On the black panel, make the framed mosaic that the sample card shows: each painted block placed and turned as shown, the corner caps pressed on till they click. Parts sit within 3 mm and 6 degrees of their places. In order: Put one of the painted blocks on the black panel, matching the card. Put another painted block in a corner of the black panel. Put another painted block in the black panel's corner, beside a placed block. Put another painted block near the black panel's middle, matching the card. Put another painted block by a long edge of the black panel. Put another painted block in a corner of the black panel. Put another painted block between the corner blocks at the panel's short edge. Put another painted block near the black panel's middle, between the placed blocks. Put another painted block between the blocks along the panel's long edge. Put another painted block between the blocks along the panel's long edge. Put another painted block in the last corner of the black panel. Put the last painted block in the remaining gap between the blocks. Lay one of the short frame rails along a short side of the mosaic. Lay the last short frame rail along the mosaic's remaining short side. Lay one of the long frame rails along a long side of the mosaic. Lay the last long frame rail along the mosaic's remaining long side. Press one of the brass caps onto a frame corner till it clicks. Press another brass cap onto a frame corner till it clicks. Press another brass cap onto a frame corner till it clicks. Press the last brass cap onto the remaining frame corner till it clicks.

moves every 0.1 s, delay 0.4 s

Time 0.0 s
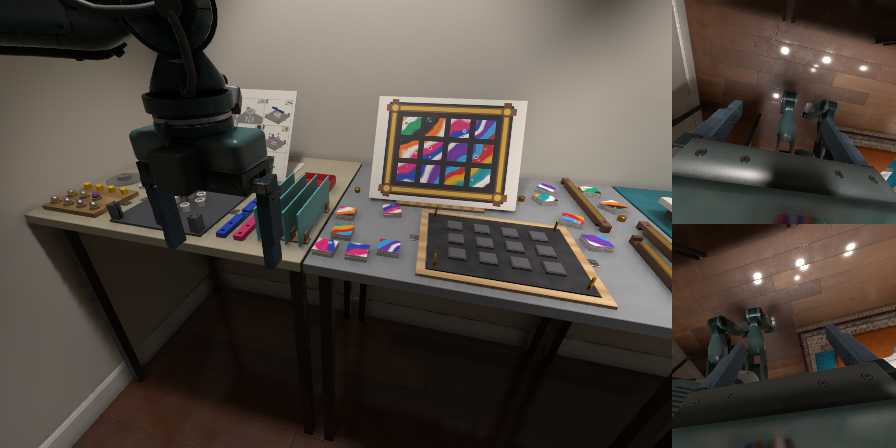C530 R612543259500600500596500472110e619507188 L472553322500600499596500471110e404498290 E518530

hold
R500498500 L500498500
R500492500e500492500 L500492500e500492500
R500484500e500484500 L500484500e500483500
R500478500e500478500 L500478500e500478500
R500474500e499476501 L500474500e500477499
R500474500e499477501 L500474500e500478499
R500478500e500479500 L500478500e500479500
R500480500e500479500 L500479500e500479500
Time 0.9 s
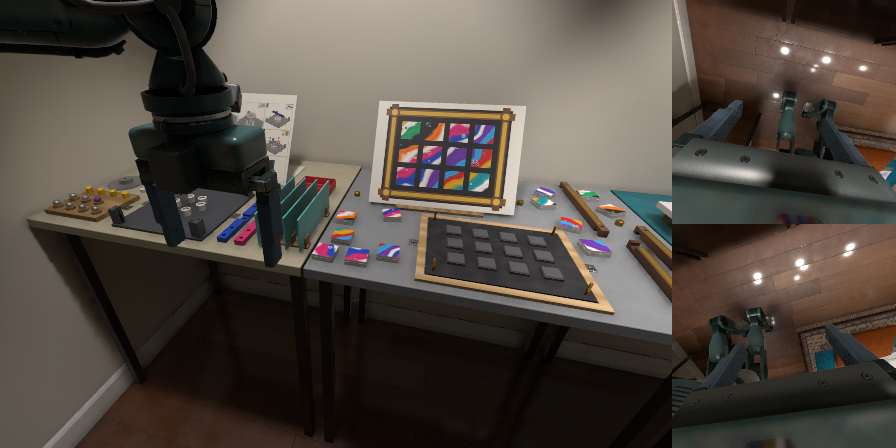C530 R612542259500600500596500472110e619507188 L472553322500600499596500471110e404498290 E518530

R500479500e500479500 L500479500e500479500
R500480500e500479500 L500480500e500479500
R500480500e500479500 L500480500e500479500
R500481500e500480500 L500481500e500480500
R500485500e502483499 L500486500e499482501
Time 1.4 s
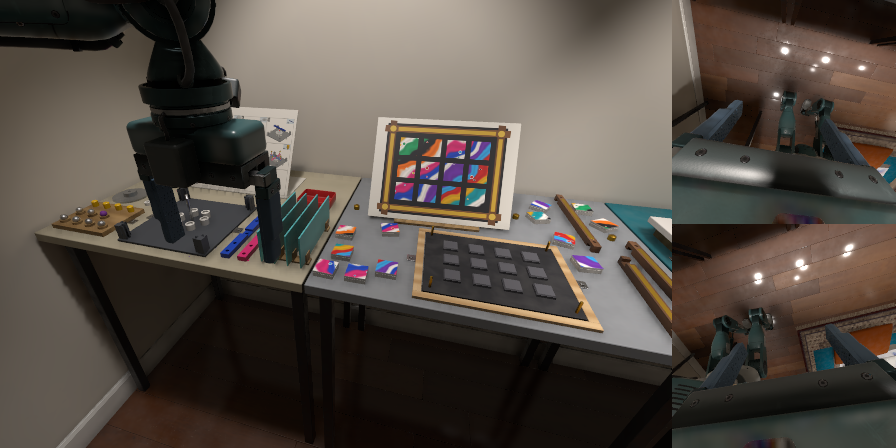C530 R612541259500600500596500472110e619506188 L472551322500600499596500471110e404498289 E518530

R500493500e502490499 L500493500e499488502
hold
hold
hold
hold
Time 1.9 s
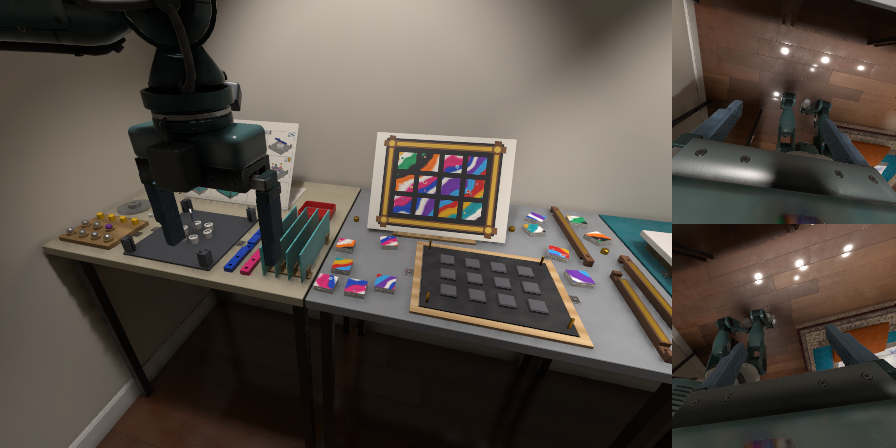C530 R612543259500600500596500472110e619507188 L472554322500600499596500471110e404498290 E518530

R500499500
B502499501
B506495504
B510491509
B515487513
B520484516
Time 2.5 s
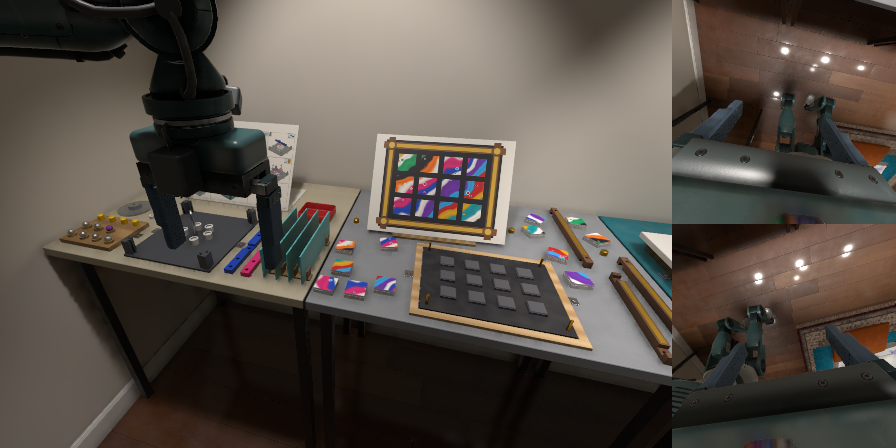C530 R612543259500600500596500472110e620507188 L472554322500600499596500471110e404498290 E518530

B525480519
B528477522
B532474525
B535472528
B539470530
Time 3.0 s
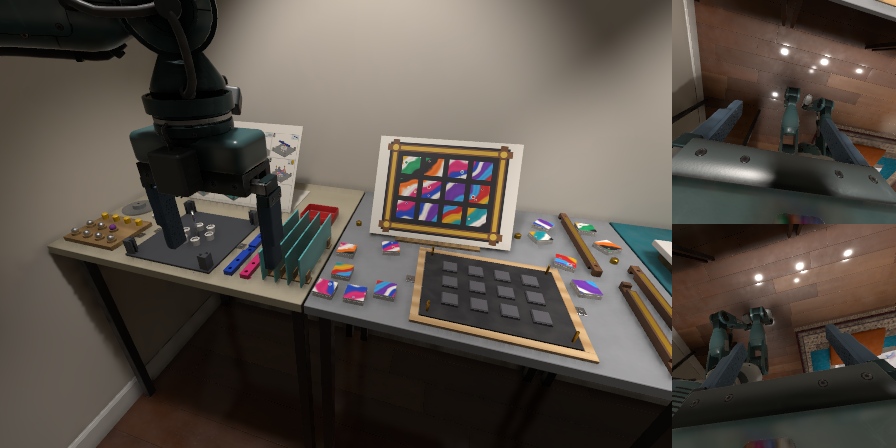C530 R612543259500600500596500472110e621507190 L472554322500600499596500471110e405498290 E518530

B541468532
B544465535
B545464536
B547464536
B548463537
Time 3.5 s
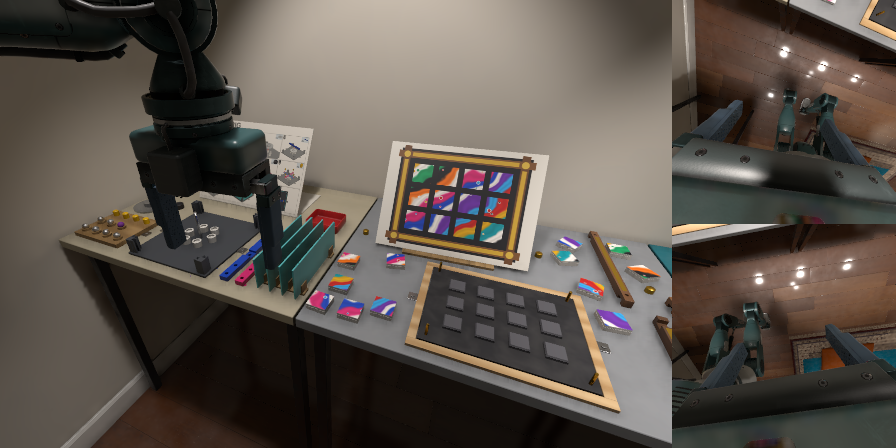C530 R612543259500600500596500472110e622507191 L472554322500600499596500471110e406498290 E518530

B548463538
B547463537
B546463536
B544465535
B543466534
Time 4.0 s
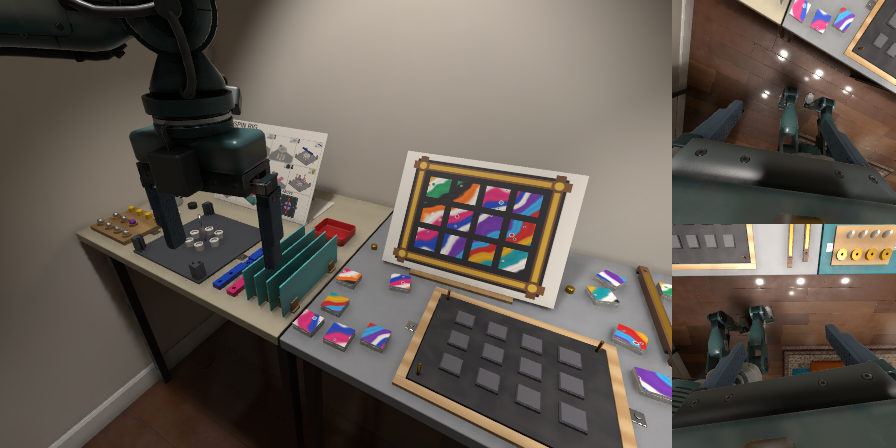C530 R612543259500600499596500472110e623507191 L472554322500600499596500471110e406498290 E518530

B541468532
B538470530
B535472528
B531475525
B527478521
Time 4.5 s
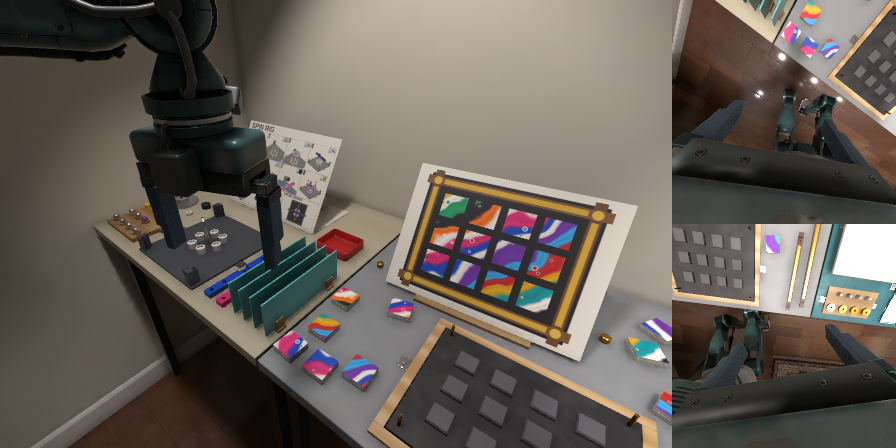C530 R612543259500600499596500472110e622507191 L472554322500600499596500471110e405498290 E518530

B523482518
B518485515
B513489511
B509492507
hold
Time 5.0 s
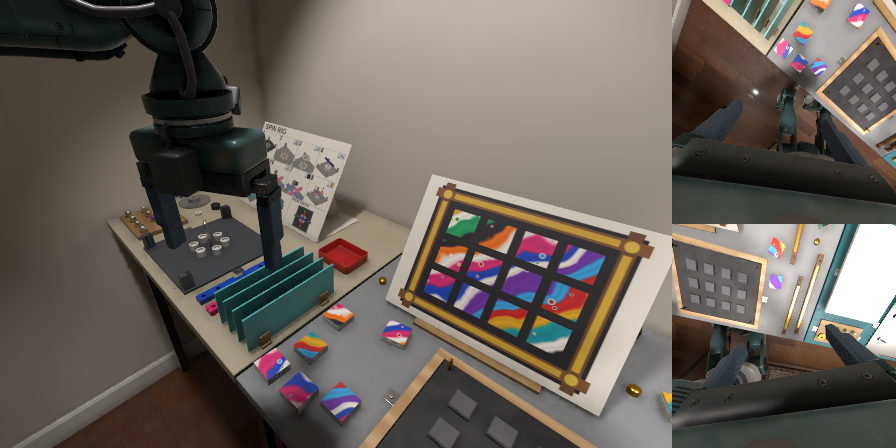C530 R612543259500600499596500472110e621507189 L472554322500600499596500471110e405498290 E518530

hold
hold
hold
hold
hold
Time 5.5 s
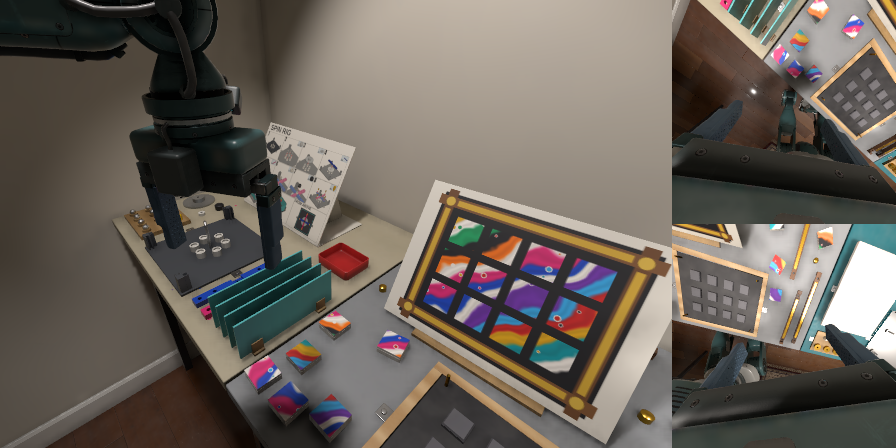C530 R612543259500600499596500472110e619507188 L472554322500600499596500471110e404498290 E518530

hold
hold
E488502
E463508
E428515
E397522
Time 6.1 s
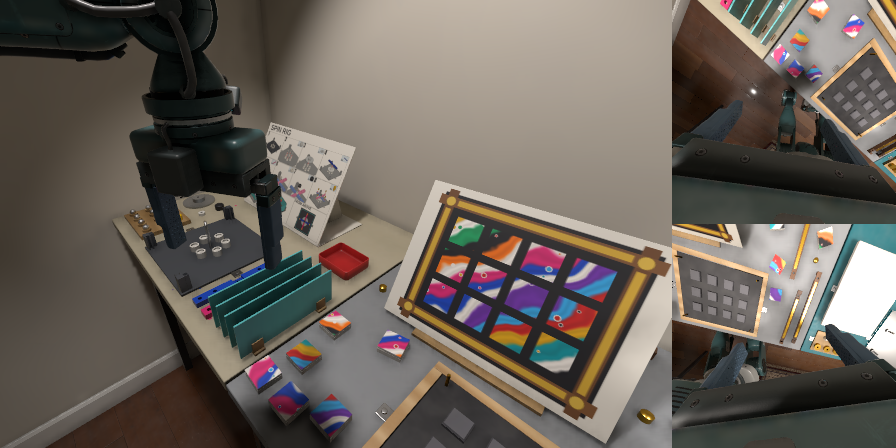C530 R612543259500600500596500472110e619507188 L472554322500600499596500471110e404498290 E518530

E377526
E374526
E387523
E417517
E452510
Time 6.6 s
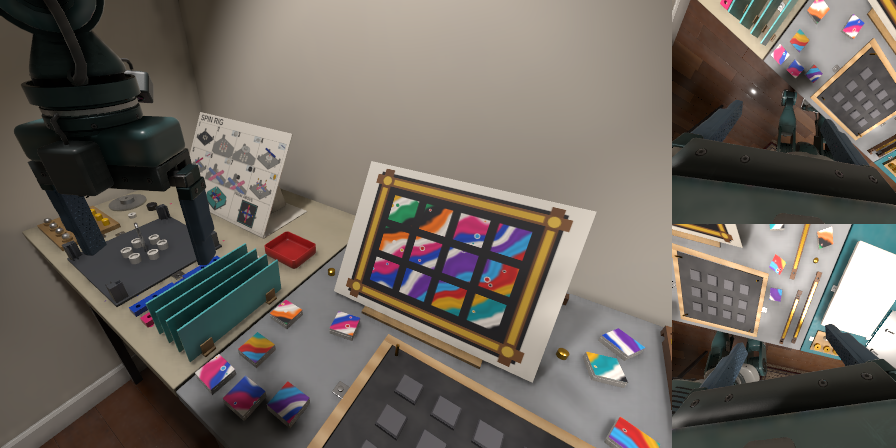C534 R598542291500600500600500502110e627506225 L446552308500600499600500502110e391497257 E500534

hold
hold
hold
hold
hold
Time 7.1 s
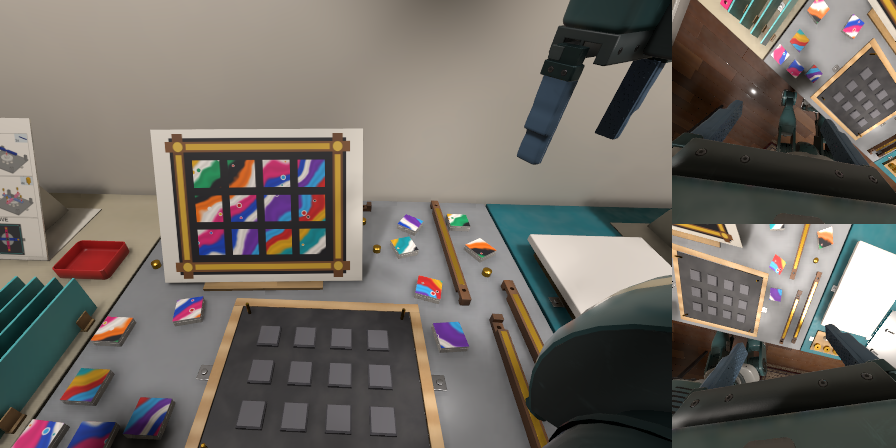C540 R558540328500600500587500549110e615504284 L416550272501600500588500548110e391495201 E472540

hold
R500500501
R502502506500503501500
R506505515501509504500
R511510527502517507500e508519509
R517517539501524509500e510528514
R521526549500530510500e510534517
R525537555499535510500e508540520
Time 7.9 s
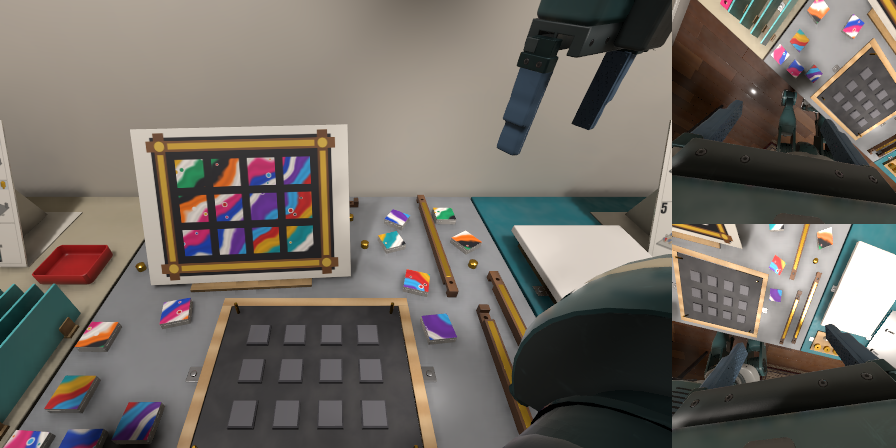C540 R557540331499600500588501547110e615505286 L415550271501600500587500550110e392495200 E471540

R528551558497539509500e506545522
R528564557495540506500e501547525
R525575553493539502500e496549527
R520581546493537499500e490547528
R515584538493534496500e487545526
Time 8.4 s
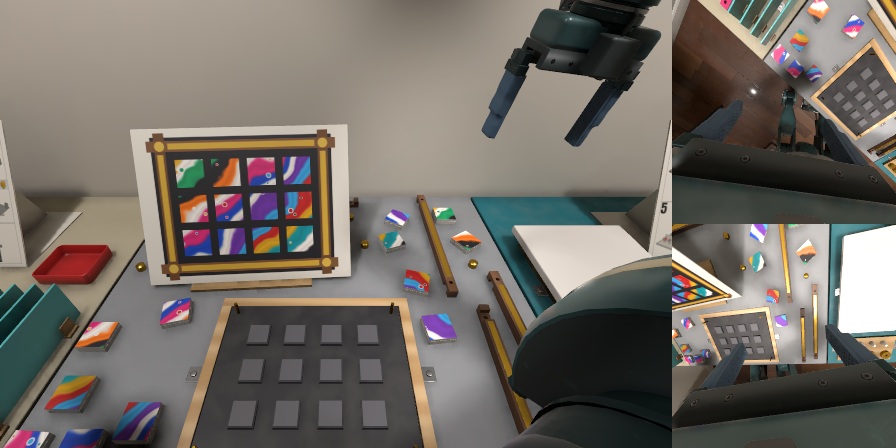C540 R567554355483598504598517497110e619524296 L415550271501600500587500550110e392495200 E471540

R510580528493530493500e484538524
R505572522494525491500e481532522
R502558516497519491500e482525519
R500545510498513492500e485519513
R500532506499509493500
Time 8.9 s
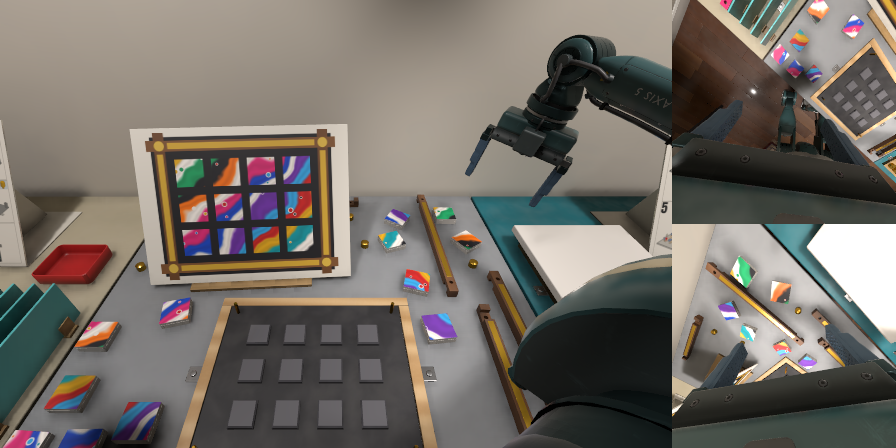C540 R576595379485599502575513435110e613549310 L415550271501600500587500550110e392495199 E471540

R500516504
R500505501
hold
R500500500500501500500
R500500500
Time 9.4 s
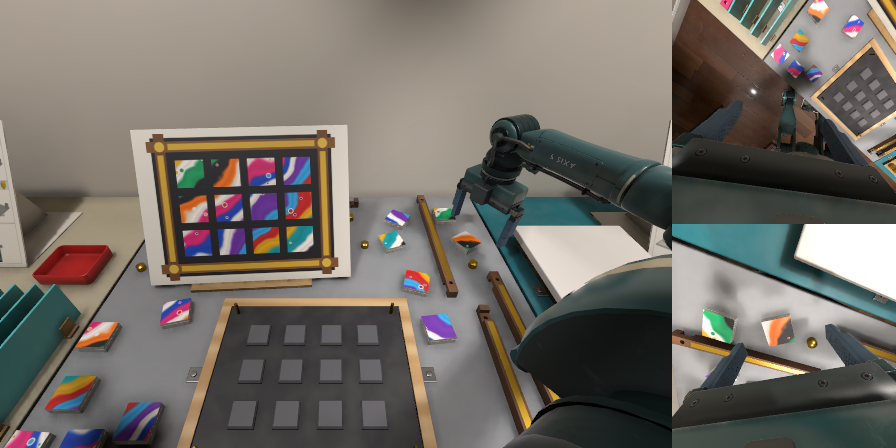C540 R576620386499600499555500416110e605559317 L415550271500600500587500550110e392495199 E471540

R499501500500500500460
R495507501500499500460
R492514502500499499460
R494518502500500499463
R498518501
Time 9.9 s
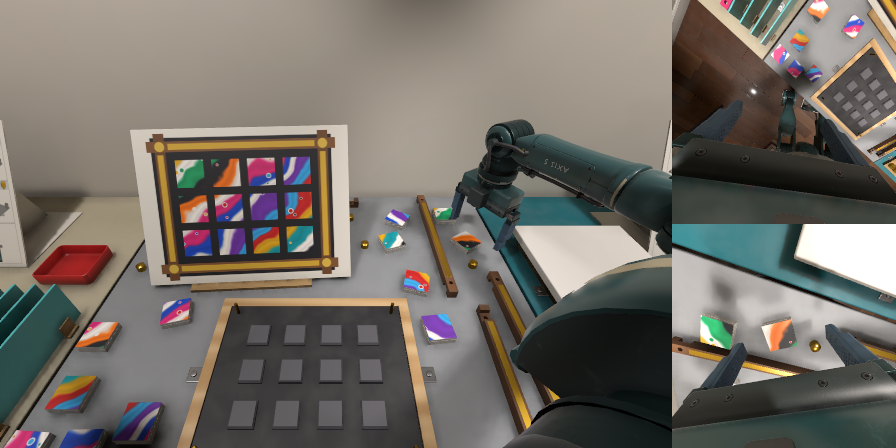C540 R576621386500600499554500416109e605559317 L415550271501600500587500550110e392495200 E471540

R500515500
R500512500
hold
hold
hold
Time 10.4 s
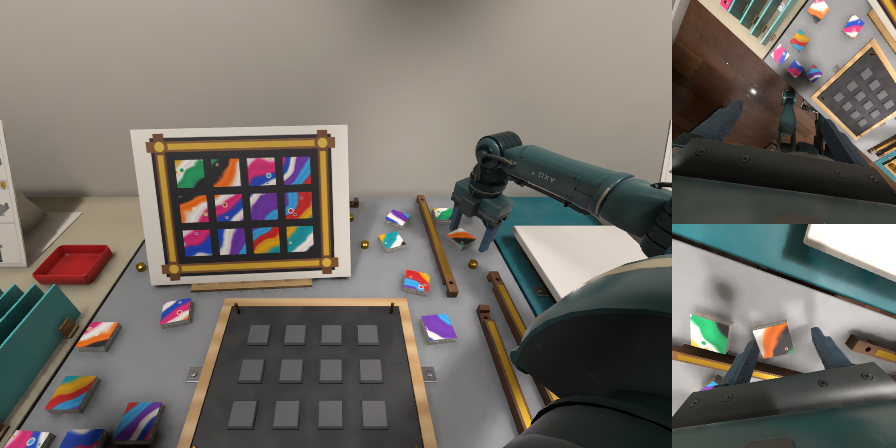C540 R574627388500600500554500416065e603562318 L415550271501600500587500550110e392495200 E471540

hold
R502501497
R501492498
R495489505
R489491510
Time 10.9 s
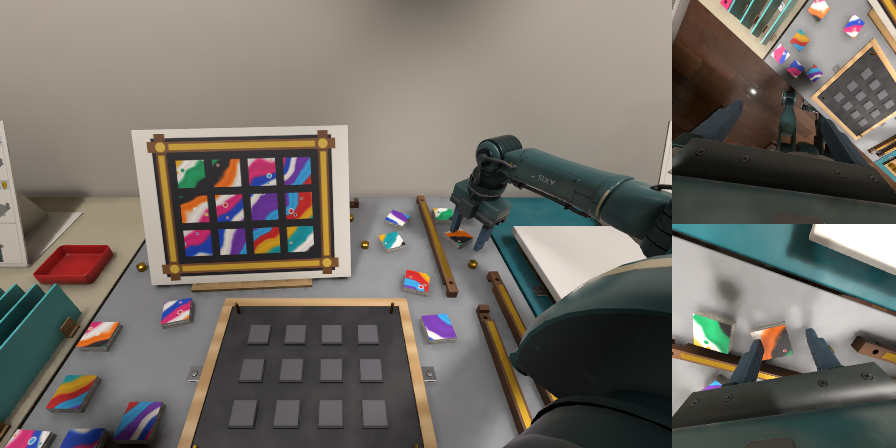C540 R573628388499600502554503416059e604562318 L415551271501600500587500550110e392495200 E471540

R491496508
hold
hold
R500500500
R499501501500499500500
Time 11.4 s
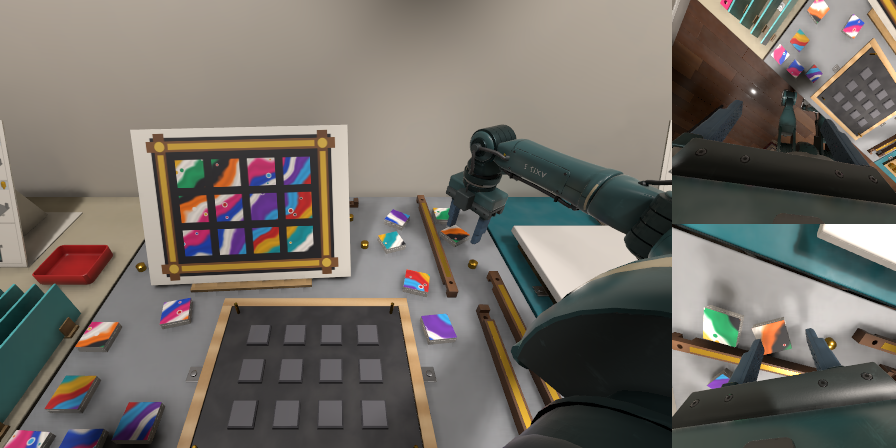C540 R571624390501600500554499416059e600563321 L415550271501600500587500550110e392495199 E471540

R498507504500498500500
R497512506500498500500
R498514504
R499514501500499500500
R501512499
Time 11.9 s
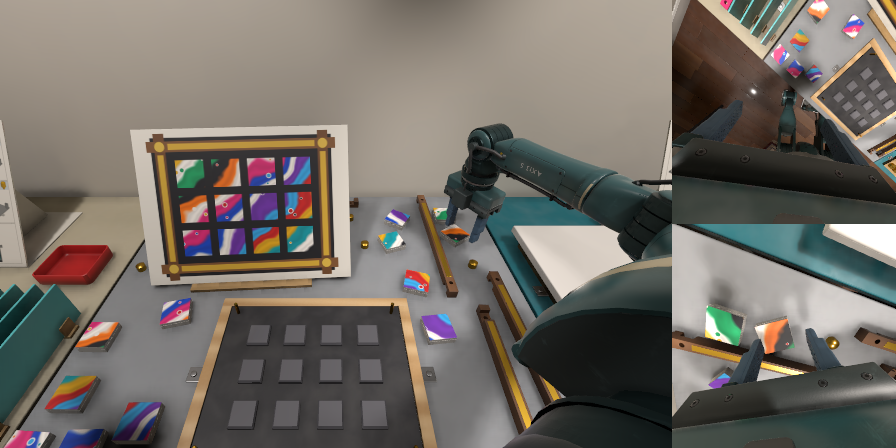C540 R570625391501600499556499417059e599564322 L415550271500600500587500550110e392495200 E471540

R501508499
hold
hold
R500500500
hold
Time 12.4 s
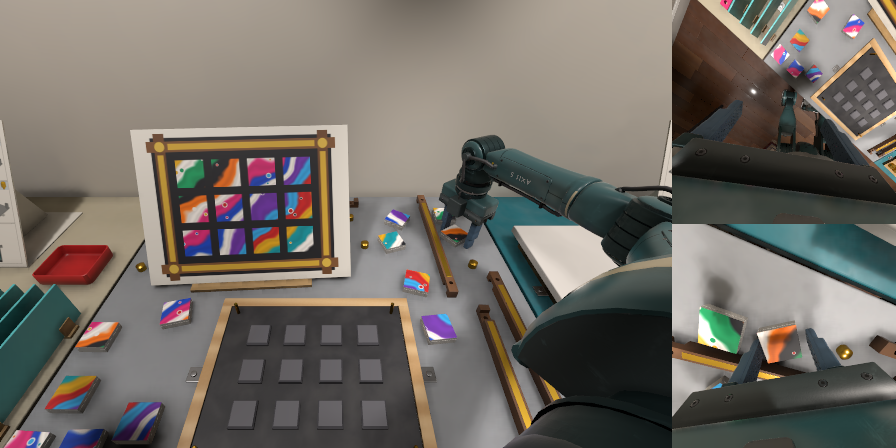C540 R569631392500600499557499418059e596566322 L415550271501600500587500550110e392495199 E471540

R500500500500500500460
R500500500500500500460
R500500500500500500460
R500500500500500500460
R500500500500500500490
R500500500500500500490
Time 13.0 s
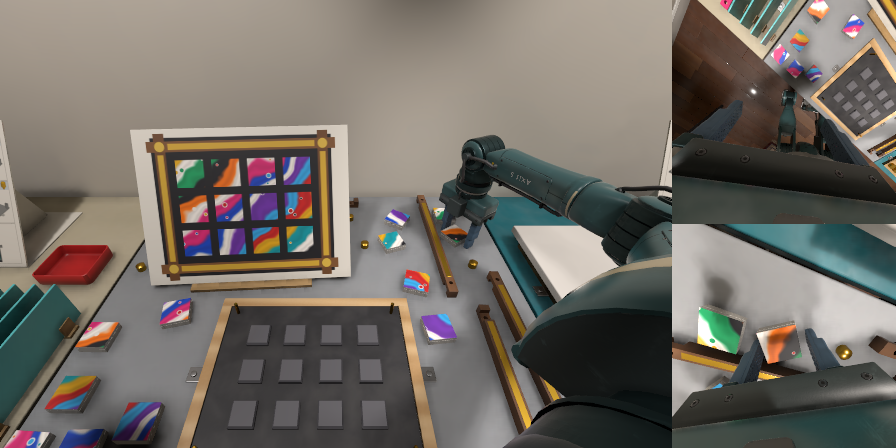C540 R569630392501600500557499418048e597566322 L415550271501600500587500550110e392495200 E471540

R500499500500500500490
R500496500
R497486498500502500500
R492474495500506500500
R480471486500513500500
R463478473500522500500
R451488464500530500500
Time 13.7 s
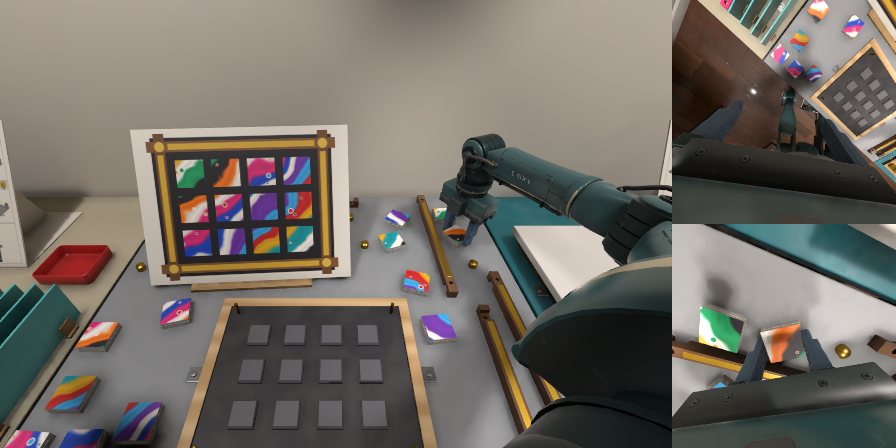C540 R569628392501600499556499417047e597565322 L415550271501600500587500550110e392495199 E471540

R446495460499536501500
R446499460499539501500
R445501460499542501500
R446502461499543500500
R447502460499544500500
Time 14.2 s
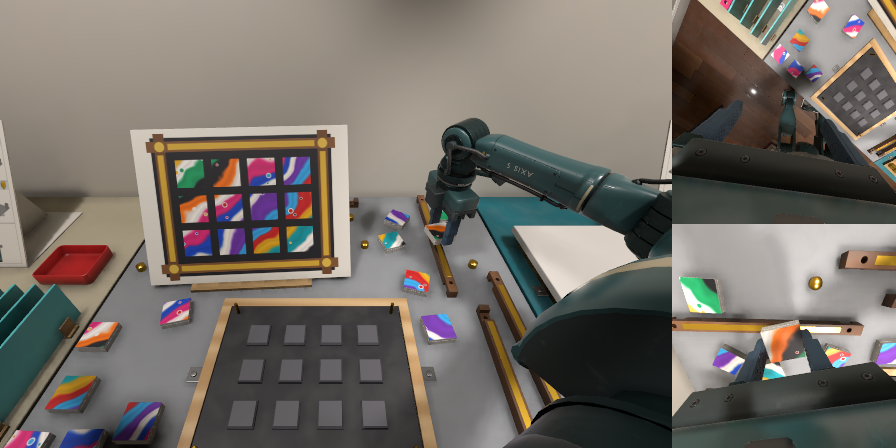C540 R550618377500600500515500401047e600563320 L415550271501600500587500550110e392495200 E471540

R447501460500545500500
R447501460500545500500
R446501460500543500500
R445500460500541500500e459513515
R446500461500537500500e458498519
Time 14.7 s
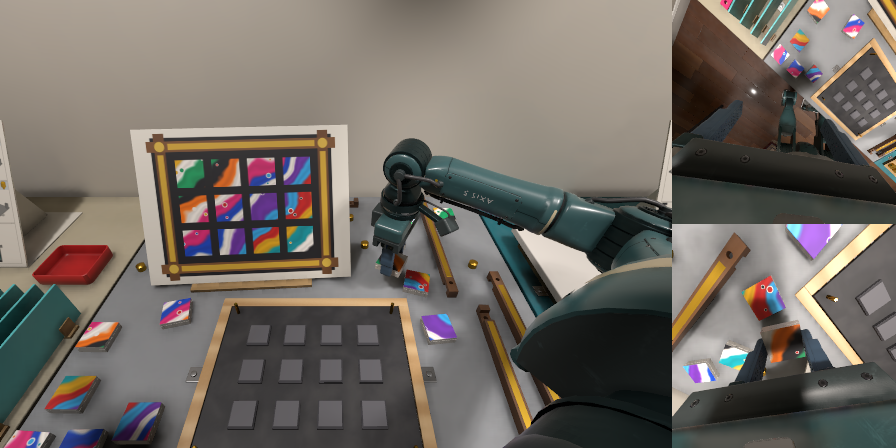C540 R522618354500600500439500420047e591573324 L415550271500600500587500550110e392495200 E471540

R447500461500534500500e455493519
R454503466499527500500e457499512
R466507475499518500500
R480508486500509501500
R492505495500504501500
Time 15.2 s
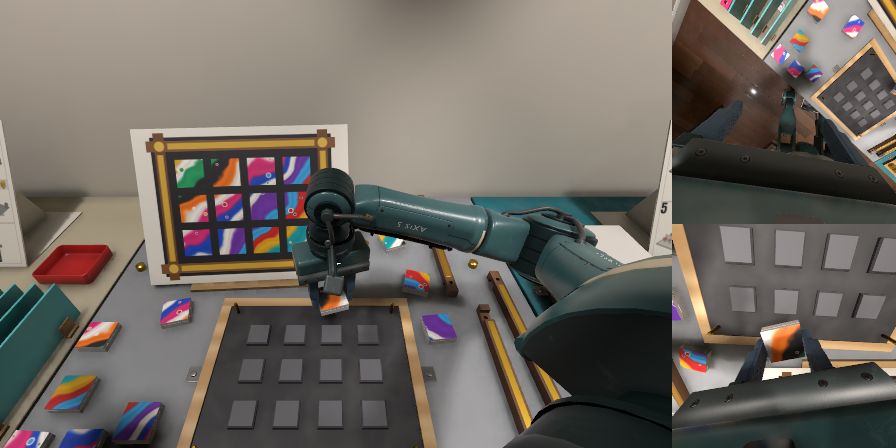C540 R493618332500600502402500480047e568578331 L415550271500600500587500550110e392495200 E471540

R498501499
hold
hold
R501507501500499500500
R501514502
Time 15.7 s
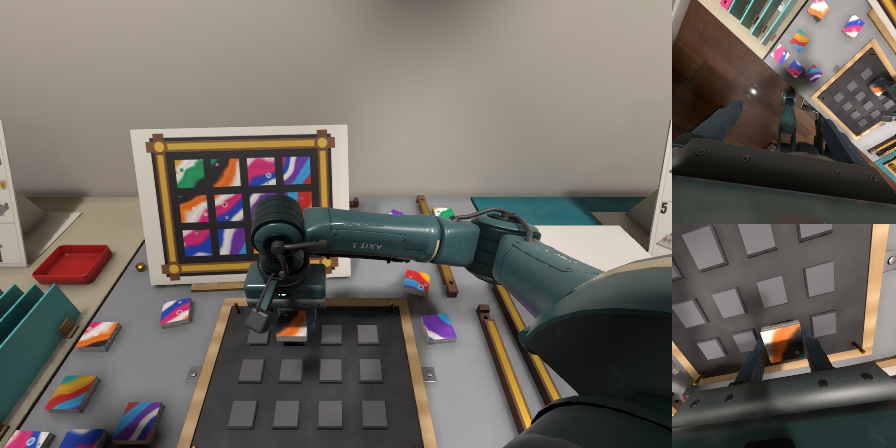C540 R483620325499600501400499498047e558580332 L415550271500600500587500550110e392495200 E471540

R500514502501499500500
R500509501
R500507500
R500507500
R500504500
hold
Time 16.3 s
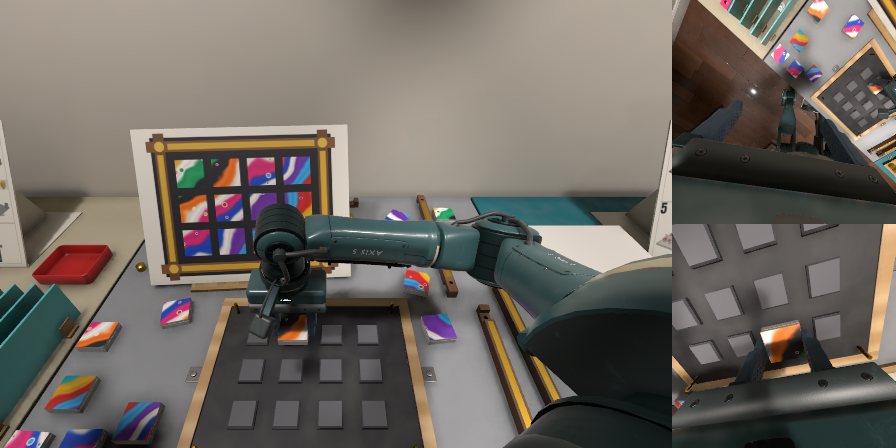C540 R484625325499600502400499496047e559582331 L415550271501600500587500550110e392495199 E471540

hold
R500500500500500500510
R500500500500500500504
hold
hold
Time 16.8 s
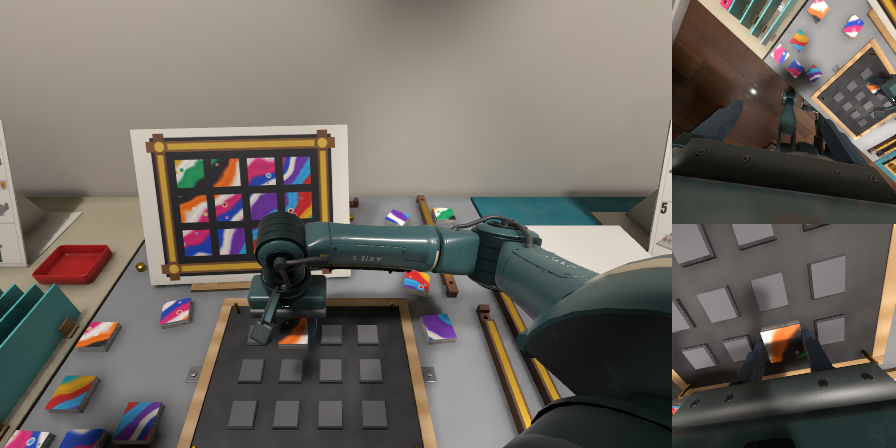C540 R483627325499600502400499496047e559582331 L415550271501600500587500550110e392495200 E471540

hold
hold
R500495500
R500485500
R508475505499499500500
R522471515497498500500
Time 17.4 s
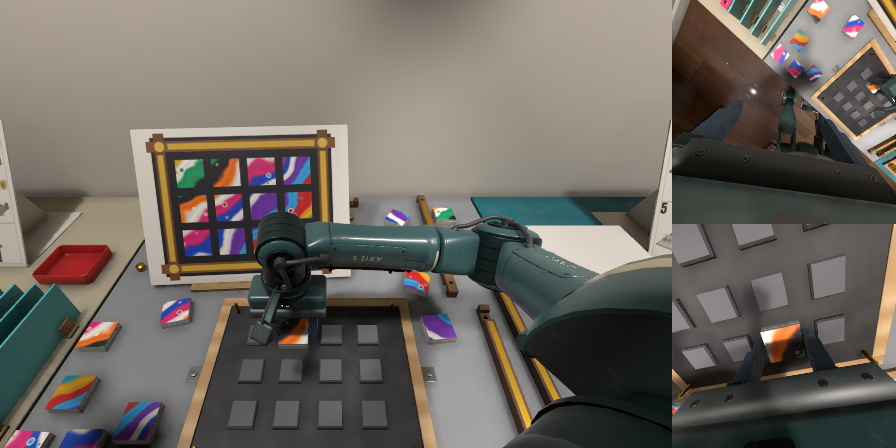C540 R484627325499600502400499496051e559582331 L415550271501600500587500550110e392495200 E471540

R537476525495496500500e536471506
R548486533493494499500e546470501
R552495536491493499500e544478494
R553499536490492499500
R552500537490492499500
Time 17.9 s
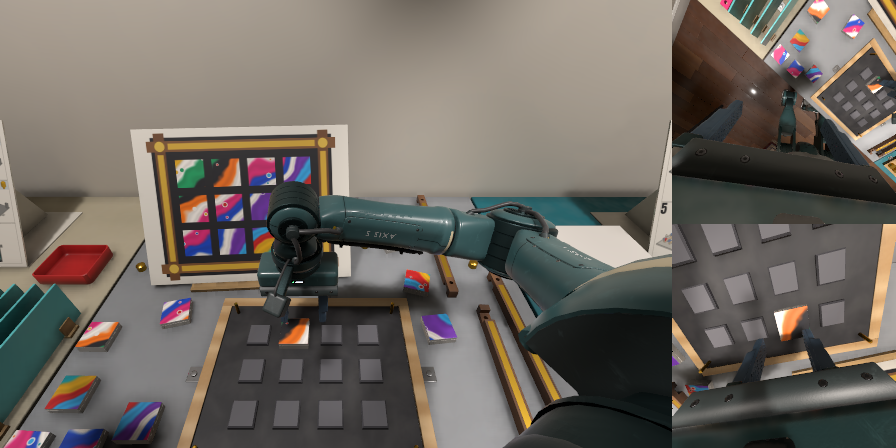C540 R492616331500600498400499493051e567574333 L415550271501600500587500550110e392495200 E471540

R551499541490492498500
R546499544490491497500
R539499549491491497500
R527501549492492498500e478491513
R514502547494494498500e467489517
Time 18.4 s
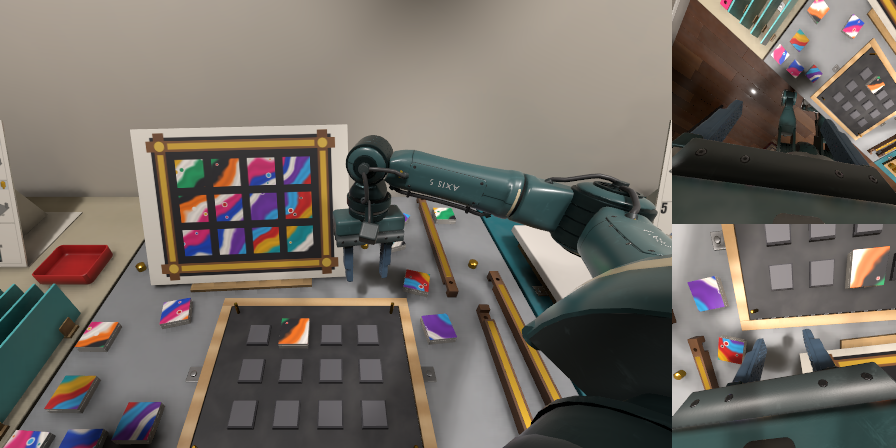C540 R520614353504598480402500479051e585565330 L415550271501600500587500550110e392495200 E471540

R505502545496495498500
R501507537497496498500
R501513527498497498500
R501512516
hold
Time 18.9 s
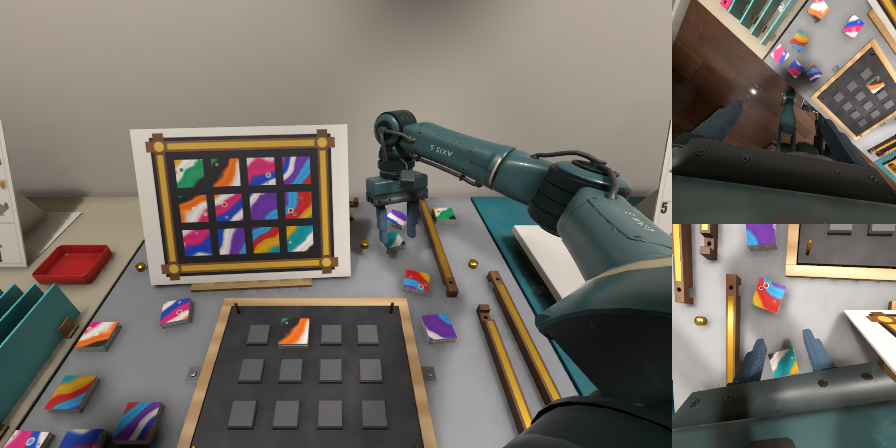C540 R532614378511594467406500467051e572561337 L415550271500600500587500550110e392495200 E471540

R499501502501499499500
hold
hold
R498513501501500500508
R497525501
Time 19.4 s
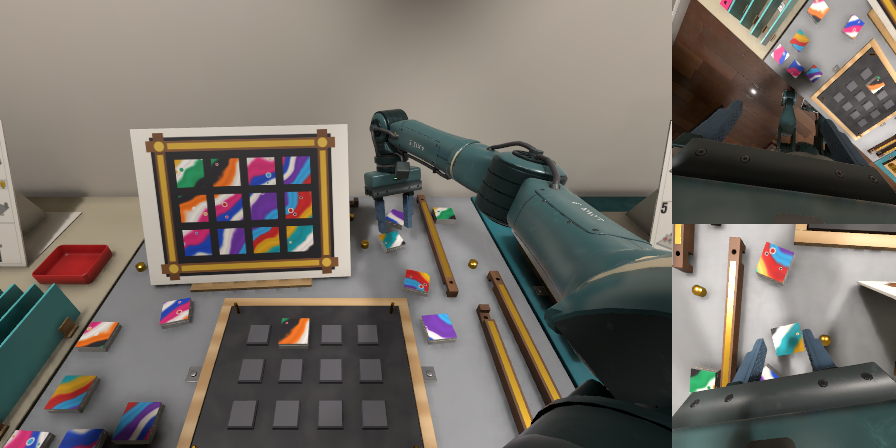C540 R532618386514593465407501464051e560560339 L415550271500600500587500550110e392495200 E471540

R498526500
R499520500
R500511500
hold
hold
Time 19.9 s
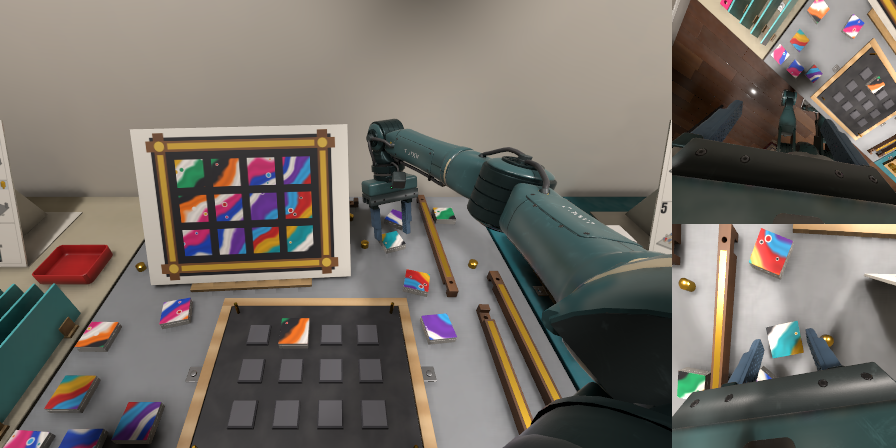C540 R531626387514593466407501464059e557563339 L415550271501600500587500550110e392495199 E471540

hold
R500500500500500500460
R500500500500500500460
R500500500500500500460
R500500500500500500460
R500500500500500500490
R500500500500500500490
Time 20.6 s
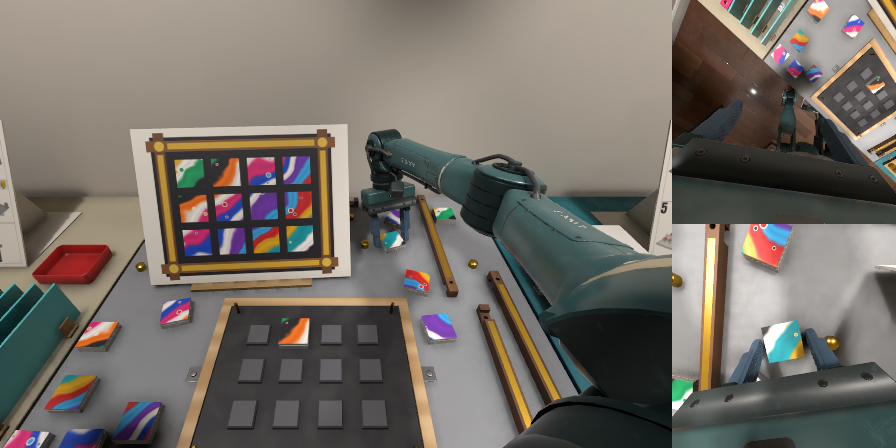C540 R531628387514593466407501464053e556565338 L415550271501600500587500550110e392495200 E471540

R500498500500500500490
R500496500
R500488498
R500477495
R500473485500502500500
R499478470499503500500
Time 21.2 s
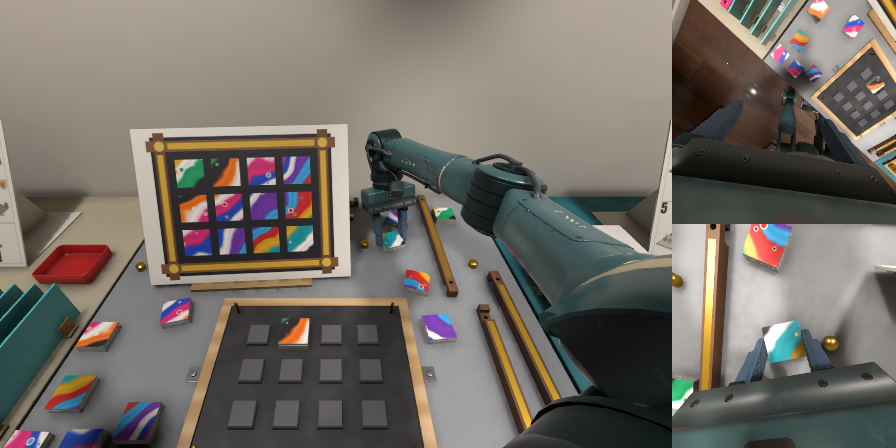C540 R531628387514593466407501464047e557564338 L415550271501600500587500550110e392495200 E471540

R500485460499504500500
R500490451499505500500e545494486
R500495441499506500500
R497499435499507500500
R494500432499508501500
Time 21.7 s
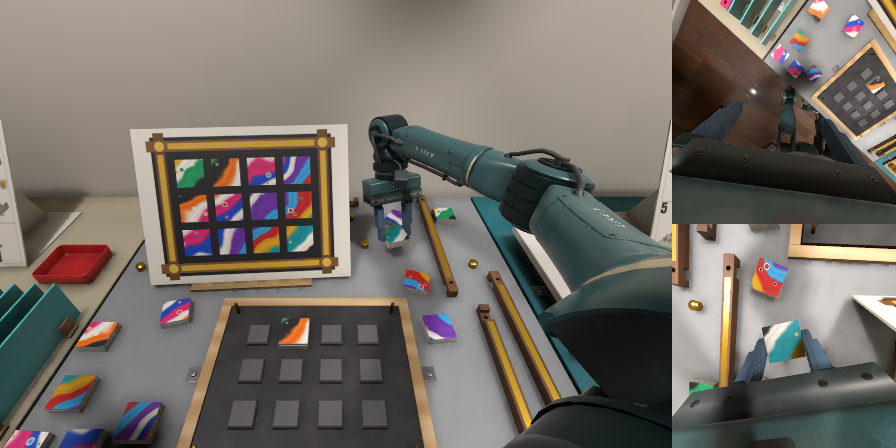C540 R531617375513593466406501467047e573562336 L415550271501600500587500550110e392495200 E471540

R490500432499509501500
R487500432499509500500
R482501434499508500500
R478501434498508500500
R476502436498507500500
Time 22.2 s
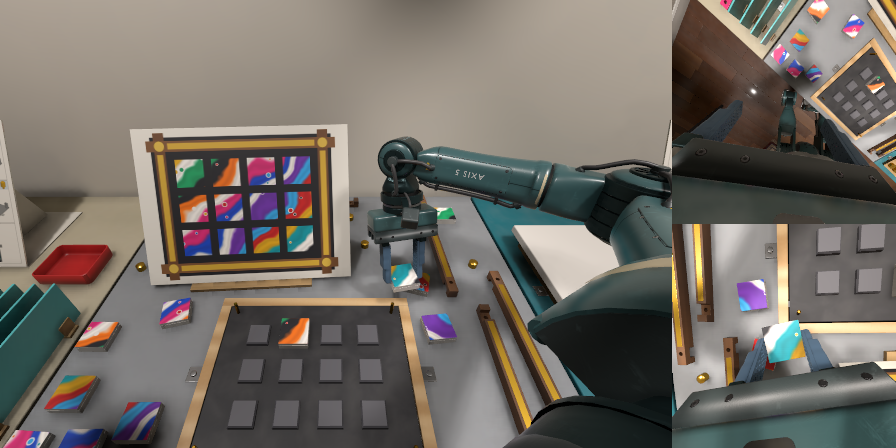C540 R530616341508593465402501480047e594560326 L415550271501600500587500550110e392495200 E471540

R475503437499506500500
R477505446499505501500
R483509461499503501500
R490509478500502500500
R496505491500501500500
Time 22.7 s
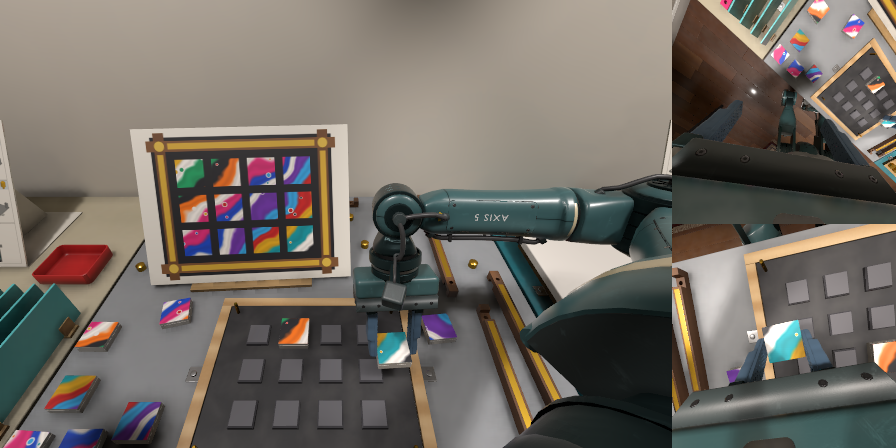C540 R520617306504593464400501493047e594563325 L415550271501600500587500550110e392495200 E471540

hold
hold
R500507500
R499514500
R499514500501500501500
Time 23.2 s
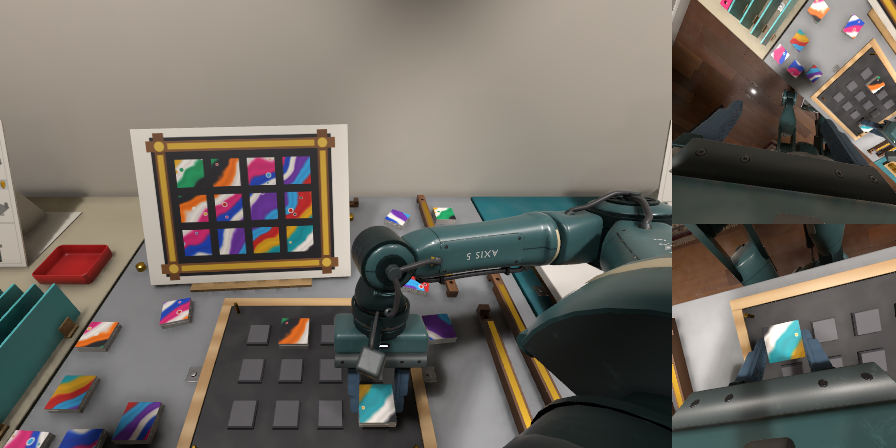C540 R516620295502593463400500496047e590568326 L415550271500600500587500550110e392495200 E471540

R500510500
R500508500500500500500
R500507500
hold
R500501501
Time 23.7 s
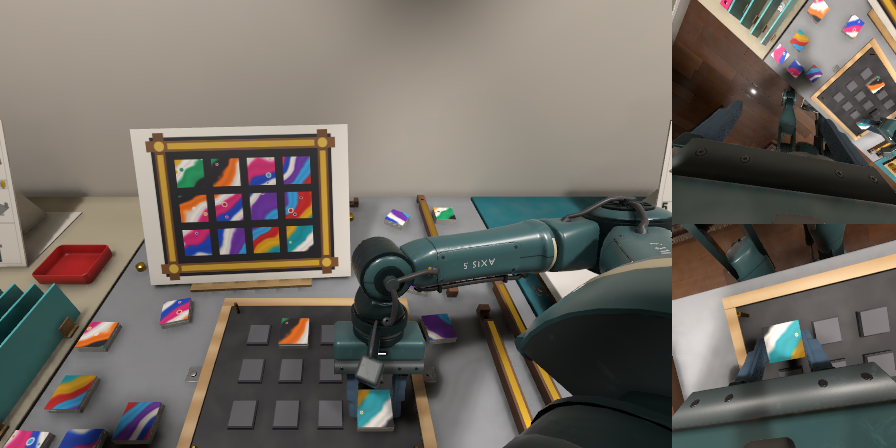C540 R516625295501593464400499496047e590570325 L415550271501600500587500550110e392495200 E471540

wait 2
R500501501501500500510
R500501500501500500504
R500501500500500500500
hold
R500494500
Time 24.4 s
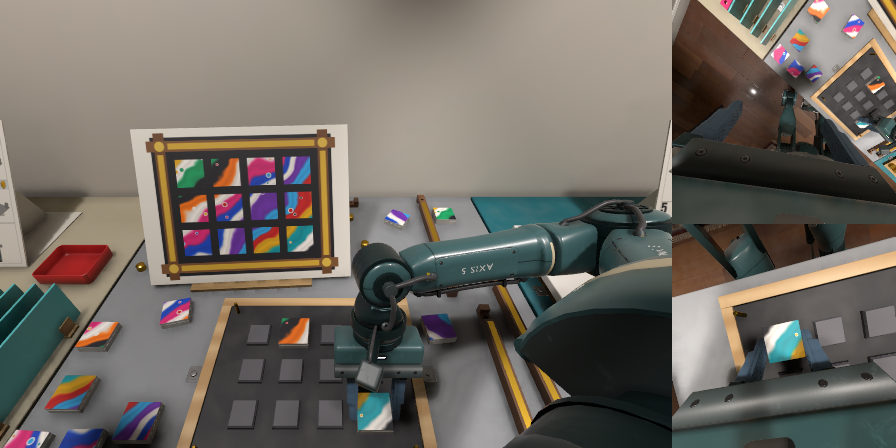C540 R516627295501593463400500496047e590571325 L415550271501600500587500550110e392495200 E471540

R500485500
R504476509500497500500
R511471524501493500500
R519475540501488500500
R526487552501484501500
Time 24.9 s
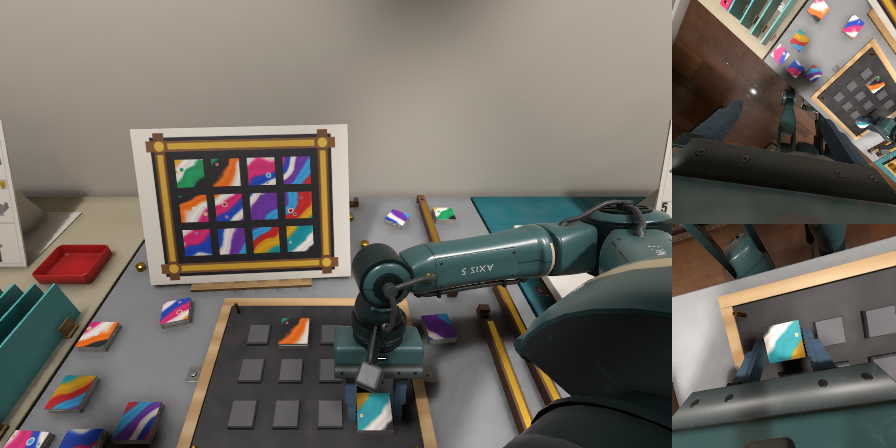C540 R516625294501593463400500496051e590570325 L415550271501600500587500550110e392495200 E471540

R529497557502481501500
R529500559503478500500
R529500560503476500500
R530501561503474501500
R530501560503473501500
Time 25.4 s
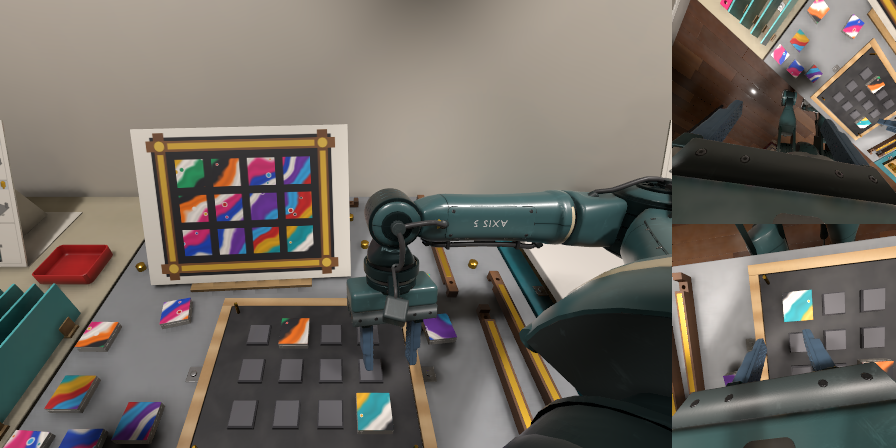C540 R524615314507594466403499477051e596561324 L415550271501600500587500550110e392495200 E471540

R529501560503472501500
R529501561503472502500
R528502561503472502500
R528502561503472502500
R528501561503473502500
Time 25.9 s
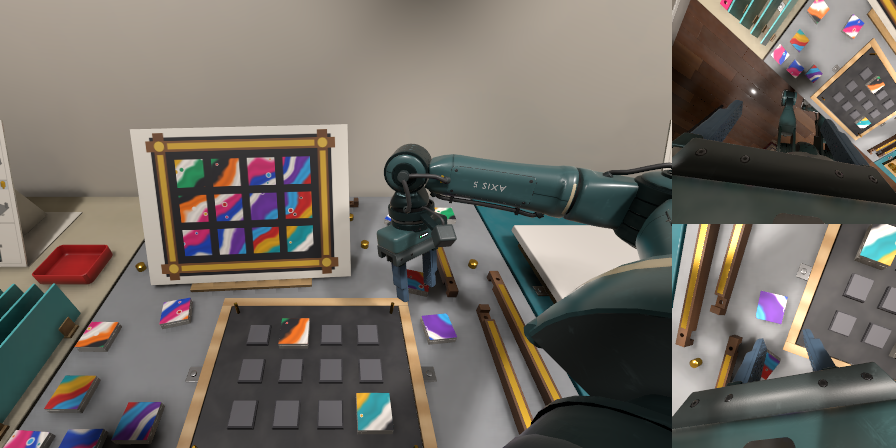C540 R539614346519595476424499435051e596558325 L415550271500600500587500550110e392495200 E471540

R528501560503475502500
R527502560502476502500
R526503558502479502500
R524504553502482501500
R521505547502485501500
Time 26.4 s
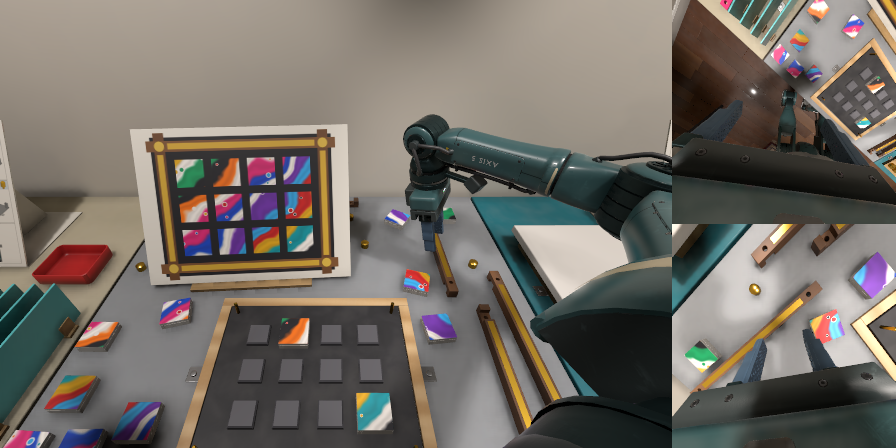C540 R553614379523597490464499407051e591558329 L415550271501600500587500550110e392495199 E471540

R516509537502489500500
R511512526501493500500
R506509514
hold
hold
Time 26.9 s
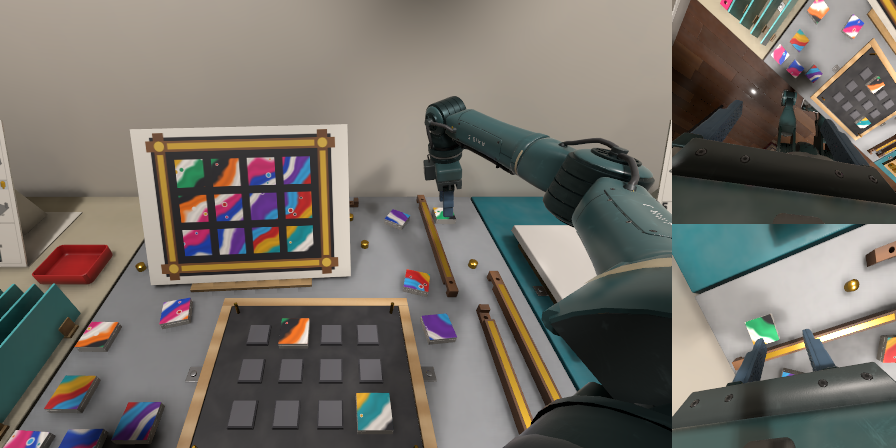C540 R565616407521598499496499400051e574557337 L415550271500600500587500550110e392495200 E471540

hold
hold
R500502500501500500508
R500512500
R499523500500500499500
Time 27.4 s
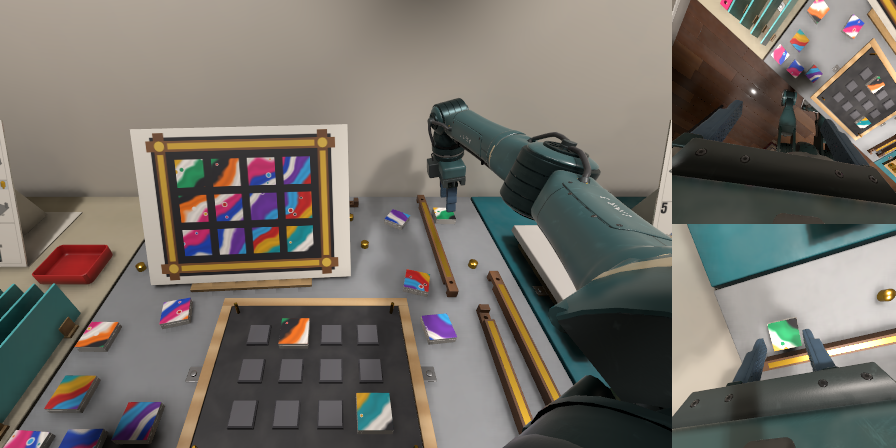C540 R567618412521598500501500400051e568557338 L415550271500600500587500550110e392495200 E471540

R498525500
R499519500
R501511500
hold
hold
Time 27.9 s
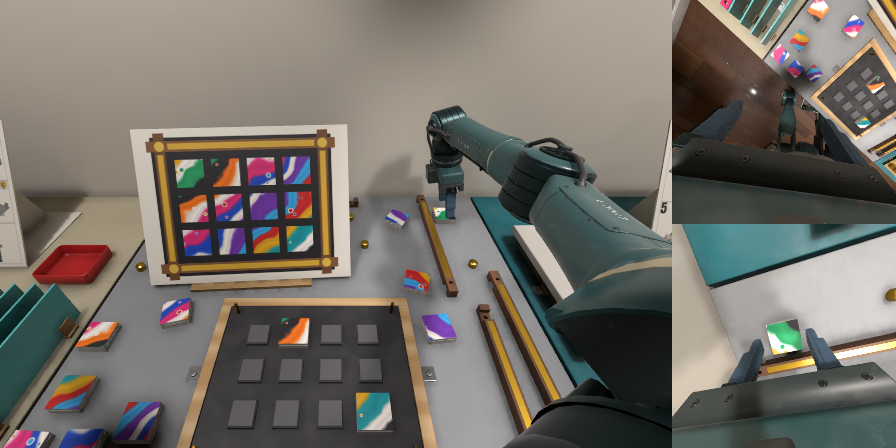C540 R567625412522598500501500400059e564560338 L415550271500600500587500550110e392495200 E471540

hold
R500499500500500500460
R500500500500500500460
R500500500500500500460
R499500500500500500490
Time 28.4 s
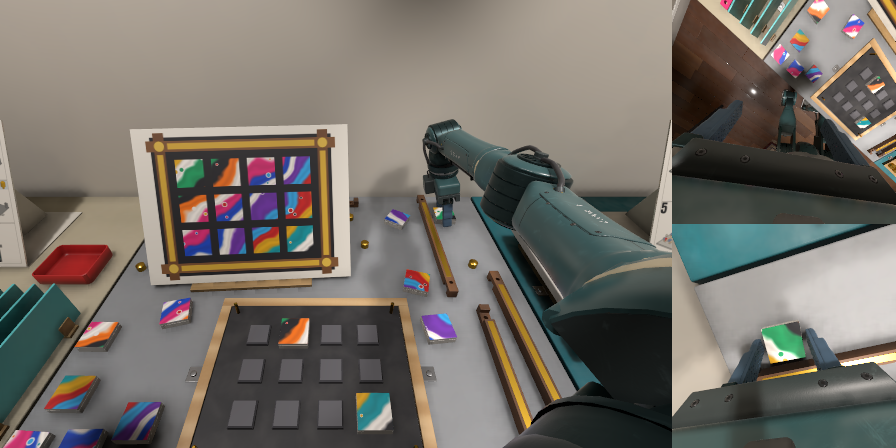C540 R567629413522598501501500400059e562561338 L415550271501600500587500550110e392495200 E471540

R499499500500500500490
R500497500500500500490
R500490499
R500480497
R501476491
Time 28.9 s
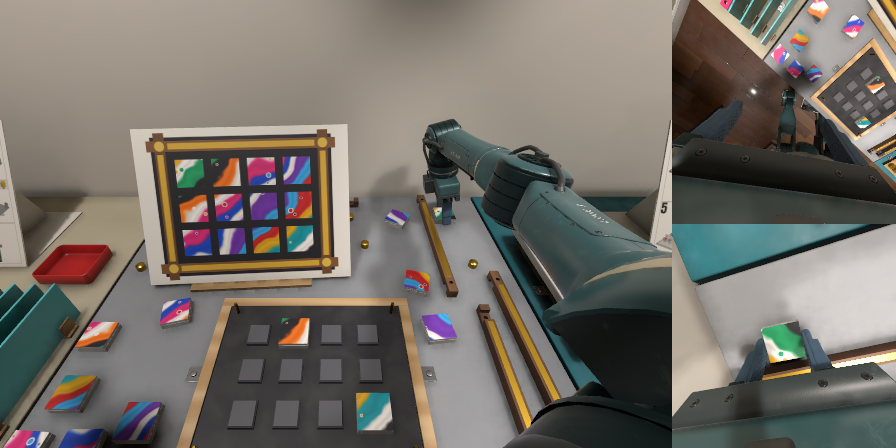C540 R567628413522598501501500400047e563561338 L415550271501600500587500550110e392495200 E471540

R501480480500500501500
R500485472
R501487469
R500491461500500500500
R500496450
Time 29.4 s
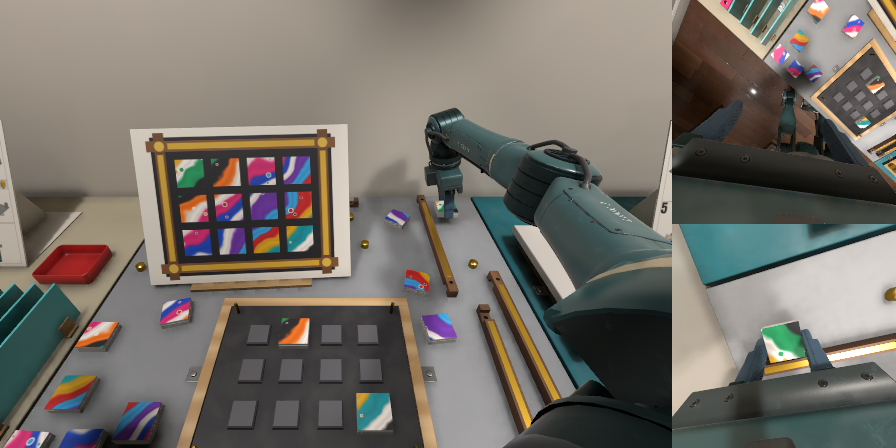C540 R567620410522597501501501400047e577559335 L415550271501600500587500550110e392495200 E471540

R494499442
R485500439
R472500442
R460501448499499500500
R451502456e491503508
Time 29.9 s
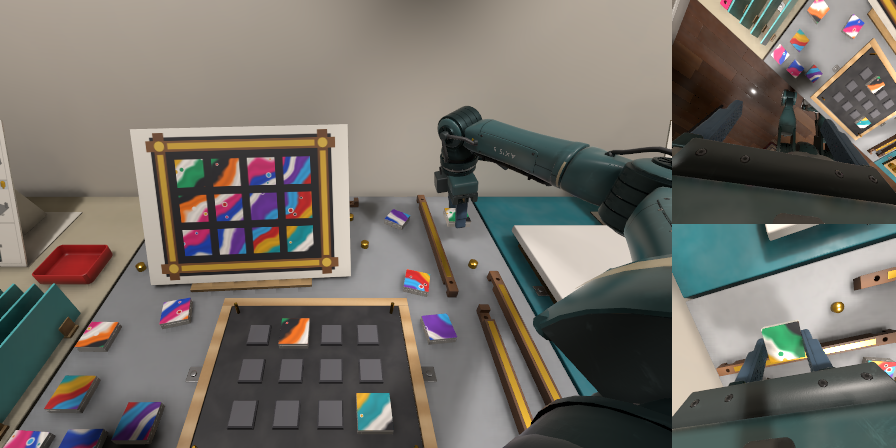C540 R567616387522598502501502400047e600555322 L415550271501600500587500550110e392495200 E471540

R445502461
R441501466
R439502470
R437501473499499501500
R438501476
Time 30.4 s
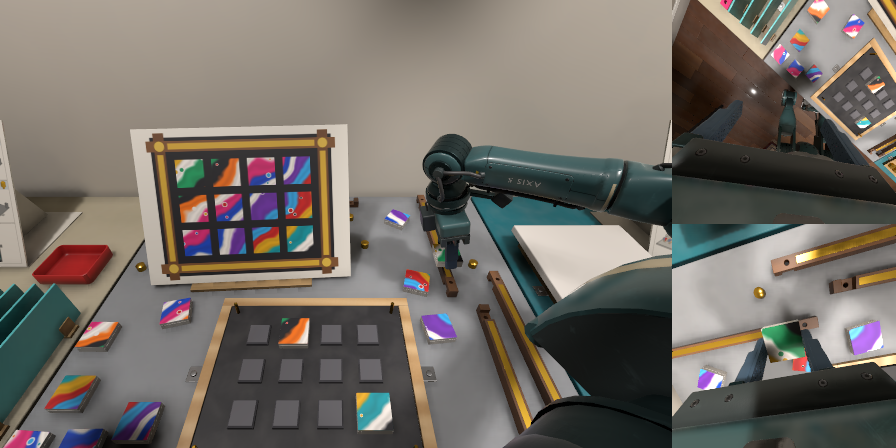C540 R549617359522598502502502400047e602555322 L415550271500600500587500550110e392495200 E471540

R437501477e446512523
R437501477499500500500e441502522
R436501477e439494519
R436501477e437495513
R437501478e437493507
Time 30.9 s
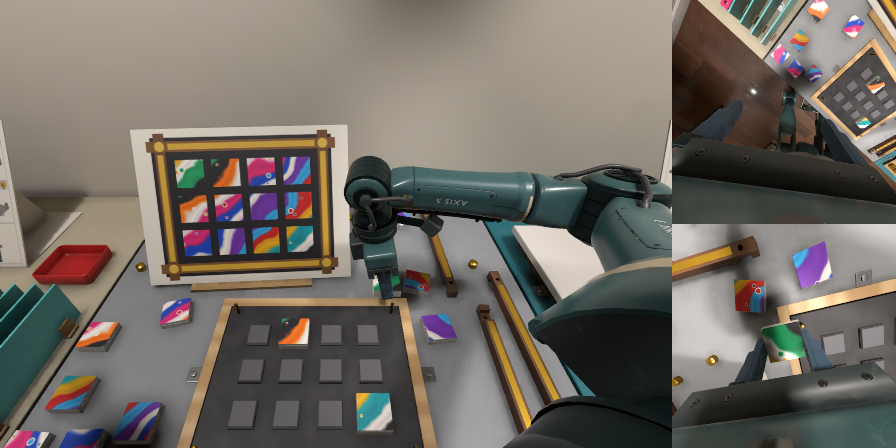C540 R517617343521598502503501400047e578564334 L415550271500600500587500550110e392495200 E471540

R439501478500499501500e439495501
R447503482
R461508487
R478508494
R491504498
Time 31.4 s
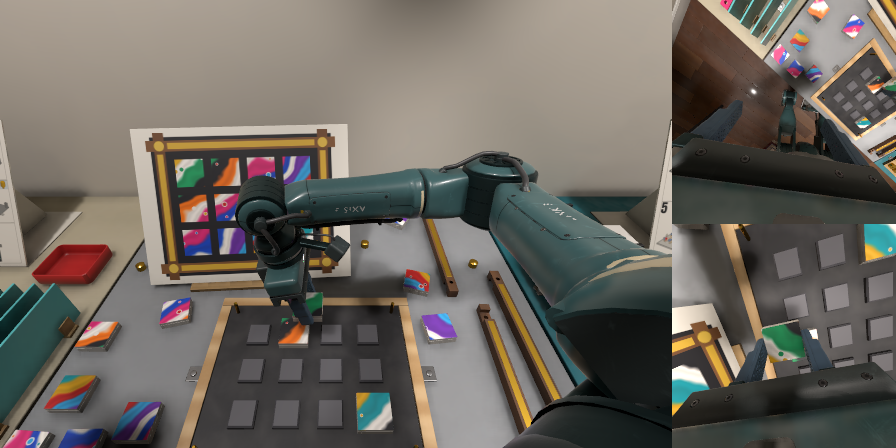C540 R484617330522598502503501400047e544561339 L415550271500600500587500550110e392495200 E471540

hold
hold
R500507501
R499514501500500499500
R499514500
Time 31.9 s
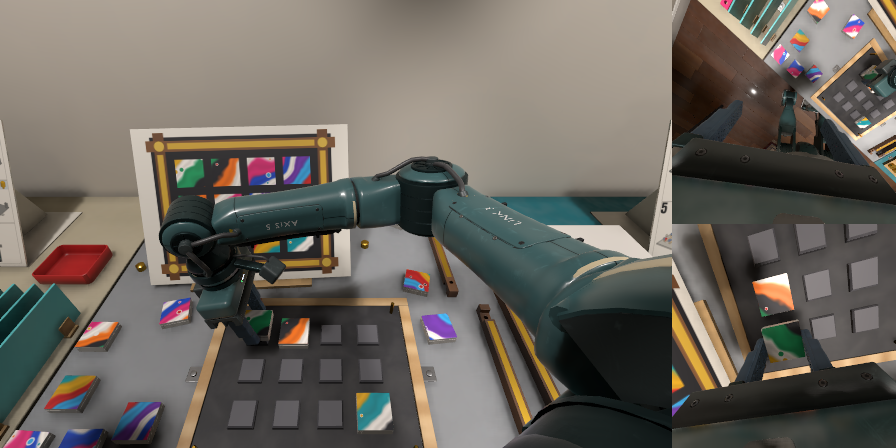C540 R469620325521598502504502400047e532563337 L415550271500600500587500550110e392495200 E471540

R500509500
R500507500
R500507500
hold
R500501500
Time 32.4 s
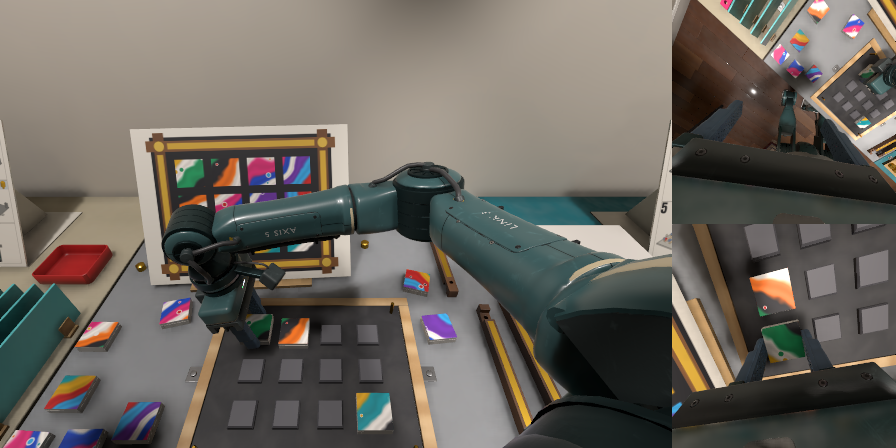C540 R469624325522598502504501400047e531565336 L415550271501600500587500550110e392495200 E471540

hold
hold
R500500500500500500510
R500500500500500500504
hold
hold
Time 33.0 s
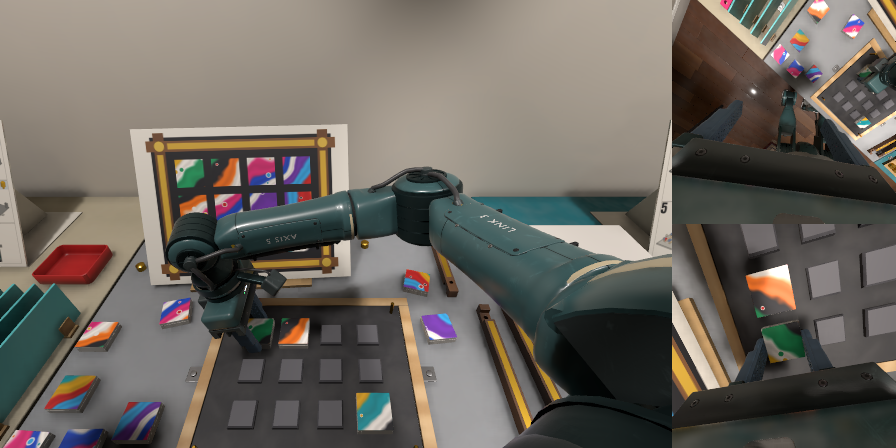C540 R469626326522598502504501400047e531566336 L415550271501600500587500550110e392495200 E471540

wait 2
R500495500
R500486500
R508476500
R523471501500499500500
R540475503e539478511
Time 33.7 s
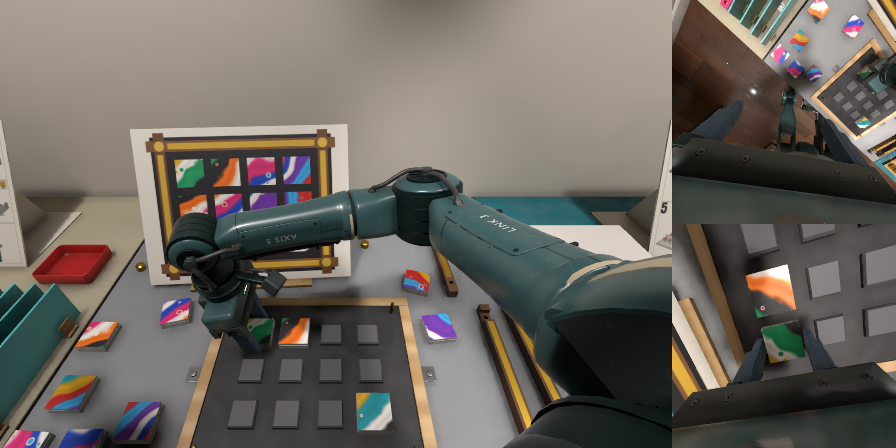C540 R469626325522598502504501400051e532565336 L415550271501600500587500550110e392495200 E471540

R553486504500498500500e552480509
R560496504499498500500e560489503
R562500504499498500500
R563500504500497500500
R564500504500497499500
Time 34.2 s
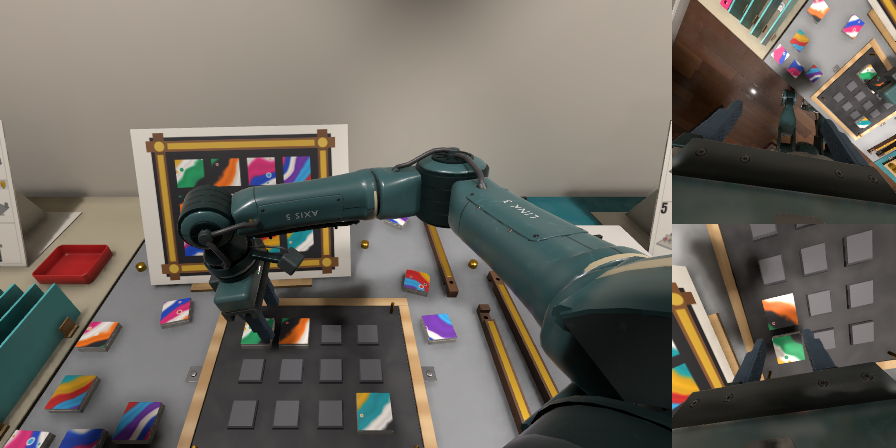C540 R481615327521598503505502400051e547557340 L415550271501600500587500550110e392495200 E471540

R564500504499497499500
R562500504
R562501503500498499500
R560503503500497500500
R551507501
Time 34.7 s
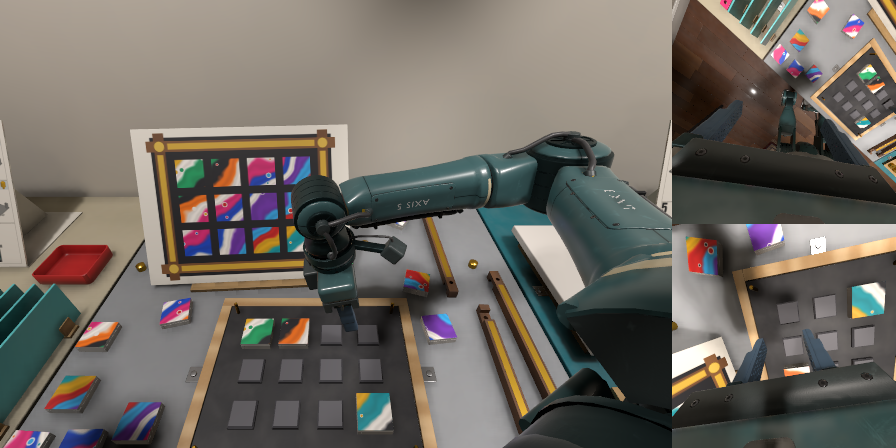C540 R514614329521598503510501401051e581553334 L415550271501600500587500550110e392495200 E471540

R534512499500499499500
R517513498
R506507499
hold
hold
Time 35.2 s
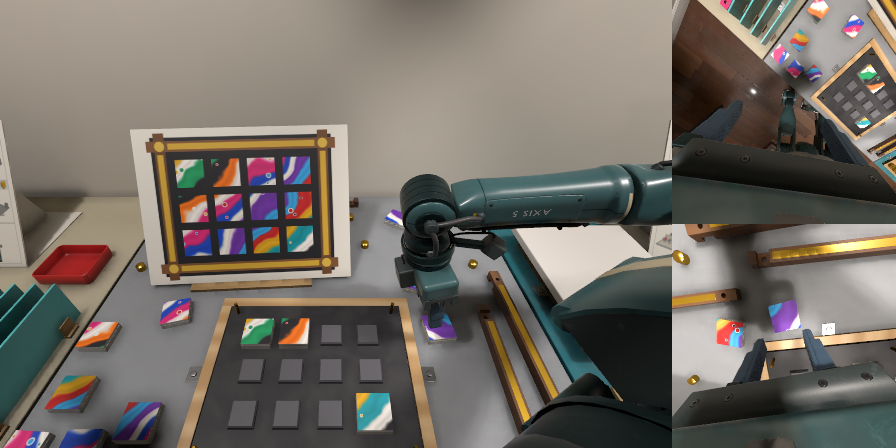C540 R544616331520598503514500401051e607549317 L415550271501600500587500550110e391495200 E471540

R500513500500500500508
R500525500
R500526500
R500519501
R500510500
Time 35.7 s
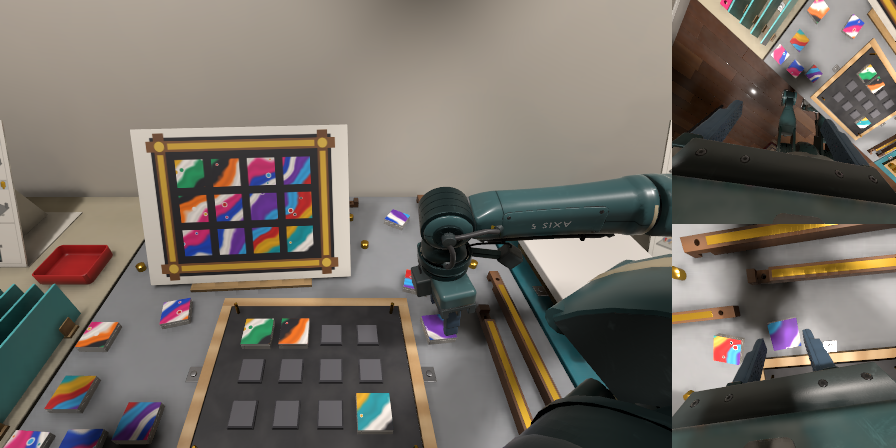C540 R546619331521598503514500401053e608549316 L415550271501600500587500550110e392495200 E471540

hold
R500500500
hold
R500500500500500500460
R500500500500500500460
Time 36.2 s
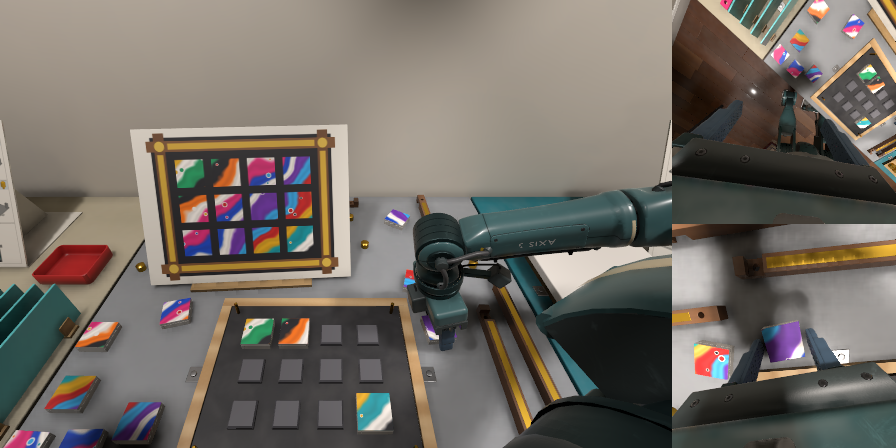C540 R546629331521598503514500401059e606552318 L415550271501600500587500550110e392495200 E471540

R500500500500500500460
R500500500500500500460
R500500500500500500490
R500498500500500500490
R500494500500501500490
R498486499500503501500
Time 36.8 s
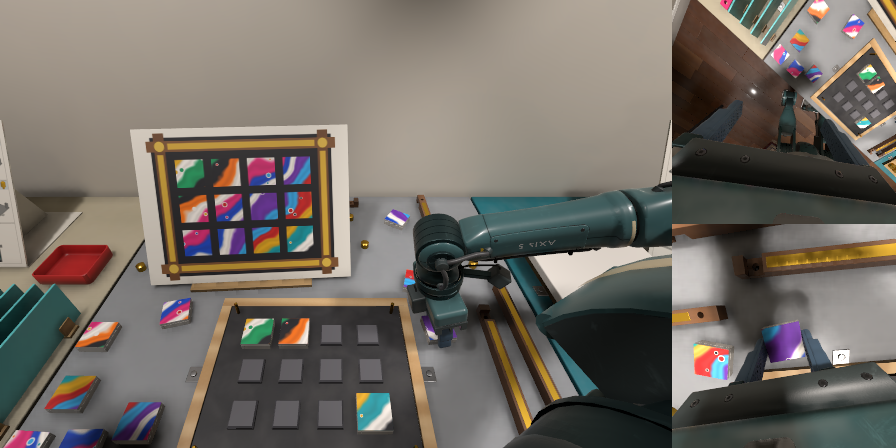C540 R546629331520598503514500401047e606552318 L415550271501600500587500550110e392495200 E471540

R494478497500508501500
R482475492500520500500
R469476486500532500500
R463485483499538500500
R462494483499540500500e471505523
R463499484499541500500e472505520
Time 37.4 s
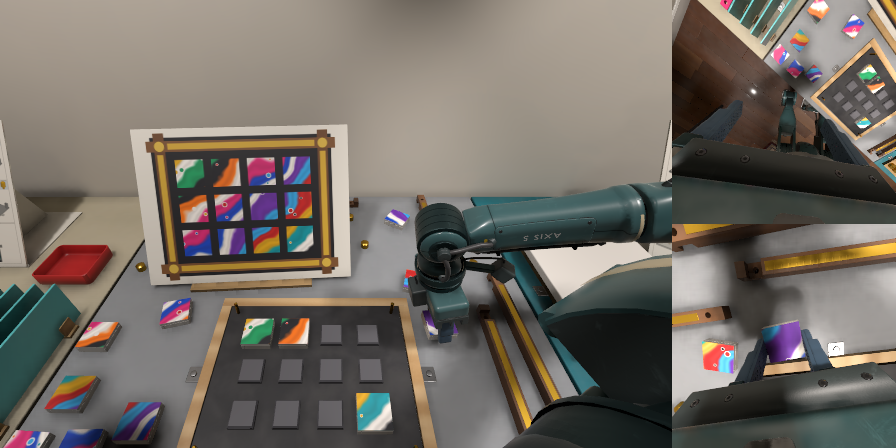C540 R544622330520598501505500400047e605551319 L415550271500600500587500550110e392495200 E471540

R464499485500541500500e477509515
R464500484500542500500e477509513
R463500484500541500500e476509512
R459501484500541500500
R459503484500538500500
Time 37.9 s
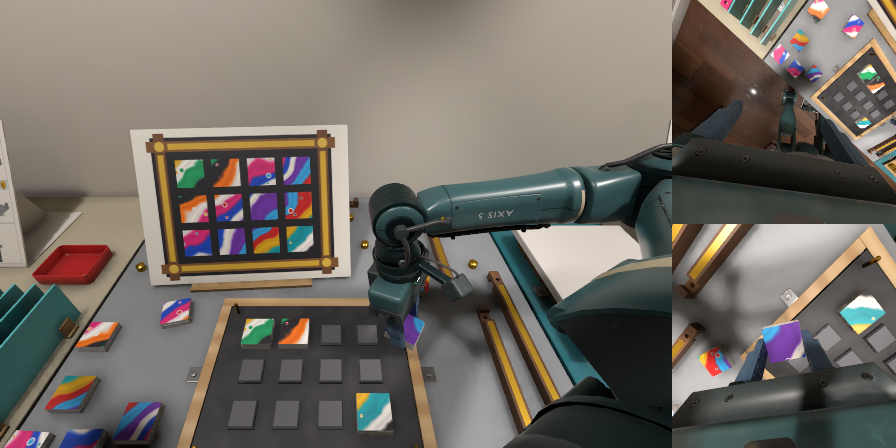C540 R526617321516598488438500422047e591555329 L415550271500600500587500550110e392495200 E471540

R465507487500530500500
R475509492500520500500
R487507496500511500500
hold
hold
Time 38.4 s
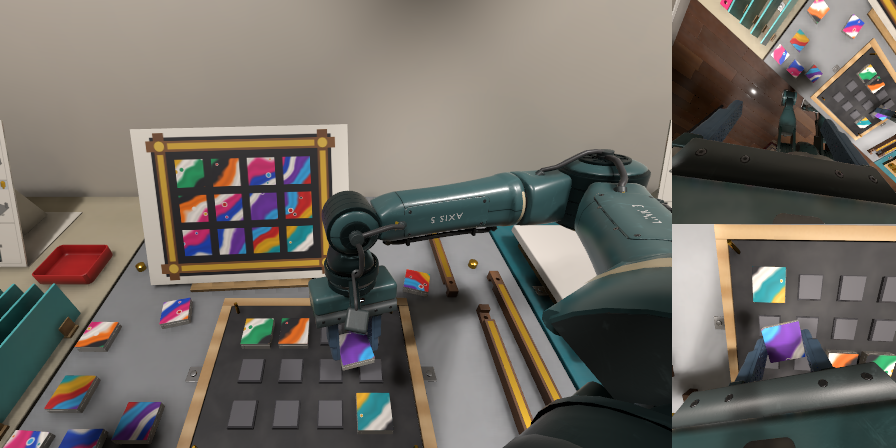C540 R505618311504598481402500483047e576560335 L415550271500600500587500550110e392495200 E471540

hold
R500507501
R500514501500500501500
R500514500
R501510500
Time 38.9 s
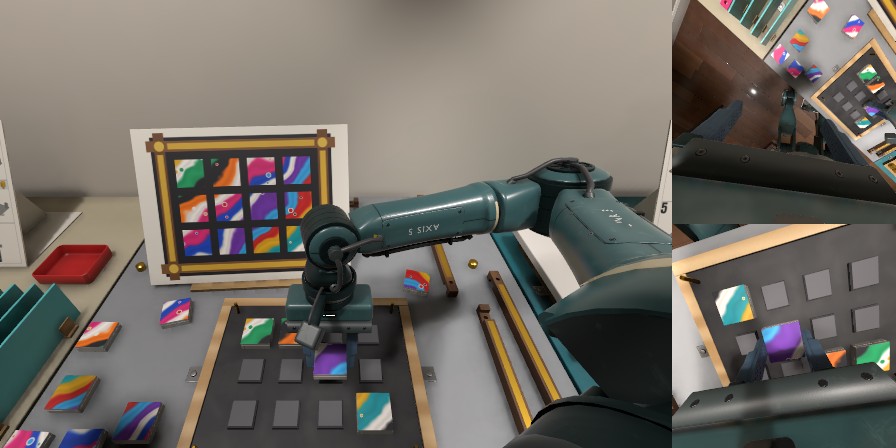C540 R500620310501598480400500497047e574562336 L415550271500600500587500550110e392495200 E471540

R500508500
R500506500
R500504500
hold
hold
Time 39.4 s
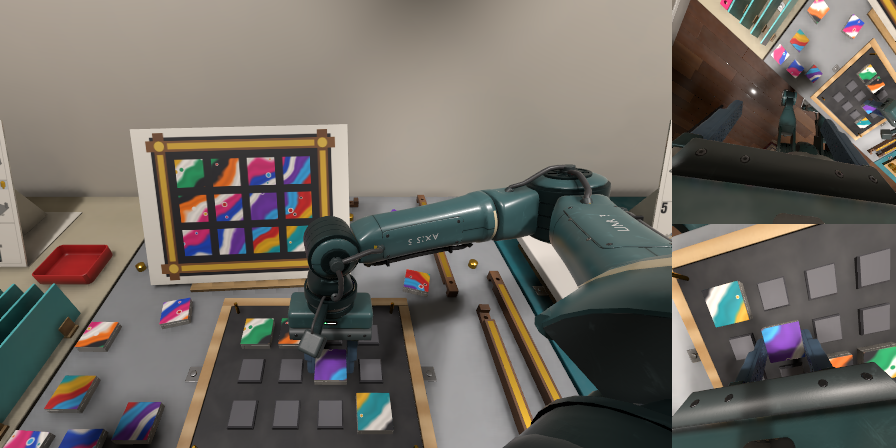C540 R500625310500598480400499497047e574565335 L415550271501600500587500550110e392495200 E471540

R500500500500500500510
R500500500500500500504
hold
hold
R500498500
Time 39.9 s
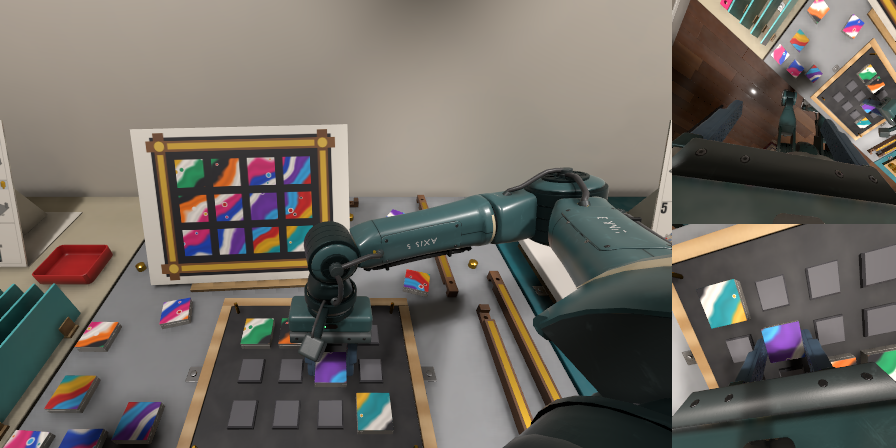C540 R500627310500598480400500496048e574565335 L415550271501600500587500550110e392495200 E471540

R500490500
R501480503
R510473517502496500500
R520472534504492500500
R528481548505488501500
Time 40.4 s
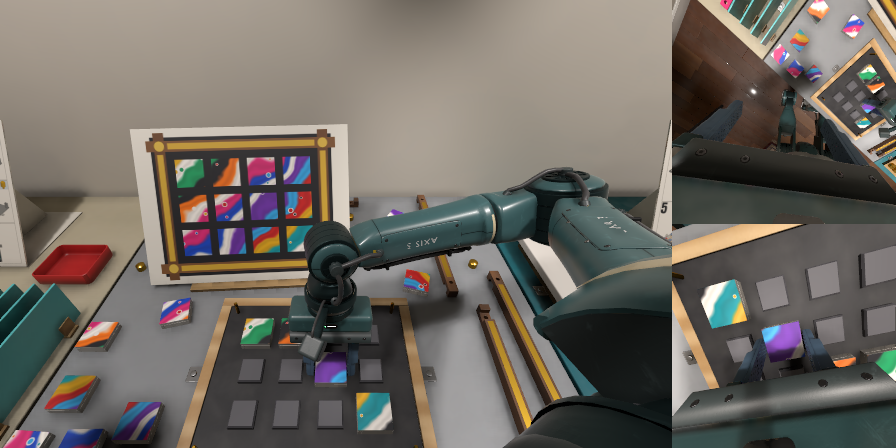C540 R500625310500598480400500496051e574564335 L415550271501600500587500550110e392495200 E471540

R532492557506484501500e528483490
R533499562508481501500
R532500564509479502500
R529500564509478503500
R526500565509477504500
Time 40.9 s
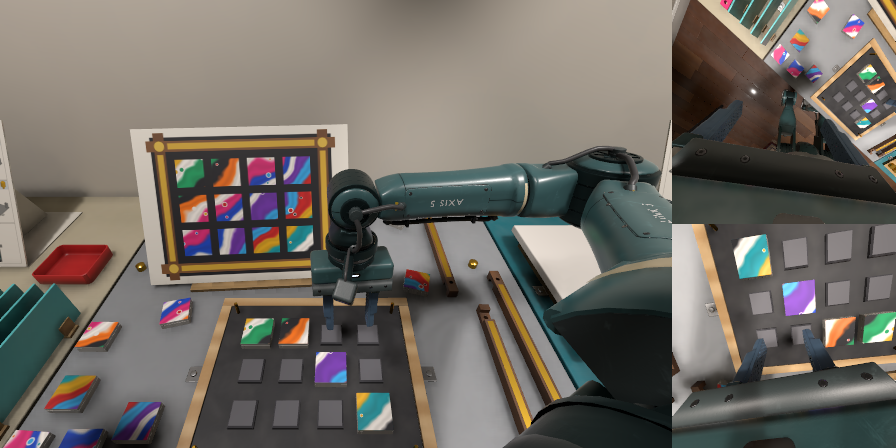C540 R511614329502599487402499480051e585556332 L415550271501600500587500550110e392495200 E471540

R523500565509478504500
R522500566509478505500
R521500567508478505500
R520501566507479505500
R519502564506482506500
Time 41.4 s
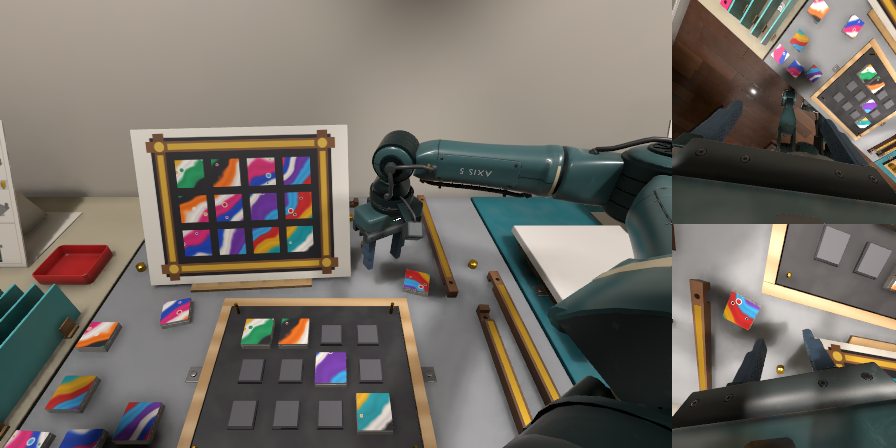C540 R524614364498600502418499443051e593553328 L415550271501600500587500550110e392495200 E471540

R519504561506485505500
R514510545504489503500
R509515529503493502500
R503512513502497501500
hold
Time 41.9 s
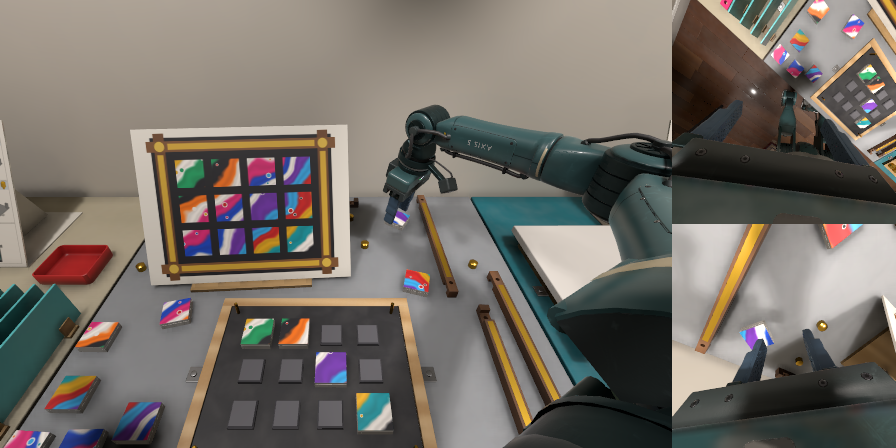C540 R535615399486598510443500418051e586554332 L415550271500600500587500550110e392495199 E471540

hold
hold
hold
hold
R499513500500500500508
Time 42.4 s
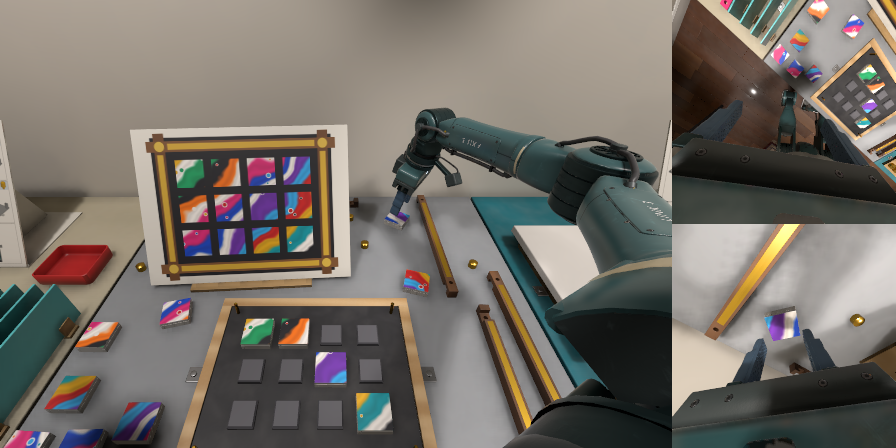C540 R537619407483598511448501414051e581556334 L415550271501600500587500550110e392495200 E471540

R499524501
R499526500
R500519500
R500511500
hold
hold
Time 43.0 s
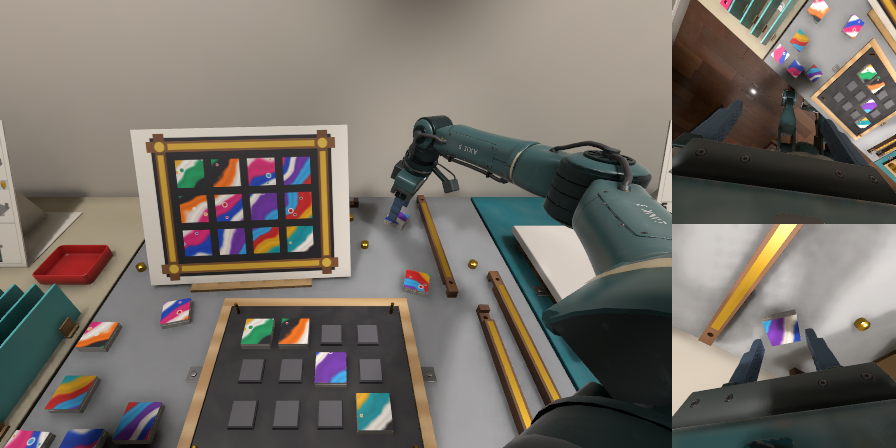C540 R536625407483598511448501414059e579560334 L415550271501600500587500550110e392495200 E471540

hold
R501500500500500500460
R500500500500500500460
R500500500500500500460
R500500500500500500460
R500500500500500500490
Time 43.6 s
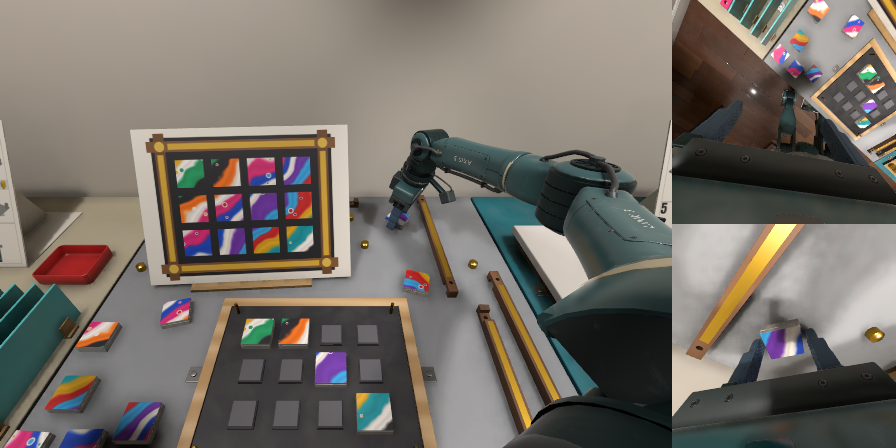C540 R536629407483598511448501414059e578561334 L415550271501600500587500550110e392495200 E471540

R500500500500500500490
R500499500500500500490
R500497500
R500489499
R498479497500501500500e508488499
R493474486500504501500e518486495
R487475469499507501500e527485490
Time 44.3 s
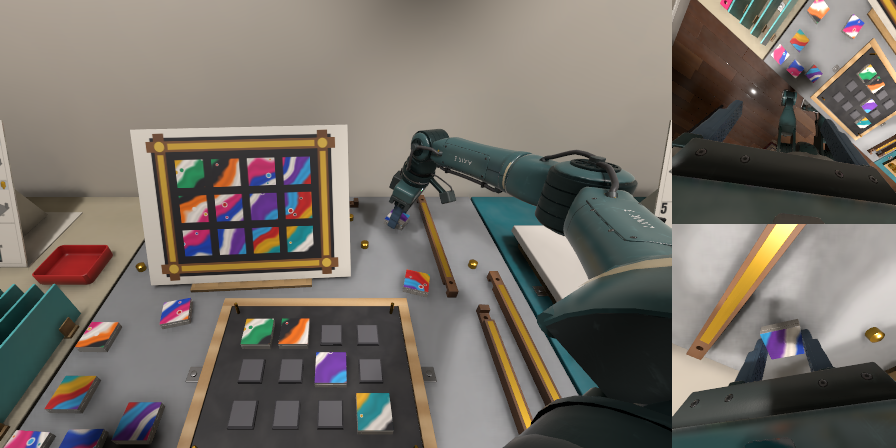C540 R536629407483598511448501414047e578561334 L415550271501600500587500550110e392495200 E471540

R482481455499509500500e530490485
R478490447499511500500e526494485
R476498443499513500500e521495487
R476501442499514500500
R476500442499515500500
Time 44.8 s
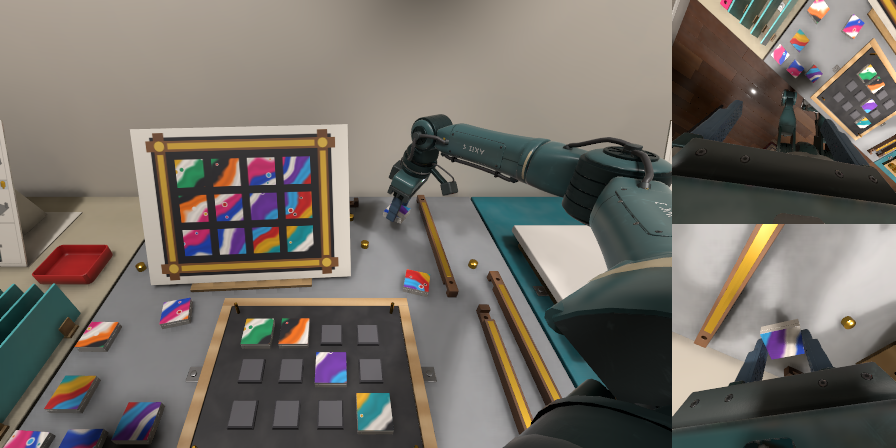C540 R533618398483598513442501418047e589554330 L415550271501600500587500550110e392495200 E471540

R476501442499516500500
R475501443499516500500
R474501442500517500500
R474501443500517500500
R472501443499517500500
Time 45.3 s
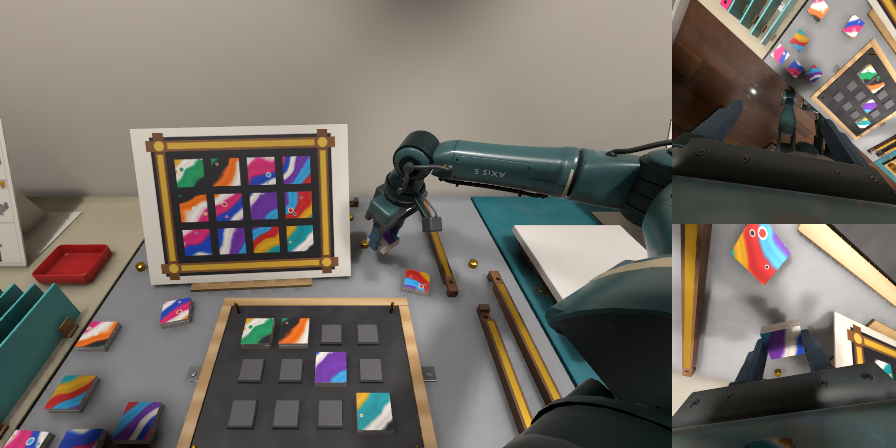C540 R522616367487598516423500436047e597553326 L415550271501600500587500550110e392495200 E471540

R471501444499517500500
R471501446499516500500e459515518
R470501446500516500500e449517518
R468501446500515500500e440521515
R467501446499513500500e433524509
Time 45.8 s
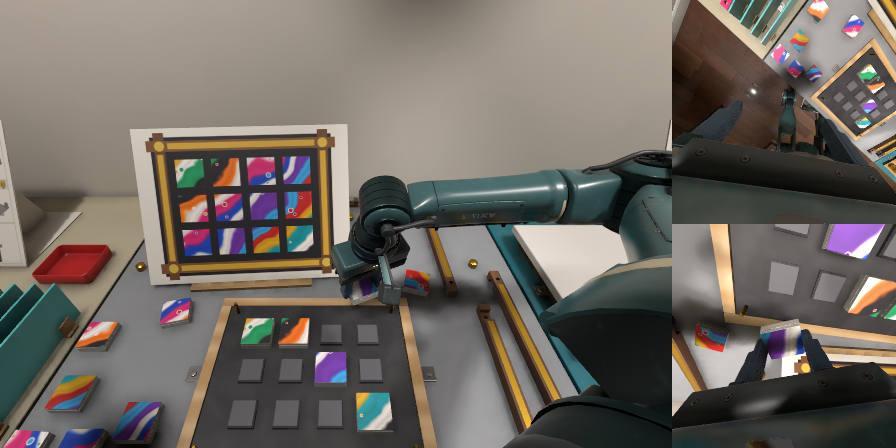C540 R508617336492598520407500462047e586559331 L415550271500600500587500550110e392495200 E471540

R467501448499511500500e430513506
R471504454500510500500e434499504
R478507468500507500500e451495500
R487508482e473500497
R495505492499501501500
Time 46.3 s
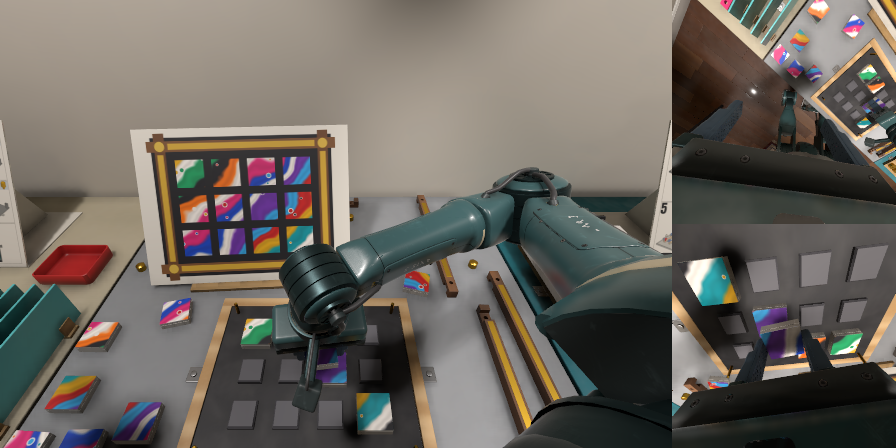C540 R493617307497598521401500488047e553568337 L415550271500600499587500550110e392495200 E471540

R499501498
hold
hold
R500507501
R500513501
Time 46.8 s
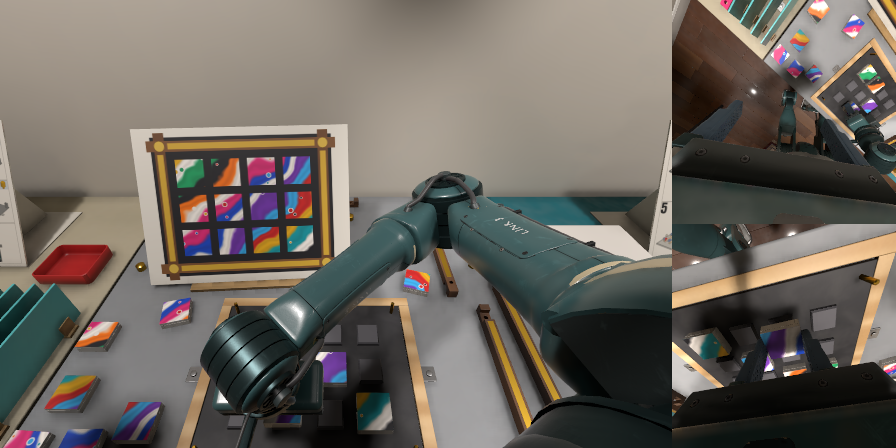C540 R485620295499598522400499496047e539568337 L415550271500600500587500550110e392495200 E471540

R500513500
R500510500
R500508500
R500506500
R500504500
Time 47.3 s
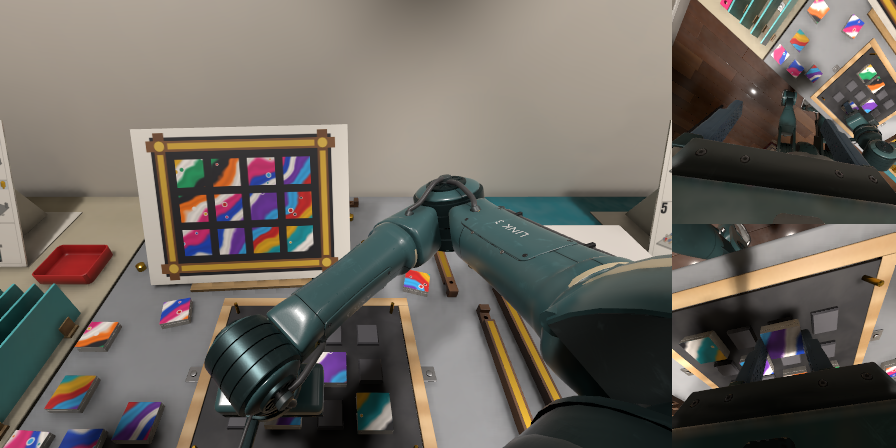C540 R485623295498598522400499496047e540570336 L415550271501600500587500550110e392495200 E471540

hold
hold
R500500500500500499510
R500500500500500499504
hold
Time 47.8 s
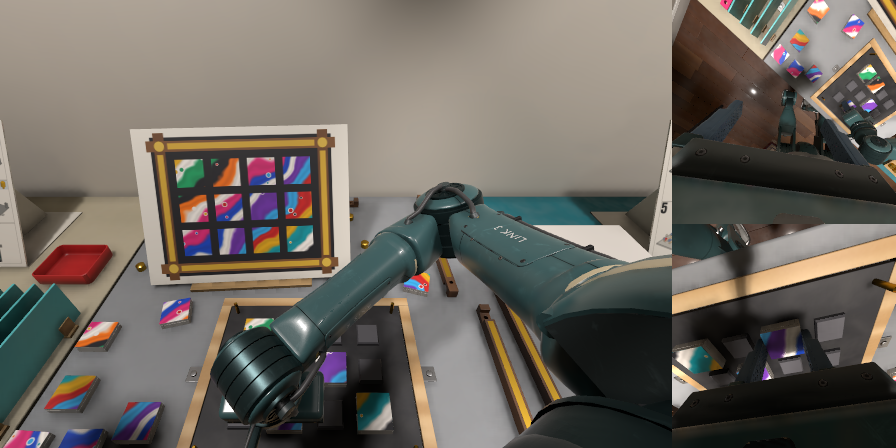C540 R485627295498598522400499496047e541571336 L415550271501600500587500550110e392495200 E471540

hold
L499498501500499500500
L494490509500495500500
L488482519500490500500
L478485535500482500500
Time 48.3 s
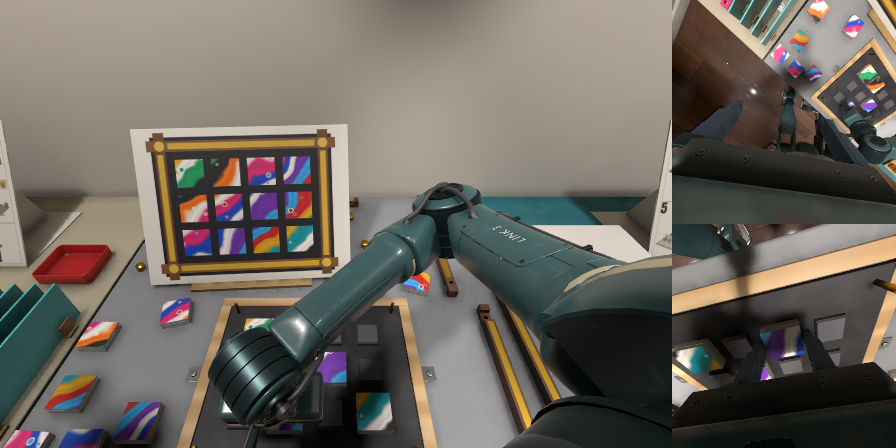C540 R485627295499598522400500496051e540571336 L415550271501600500587500550110e392495200 E471540

L468492548500475500500e502499541
L463498555500469501500e494513550
R500499500 L463506554500465501500e494518551
R500491499 L470525545501463501500e494521542
R497481499 L478545535501462501500e494523532
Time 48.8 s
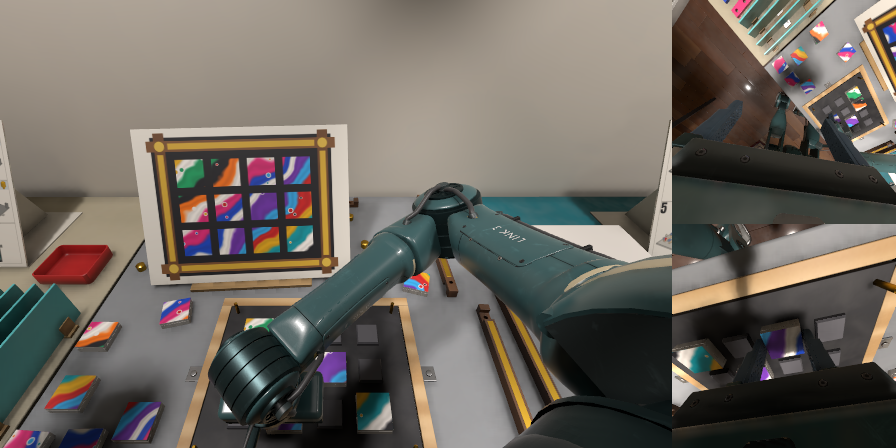C540 R485626295499598522400500496051e540571336 L406544285501600500572500570110e394492211 E471540

R484473499498500501500e484486503 L484559524501462501500e494521522
R468471498496500501500e471474502 L490564515501464501500e494518516
R453480496495500500500e461478497 L495567508501467501500e494518513
R443492496493500500500e458492490 L497564504501472501500e494518512
R438498496492500500500 L499553502501480500500e495517509
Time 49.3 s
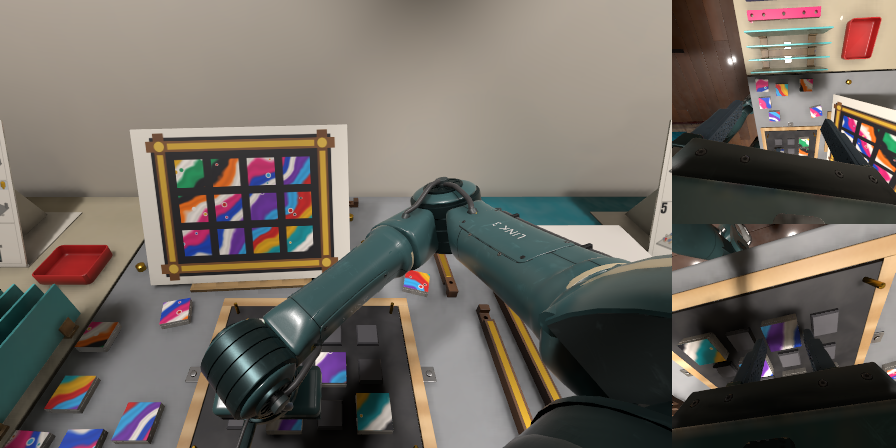C540 R482619295499598521400500496051e537567336 L392560307500600499512501599110e391502231 E471540

R437500496492500500500 L500537501501488500500e496514507
R440502496493500501500 L500519500500495500500
R444505497493500501500 L500506500
R458511499495500501500
R474514501
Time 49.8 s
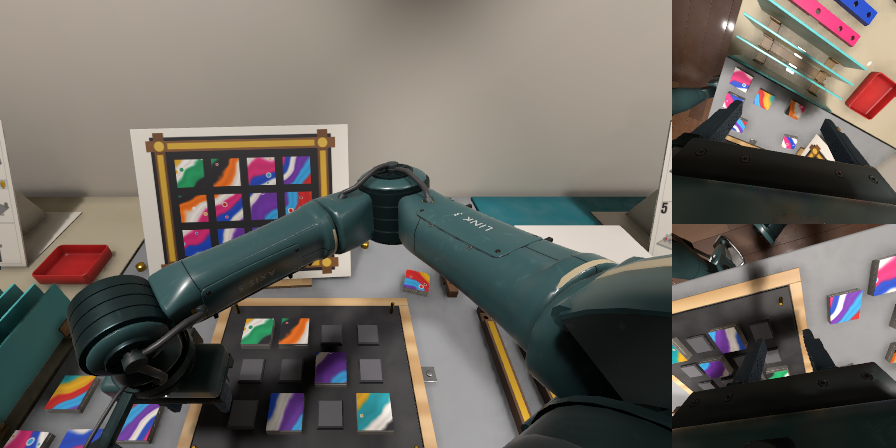C540 R453614292500600509400501496051e515562330 L390589309500600499468500595110e388511237 E471540

R487511502
R496504502500500501500
R500501501
hold
R500503500500500500508
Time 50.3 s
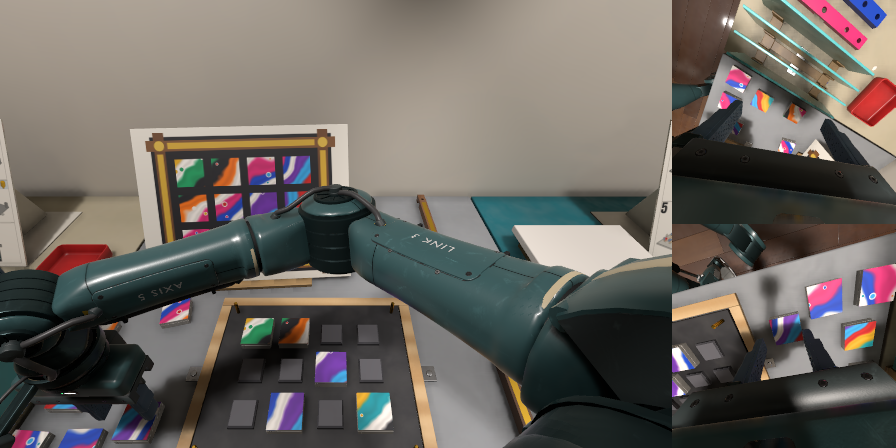C540 R433618291500600502400500496051e503564321 L390591309500600499467501594110e388512238 E471540

R500513501
R500524501
R501525501
R500519500
R500511500
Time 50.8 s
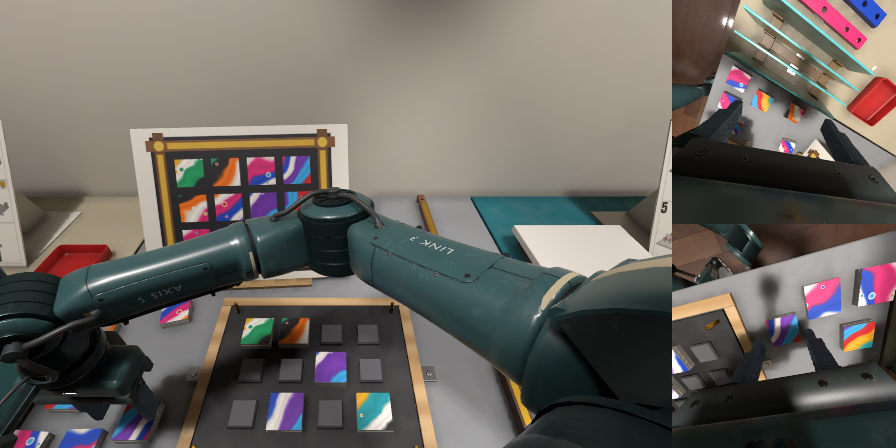C540 R433621292500600502400500496059e503565321 L390591309500600499467501594110e388512238 E471540

hold
hold
hold
R500500500500500500460
R500500500500500500460
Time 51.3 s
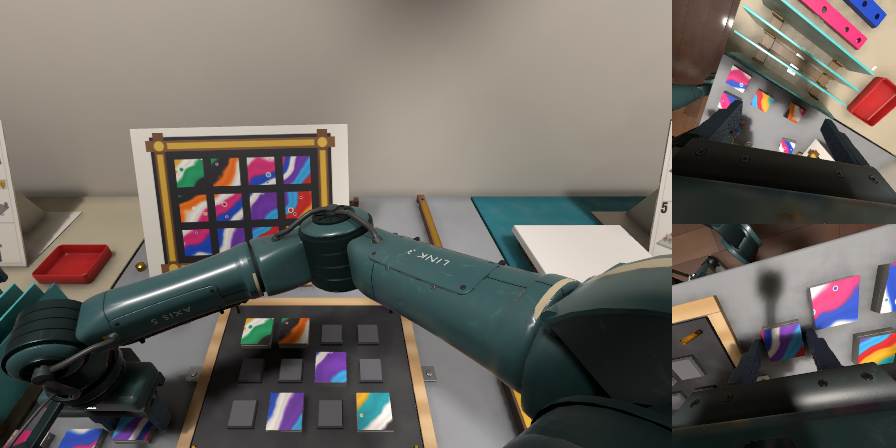C540 R433629292500600502400500496059e503569320 L390591309500600499467501594110e388512238 E471540

R500500500500500500460
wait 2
R500500500500500500460
R500500500500500500460
R500500500500500500490
R500498500500500500490
R500496500500500500490
R502488501500497500500
R505477502500492500500
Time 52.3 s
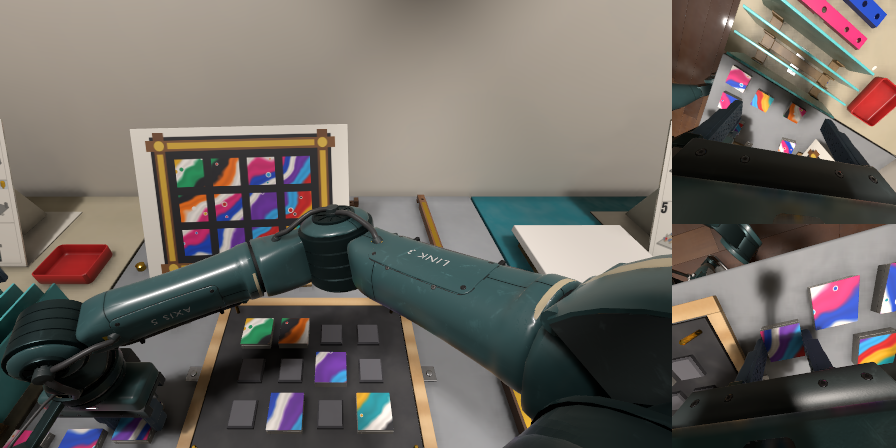C540 R433629292500600502400500496047e503569320 L390591309500600499467501594110e388512238 E471540

R516472506500482501500
R532475513500469501500
R542483518499460500500
R543492518500457500500
R540499516500457500500
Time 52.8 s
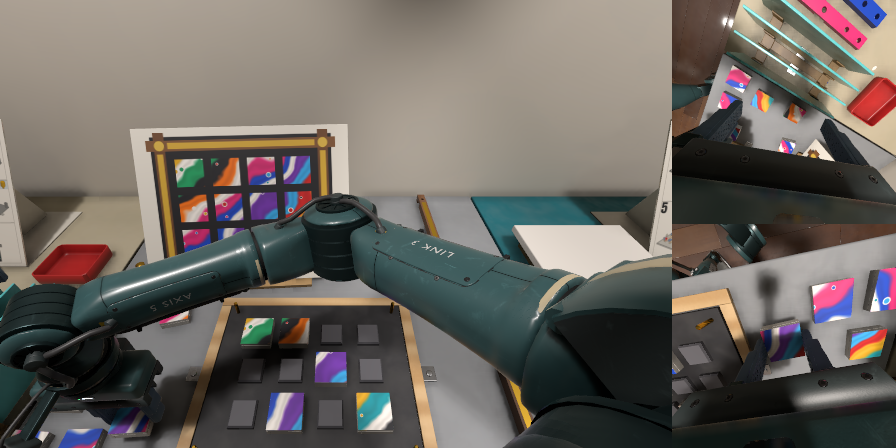C540 R437621293499600502402499482047e506565324 L390591309500600499467501594110e388512238 E471540

R538500516500456500500
R537500515500456500500
R535500514500457500500
R534500514500457500500
R534500514500456500500
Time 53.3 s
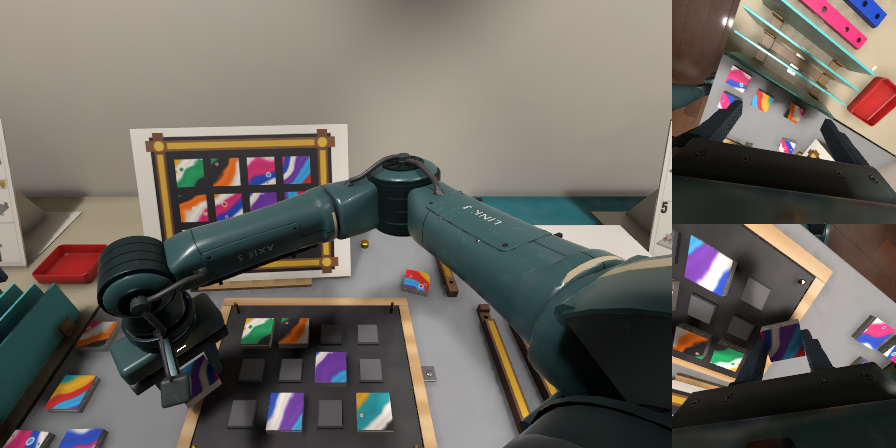C540 R458616302498600501443500418047e527559336 L390591309500600499467501594110e388512238 E471540

R534500514500456500500
R534500515501456500500
R535500515501456500500e538487501
R536500515501456500500
R537500515500456500500
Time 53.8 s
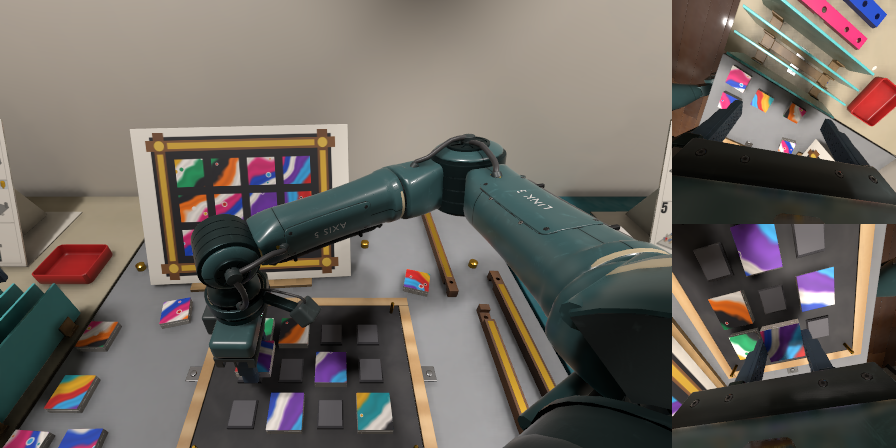C540 R477616310499600499520499402047e547556340 L390591309500600499467501594110e388512238 E471540

R540500517501456500500 L500501500500499500500
R543500518501456500500
R546501519501457499500
R542505516501463499500
R533511510500473499500
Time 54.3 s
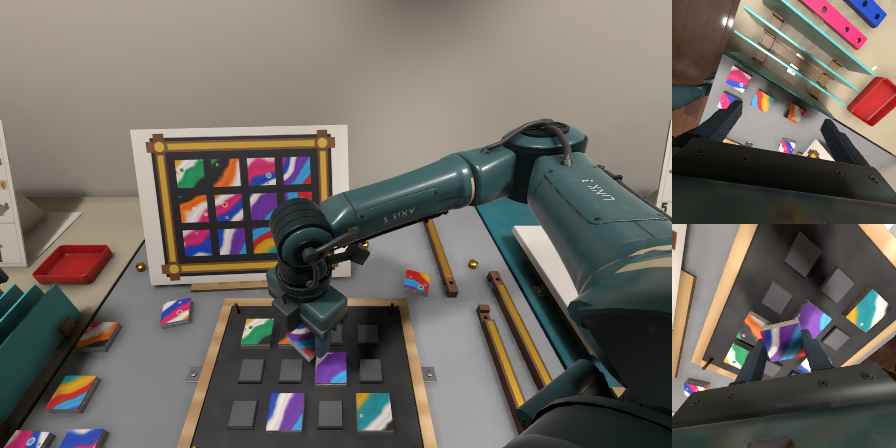C540 R496617319500600500585500447047e569551339 L390591309500600499466501594110e388512238 E471540

R519512504500484500500
R508506501
hold
hold
hold
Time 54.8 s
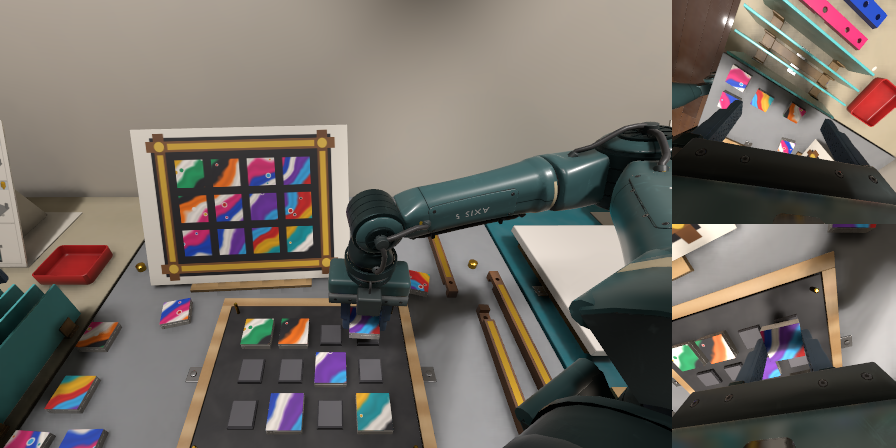C540 R515620326500600500600500502047e589549331 L390591309500600499466501594110e388512238 E471540

R499507500
R499514500501500500500
R500514499
R500510500
R500507500
R500506500
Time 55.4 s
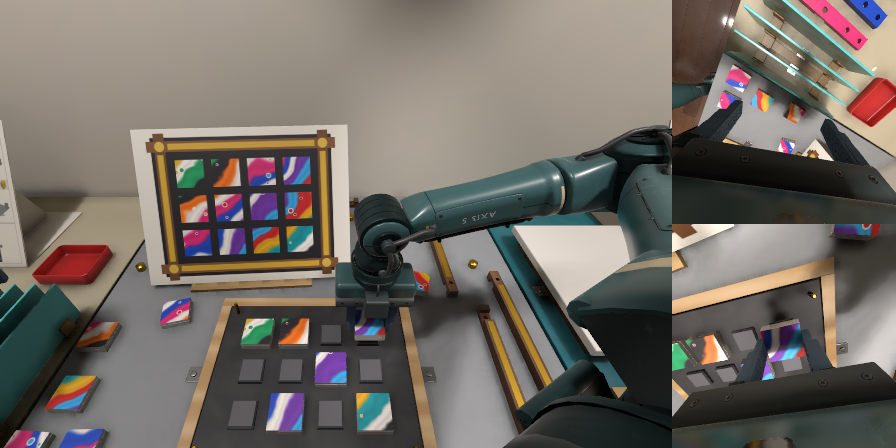C540 R515623326500600500600500504047e589551331 L390591309500600499466501594110e388512238 E471540

hold
hold
hold
R500501500500500500510
R500501500500500500504
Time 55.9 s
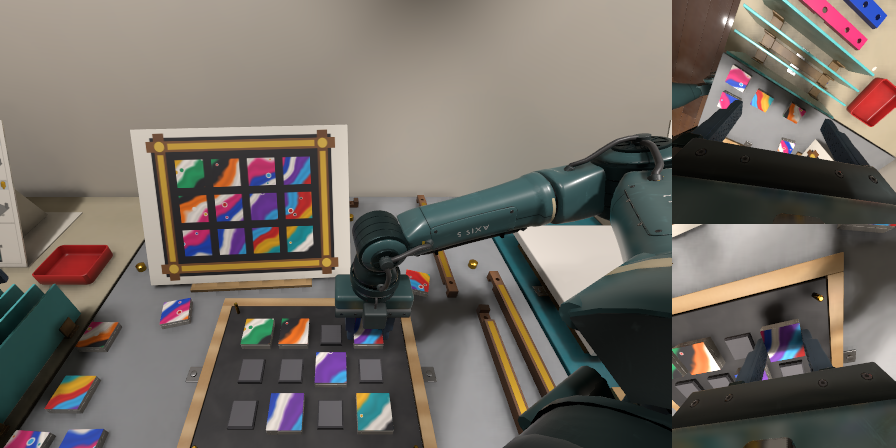C540 R515627326500600501600500504047e588552331 L390591309500600499466501594110e388512238 E471540

hold
hold
hold
hold
R500495500
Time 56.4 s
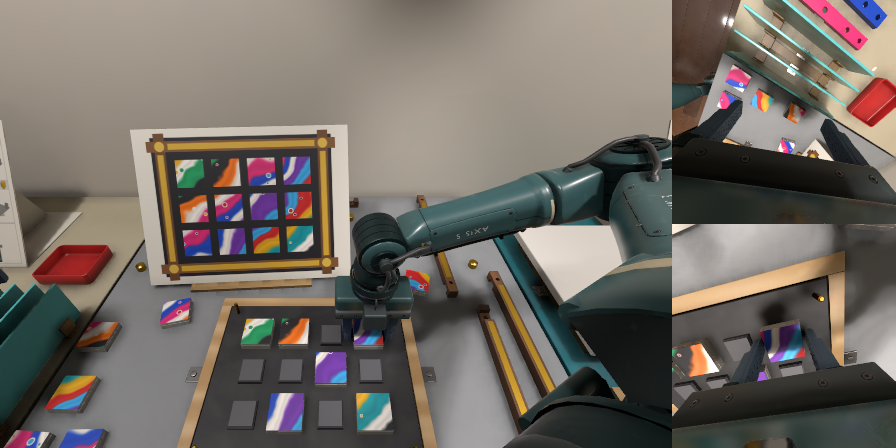C540 R515628326500600501600500504051e588552331 L390591309500600499466501594110e388512238 E471540

R500486500e502492500
R506477506501501500500e509488496
R516471518503504500500e519486489
R527474531505508500500e528487482
R536486541508512499500
R541496547510514498500
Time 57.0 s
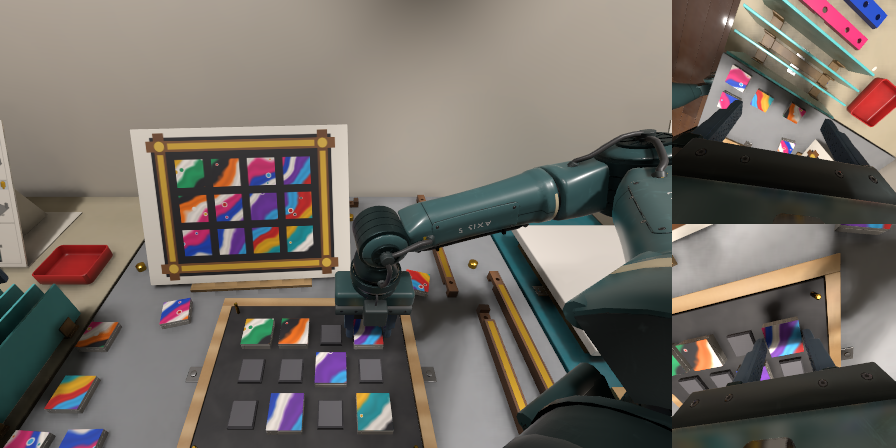C540 R516622327500600502600500503051e590549331 L390591309500600499466501594110e388512238 E471540

R543501548510515498500
R537505540508512498500
R526511527505507498500
R514511515503503499500
R505506506
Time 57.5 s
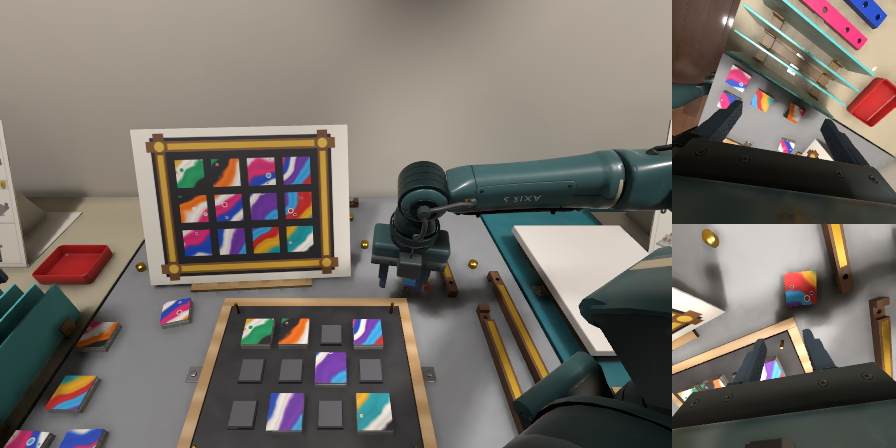C540 R534615349503599516598500481051e604546320 L390591309500600499466501594110e388512238 E471540

hold
hold
hold
hold
R499513500500501500508
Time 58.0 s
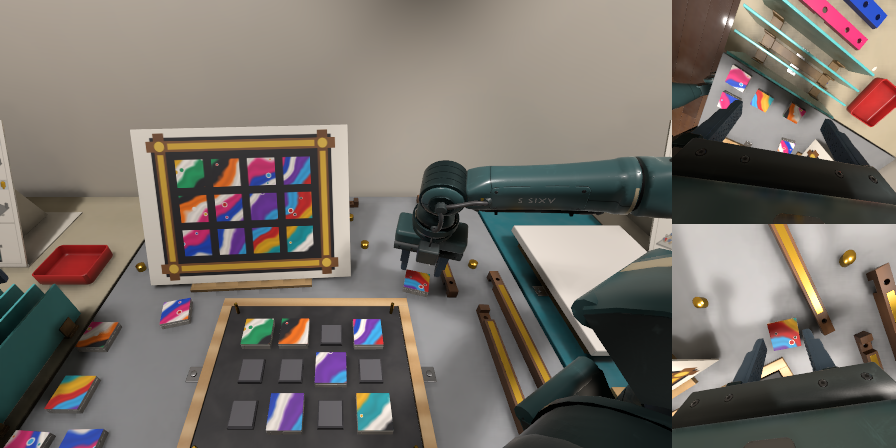C540 R541619357505598520597500475051e606547318 L390591309500600499466501594110e388512238 E471540

R499525500
R500526500 L500500500
R500518500
R500510499
R500504500
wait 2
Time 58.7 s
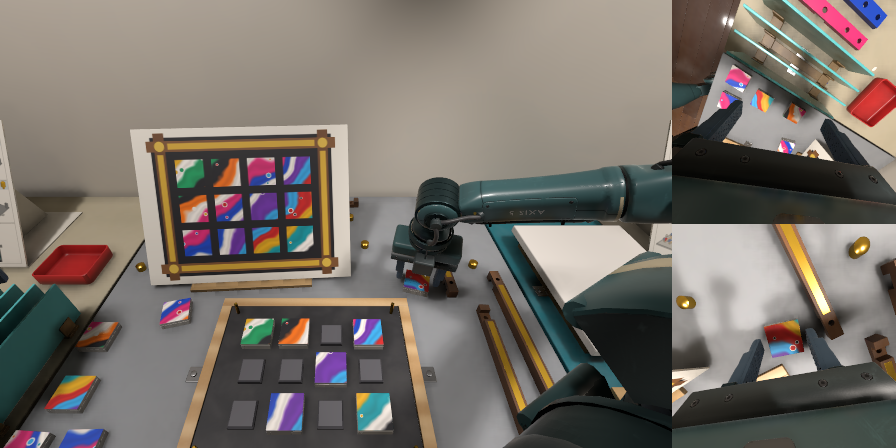C540 R541628356505598520597500474059e604549320 L390591309500600499466501594110e388512238 E471540

R500500500500499500460
R500500500500500500460
R500500500500500500460
R500499500500500500460
R500499500500500500490
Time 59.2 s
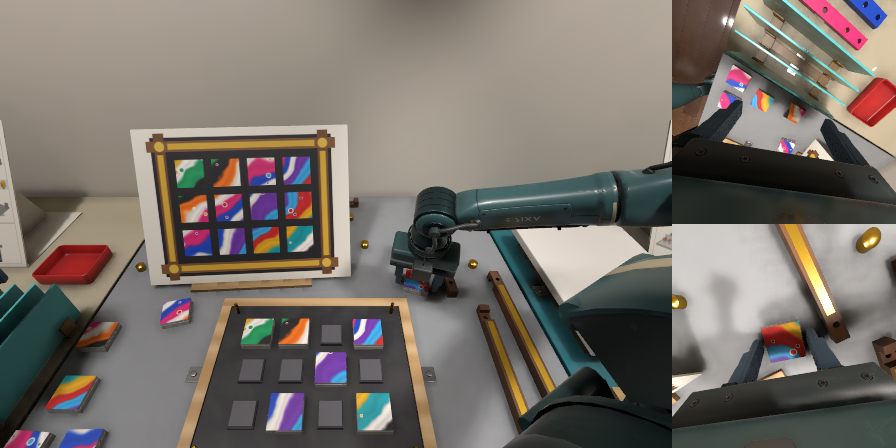C540 R541630356505598520597500474059e604549320 L390591309500600499466501594110e388512238 E471540

R500498500500500500490
R500495500500500500490
R499486498500502500500
R497479494500506500500
R488475481500517500500
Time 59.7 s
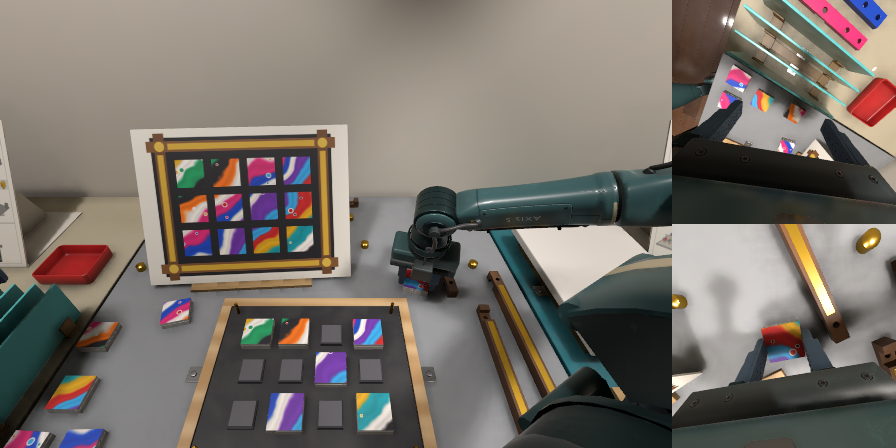C540 R541629356505598520597500474047e604549320 L390591309500600499466501594110e388512238 E471540

R479475466500528500500e489494512
R474484457499535500500
R473494454499540500500
R473501453499541499500
R473501453500541499500
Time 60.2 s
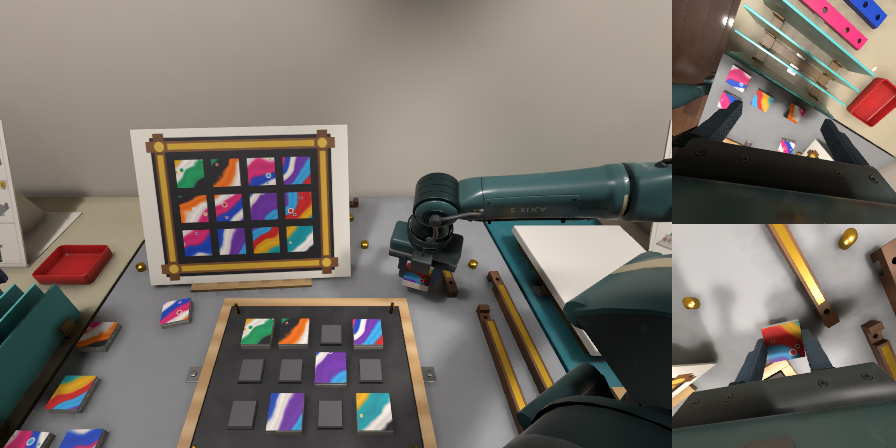C540 R538620351508598519591501458047e603547321 L390591309500600499466501594110e388512238 E471540

R472501452500540500500
R472502452500538500500
R477506462500528500500
R484509475500517500500e475509508
R492508487e488505504
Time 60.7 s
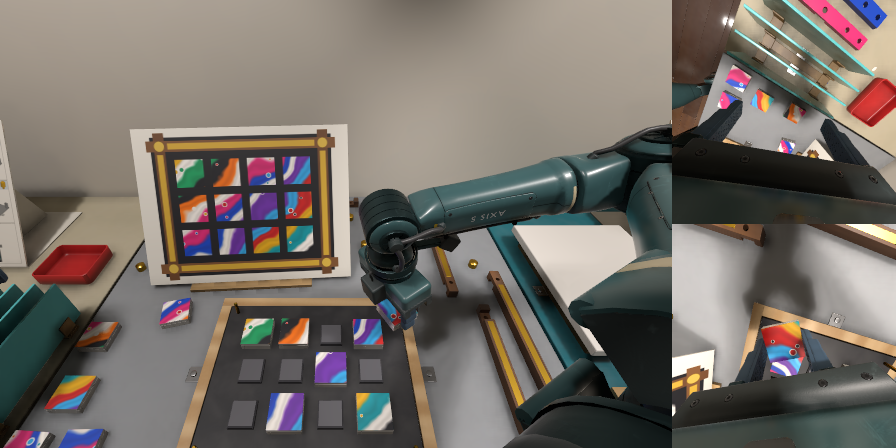C540 R524617326520598509539501408047e585551333 L390591309500600499466501594110e388512238 E471540

Re497501501
R500500500500501501500
hold
R500500500500500500500
R500501500
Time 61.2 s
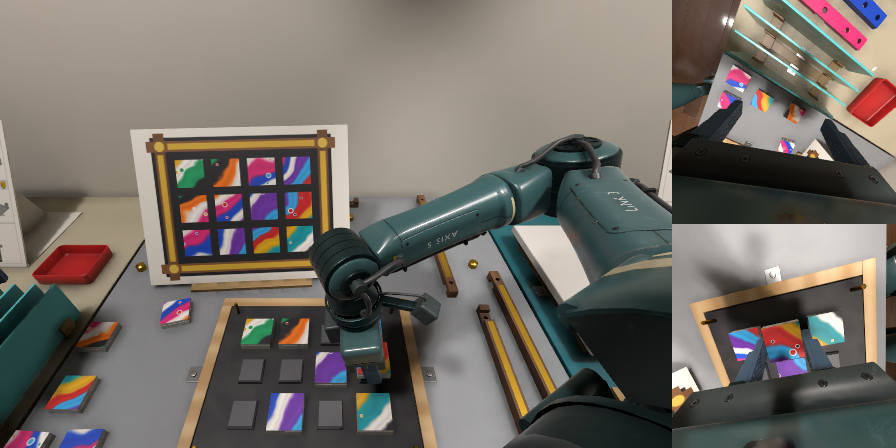C540 R516620311522598502504501400047e574555337 L390591309500600499466501594110e388512238 E471540

R500507501
R500513501
R500513500
R500510500500500501500
R500507500
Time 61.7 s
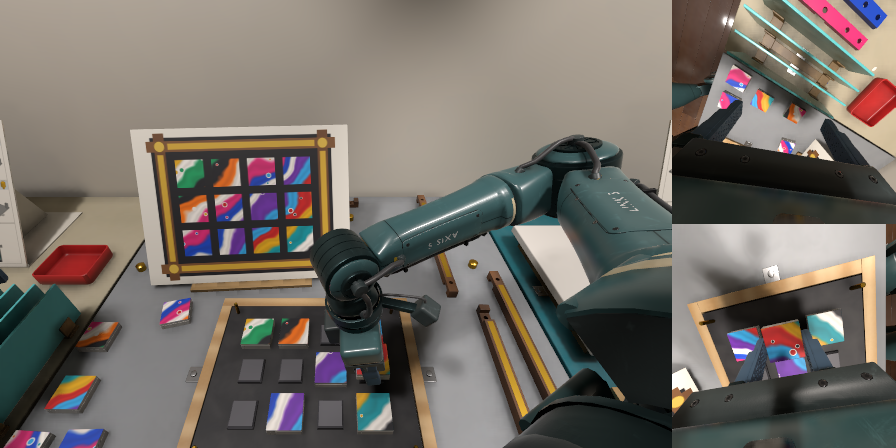C540 R516620311521598502504501400047e574556337 L390591309500600499466501594110e388512238 E471540

R500506500
R500504500
hold
hold
R500500500
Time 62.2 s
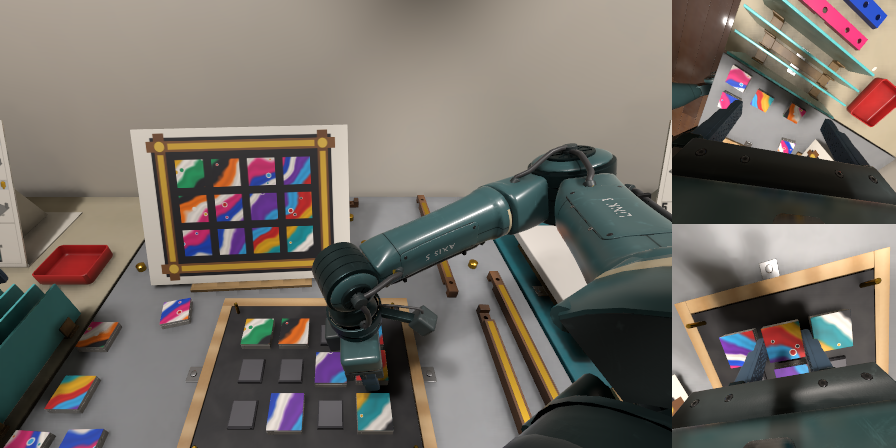C540 R516626311520598502504501400047e574558336 L390591309500600499466501594110e388512238 E471540

R500500500500500500510
R500500500500500500504
R500498500 L500499499500502500500
R500489500 L500493495500511500500
R496479501500501500500 L500487490500523500500
R479473505500507502500 L500487483500534500500
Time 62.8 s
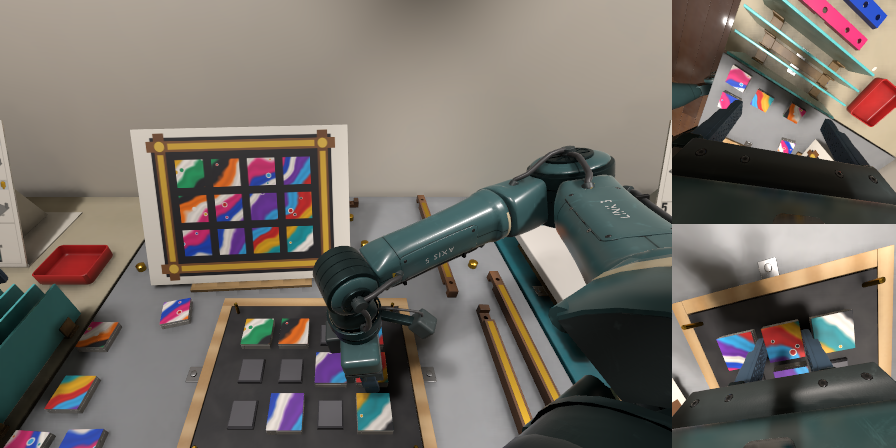C540 R516627311520598502504501400056e574558336 L390591309500600499466501594110e388512238 E471540

R460473510500514504500 L500492478500541500500e489503476
R444482515501521506500 L499497476499545500500e488507475
R435493517502526508500 L500500477499546499500
R433499518503530509500e457503505 L500503477499545499500
R432501520504533510500 L500506477499544500500
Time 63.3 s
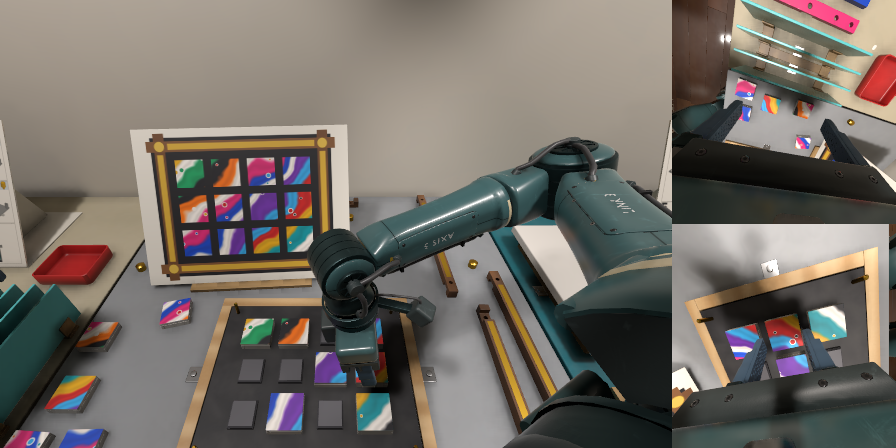C540 R510618312518598500497501400051e569555339 L390587304499600500505500600110e385511230 E471540

R432501521506534510500 L500511482499536500500e496502486
R432501521507535509500 L501514488499527500500e498501493
R433501522508534508500 L501510495500514500500e499500497
R434502522509532507500 L500504498500504500500
R434502522509529505500
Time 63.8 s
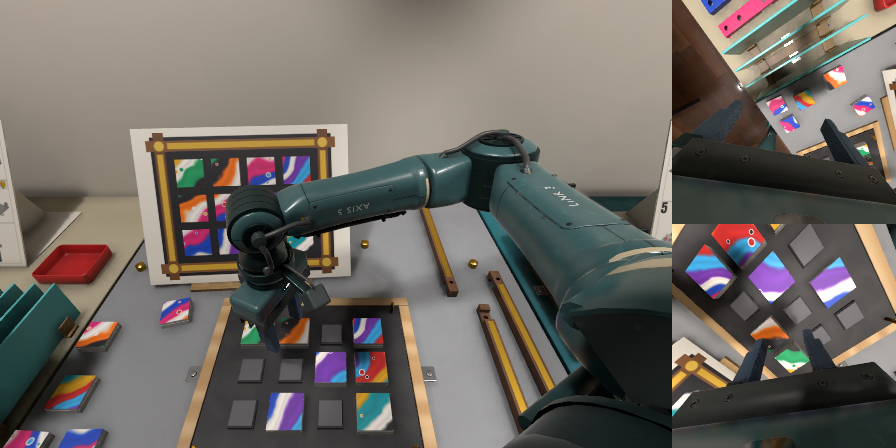C540 R475614321503600500447501415051e545556340 L390588291500600500577500564110e381514218 E471540

R440504521508525503500
R454509519507518502500
R470513515505511502500
R486510510
R496504504
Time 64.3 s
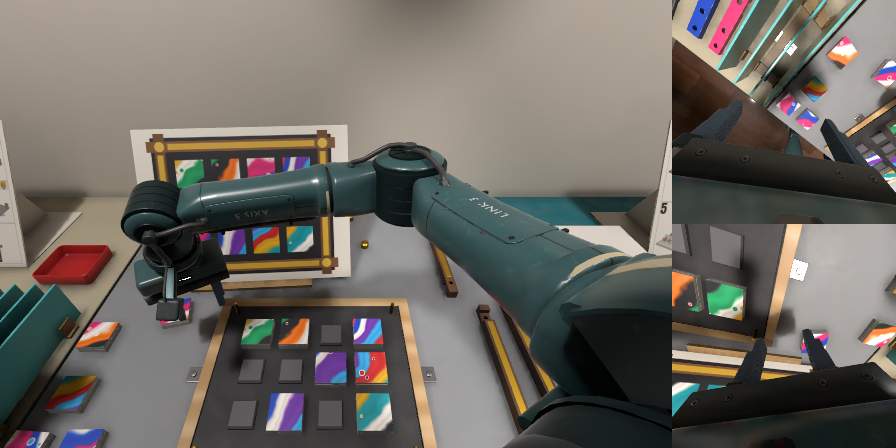C540 R439615332494599515409501459051e515557331 L391591289500600500587500549110e380515218 E471540

R500501501501500501500
hold
hold
R500513501500500500508
R500525502500501500500
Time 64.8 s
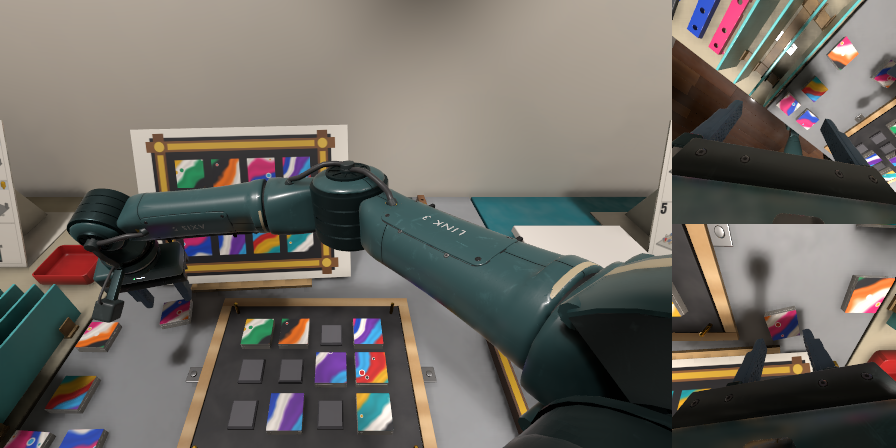C540 R428618336495598521404501472051e506558326 L391591289500600500587500550110e380515218 E471540

R500526501
R500519500
R500510500
hold
hold
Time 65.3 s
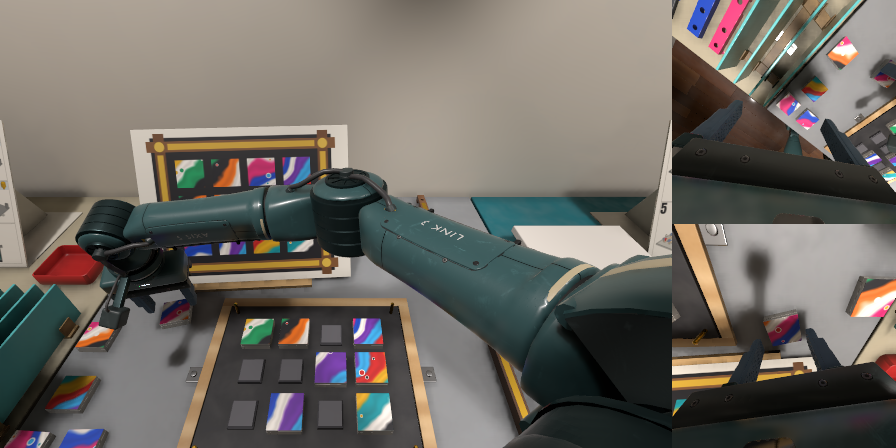C540 R428625337494598521404500473059e506562324 L391591289500600500587500550110e380515218 E471540

R500500500
R500500500500500500460
R500500500500500500460
R500500500500500500460
R500500500500500500460
R500500500500500500490
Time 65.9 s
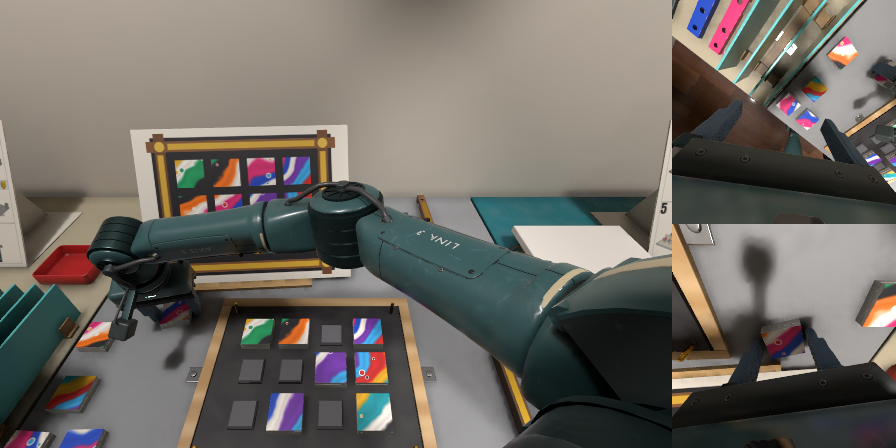C540 R428629337494597522404500473059e506563324 L391591289500600500587500550110e380515218 E471540

R500498500500500500490
R500494500500499500490
R501484499500494500500
R505475497500487500500
R515473493500475500500
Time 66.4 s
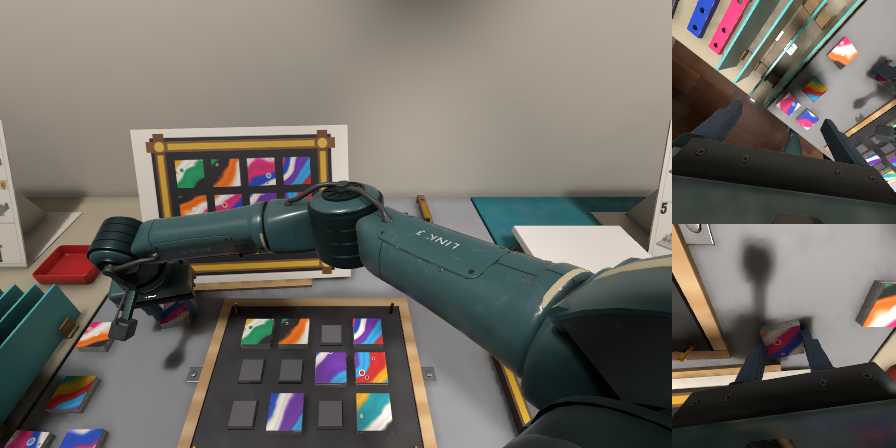C540 R428628337494597522404500473047e506563324 L391591289500600500587500550110e380515218 E471540

R524478488500463501500
R528486485499457501500
R528494484499456500500
R527498485499456500500
R527500486500455500500
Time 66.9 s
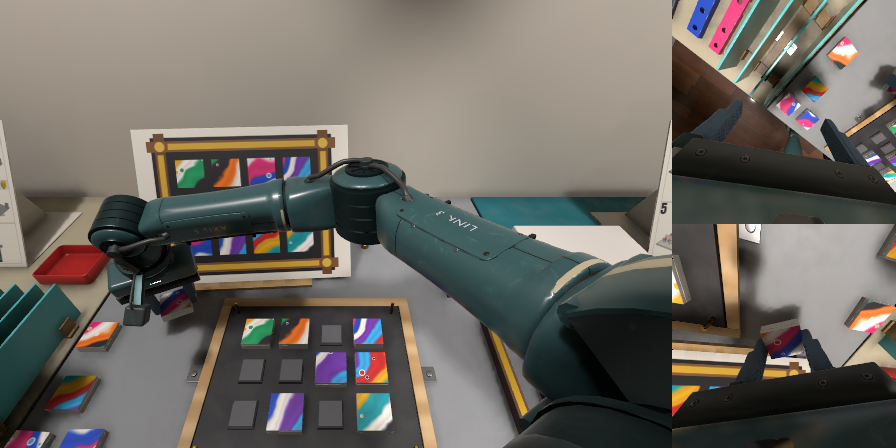C540 R434618334487597519420501441047e516558332 L391591289500600500587500550110e380515218 E471540

R526500486500455500500
R526501485500455500500
R526500486499456500500
R527500486499455500500
R527500486500455500500
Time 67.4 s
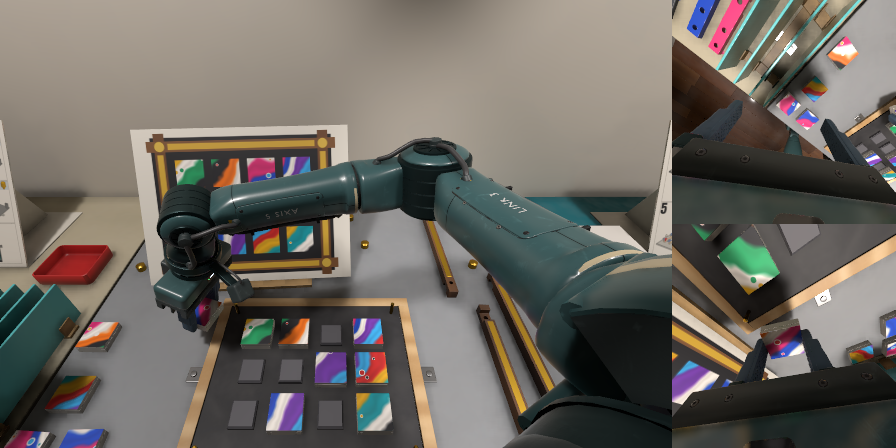C540 R449616326479598503490501401047e535557339 L391591289500600500587500550110e380515218 E471540

R528500486501455500500
R530500486501455499500
R531501486500456499500
R534502484500456500500e516494501
R536504484500457500500e516496500
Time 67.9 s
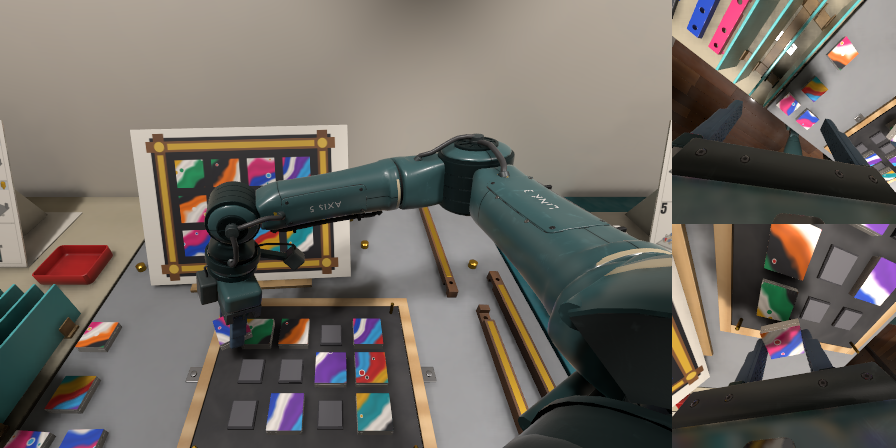C540 R464616319485598486567500426047e547556340 L391591289500600500587500550110e380515218 E471540

R531507487501465500500e514501499
R523511490500476500500e510502499
R512509494500488499500e503503499
Re500501500
R500500500500499500500
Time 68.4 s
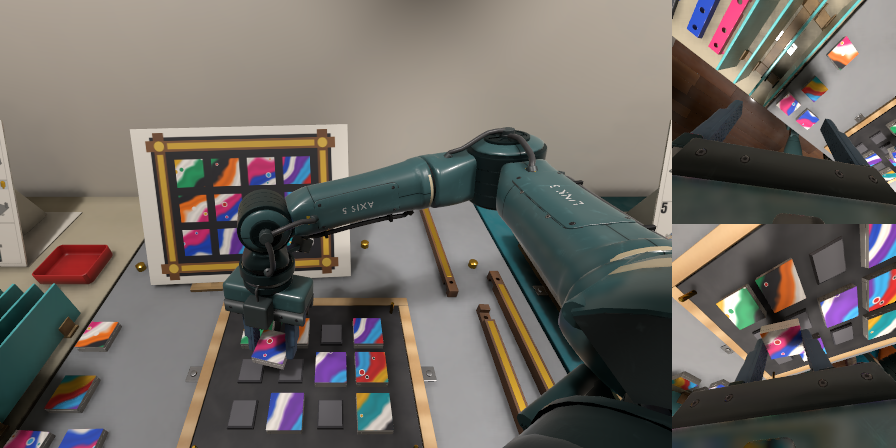C540 R482618311499598480600500493047e555555340 L391591289500600500587500550110e380515218 E471540

hold
hold
R499507499
R499513499
R500514499
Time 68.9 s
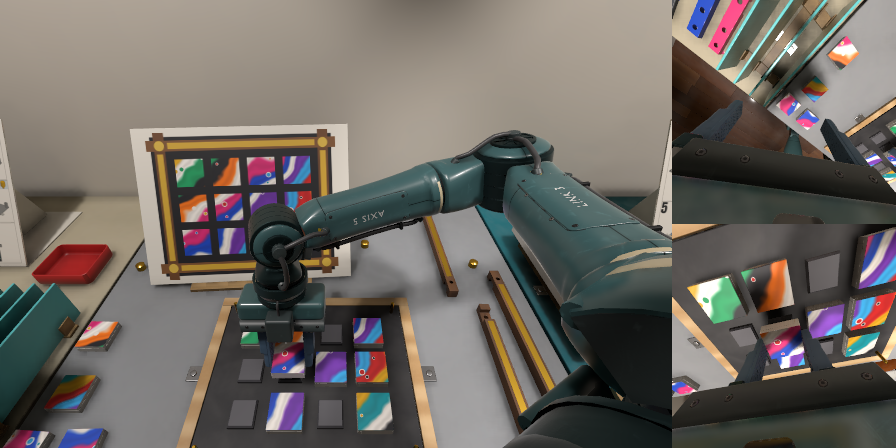C540 R485620310502598480600499504047e557555340 L391591289500600500587500550110e380515218 E471540

R500510500
R500507500
R500506500
R500504500
hold
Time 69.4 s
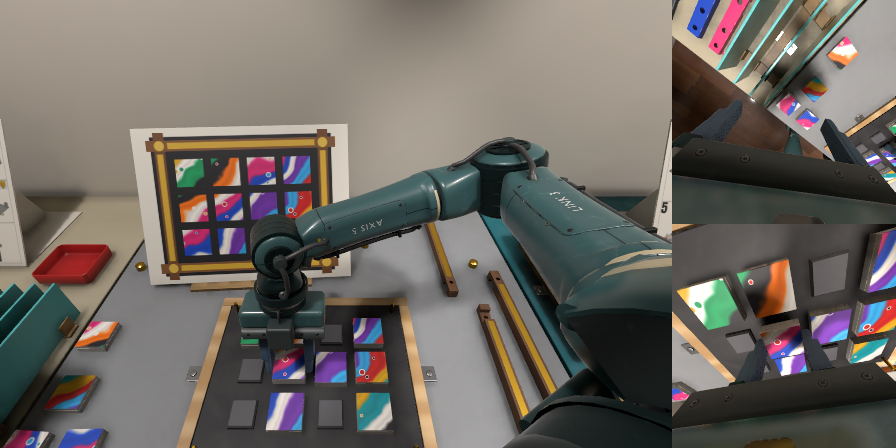C540 R485625310502598480600499504047e556558340 L391591289500600500587500550110e380515218 E471540

hold
R500500500500500500510
R500500500500500500504
hold
hold
R500498500
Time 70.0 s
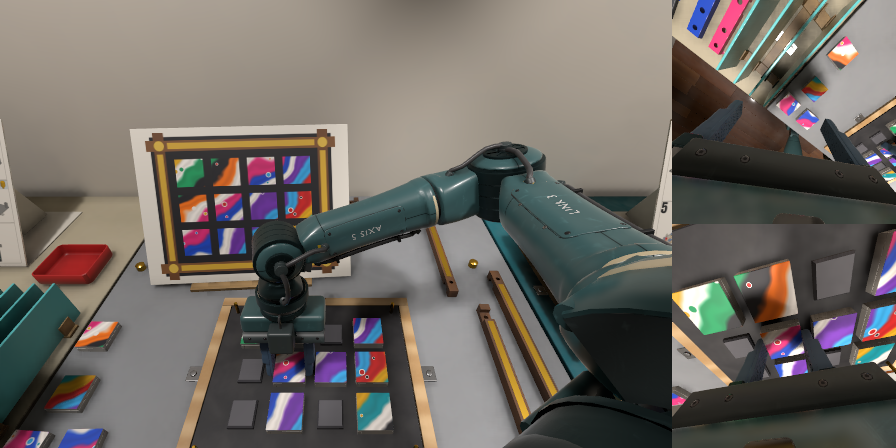C540 R485626310502598480600499504047e556559340 L391591289500600500587500550110e380515218 E471540

R500490500
R500478500
R501461501501500500500
R503446501502499500500
R508438502502499500500
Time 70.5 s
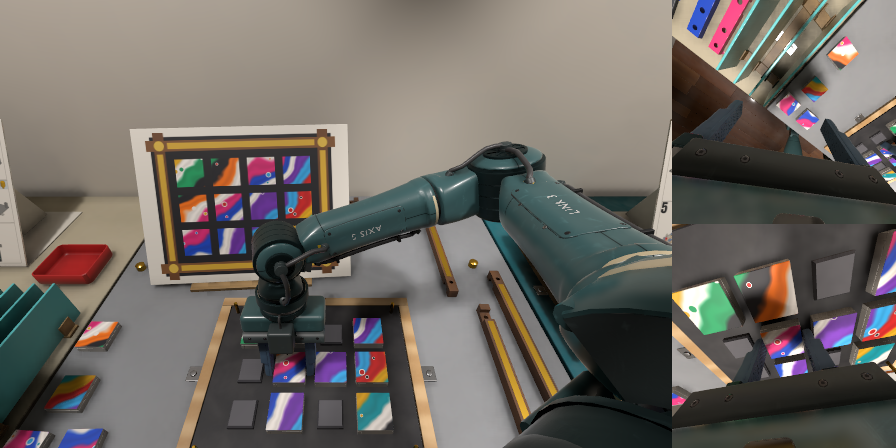C540 R485626310502598480600499504051e556558340 L391591289500600500587500550110e380515218 E471540

R515439504503500500500
R530449509503500500500e533472495
R546464512504500500500e548478488
R557481516504500500500 Le500500500
R562494517504500500500
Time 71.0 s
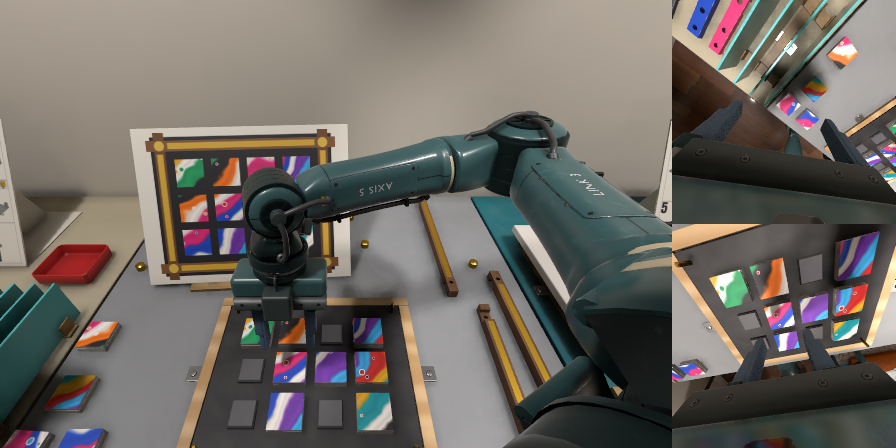C540 R488601311502599483600499505051e561545341 L391591289500600500587500550110e380515218 E471540

R564500518504500499500
R566502518505500499500
R566500519505500499500
R566500518504500499500
R566501518504500499500
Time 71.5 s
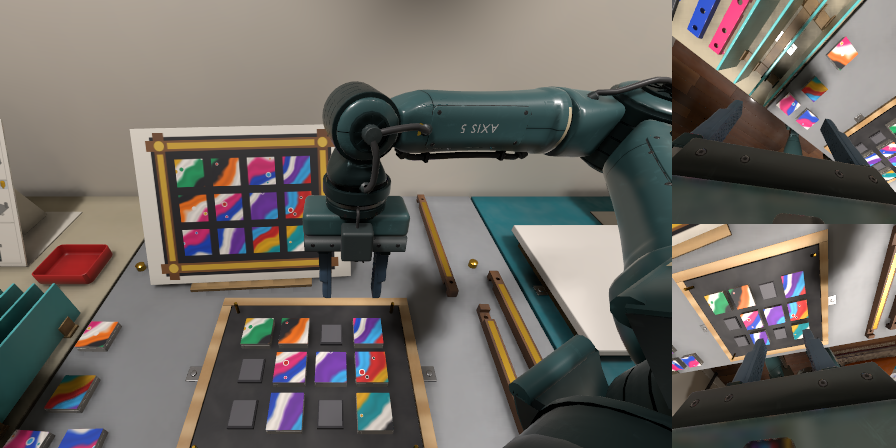C540 R514588319500600491600500504051e593540329 L391591289500600500587500550110e380515218 E471540

R562503516504500499500
R547509511
R530513506501500499500
R514509503
hold
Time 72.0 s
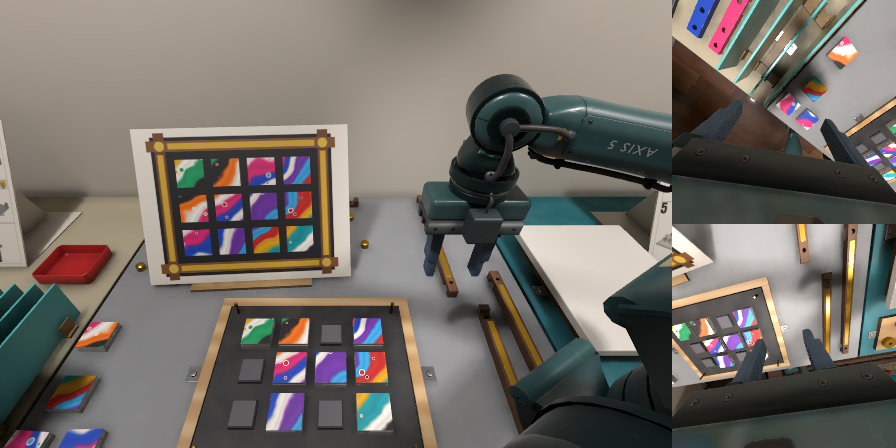C540 R548588329500600499600500504051e620543299 L391591289500600500587500550110e380515218 E471540

hold
hold
hold
L498499499
L496497498500499501500
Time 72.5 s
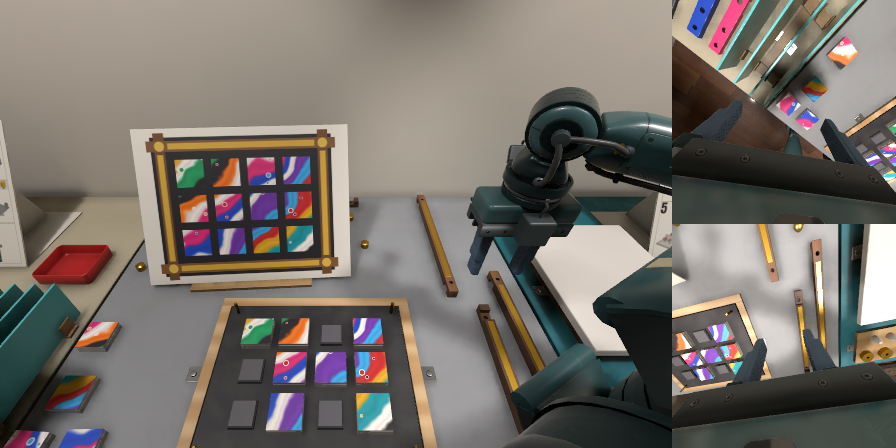C540 R559591331500600500600500504051e623543292 L391591289500600500587500550110e380515218 E471540

L493496496500497501500
L491494493500496502500
L488492491501495502500e501494489
L486490489501494502500e502492486
L484489488501493503500e502493485
L482488485501491503500e501495482
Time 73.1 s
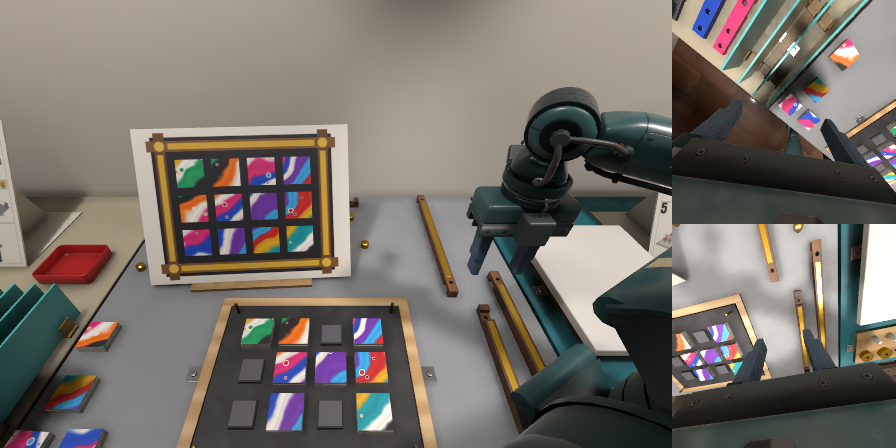C540 R559591331501600500600499504051e623543292 L388590288499600500585501552110e380514215 E471540

R500500500 L481487482501490503500e501495480
L480487480501489503500e502496477
L480488478501488502500e502498476
L480488476501487502500e503499474
L481489475502486502500e503500473
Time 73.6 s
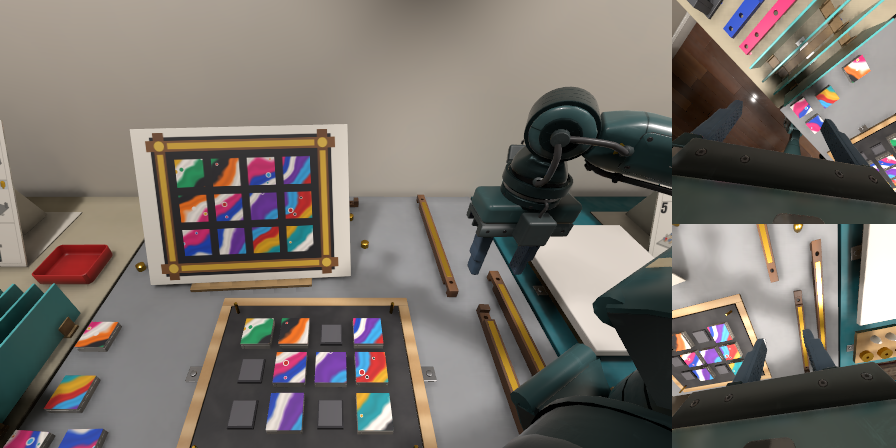C540 R559591331500600500600500504051e623543292 L380584281494600501577504563110e381511206 E471540

L482492474502485501500e503503472
L483494472502484500500e503507471
L486497472503484499500e503510471
L490499474503485498500e503512472
L493501476503485497500e502516475
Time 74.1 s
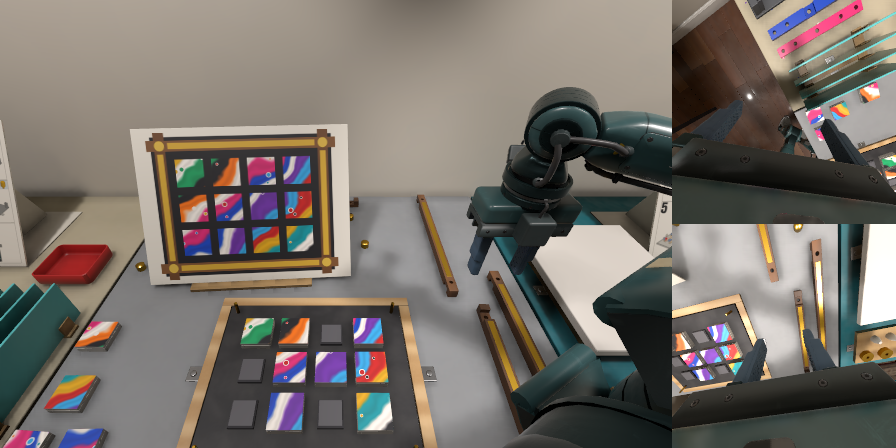C540 R559591331500600500600500504051e623543292 L370578268489599502560505580110e383511191 E471540

L496504478503486496500e502519477
L499507481503486495500e501522480
L502510486503487494500e500523484
L505511491503488494500e499525488
L509512495502490493500e498528491
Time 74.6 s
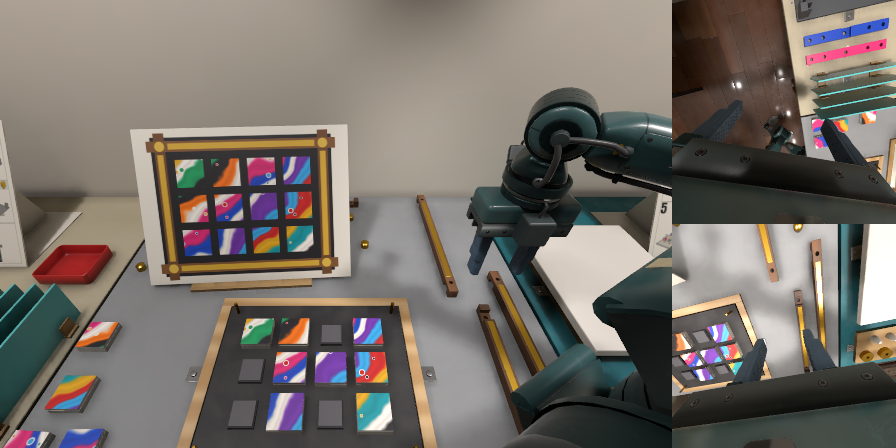C540 R559591331500600500600500504051e623543292 L364577254492600505534498594110e384519176 E471540

L512513499502491493500e497529496
L514514504502492493500e496528500
L516514509501493493500e495528505
L518513513500495494500e494529509
L519511516500496495500
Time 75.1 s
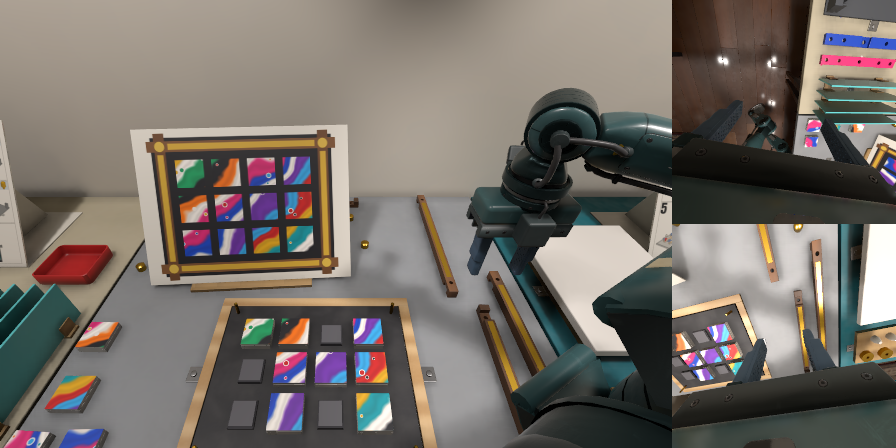C540 R559592331500600500600500504051e623543292 L366582249502599510512489599110e384534170 E471540

L521508519500497495500e492527519
L521506521499499496500e492513521
L522502523e492508524
L522500524499500499500e492507528
L520499522498501501500e493507528
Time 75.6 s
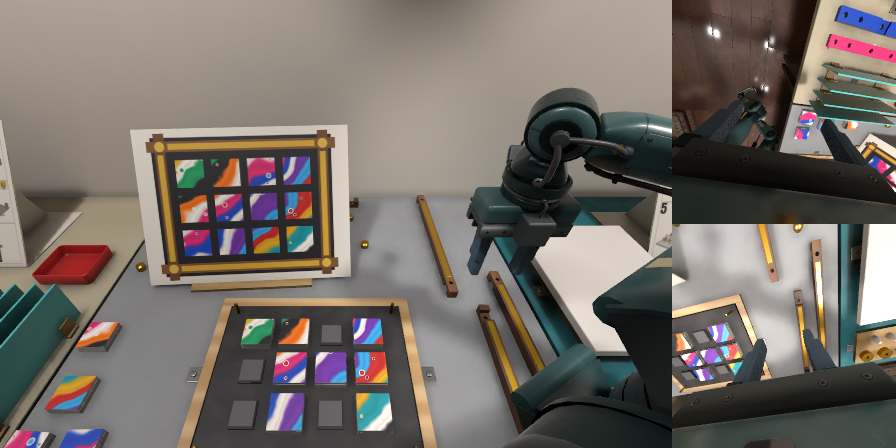C540 R559592331501600500600500504051e623544292 L375589255512598513500487599110e380549176 E471540

L519496521498502502500e494504530
L518494519498502503500e495500529
L517493518498501505500e495494526
L515491517497501506500e496492528
Re500502500 L513490515498501507500e497490525
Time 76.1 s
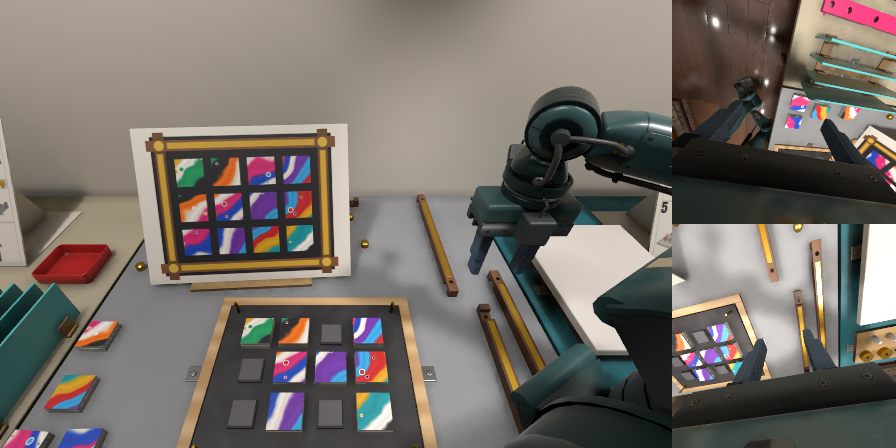C540 R559591331501600500600499504051e623543292 L386589267514599510500490600110e376553190 E471540

L511491513498501507500e498488523
L510490511498501508500e499488523
L508489510499501508500e500487520
R500500500 L506490508499501508500e500486518
L505491507499500507500e502486516
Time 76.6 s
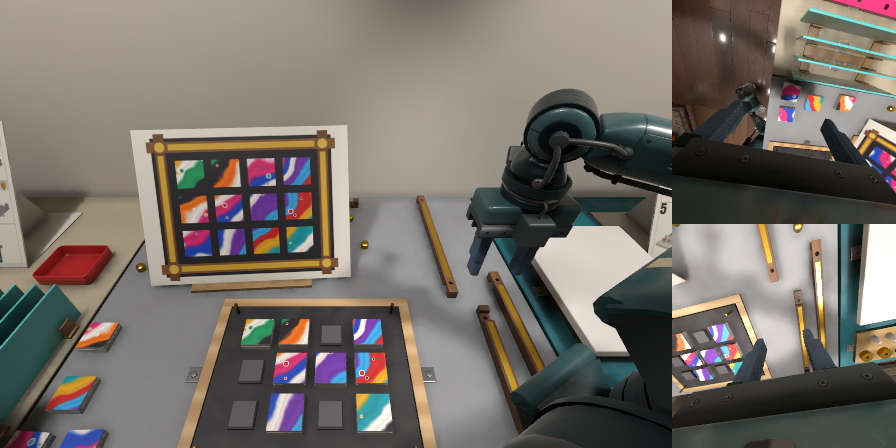C540 R559592331501600500600499504051e623544292 L394585276504600505503495600110e374549204 E471540

L504492506499500507500e502487515
L503492505499500507500e501487510
L502493504500500506500e502490510
L501494503500500505500e502492508
L500495502500499504500e501491504
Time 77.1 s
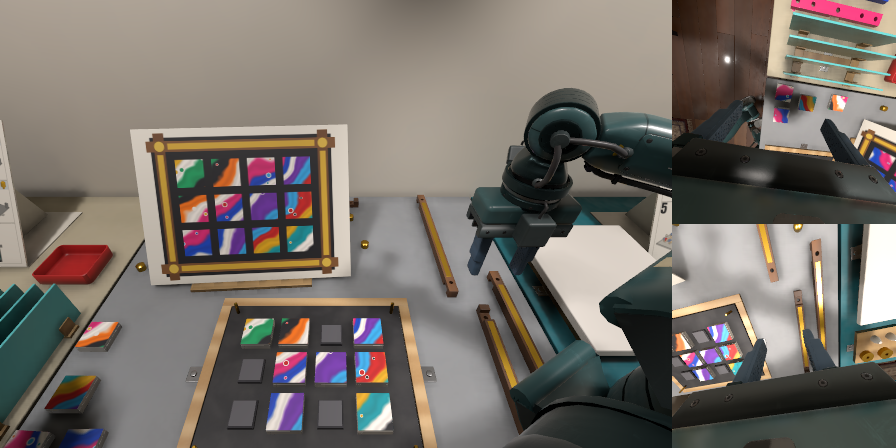C540 R559592331501600500600499504051e623544292 L398580281489599502504499600110e374542214 E471540

L501496501
L501498501500500501500
hold
hold
L500515500500500500460
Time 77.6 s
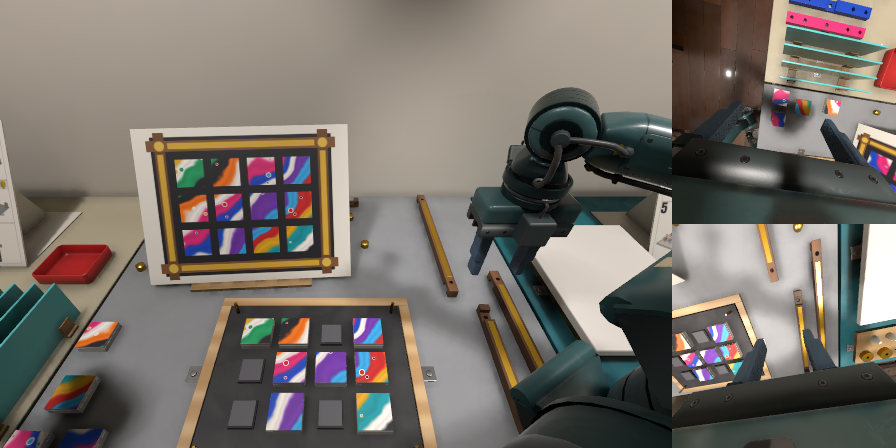C540 R559591331501600500600499504051e623544292 L399577282480598501504500600110e375537217 E471540

L499533500500500500460
L499549500500500500460
L499559500500500500461
L500565500
L500562500
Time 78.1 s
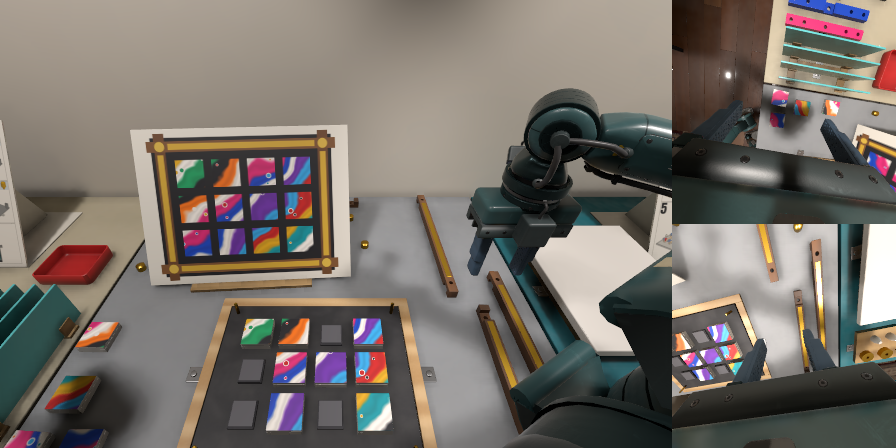C540 R559592331501600500600499504051e623544292 L399581283479598501504500600102e375540217 E471540

L500550500e502516503
L500537500
L500519500
hold
hold
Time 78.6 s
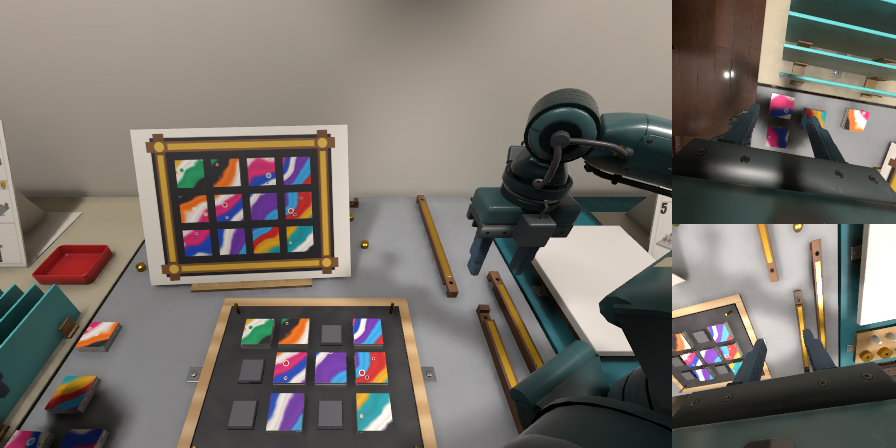C540 R559592331501600500600499504051e623544292 L399613282479598500503501600059e375551217 E471540

hold
L501512499500500501500
L502524498
L502526498
L501519499
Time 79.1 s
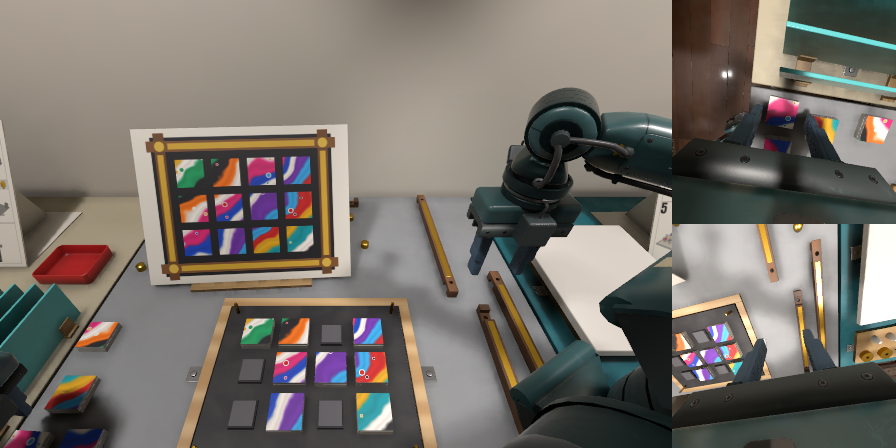C540 R559591331501600500600499504051e623544292 L399619282479598500503500600059e375553217 E471540

L500511500
hold
hold
hold
L500499500500500500460
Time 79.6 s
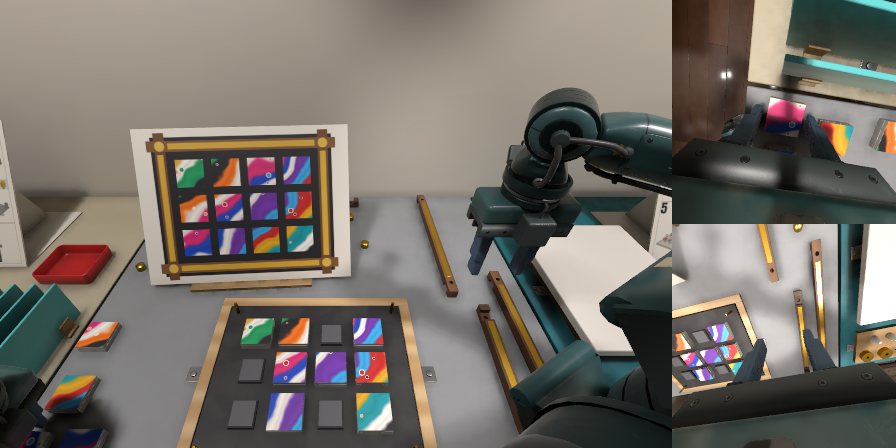C540 R559591331501600500600499504051e623544292 L399629282478598500503501600059e376557218 E471540

L500499500500500500460
L500500500500500500460
L500500500500500500460
L500500500500500500490
L500500500500500500490
L500499500500500500490
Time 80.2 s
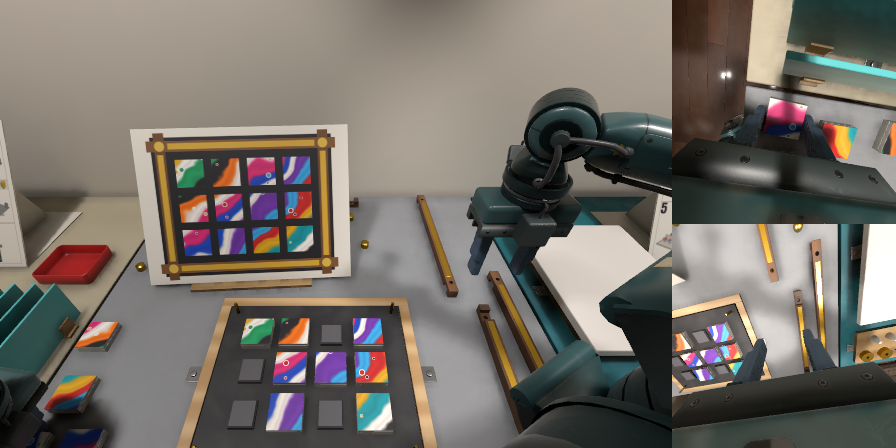C540 R559591331501600500600499504051e623544292 L399630282478598500503501600048e376557218 E471540

L500496500
L503487501500501500500
L507474504500504500500
L521470510500509500500
L542476519500516500500
L556487525499521500500
L562495528499525500500e519501553
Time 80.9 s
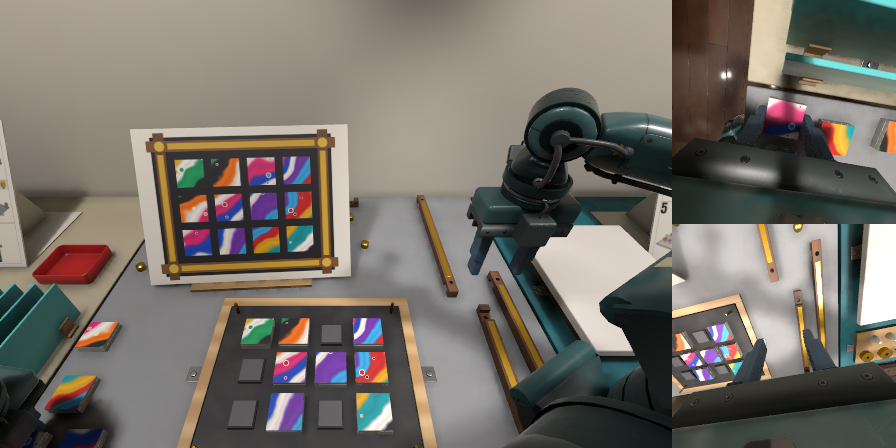C540 R559591331501600500600499504051e623544292 L400626282478598500505501600047e376555219 E471540

L562499527500527500500e523501551
L562500527500529499500e527501549
L563501527500531499500
L562501527500532500500
L564500528500532500500
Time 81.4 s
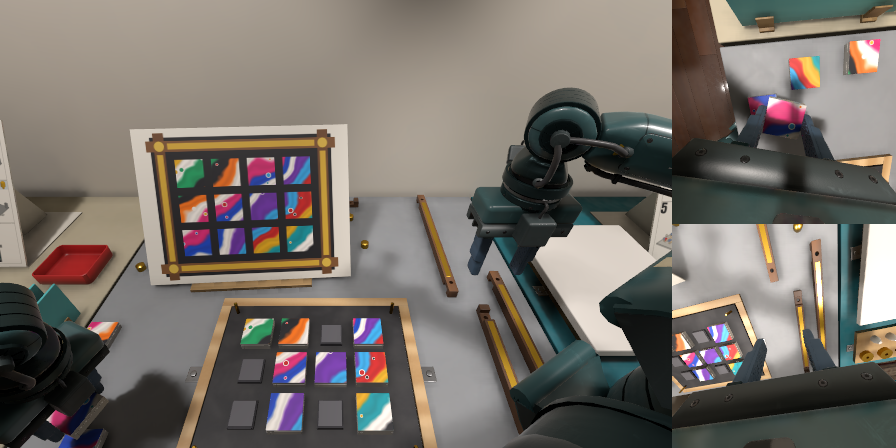C540 R559592331501600500600499504051e623544292 L425617294480598507540501592047e383555242 E471540

L563500527500531500500
L562500526500530499500
L563500527500529499500
L562500527500525500500
L562501526500522500500
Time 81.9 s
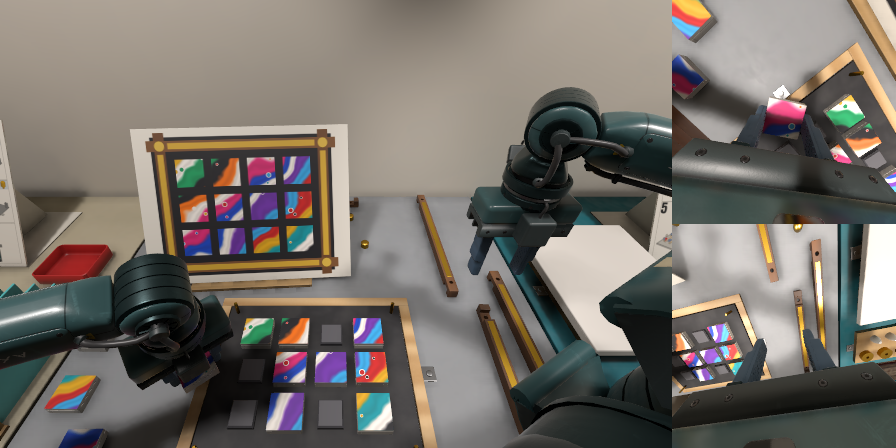C540 R559591331501600500600499504051e623544292 L459617309487598517584502555047e403555266 E471540

L553504522501518500500
L538510516501512500500
L521510509500506499500
L507505504500502499500
hold
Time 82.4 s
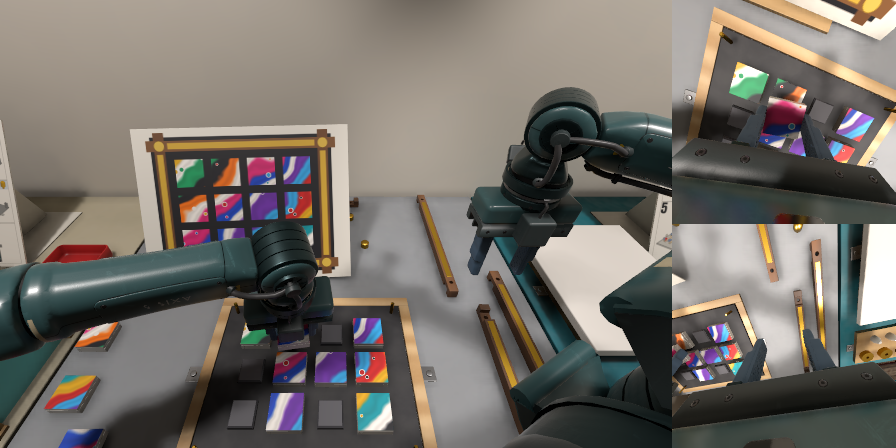C540 R559591331501600500600499504051e623544292 L492618324497598520599501510047e429555280 E471540

L499500500
hold
L500504500
L501510499501500499500
L502512498501500498500
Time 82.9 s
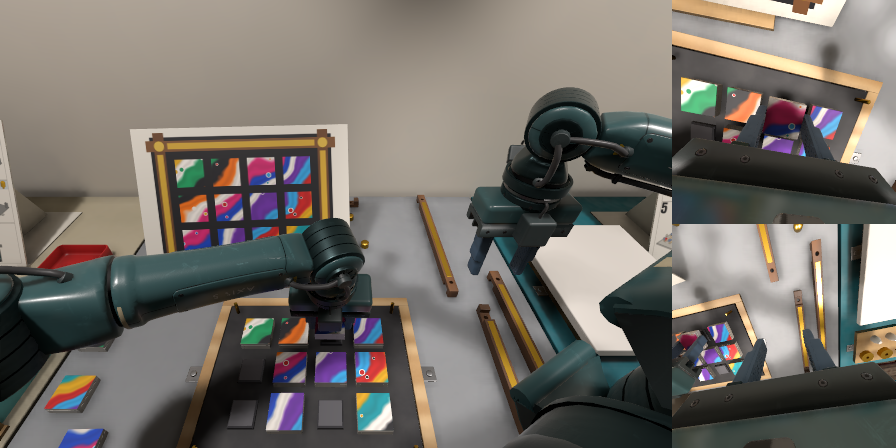C540 R559591331501600500600499504051e623544292 L500621327499598521600501502047e435556281 E471540

L501510499
L500508500
L500507500
L500505500
hold
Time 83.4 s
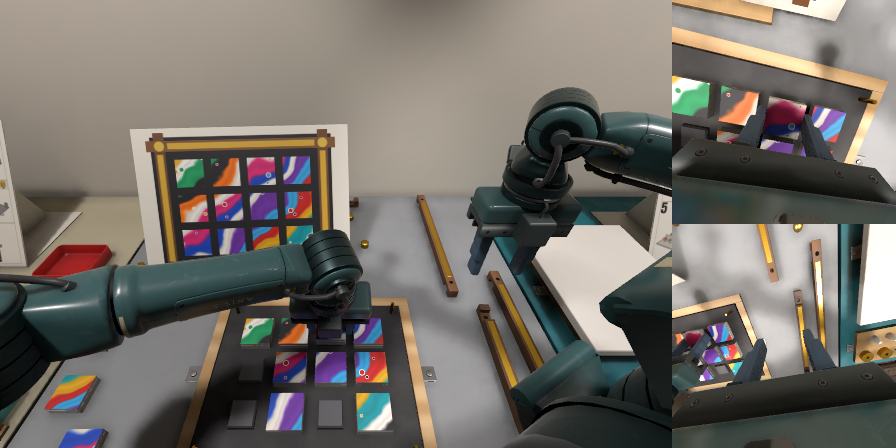C540 R559591331501600500600499504051e623544292 L501625327500598521600499502047e435559281 E471540

L500501500
hold
hold
L500500500500500500510
L500500500500500500504
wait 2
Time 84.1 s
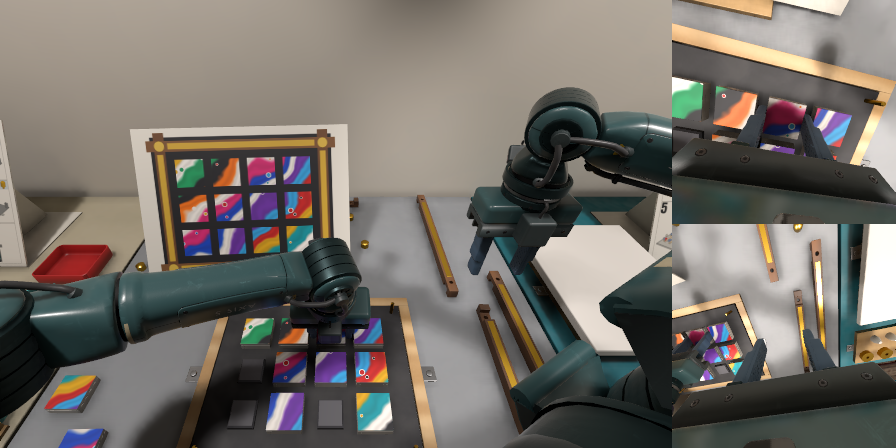C540 R559591331501600500600499504051e623544292 L500627327500598522600499502047e435560281 E471540

L500495500
L500485500
L490476498e488491499
L473471493499499500500
L456477489497499500500
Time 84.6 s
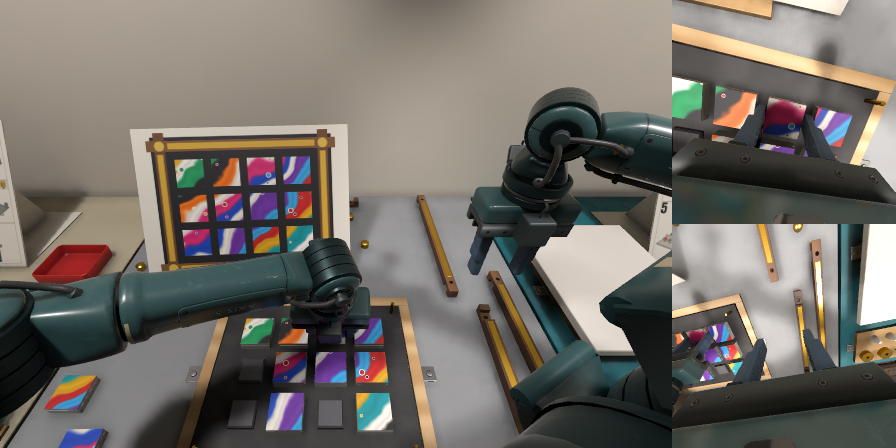C540 R559591331501600500600499504051e623544292 L501627327500598522600499502051e435560281 E471540

L444489486496500500500
L437497484495500500500
L436501483495500500500
L436501483495500501500
L434502482495500501500
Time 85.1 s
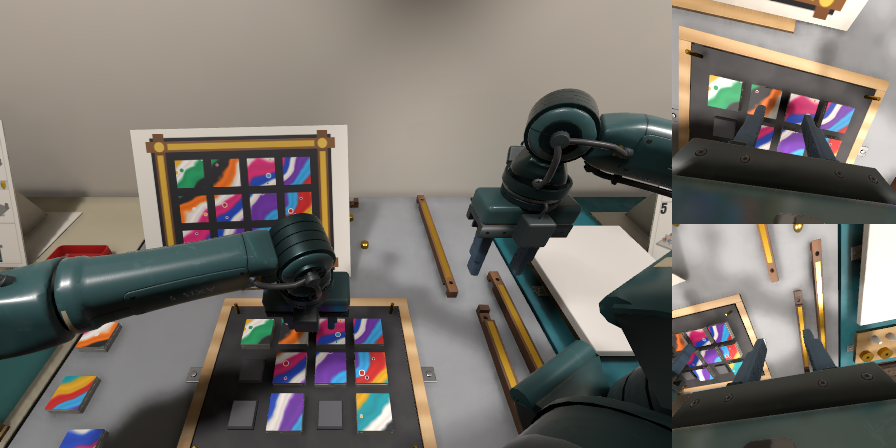C540 R559592331500600500600500504051e623544292 L487616323500598519600499503051e418554276 E471540

L435501482494500501500
L436501483494500500500
L436501483495500500500
L436501483495500501500
L436501483495500501500
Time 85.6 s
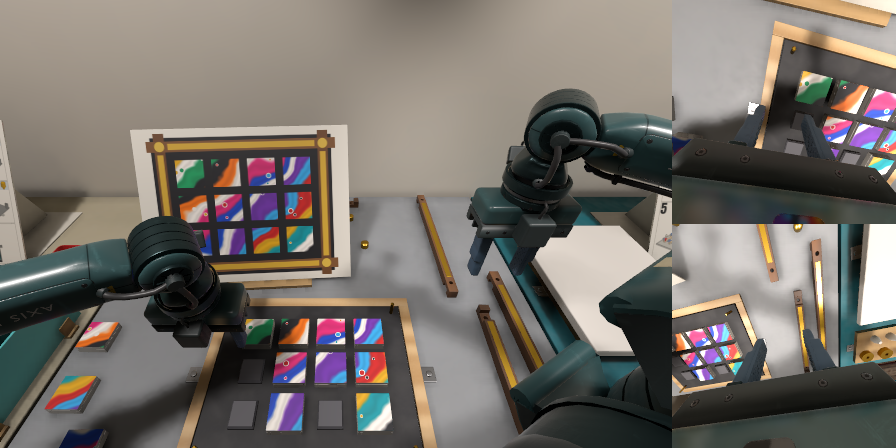C540 R559592331500600500600500504051e623544292 L452616313500599511600500502051e393552257 E471540

L436502484495500500500
L446506488
L461512493498500501500
L479512498
L491506500
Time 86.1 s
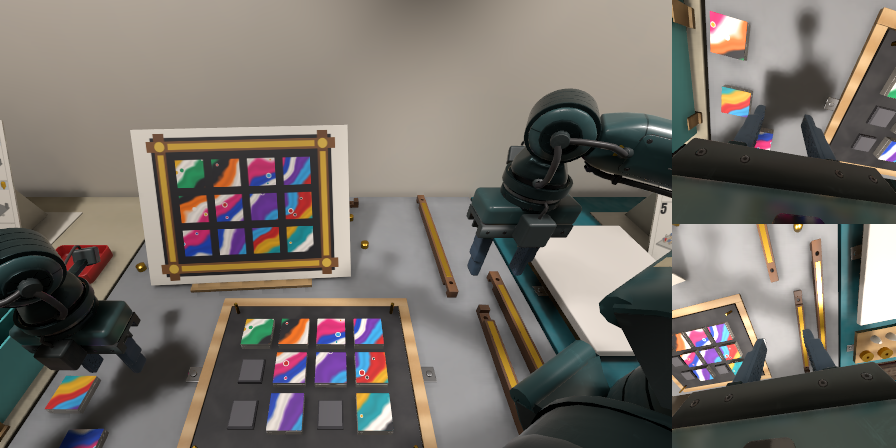C540 R559592331500600500600500504051e623544292 L418616304500600503600500502051e380550236 E471540

hold
hold
hold
hold
L502512501500500500508
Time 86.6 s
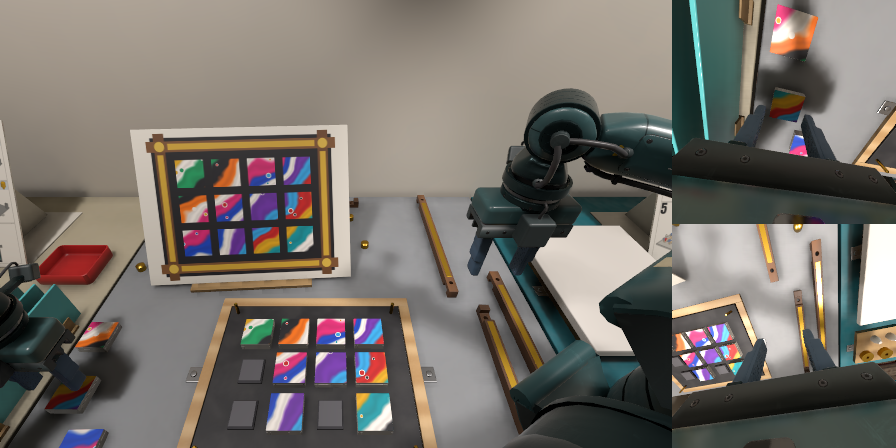C540 R559592331501600500600499504051e623544292 L404620301500600500600500502051e378551232 E471540

L503524501
L502526501
L501520501
L501511500
hold
hold
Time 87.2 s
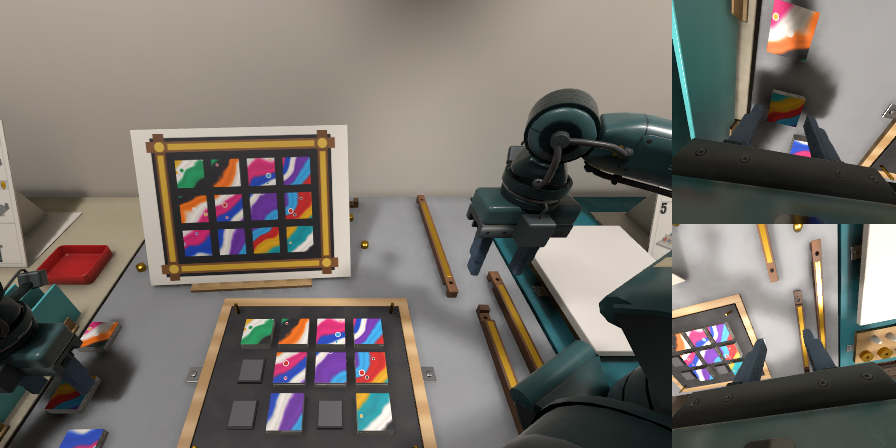C540 R559592331501600500600499504051e623544292 L404627301500600500600500502059e379554233 E471540

L499500500500500500460
L499500500500500500460
L500500500500500500460
L500500500500500500460
L500499500500500500490
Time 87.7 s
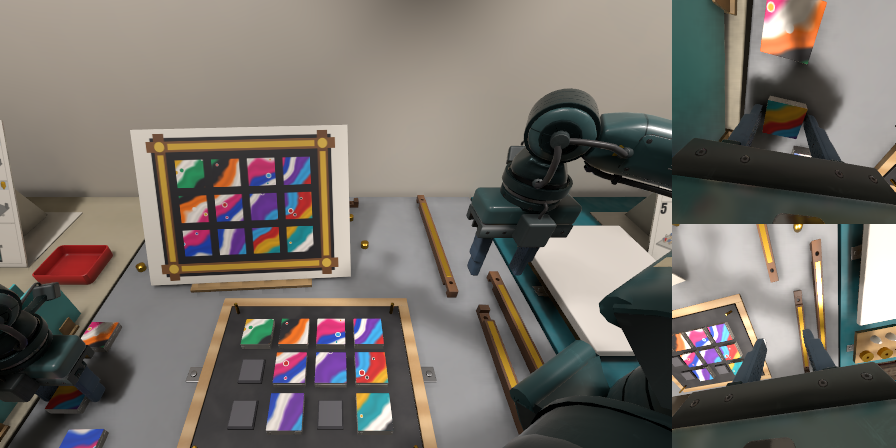C540 R559592331501600500600499504051e623544292 L405631301500600500600500502055e380556234 E471540

L500498500500500500490
L500494500500499500490
L503483500500495500500
L508473500500490500500
L526472498500477500500
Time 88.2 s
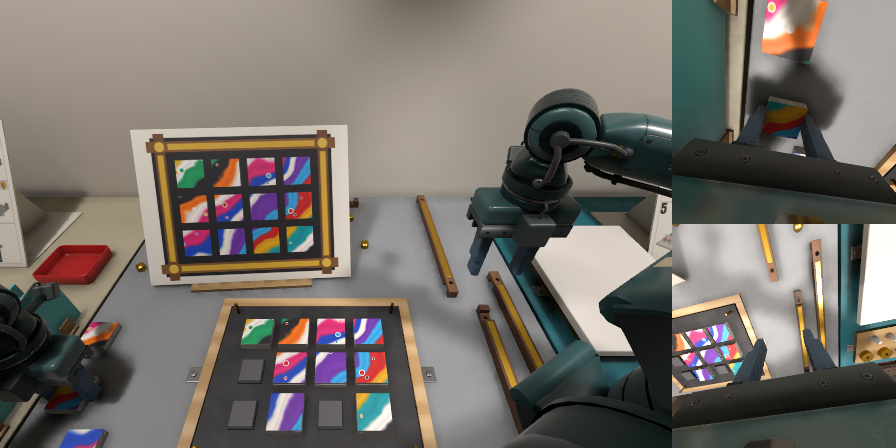C540 R559592331501600500600499504051e623544292 L404630301500600500600500502047e380555233 E471540

L544477497500464500500
L552487497501458500500
L550496497501456499500
L546500496500456499500e511504521
L544500497500456500500
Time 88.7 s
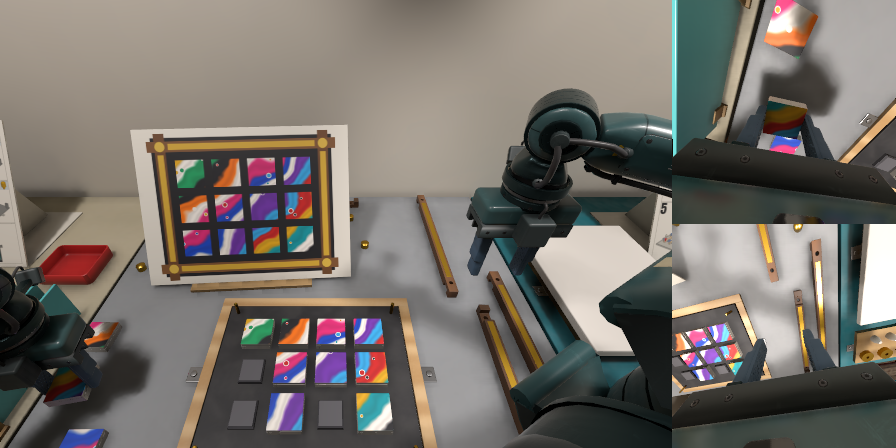C540 R559592331501600500600499504051e623544292 L415619301499600500594501535047e380552236 E471540

L543500497501455500500
L541500497501455499500
L541501497501455499500
L540501498501455500500
L540500498501455500500
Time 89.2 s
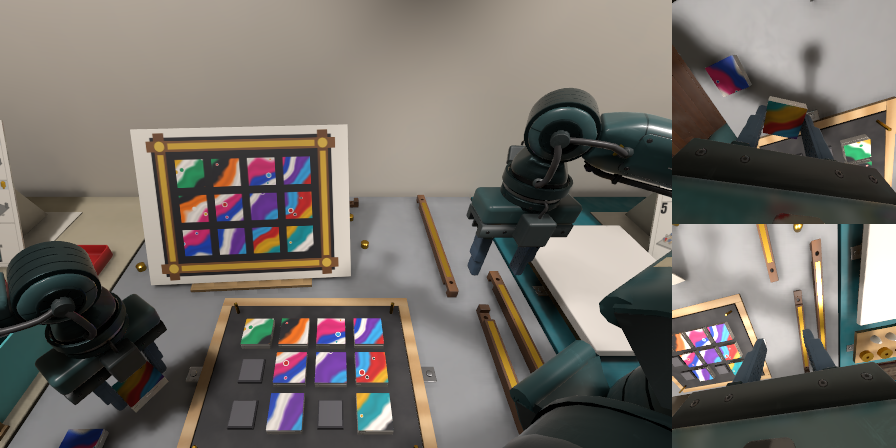C540 R559592331501600500600499504051e623544292 L440617299499600500539501592047e387554248 E471540

L540500497501456499500
L541500497501456499500
L543500497500455499500
L545500497500455499500
L547500496501455500500
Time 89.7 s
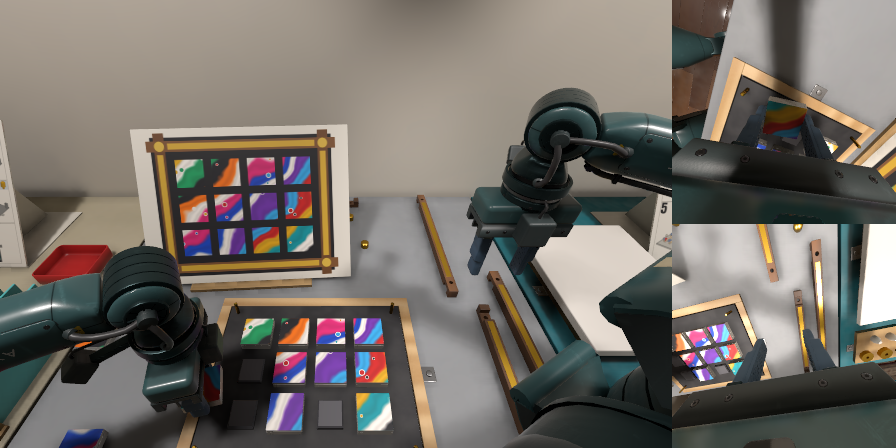C540 R559591331501600500600499504051e623544292 L462617298500600500459500591047e397560260 E471540

L551501496501457500500e541510521
L554503496501459499500
L545508495500468499500
L530511495500479500500
L515508497500489500500
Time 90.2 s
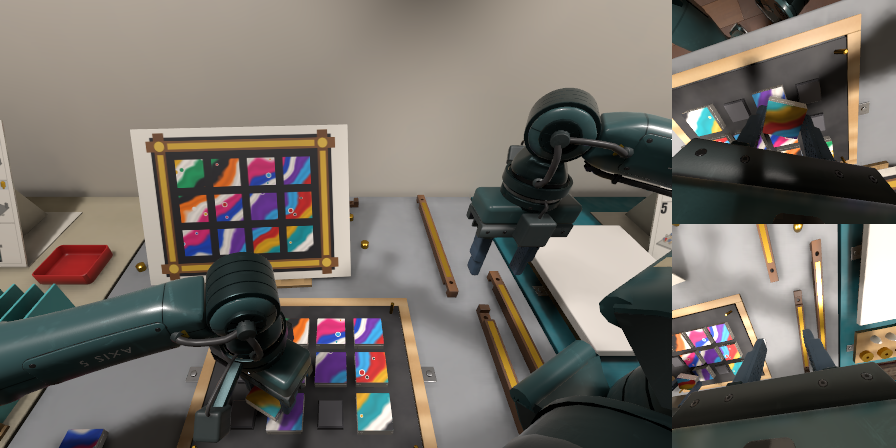C540 R559591331501600500600499504051e623544292 L487617297500600500405500532047e416567272 E471540

hold
hold
hold
L500507500500501499500
L500514499501501498500
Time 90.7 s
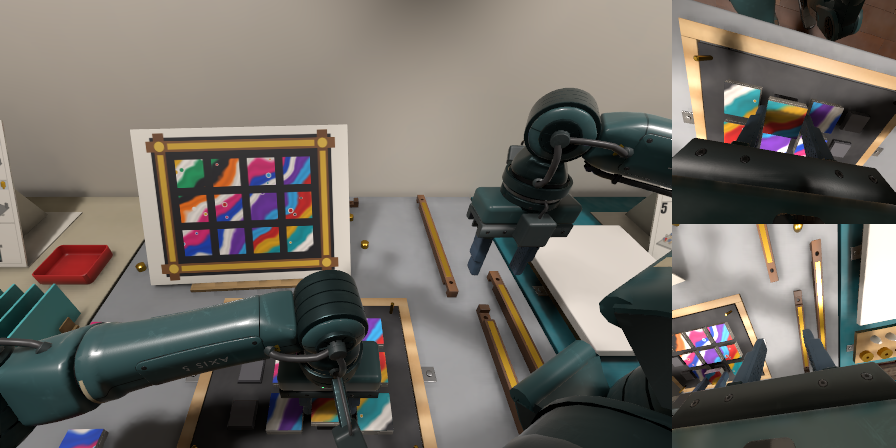C540 R559592331501600500600499504051e623544292 L501621295500600499400500497047e429572276 E471540

L500514499
L500510499
L500507500
L500507500
hold
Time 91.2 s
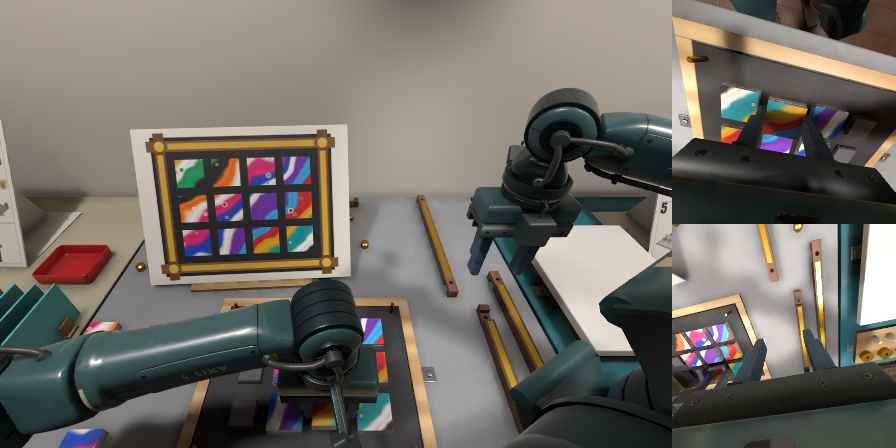C540 R559591331501600500600499504051e623544292 L501625295502600500400502498047e428574274 E471540

hold
hold
L500501500500500500510
L500501500500500500504
hold
hold
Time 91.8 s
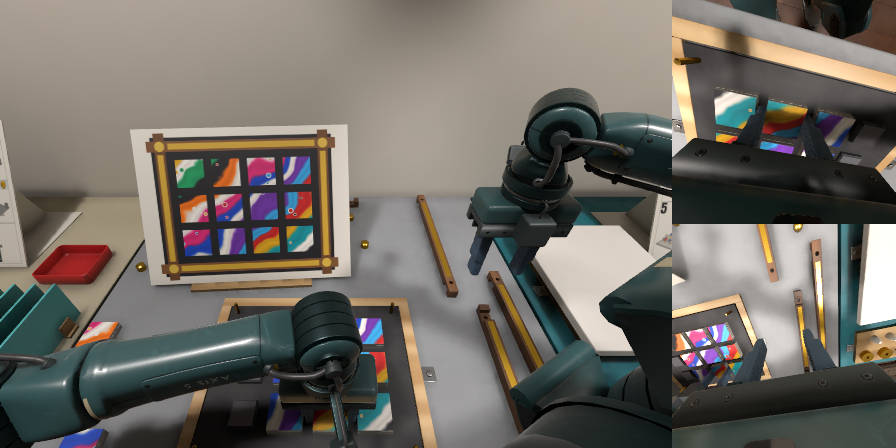C540 R559592331501600500600499504051e623544292 L501628295502600500400502498047e428575274 E471540

L500494500
L500484500
L490476499
L473472496
L455477494499499501500
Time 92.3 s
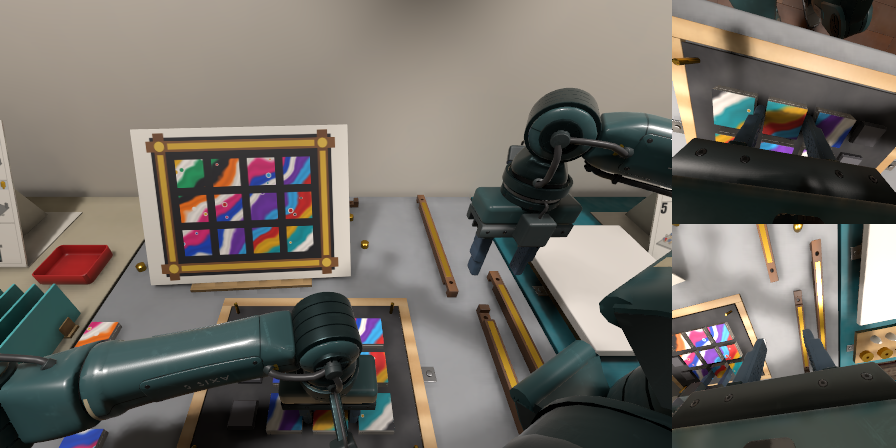C540 R559591331501600500600499504051e623544292 L501627295502600500400502498051e428575274 E471540

L442488492
L438497491
L436500491
L436501491500499501500
L435501491
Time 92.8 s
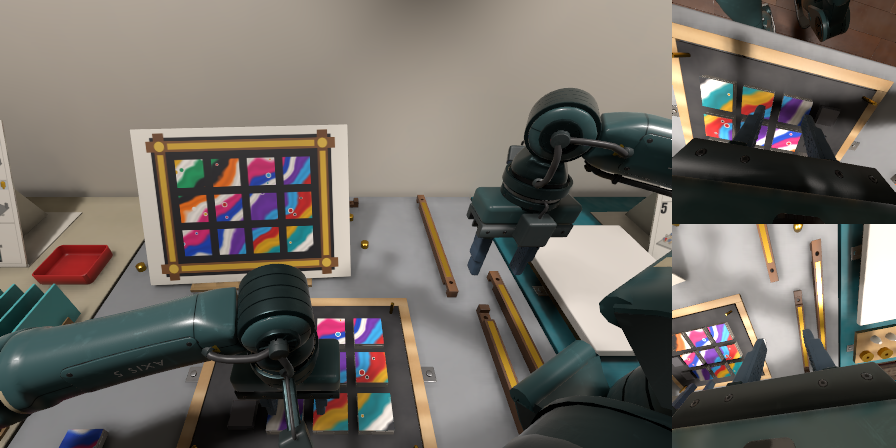C540 R559592331500600500600500504051e623544292 L484616292502600500400502497051e412569269 E471540

L435501491
L435501491
L436501491499499501500
L438502491
L446505494
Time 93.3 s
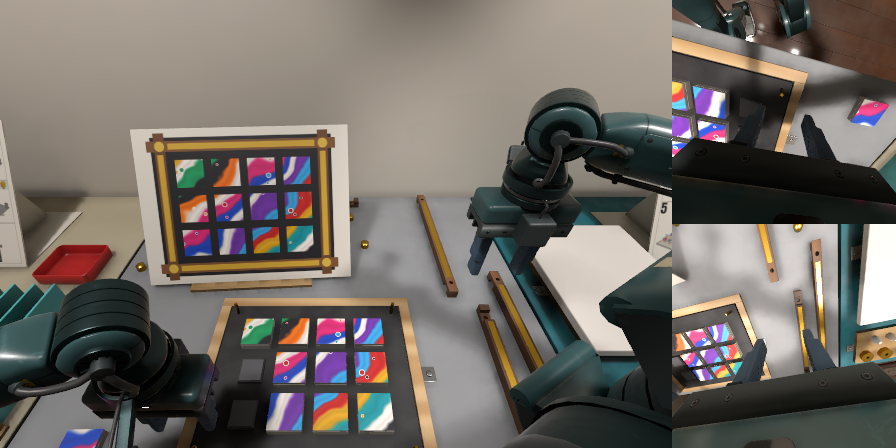C540 R559592331500600500600500504051e623544292 L449616287501600501400501496051e387564244 E471540

L461510498
L478510500
L491506500
hold
hold
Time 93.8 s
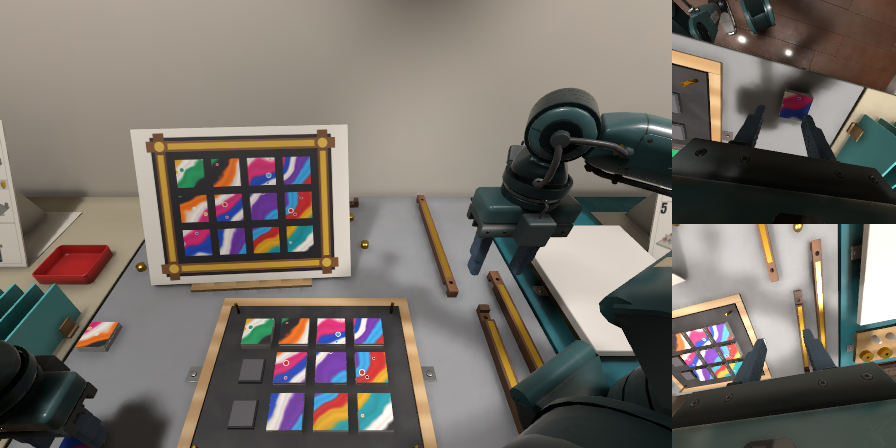C540 R559591331501600500600500504051e623544292 L420618283501600500400501496051e377560221 E471540

hold
L502512500500499500508
L503524500
L502526500
L500519500
L500510500
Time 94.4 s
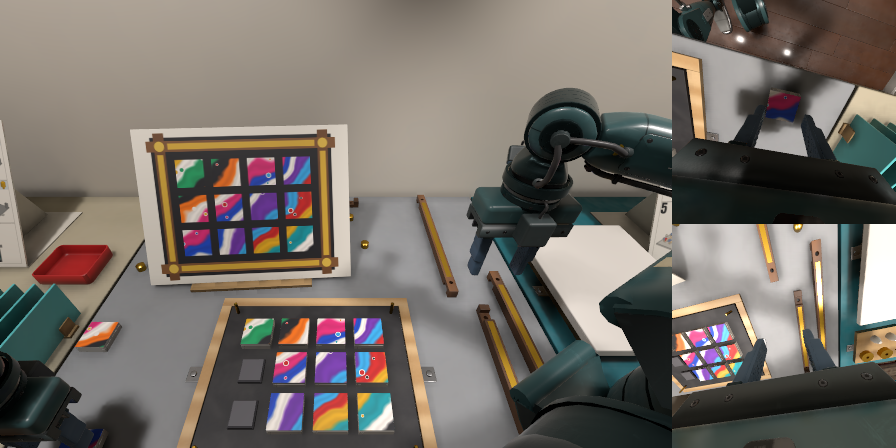C540 R559591331501600500600499504051e623544292 L417620283500600500400500495051e377561220 E471540

hold
hold
L500500500
L500500500500500500460
L500500500500500500460
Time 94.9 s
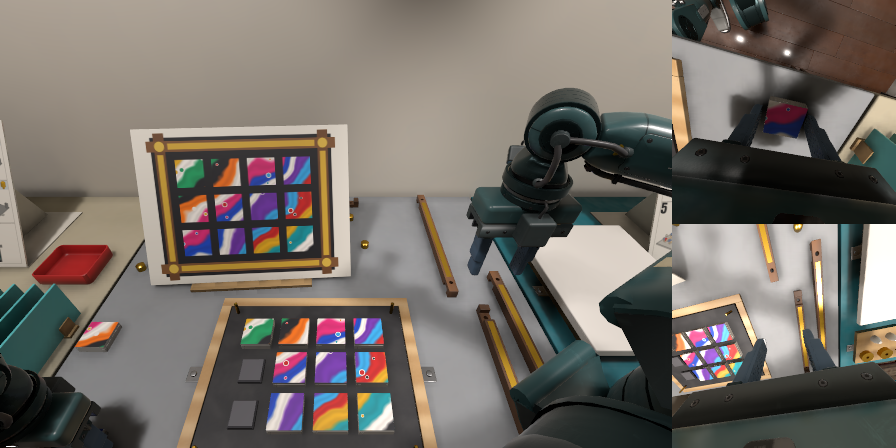C540 R559591331501600500600499504051e623544292 L418630283500600500400500495059e378565220 E471540

L500500500500500500460
L500500500500500500460
L500499500500500500490
L500497500500500500490
L500494500500501500490
L501485500500506500500
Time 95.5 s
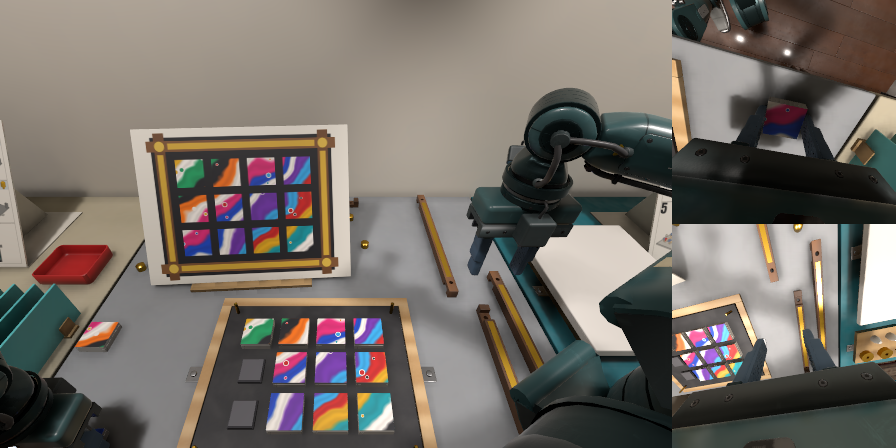C540 R559591331501600500600499504051e623544292 L418630283500600500400500495047e378565220 E471540

L504477501500513500500
L513475503500526500500
L521478505499537500500
L525486506499542501500
L526493506499544500500e506495524
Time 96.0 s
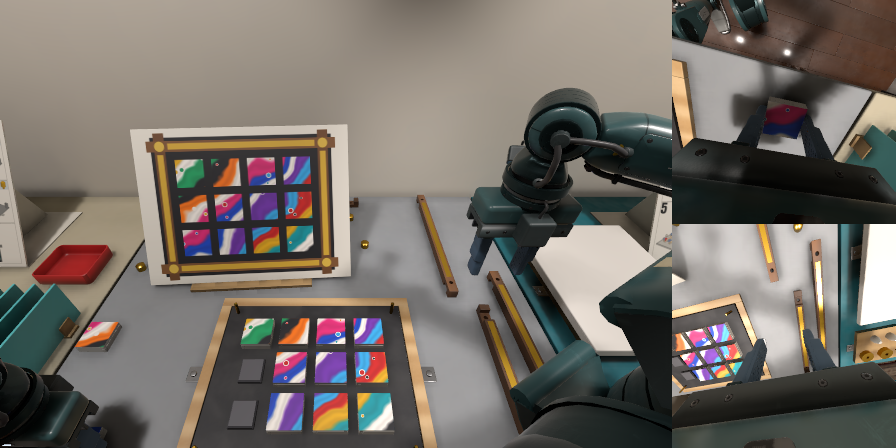C540 R559591331501600500600499504051e623544292 L419626283500600500400500501047e378562221 E471540

L525497506500543500500e506495522
L524498506500543500500
L524499505500543500500
L522500505500542500500
L522500505500543500500
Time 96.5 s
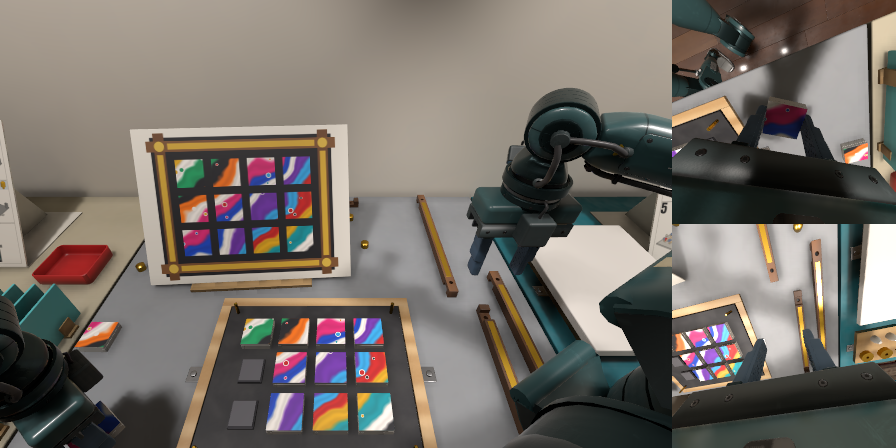C540 R559591331501600500600499504051e623544292 L430617286500600500425500566047e380559232 E471540

L522500505500543500500
L522500505499543500500
L522500505499543500500
L522500505500543500500
L523500505500543500500
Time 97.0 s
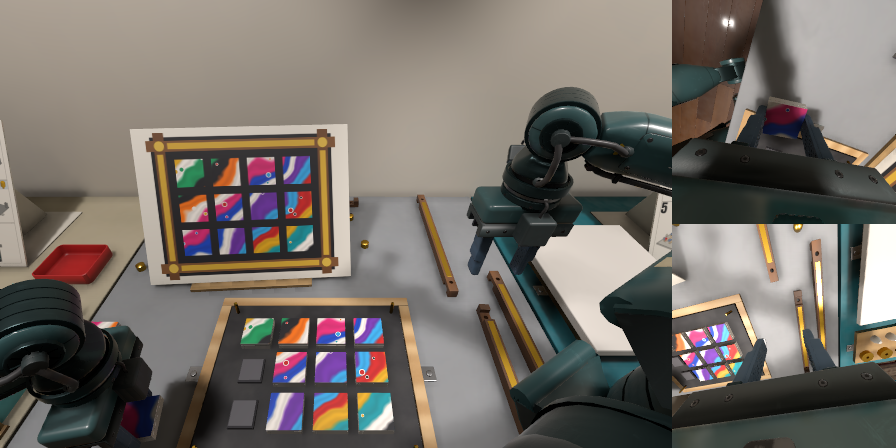C540 R559591331501600500600499504051e623544292 L443617289500600501496499600047e385559243 E471540

L524500506500543500500
L526500506500543500500
L528501506500543500500
L529503506500541500500
L525508505500533500500
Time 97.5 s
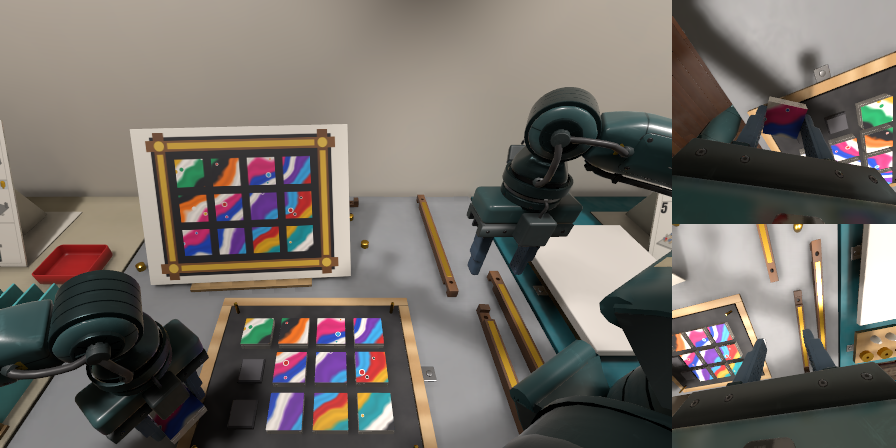C540 R559591331501600500600499504051e623544292 L455617292500600500569500572047e392557254 E471540

L518511502500523500500
L509508501500512499500
L503503500500504499500
L500500500
hold
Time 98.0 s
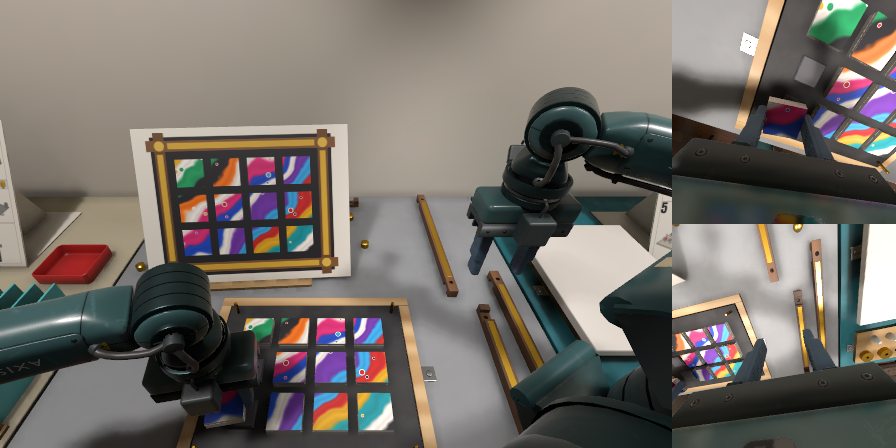C540 R559591331501600500600499504051e623544292 L468619295501600500599499510047e401558264 E471540

L500501500
L500508500
L500514500499501499500
L500513500
L500509500
L500508500
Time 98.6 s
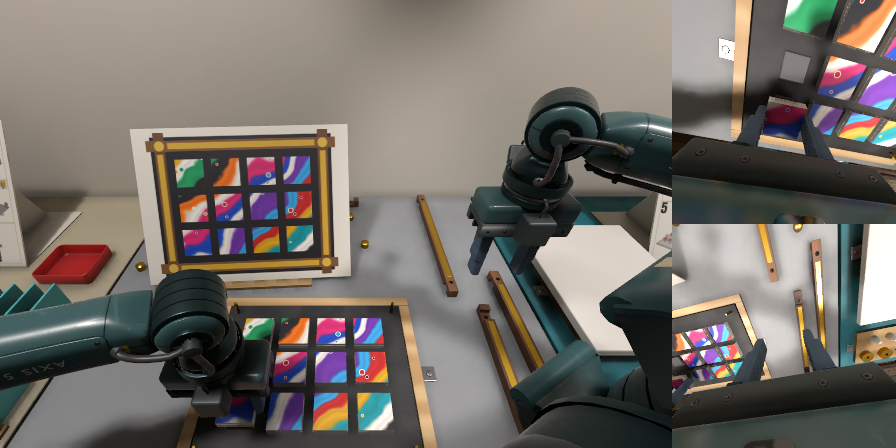C540 R559591331501600500600499504051e623544292 L470621295502600500600498503047e401559264 E471540

L500507500
L500504500
hold
hold
L500501500500500500510
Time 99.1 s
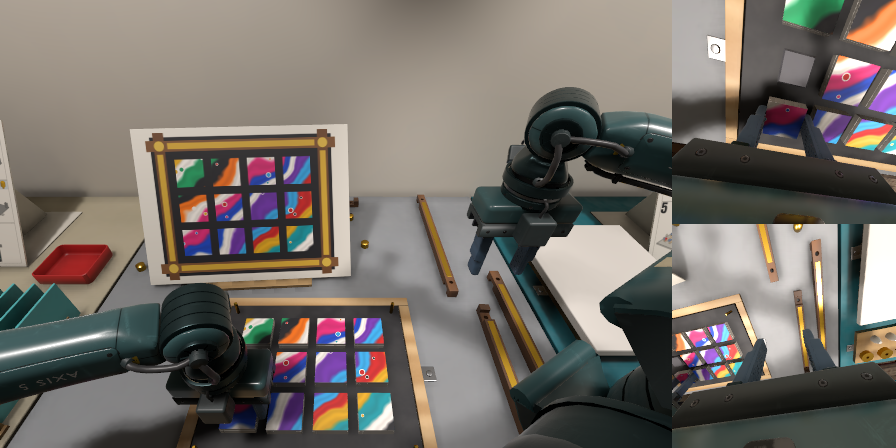C540 R559591331501600500600499504051e623544292 L470627295502600499600498502047e402562264 E471540

L500501500500500500504
hold
hold
L500495500
L500486500
L493477503500496500500
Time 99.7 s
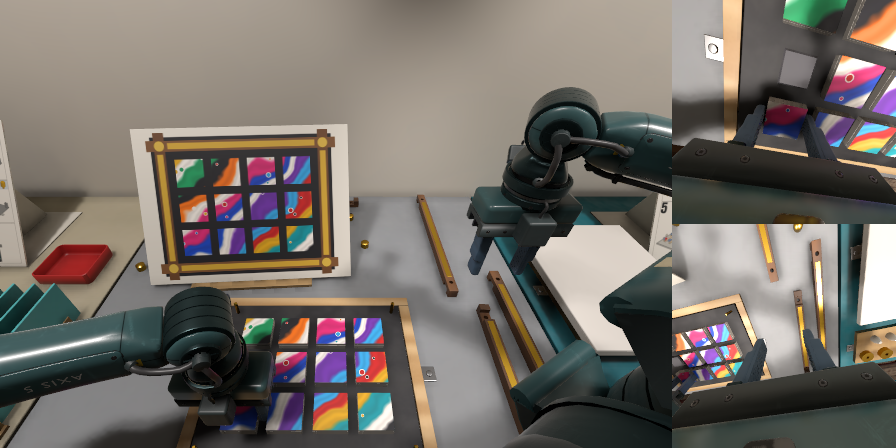C540 R559591331501600500600499504051e623544292 L470628295502600499600498502051e402562264 E471540

L480471508500490500500
L466475515500481500500
L453486520500473500500
L446496523500466500500
L444500524500462501500
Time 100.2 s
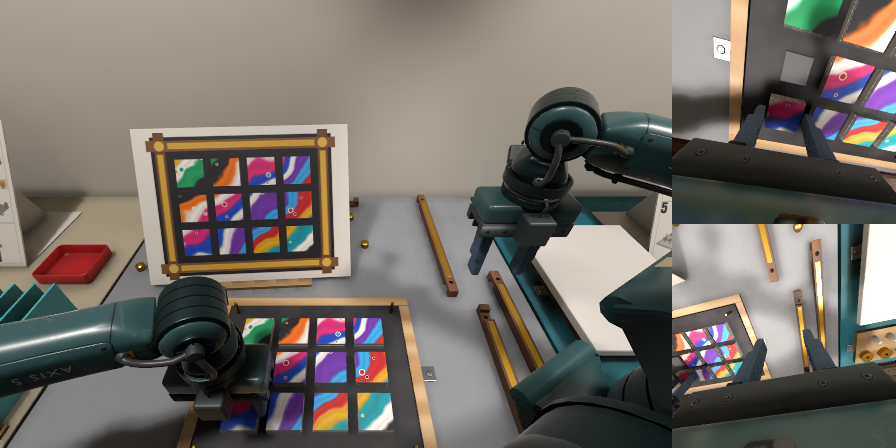C540 R559591331501600500600499504051e623544292 L468621296502600499600498506051e399557262 E471540

L445501524500460501500
L446500523500460501500
L446500522500460501500
L445500523500460501500
L445501524500464501500
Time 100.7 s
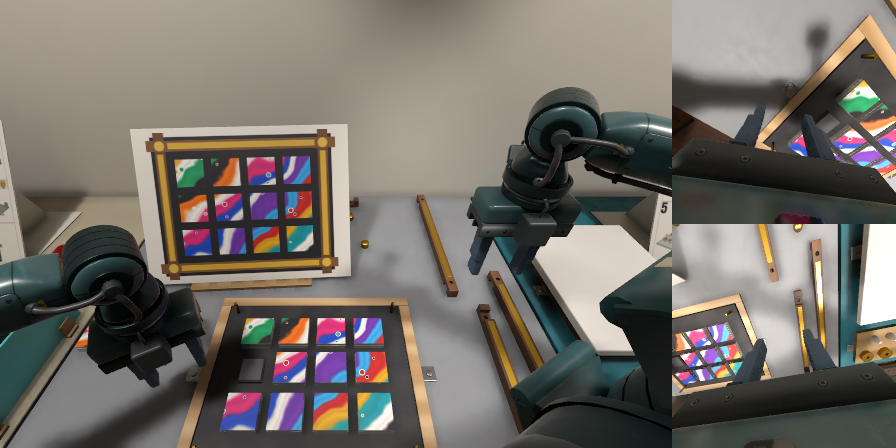C540 R559591331501600500600499504051e623544292 L442616307502600500580499560051e389554251 E471540

L445503524500467501500
L455506521501475501500
L470510515501484500500
L484510510501492500500
L494506505
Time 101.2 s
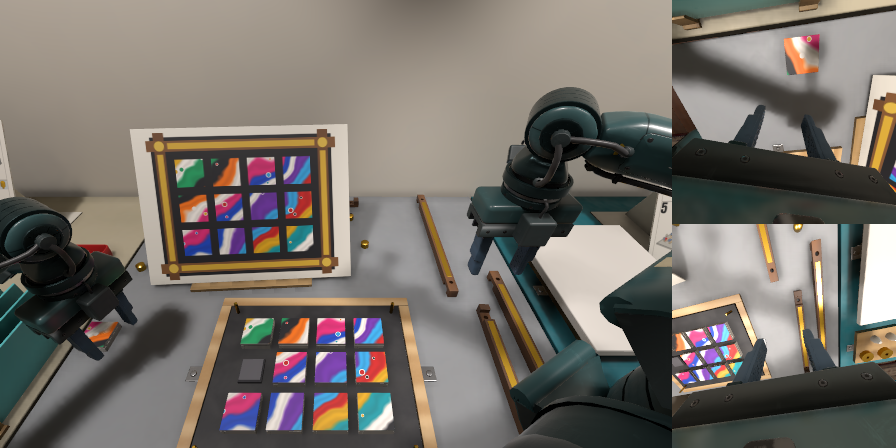C540 R559591331501600500600499504051e623544292 L412616319501600500521500598051e387554249 E471540

L500502501500500501500
hold
hold
L500512500500500500508
L500524500
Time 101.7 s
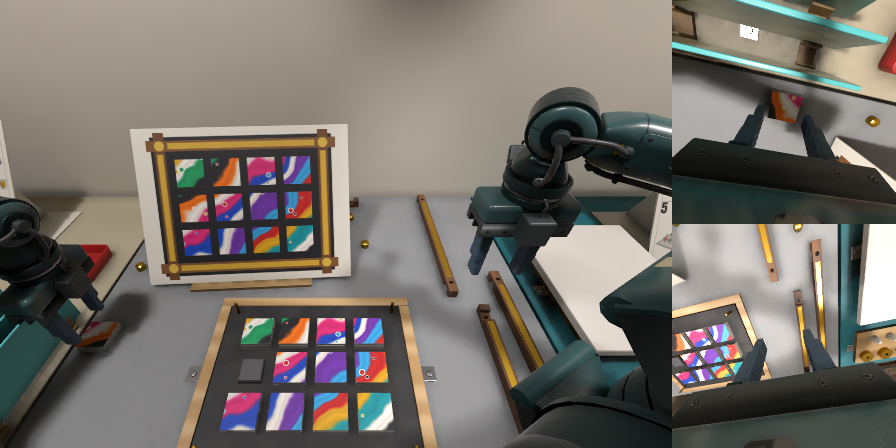C540 R559591331501600500600499504051e623544292 L400620325501600500499500600051e389556251 E471540

L501526500
L501519500
L501511500
hold
L500500500
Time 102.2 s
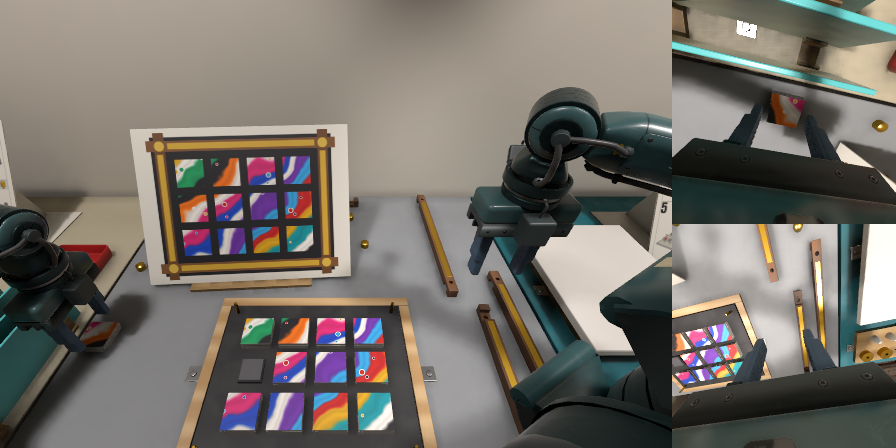C540 R559591331501600500600499504051e623544292 L400626324500600500499500600059e390559251 E471540

hold
L500500500500500500460
L500500500500500500460
L500500500500500500460
L500500500500500500460
L500499500500500500490
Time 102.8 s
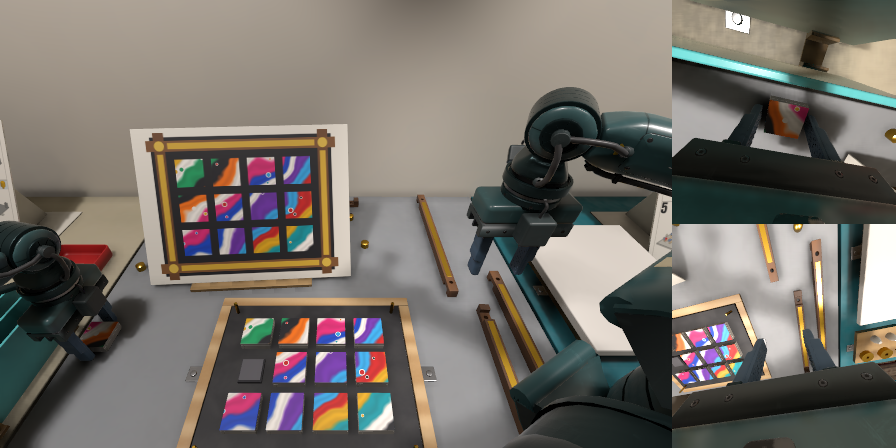C540 R559591331501600500600499504051e623544292 L400630324500600500499500600059e391561252 E471540

L500497500500500500490
L500494500500499500490
L502484500500494500500
L506474499500487500500
L518473496500475500500
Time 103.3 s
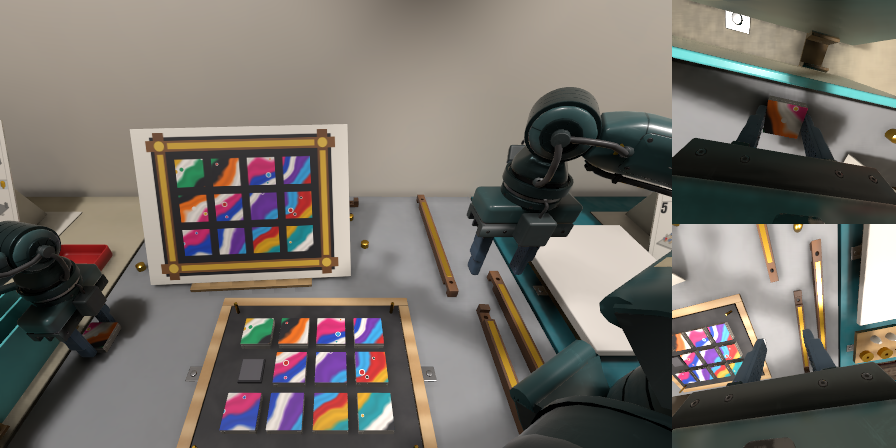C540 R559591331501600500600499504051e623544292 L400630324500600500499500600047e390560252 E471540

L531478493501464500500e497489499
L535487492501459500500
L535495492500456500500
L533499493500456500500
L532500494500456500500
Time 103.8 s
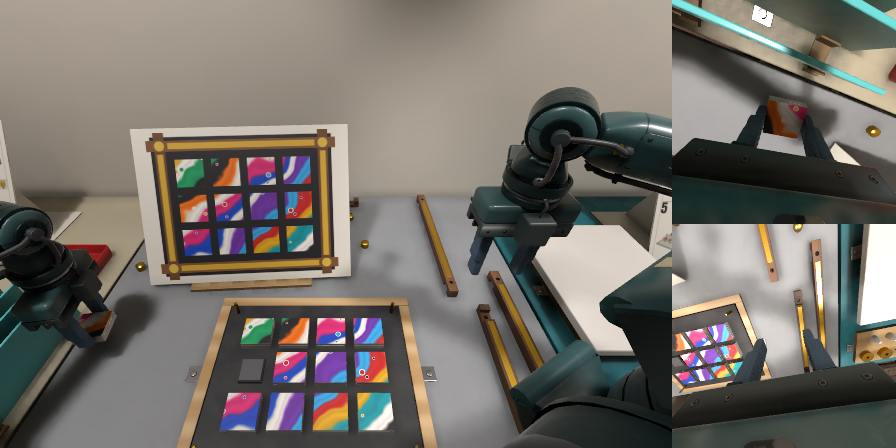C540 R559591331501600500600499504051e623544292 L406620323500600500471500596047e389556251 E471540

L530500494500456500500
L529500494501456500500
L528500494501457499500
L529500494500457499500
L529500494500456500500
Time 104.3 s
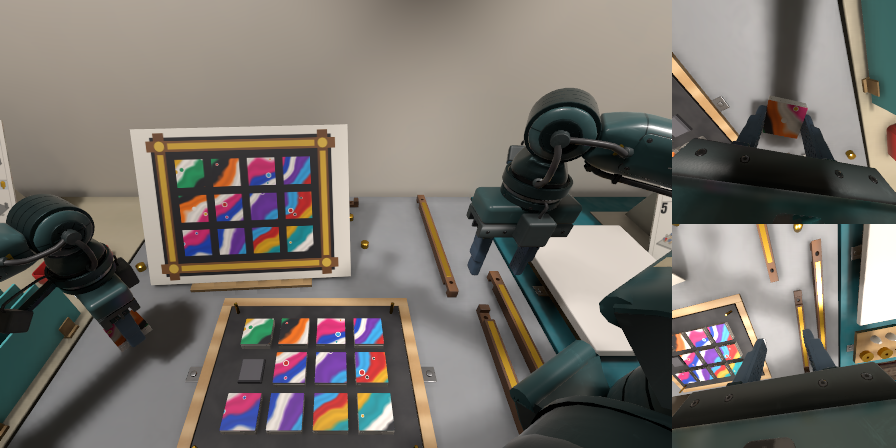C540 R559591331501600500600499504051e623544292 L424617320500600500411500546047e391557254 E471540

L529500494500456500500
L529500493501456500500
L530500493501457500500
L533500493500456499500
L534500493500456499500
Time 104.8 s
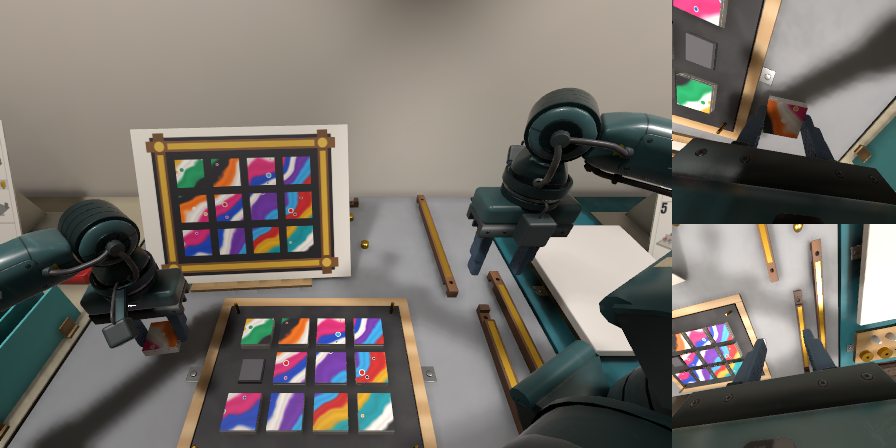C540 R559591331501600500600499504051e623544292 L440617317500600500406500467047e395561257 E471540

L537502492500457500500
L537503492500459500500
L533507492501466500500
L524510494501477500500
L512508496500488499500
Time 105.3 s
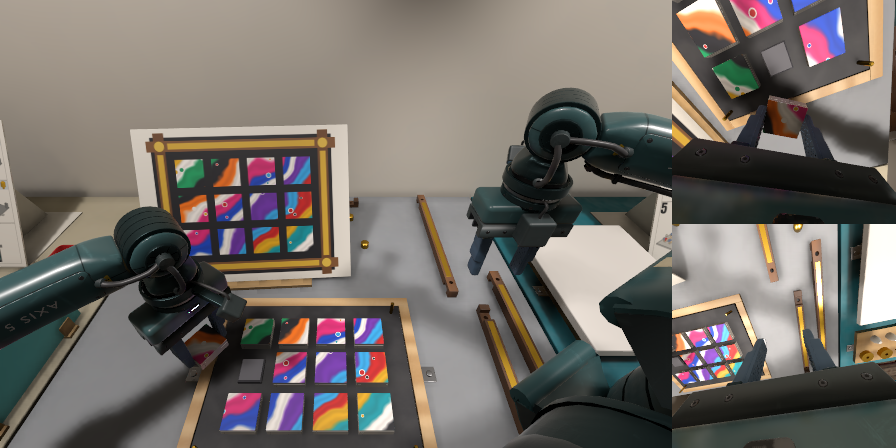C540 R559591331501600500600499504051e623544292 L457617313501600500459500409047e403566263 E471540

L503503499
hold
L500500500500500500500
hold
L500501500
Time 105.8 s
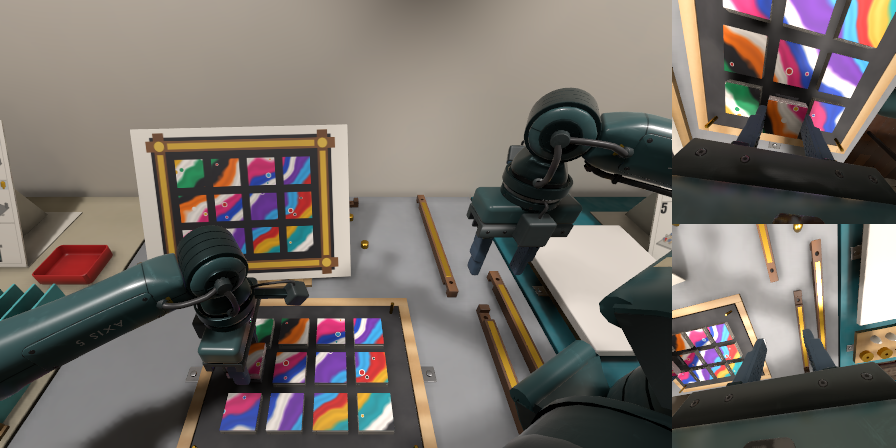C540 R559591331501600500600499504051e623544292 L469621310501600500502500400047e409571266 E471540

L501507500
L501514500
L501513500
L500509500
L500507500
L500507500
L500504500
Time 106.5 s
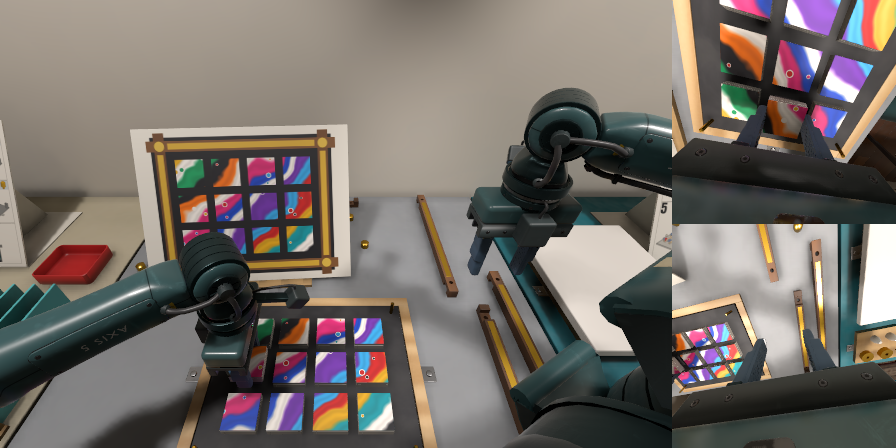C540 R559591331501600500600499504051e623544292 L470625310501600500503500400047e410573265 E471540

hold
hold
R500500500500500500478 L500500500500500500510
L500500500500500500504
hold
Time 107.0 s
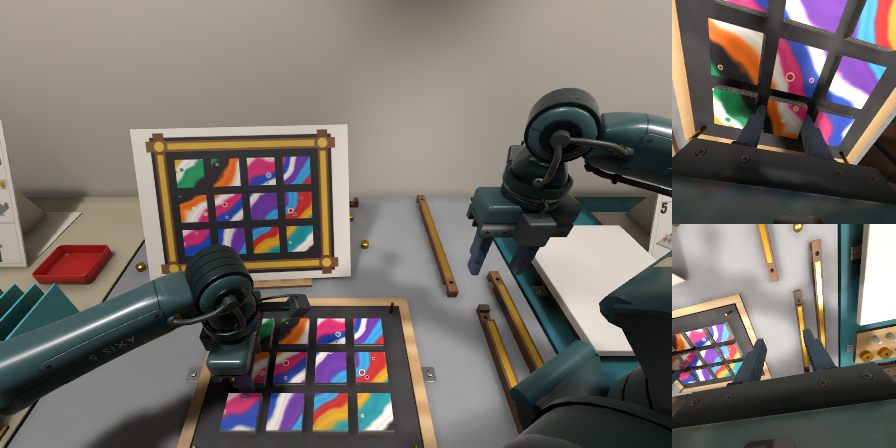C540 R559591331501600500600499504051e623544292 L470628310501600500503500400047e410574265 E471540

hold
hold
hold
R502495496499500500500 L500495500
R505486488497500500500 L500485500
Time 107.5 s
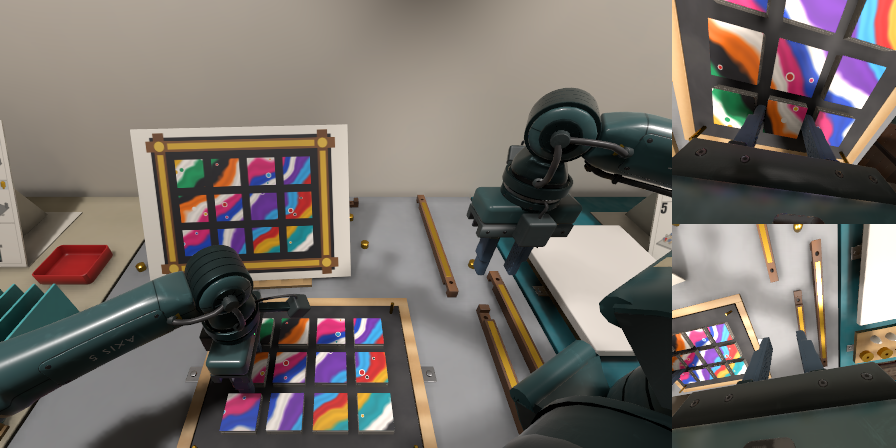C540 R559591331501600500600499504029e623544292 L470628310501600500503500400051e410574265 E471540

R510486474494501500500 L499469500
R517496459490501500500 L498453500e495476507
R519515456486502500500 L494443500e493469507
R514536465484502500500e505500476 L489439500e489456506
R508550477484502500500e501498494 L478444500e482449499
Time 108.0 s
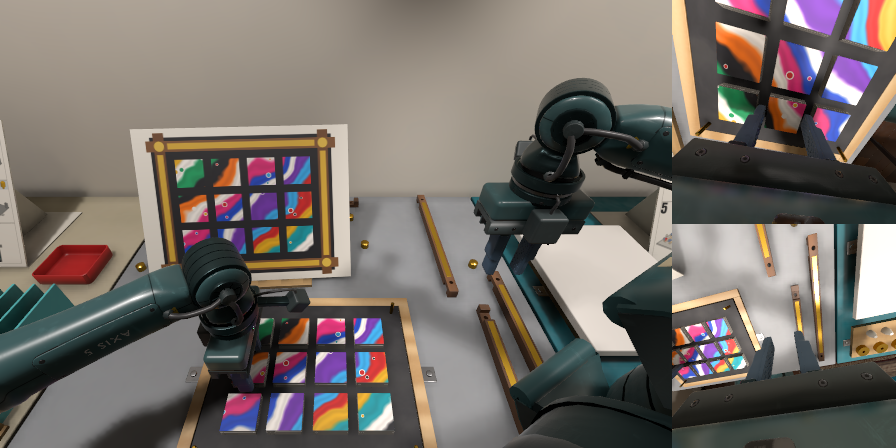C540 R562587326501600495600499504029e625544288 L470621310501600500503500400051e409571266 E471540

R504555487486502500500e498496510 L463454500e474454487
R502549492489501500500e496498518 L450469499e469463475
R501537496493501500500 L441487499e467479469
R500523499 L436497499
R500510500 L435501499
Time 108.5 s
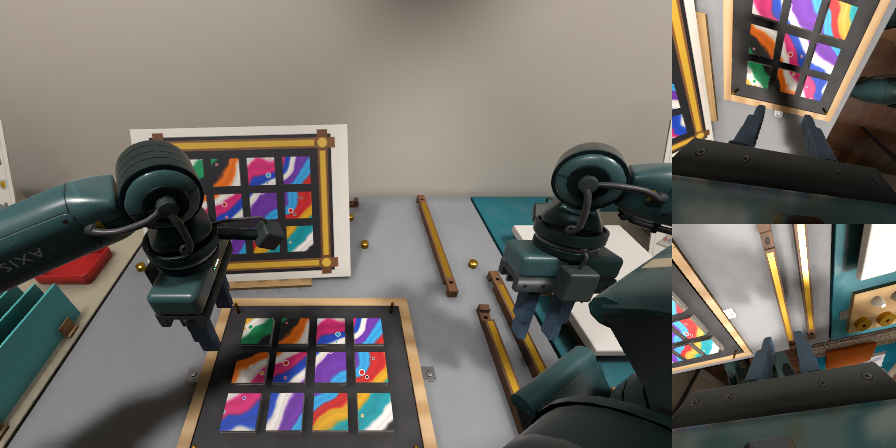C540 R568607310500595469600500500029e627543280 L460591310501600500502500400051e400549265 E471540

R500502500500500500500 L435501499500500501500
L436502499
L445504500
L459508502
L477508502
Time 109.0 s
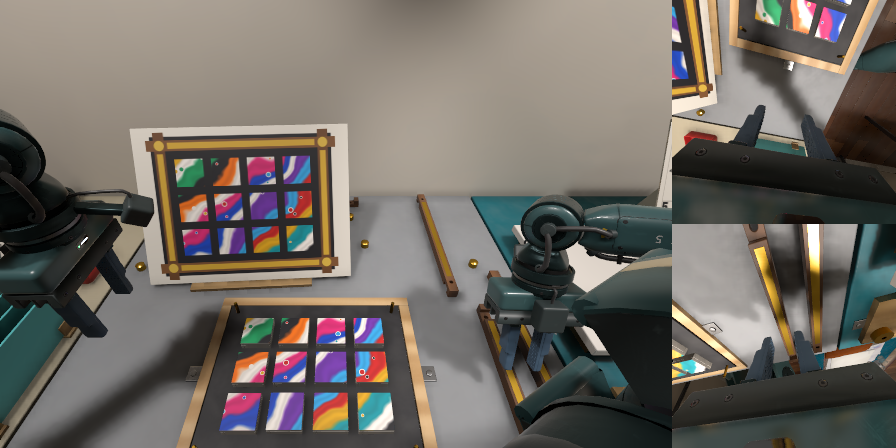C540 R568618309500593462600500499029e626543285 L426588309501600501502500400051e385544247 E471540

L490505501
hold
hold
hold
R500513500
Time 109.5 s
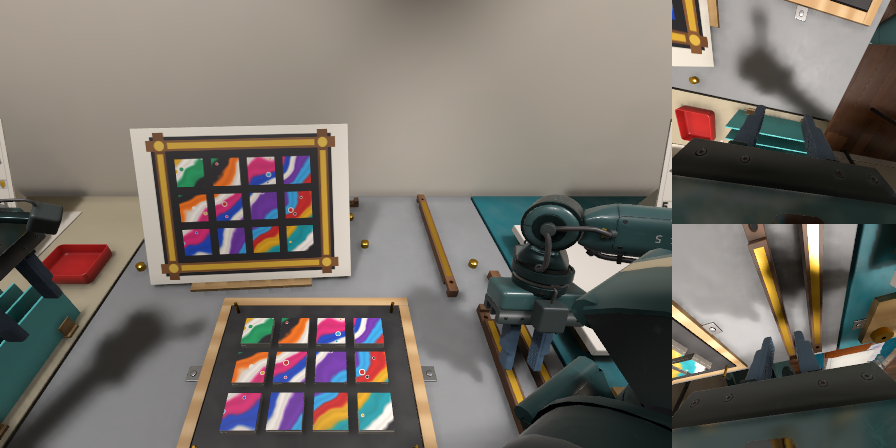C540 R568617309500593462600500499029e625543285 L408591309501600501502501400051e381545239 E471540

R500526500
R500527500
R500521500
R500511500
R500503500
hold
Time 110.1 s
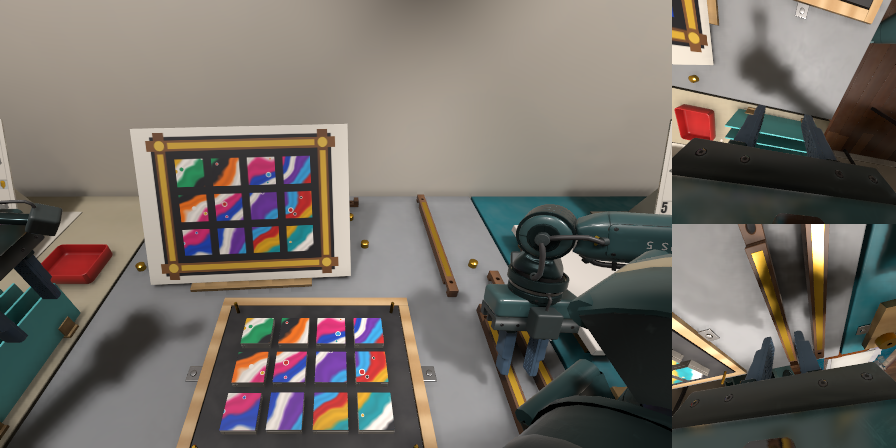C540 R568624308500592462600500499029e624543289 L408591309500600501502501400051e381545239 E471540

hold
R500500500501500500471
hold
hold
hold
hold
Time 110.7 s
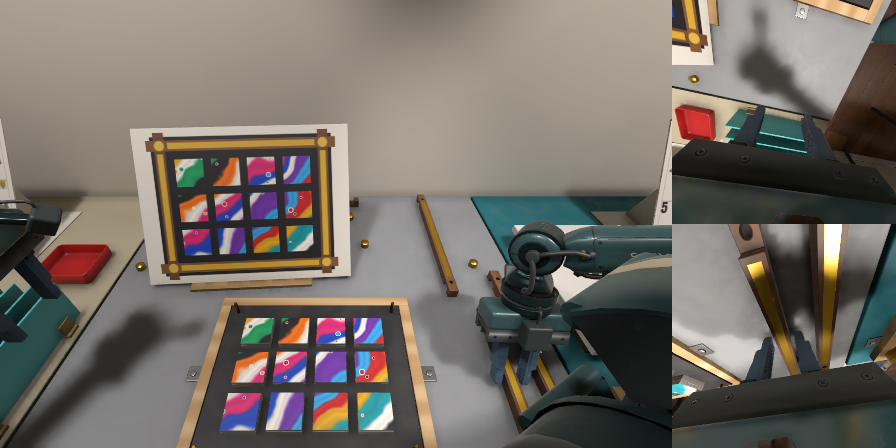C540 R568629308500593462600500499029e624543290 L408591309500600501502501400051e381545239 E471540

hold
R500499500
R500497500
R499488501
R497476502
R487469509499499500500
R471468521
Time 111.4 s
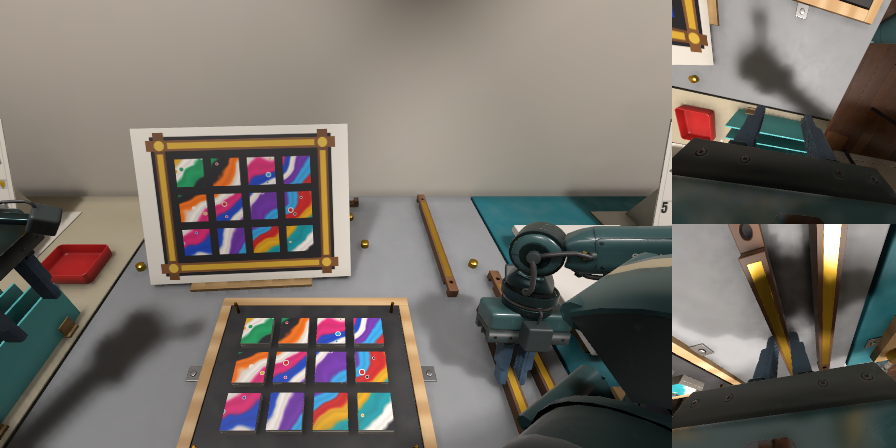C540 R568628308500593463600500499017e624543290 L408591309500600501502501400051e381545239 E471540

R455476528499498500500 L500500501499500500500
R443489526500498500500
R438498510
R438501489500498501500e463501549
R448504478e467500537
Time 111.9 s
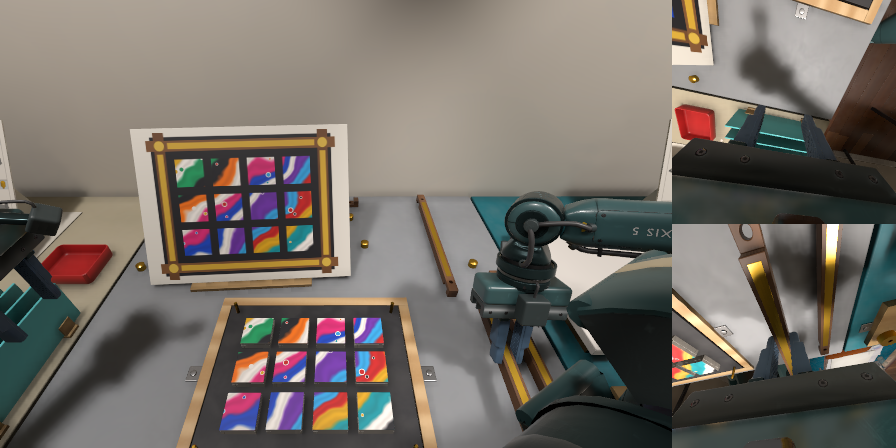C540 R560615314500593463600500500017e620544300 L408591309500600501502500400051e381545240 E471540

R464509480e474503525
R480511486
R492506494
hold
hold
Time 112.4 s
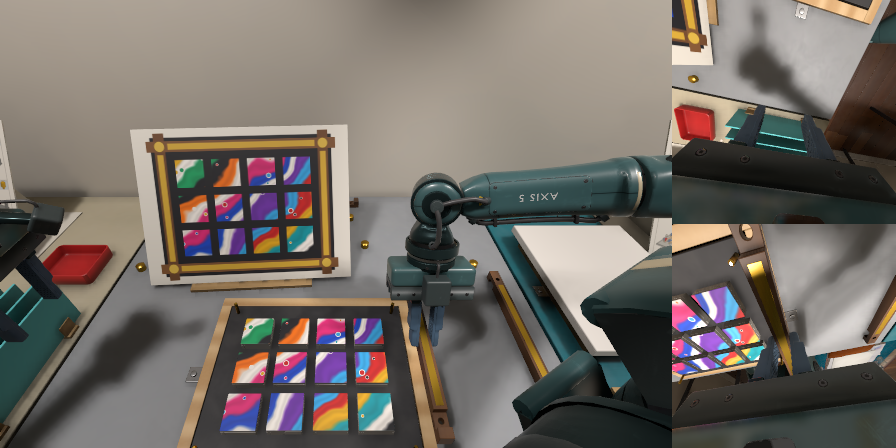C540 R531615313502593463600499504017e601546323 L408591309500600500502500400051e381545240 E471540

R501506500
R501512500
R500513499
R500511500
R500509501501500500500
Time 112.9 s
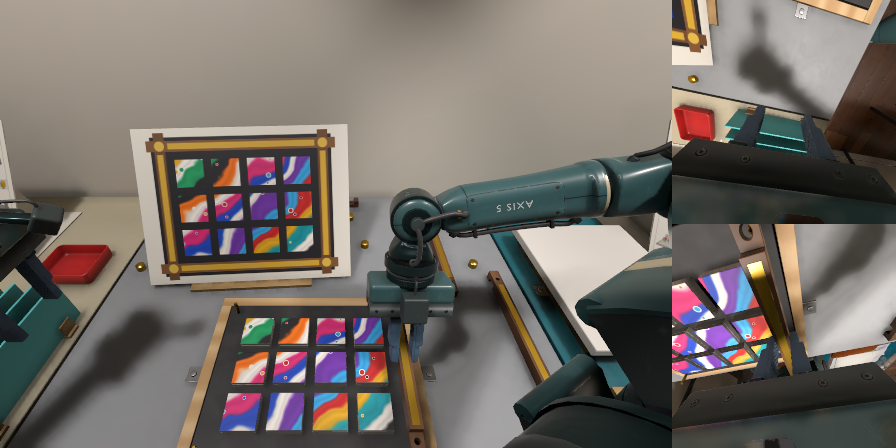C540 R527617310502593463600500504017e599547324 L408591309500600500502500400051e381545240 E471540

R500509500
R500509500
R500509500
R500506500
hold
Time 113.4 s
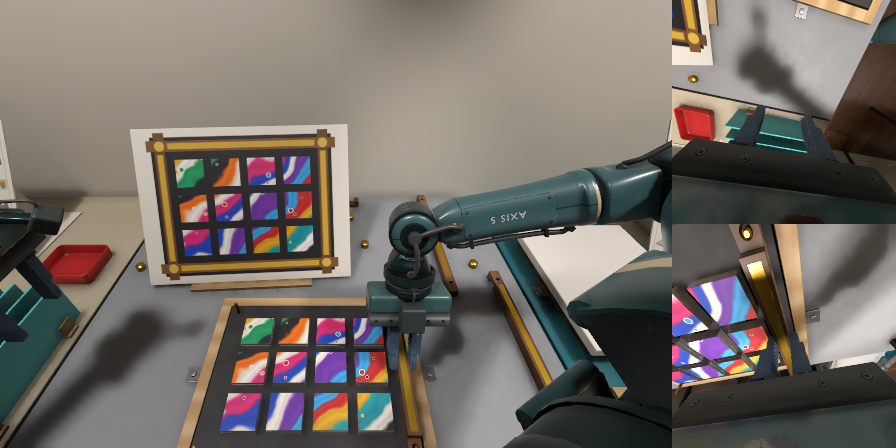C540 R527623310502593463600500504017e598549325 L408591309500600500502500400051e381545240 E471540

hold
R500500500500500500510
R500500500500500500505
hold
R500500500
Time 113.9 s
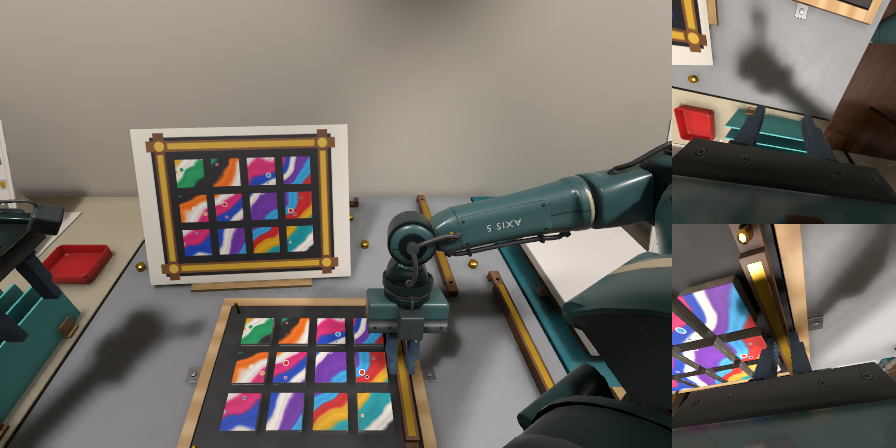C540 R527626310502593463600500504017e598550325 L408591309500600500502500400051e381545240 E471540

R500499500
R500491500
R500481503500501500500
R499473516500505501500
R498471532500511503500
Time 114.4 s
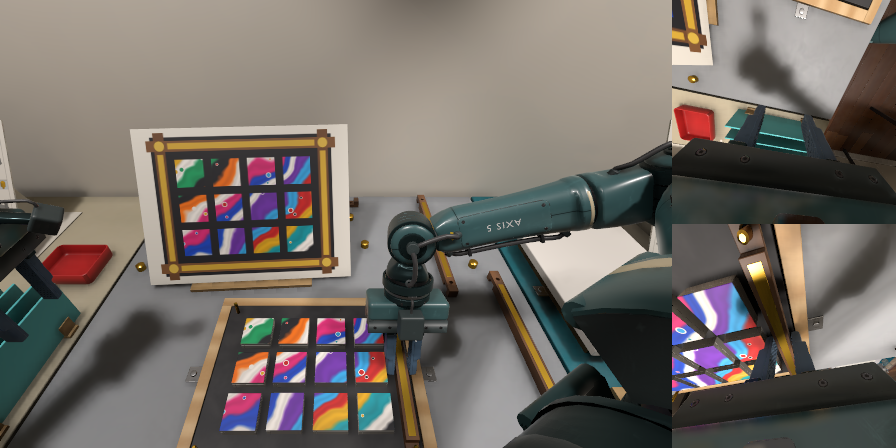C540 R527626310502593463600500504022e598550325 L408591309500600500502500400051e381545240 E471540

R498480548500517504500
R498492559500522505500
R497499564501526506500
R496500564502528506500
R497500565504531506500e497498503
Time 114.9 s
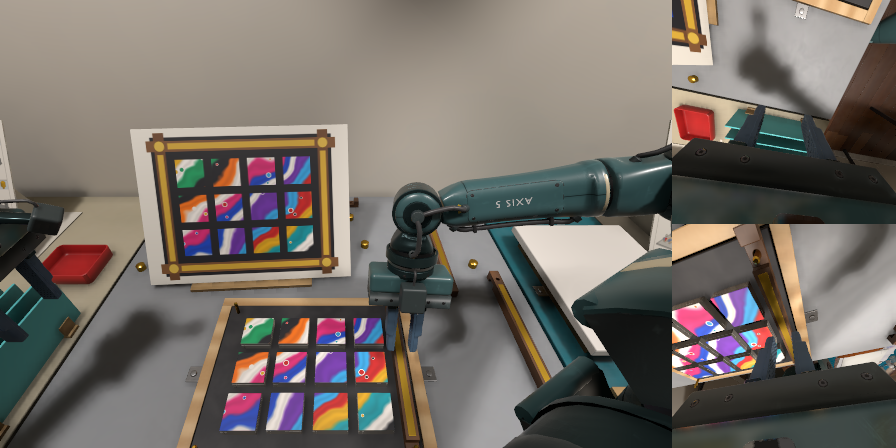C540 R526615320495593464600503492022e601547323 L408591309500600500502500400051e381545240 E471540

R497500566505532506500e495499504
R498500567505532506500e493501506
R498501568506533506500e491500508
R499500568507533504500e488502509
R499499568507531503500e483503513
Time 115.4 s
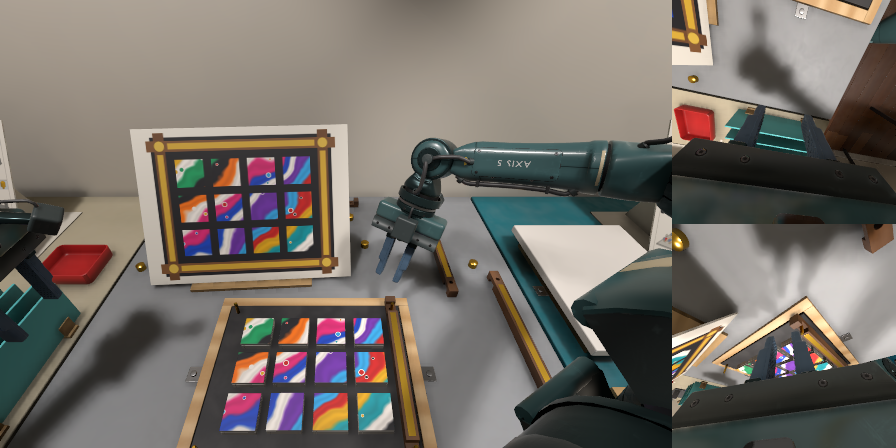C540 R524614354469592476582514445022e600547323 L408591309500600500502500400051e381545240 E471540

R500501567506529503500e479503514
R500501568506527502500e473504516
R498502566506523501500e465505519
R492503561505519500500e456506520
R475507542503511500500
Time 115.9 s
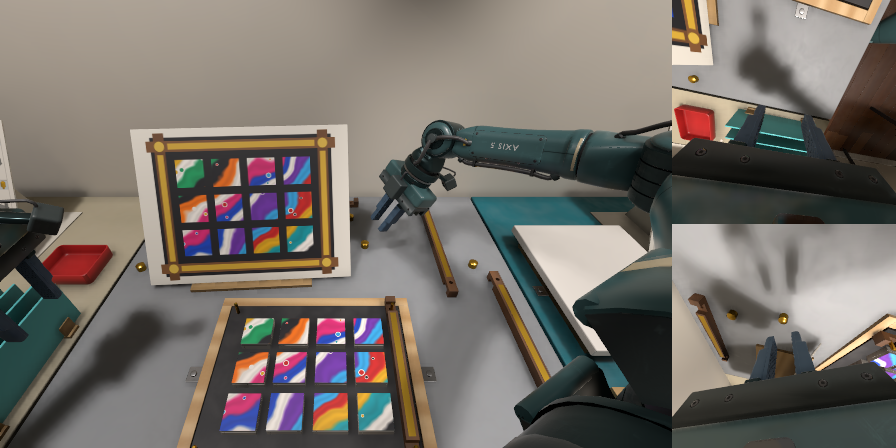C540 R522613390455589508538527411022e592547329 L408591309500600500502500400051e381545240 E471540

R458511521
R458512507
R467508501
R483504499
hold
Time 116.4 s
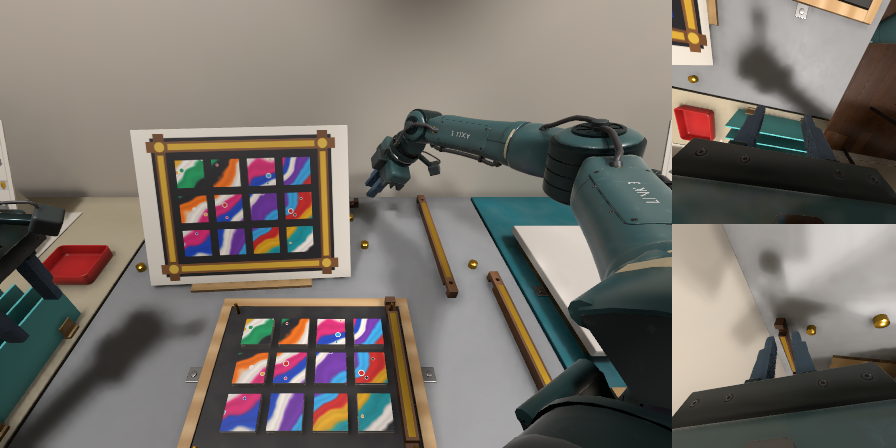C540 R514615419459587528507533406022e569552339 L408591309500600500502500400051e381545240 E471540

hold
R496508503500500500507
R491516506
R489519506501500500500
R491517506501500500500
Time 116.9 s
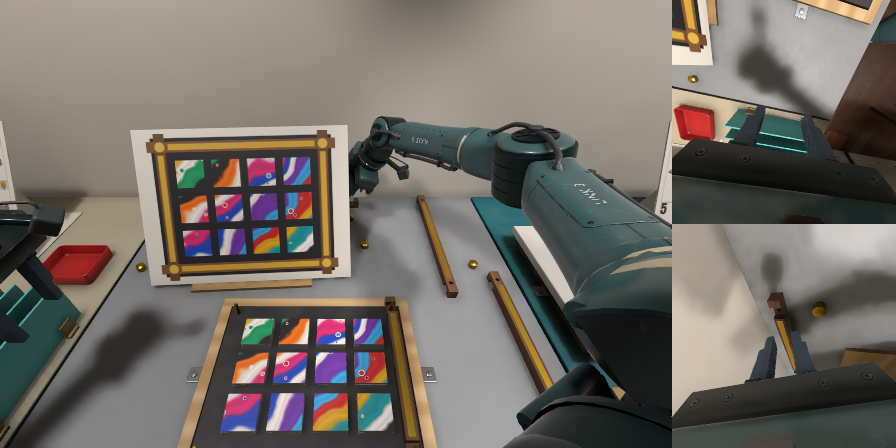C540 R503618419459587529507534406022e562554340 L408591309500600500502500400051e381545240 E471540

R494513505
R495510502
R498505499497503500500
R500503494494505500500
R500501491491507500500
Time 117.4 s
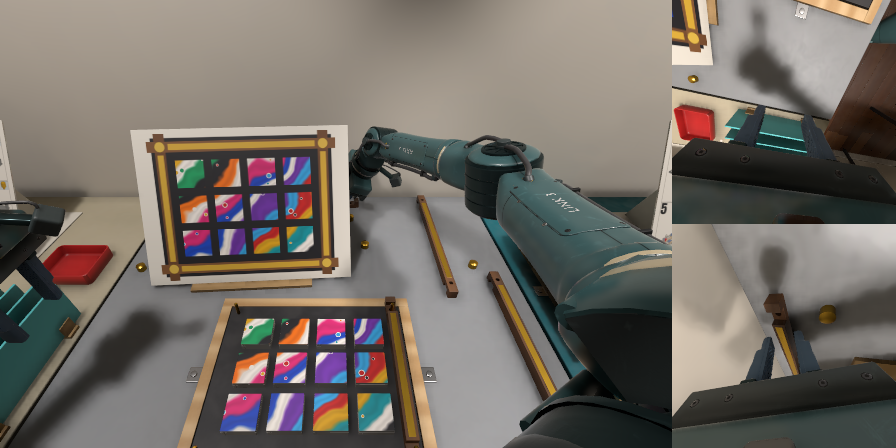C540 R499625422459587529507535406029e551560340 L408591309500600500502500400051e381545240 E471540

R500502490490508500500
R499502490490508500500
R499502491491507501500
R499501495495505501500
hold
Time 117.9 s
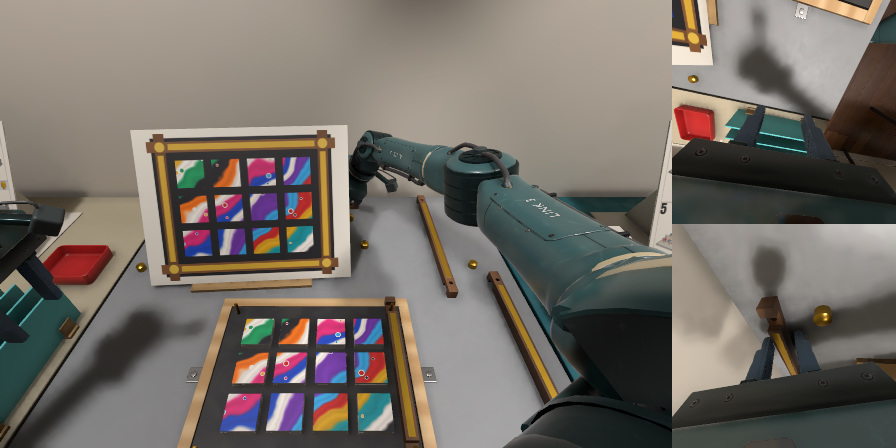C540 R498628420462589523499525403029e547560340 L408591309500600500502500400051e381545240 E471540

R500500499
hold
hold
R500500501500500500471
hold
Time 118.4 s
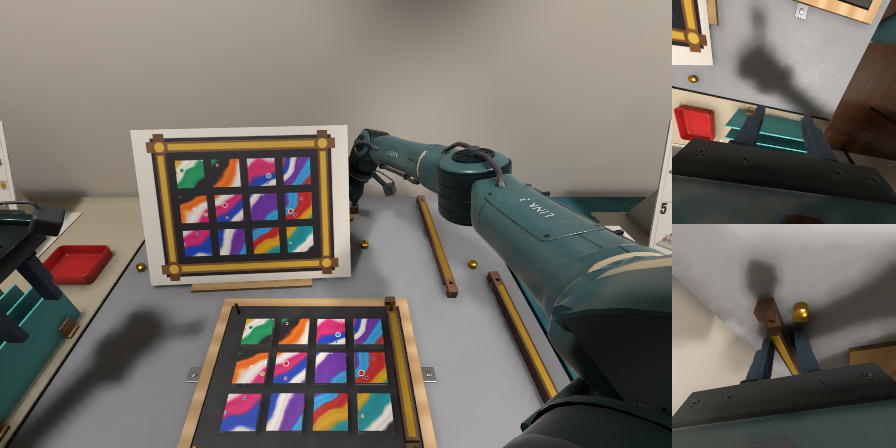C540 R498628417463591518490515402029e546560340 L408591309500600500502500400051e381545240 E471540

hold
hold
R500500499
R501498499
R503494500
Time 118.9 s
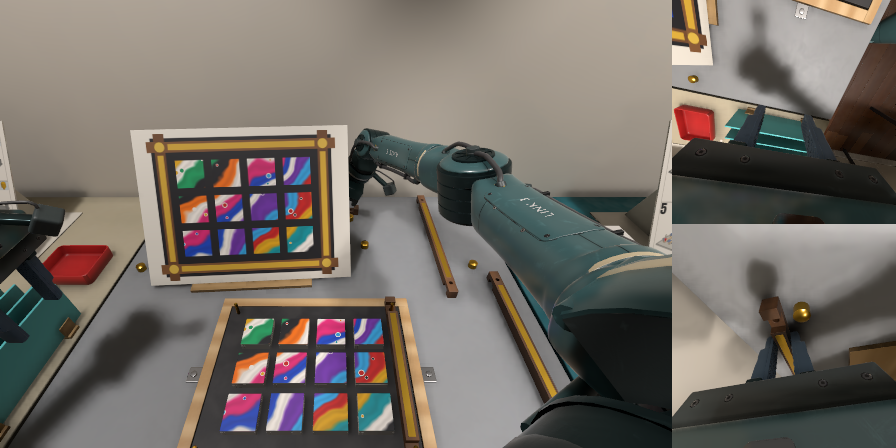C540 R498628417463591518491516402017e546560340 L408591309500600500502500400051e381545240 E471540

R505487500
R506481499
R508479499
R507481500
R504489500
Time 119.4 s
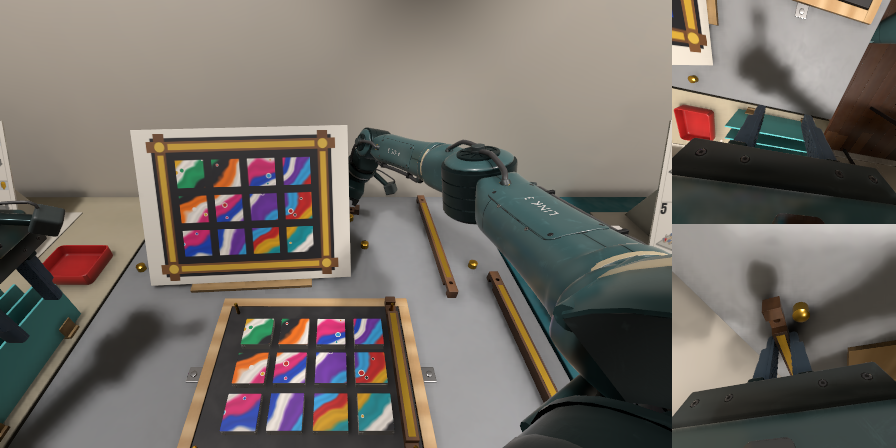C540 R499626417463591518491516402017e550558340 L408591309500600500502500400051e381545240 E471540

hold
hold
R514498497500495500500
R530495493500489500500
R545492490500485501500
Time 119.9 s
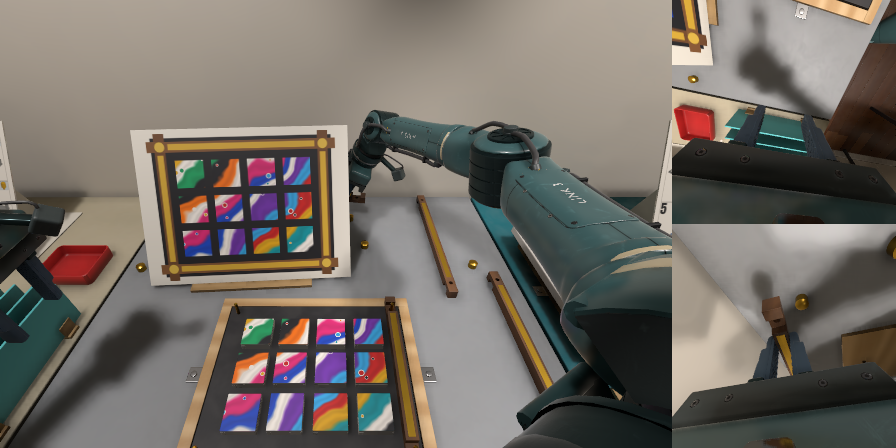C540 R502618417463591518491515402017e555554341 L408591309500600500502500400051e381545240 E471540

R553492487499482501500
R557493486499481500500
R558493485499481499500
R557494485499482499500
R558495484498483499500
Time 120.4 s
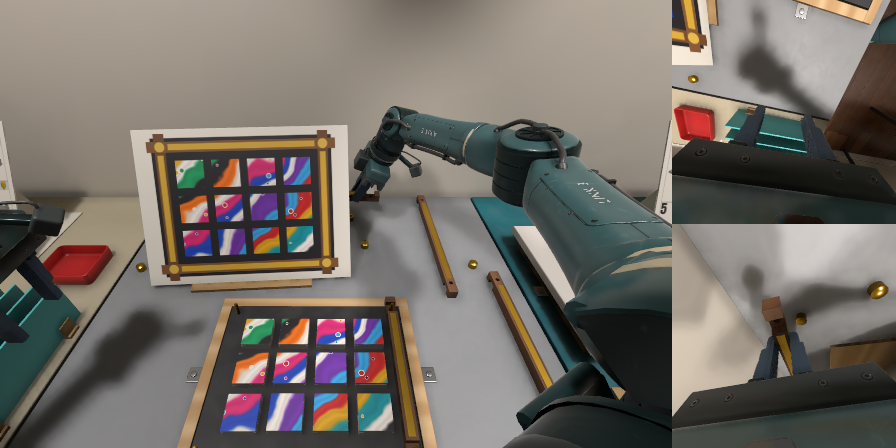C540 R516616414461591512507516401017e569553339 L408591309500600500502500400051e381545240 E471540

R555497481498483499500
R549498476499483499500
R527498467499485499500
R503498460498488499500
R487497455498489499500
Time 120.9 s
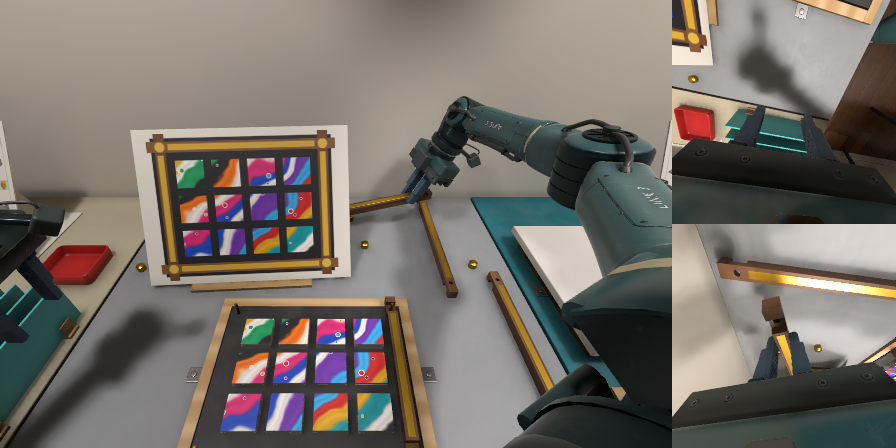C540 R547613406461592495540513409017e582552334 L408591309500600500502500400051e381545240 E471540

R475497453498490500500e527490481
R465497452498491500500
R459498454498492499500
R457498457498491499500
R454499461498490499500
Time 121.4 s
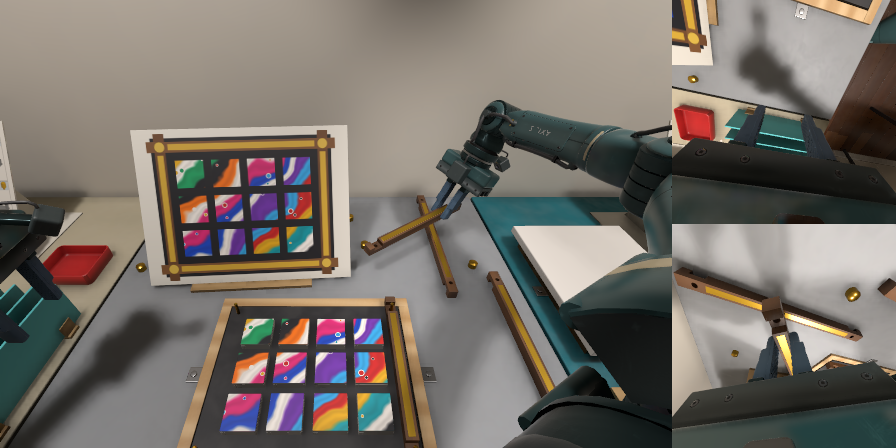C540 R554612386465592484562510422017e600548324 L408591309500600500502500400051e381545240 E471540

R451500463498488499500
R449500466498487499500
R449500469498487499500
R447501470498486499500e469501522
R447502473499486499500e463500523
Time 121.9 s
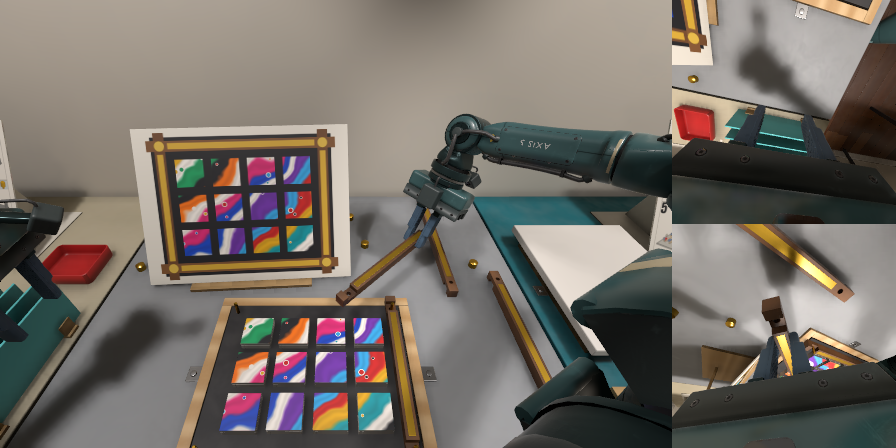C540 R533611362471593476575506434017e601547323 L408591309500600500502500400051e381545240 E471540

R446502476499485499500
R445503477499484499500
R445503478499484499500
R445502479500484499500
R445502479500484500500
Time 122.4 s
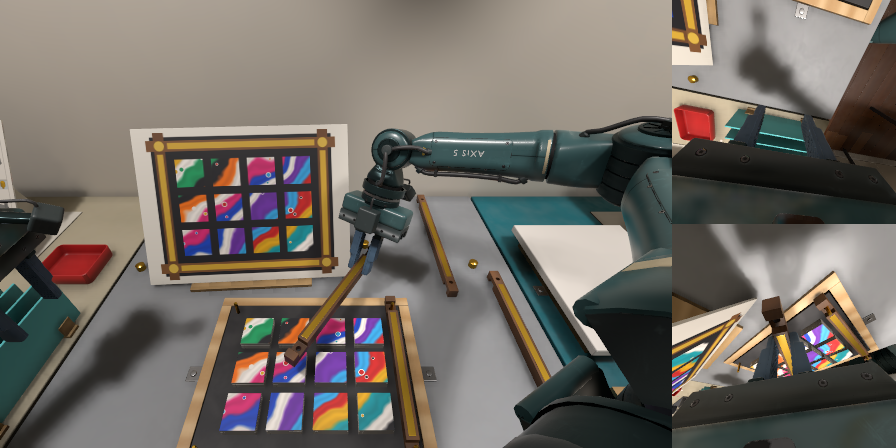C540 R506612346481593468589503455017e582548335 L408591309500600500502500400051e381545240 E471540

R446502480500484500500e440503505
R446503480500484500500e437501500
R452504483500486500500
R464507489500490500500
R478507495500494500500
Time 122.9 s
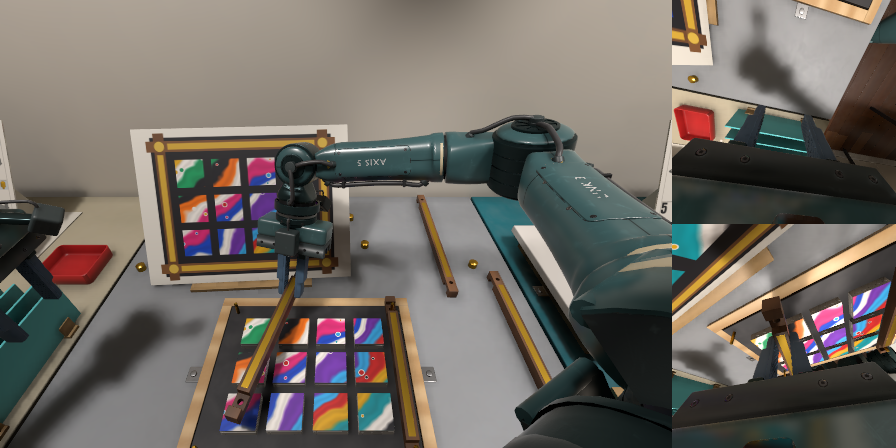C540 R477613334494593463599500484017e551551341 L408591309500600500502500400051e381545240 E471540

R490505498500497500500
hold
R500500500
hold
R500501500
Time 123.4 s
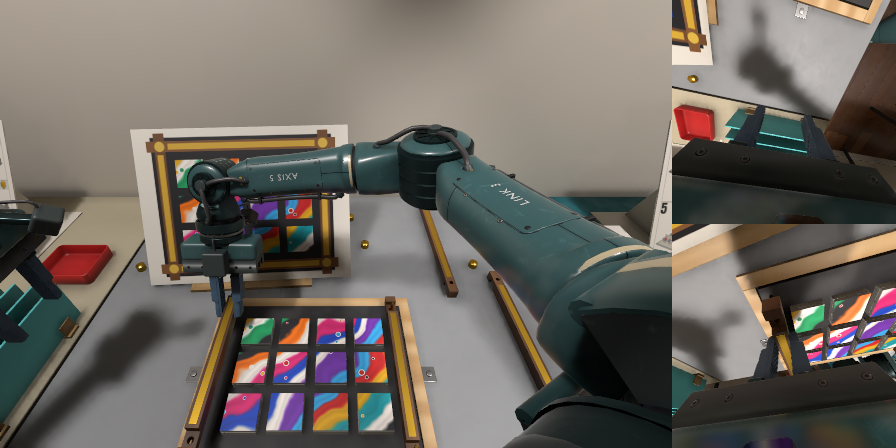C540 R457616327502593463600499504017e530553338 L408591309500600500502500400051e381545240 E471540

R500504500
R500508500
R500510500
R500510500
R500510500
R500510500
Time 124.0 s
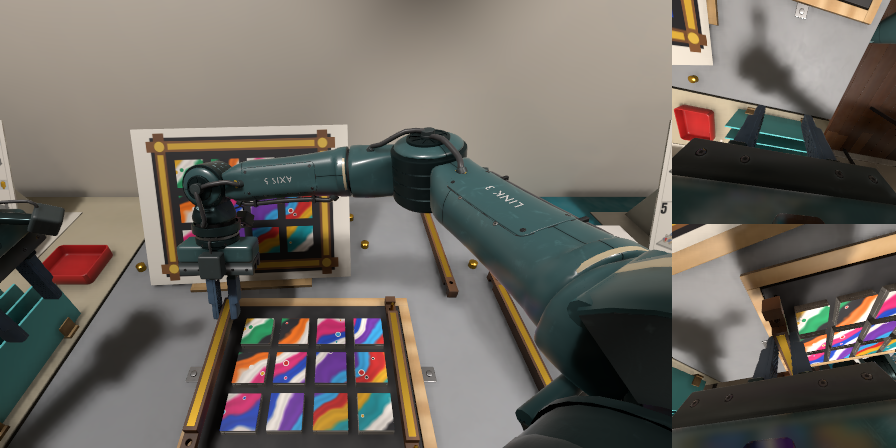C540 R457617327502593463600499504017e530554338 L408591309500600500502500400051e381545240 E471540

R500510500
R500509500
R500509500
R500507500
R500504500
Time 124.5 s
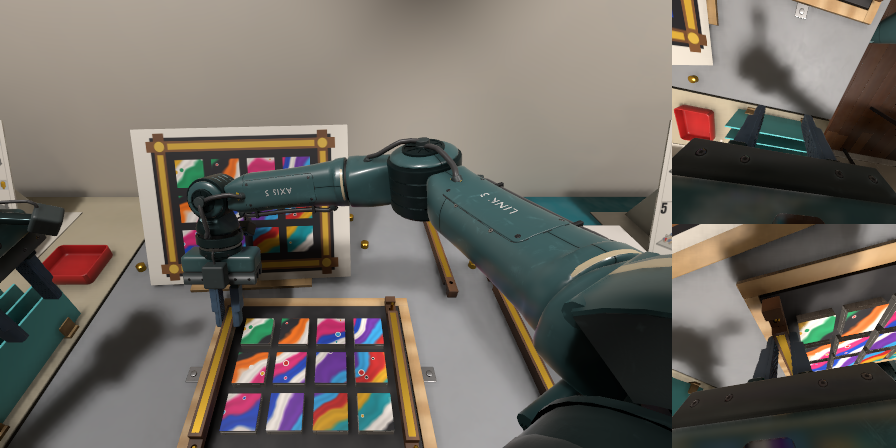C540 R457623327502593463600499504017e529557337 L408591309500600500502500400051e381545240 E471540

hold
hold
R500501500500500500510
R500501500500500500505
hold
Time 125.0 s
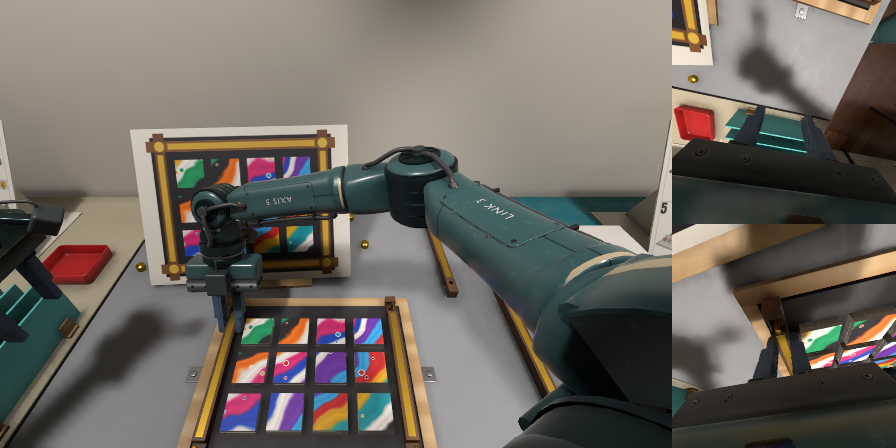C540 R457626327502593462600499504017e529559337 L408591309500600500502500400051e381545240 E471540

hold
R500495500
R500486500
R507477503
R521472508502500500500
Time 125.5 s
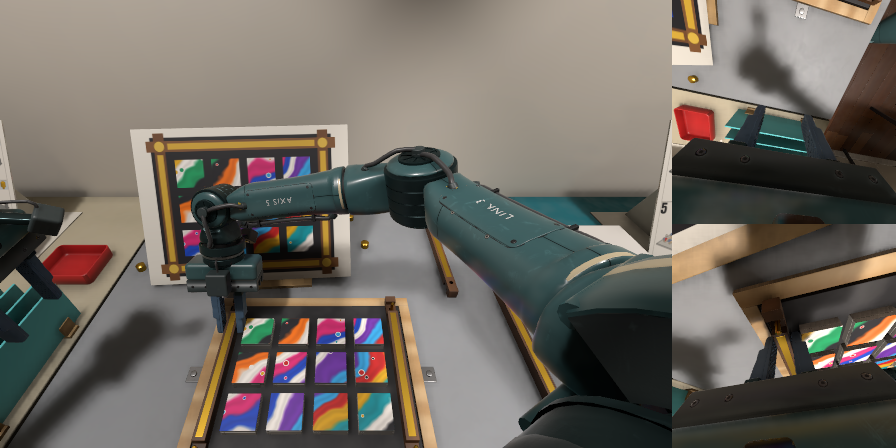C540 R457626327502593462600499504022e529559337 L408591309500600500502500400051e381545240 E471540

R536474513503500500500
R550485518504500500500
R557495521505499500500e554489504
R559499522505500500500e554488500
R558500523506500499500e554491495
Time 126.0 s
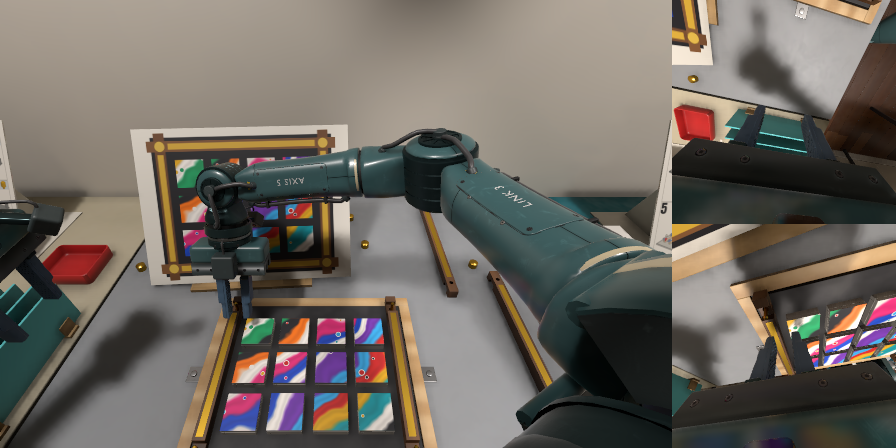C540 R466615330502594465600499504022e539552340 L408591309500600500502500400051e381545240 E471540

R558500526506500499500e549493492
R557500529507500499500
R555500532507500500500
R555500534507500500500
R553499536507500499500
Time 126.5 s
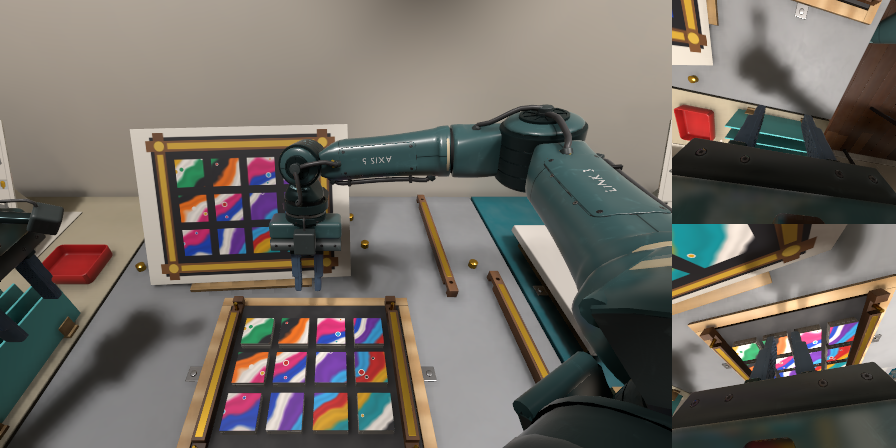C540 R496614343502597475600499504022e568547340 L408591309500600500502500400051e381545240 E471540

R551499538507500499500
R550500540507500500500
R548500540507500500500
R549499541507500499500
R548500540506500499500e509496495
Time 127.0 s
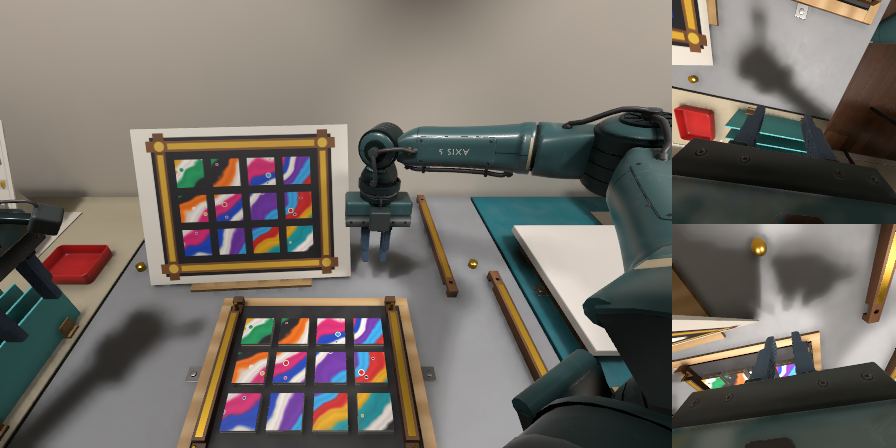C540 R524614362501599487600499504022e588546332 L408591309500600500502500400051e381545240 E471540

R547502539505500500500
R540506533504501500500
R526513518503501499500
R512514507
R504508502
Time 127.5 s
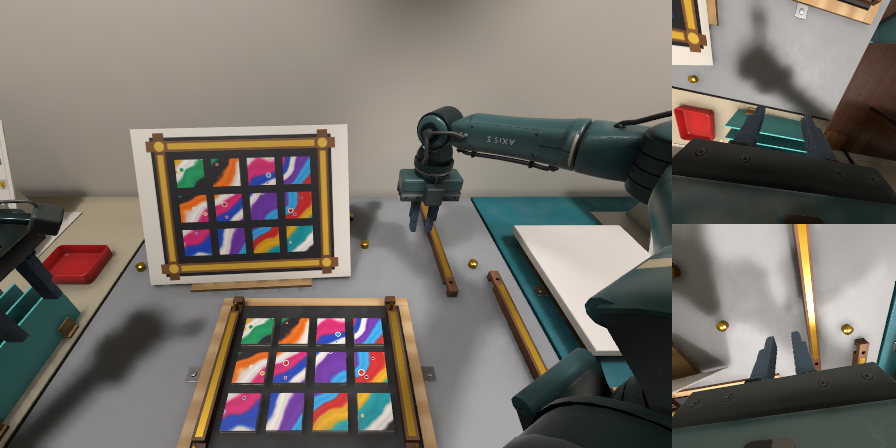C540 R549614385501600498600499504022e595545328 L408591309500600500502500400051e381545240 E471540

hold
hold
hold
hold
R499514499500500501507
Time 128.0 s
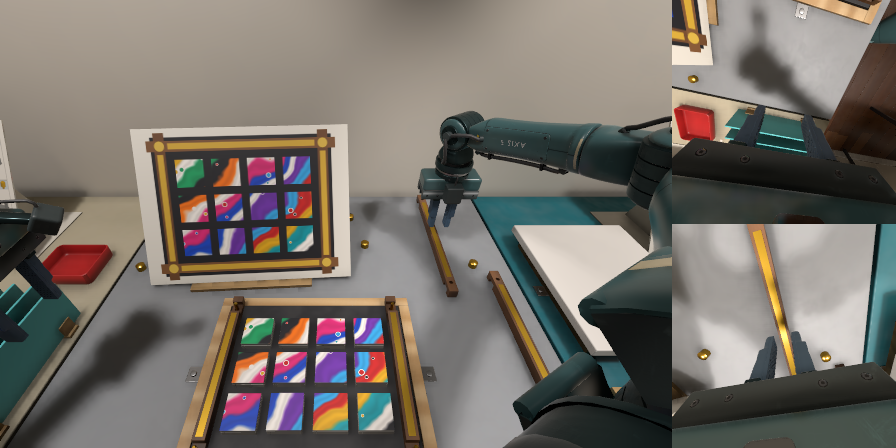C540 R557618390501600500600499503022e595546327 L408591309500600500502500400051e381545240 E471540

R498526499
R499528500
R500521500
R501512500
hold
hold
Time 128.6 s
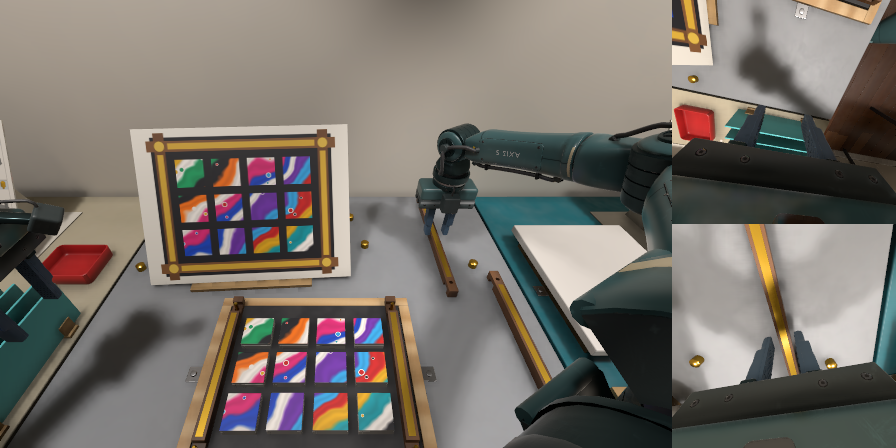C540 R556627390500600500600500503029e594549328 L408591309500600500502500400051e381545240 E471540

hold
R500500500500500500471
hold
hold
hold
hold
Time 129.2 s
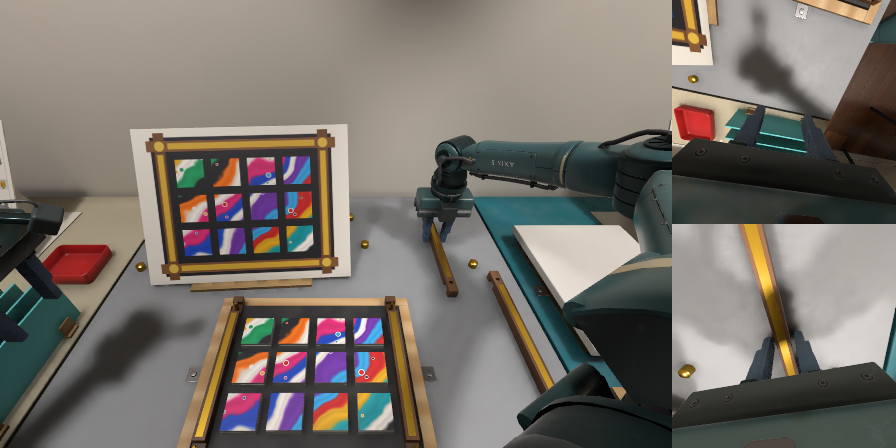C540 R556630390500600500600500503029e593550328 L408591309500600500502500400051e381545240 E471540

hold
R500498500
R500496500
R498487499500501500500
R496474497500504500500
R486467489500511500500
R471469478500520500500
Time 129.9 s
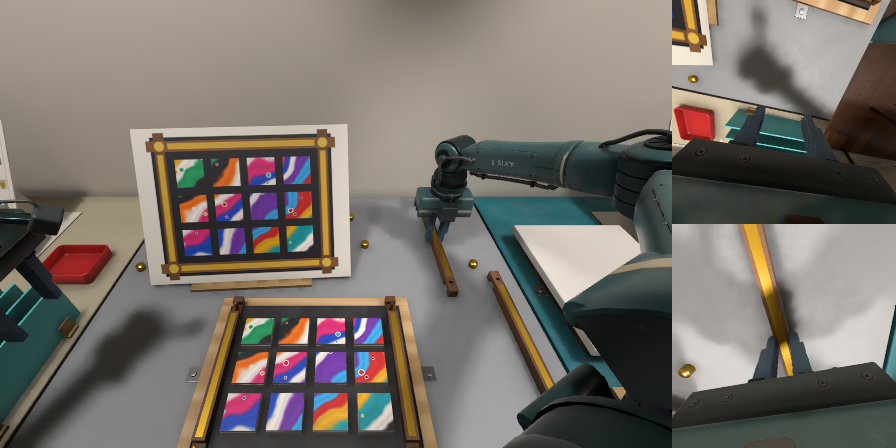C540 R556629390500600500600500503017e593550328 L408591309500600500502500400051e381545240 E471540

R461479470499525500500
R459491469499527500500
R460498469499528501500e494496505
R463500471500528501500
R463500471500528500500
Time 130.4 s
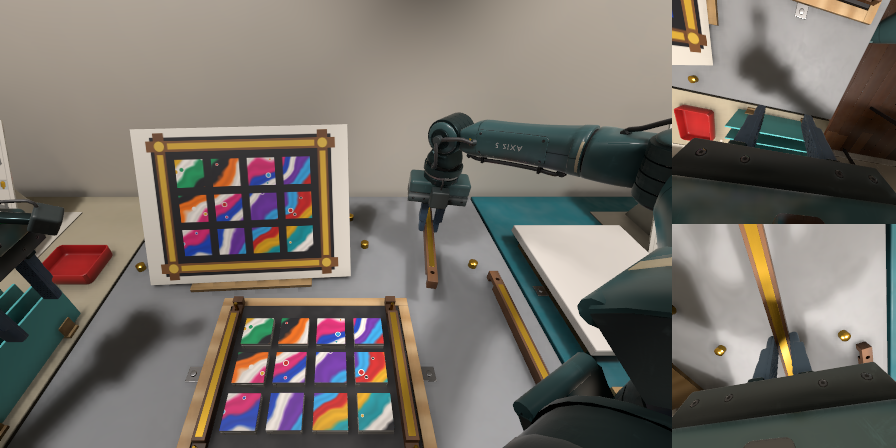C540 R546615381501600501597499477017e596546327 L408591309500600500502500400051e381545240 E471540

R464501472499528500500
R464500473499528500500
R464500472500528500500
R463500471500528500500
R462500470500528501500e476500512
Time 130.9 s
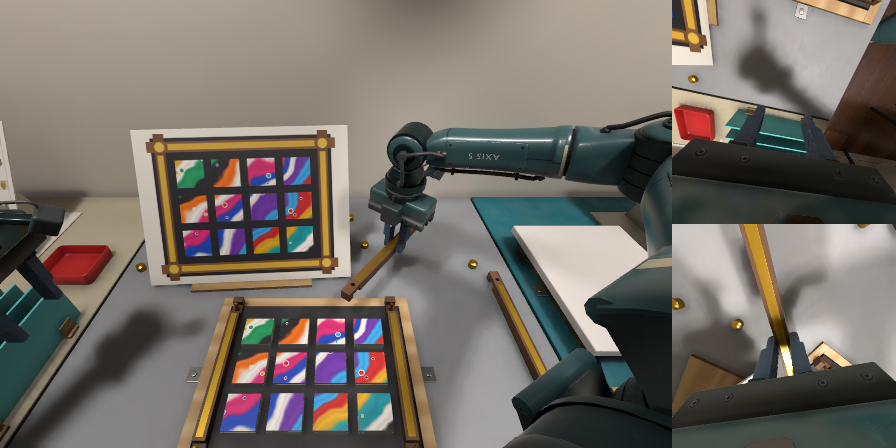C540 R526615365501600501573500432017e592546330 L408591309500600500502500400051e381545240 E471540

R458501468500528501500e472500513
R455501465500527500500e465503514
R458504467499523500500e462503513
R468508476499517500500e468504509
R481508487500510500500e481507504 L500500500
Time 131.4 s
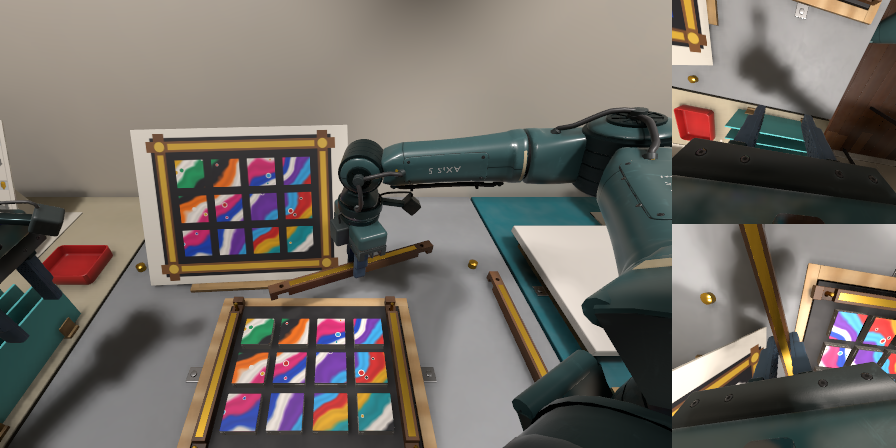C540 R506615348500600501530501405017e579546336 L408591309500600500502500400051e381545240 E471540

R492504495e492505501
Re500501500
hold
hold
R499506500
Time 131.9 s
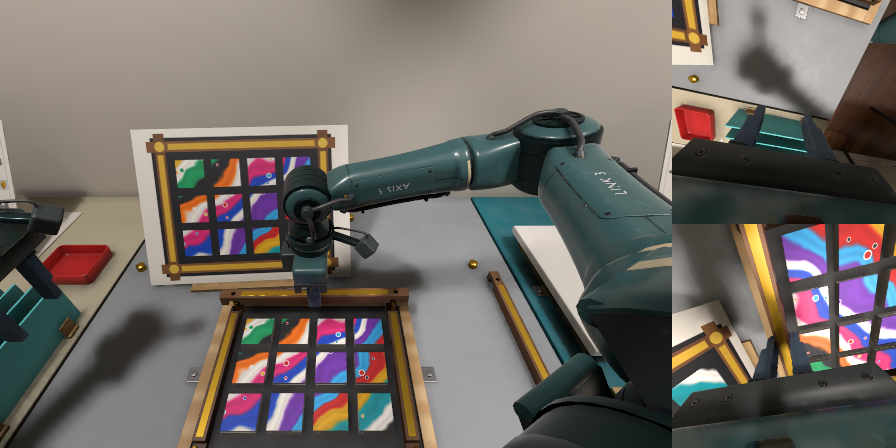C540 R492619337501600501504501400017e566550340 L408592309500600500502500400051e381546240 E471540

R499513501500500501500
R499514501
R500511500
R500509500
R500510500
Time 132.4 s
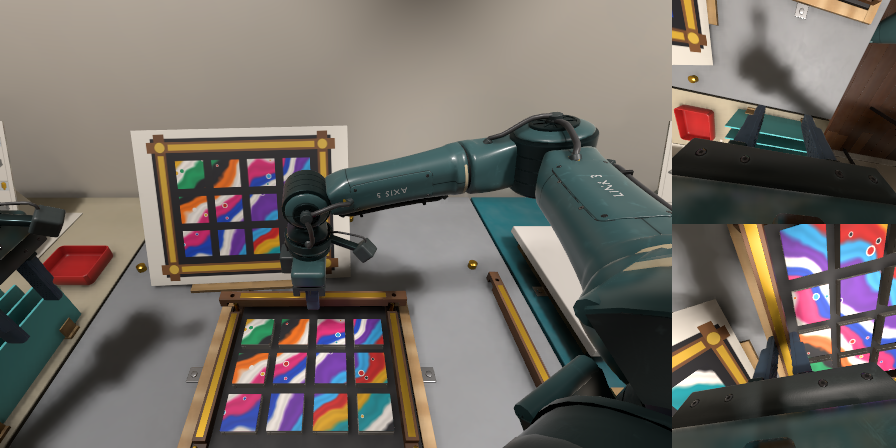C540 R492621337500600501504501400017e566550340 L408592309500600500502500400051e381545240 E471540

R500509500
R500508500
R500505500
hold
hold
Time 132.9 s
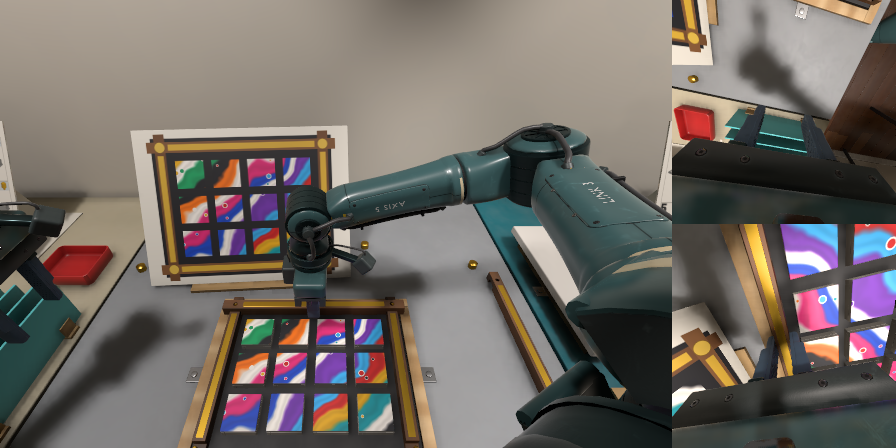C540 R492627337500600501504501400017e565553339 L408592309500600500502500400051e381545240 E471540

R500501500500500500510
R500501500500500500505
hold
hold
R500495500
R500486500
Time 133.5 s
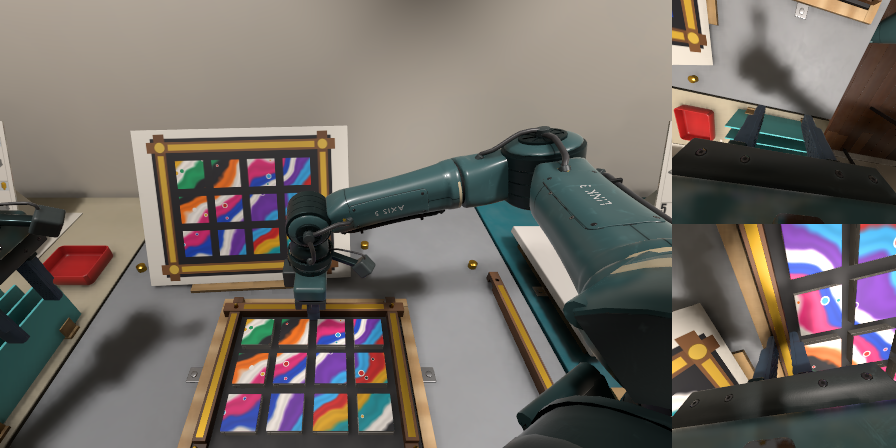C540 R492628338500600501504501400021e565554339 L408592309500600500502500400051e381545240 E471540

R507476499500497501500
R520469497499492502500
R536473494499485503500
R550485492499478505500
R558495491499473507500
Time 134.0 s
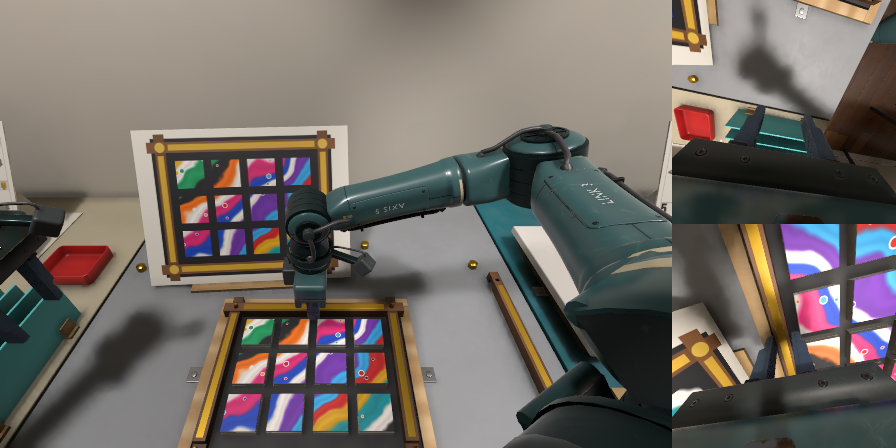C540 R492624337500600501504501400022e567551339 L408592309500600500502500400051e381545240 E471540

R561499490498469507500
R560499488496466507500
R560499488495464506500
R561500488494464506500
R563500488493463505500
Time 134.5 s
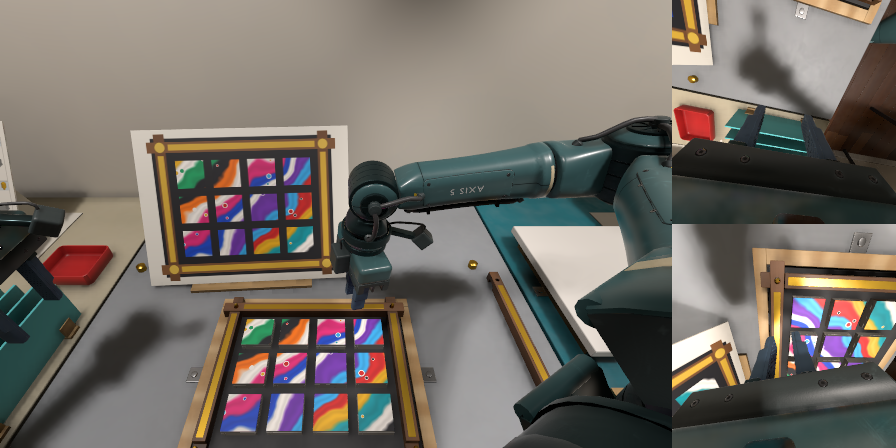C540 R516615334491600497540501409022e598547325 L408592309500600500502500400051e381545240 E471540

R564499487492464504500e524498458
R564499487492466503500e519500464
R563500488493469502500e514500468
R562501488494473500500e512498472
R551505489495479499500e507498479
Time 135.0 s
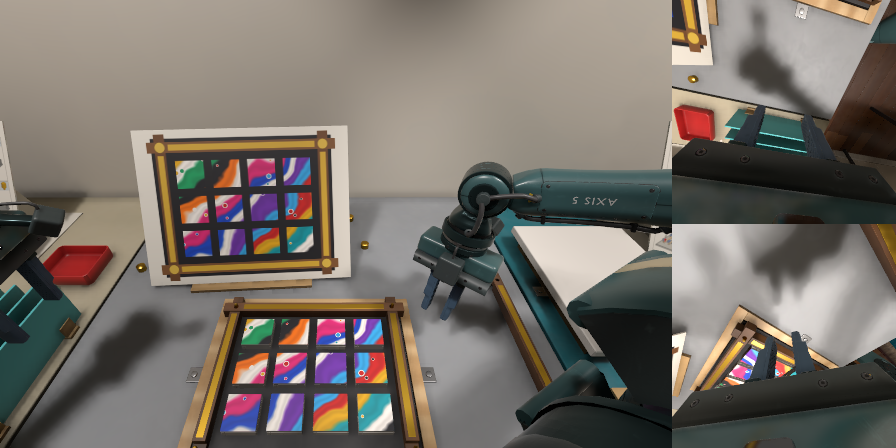C540 R549614328487597478588501453022e620544300 L408592309500600500502500400051e381546240 E471540

R534511491496486499500
R517512495497492499500
R506506499
hold
hold
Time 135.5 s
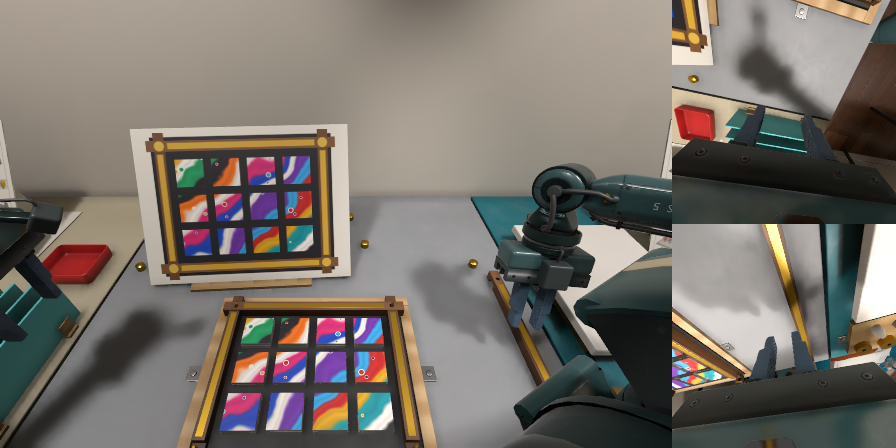C540 R579615323499593464600501499022e625543286 L408591309500600500502500400051e381545240 E471540

R499514500500500500507
R499527500
R500527500
R500520501
R500511500
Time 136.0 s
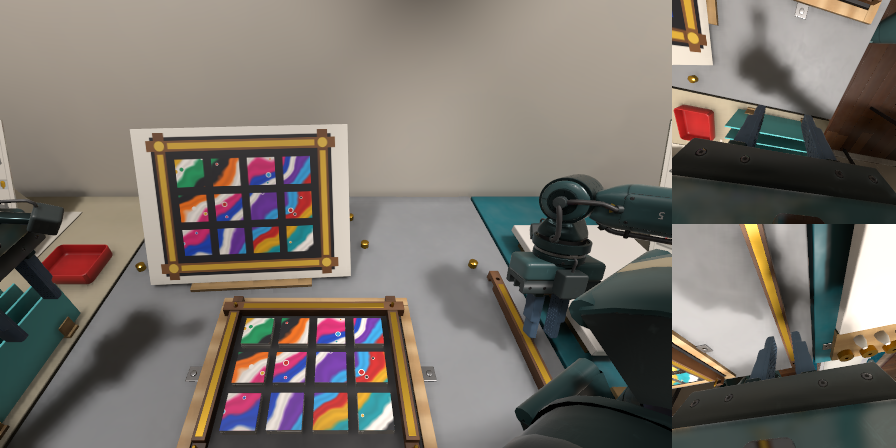C540 R581618322501593462600500503022e625543287 L408591309500600500502500400051e381545240 E471540

R500504500
hold
hold
R500500500501500500471
hold
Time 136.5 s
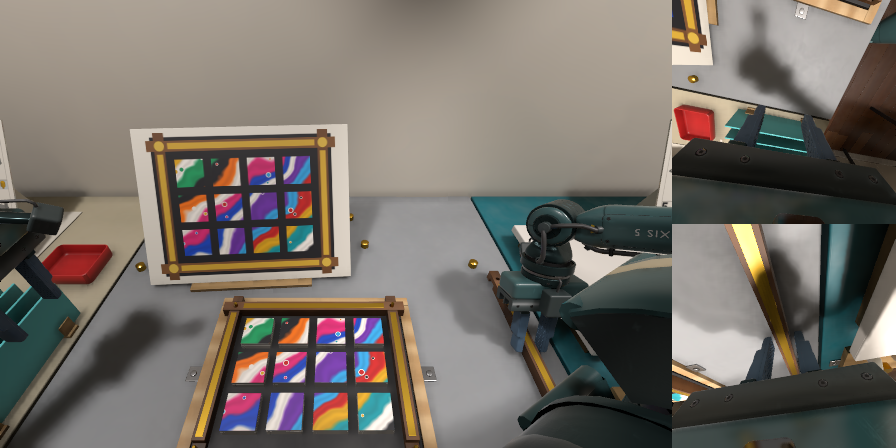C540 R581629322501592462600500503029e624543291 L408591309500600500502500400051e381545240 E471540

hold
hold
hold
R500498500
R500494500
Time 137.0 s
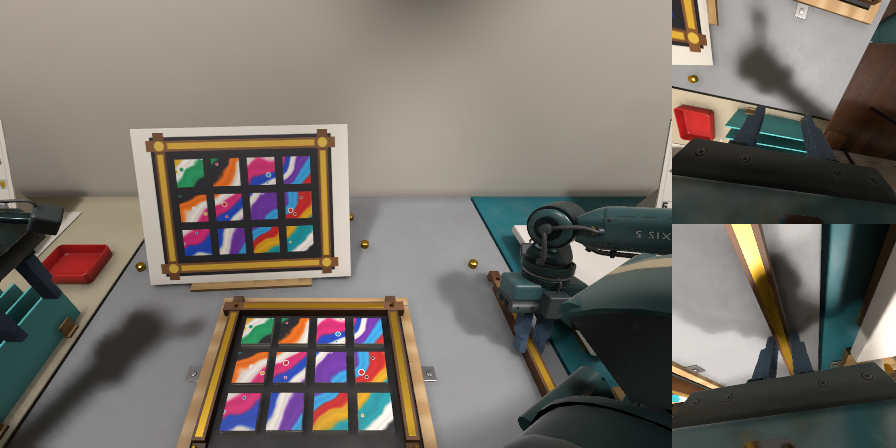C540 R581629322501593463600501503017e624543290 L408591309500600500502500400051e381545240 E471540

R499485500500499500500
R496476498499496500500
R481469492499490500500
R465468485500484500500
R454479480500478499500
R449493477499475499500
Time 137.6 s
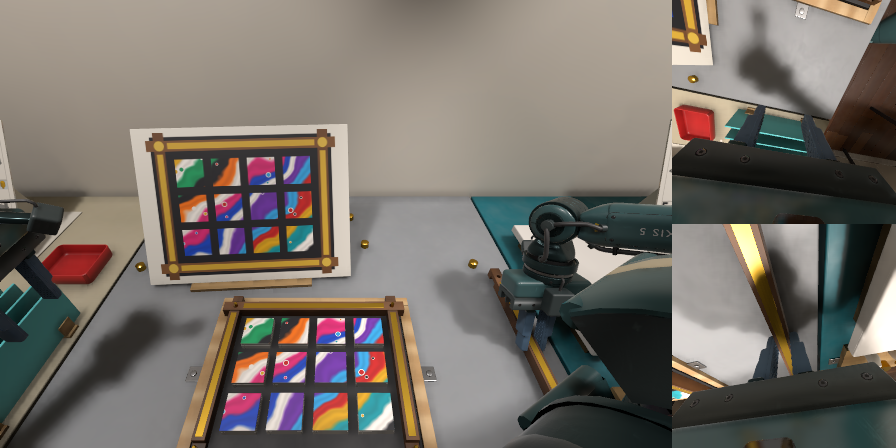C540 R581624322501593463600500504017e624542288 L408591309500600500502500400051e381545240 E471540

R449500477499474500500
R450500478499473501500
R452500479499473501500e459508556
R453500480500474500500e449505557
R455500481500474500500e442507552
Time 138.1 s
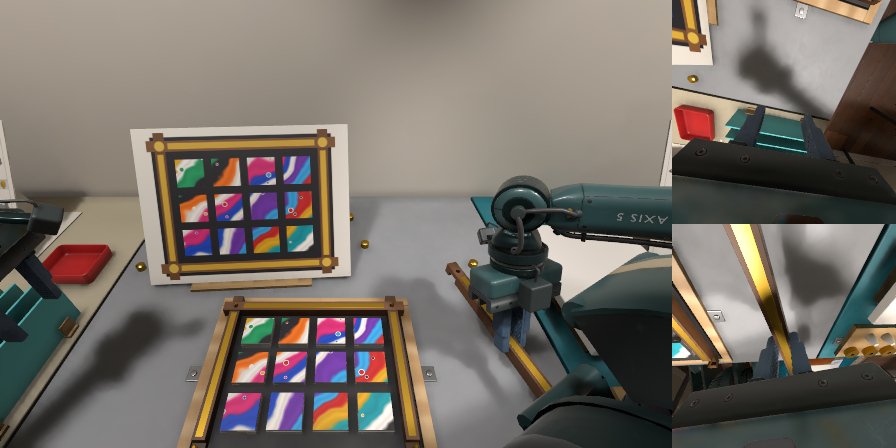C540 R560614312516593466592499540017e617545304 L408591309500600500502500400051e381545240 E471540

R455500480499474500500e433510546
R454500480499474501500e424509538
R452500480500474501500
R449499478500473501500
R446499477500474501500
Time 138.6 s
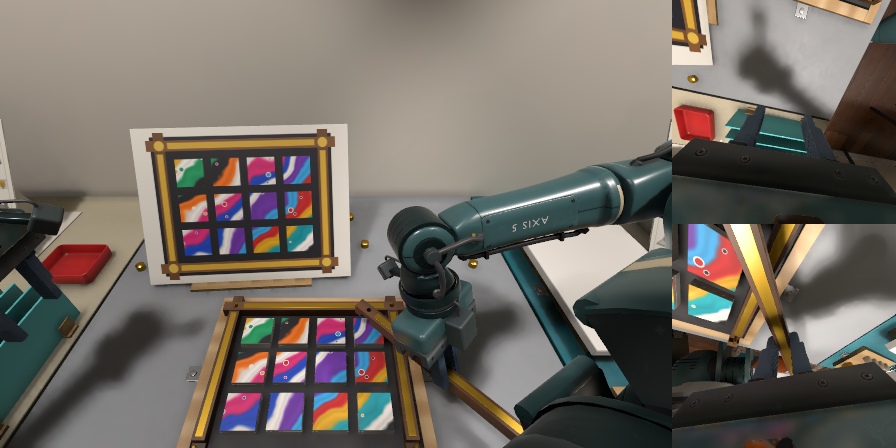C540 R536614300531592478561498579017e587550332 L408591309500600500502500400051e381545240 E471540

R445500477500476501500
R446502478500479500500
R459507486499485500500
R475510495499491501500
R489508500500496501500
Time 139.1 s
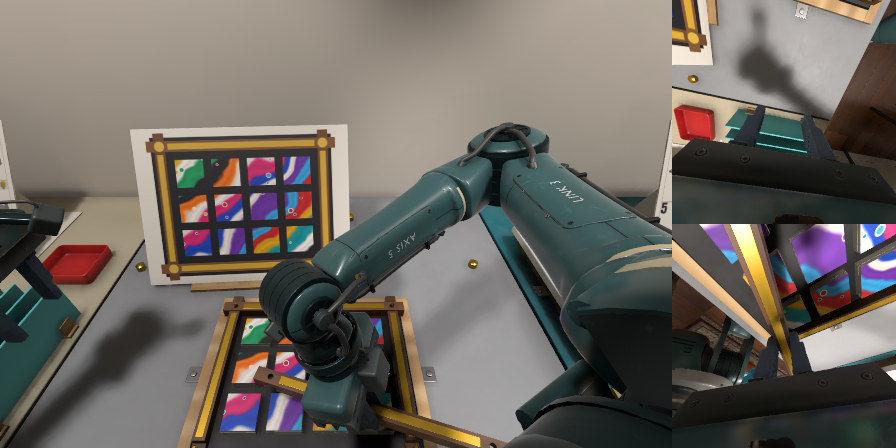C540 R510614289538593496516498599017e541554340 L408591309500600500502500400051e381545240 E471540

hold
hold
hold
R501506500500499501500
R500512500
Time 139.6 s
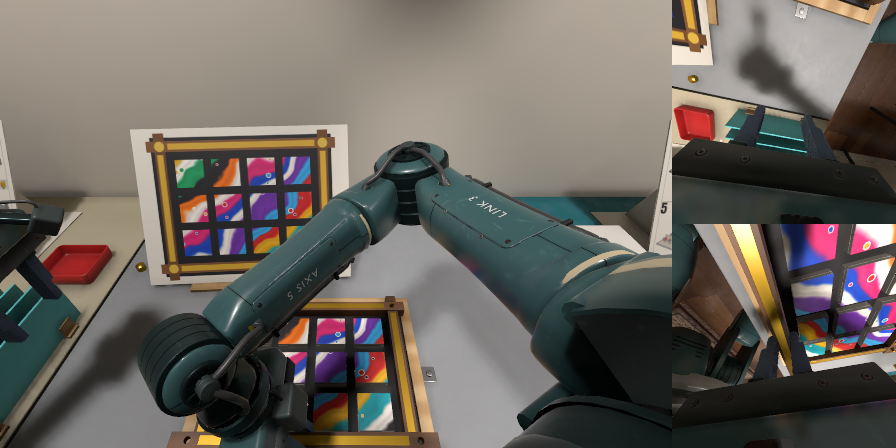C540 R494617284538592503496498600017e525557336 L408591309500600500502500400051e381545240 E471540

R500513500
R500511500
R500510500
R500509500
R500509500
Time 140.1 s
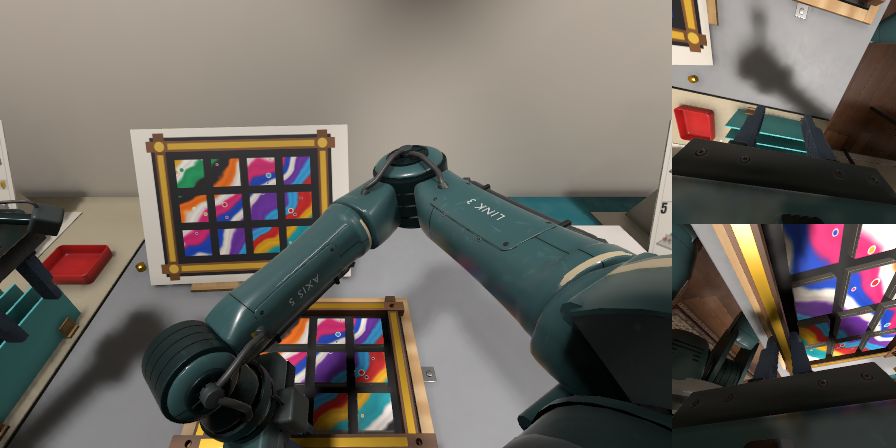C540 R494620284537593504495498600017e526559336 L408591309500600500502500400051e381545240 E471540

R500509500
hold
hold
hold
R500501500500500500510
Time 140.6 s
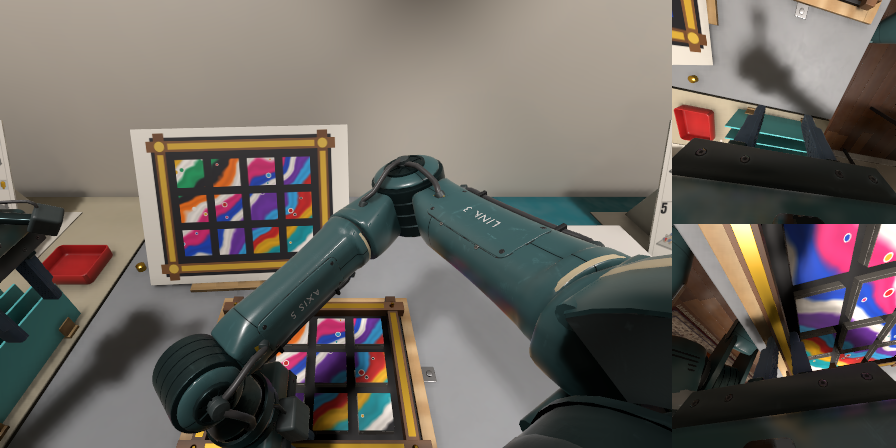C540 R494626284537593504495498600017e526562335 L408591309500600500502500400051e381545240 E471540

R500501500500500500505
hold
hold
R500494500
R500485500
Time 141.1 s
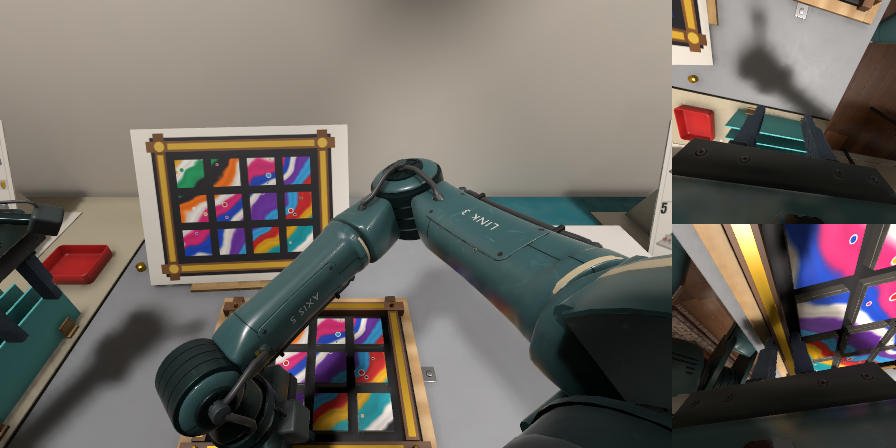C540 R494627284537593504495498600023e526562335 L408591309500600500502500400051e381545240 E471540

R506476506500503501500
R517471518500507502500
R529476530500512503500
R538487539500516504500e573483510
R542496544501519504500e583485502
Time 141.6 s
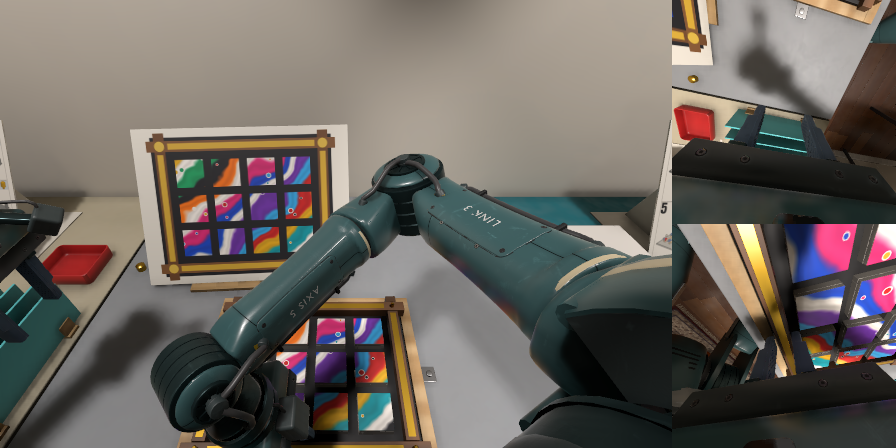C540 R495621285537593503497498600022e528559336 L408591309500600500502500400051e381545240 E471540

R544500545502522504500
R544500546502525505500
R543500546503526505500
R544500547504527505500
R544500546504528505500
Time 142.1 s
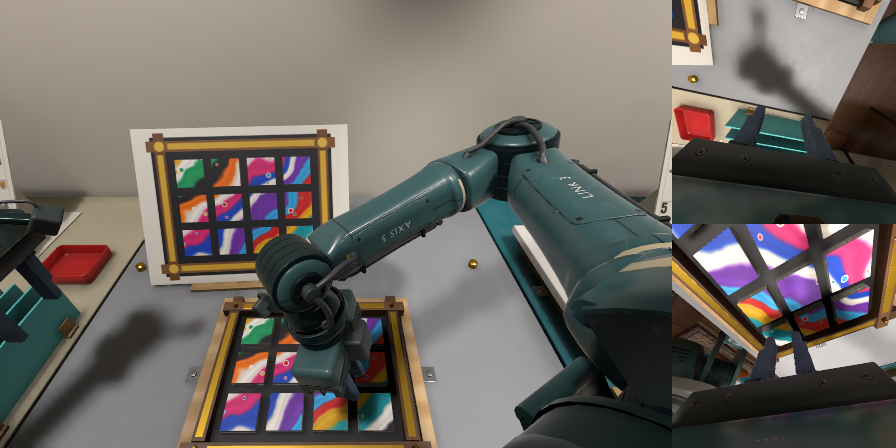C540 R514614305529596493528498596022e567550340 L408591309500600500502500400051e381545240 E471540

R544500546505529505500
R543499546506528504500
R543499546506527503500
R544500547506527503500
R544500547506525502500
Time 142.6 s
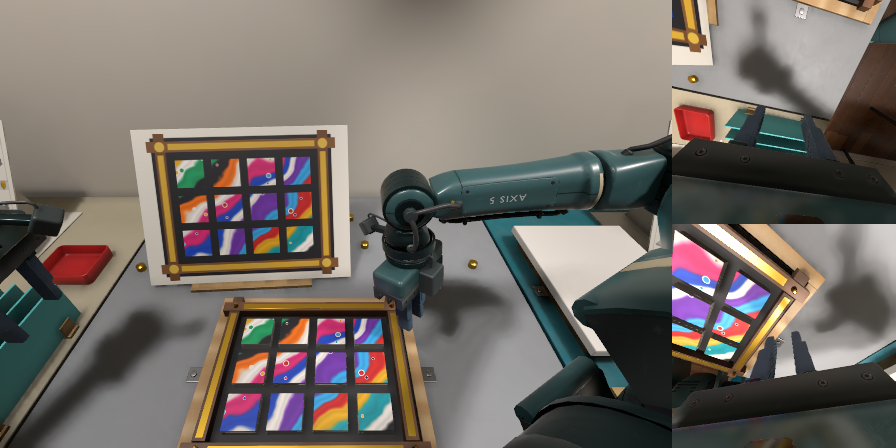C540 R536614330512598488572499569022e602547322 L408591309500600500502500400051e381545240 E471540

R544499546506523502500
R544500546506522501500
R543504545505519500500
R534510536504515500500
R519517518503509500500
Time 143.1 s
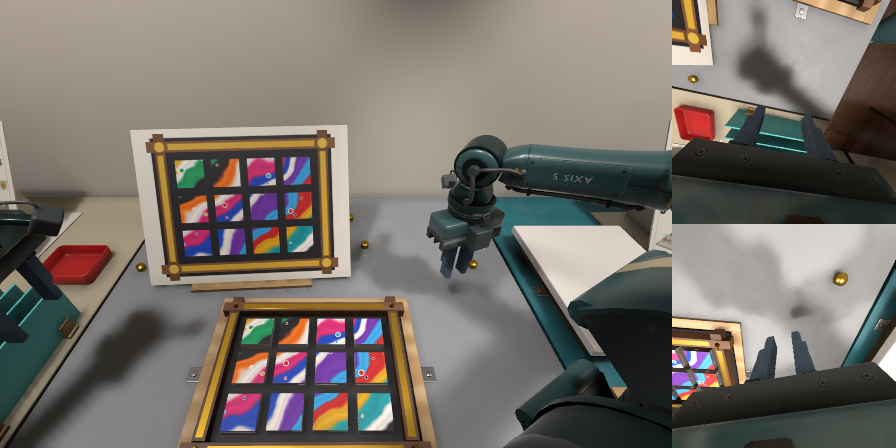C540 R559614356502600494596500528022e614545309 L408591309500600500502500400051e381545240 E471540

R508517506502505500500
R502509501
hold
hold
R499513499500500500507
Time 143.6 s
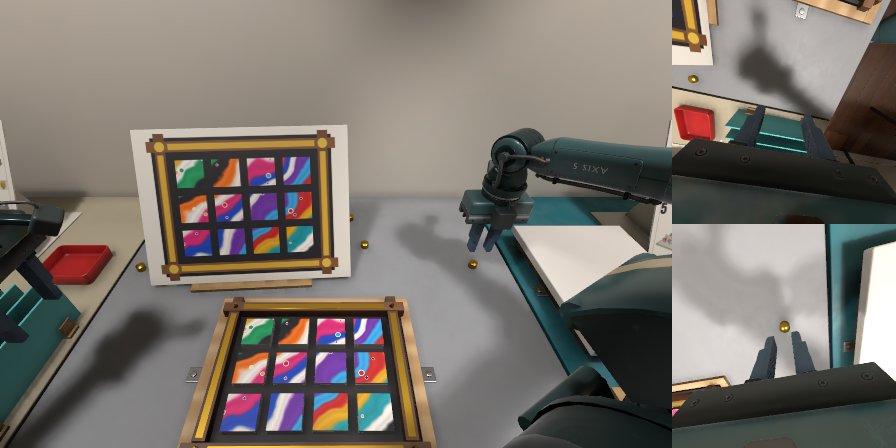C540 R573620371500600500600500504022e614546309 L408591309500600500502500400051e381545240 E471540

R498525499
R499526499
R499519500
R500510500
hold
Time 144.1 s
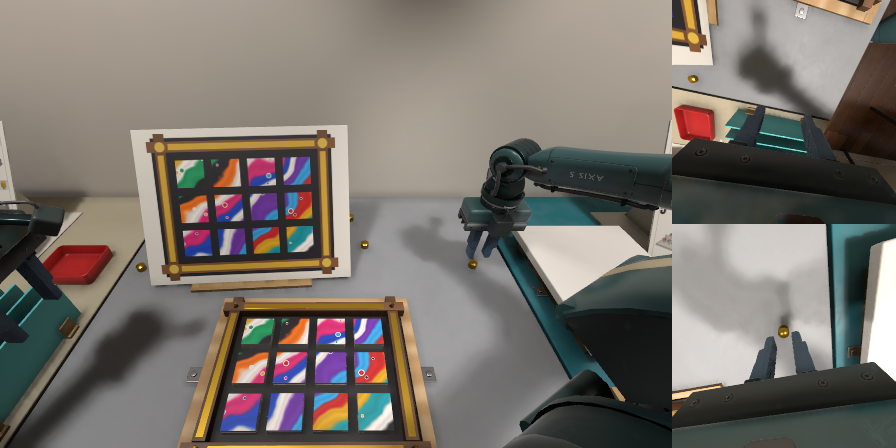C540 R573626370500600500600500504029e613546310 L408591309500600500502500400051e381545240 E471540

hold
hold
R500500500500500500471
hold
hold
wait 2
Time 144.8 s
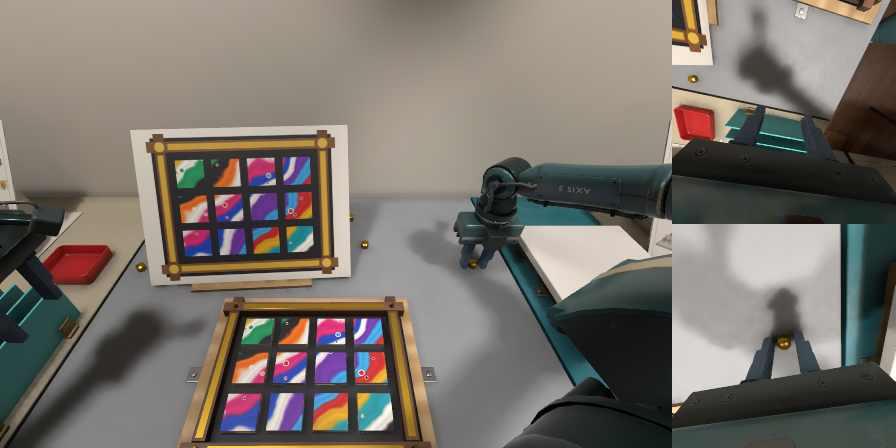C540 R573631370500600500600500504029e612547312 L408591309500600500502500400051e381545240 E471540

hold
R500499500
R500497500
R499489500
R498479499
R490470492
R475465482
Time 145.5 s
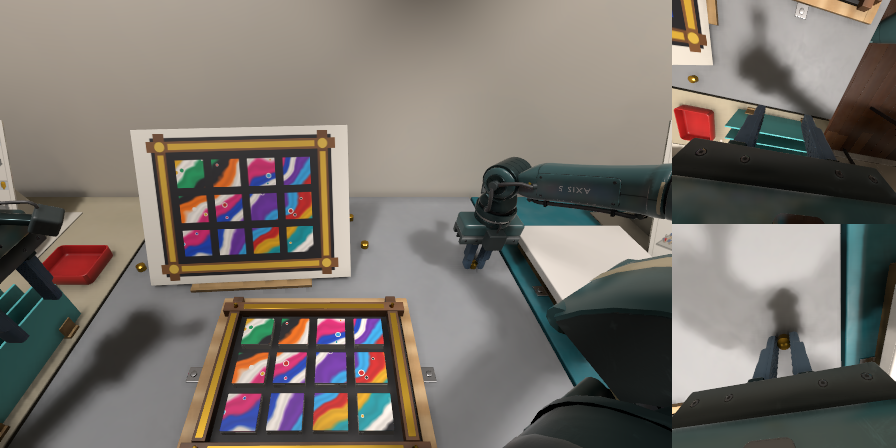C540 R573631370500600500600500504017e612547312 L408591309500600500502500400051e381545240 E471540

R461471472
R452485465
R446496461
R445500461
R444501460
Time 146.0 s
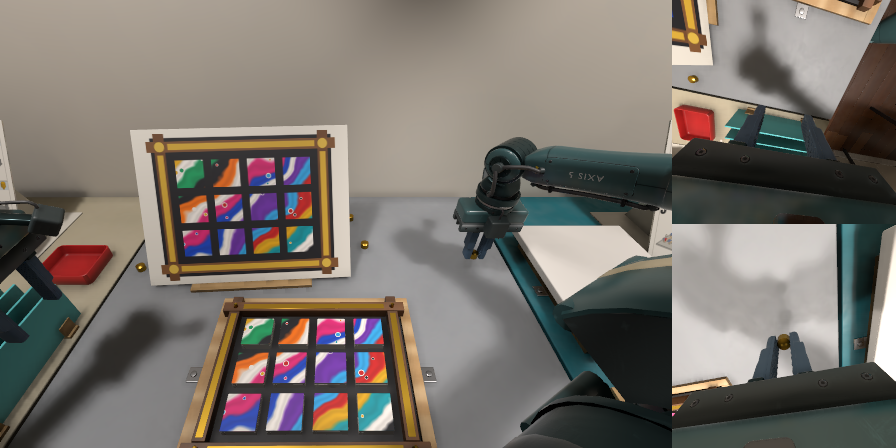C540 R566617365500600501600500504017e614545308 L408591309500600500502500400051e381545240 E471540

R445501459e477506526
R445501459e471505530
R445500460
R445500460
R446500460
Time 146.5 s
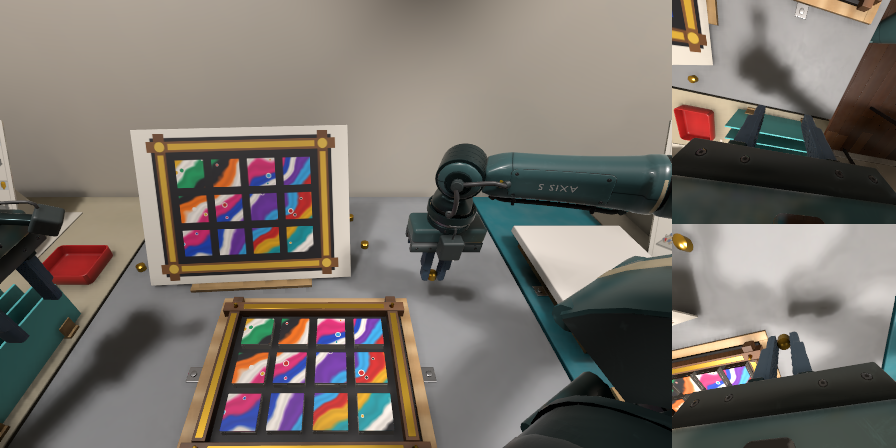C540 R538615343500600501600500504017e606548318 L408591309500600500502500400051e381545240 E471540

R445500459
R445500459
R446500460e431509520
R445500459
R446499460
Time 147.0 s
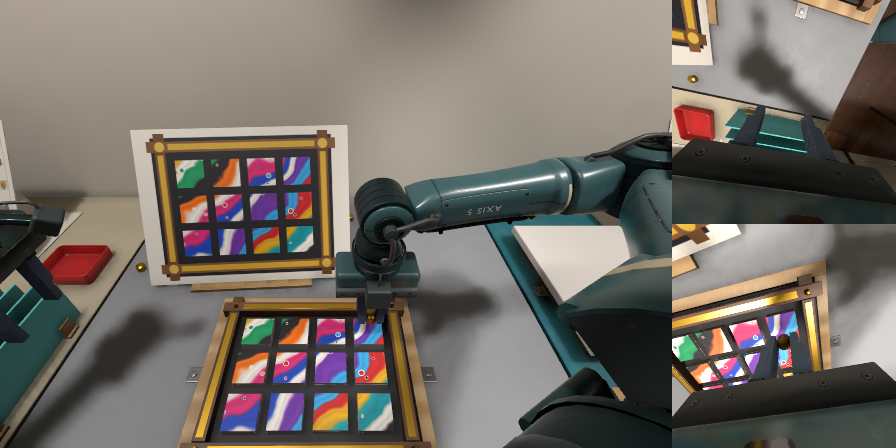C540 R510615321501600501600499504017e580554335 L408591309500600500502500400051e381545240 E471540

R446499459
R446500459
R447501460
R455504468
R468508481
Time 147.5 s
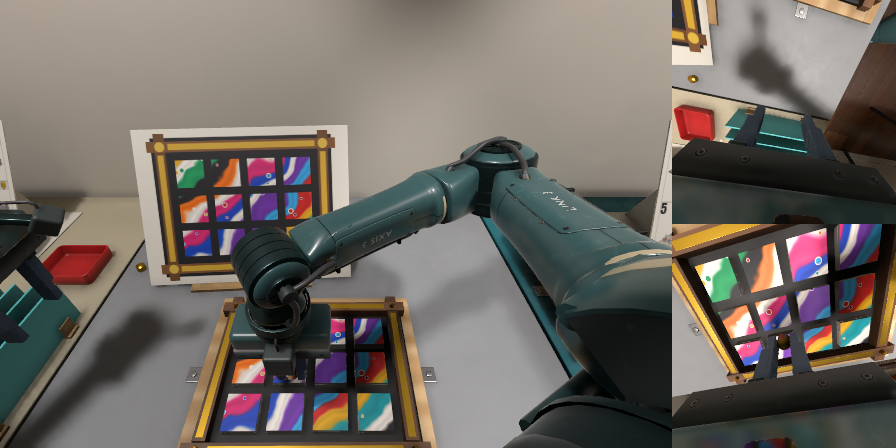C540 R482615299501600502600499504017e540559339 L408591309500600500502500400051e381545240 E471540

R483509493
R493505499
hold
hold
R500500500
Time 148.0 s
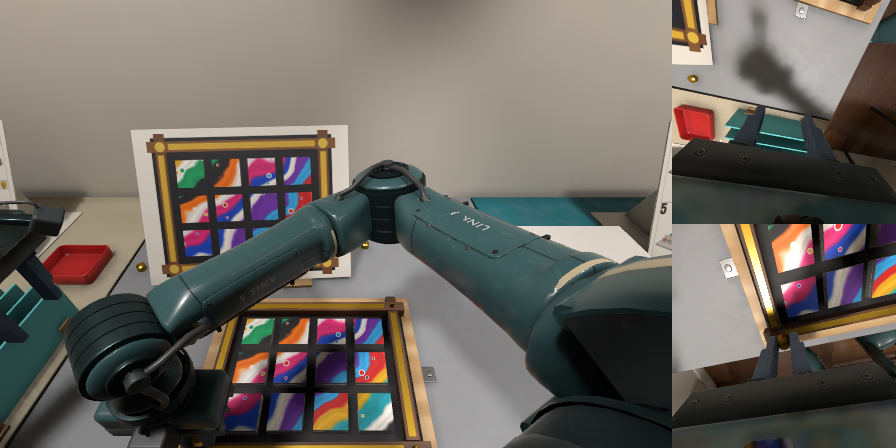C540 R459617283500600502600500504017e516562331 L408591309500600500502500400051e381545240 E471540

R500502500
R500506499500500499500
R500509499
R499509500
R500509500
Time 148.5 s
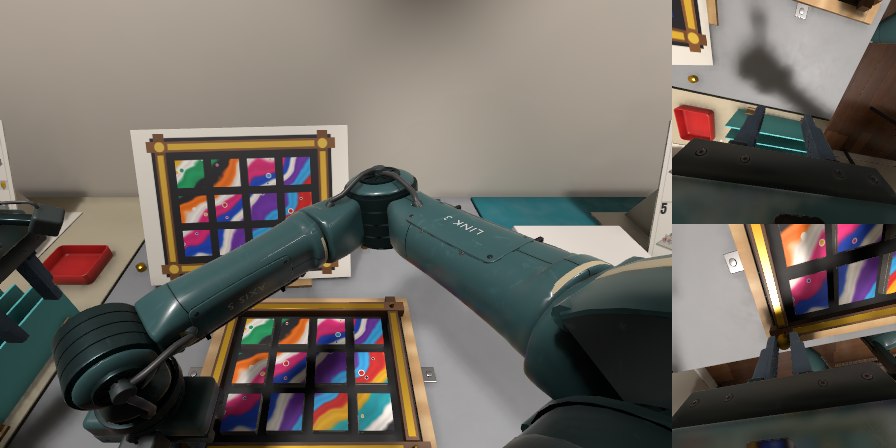C540 R458618283500600502600500504017e516562331 L408591309500600500502500400051e381545240 E471540

R500508500
R500507500
R500506500
R500507500
R500508500
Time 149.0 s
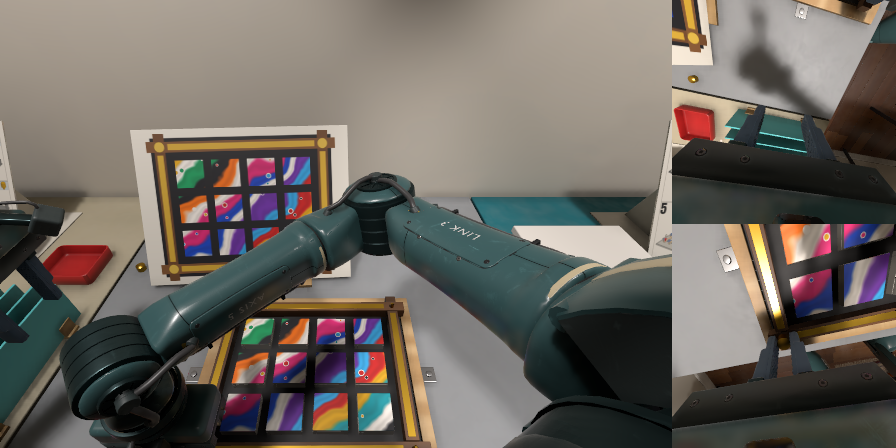C540 R458623283501600502600499504017e516565330 L408591309500600500502500400051e381545240 E471540

R499508500
hold
R499505500
R499503500
R499501500
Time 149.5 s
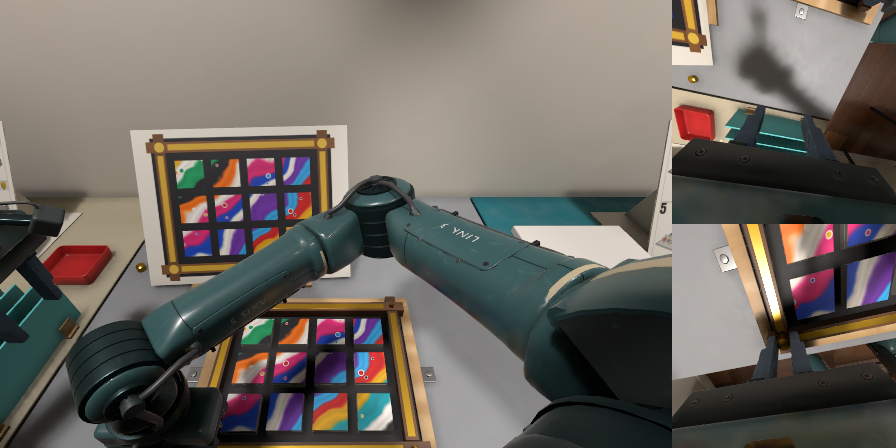C540 R458624283500600502600500504017e516565330 L408591309500600500502500400051e381545240 E471540

R499498500
R499497500
hold
hold
R500497499500500500510
R500498499500500500509
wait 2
R500499500
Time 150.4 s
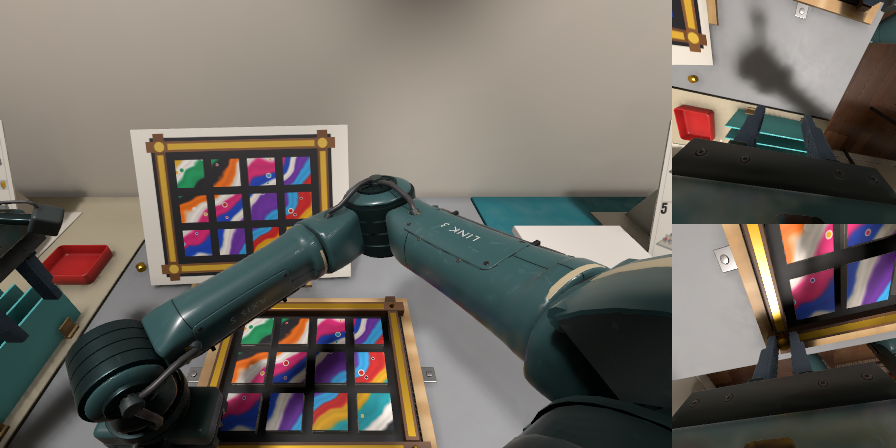C540 R458623283500600502600499504018e516565330 L408591309500600500502500400051e381545240 E471540

R500489500
R503478502500501500500
R516472512499505500500
R532473523498510500500
R545482533497515500500
R551494537497519500500
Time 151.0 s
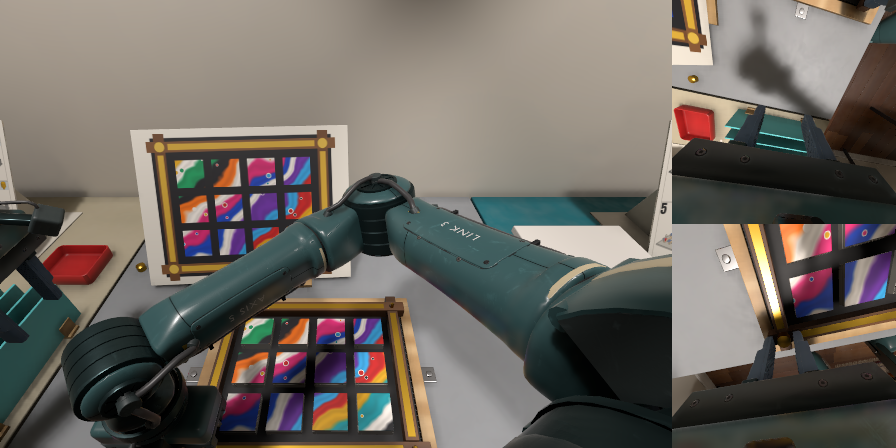C540 R458620282500600502600500504026e516562331 L408591309500600500502500400051e381545240 E471540

R553499538496522500500
R555500539496524501500
R555500539496526502500
R553500540496527502500
R551500541496528502500
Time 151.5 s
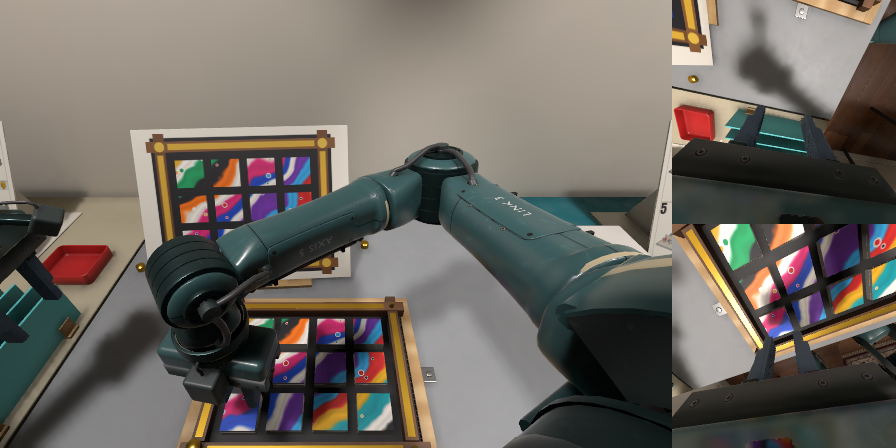C540 R478610297499600498598500479026e547558340 L408591309500600500502500400051e381545240 E471540

R549500543496529503500
R547500547496530504500
R543499550497530504500
R539498554498530504500
R533498558498530505500
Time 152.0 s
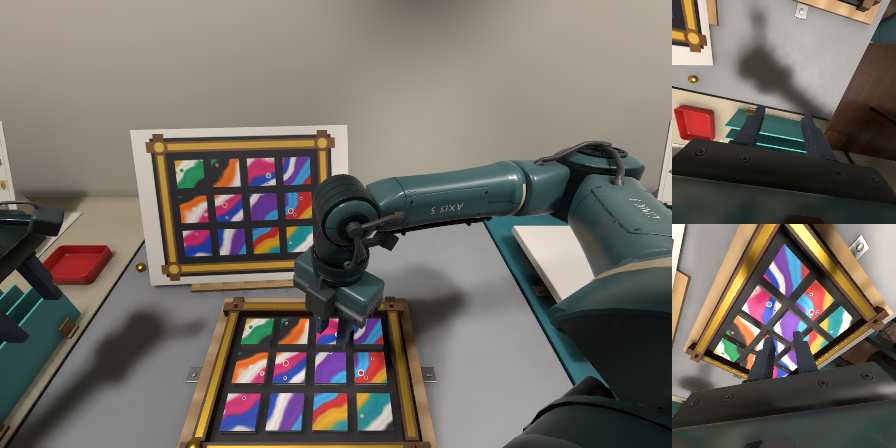C540 R506610319492599491575500434026e590555330 L408591309500600500502500400051e381545240 E471540

R525499562499530506500
R517499565500529505500
R507499567500528505500
R498499566501526505500e480504518
R492499567502525504500e473503523
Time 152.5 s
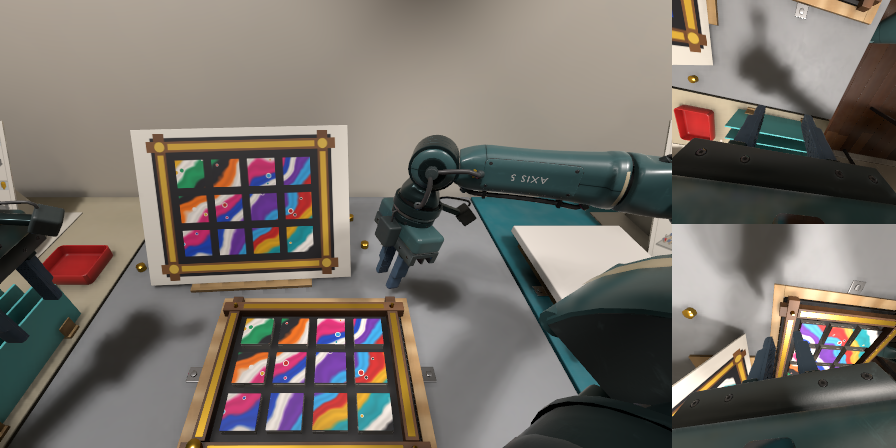C540 R525609349477597493528500404026e606550318 L408591309500600500502500400051e381545240 E471540

R488499567502523504500
R484500567502521504500
R482502563502519503500
R473512549502514502500
R464523532502509501500
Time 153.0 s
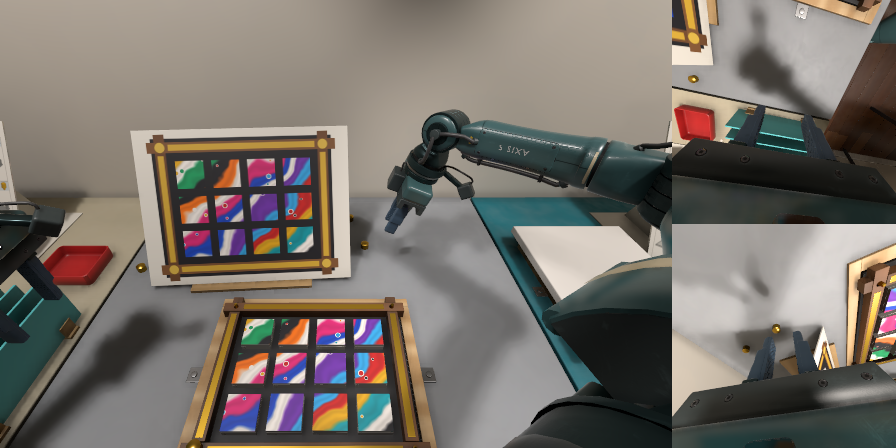C540 R526608385469595507479500402026e594552328 L408591309500600500502500400051e381545240 E471540

R465525513501504500500
R473520502
R484511498
hold
hold
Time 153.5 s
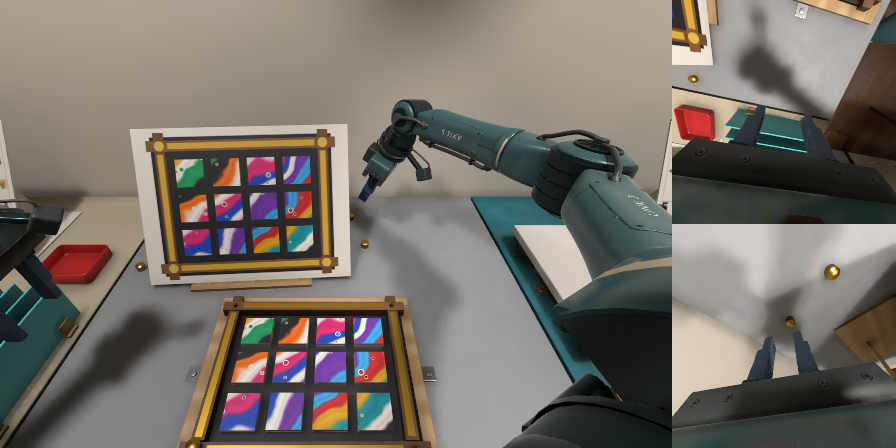C540 R512614410467593517454500411026e571557338 L408591309500600500502500400051e381545240 E471540

hold
R499513500500500500503
R499525499
R499527499
R499519500
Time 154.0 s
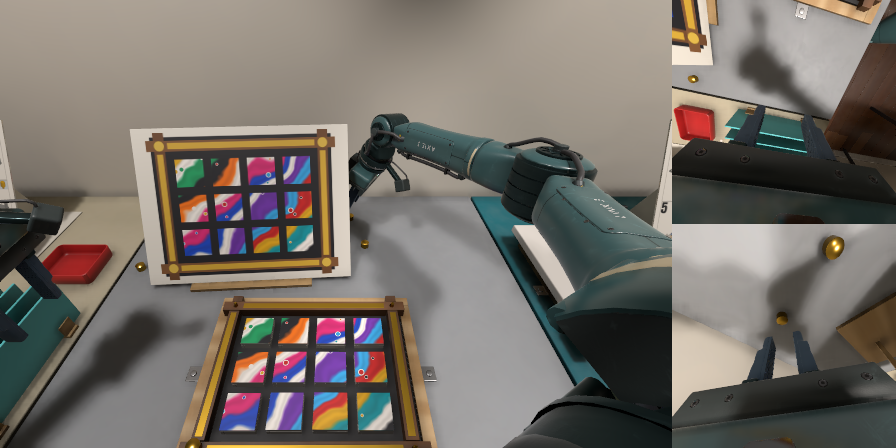C540 R507618410467593518454501411026e568559338 L408591309500600500502500400051e381545240 E471540

R499510500
hold
hold
hold
R501500500500500500471
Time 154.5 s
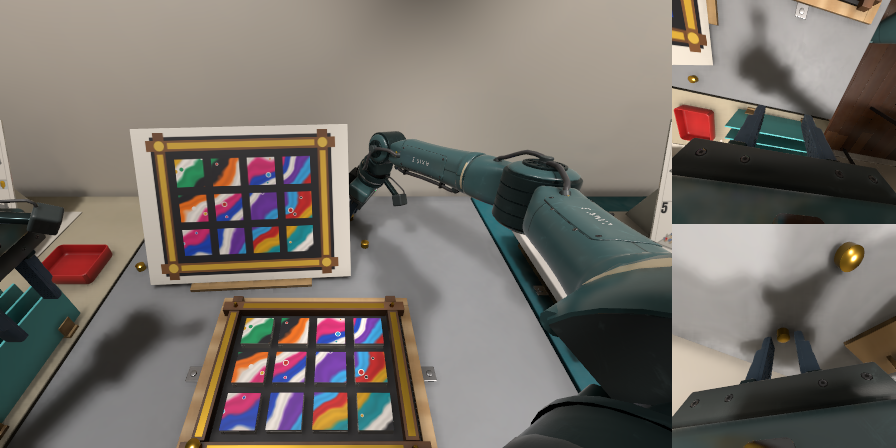C540 R506628409467593518454500411029e565563338 L408591309500600500502500400051e381545240 E471540

hold
R500500500
hold
hold
hold
R500499500
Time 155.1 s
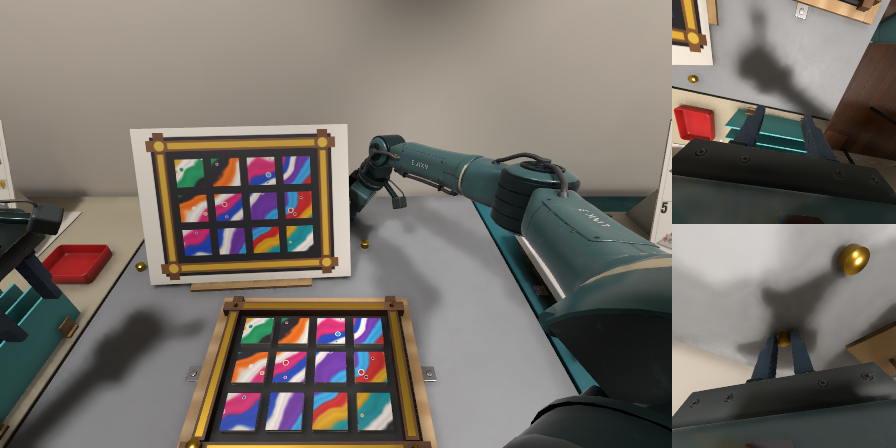C540 R506629409467593518454501411017e565563337 L408591309500600500502500400051e381545240 E471540

R500496500
R501489500
R503479500
R514471499
R531466498
R535472485
R525483463
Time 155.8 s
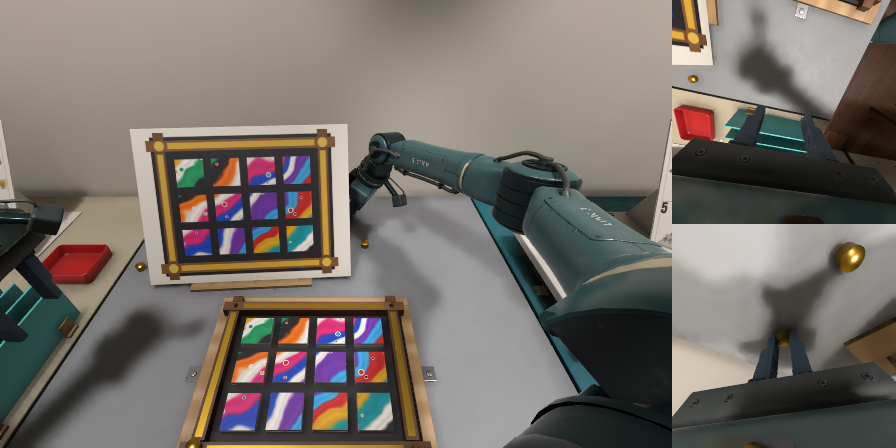C540 R507625409467593518454501411017e567561338 L408591309500600500502500400051e381545240 E471540

R513494446
R507498440
R504500438
R503501437
R503501436
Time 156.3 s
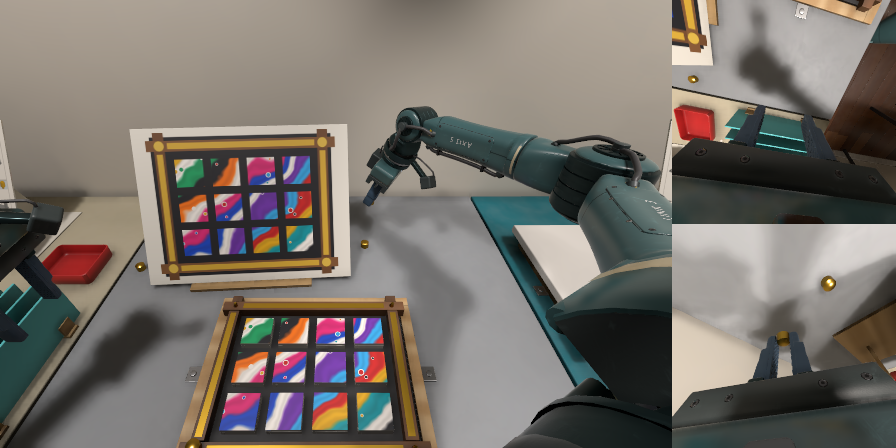C540 R520613399467593518453501412017e590555330 L408591309500600500502500400051e381545240 E471540

R503501438
R503502438
R502503439
R502506446
R500510462
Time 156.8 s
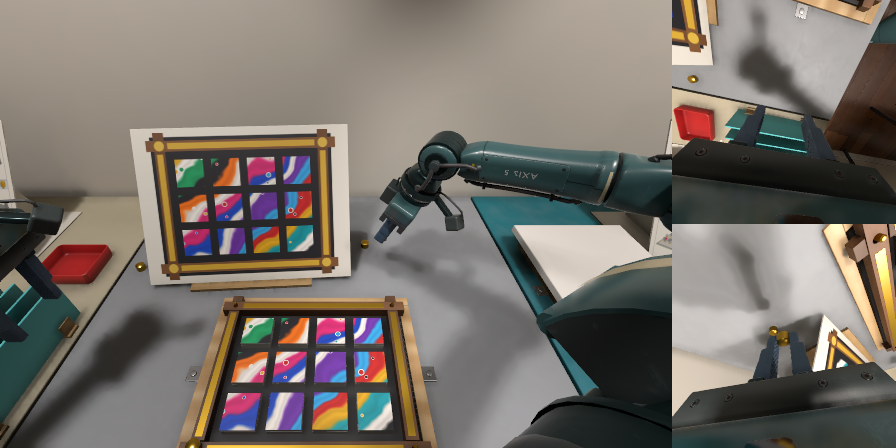C540 R523612366467593518453501412017e608550316 L408591309500600500502500400051e381545240 E471540

R499510477
R499506490
hold
hold
hold
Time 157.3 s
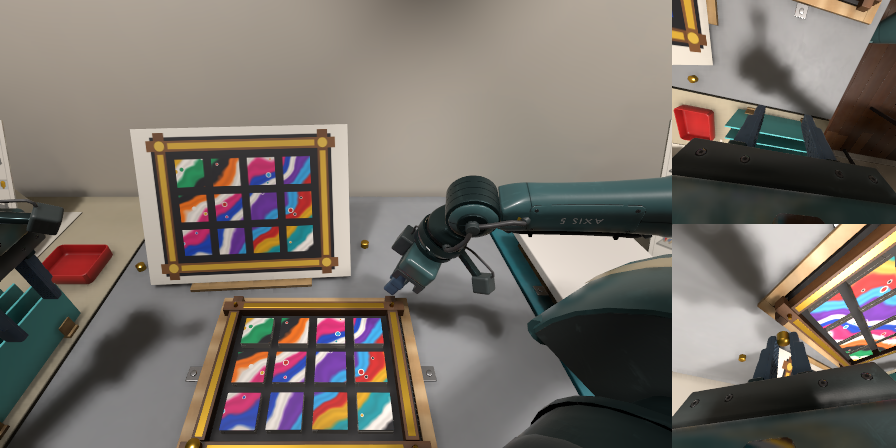C540 R525615339467593517453500412017e614547309 L408591309500600500502500400051e381545240 E471540

R500504501
R500508501
R500509500
R500508500
R501508500
R501508501
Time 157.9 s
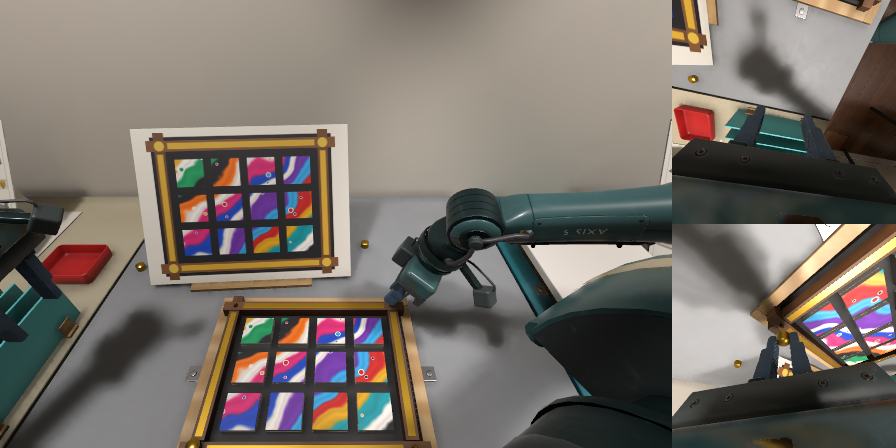C540 R525617338466593517453499412017e614547309 L408591309500600500502500400051e381545240 E471540

R500506501
R499505501
R499507501
R499508501
R500507501
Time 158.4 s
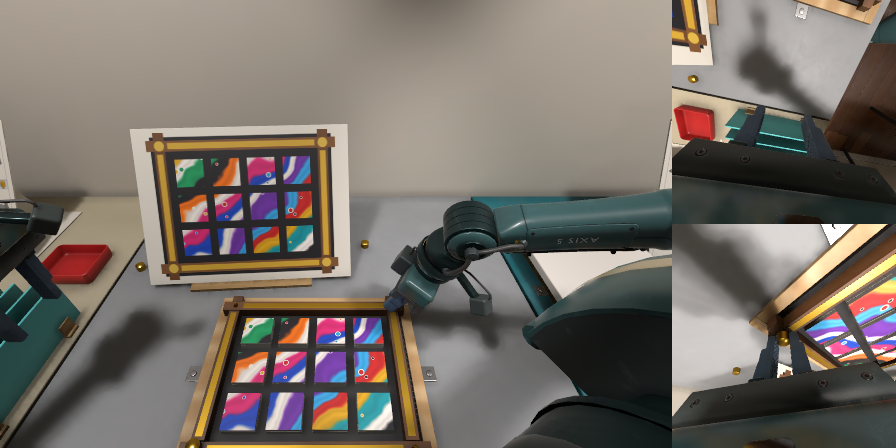C540 R525621338466593517453499411017e613548310 L408591309500600500502500400051e381545240 E471540

hold
R500503500
R501501500
R501499500
R501497500
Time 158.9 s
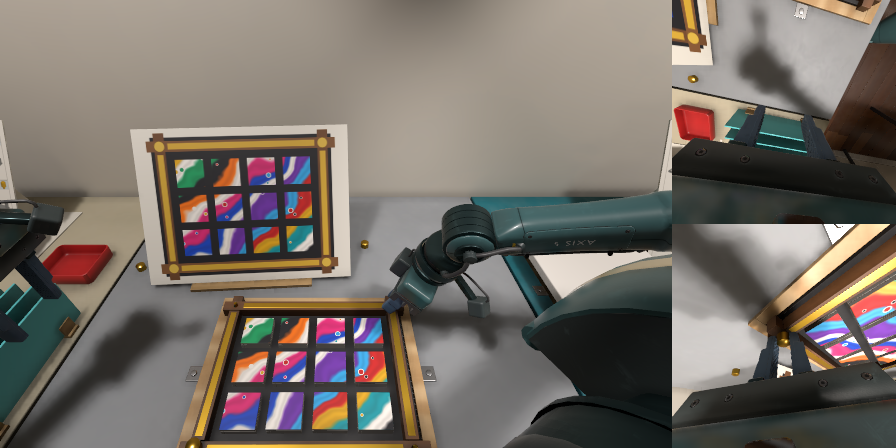C540 R525622338466592517453500411017e613548310 L408591309500600500502500400051e381545240 E471540

hold
hold
hold
R500497501500500501510
R500497500500500501509
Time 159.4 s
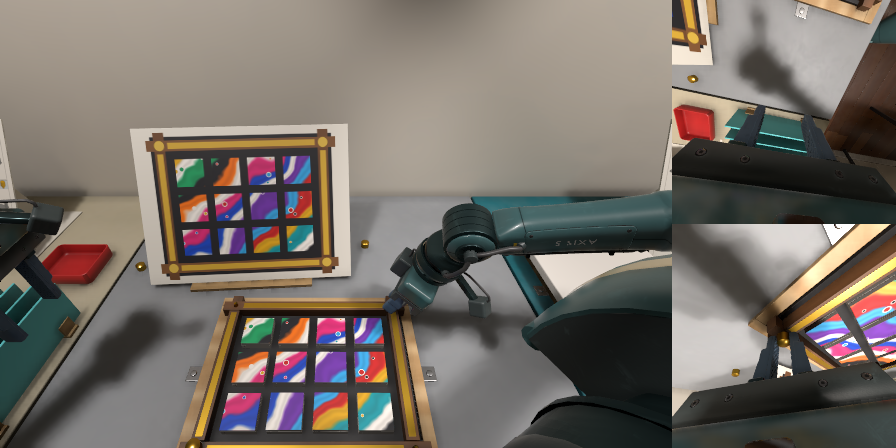C540 R525622338466593517453499412017e613548310 L408591309500600500502500400051e381545240 E471540

R501498500500500500500
hold
R500495500
R499485499
R500476507499508499500
R502473520496521496500
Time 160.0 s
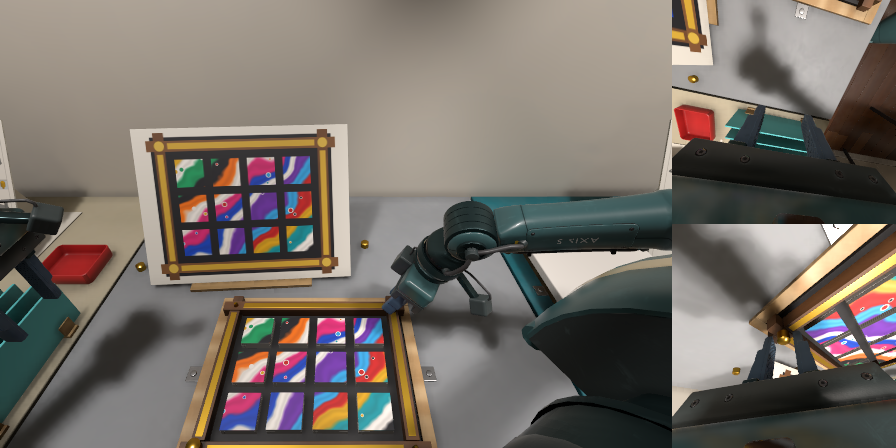C540 R525621338466593517453499411026e614548309 L408591309500600500502500400051e381545240 E471540

R502479529493532493500e483504523
R502489533492538492500
R502496532491540493500
R502500529489542495500
R501501527489542496500
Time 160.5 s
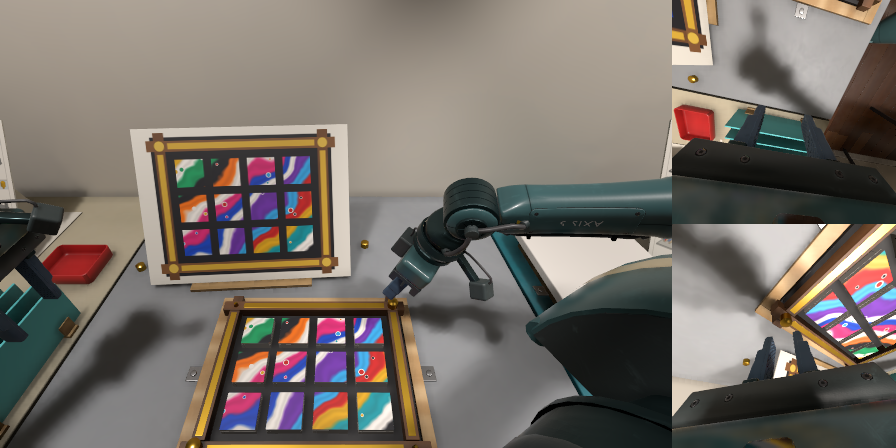C540 R526611344474594520436498423026e610548313 L408591309500600500502500400051e381545240 E471540

R501501526488542498500
R500500526488542500500
R499500526489541502500
R497501527489541503500e481502512
R496501529490542505500e483502510
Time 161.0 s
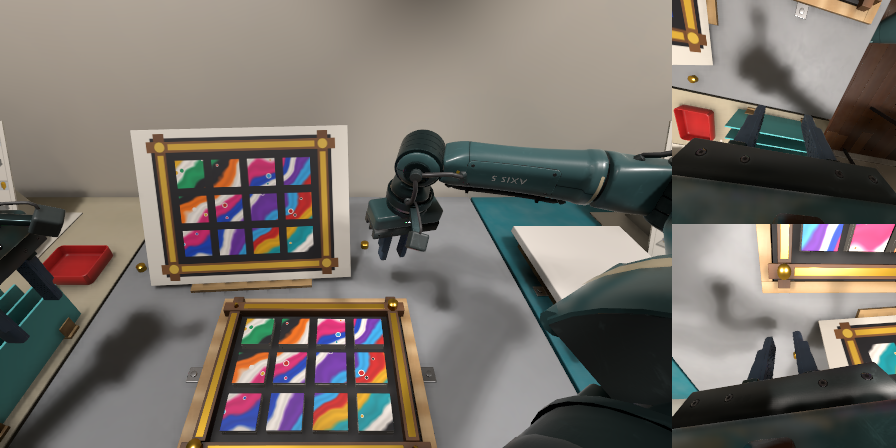C540 R526610360498599511401499488026e596553326 L408591309500600500502500400051e381545240 E471540

R493505532491541507500e482504510
R487511535492539508500
R482517529495529506500
R480522515498513502500
R484519504500503500500
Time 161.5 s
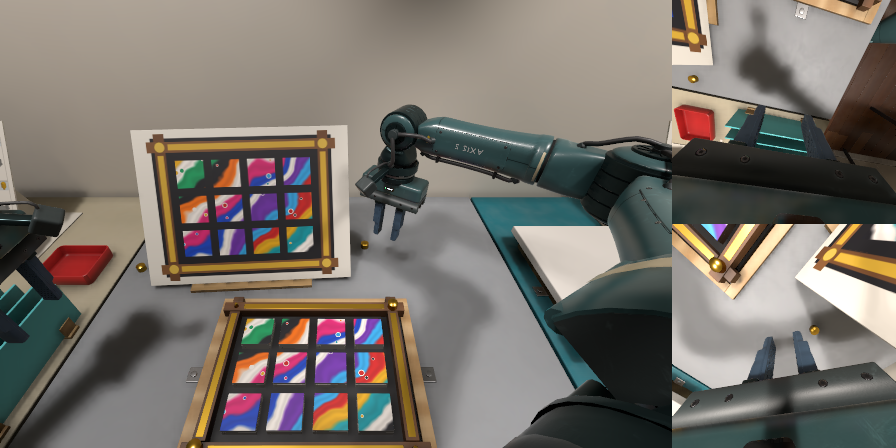C540 R524611375493599492421500562026e586555332 L408591309500600500502500400051e381545240 E471540

R492510500501500500500
hold
hold
hold
R500513499500500500503
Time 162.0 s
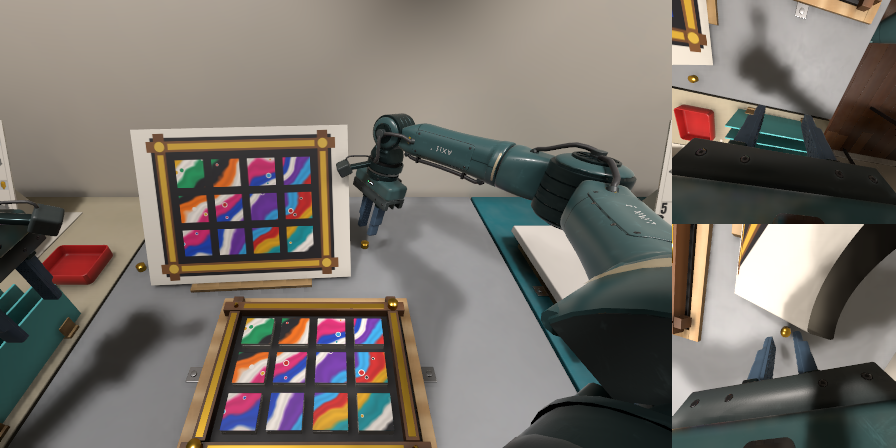C540 R516619384483598489447501585026e577559335 L408591309500600500502500400051e381545240 E471540

R500525499
R501526499
R501518500
R500511500501500500500
hold
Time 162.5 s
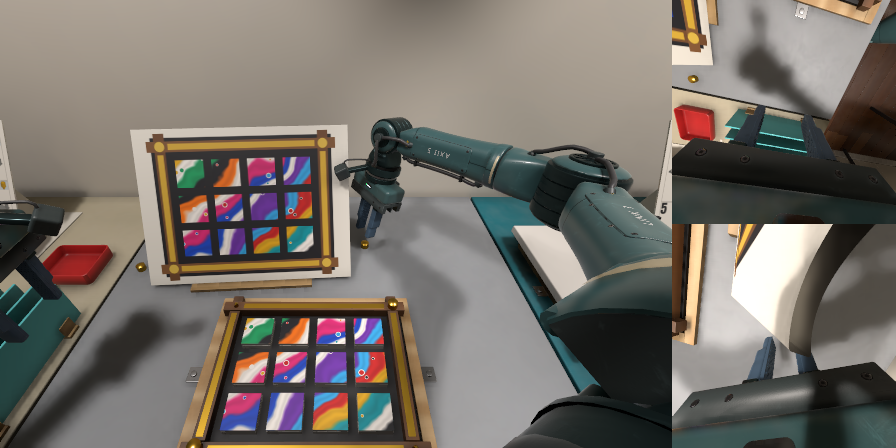C540 R515623384483598489447500585029e576562335 L408591309500600500502500400051e381545240 E471540

hold
hold
R500500500500500500471
hold
hold
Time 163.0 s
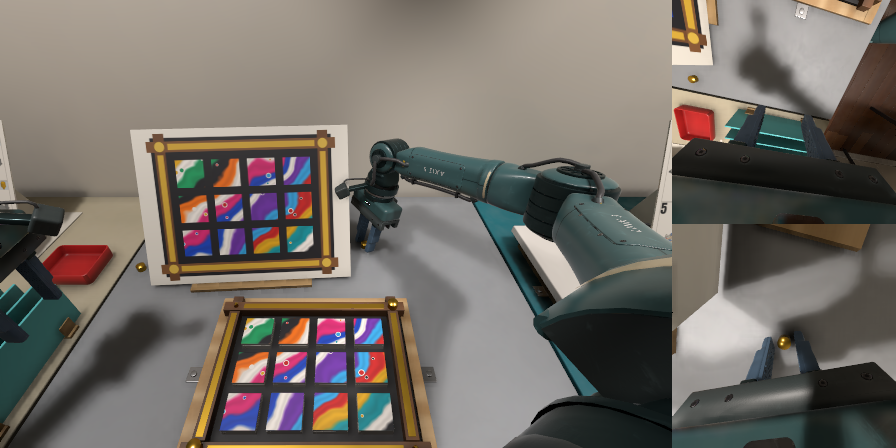C540 R515630384483598490447500585029e576563335 L408591309500600500502500400051e381545240 E471540

hold
hold
hold
R500498500
R500494500
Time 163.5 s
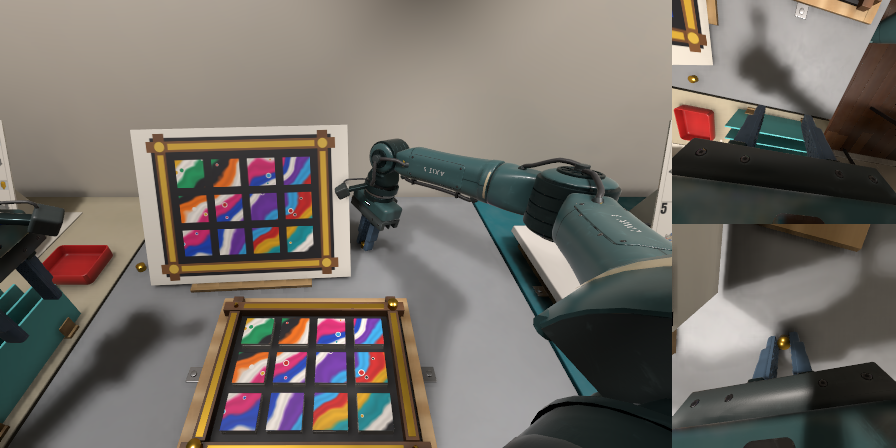C540 R515630384483598490447500585017e576563335 L408591309500600500502500400051e381545240 E471540

R505487501
R515477501
R523470494
R526466482
R528473467
R528484452
R527495441
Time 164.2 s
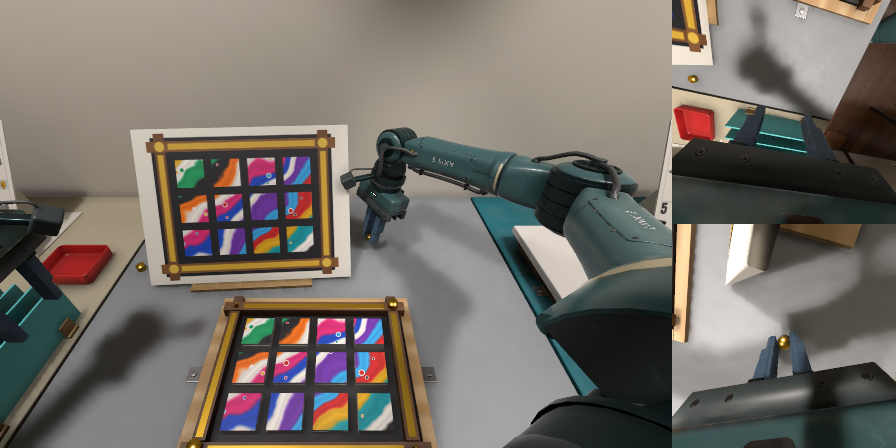C540 R521621383483598490447499585017e582559333 L408591309500600500502500400051e381545240 E471540

R527499438
R524500437500500500500
R518501436
R500501439
R476501447
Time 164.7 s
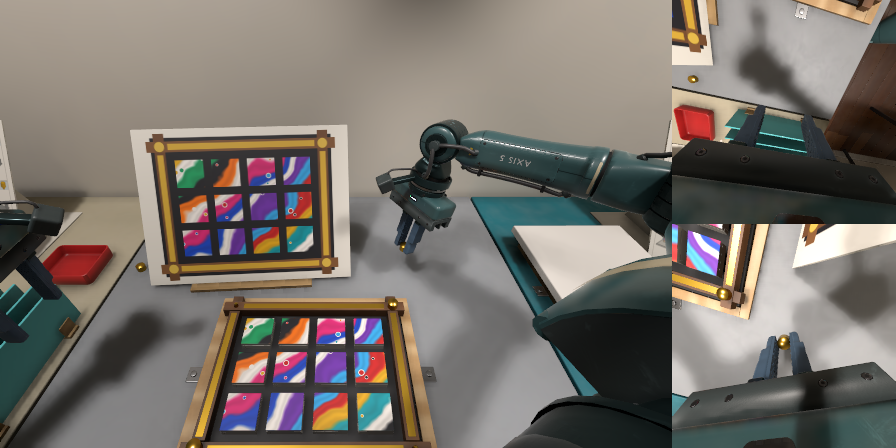C540 R536613358483598490447499585017e606551318 L408591309500600500502500400051e381545240 E471540

R454502462
R440502480499499500500e465526541
R435502494e450528548
R432500503e442526546
R432500507e438524539
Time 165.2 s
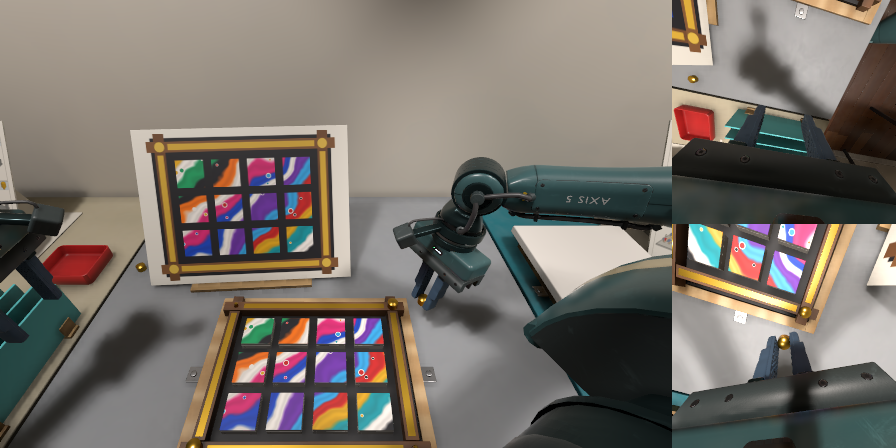C540 R531613329483598491447498585017e612548311 L408591309500600500502500400051e381545240 E471540

R433501509e437518532
R433501511500501501500
R434500511
R435500511
R435502511
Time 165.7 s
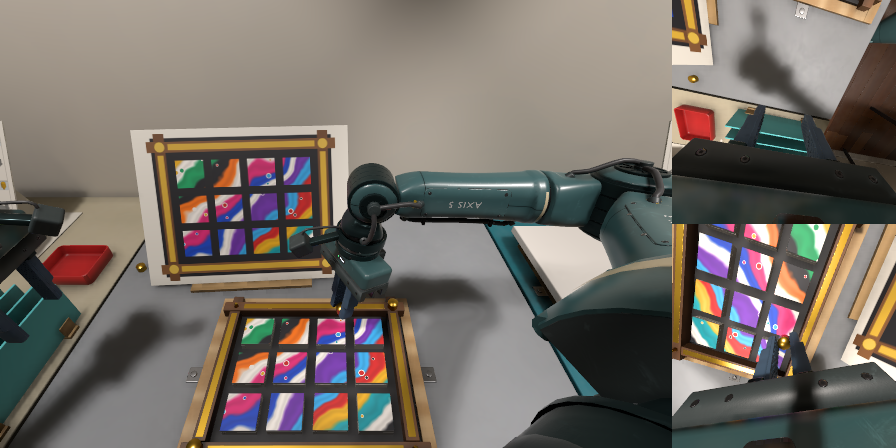C540 R496614330484598490446499584017e581561333 L408591309500600500502500400051e381545240 E471540

R444504511
R460507510
R478507508500500501500
R492504504
hold
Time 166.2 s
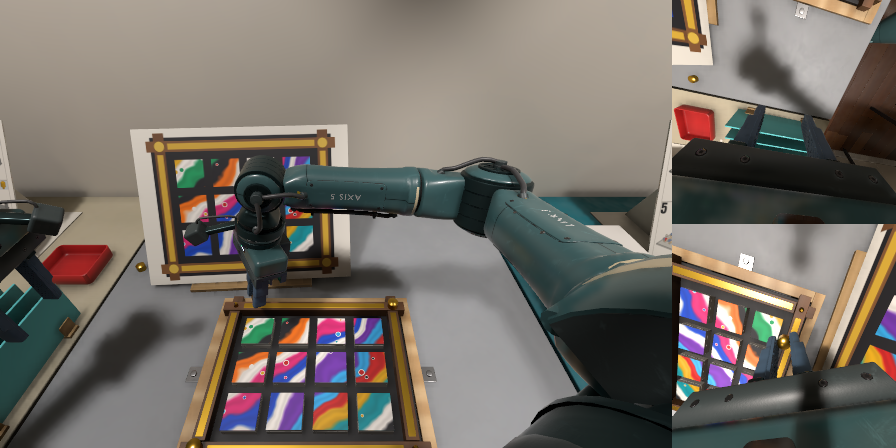C540 R462614334484598491447499585017e547565338 L408591309500600500502500400051e382545240 E471540

hold
hold
R500505501
R501509501
R501510501
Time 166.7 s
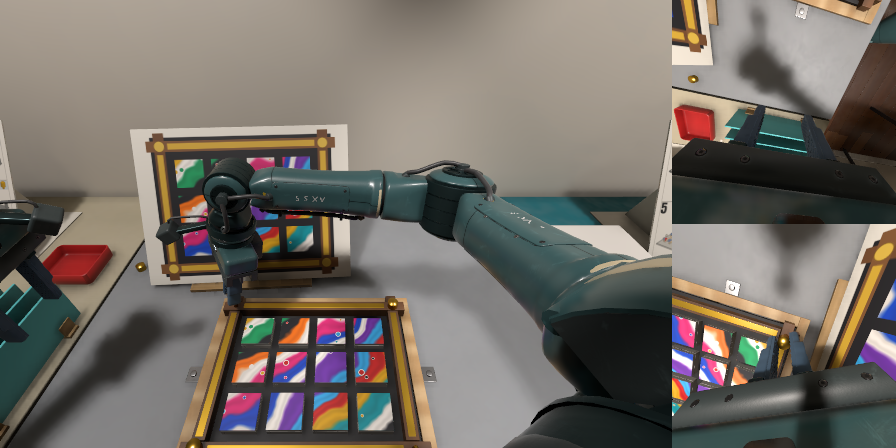C540 R456616336483598491447499585017e541565338 L408591309500600500502500400051e381545240 E471540

R500509500
R500508500
R500507500
R500506500
R500506500
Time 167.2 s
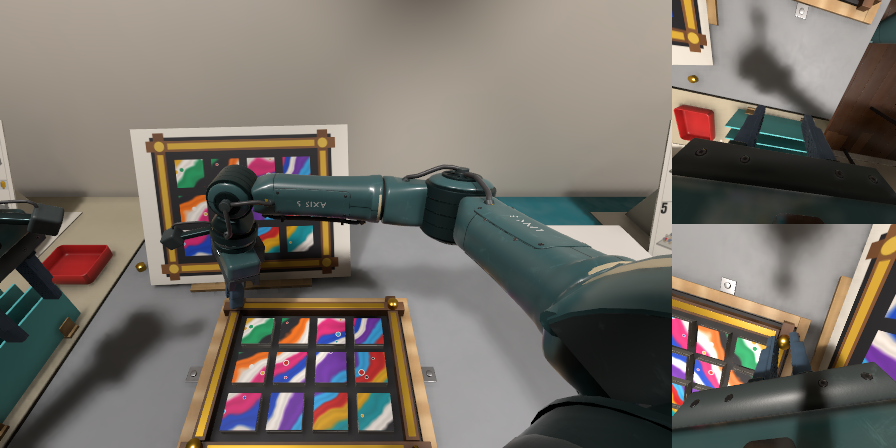C540 R456620336483598490447499585017e541567337 L408591309500600500502500400051e381545240 E471540

R500507500
R500508500
hold
hold
R500504500
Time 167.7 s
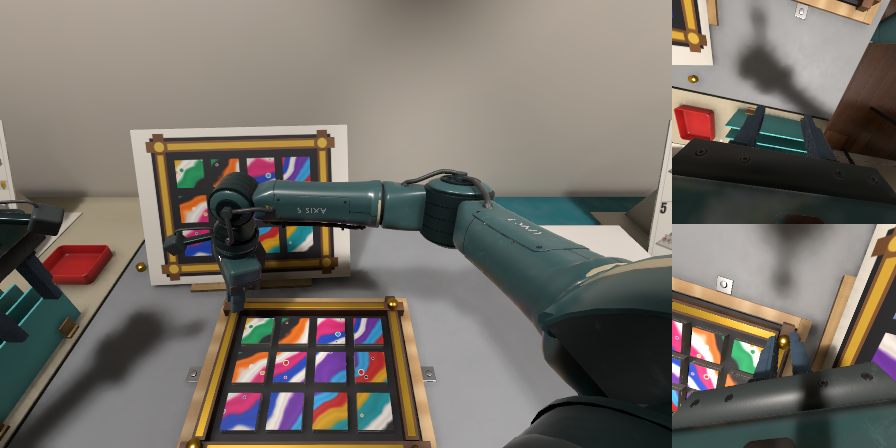C540 R456622337482598491447499585017e541568337 L408591309500600500502500400051e381545240 E471540

R500501500
R500499501
R500497501
hold
hold
hold
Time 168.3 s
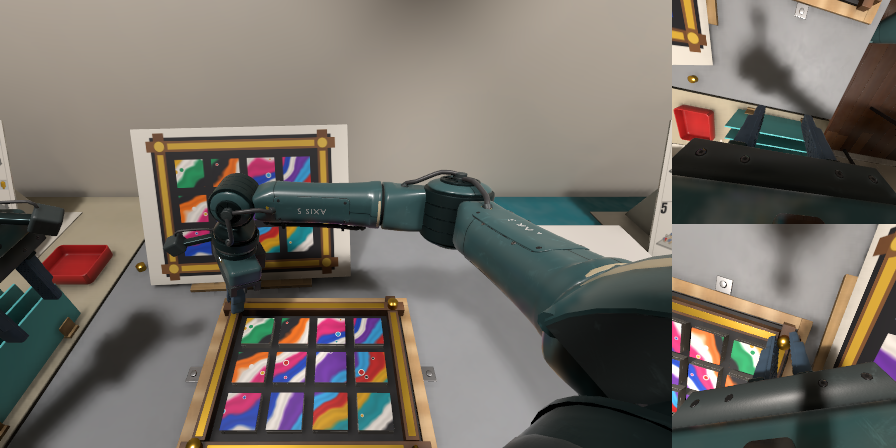C540 R456622336483598490447499585017e542568337 L408591309500600500502500400051e381545240 E471540

R500497500500500500510
R500497500500500500509
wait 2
R500495500
R500485500
R500476500
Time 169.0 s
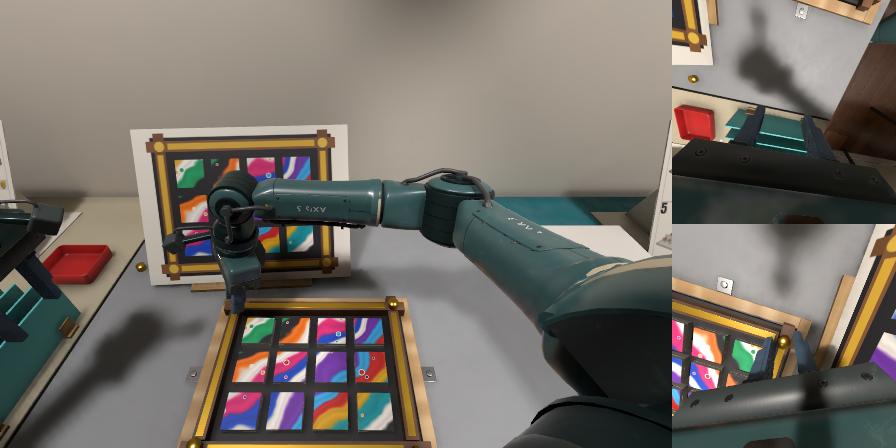C540 R456621337483598490447499585026e541568337 L408591309500600500502500400051e381545240 E471540

R500470499
R500475499
R500488500
hold
hold
R500500500
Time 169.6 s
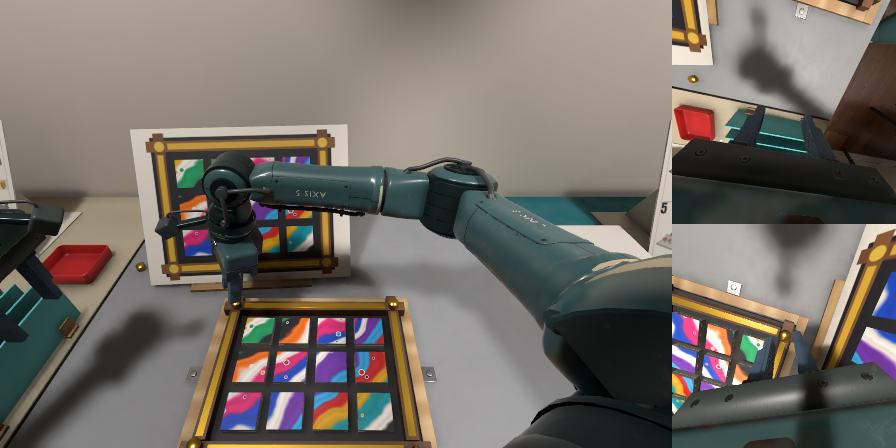C540 R456610336483598491447499585026e541563338 L408591309500600500502500400051e381545240 E471540

B500500499
B501501492
B502503479
B504506464
B506507450
B507509440
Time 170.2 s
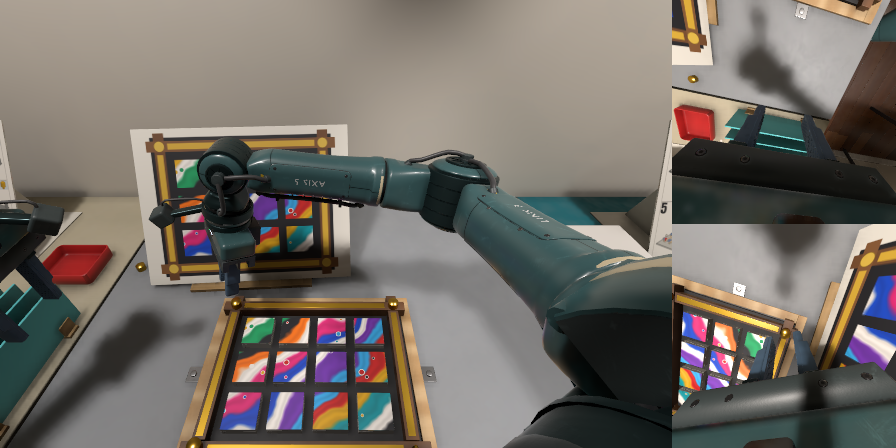C540 R456609337483598491447499585026e542562338 L408591309500600500502500400051e381545241 E471540

B508510432
B508510428
B508510426
B508510430
B508509436
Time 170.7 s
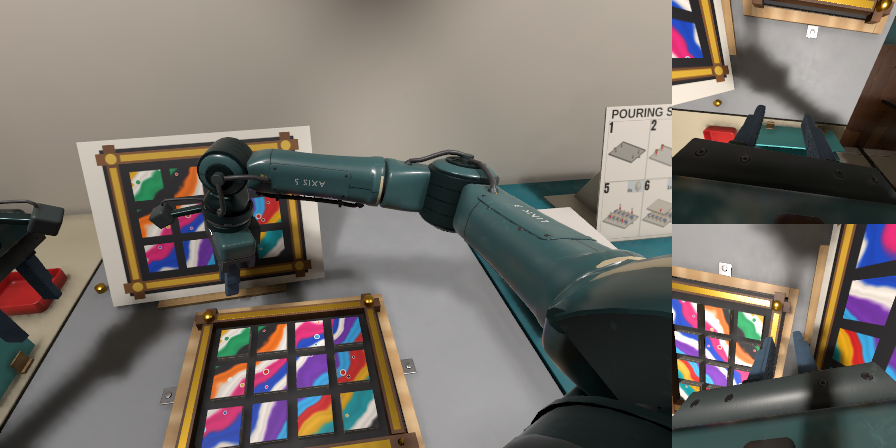C540 R456609337483598491447499585026e543562337 L408591309500600500502500400051e381545243 E471540

B506507446
B505506458
B503504472
B501502487
hold
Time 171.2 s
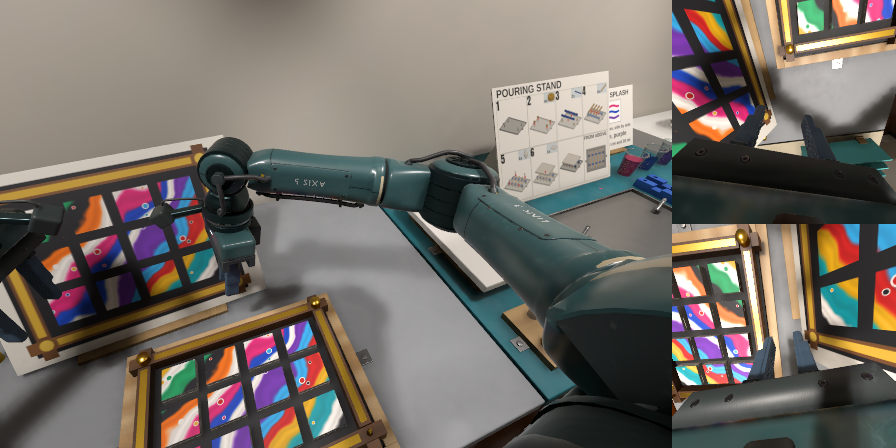C540 R456609337483598491447499585026e543562338 L408591309500600500502500400051e381545242 E471540

hold
hold
hold
hold
hold
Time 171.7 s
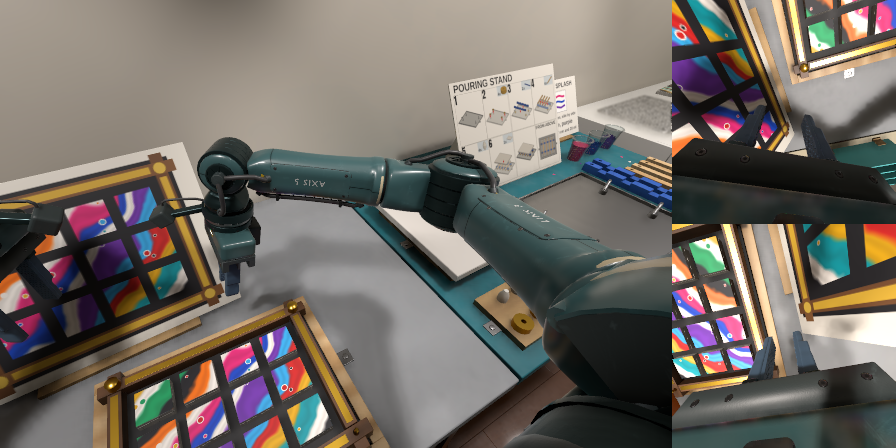C540 R456609337483598491447499585026e541562339 L408591309500600500502500400051e381545240 E471540

E514503
E542509
E574516
E594520
E594520
E572515
hold
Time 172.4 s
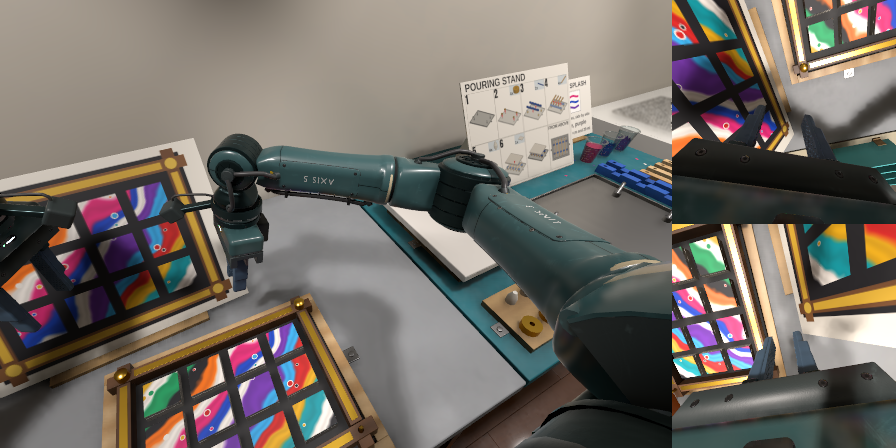C541 R466608341482598492455499589026e551562335 L415591318500600500493500400051e383545251 E476541

hold
hold
hold
hold
hold
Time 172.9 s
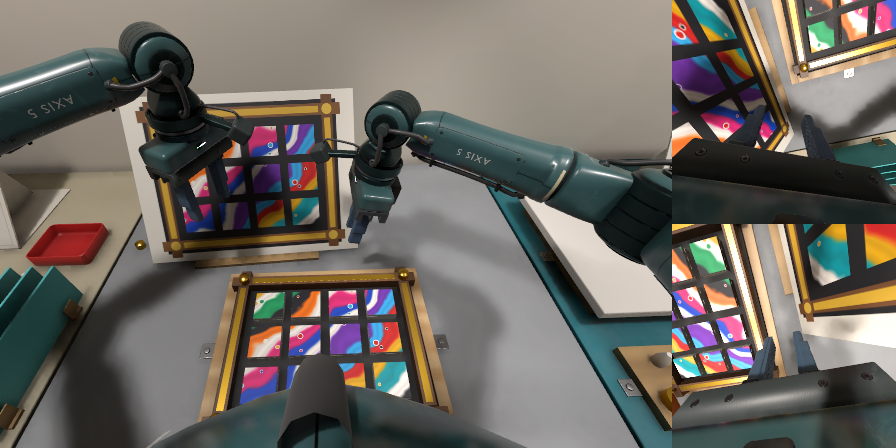C546 R511607347481598500493499600026e587560309 L456589346500600500455500411051e400543297 E499546

hold
L491490502501505501478
L480482505501510502500
L462483510502518504500
L447492513504526505500
L439497515506533505500
L437499516507537506500
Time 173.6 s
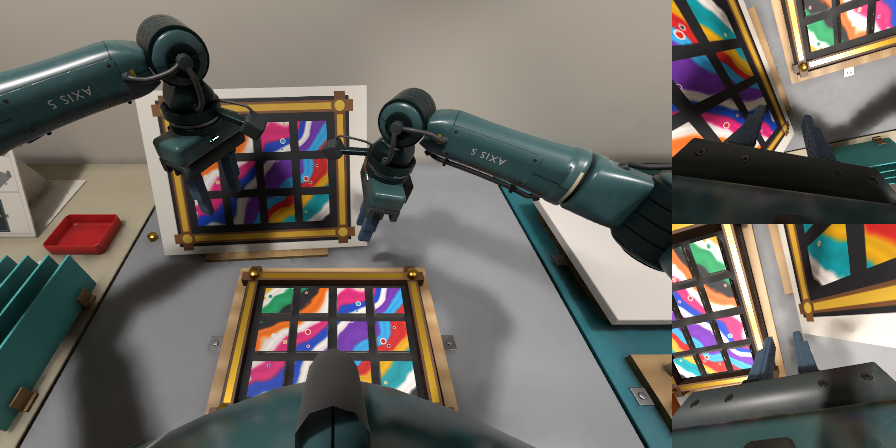C546 R513607347481598500494499600026e588560308 L454586347499600501450500414043e399541297 E500546

L440500517508539505500
L442502517508540504500
L443505517509540503500
L449511515510539501500
L472531511509538499500
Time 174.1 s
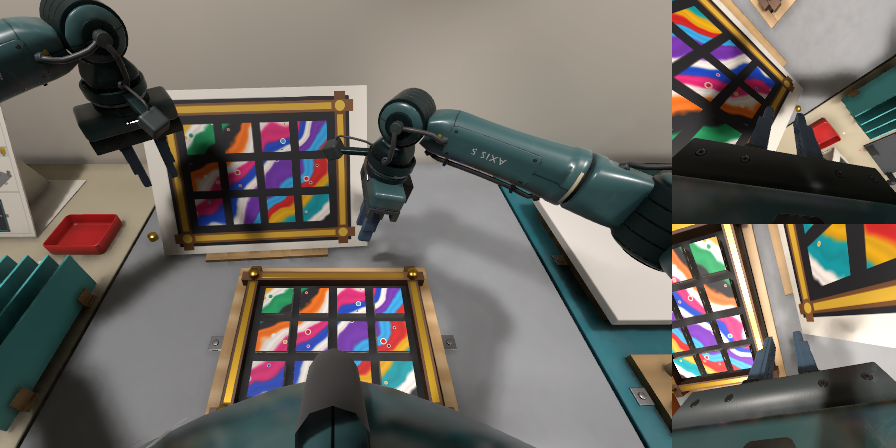C546 R513607347481598500494499600026e588560308 L425583354494599513412501453029e386541284 E500546

L497550507508535499500
L511560504507530498500
L514556502506522498500e500516497
L512546501503513499500
L509532501
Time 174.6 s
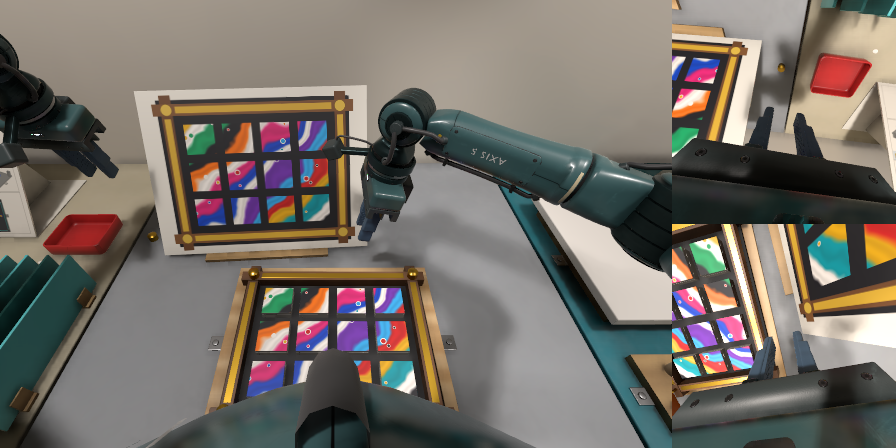C546 R513607347481598500494499600026e588560308 L402593361508595530403501522029e378547273 E500546

L505517501
L502506500
hold
L500500499
L500501499
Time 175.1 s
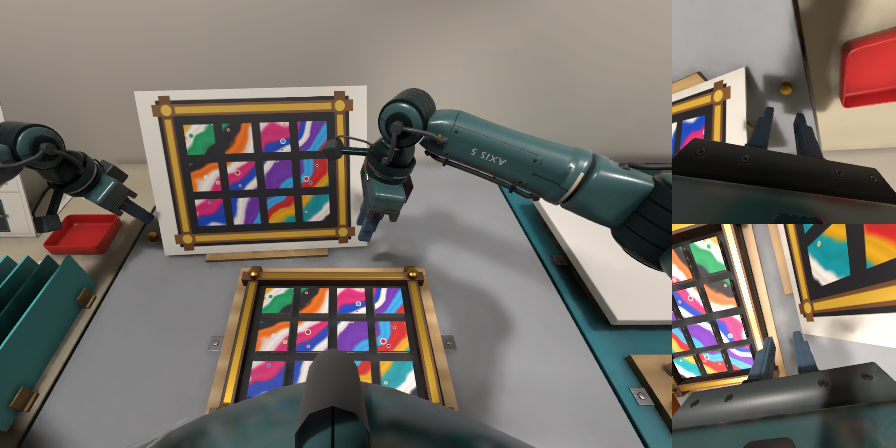C546 R513607347481598500494499600026e588560308 L407617362518593532412501548029e379553273 E500546

L499507498
L499514496500500499500
L499518497
L500519498
L500516499
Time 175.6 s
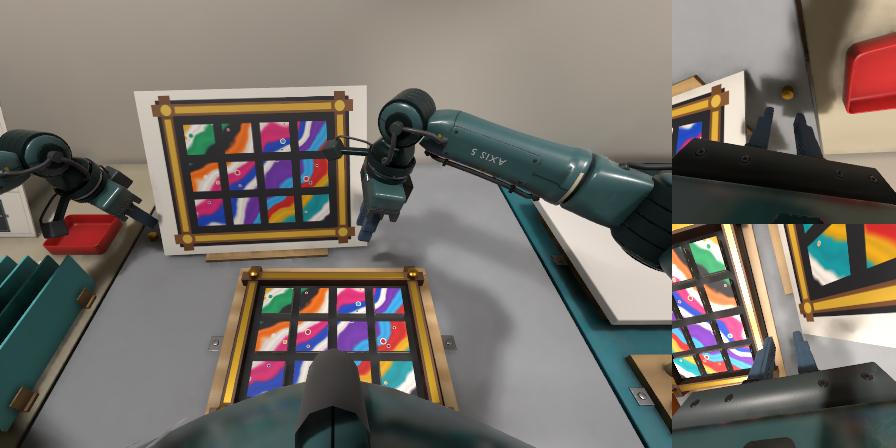C546 R513607347481598500494499600026e588560308 L408618362518593533412500548029e379554273 E500546

L500512500
L500507500
hold
hold
hold
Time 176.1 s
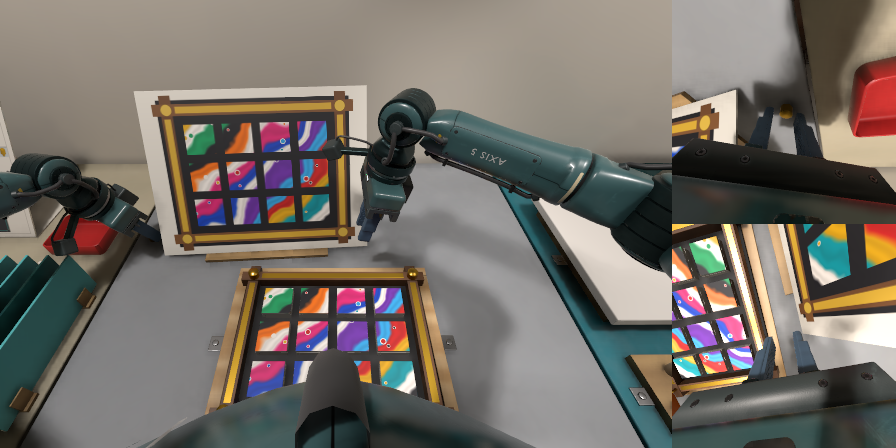C546 R513607347481598500494499600026e588560308 L407627361519593533412501548029e380557273 E500546

L500499500500500500471
hold
hold
hold
hold
hold
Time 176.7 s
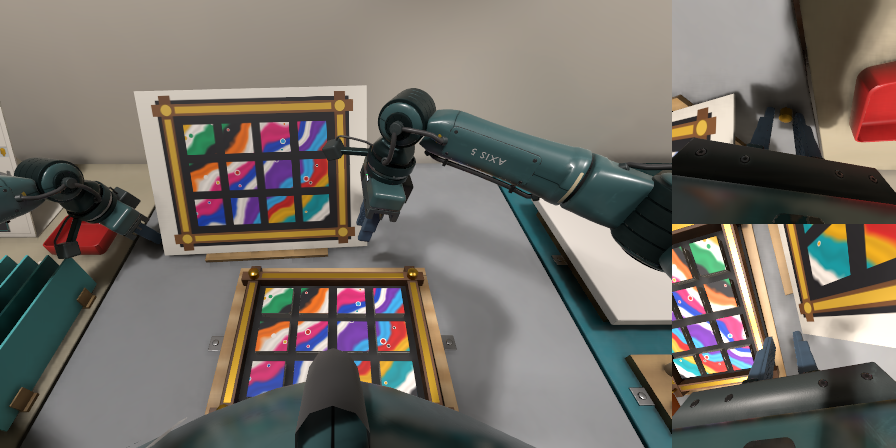C546 R513607347481598500494499600026e588560308 L407627361519593533412501548018e380557273 E500546

L500499500
L500496500
L500485499
L500470497500502500500
L500464484500504500500
L501466463500505500500
L510477450500507500500
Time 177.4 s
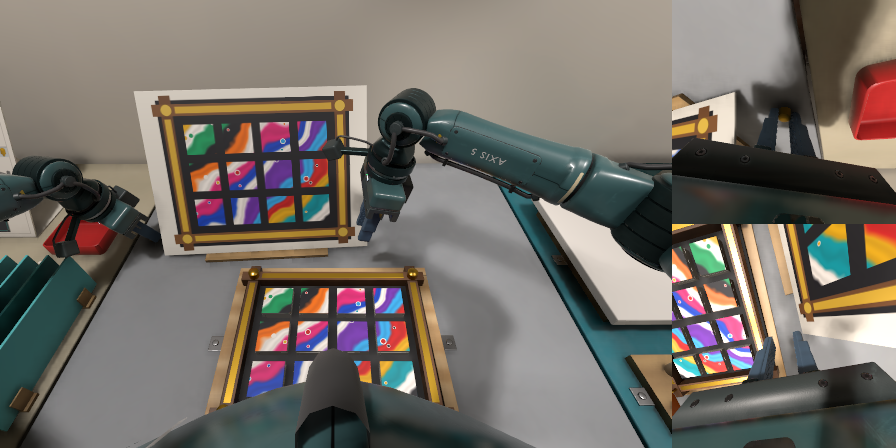C546 R513607347481598500494499600026e588560308 L407625361519593533412501548017e380556272 E500546

L527489448500508500500
L543498452499509499500
L553501457499510499500
L557501463499511499500
L560501466499512500500e503502512
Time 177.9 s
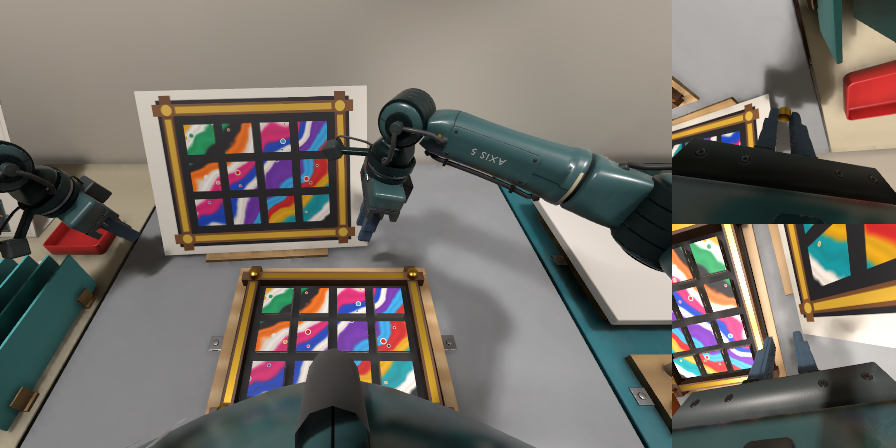C546 R513607347481598500494499600026e588560308 L413610342522592532418500557017e372549257 E500546

L561500469499512500500
L562499471500512499500
L561500472500512499500
L561500472500512499500
L562500472500512500500e528515545
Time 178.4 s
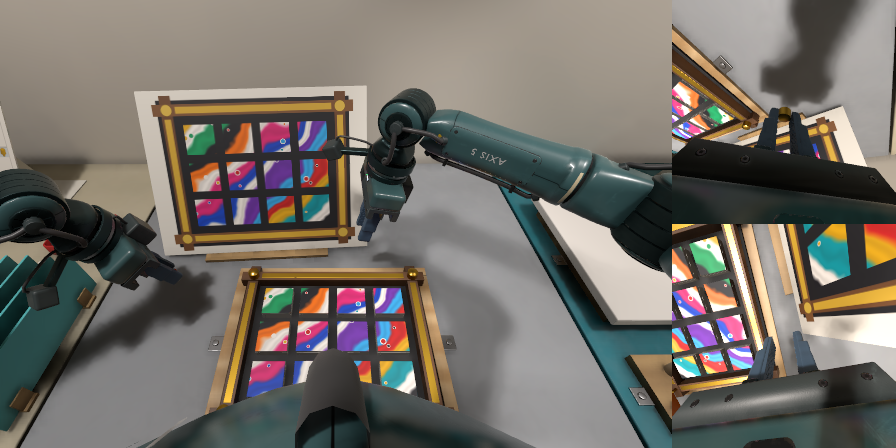C546 R513607347481598500494499600026e588560308 L443610323528593525431501572017e373550259 E500546

L563499472500513500500e536514549
L561499473500512500500e542514548
L561499473500512499500e551514546
L561499473500511499500
L561500473500510500500
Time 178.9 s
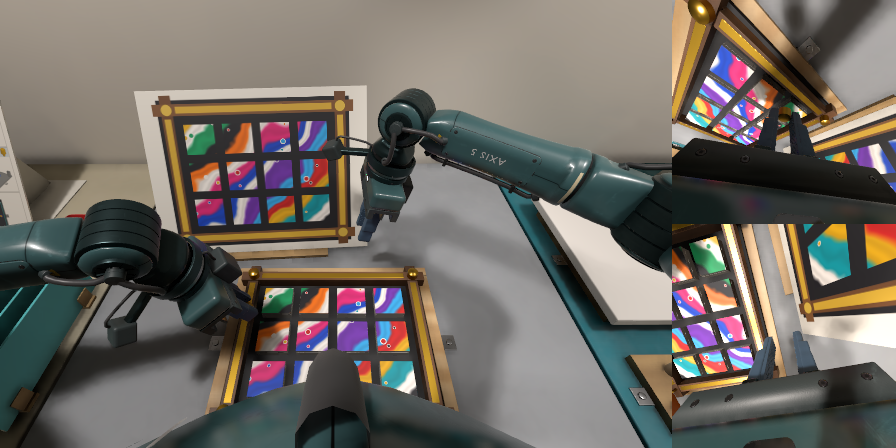C546 R513607347481598500494499600026e588560308 L477610308533593519449501586017e386557281 E500546

L561500472500510500500
L561499472500510499500
L561500472499509499500
L560501472500507500500e570505510
L549505475500506500500e557504503
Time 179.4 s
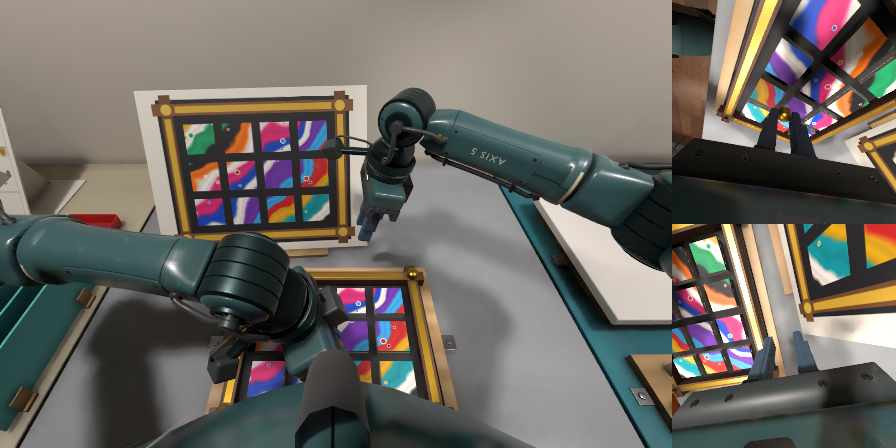C546 R513607347481598500494499600026e588560308 L510610294536593511467501595017e417565303 E500546

L530511481500504499500e535507497
L514512488500502499500
L504506496500501499500
hold
hold
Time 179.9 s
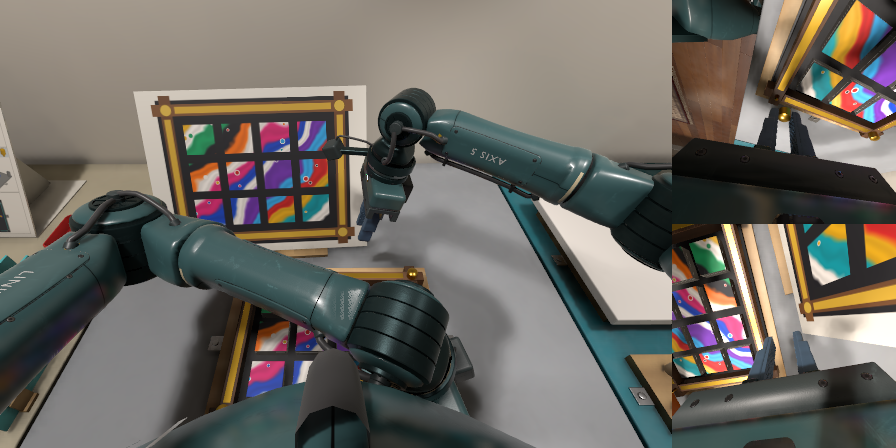C546 R512607347481598500494499600026e588560308 L537613281537593506479502598017e449569308 E500546

L500500500
L499503500
L497508499
L496511499
L498510500
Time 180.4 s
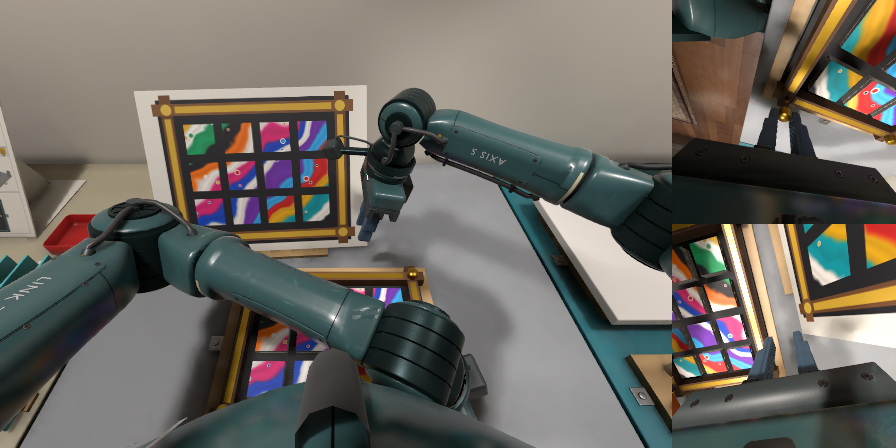C546 R513607347481598500494499600026e588560308 L538614280538592506480502598017e450570308 E500546

L500508501
L500507500
L500507500
L500506500
L500508500
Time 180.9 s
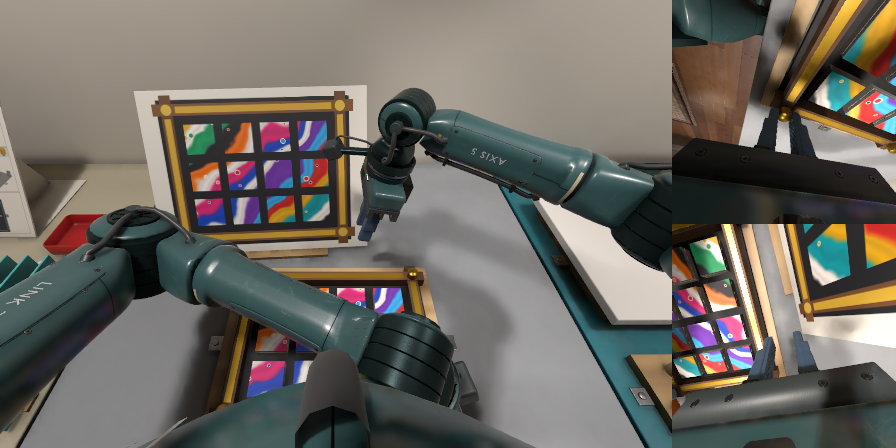C546 R513607347481598500494499600026e588560308 L537619279538592506480502598017e448573307 E500546

L501509500
hold
hold
L500505500
L500503500
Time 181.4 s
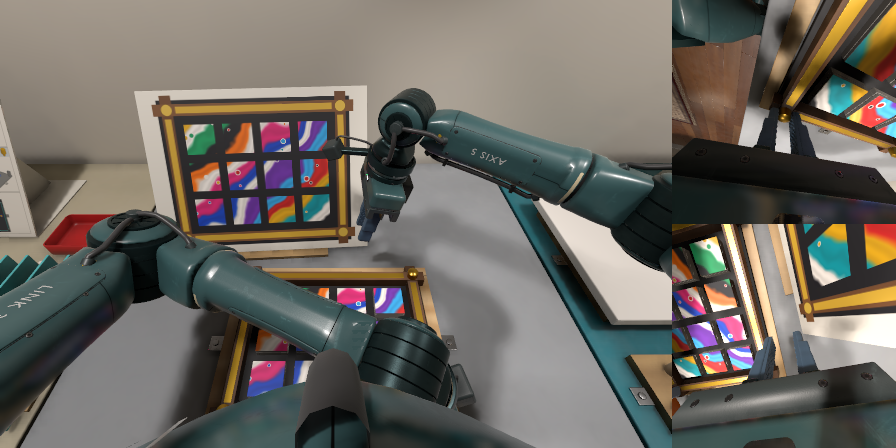C546 R513607347481598500494499600026e588560308 L538620280539592506480502598018e448574306 E500546

L500501500
L499498500
hold
L499497500
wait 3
L500498500500500500540
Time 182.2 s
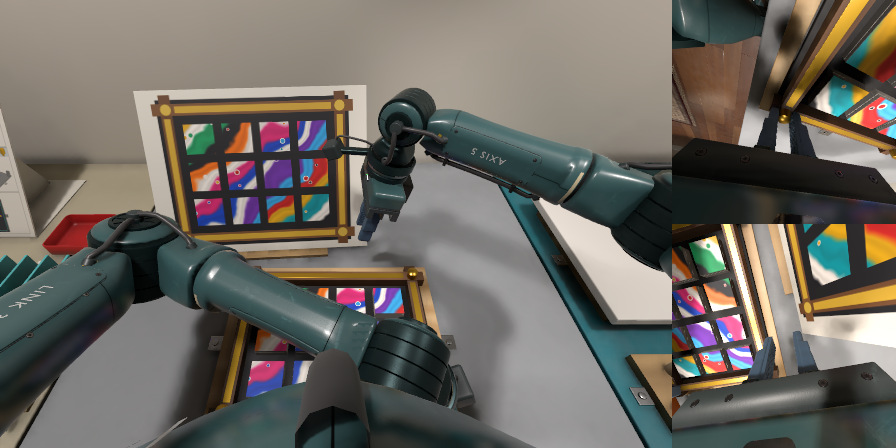C546 R513607347481598500494499600026e588560308 L537620279538592506480502598017e448573306 E500546

L500498500500500500540
L499500500500500500537
hold
hold
hold
hold
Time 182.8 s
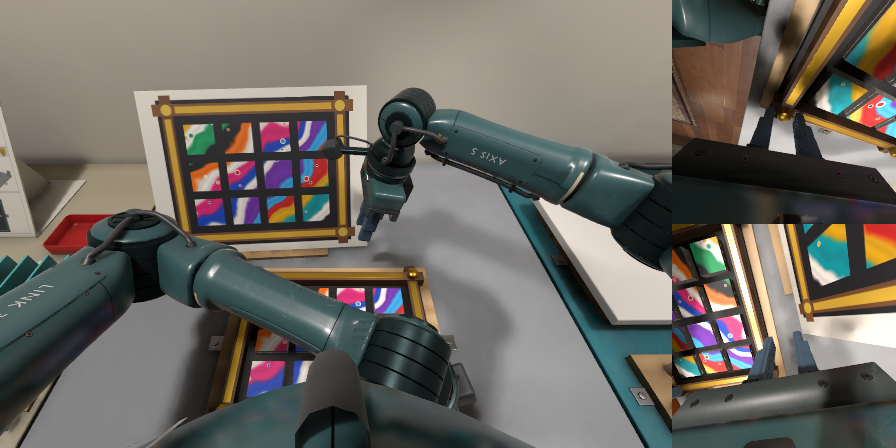C546 R513607347481598500494499600026e588560308 L537620279538592506480502598036e448573306 E500546

hold
L500495500
L500486500
L499471500500500501500
L498456501500500502500
L493446503500500503500
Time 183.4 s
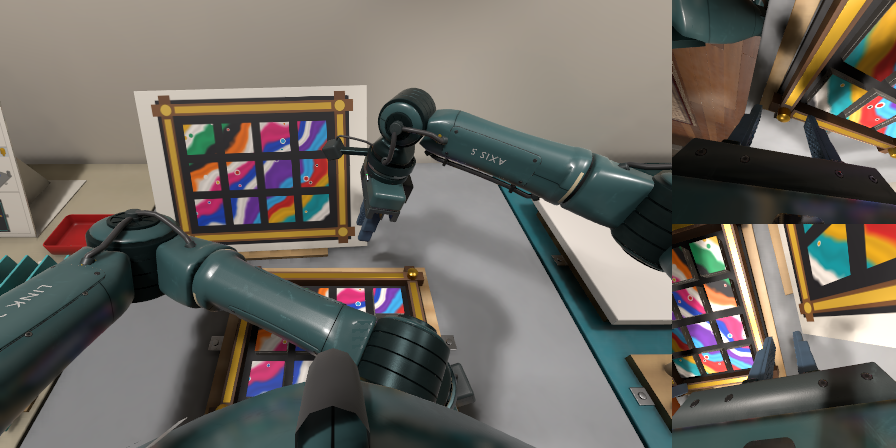C546 R513607347481598500494499600026e588560308 L537620279538592506480502598060e448573307 E500546

L486443504499500504500
L473451507499500505500
L458466512499500506500
L445481515499500506500
L439493516499500507500
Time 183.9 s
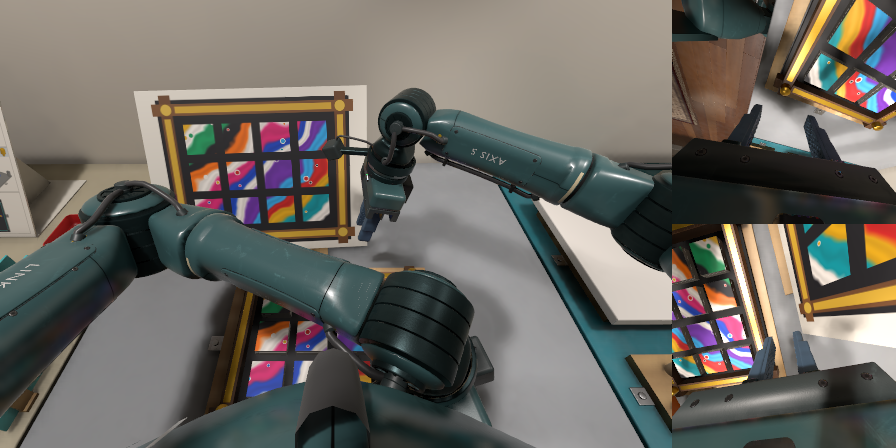C546 R513607347481598500494499600026e588560308 L535599280535594506480502598060e450560311 E500546

L437500517499500507500
L437502517498500507500
L437502516498500508500
L437502516498500508500
L436502516499499507500
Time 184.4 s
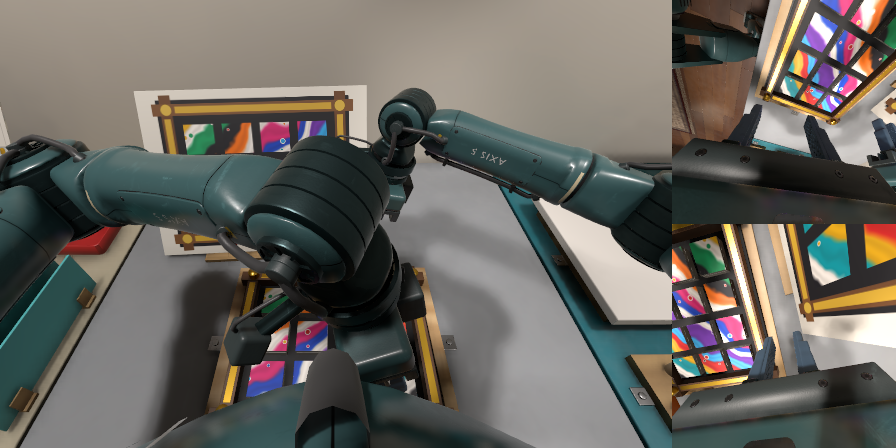C546 R513607347481598500494499600026e588560308 L509585287525597504480501598060e425554309 E500546

L436502516499500507500
L437502516498500507500
L437502516498500507500
L437501516499500506500
L438502516499500506500
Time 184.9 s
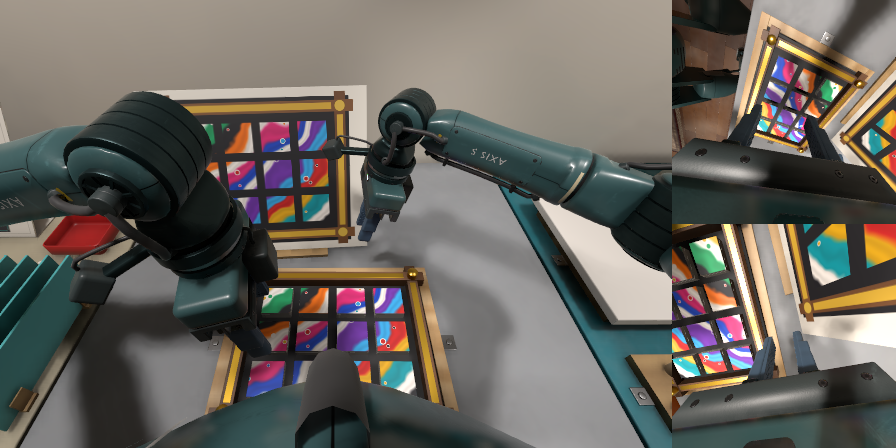C546 R513607347481598500494499600026e588560308 L475586295513599502480501598060e394552291 E500546

L448504514
L463507512500500503500
L478507508
L491504504
hold
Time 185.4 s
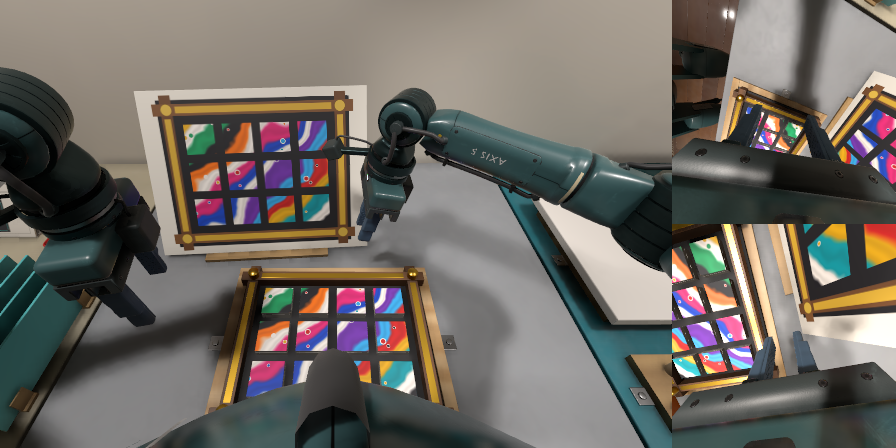C546 R513607347481598500494499600026e588560308 L443587303503600499480501598060e376549267 E500546

hold
hold
R501485500500500499500
R504469500500500498500
R514456500500500497500
R528452499500500496500
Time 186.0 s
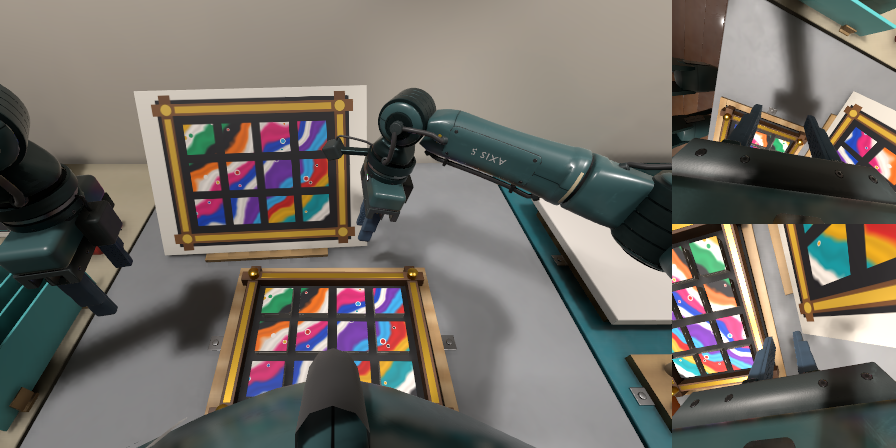C546 R513607347481598500494499600026e588560308 L434589305501600500480501598060e374549263 E500546

R546465499500500494500
R559482499500500493500
R565494499500500493500
R566498499500500494500
R565501499500500494500
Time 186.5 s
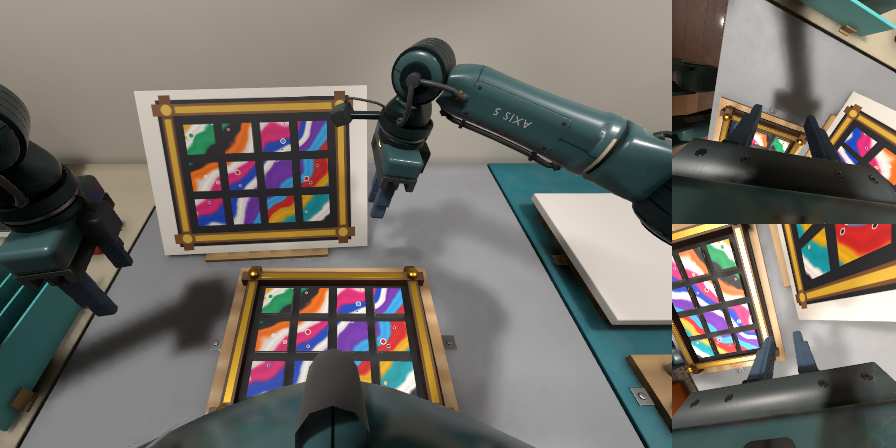C546 R522588347486599501494499600026e594550308 L434589305501600500480501598060e374549263 E500546

R561503499499500494500
R547508499499500496500
R531512498500500497500
R515509499
hold
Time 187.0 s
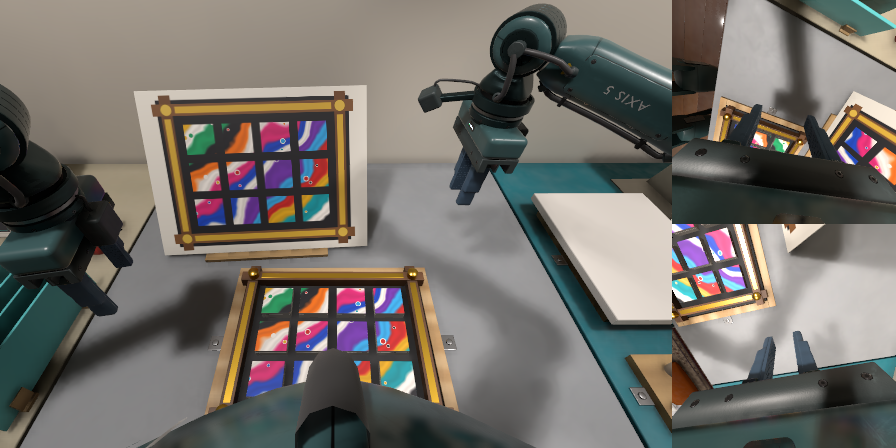C546 R556586348498600501494499600026e613548296 L434589305501600500480501598060e374549263 E500546

hold
hold
hold
hold
hold
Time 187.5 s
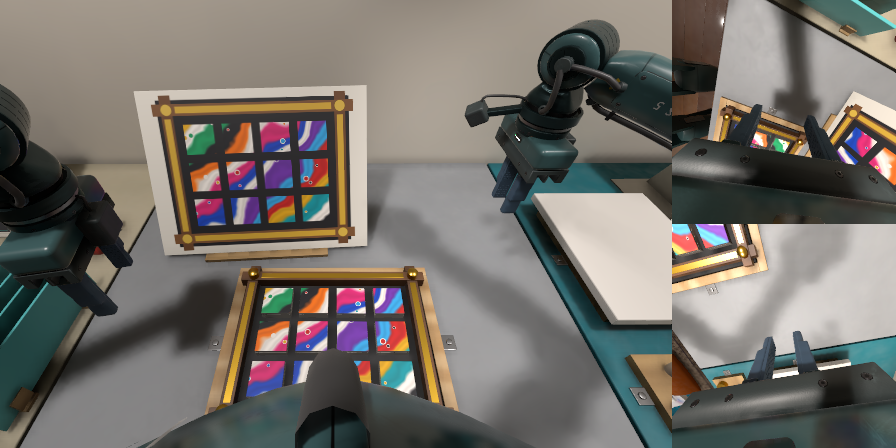C546 R567589347501600500494500600026e617548292 L434589305501600500480501598060e374549263 E500546

hold
hold
hold
hold
hold
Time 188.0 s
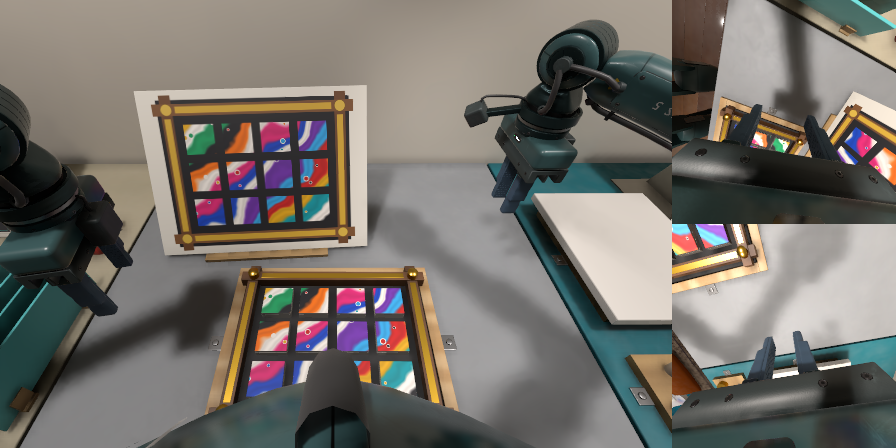C546 R567589347501600500494500600026e617548292 L434589305501600500480501598060e374549263 E500546

hold
hold
hold
hold
hold
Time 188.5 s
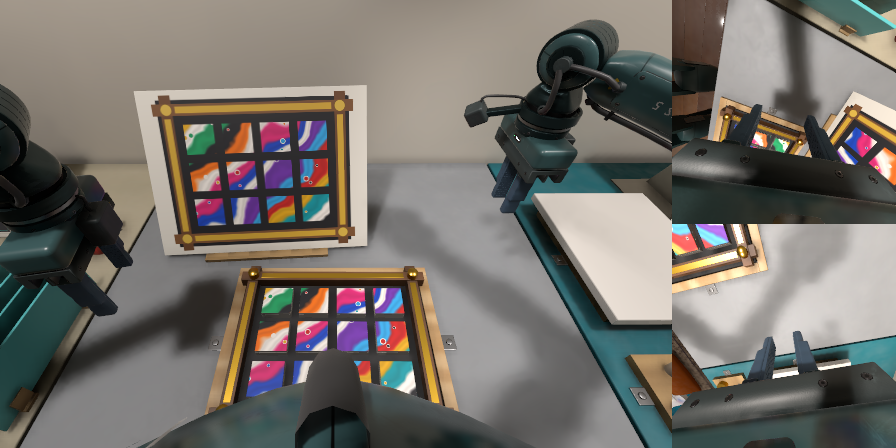C546 R567589347501600500494500600026e617548292 L434589305501600500480501598060e374549263 E500546

done
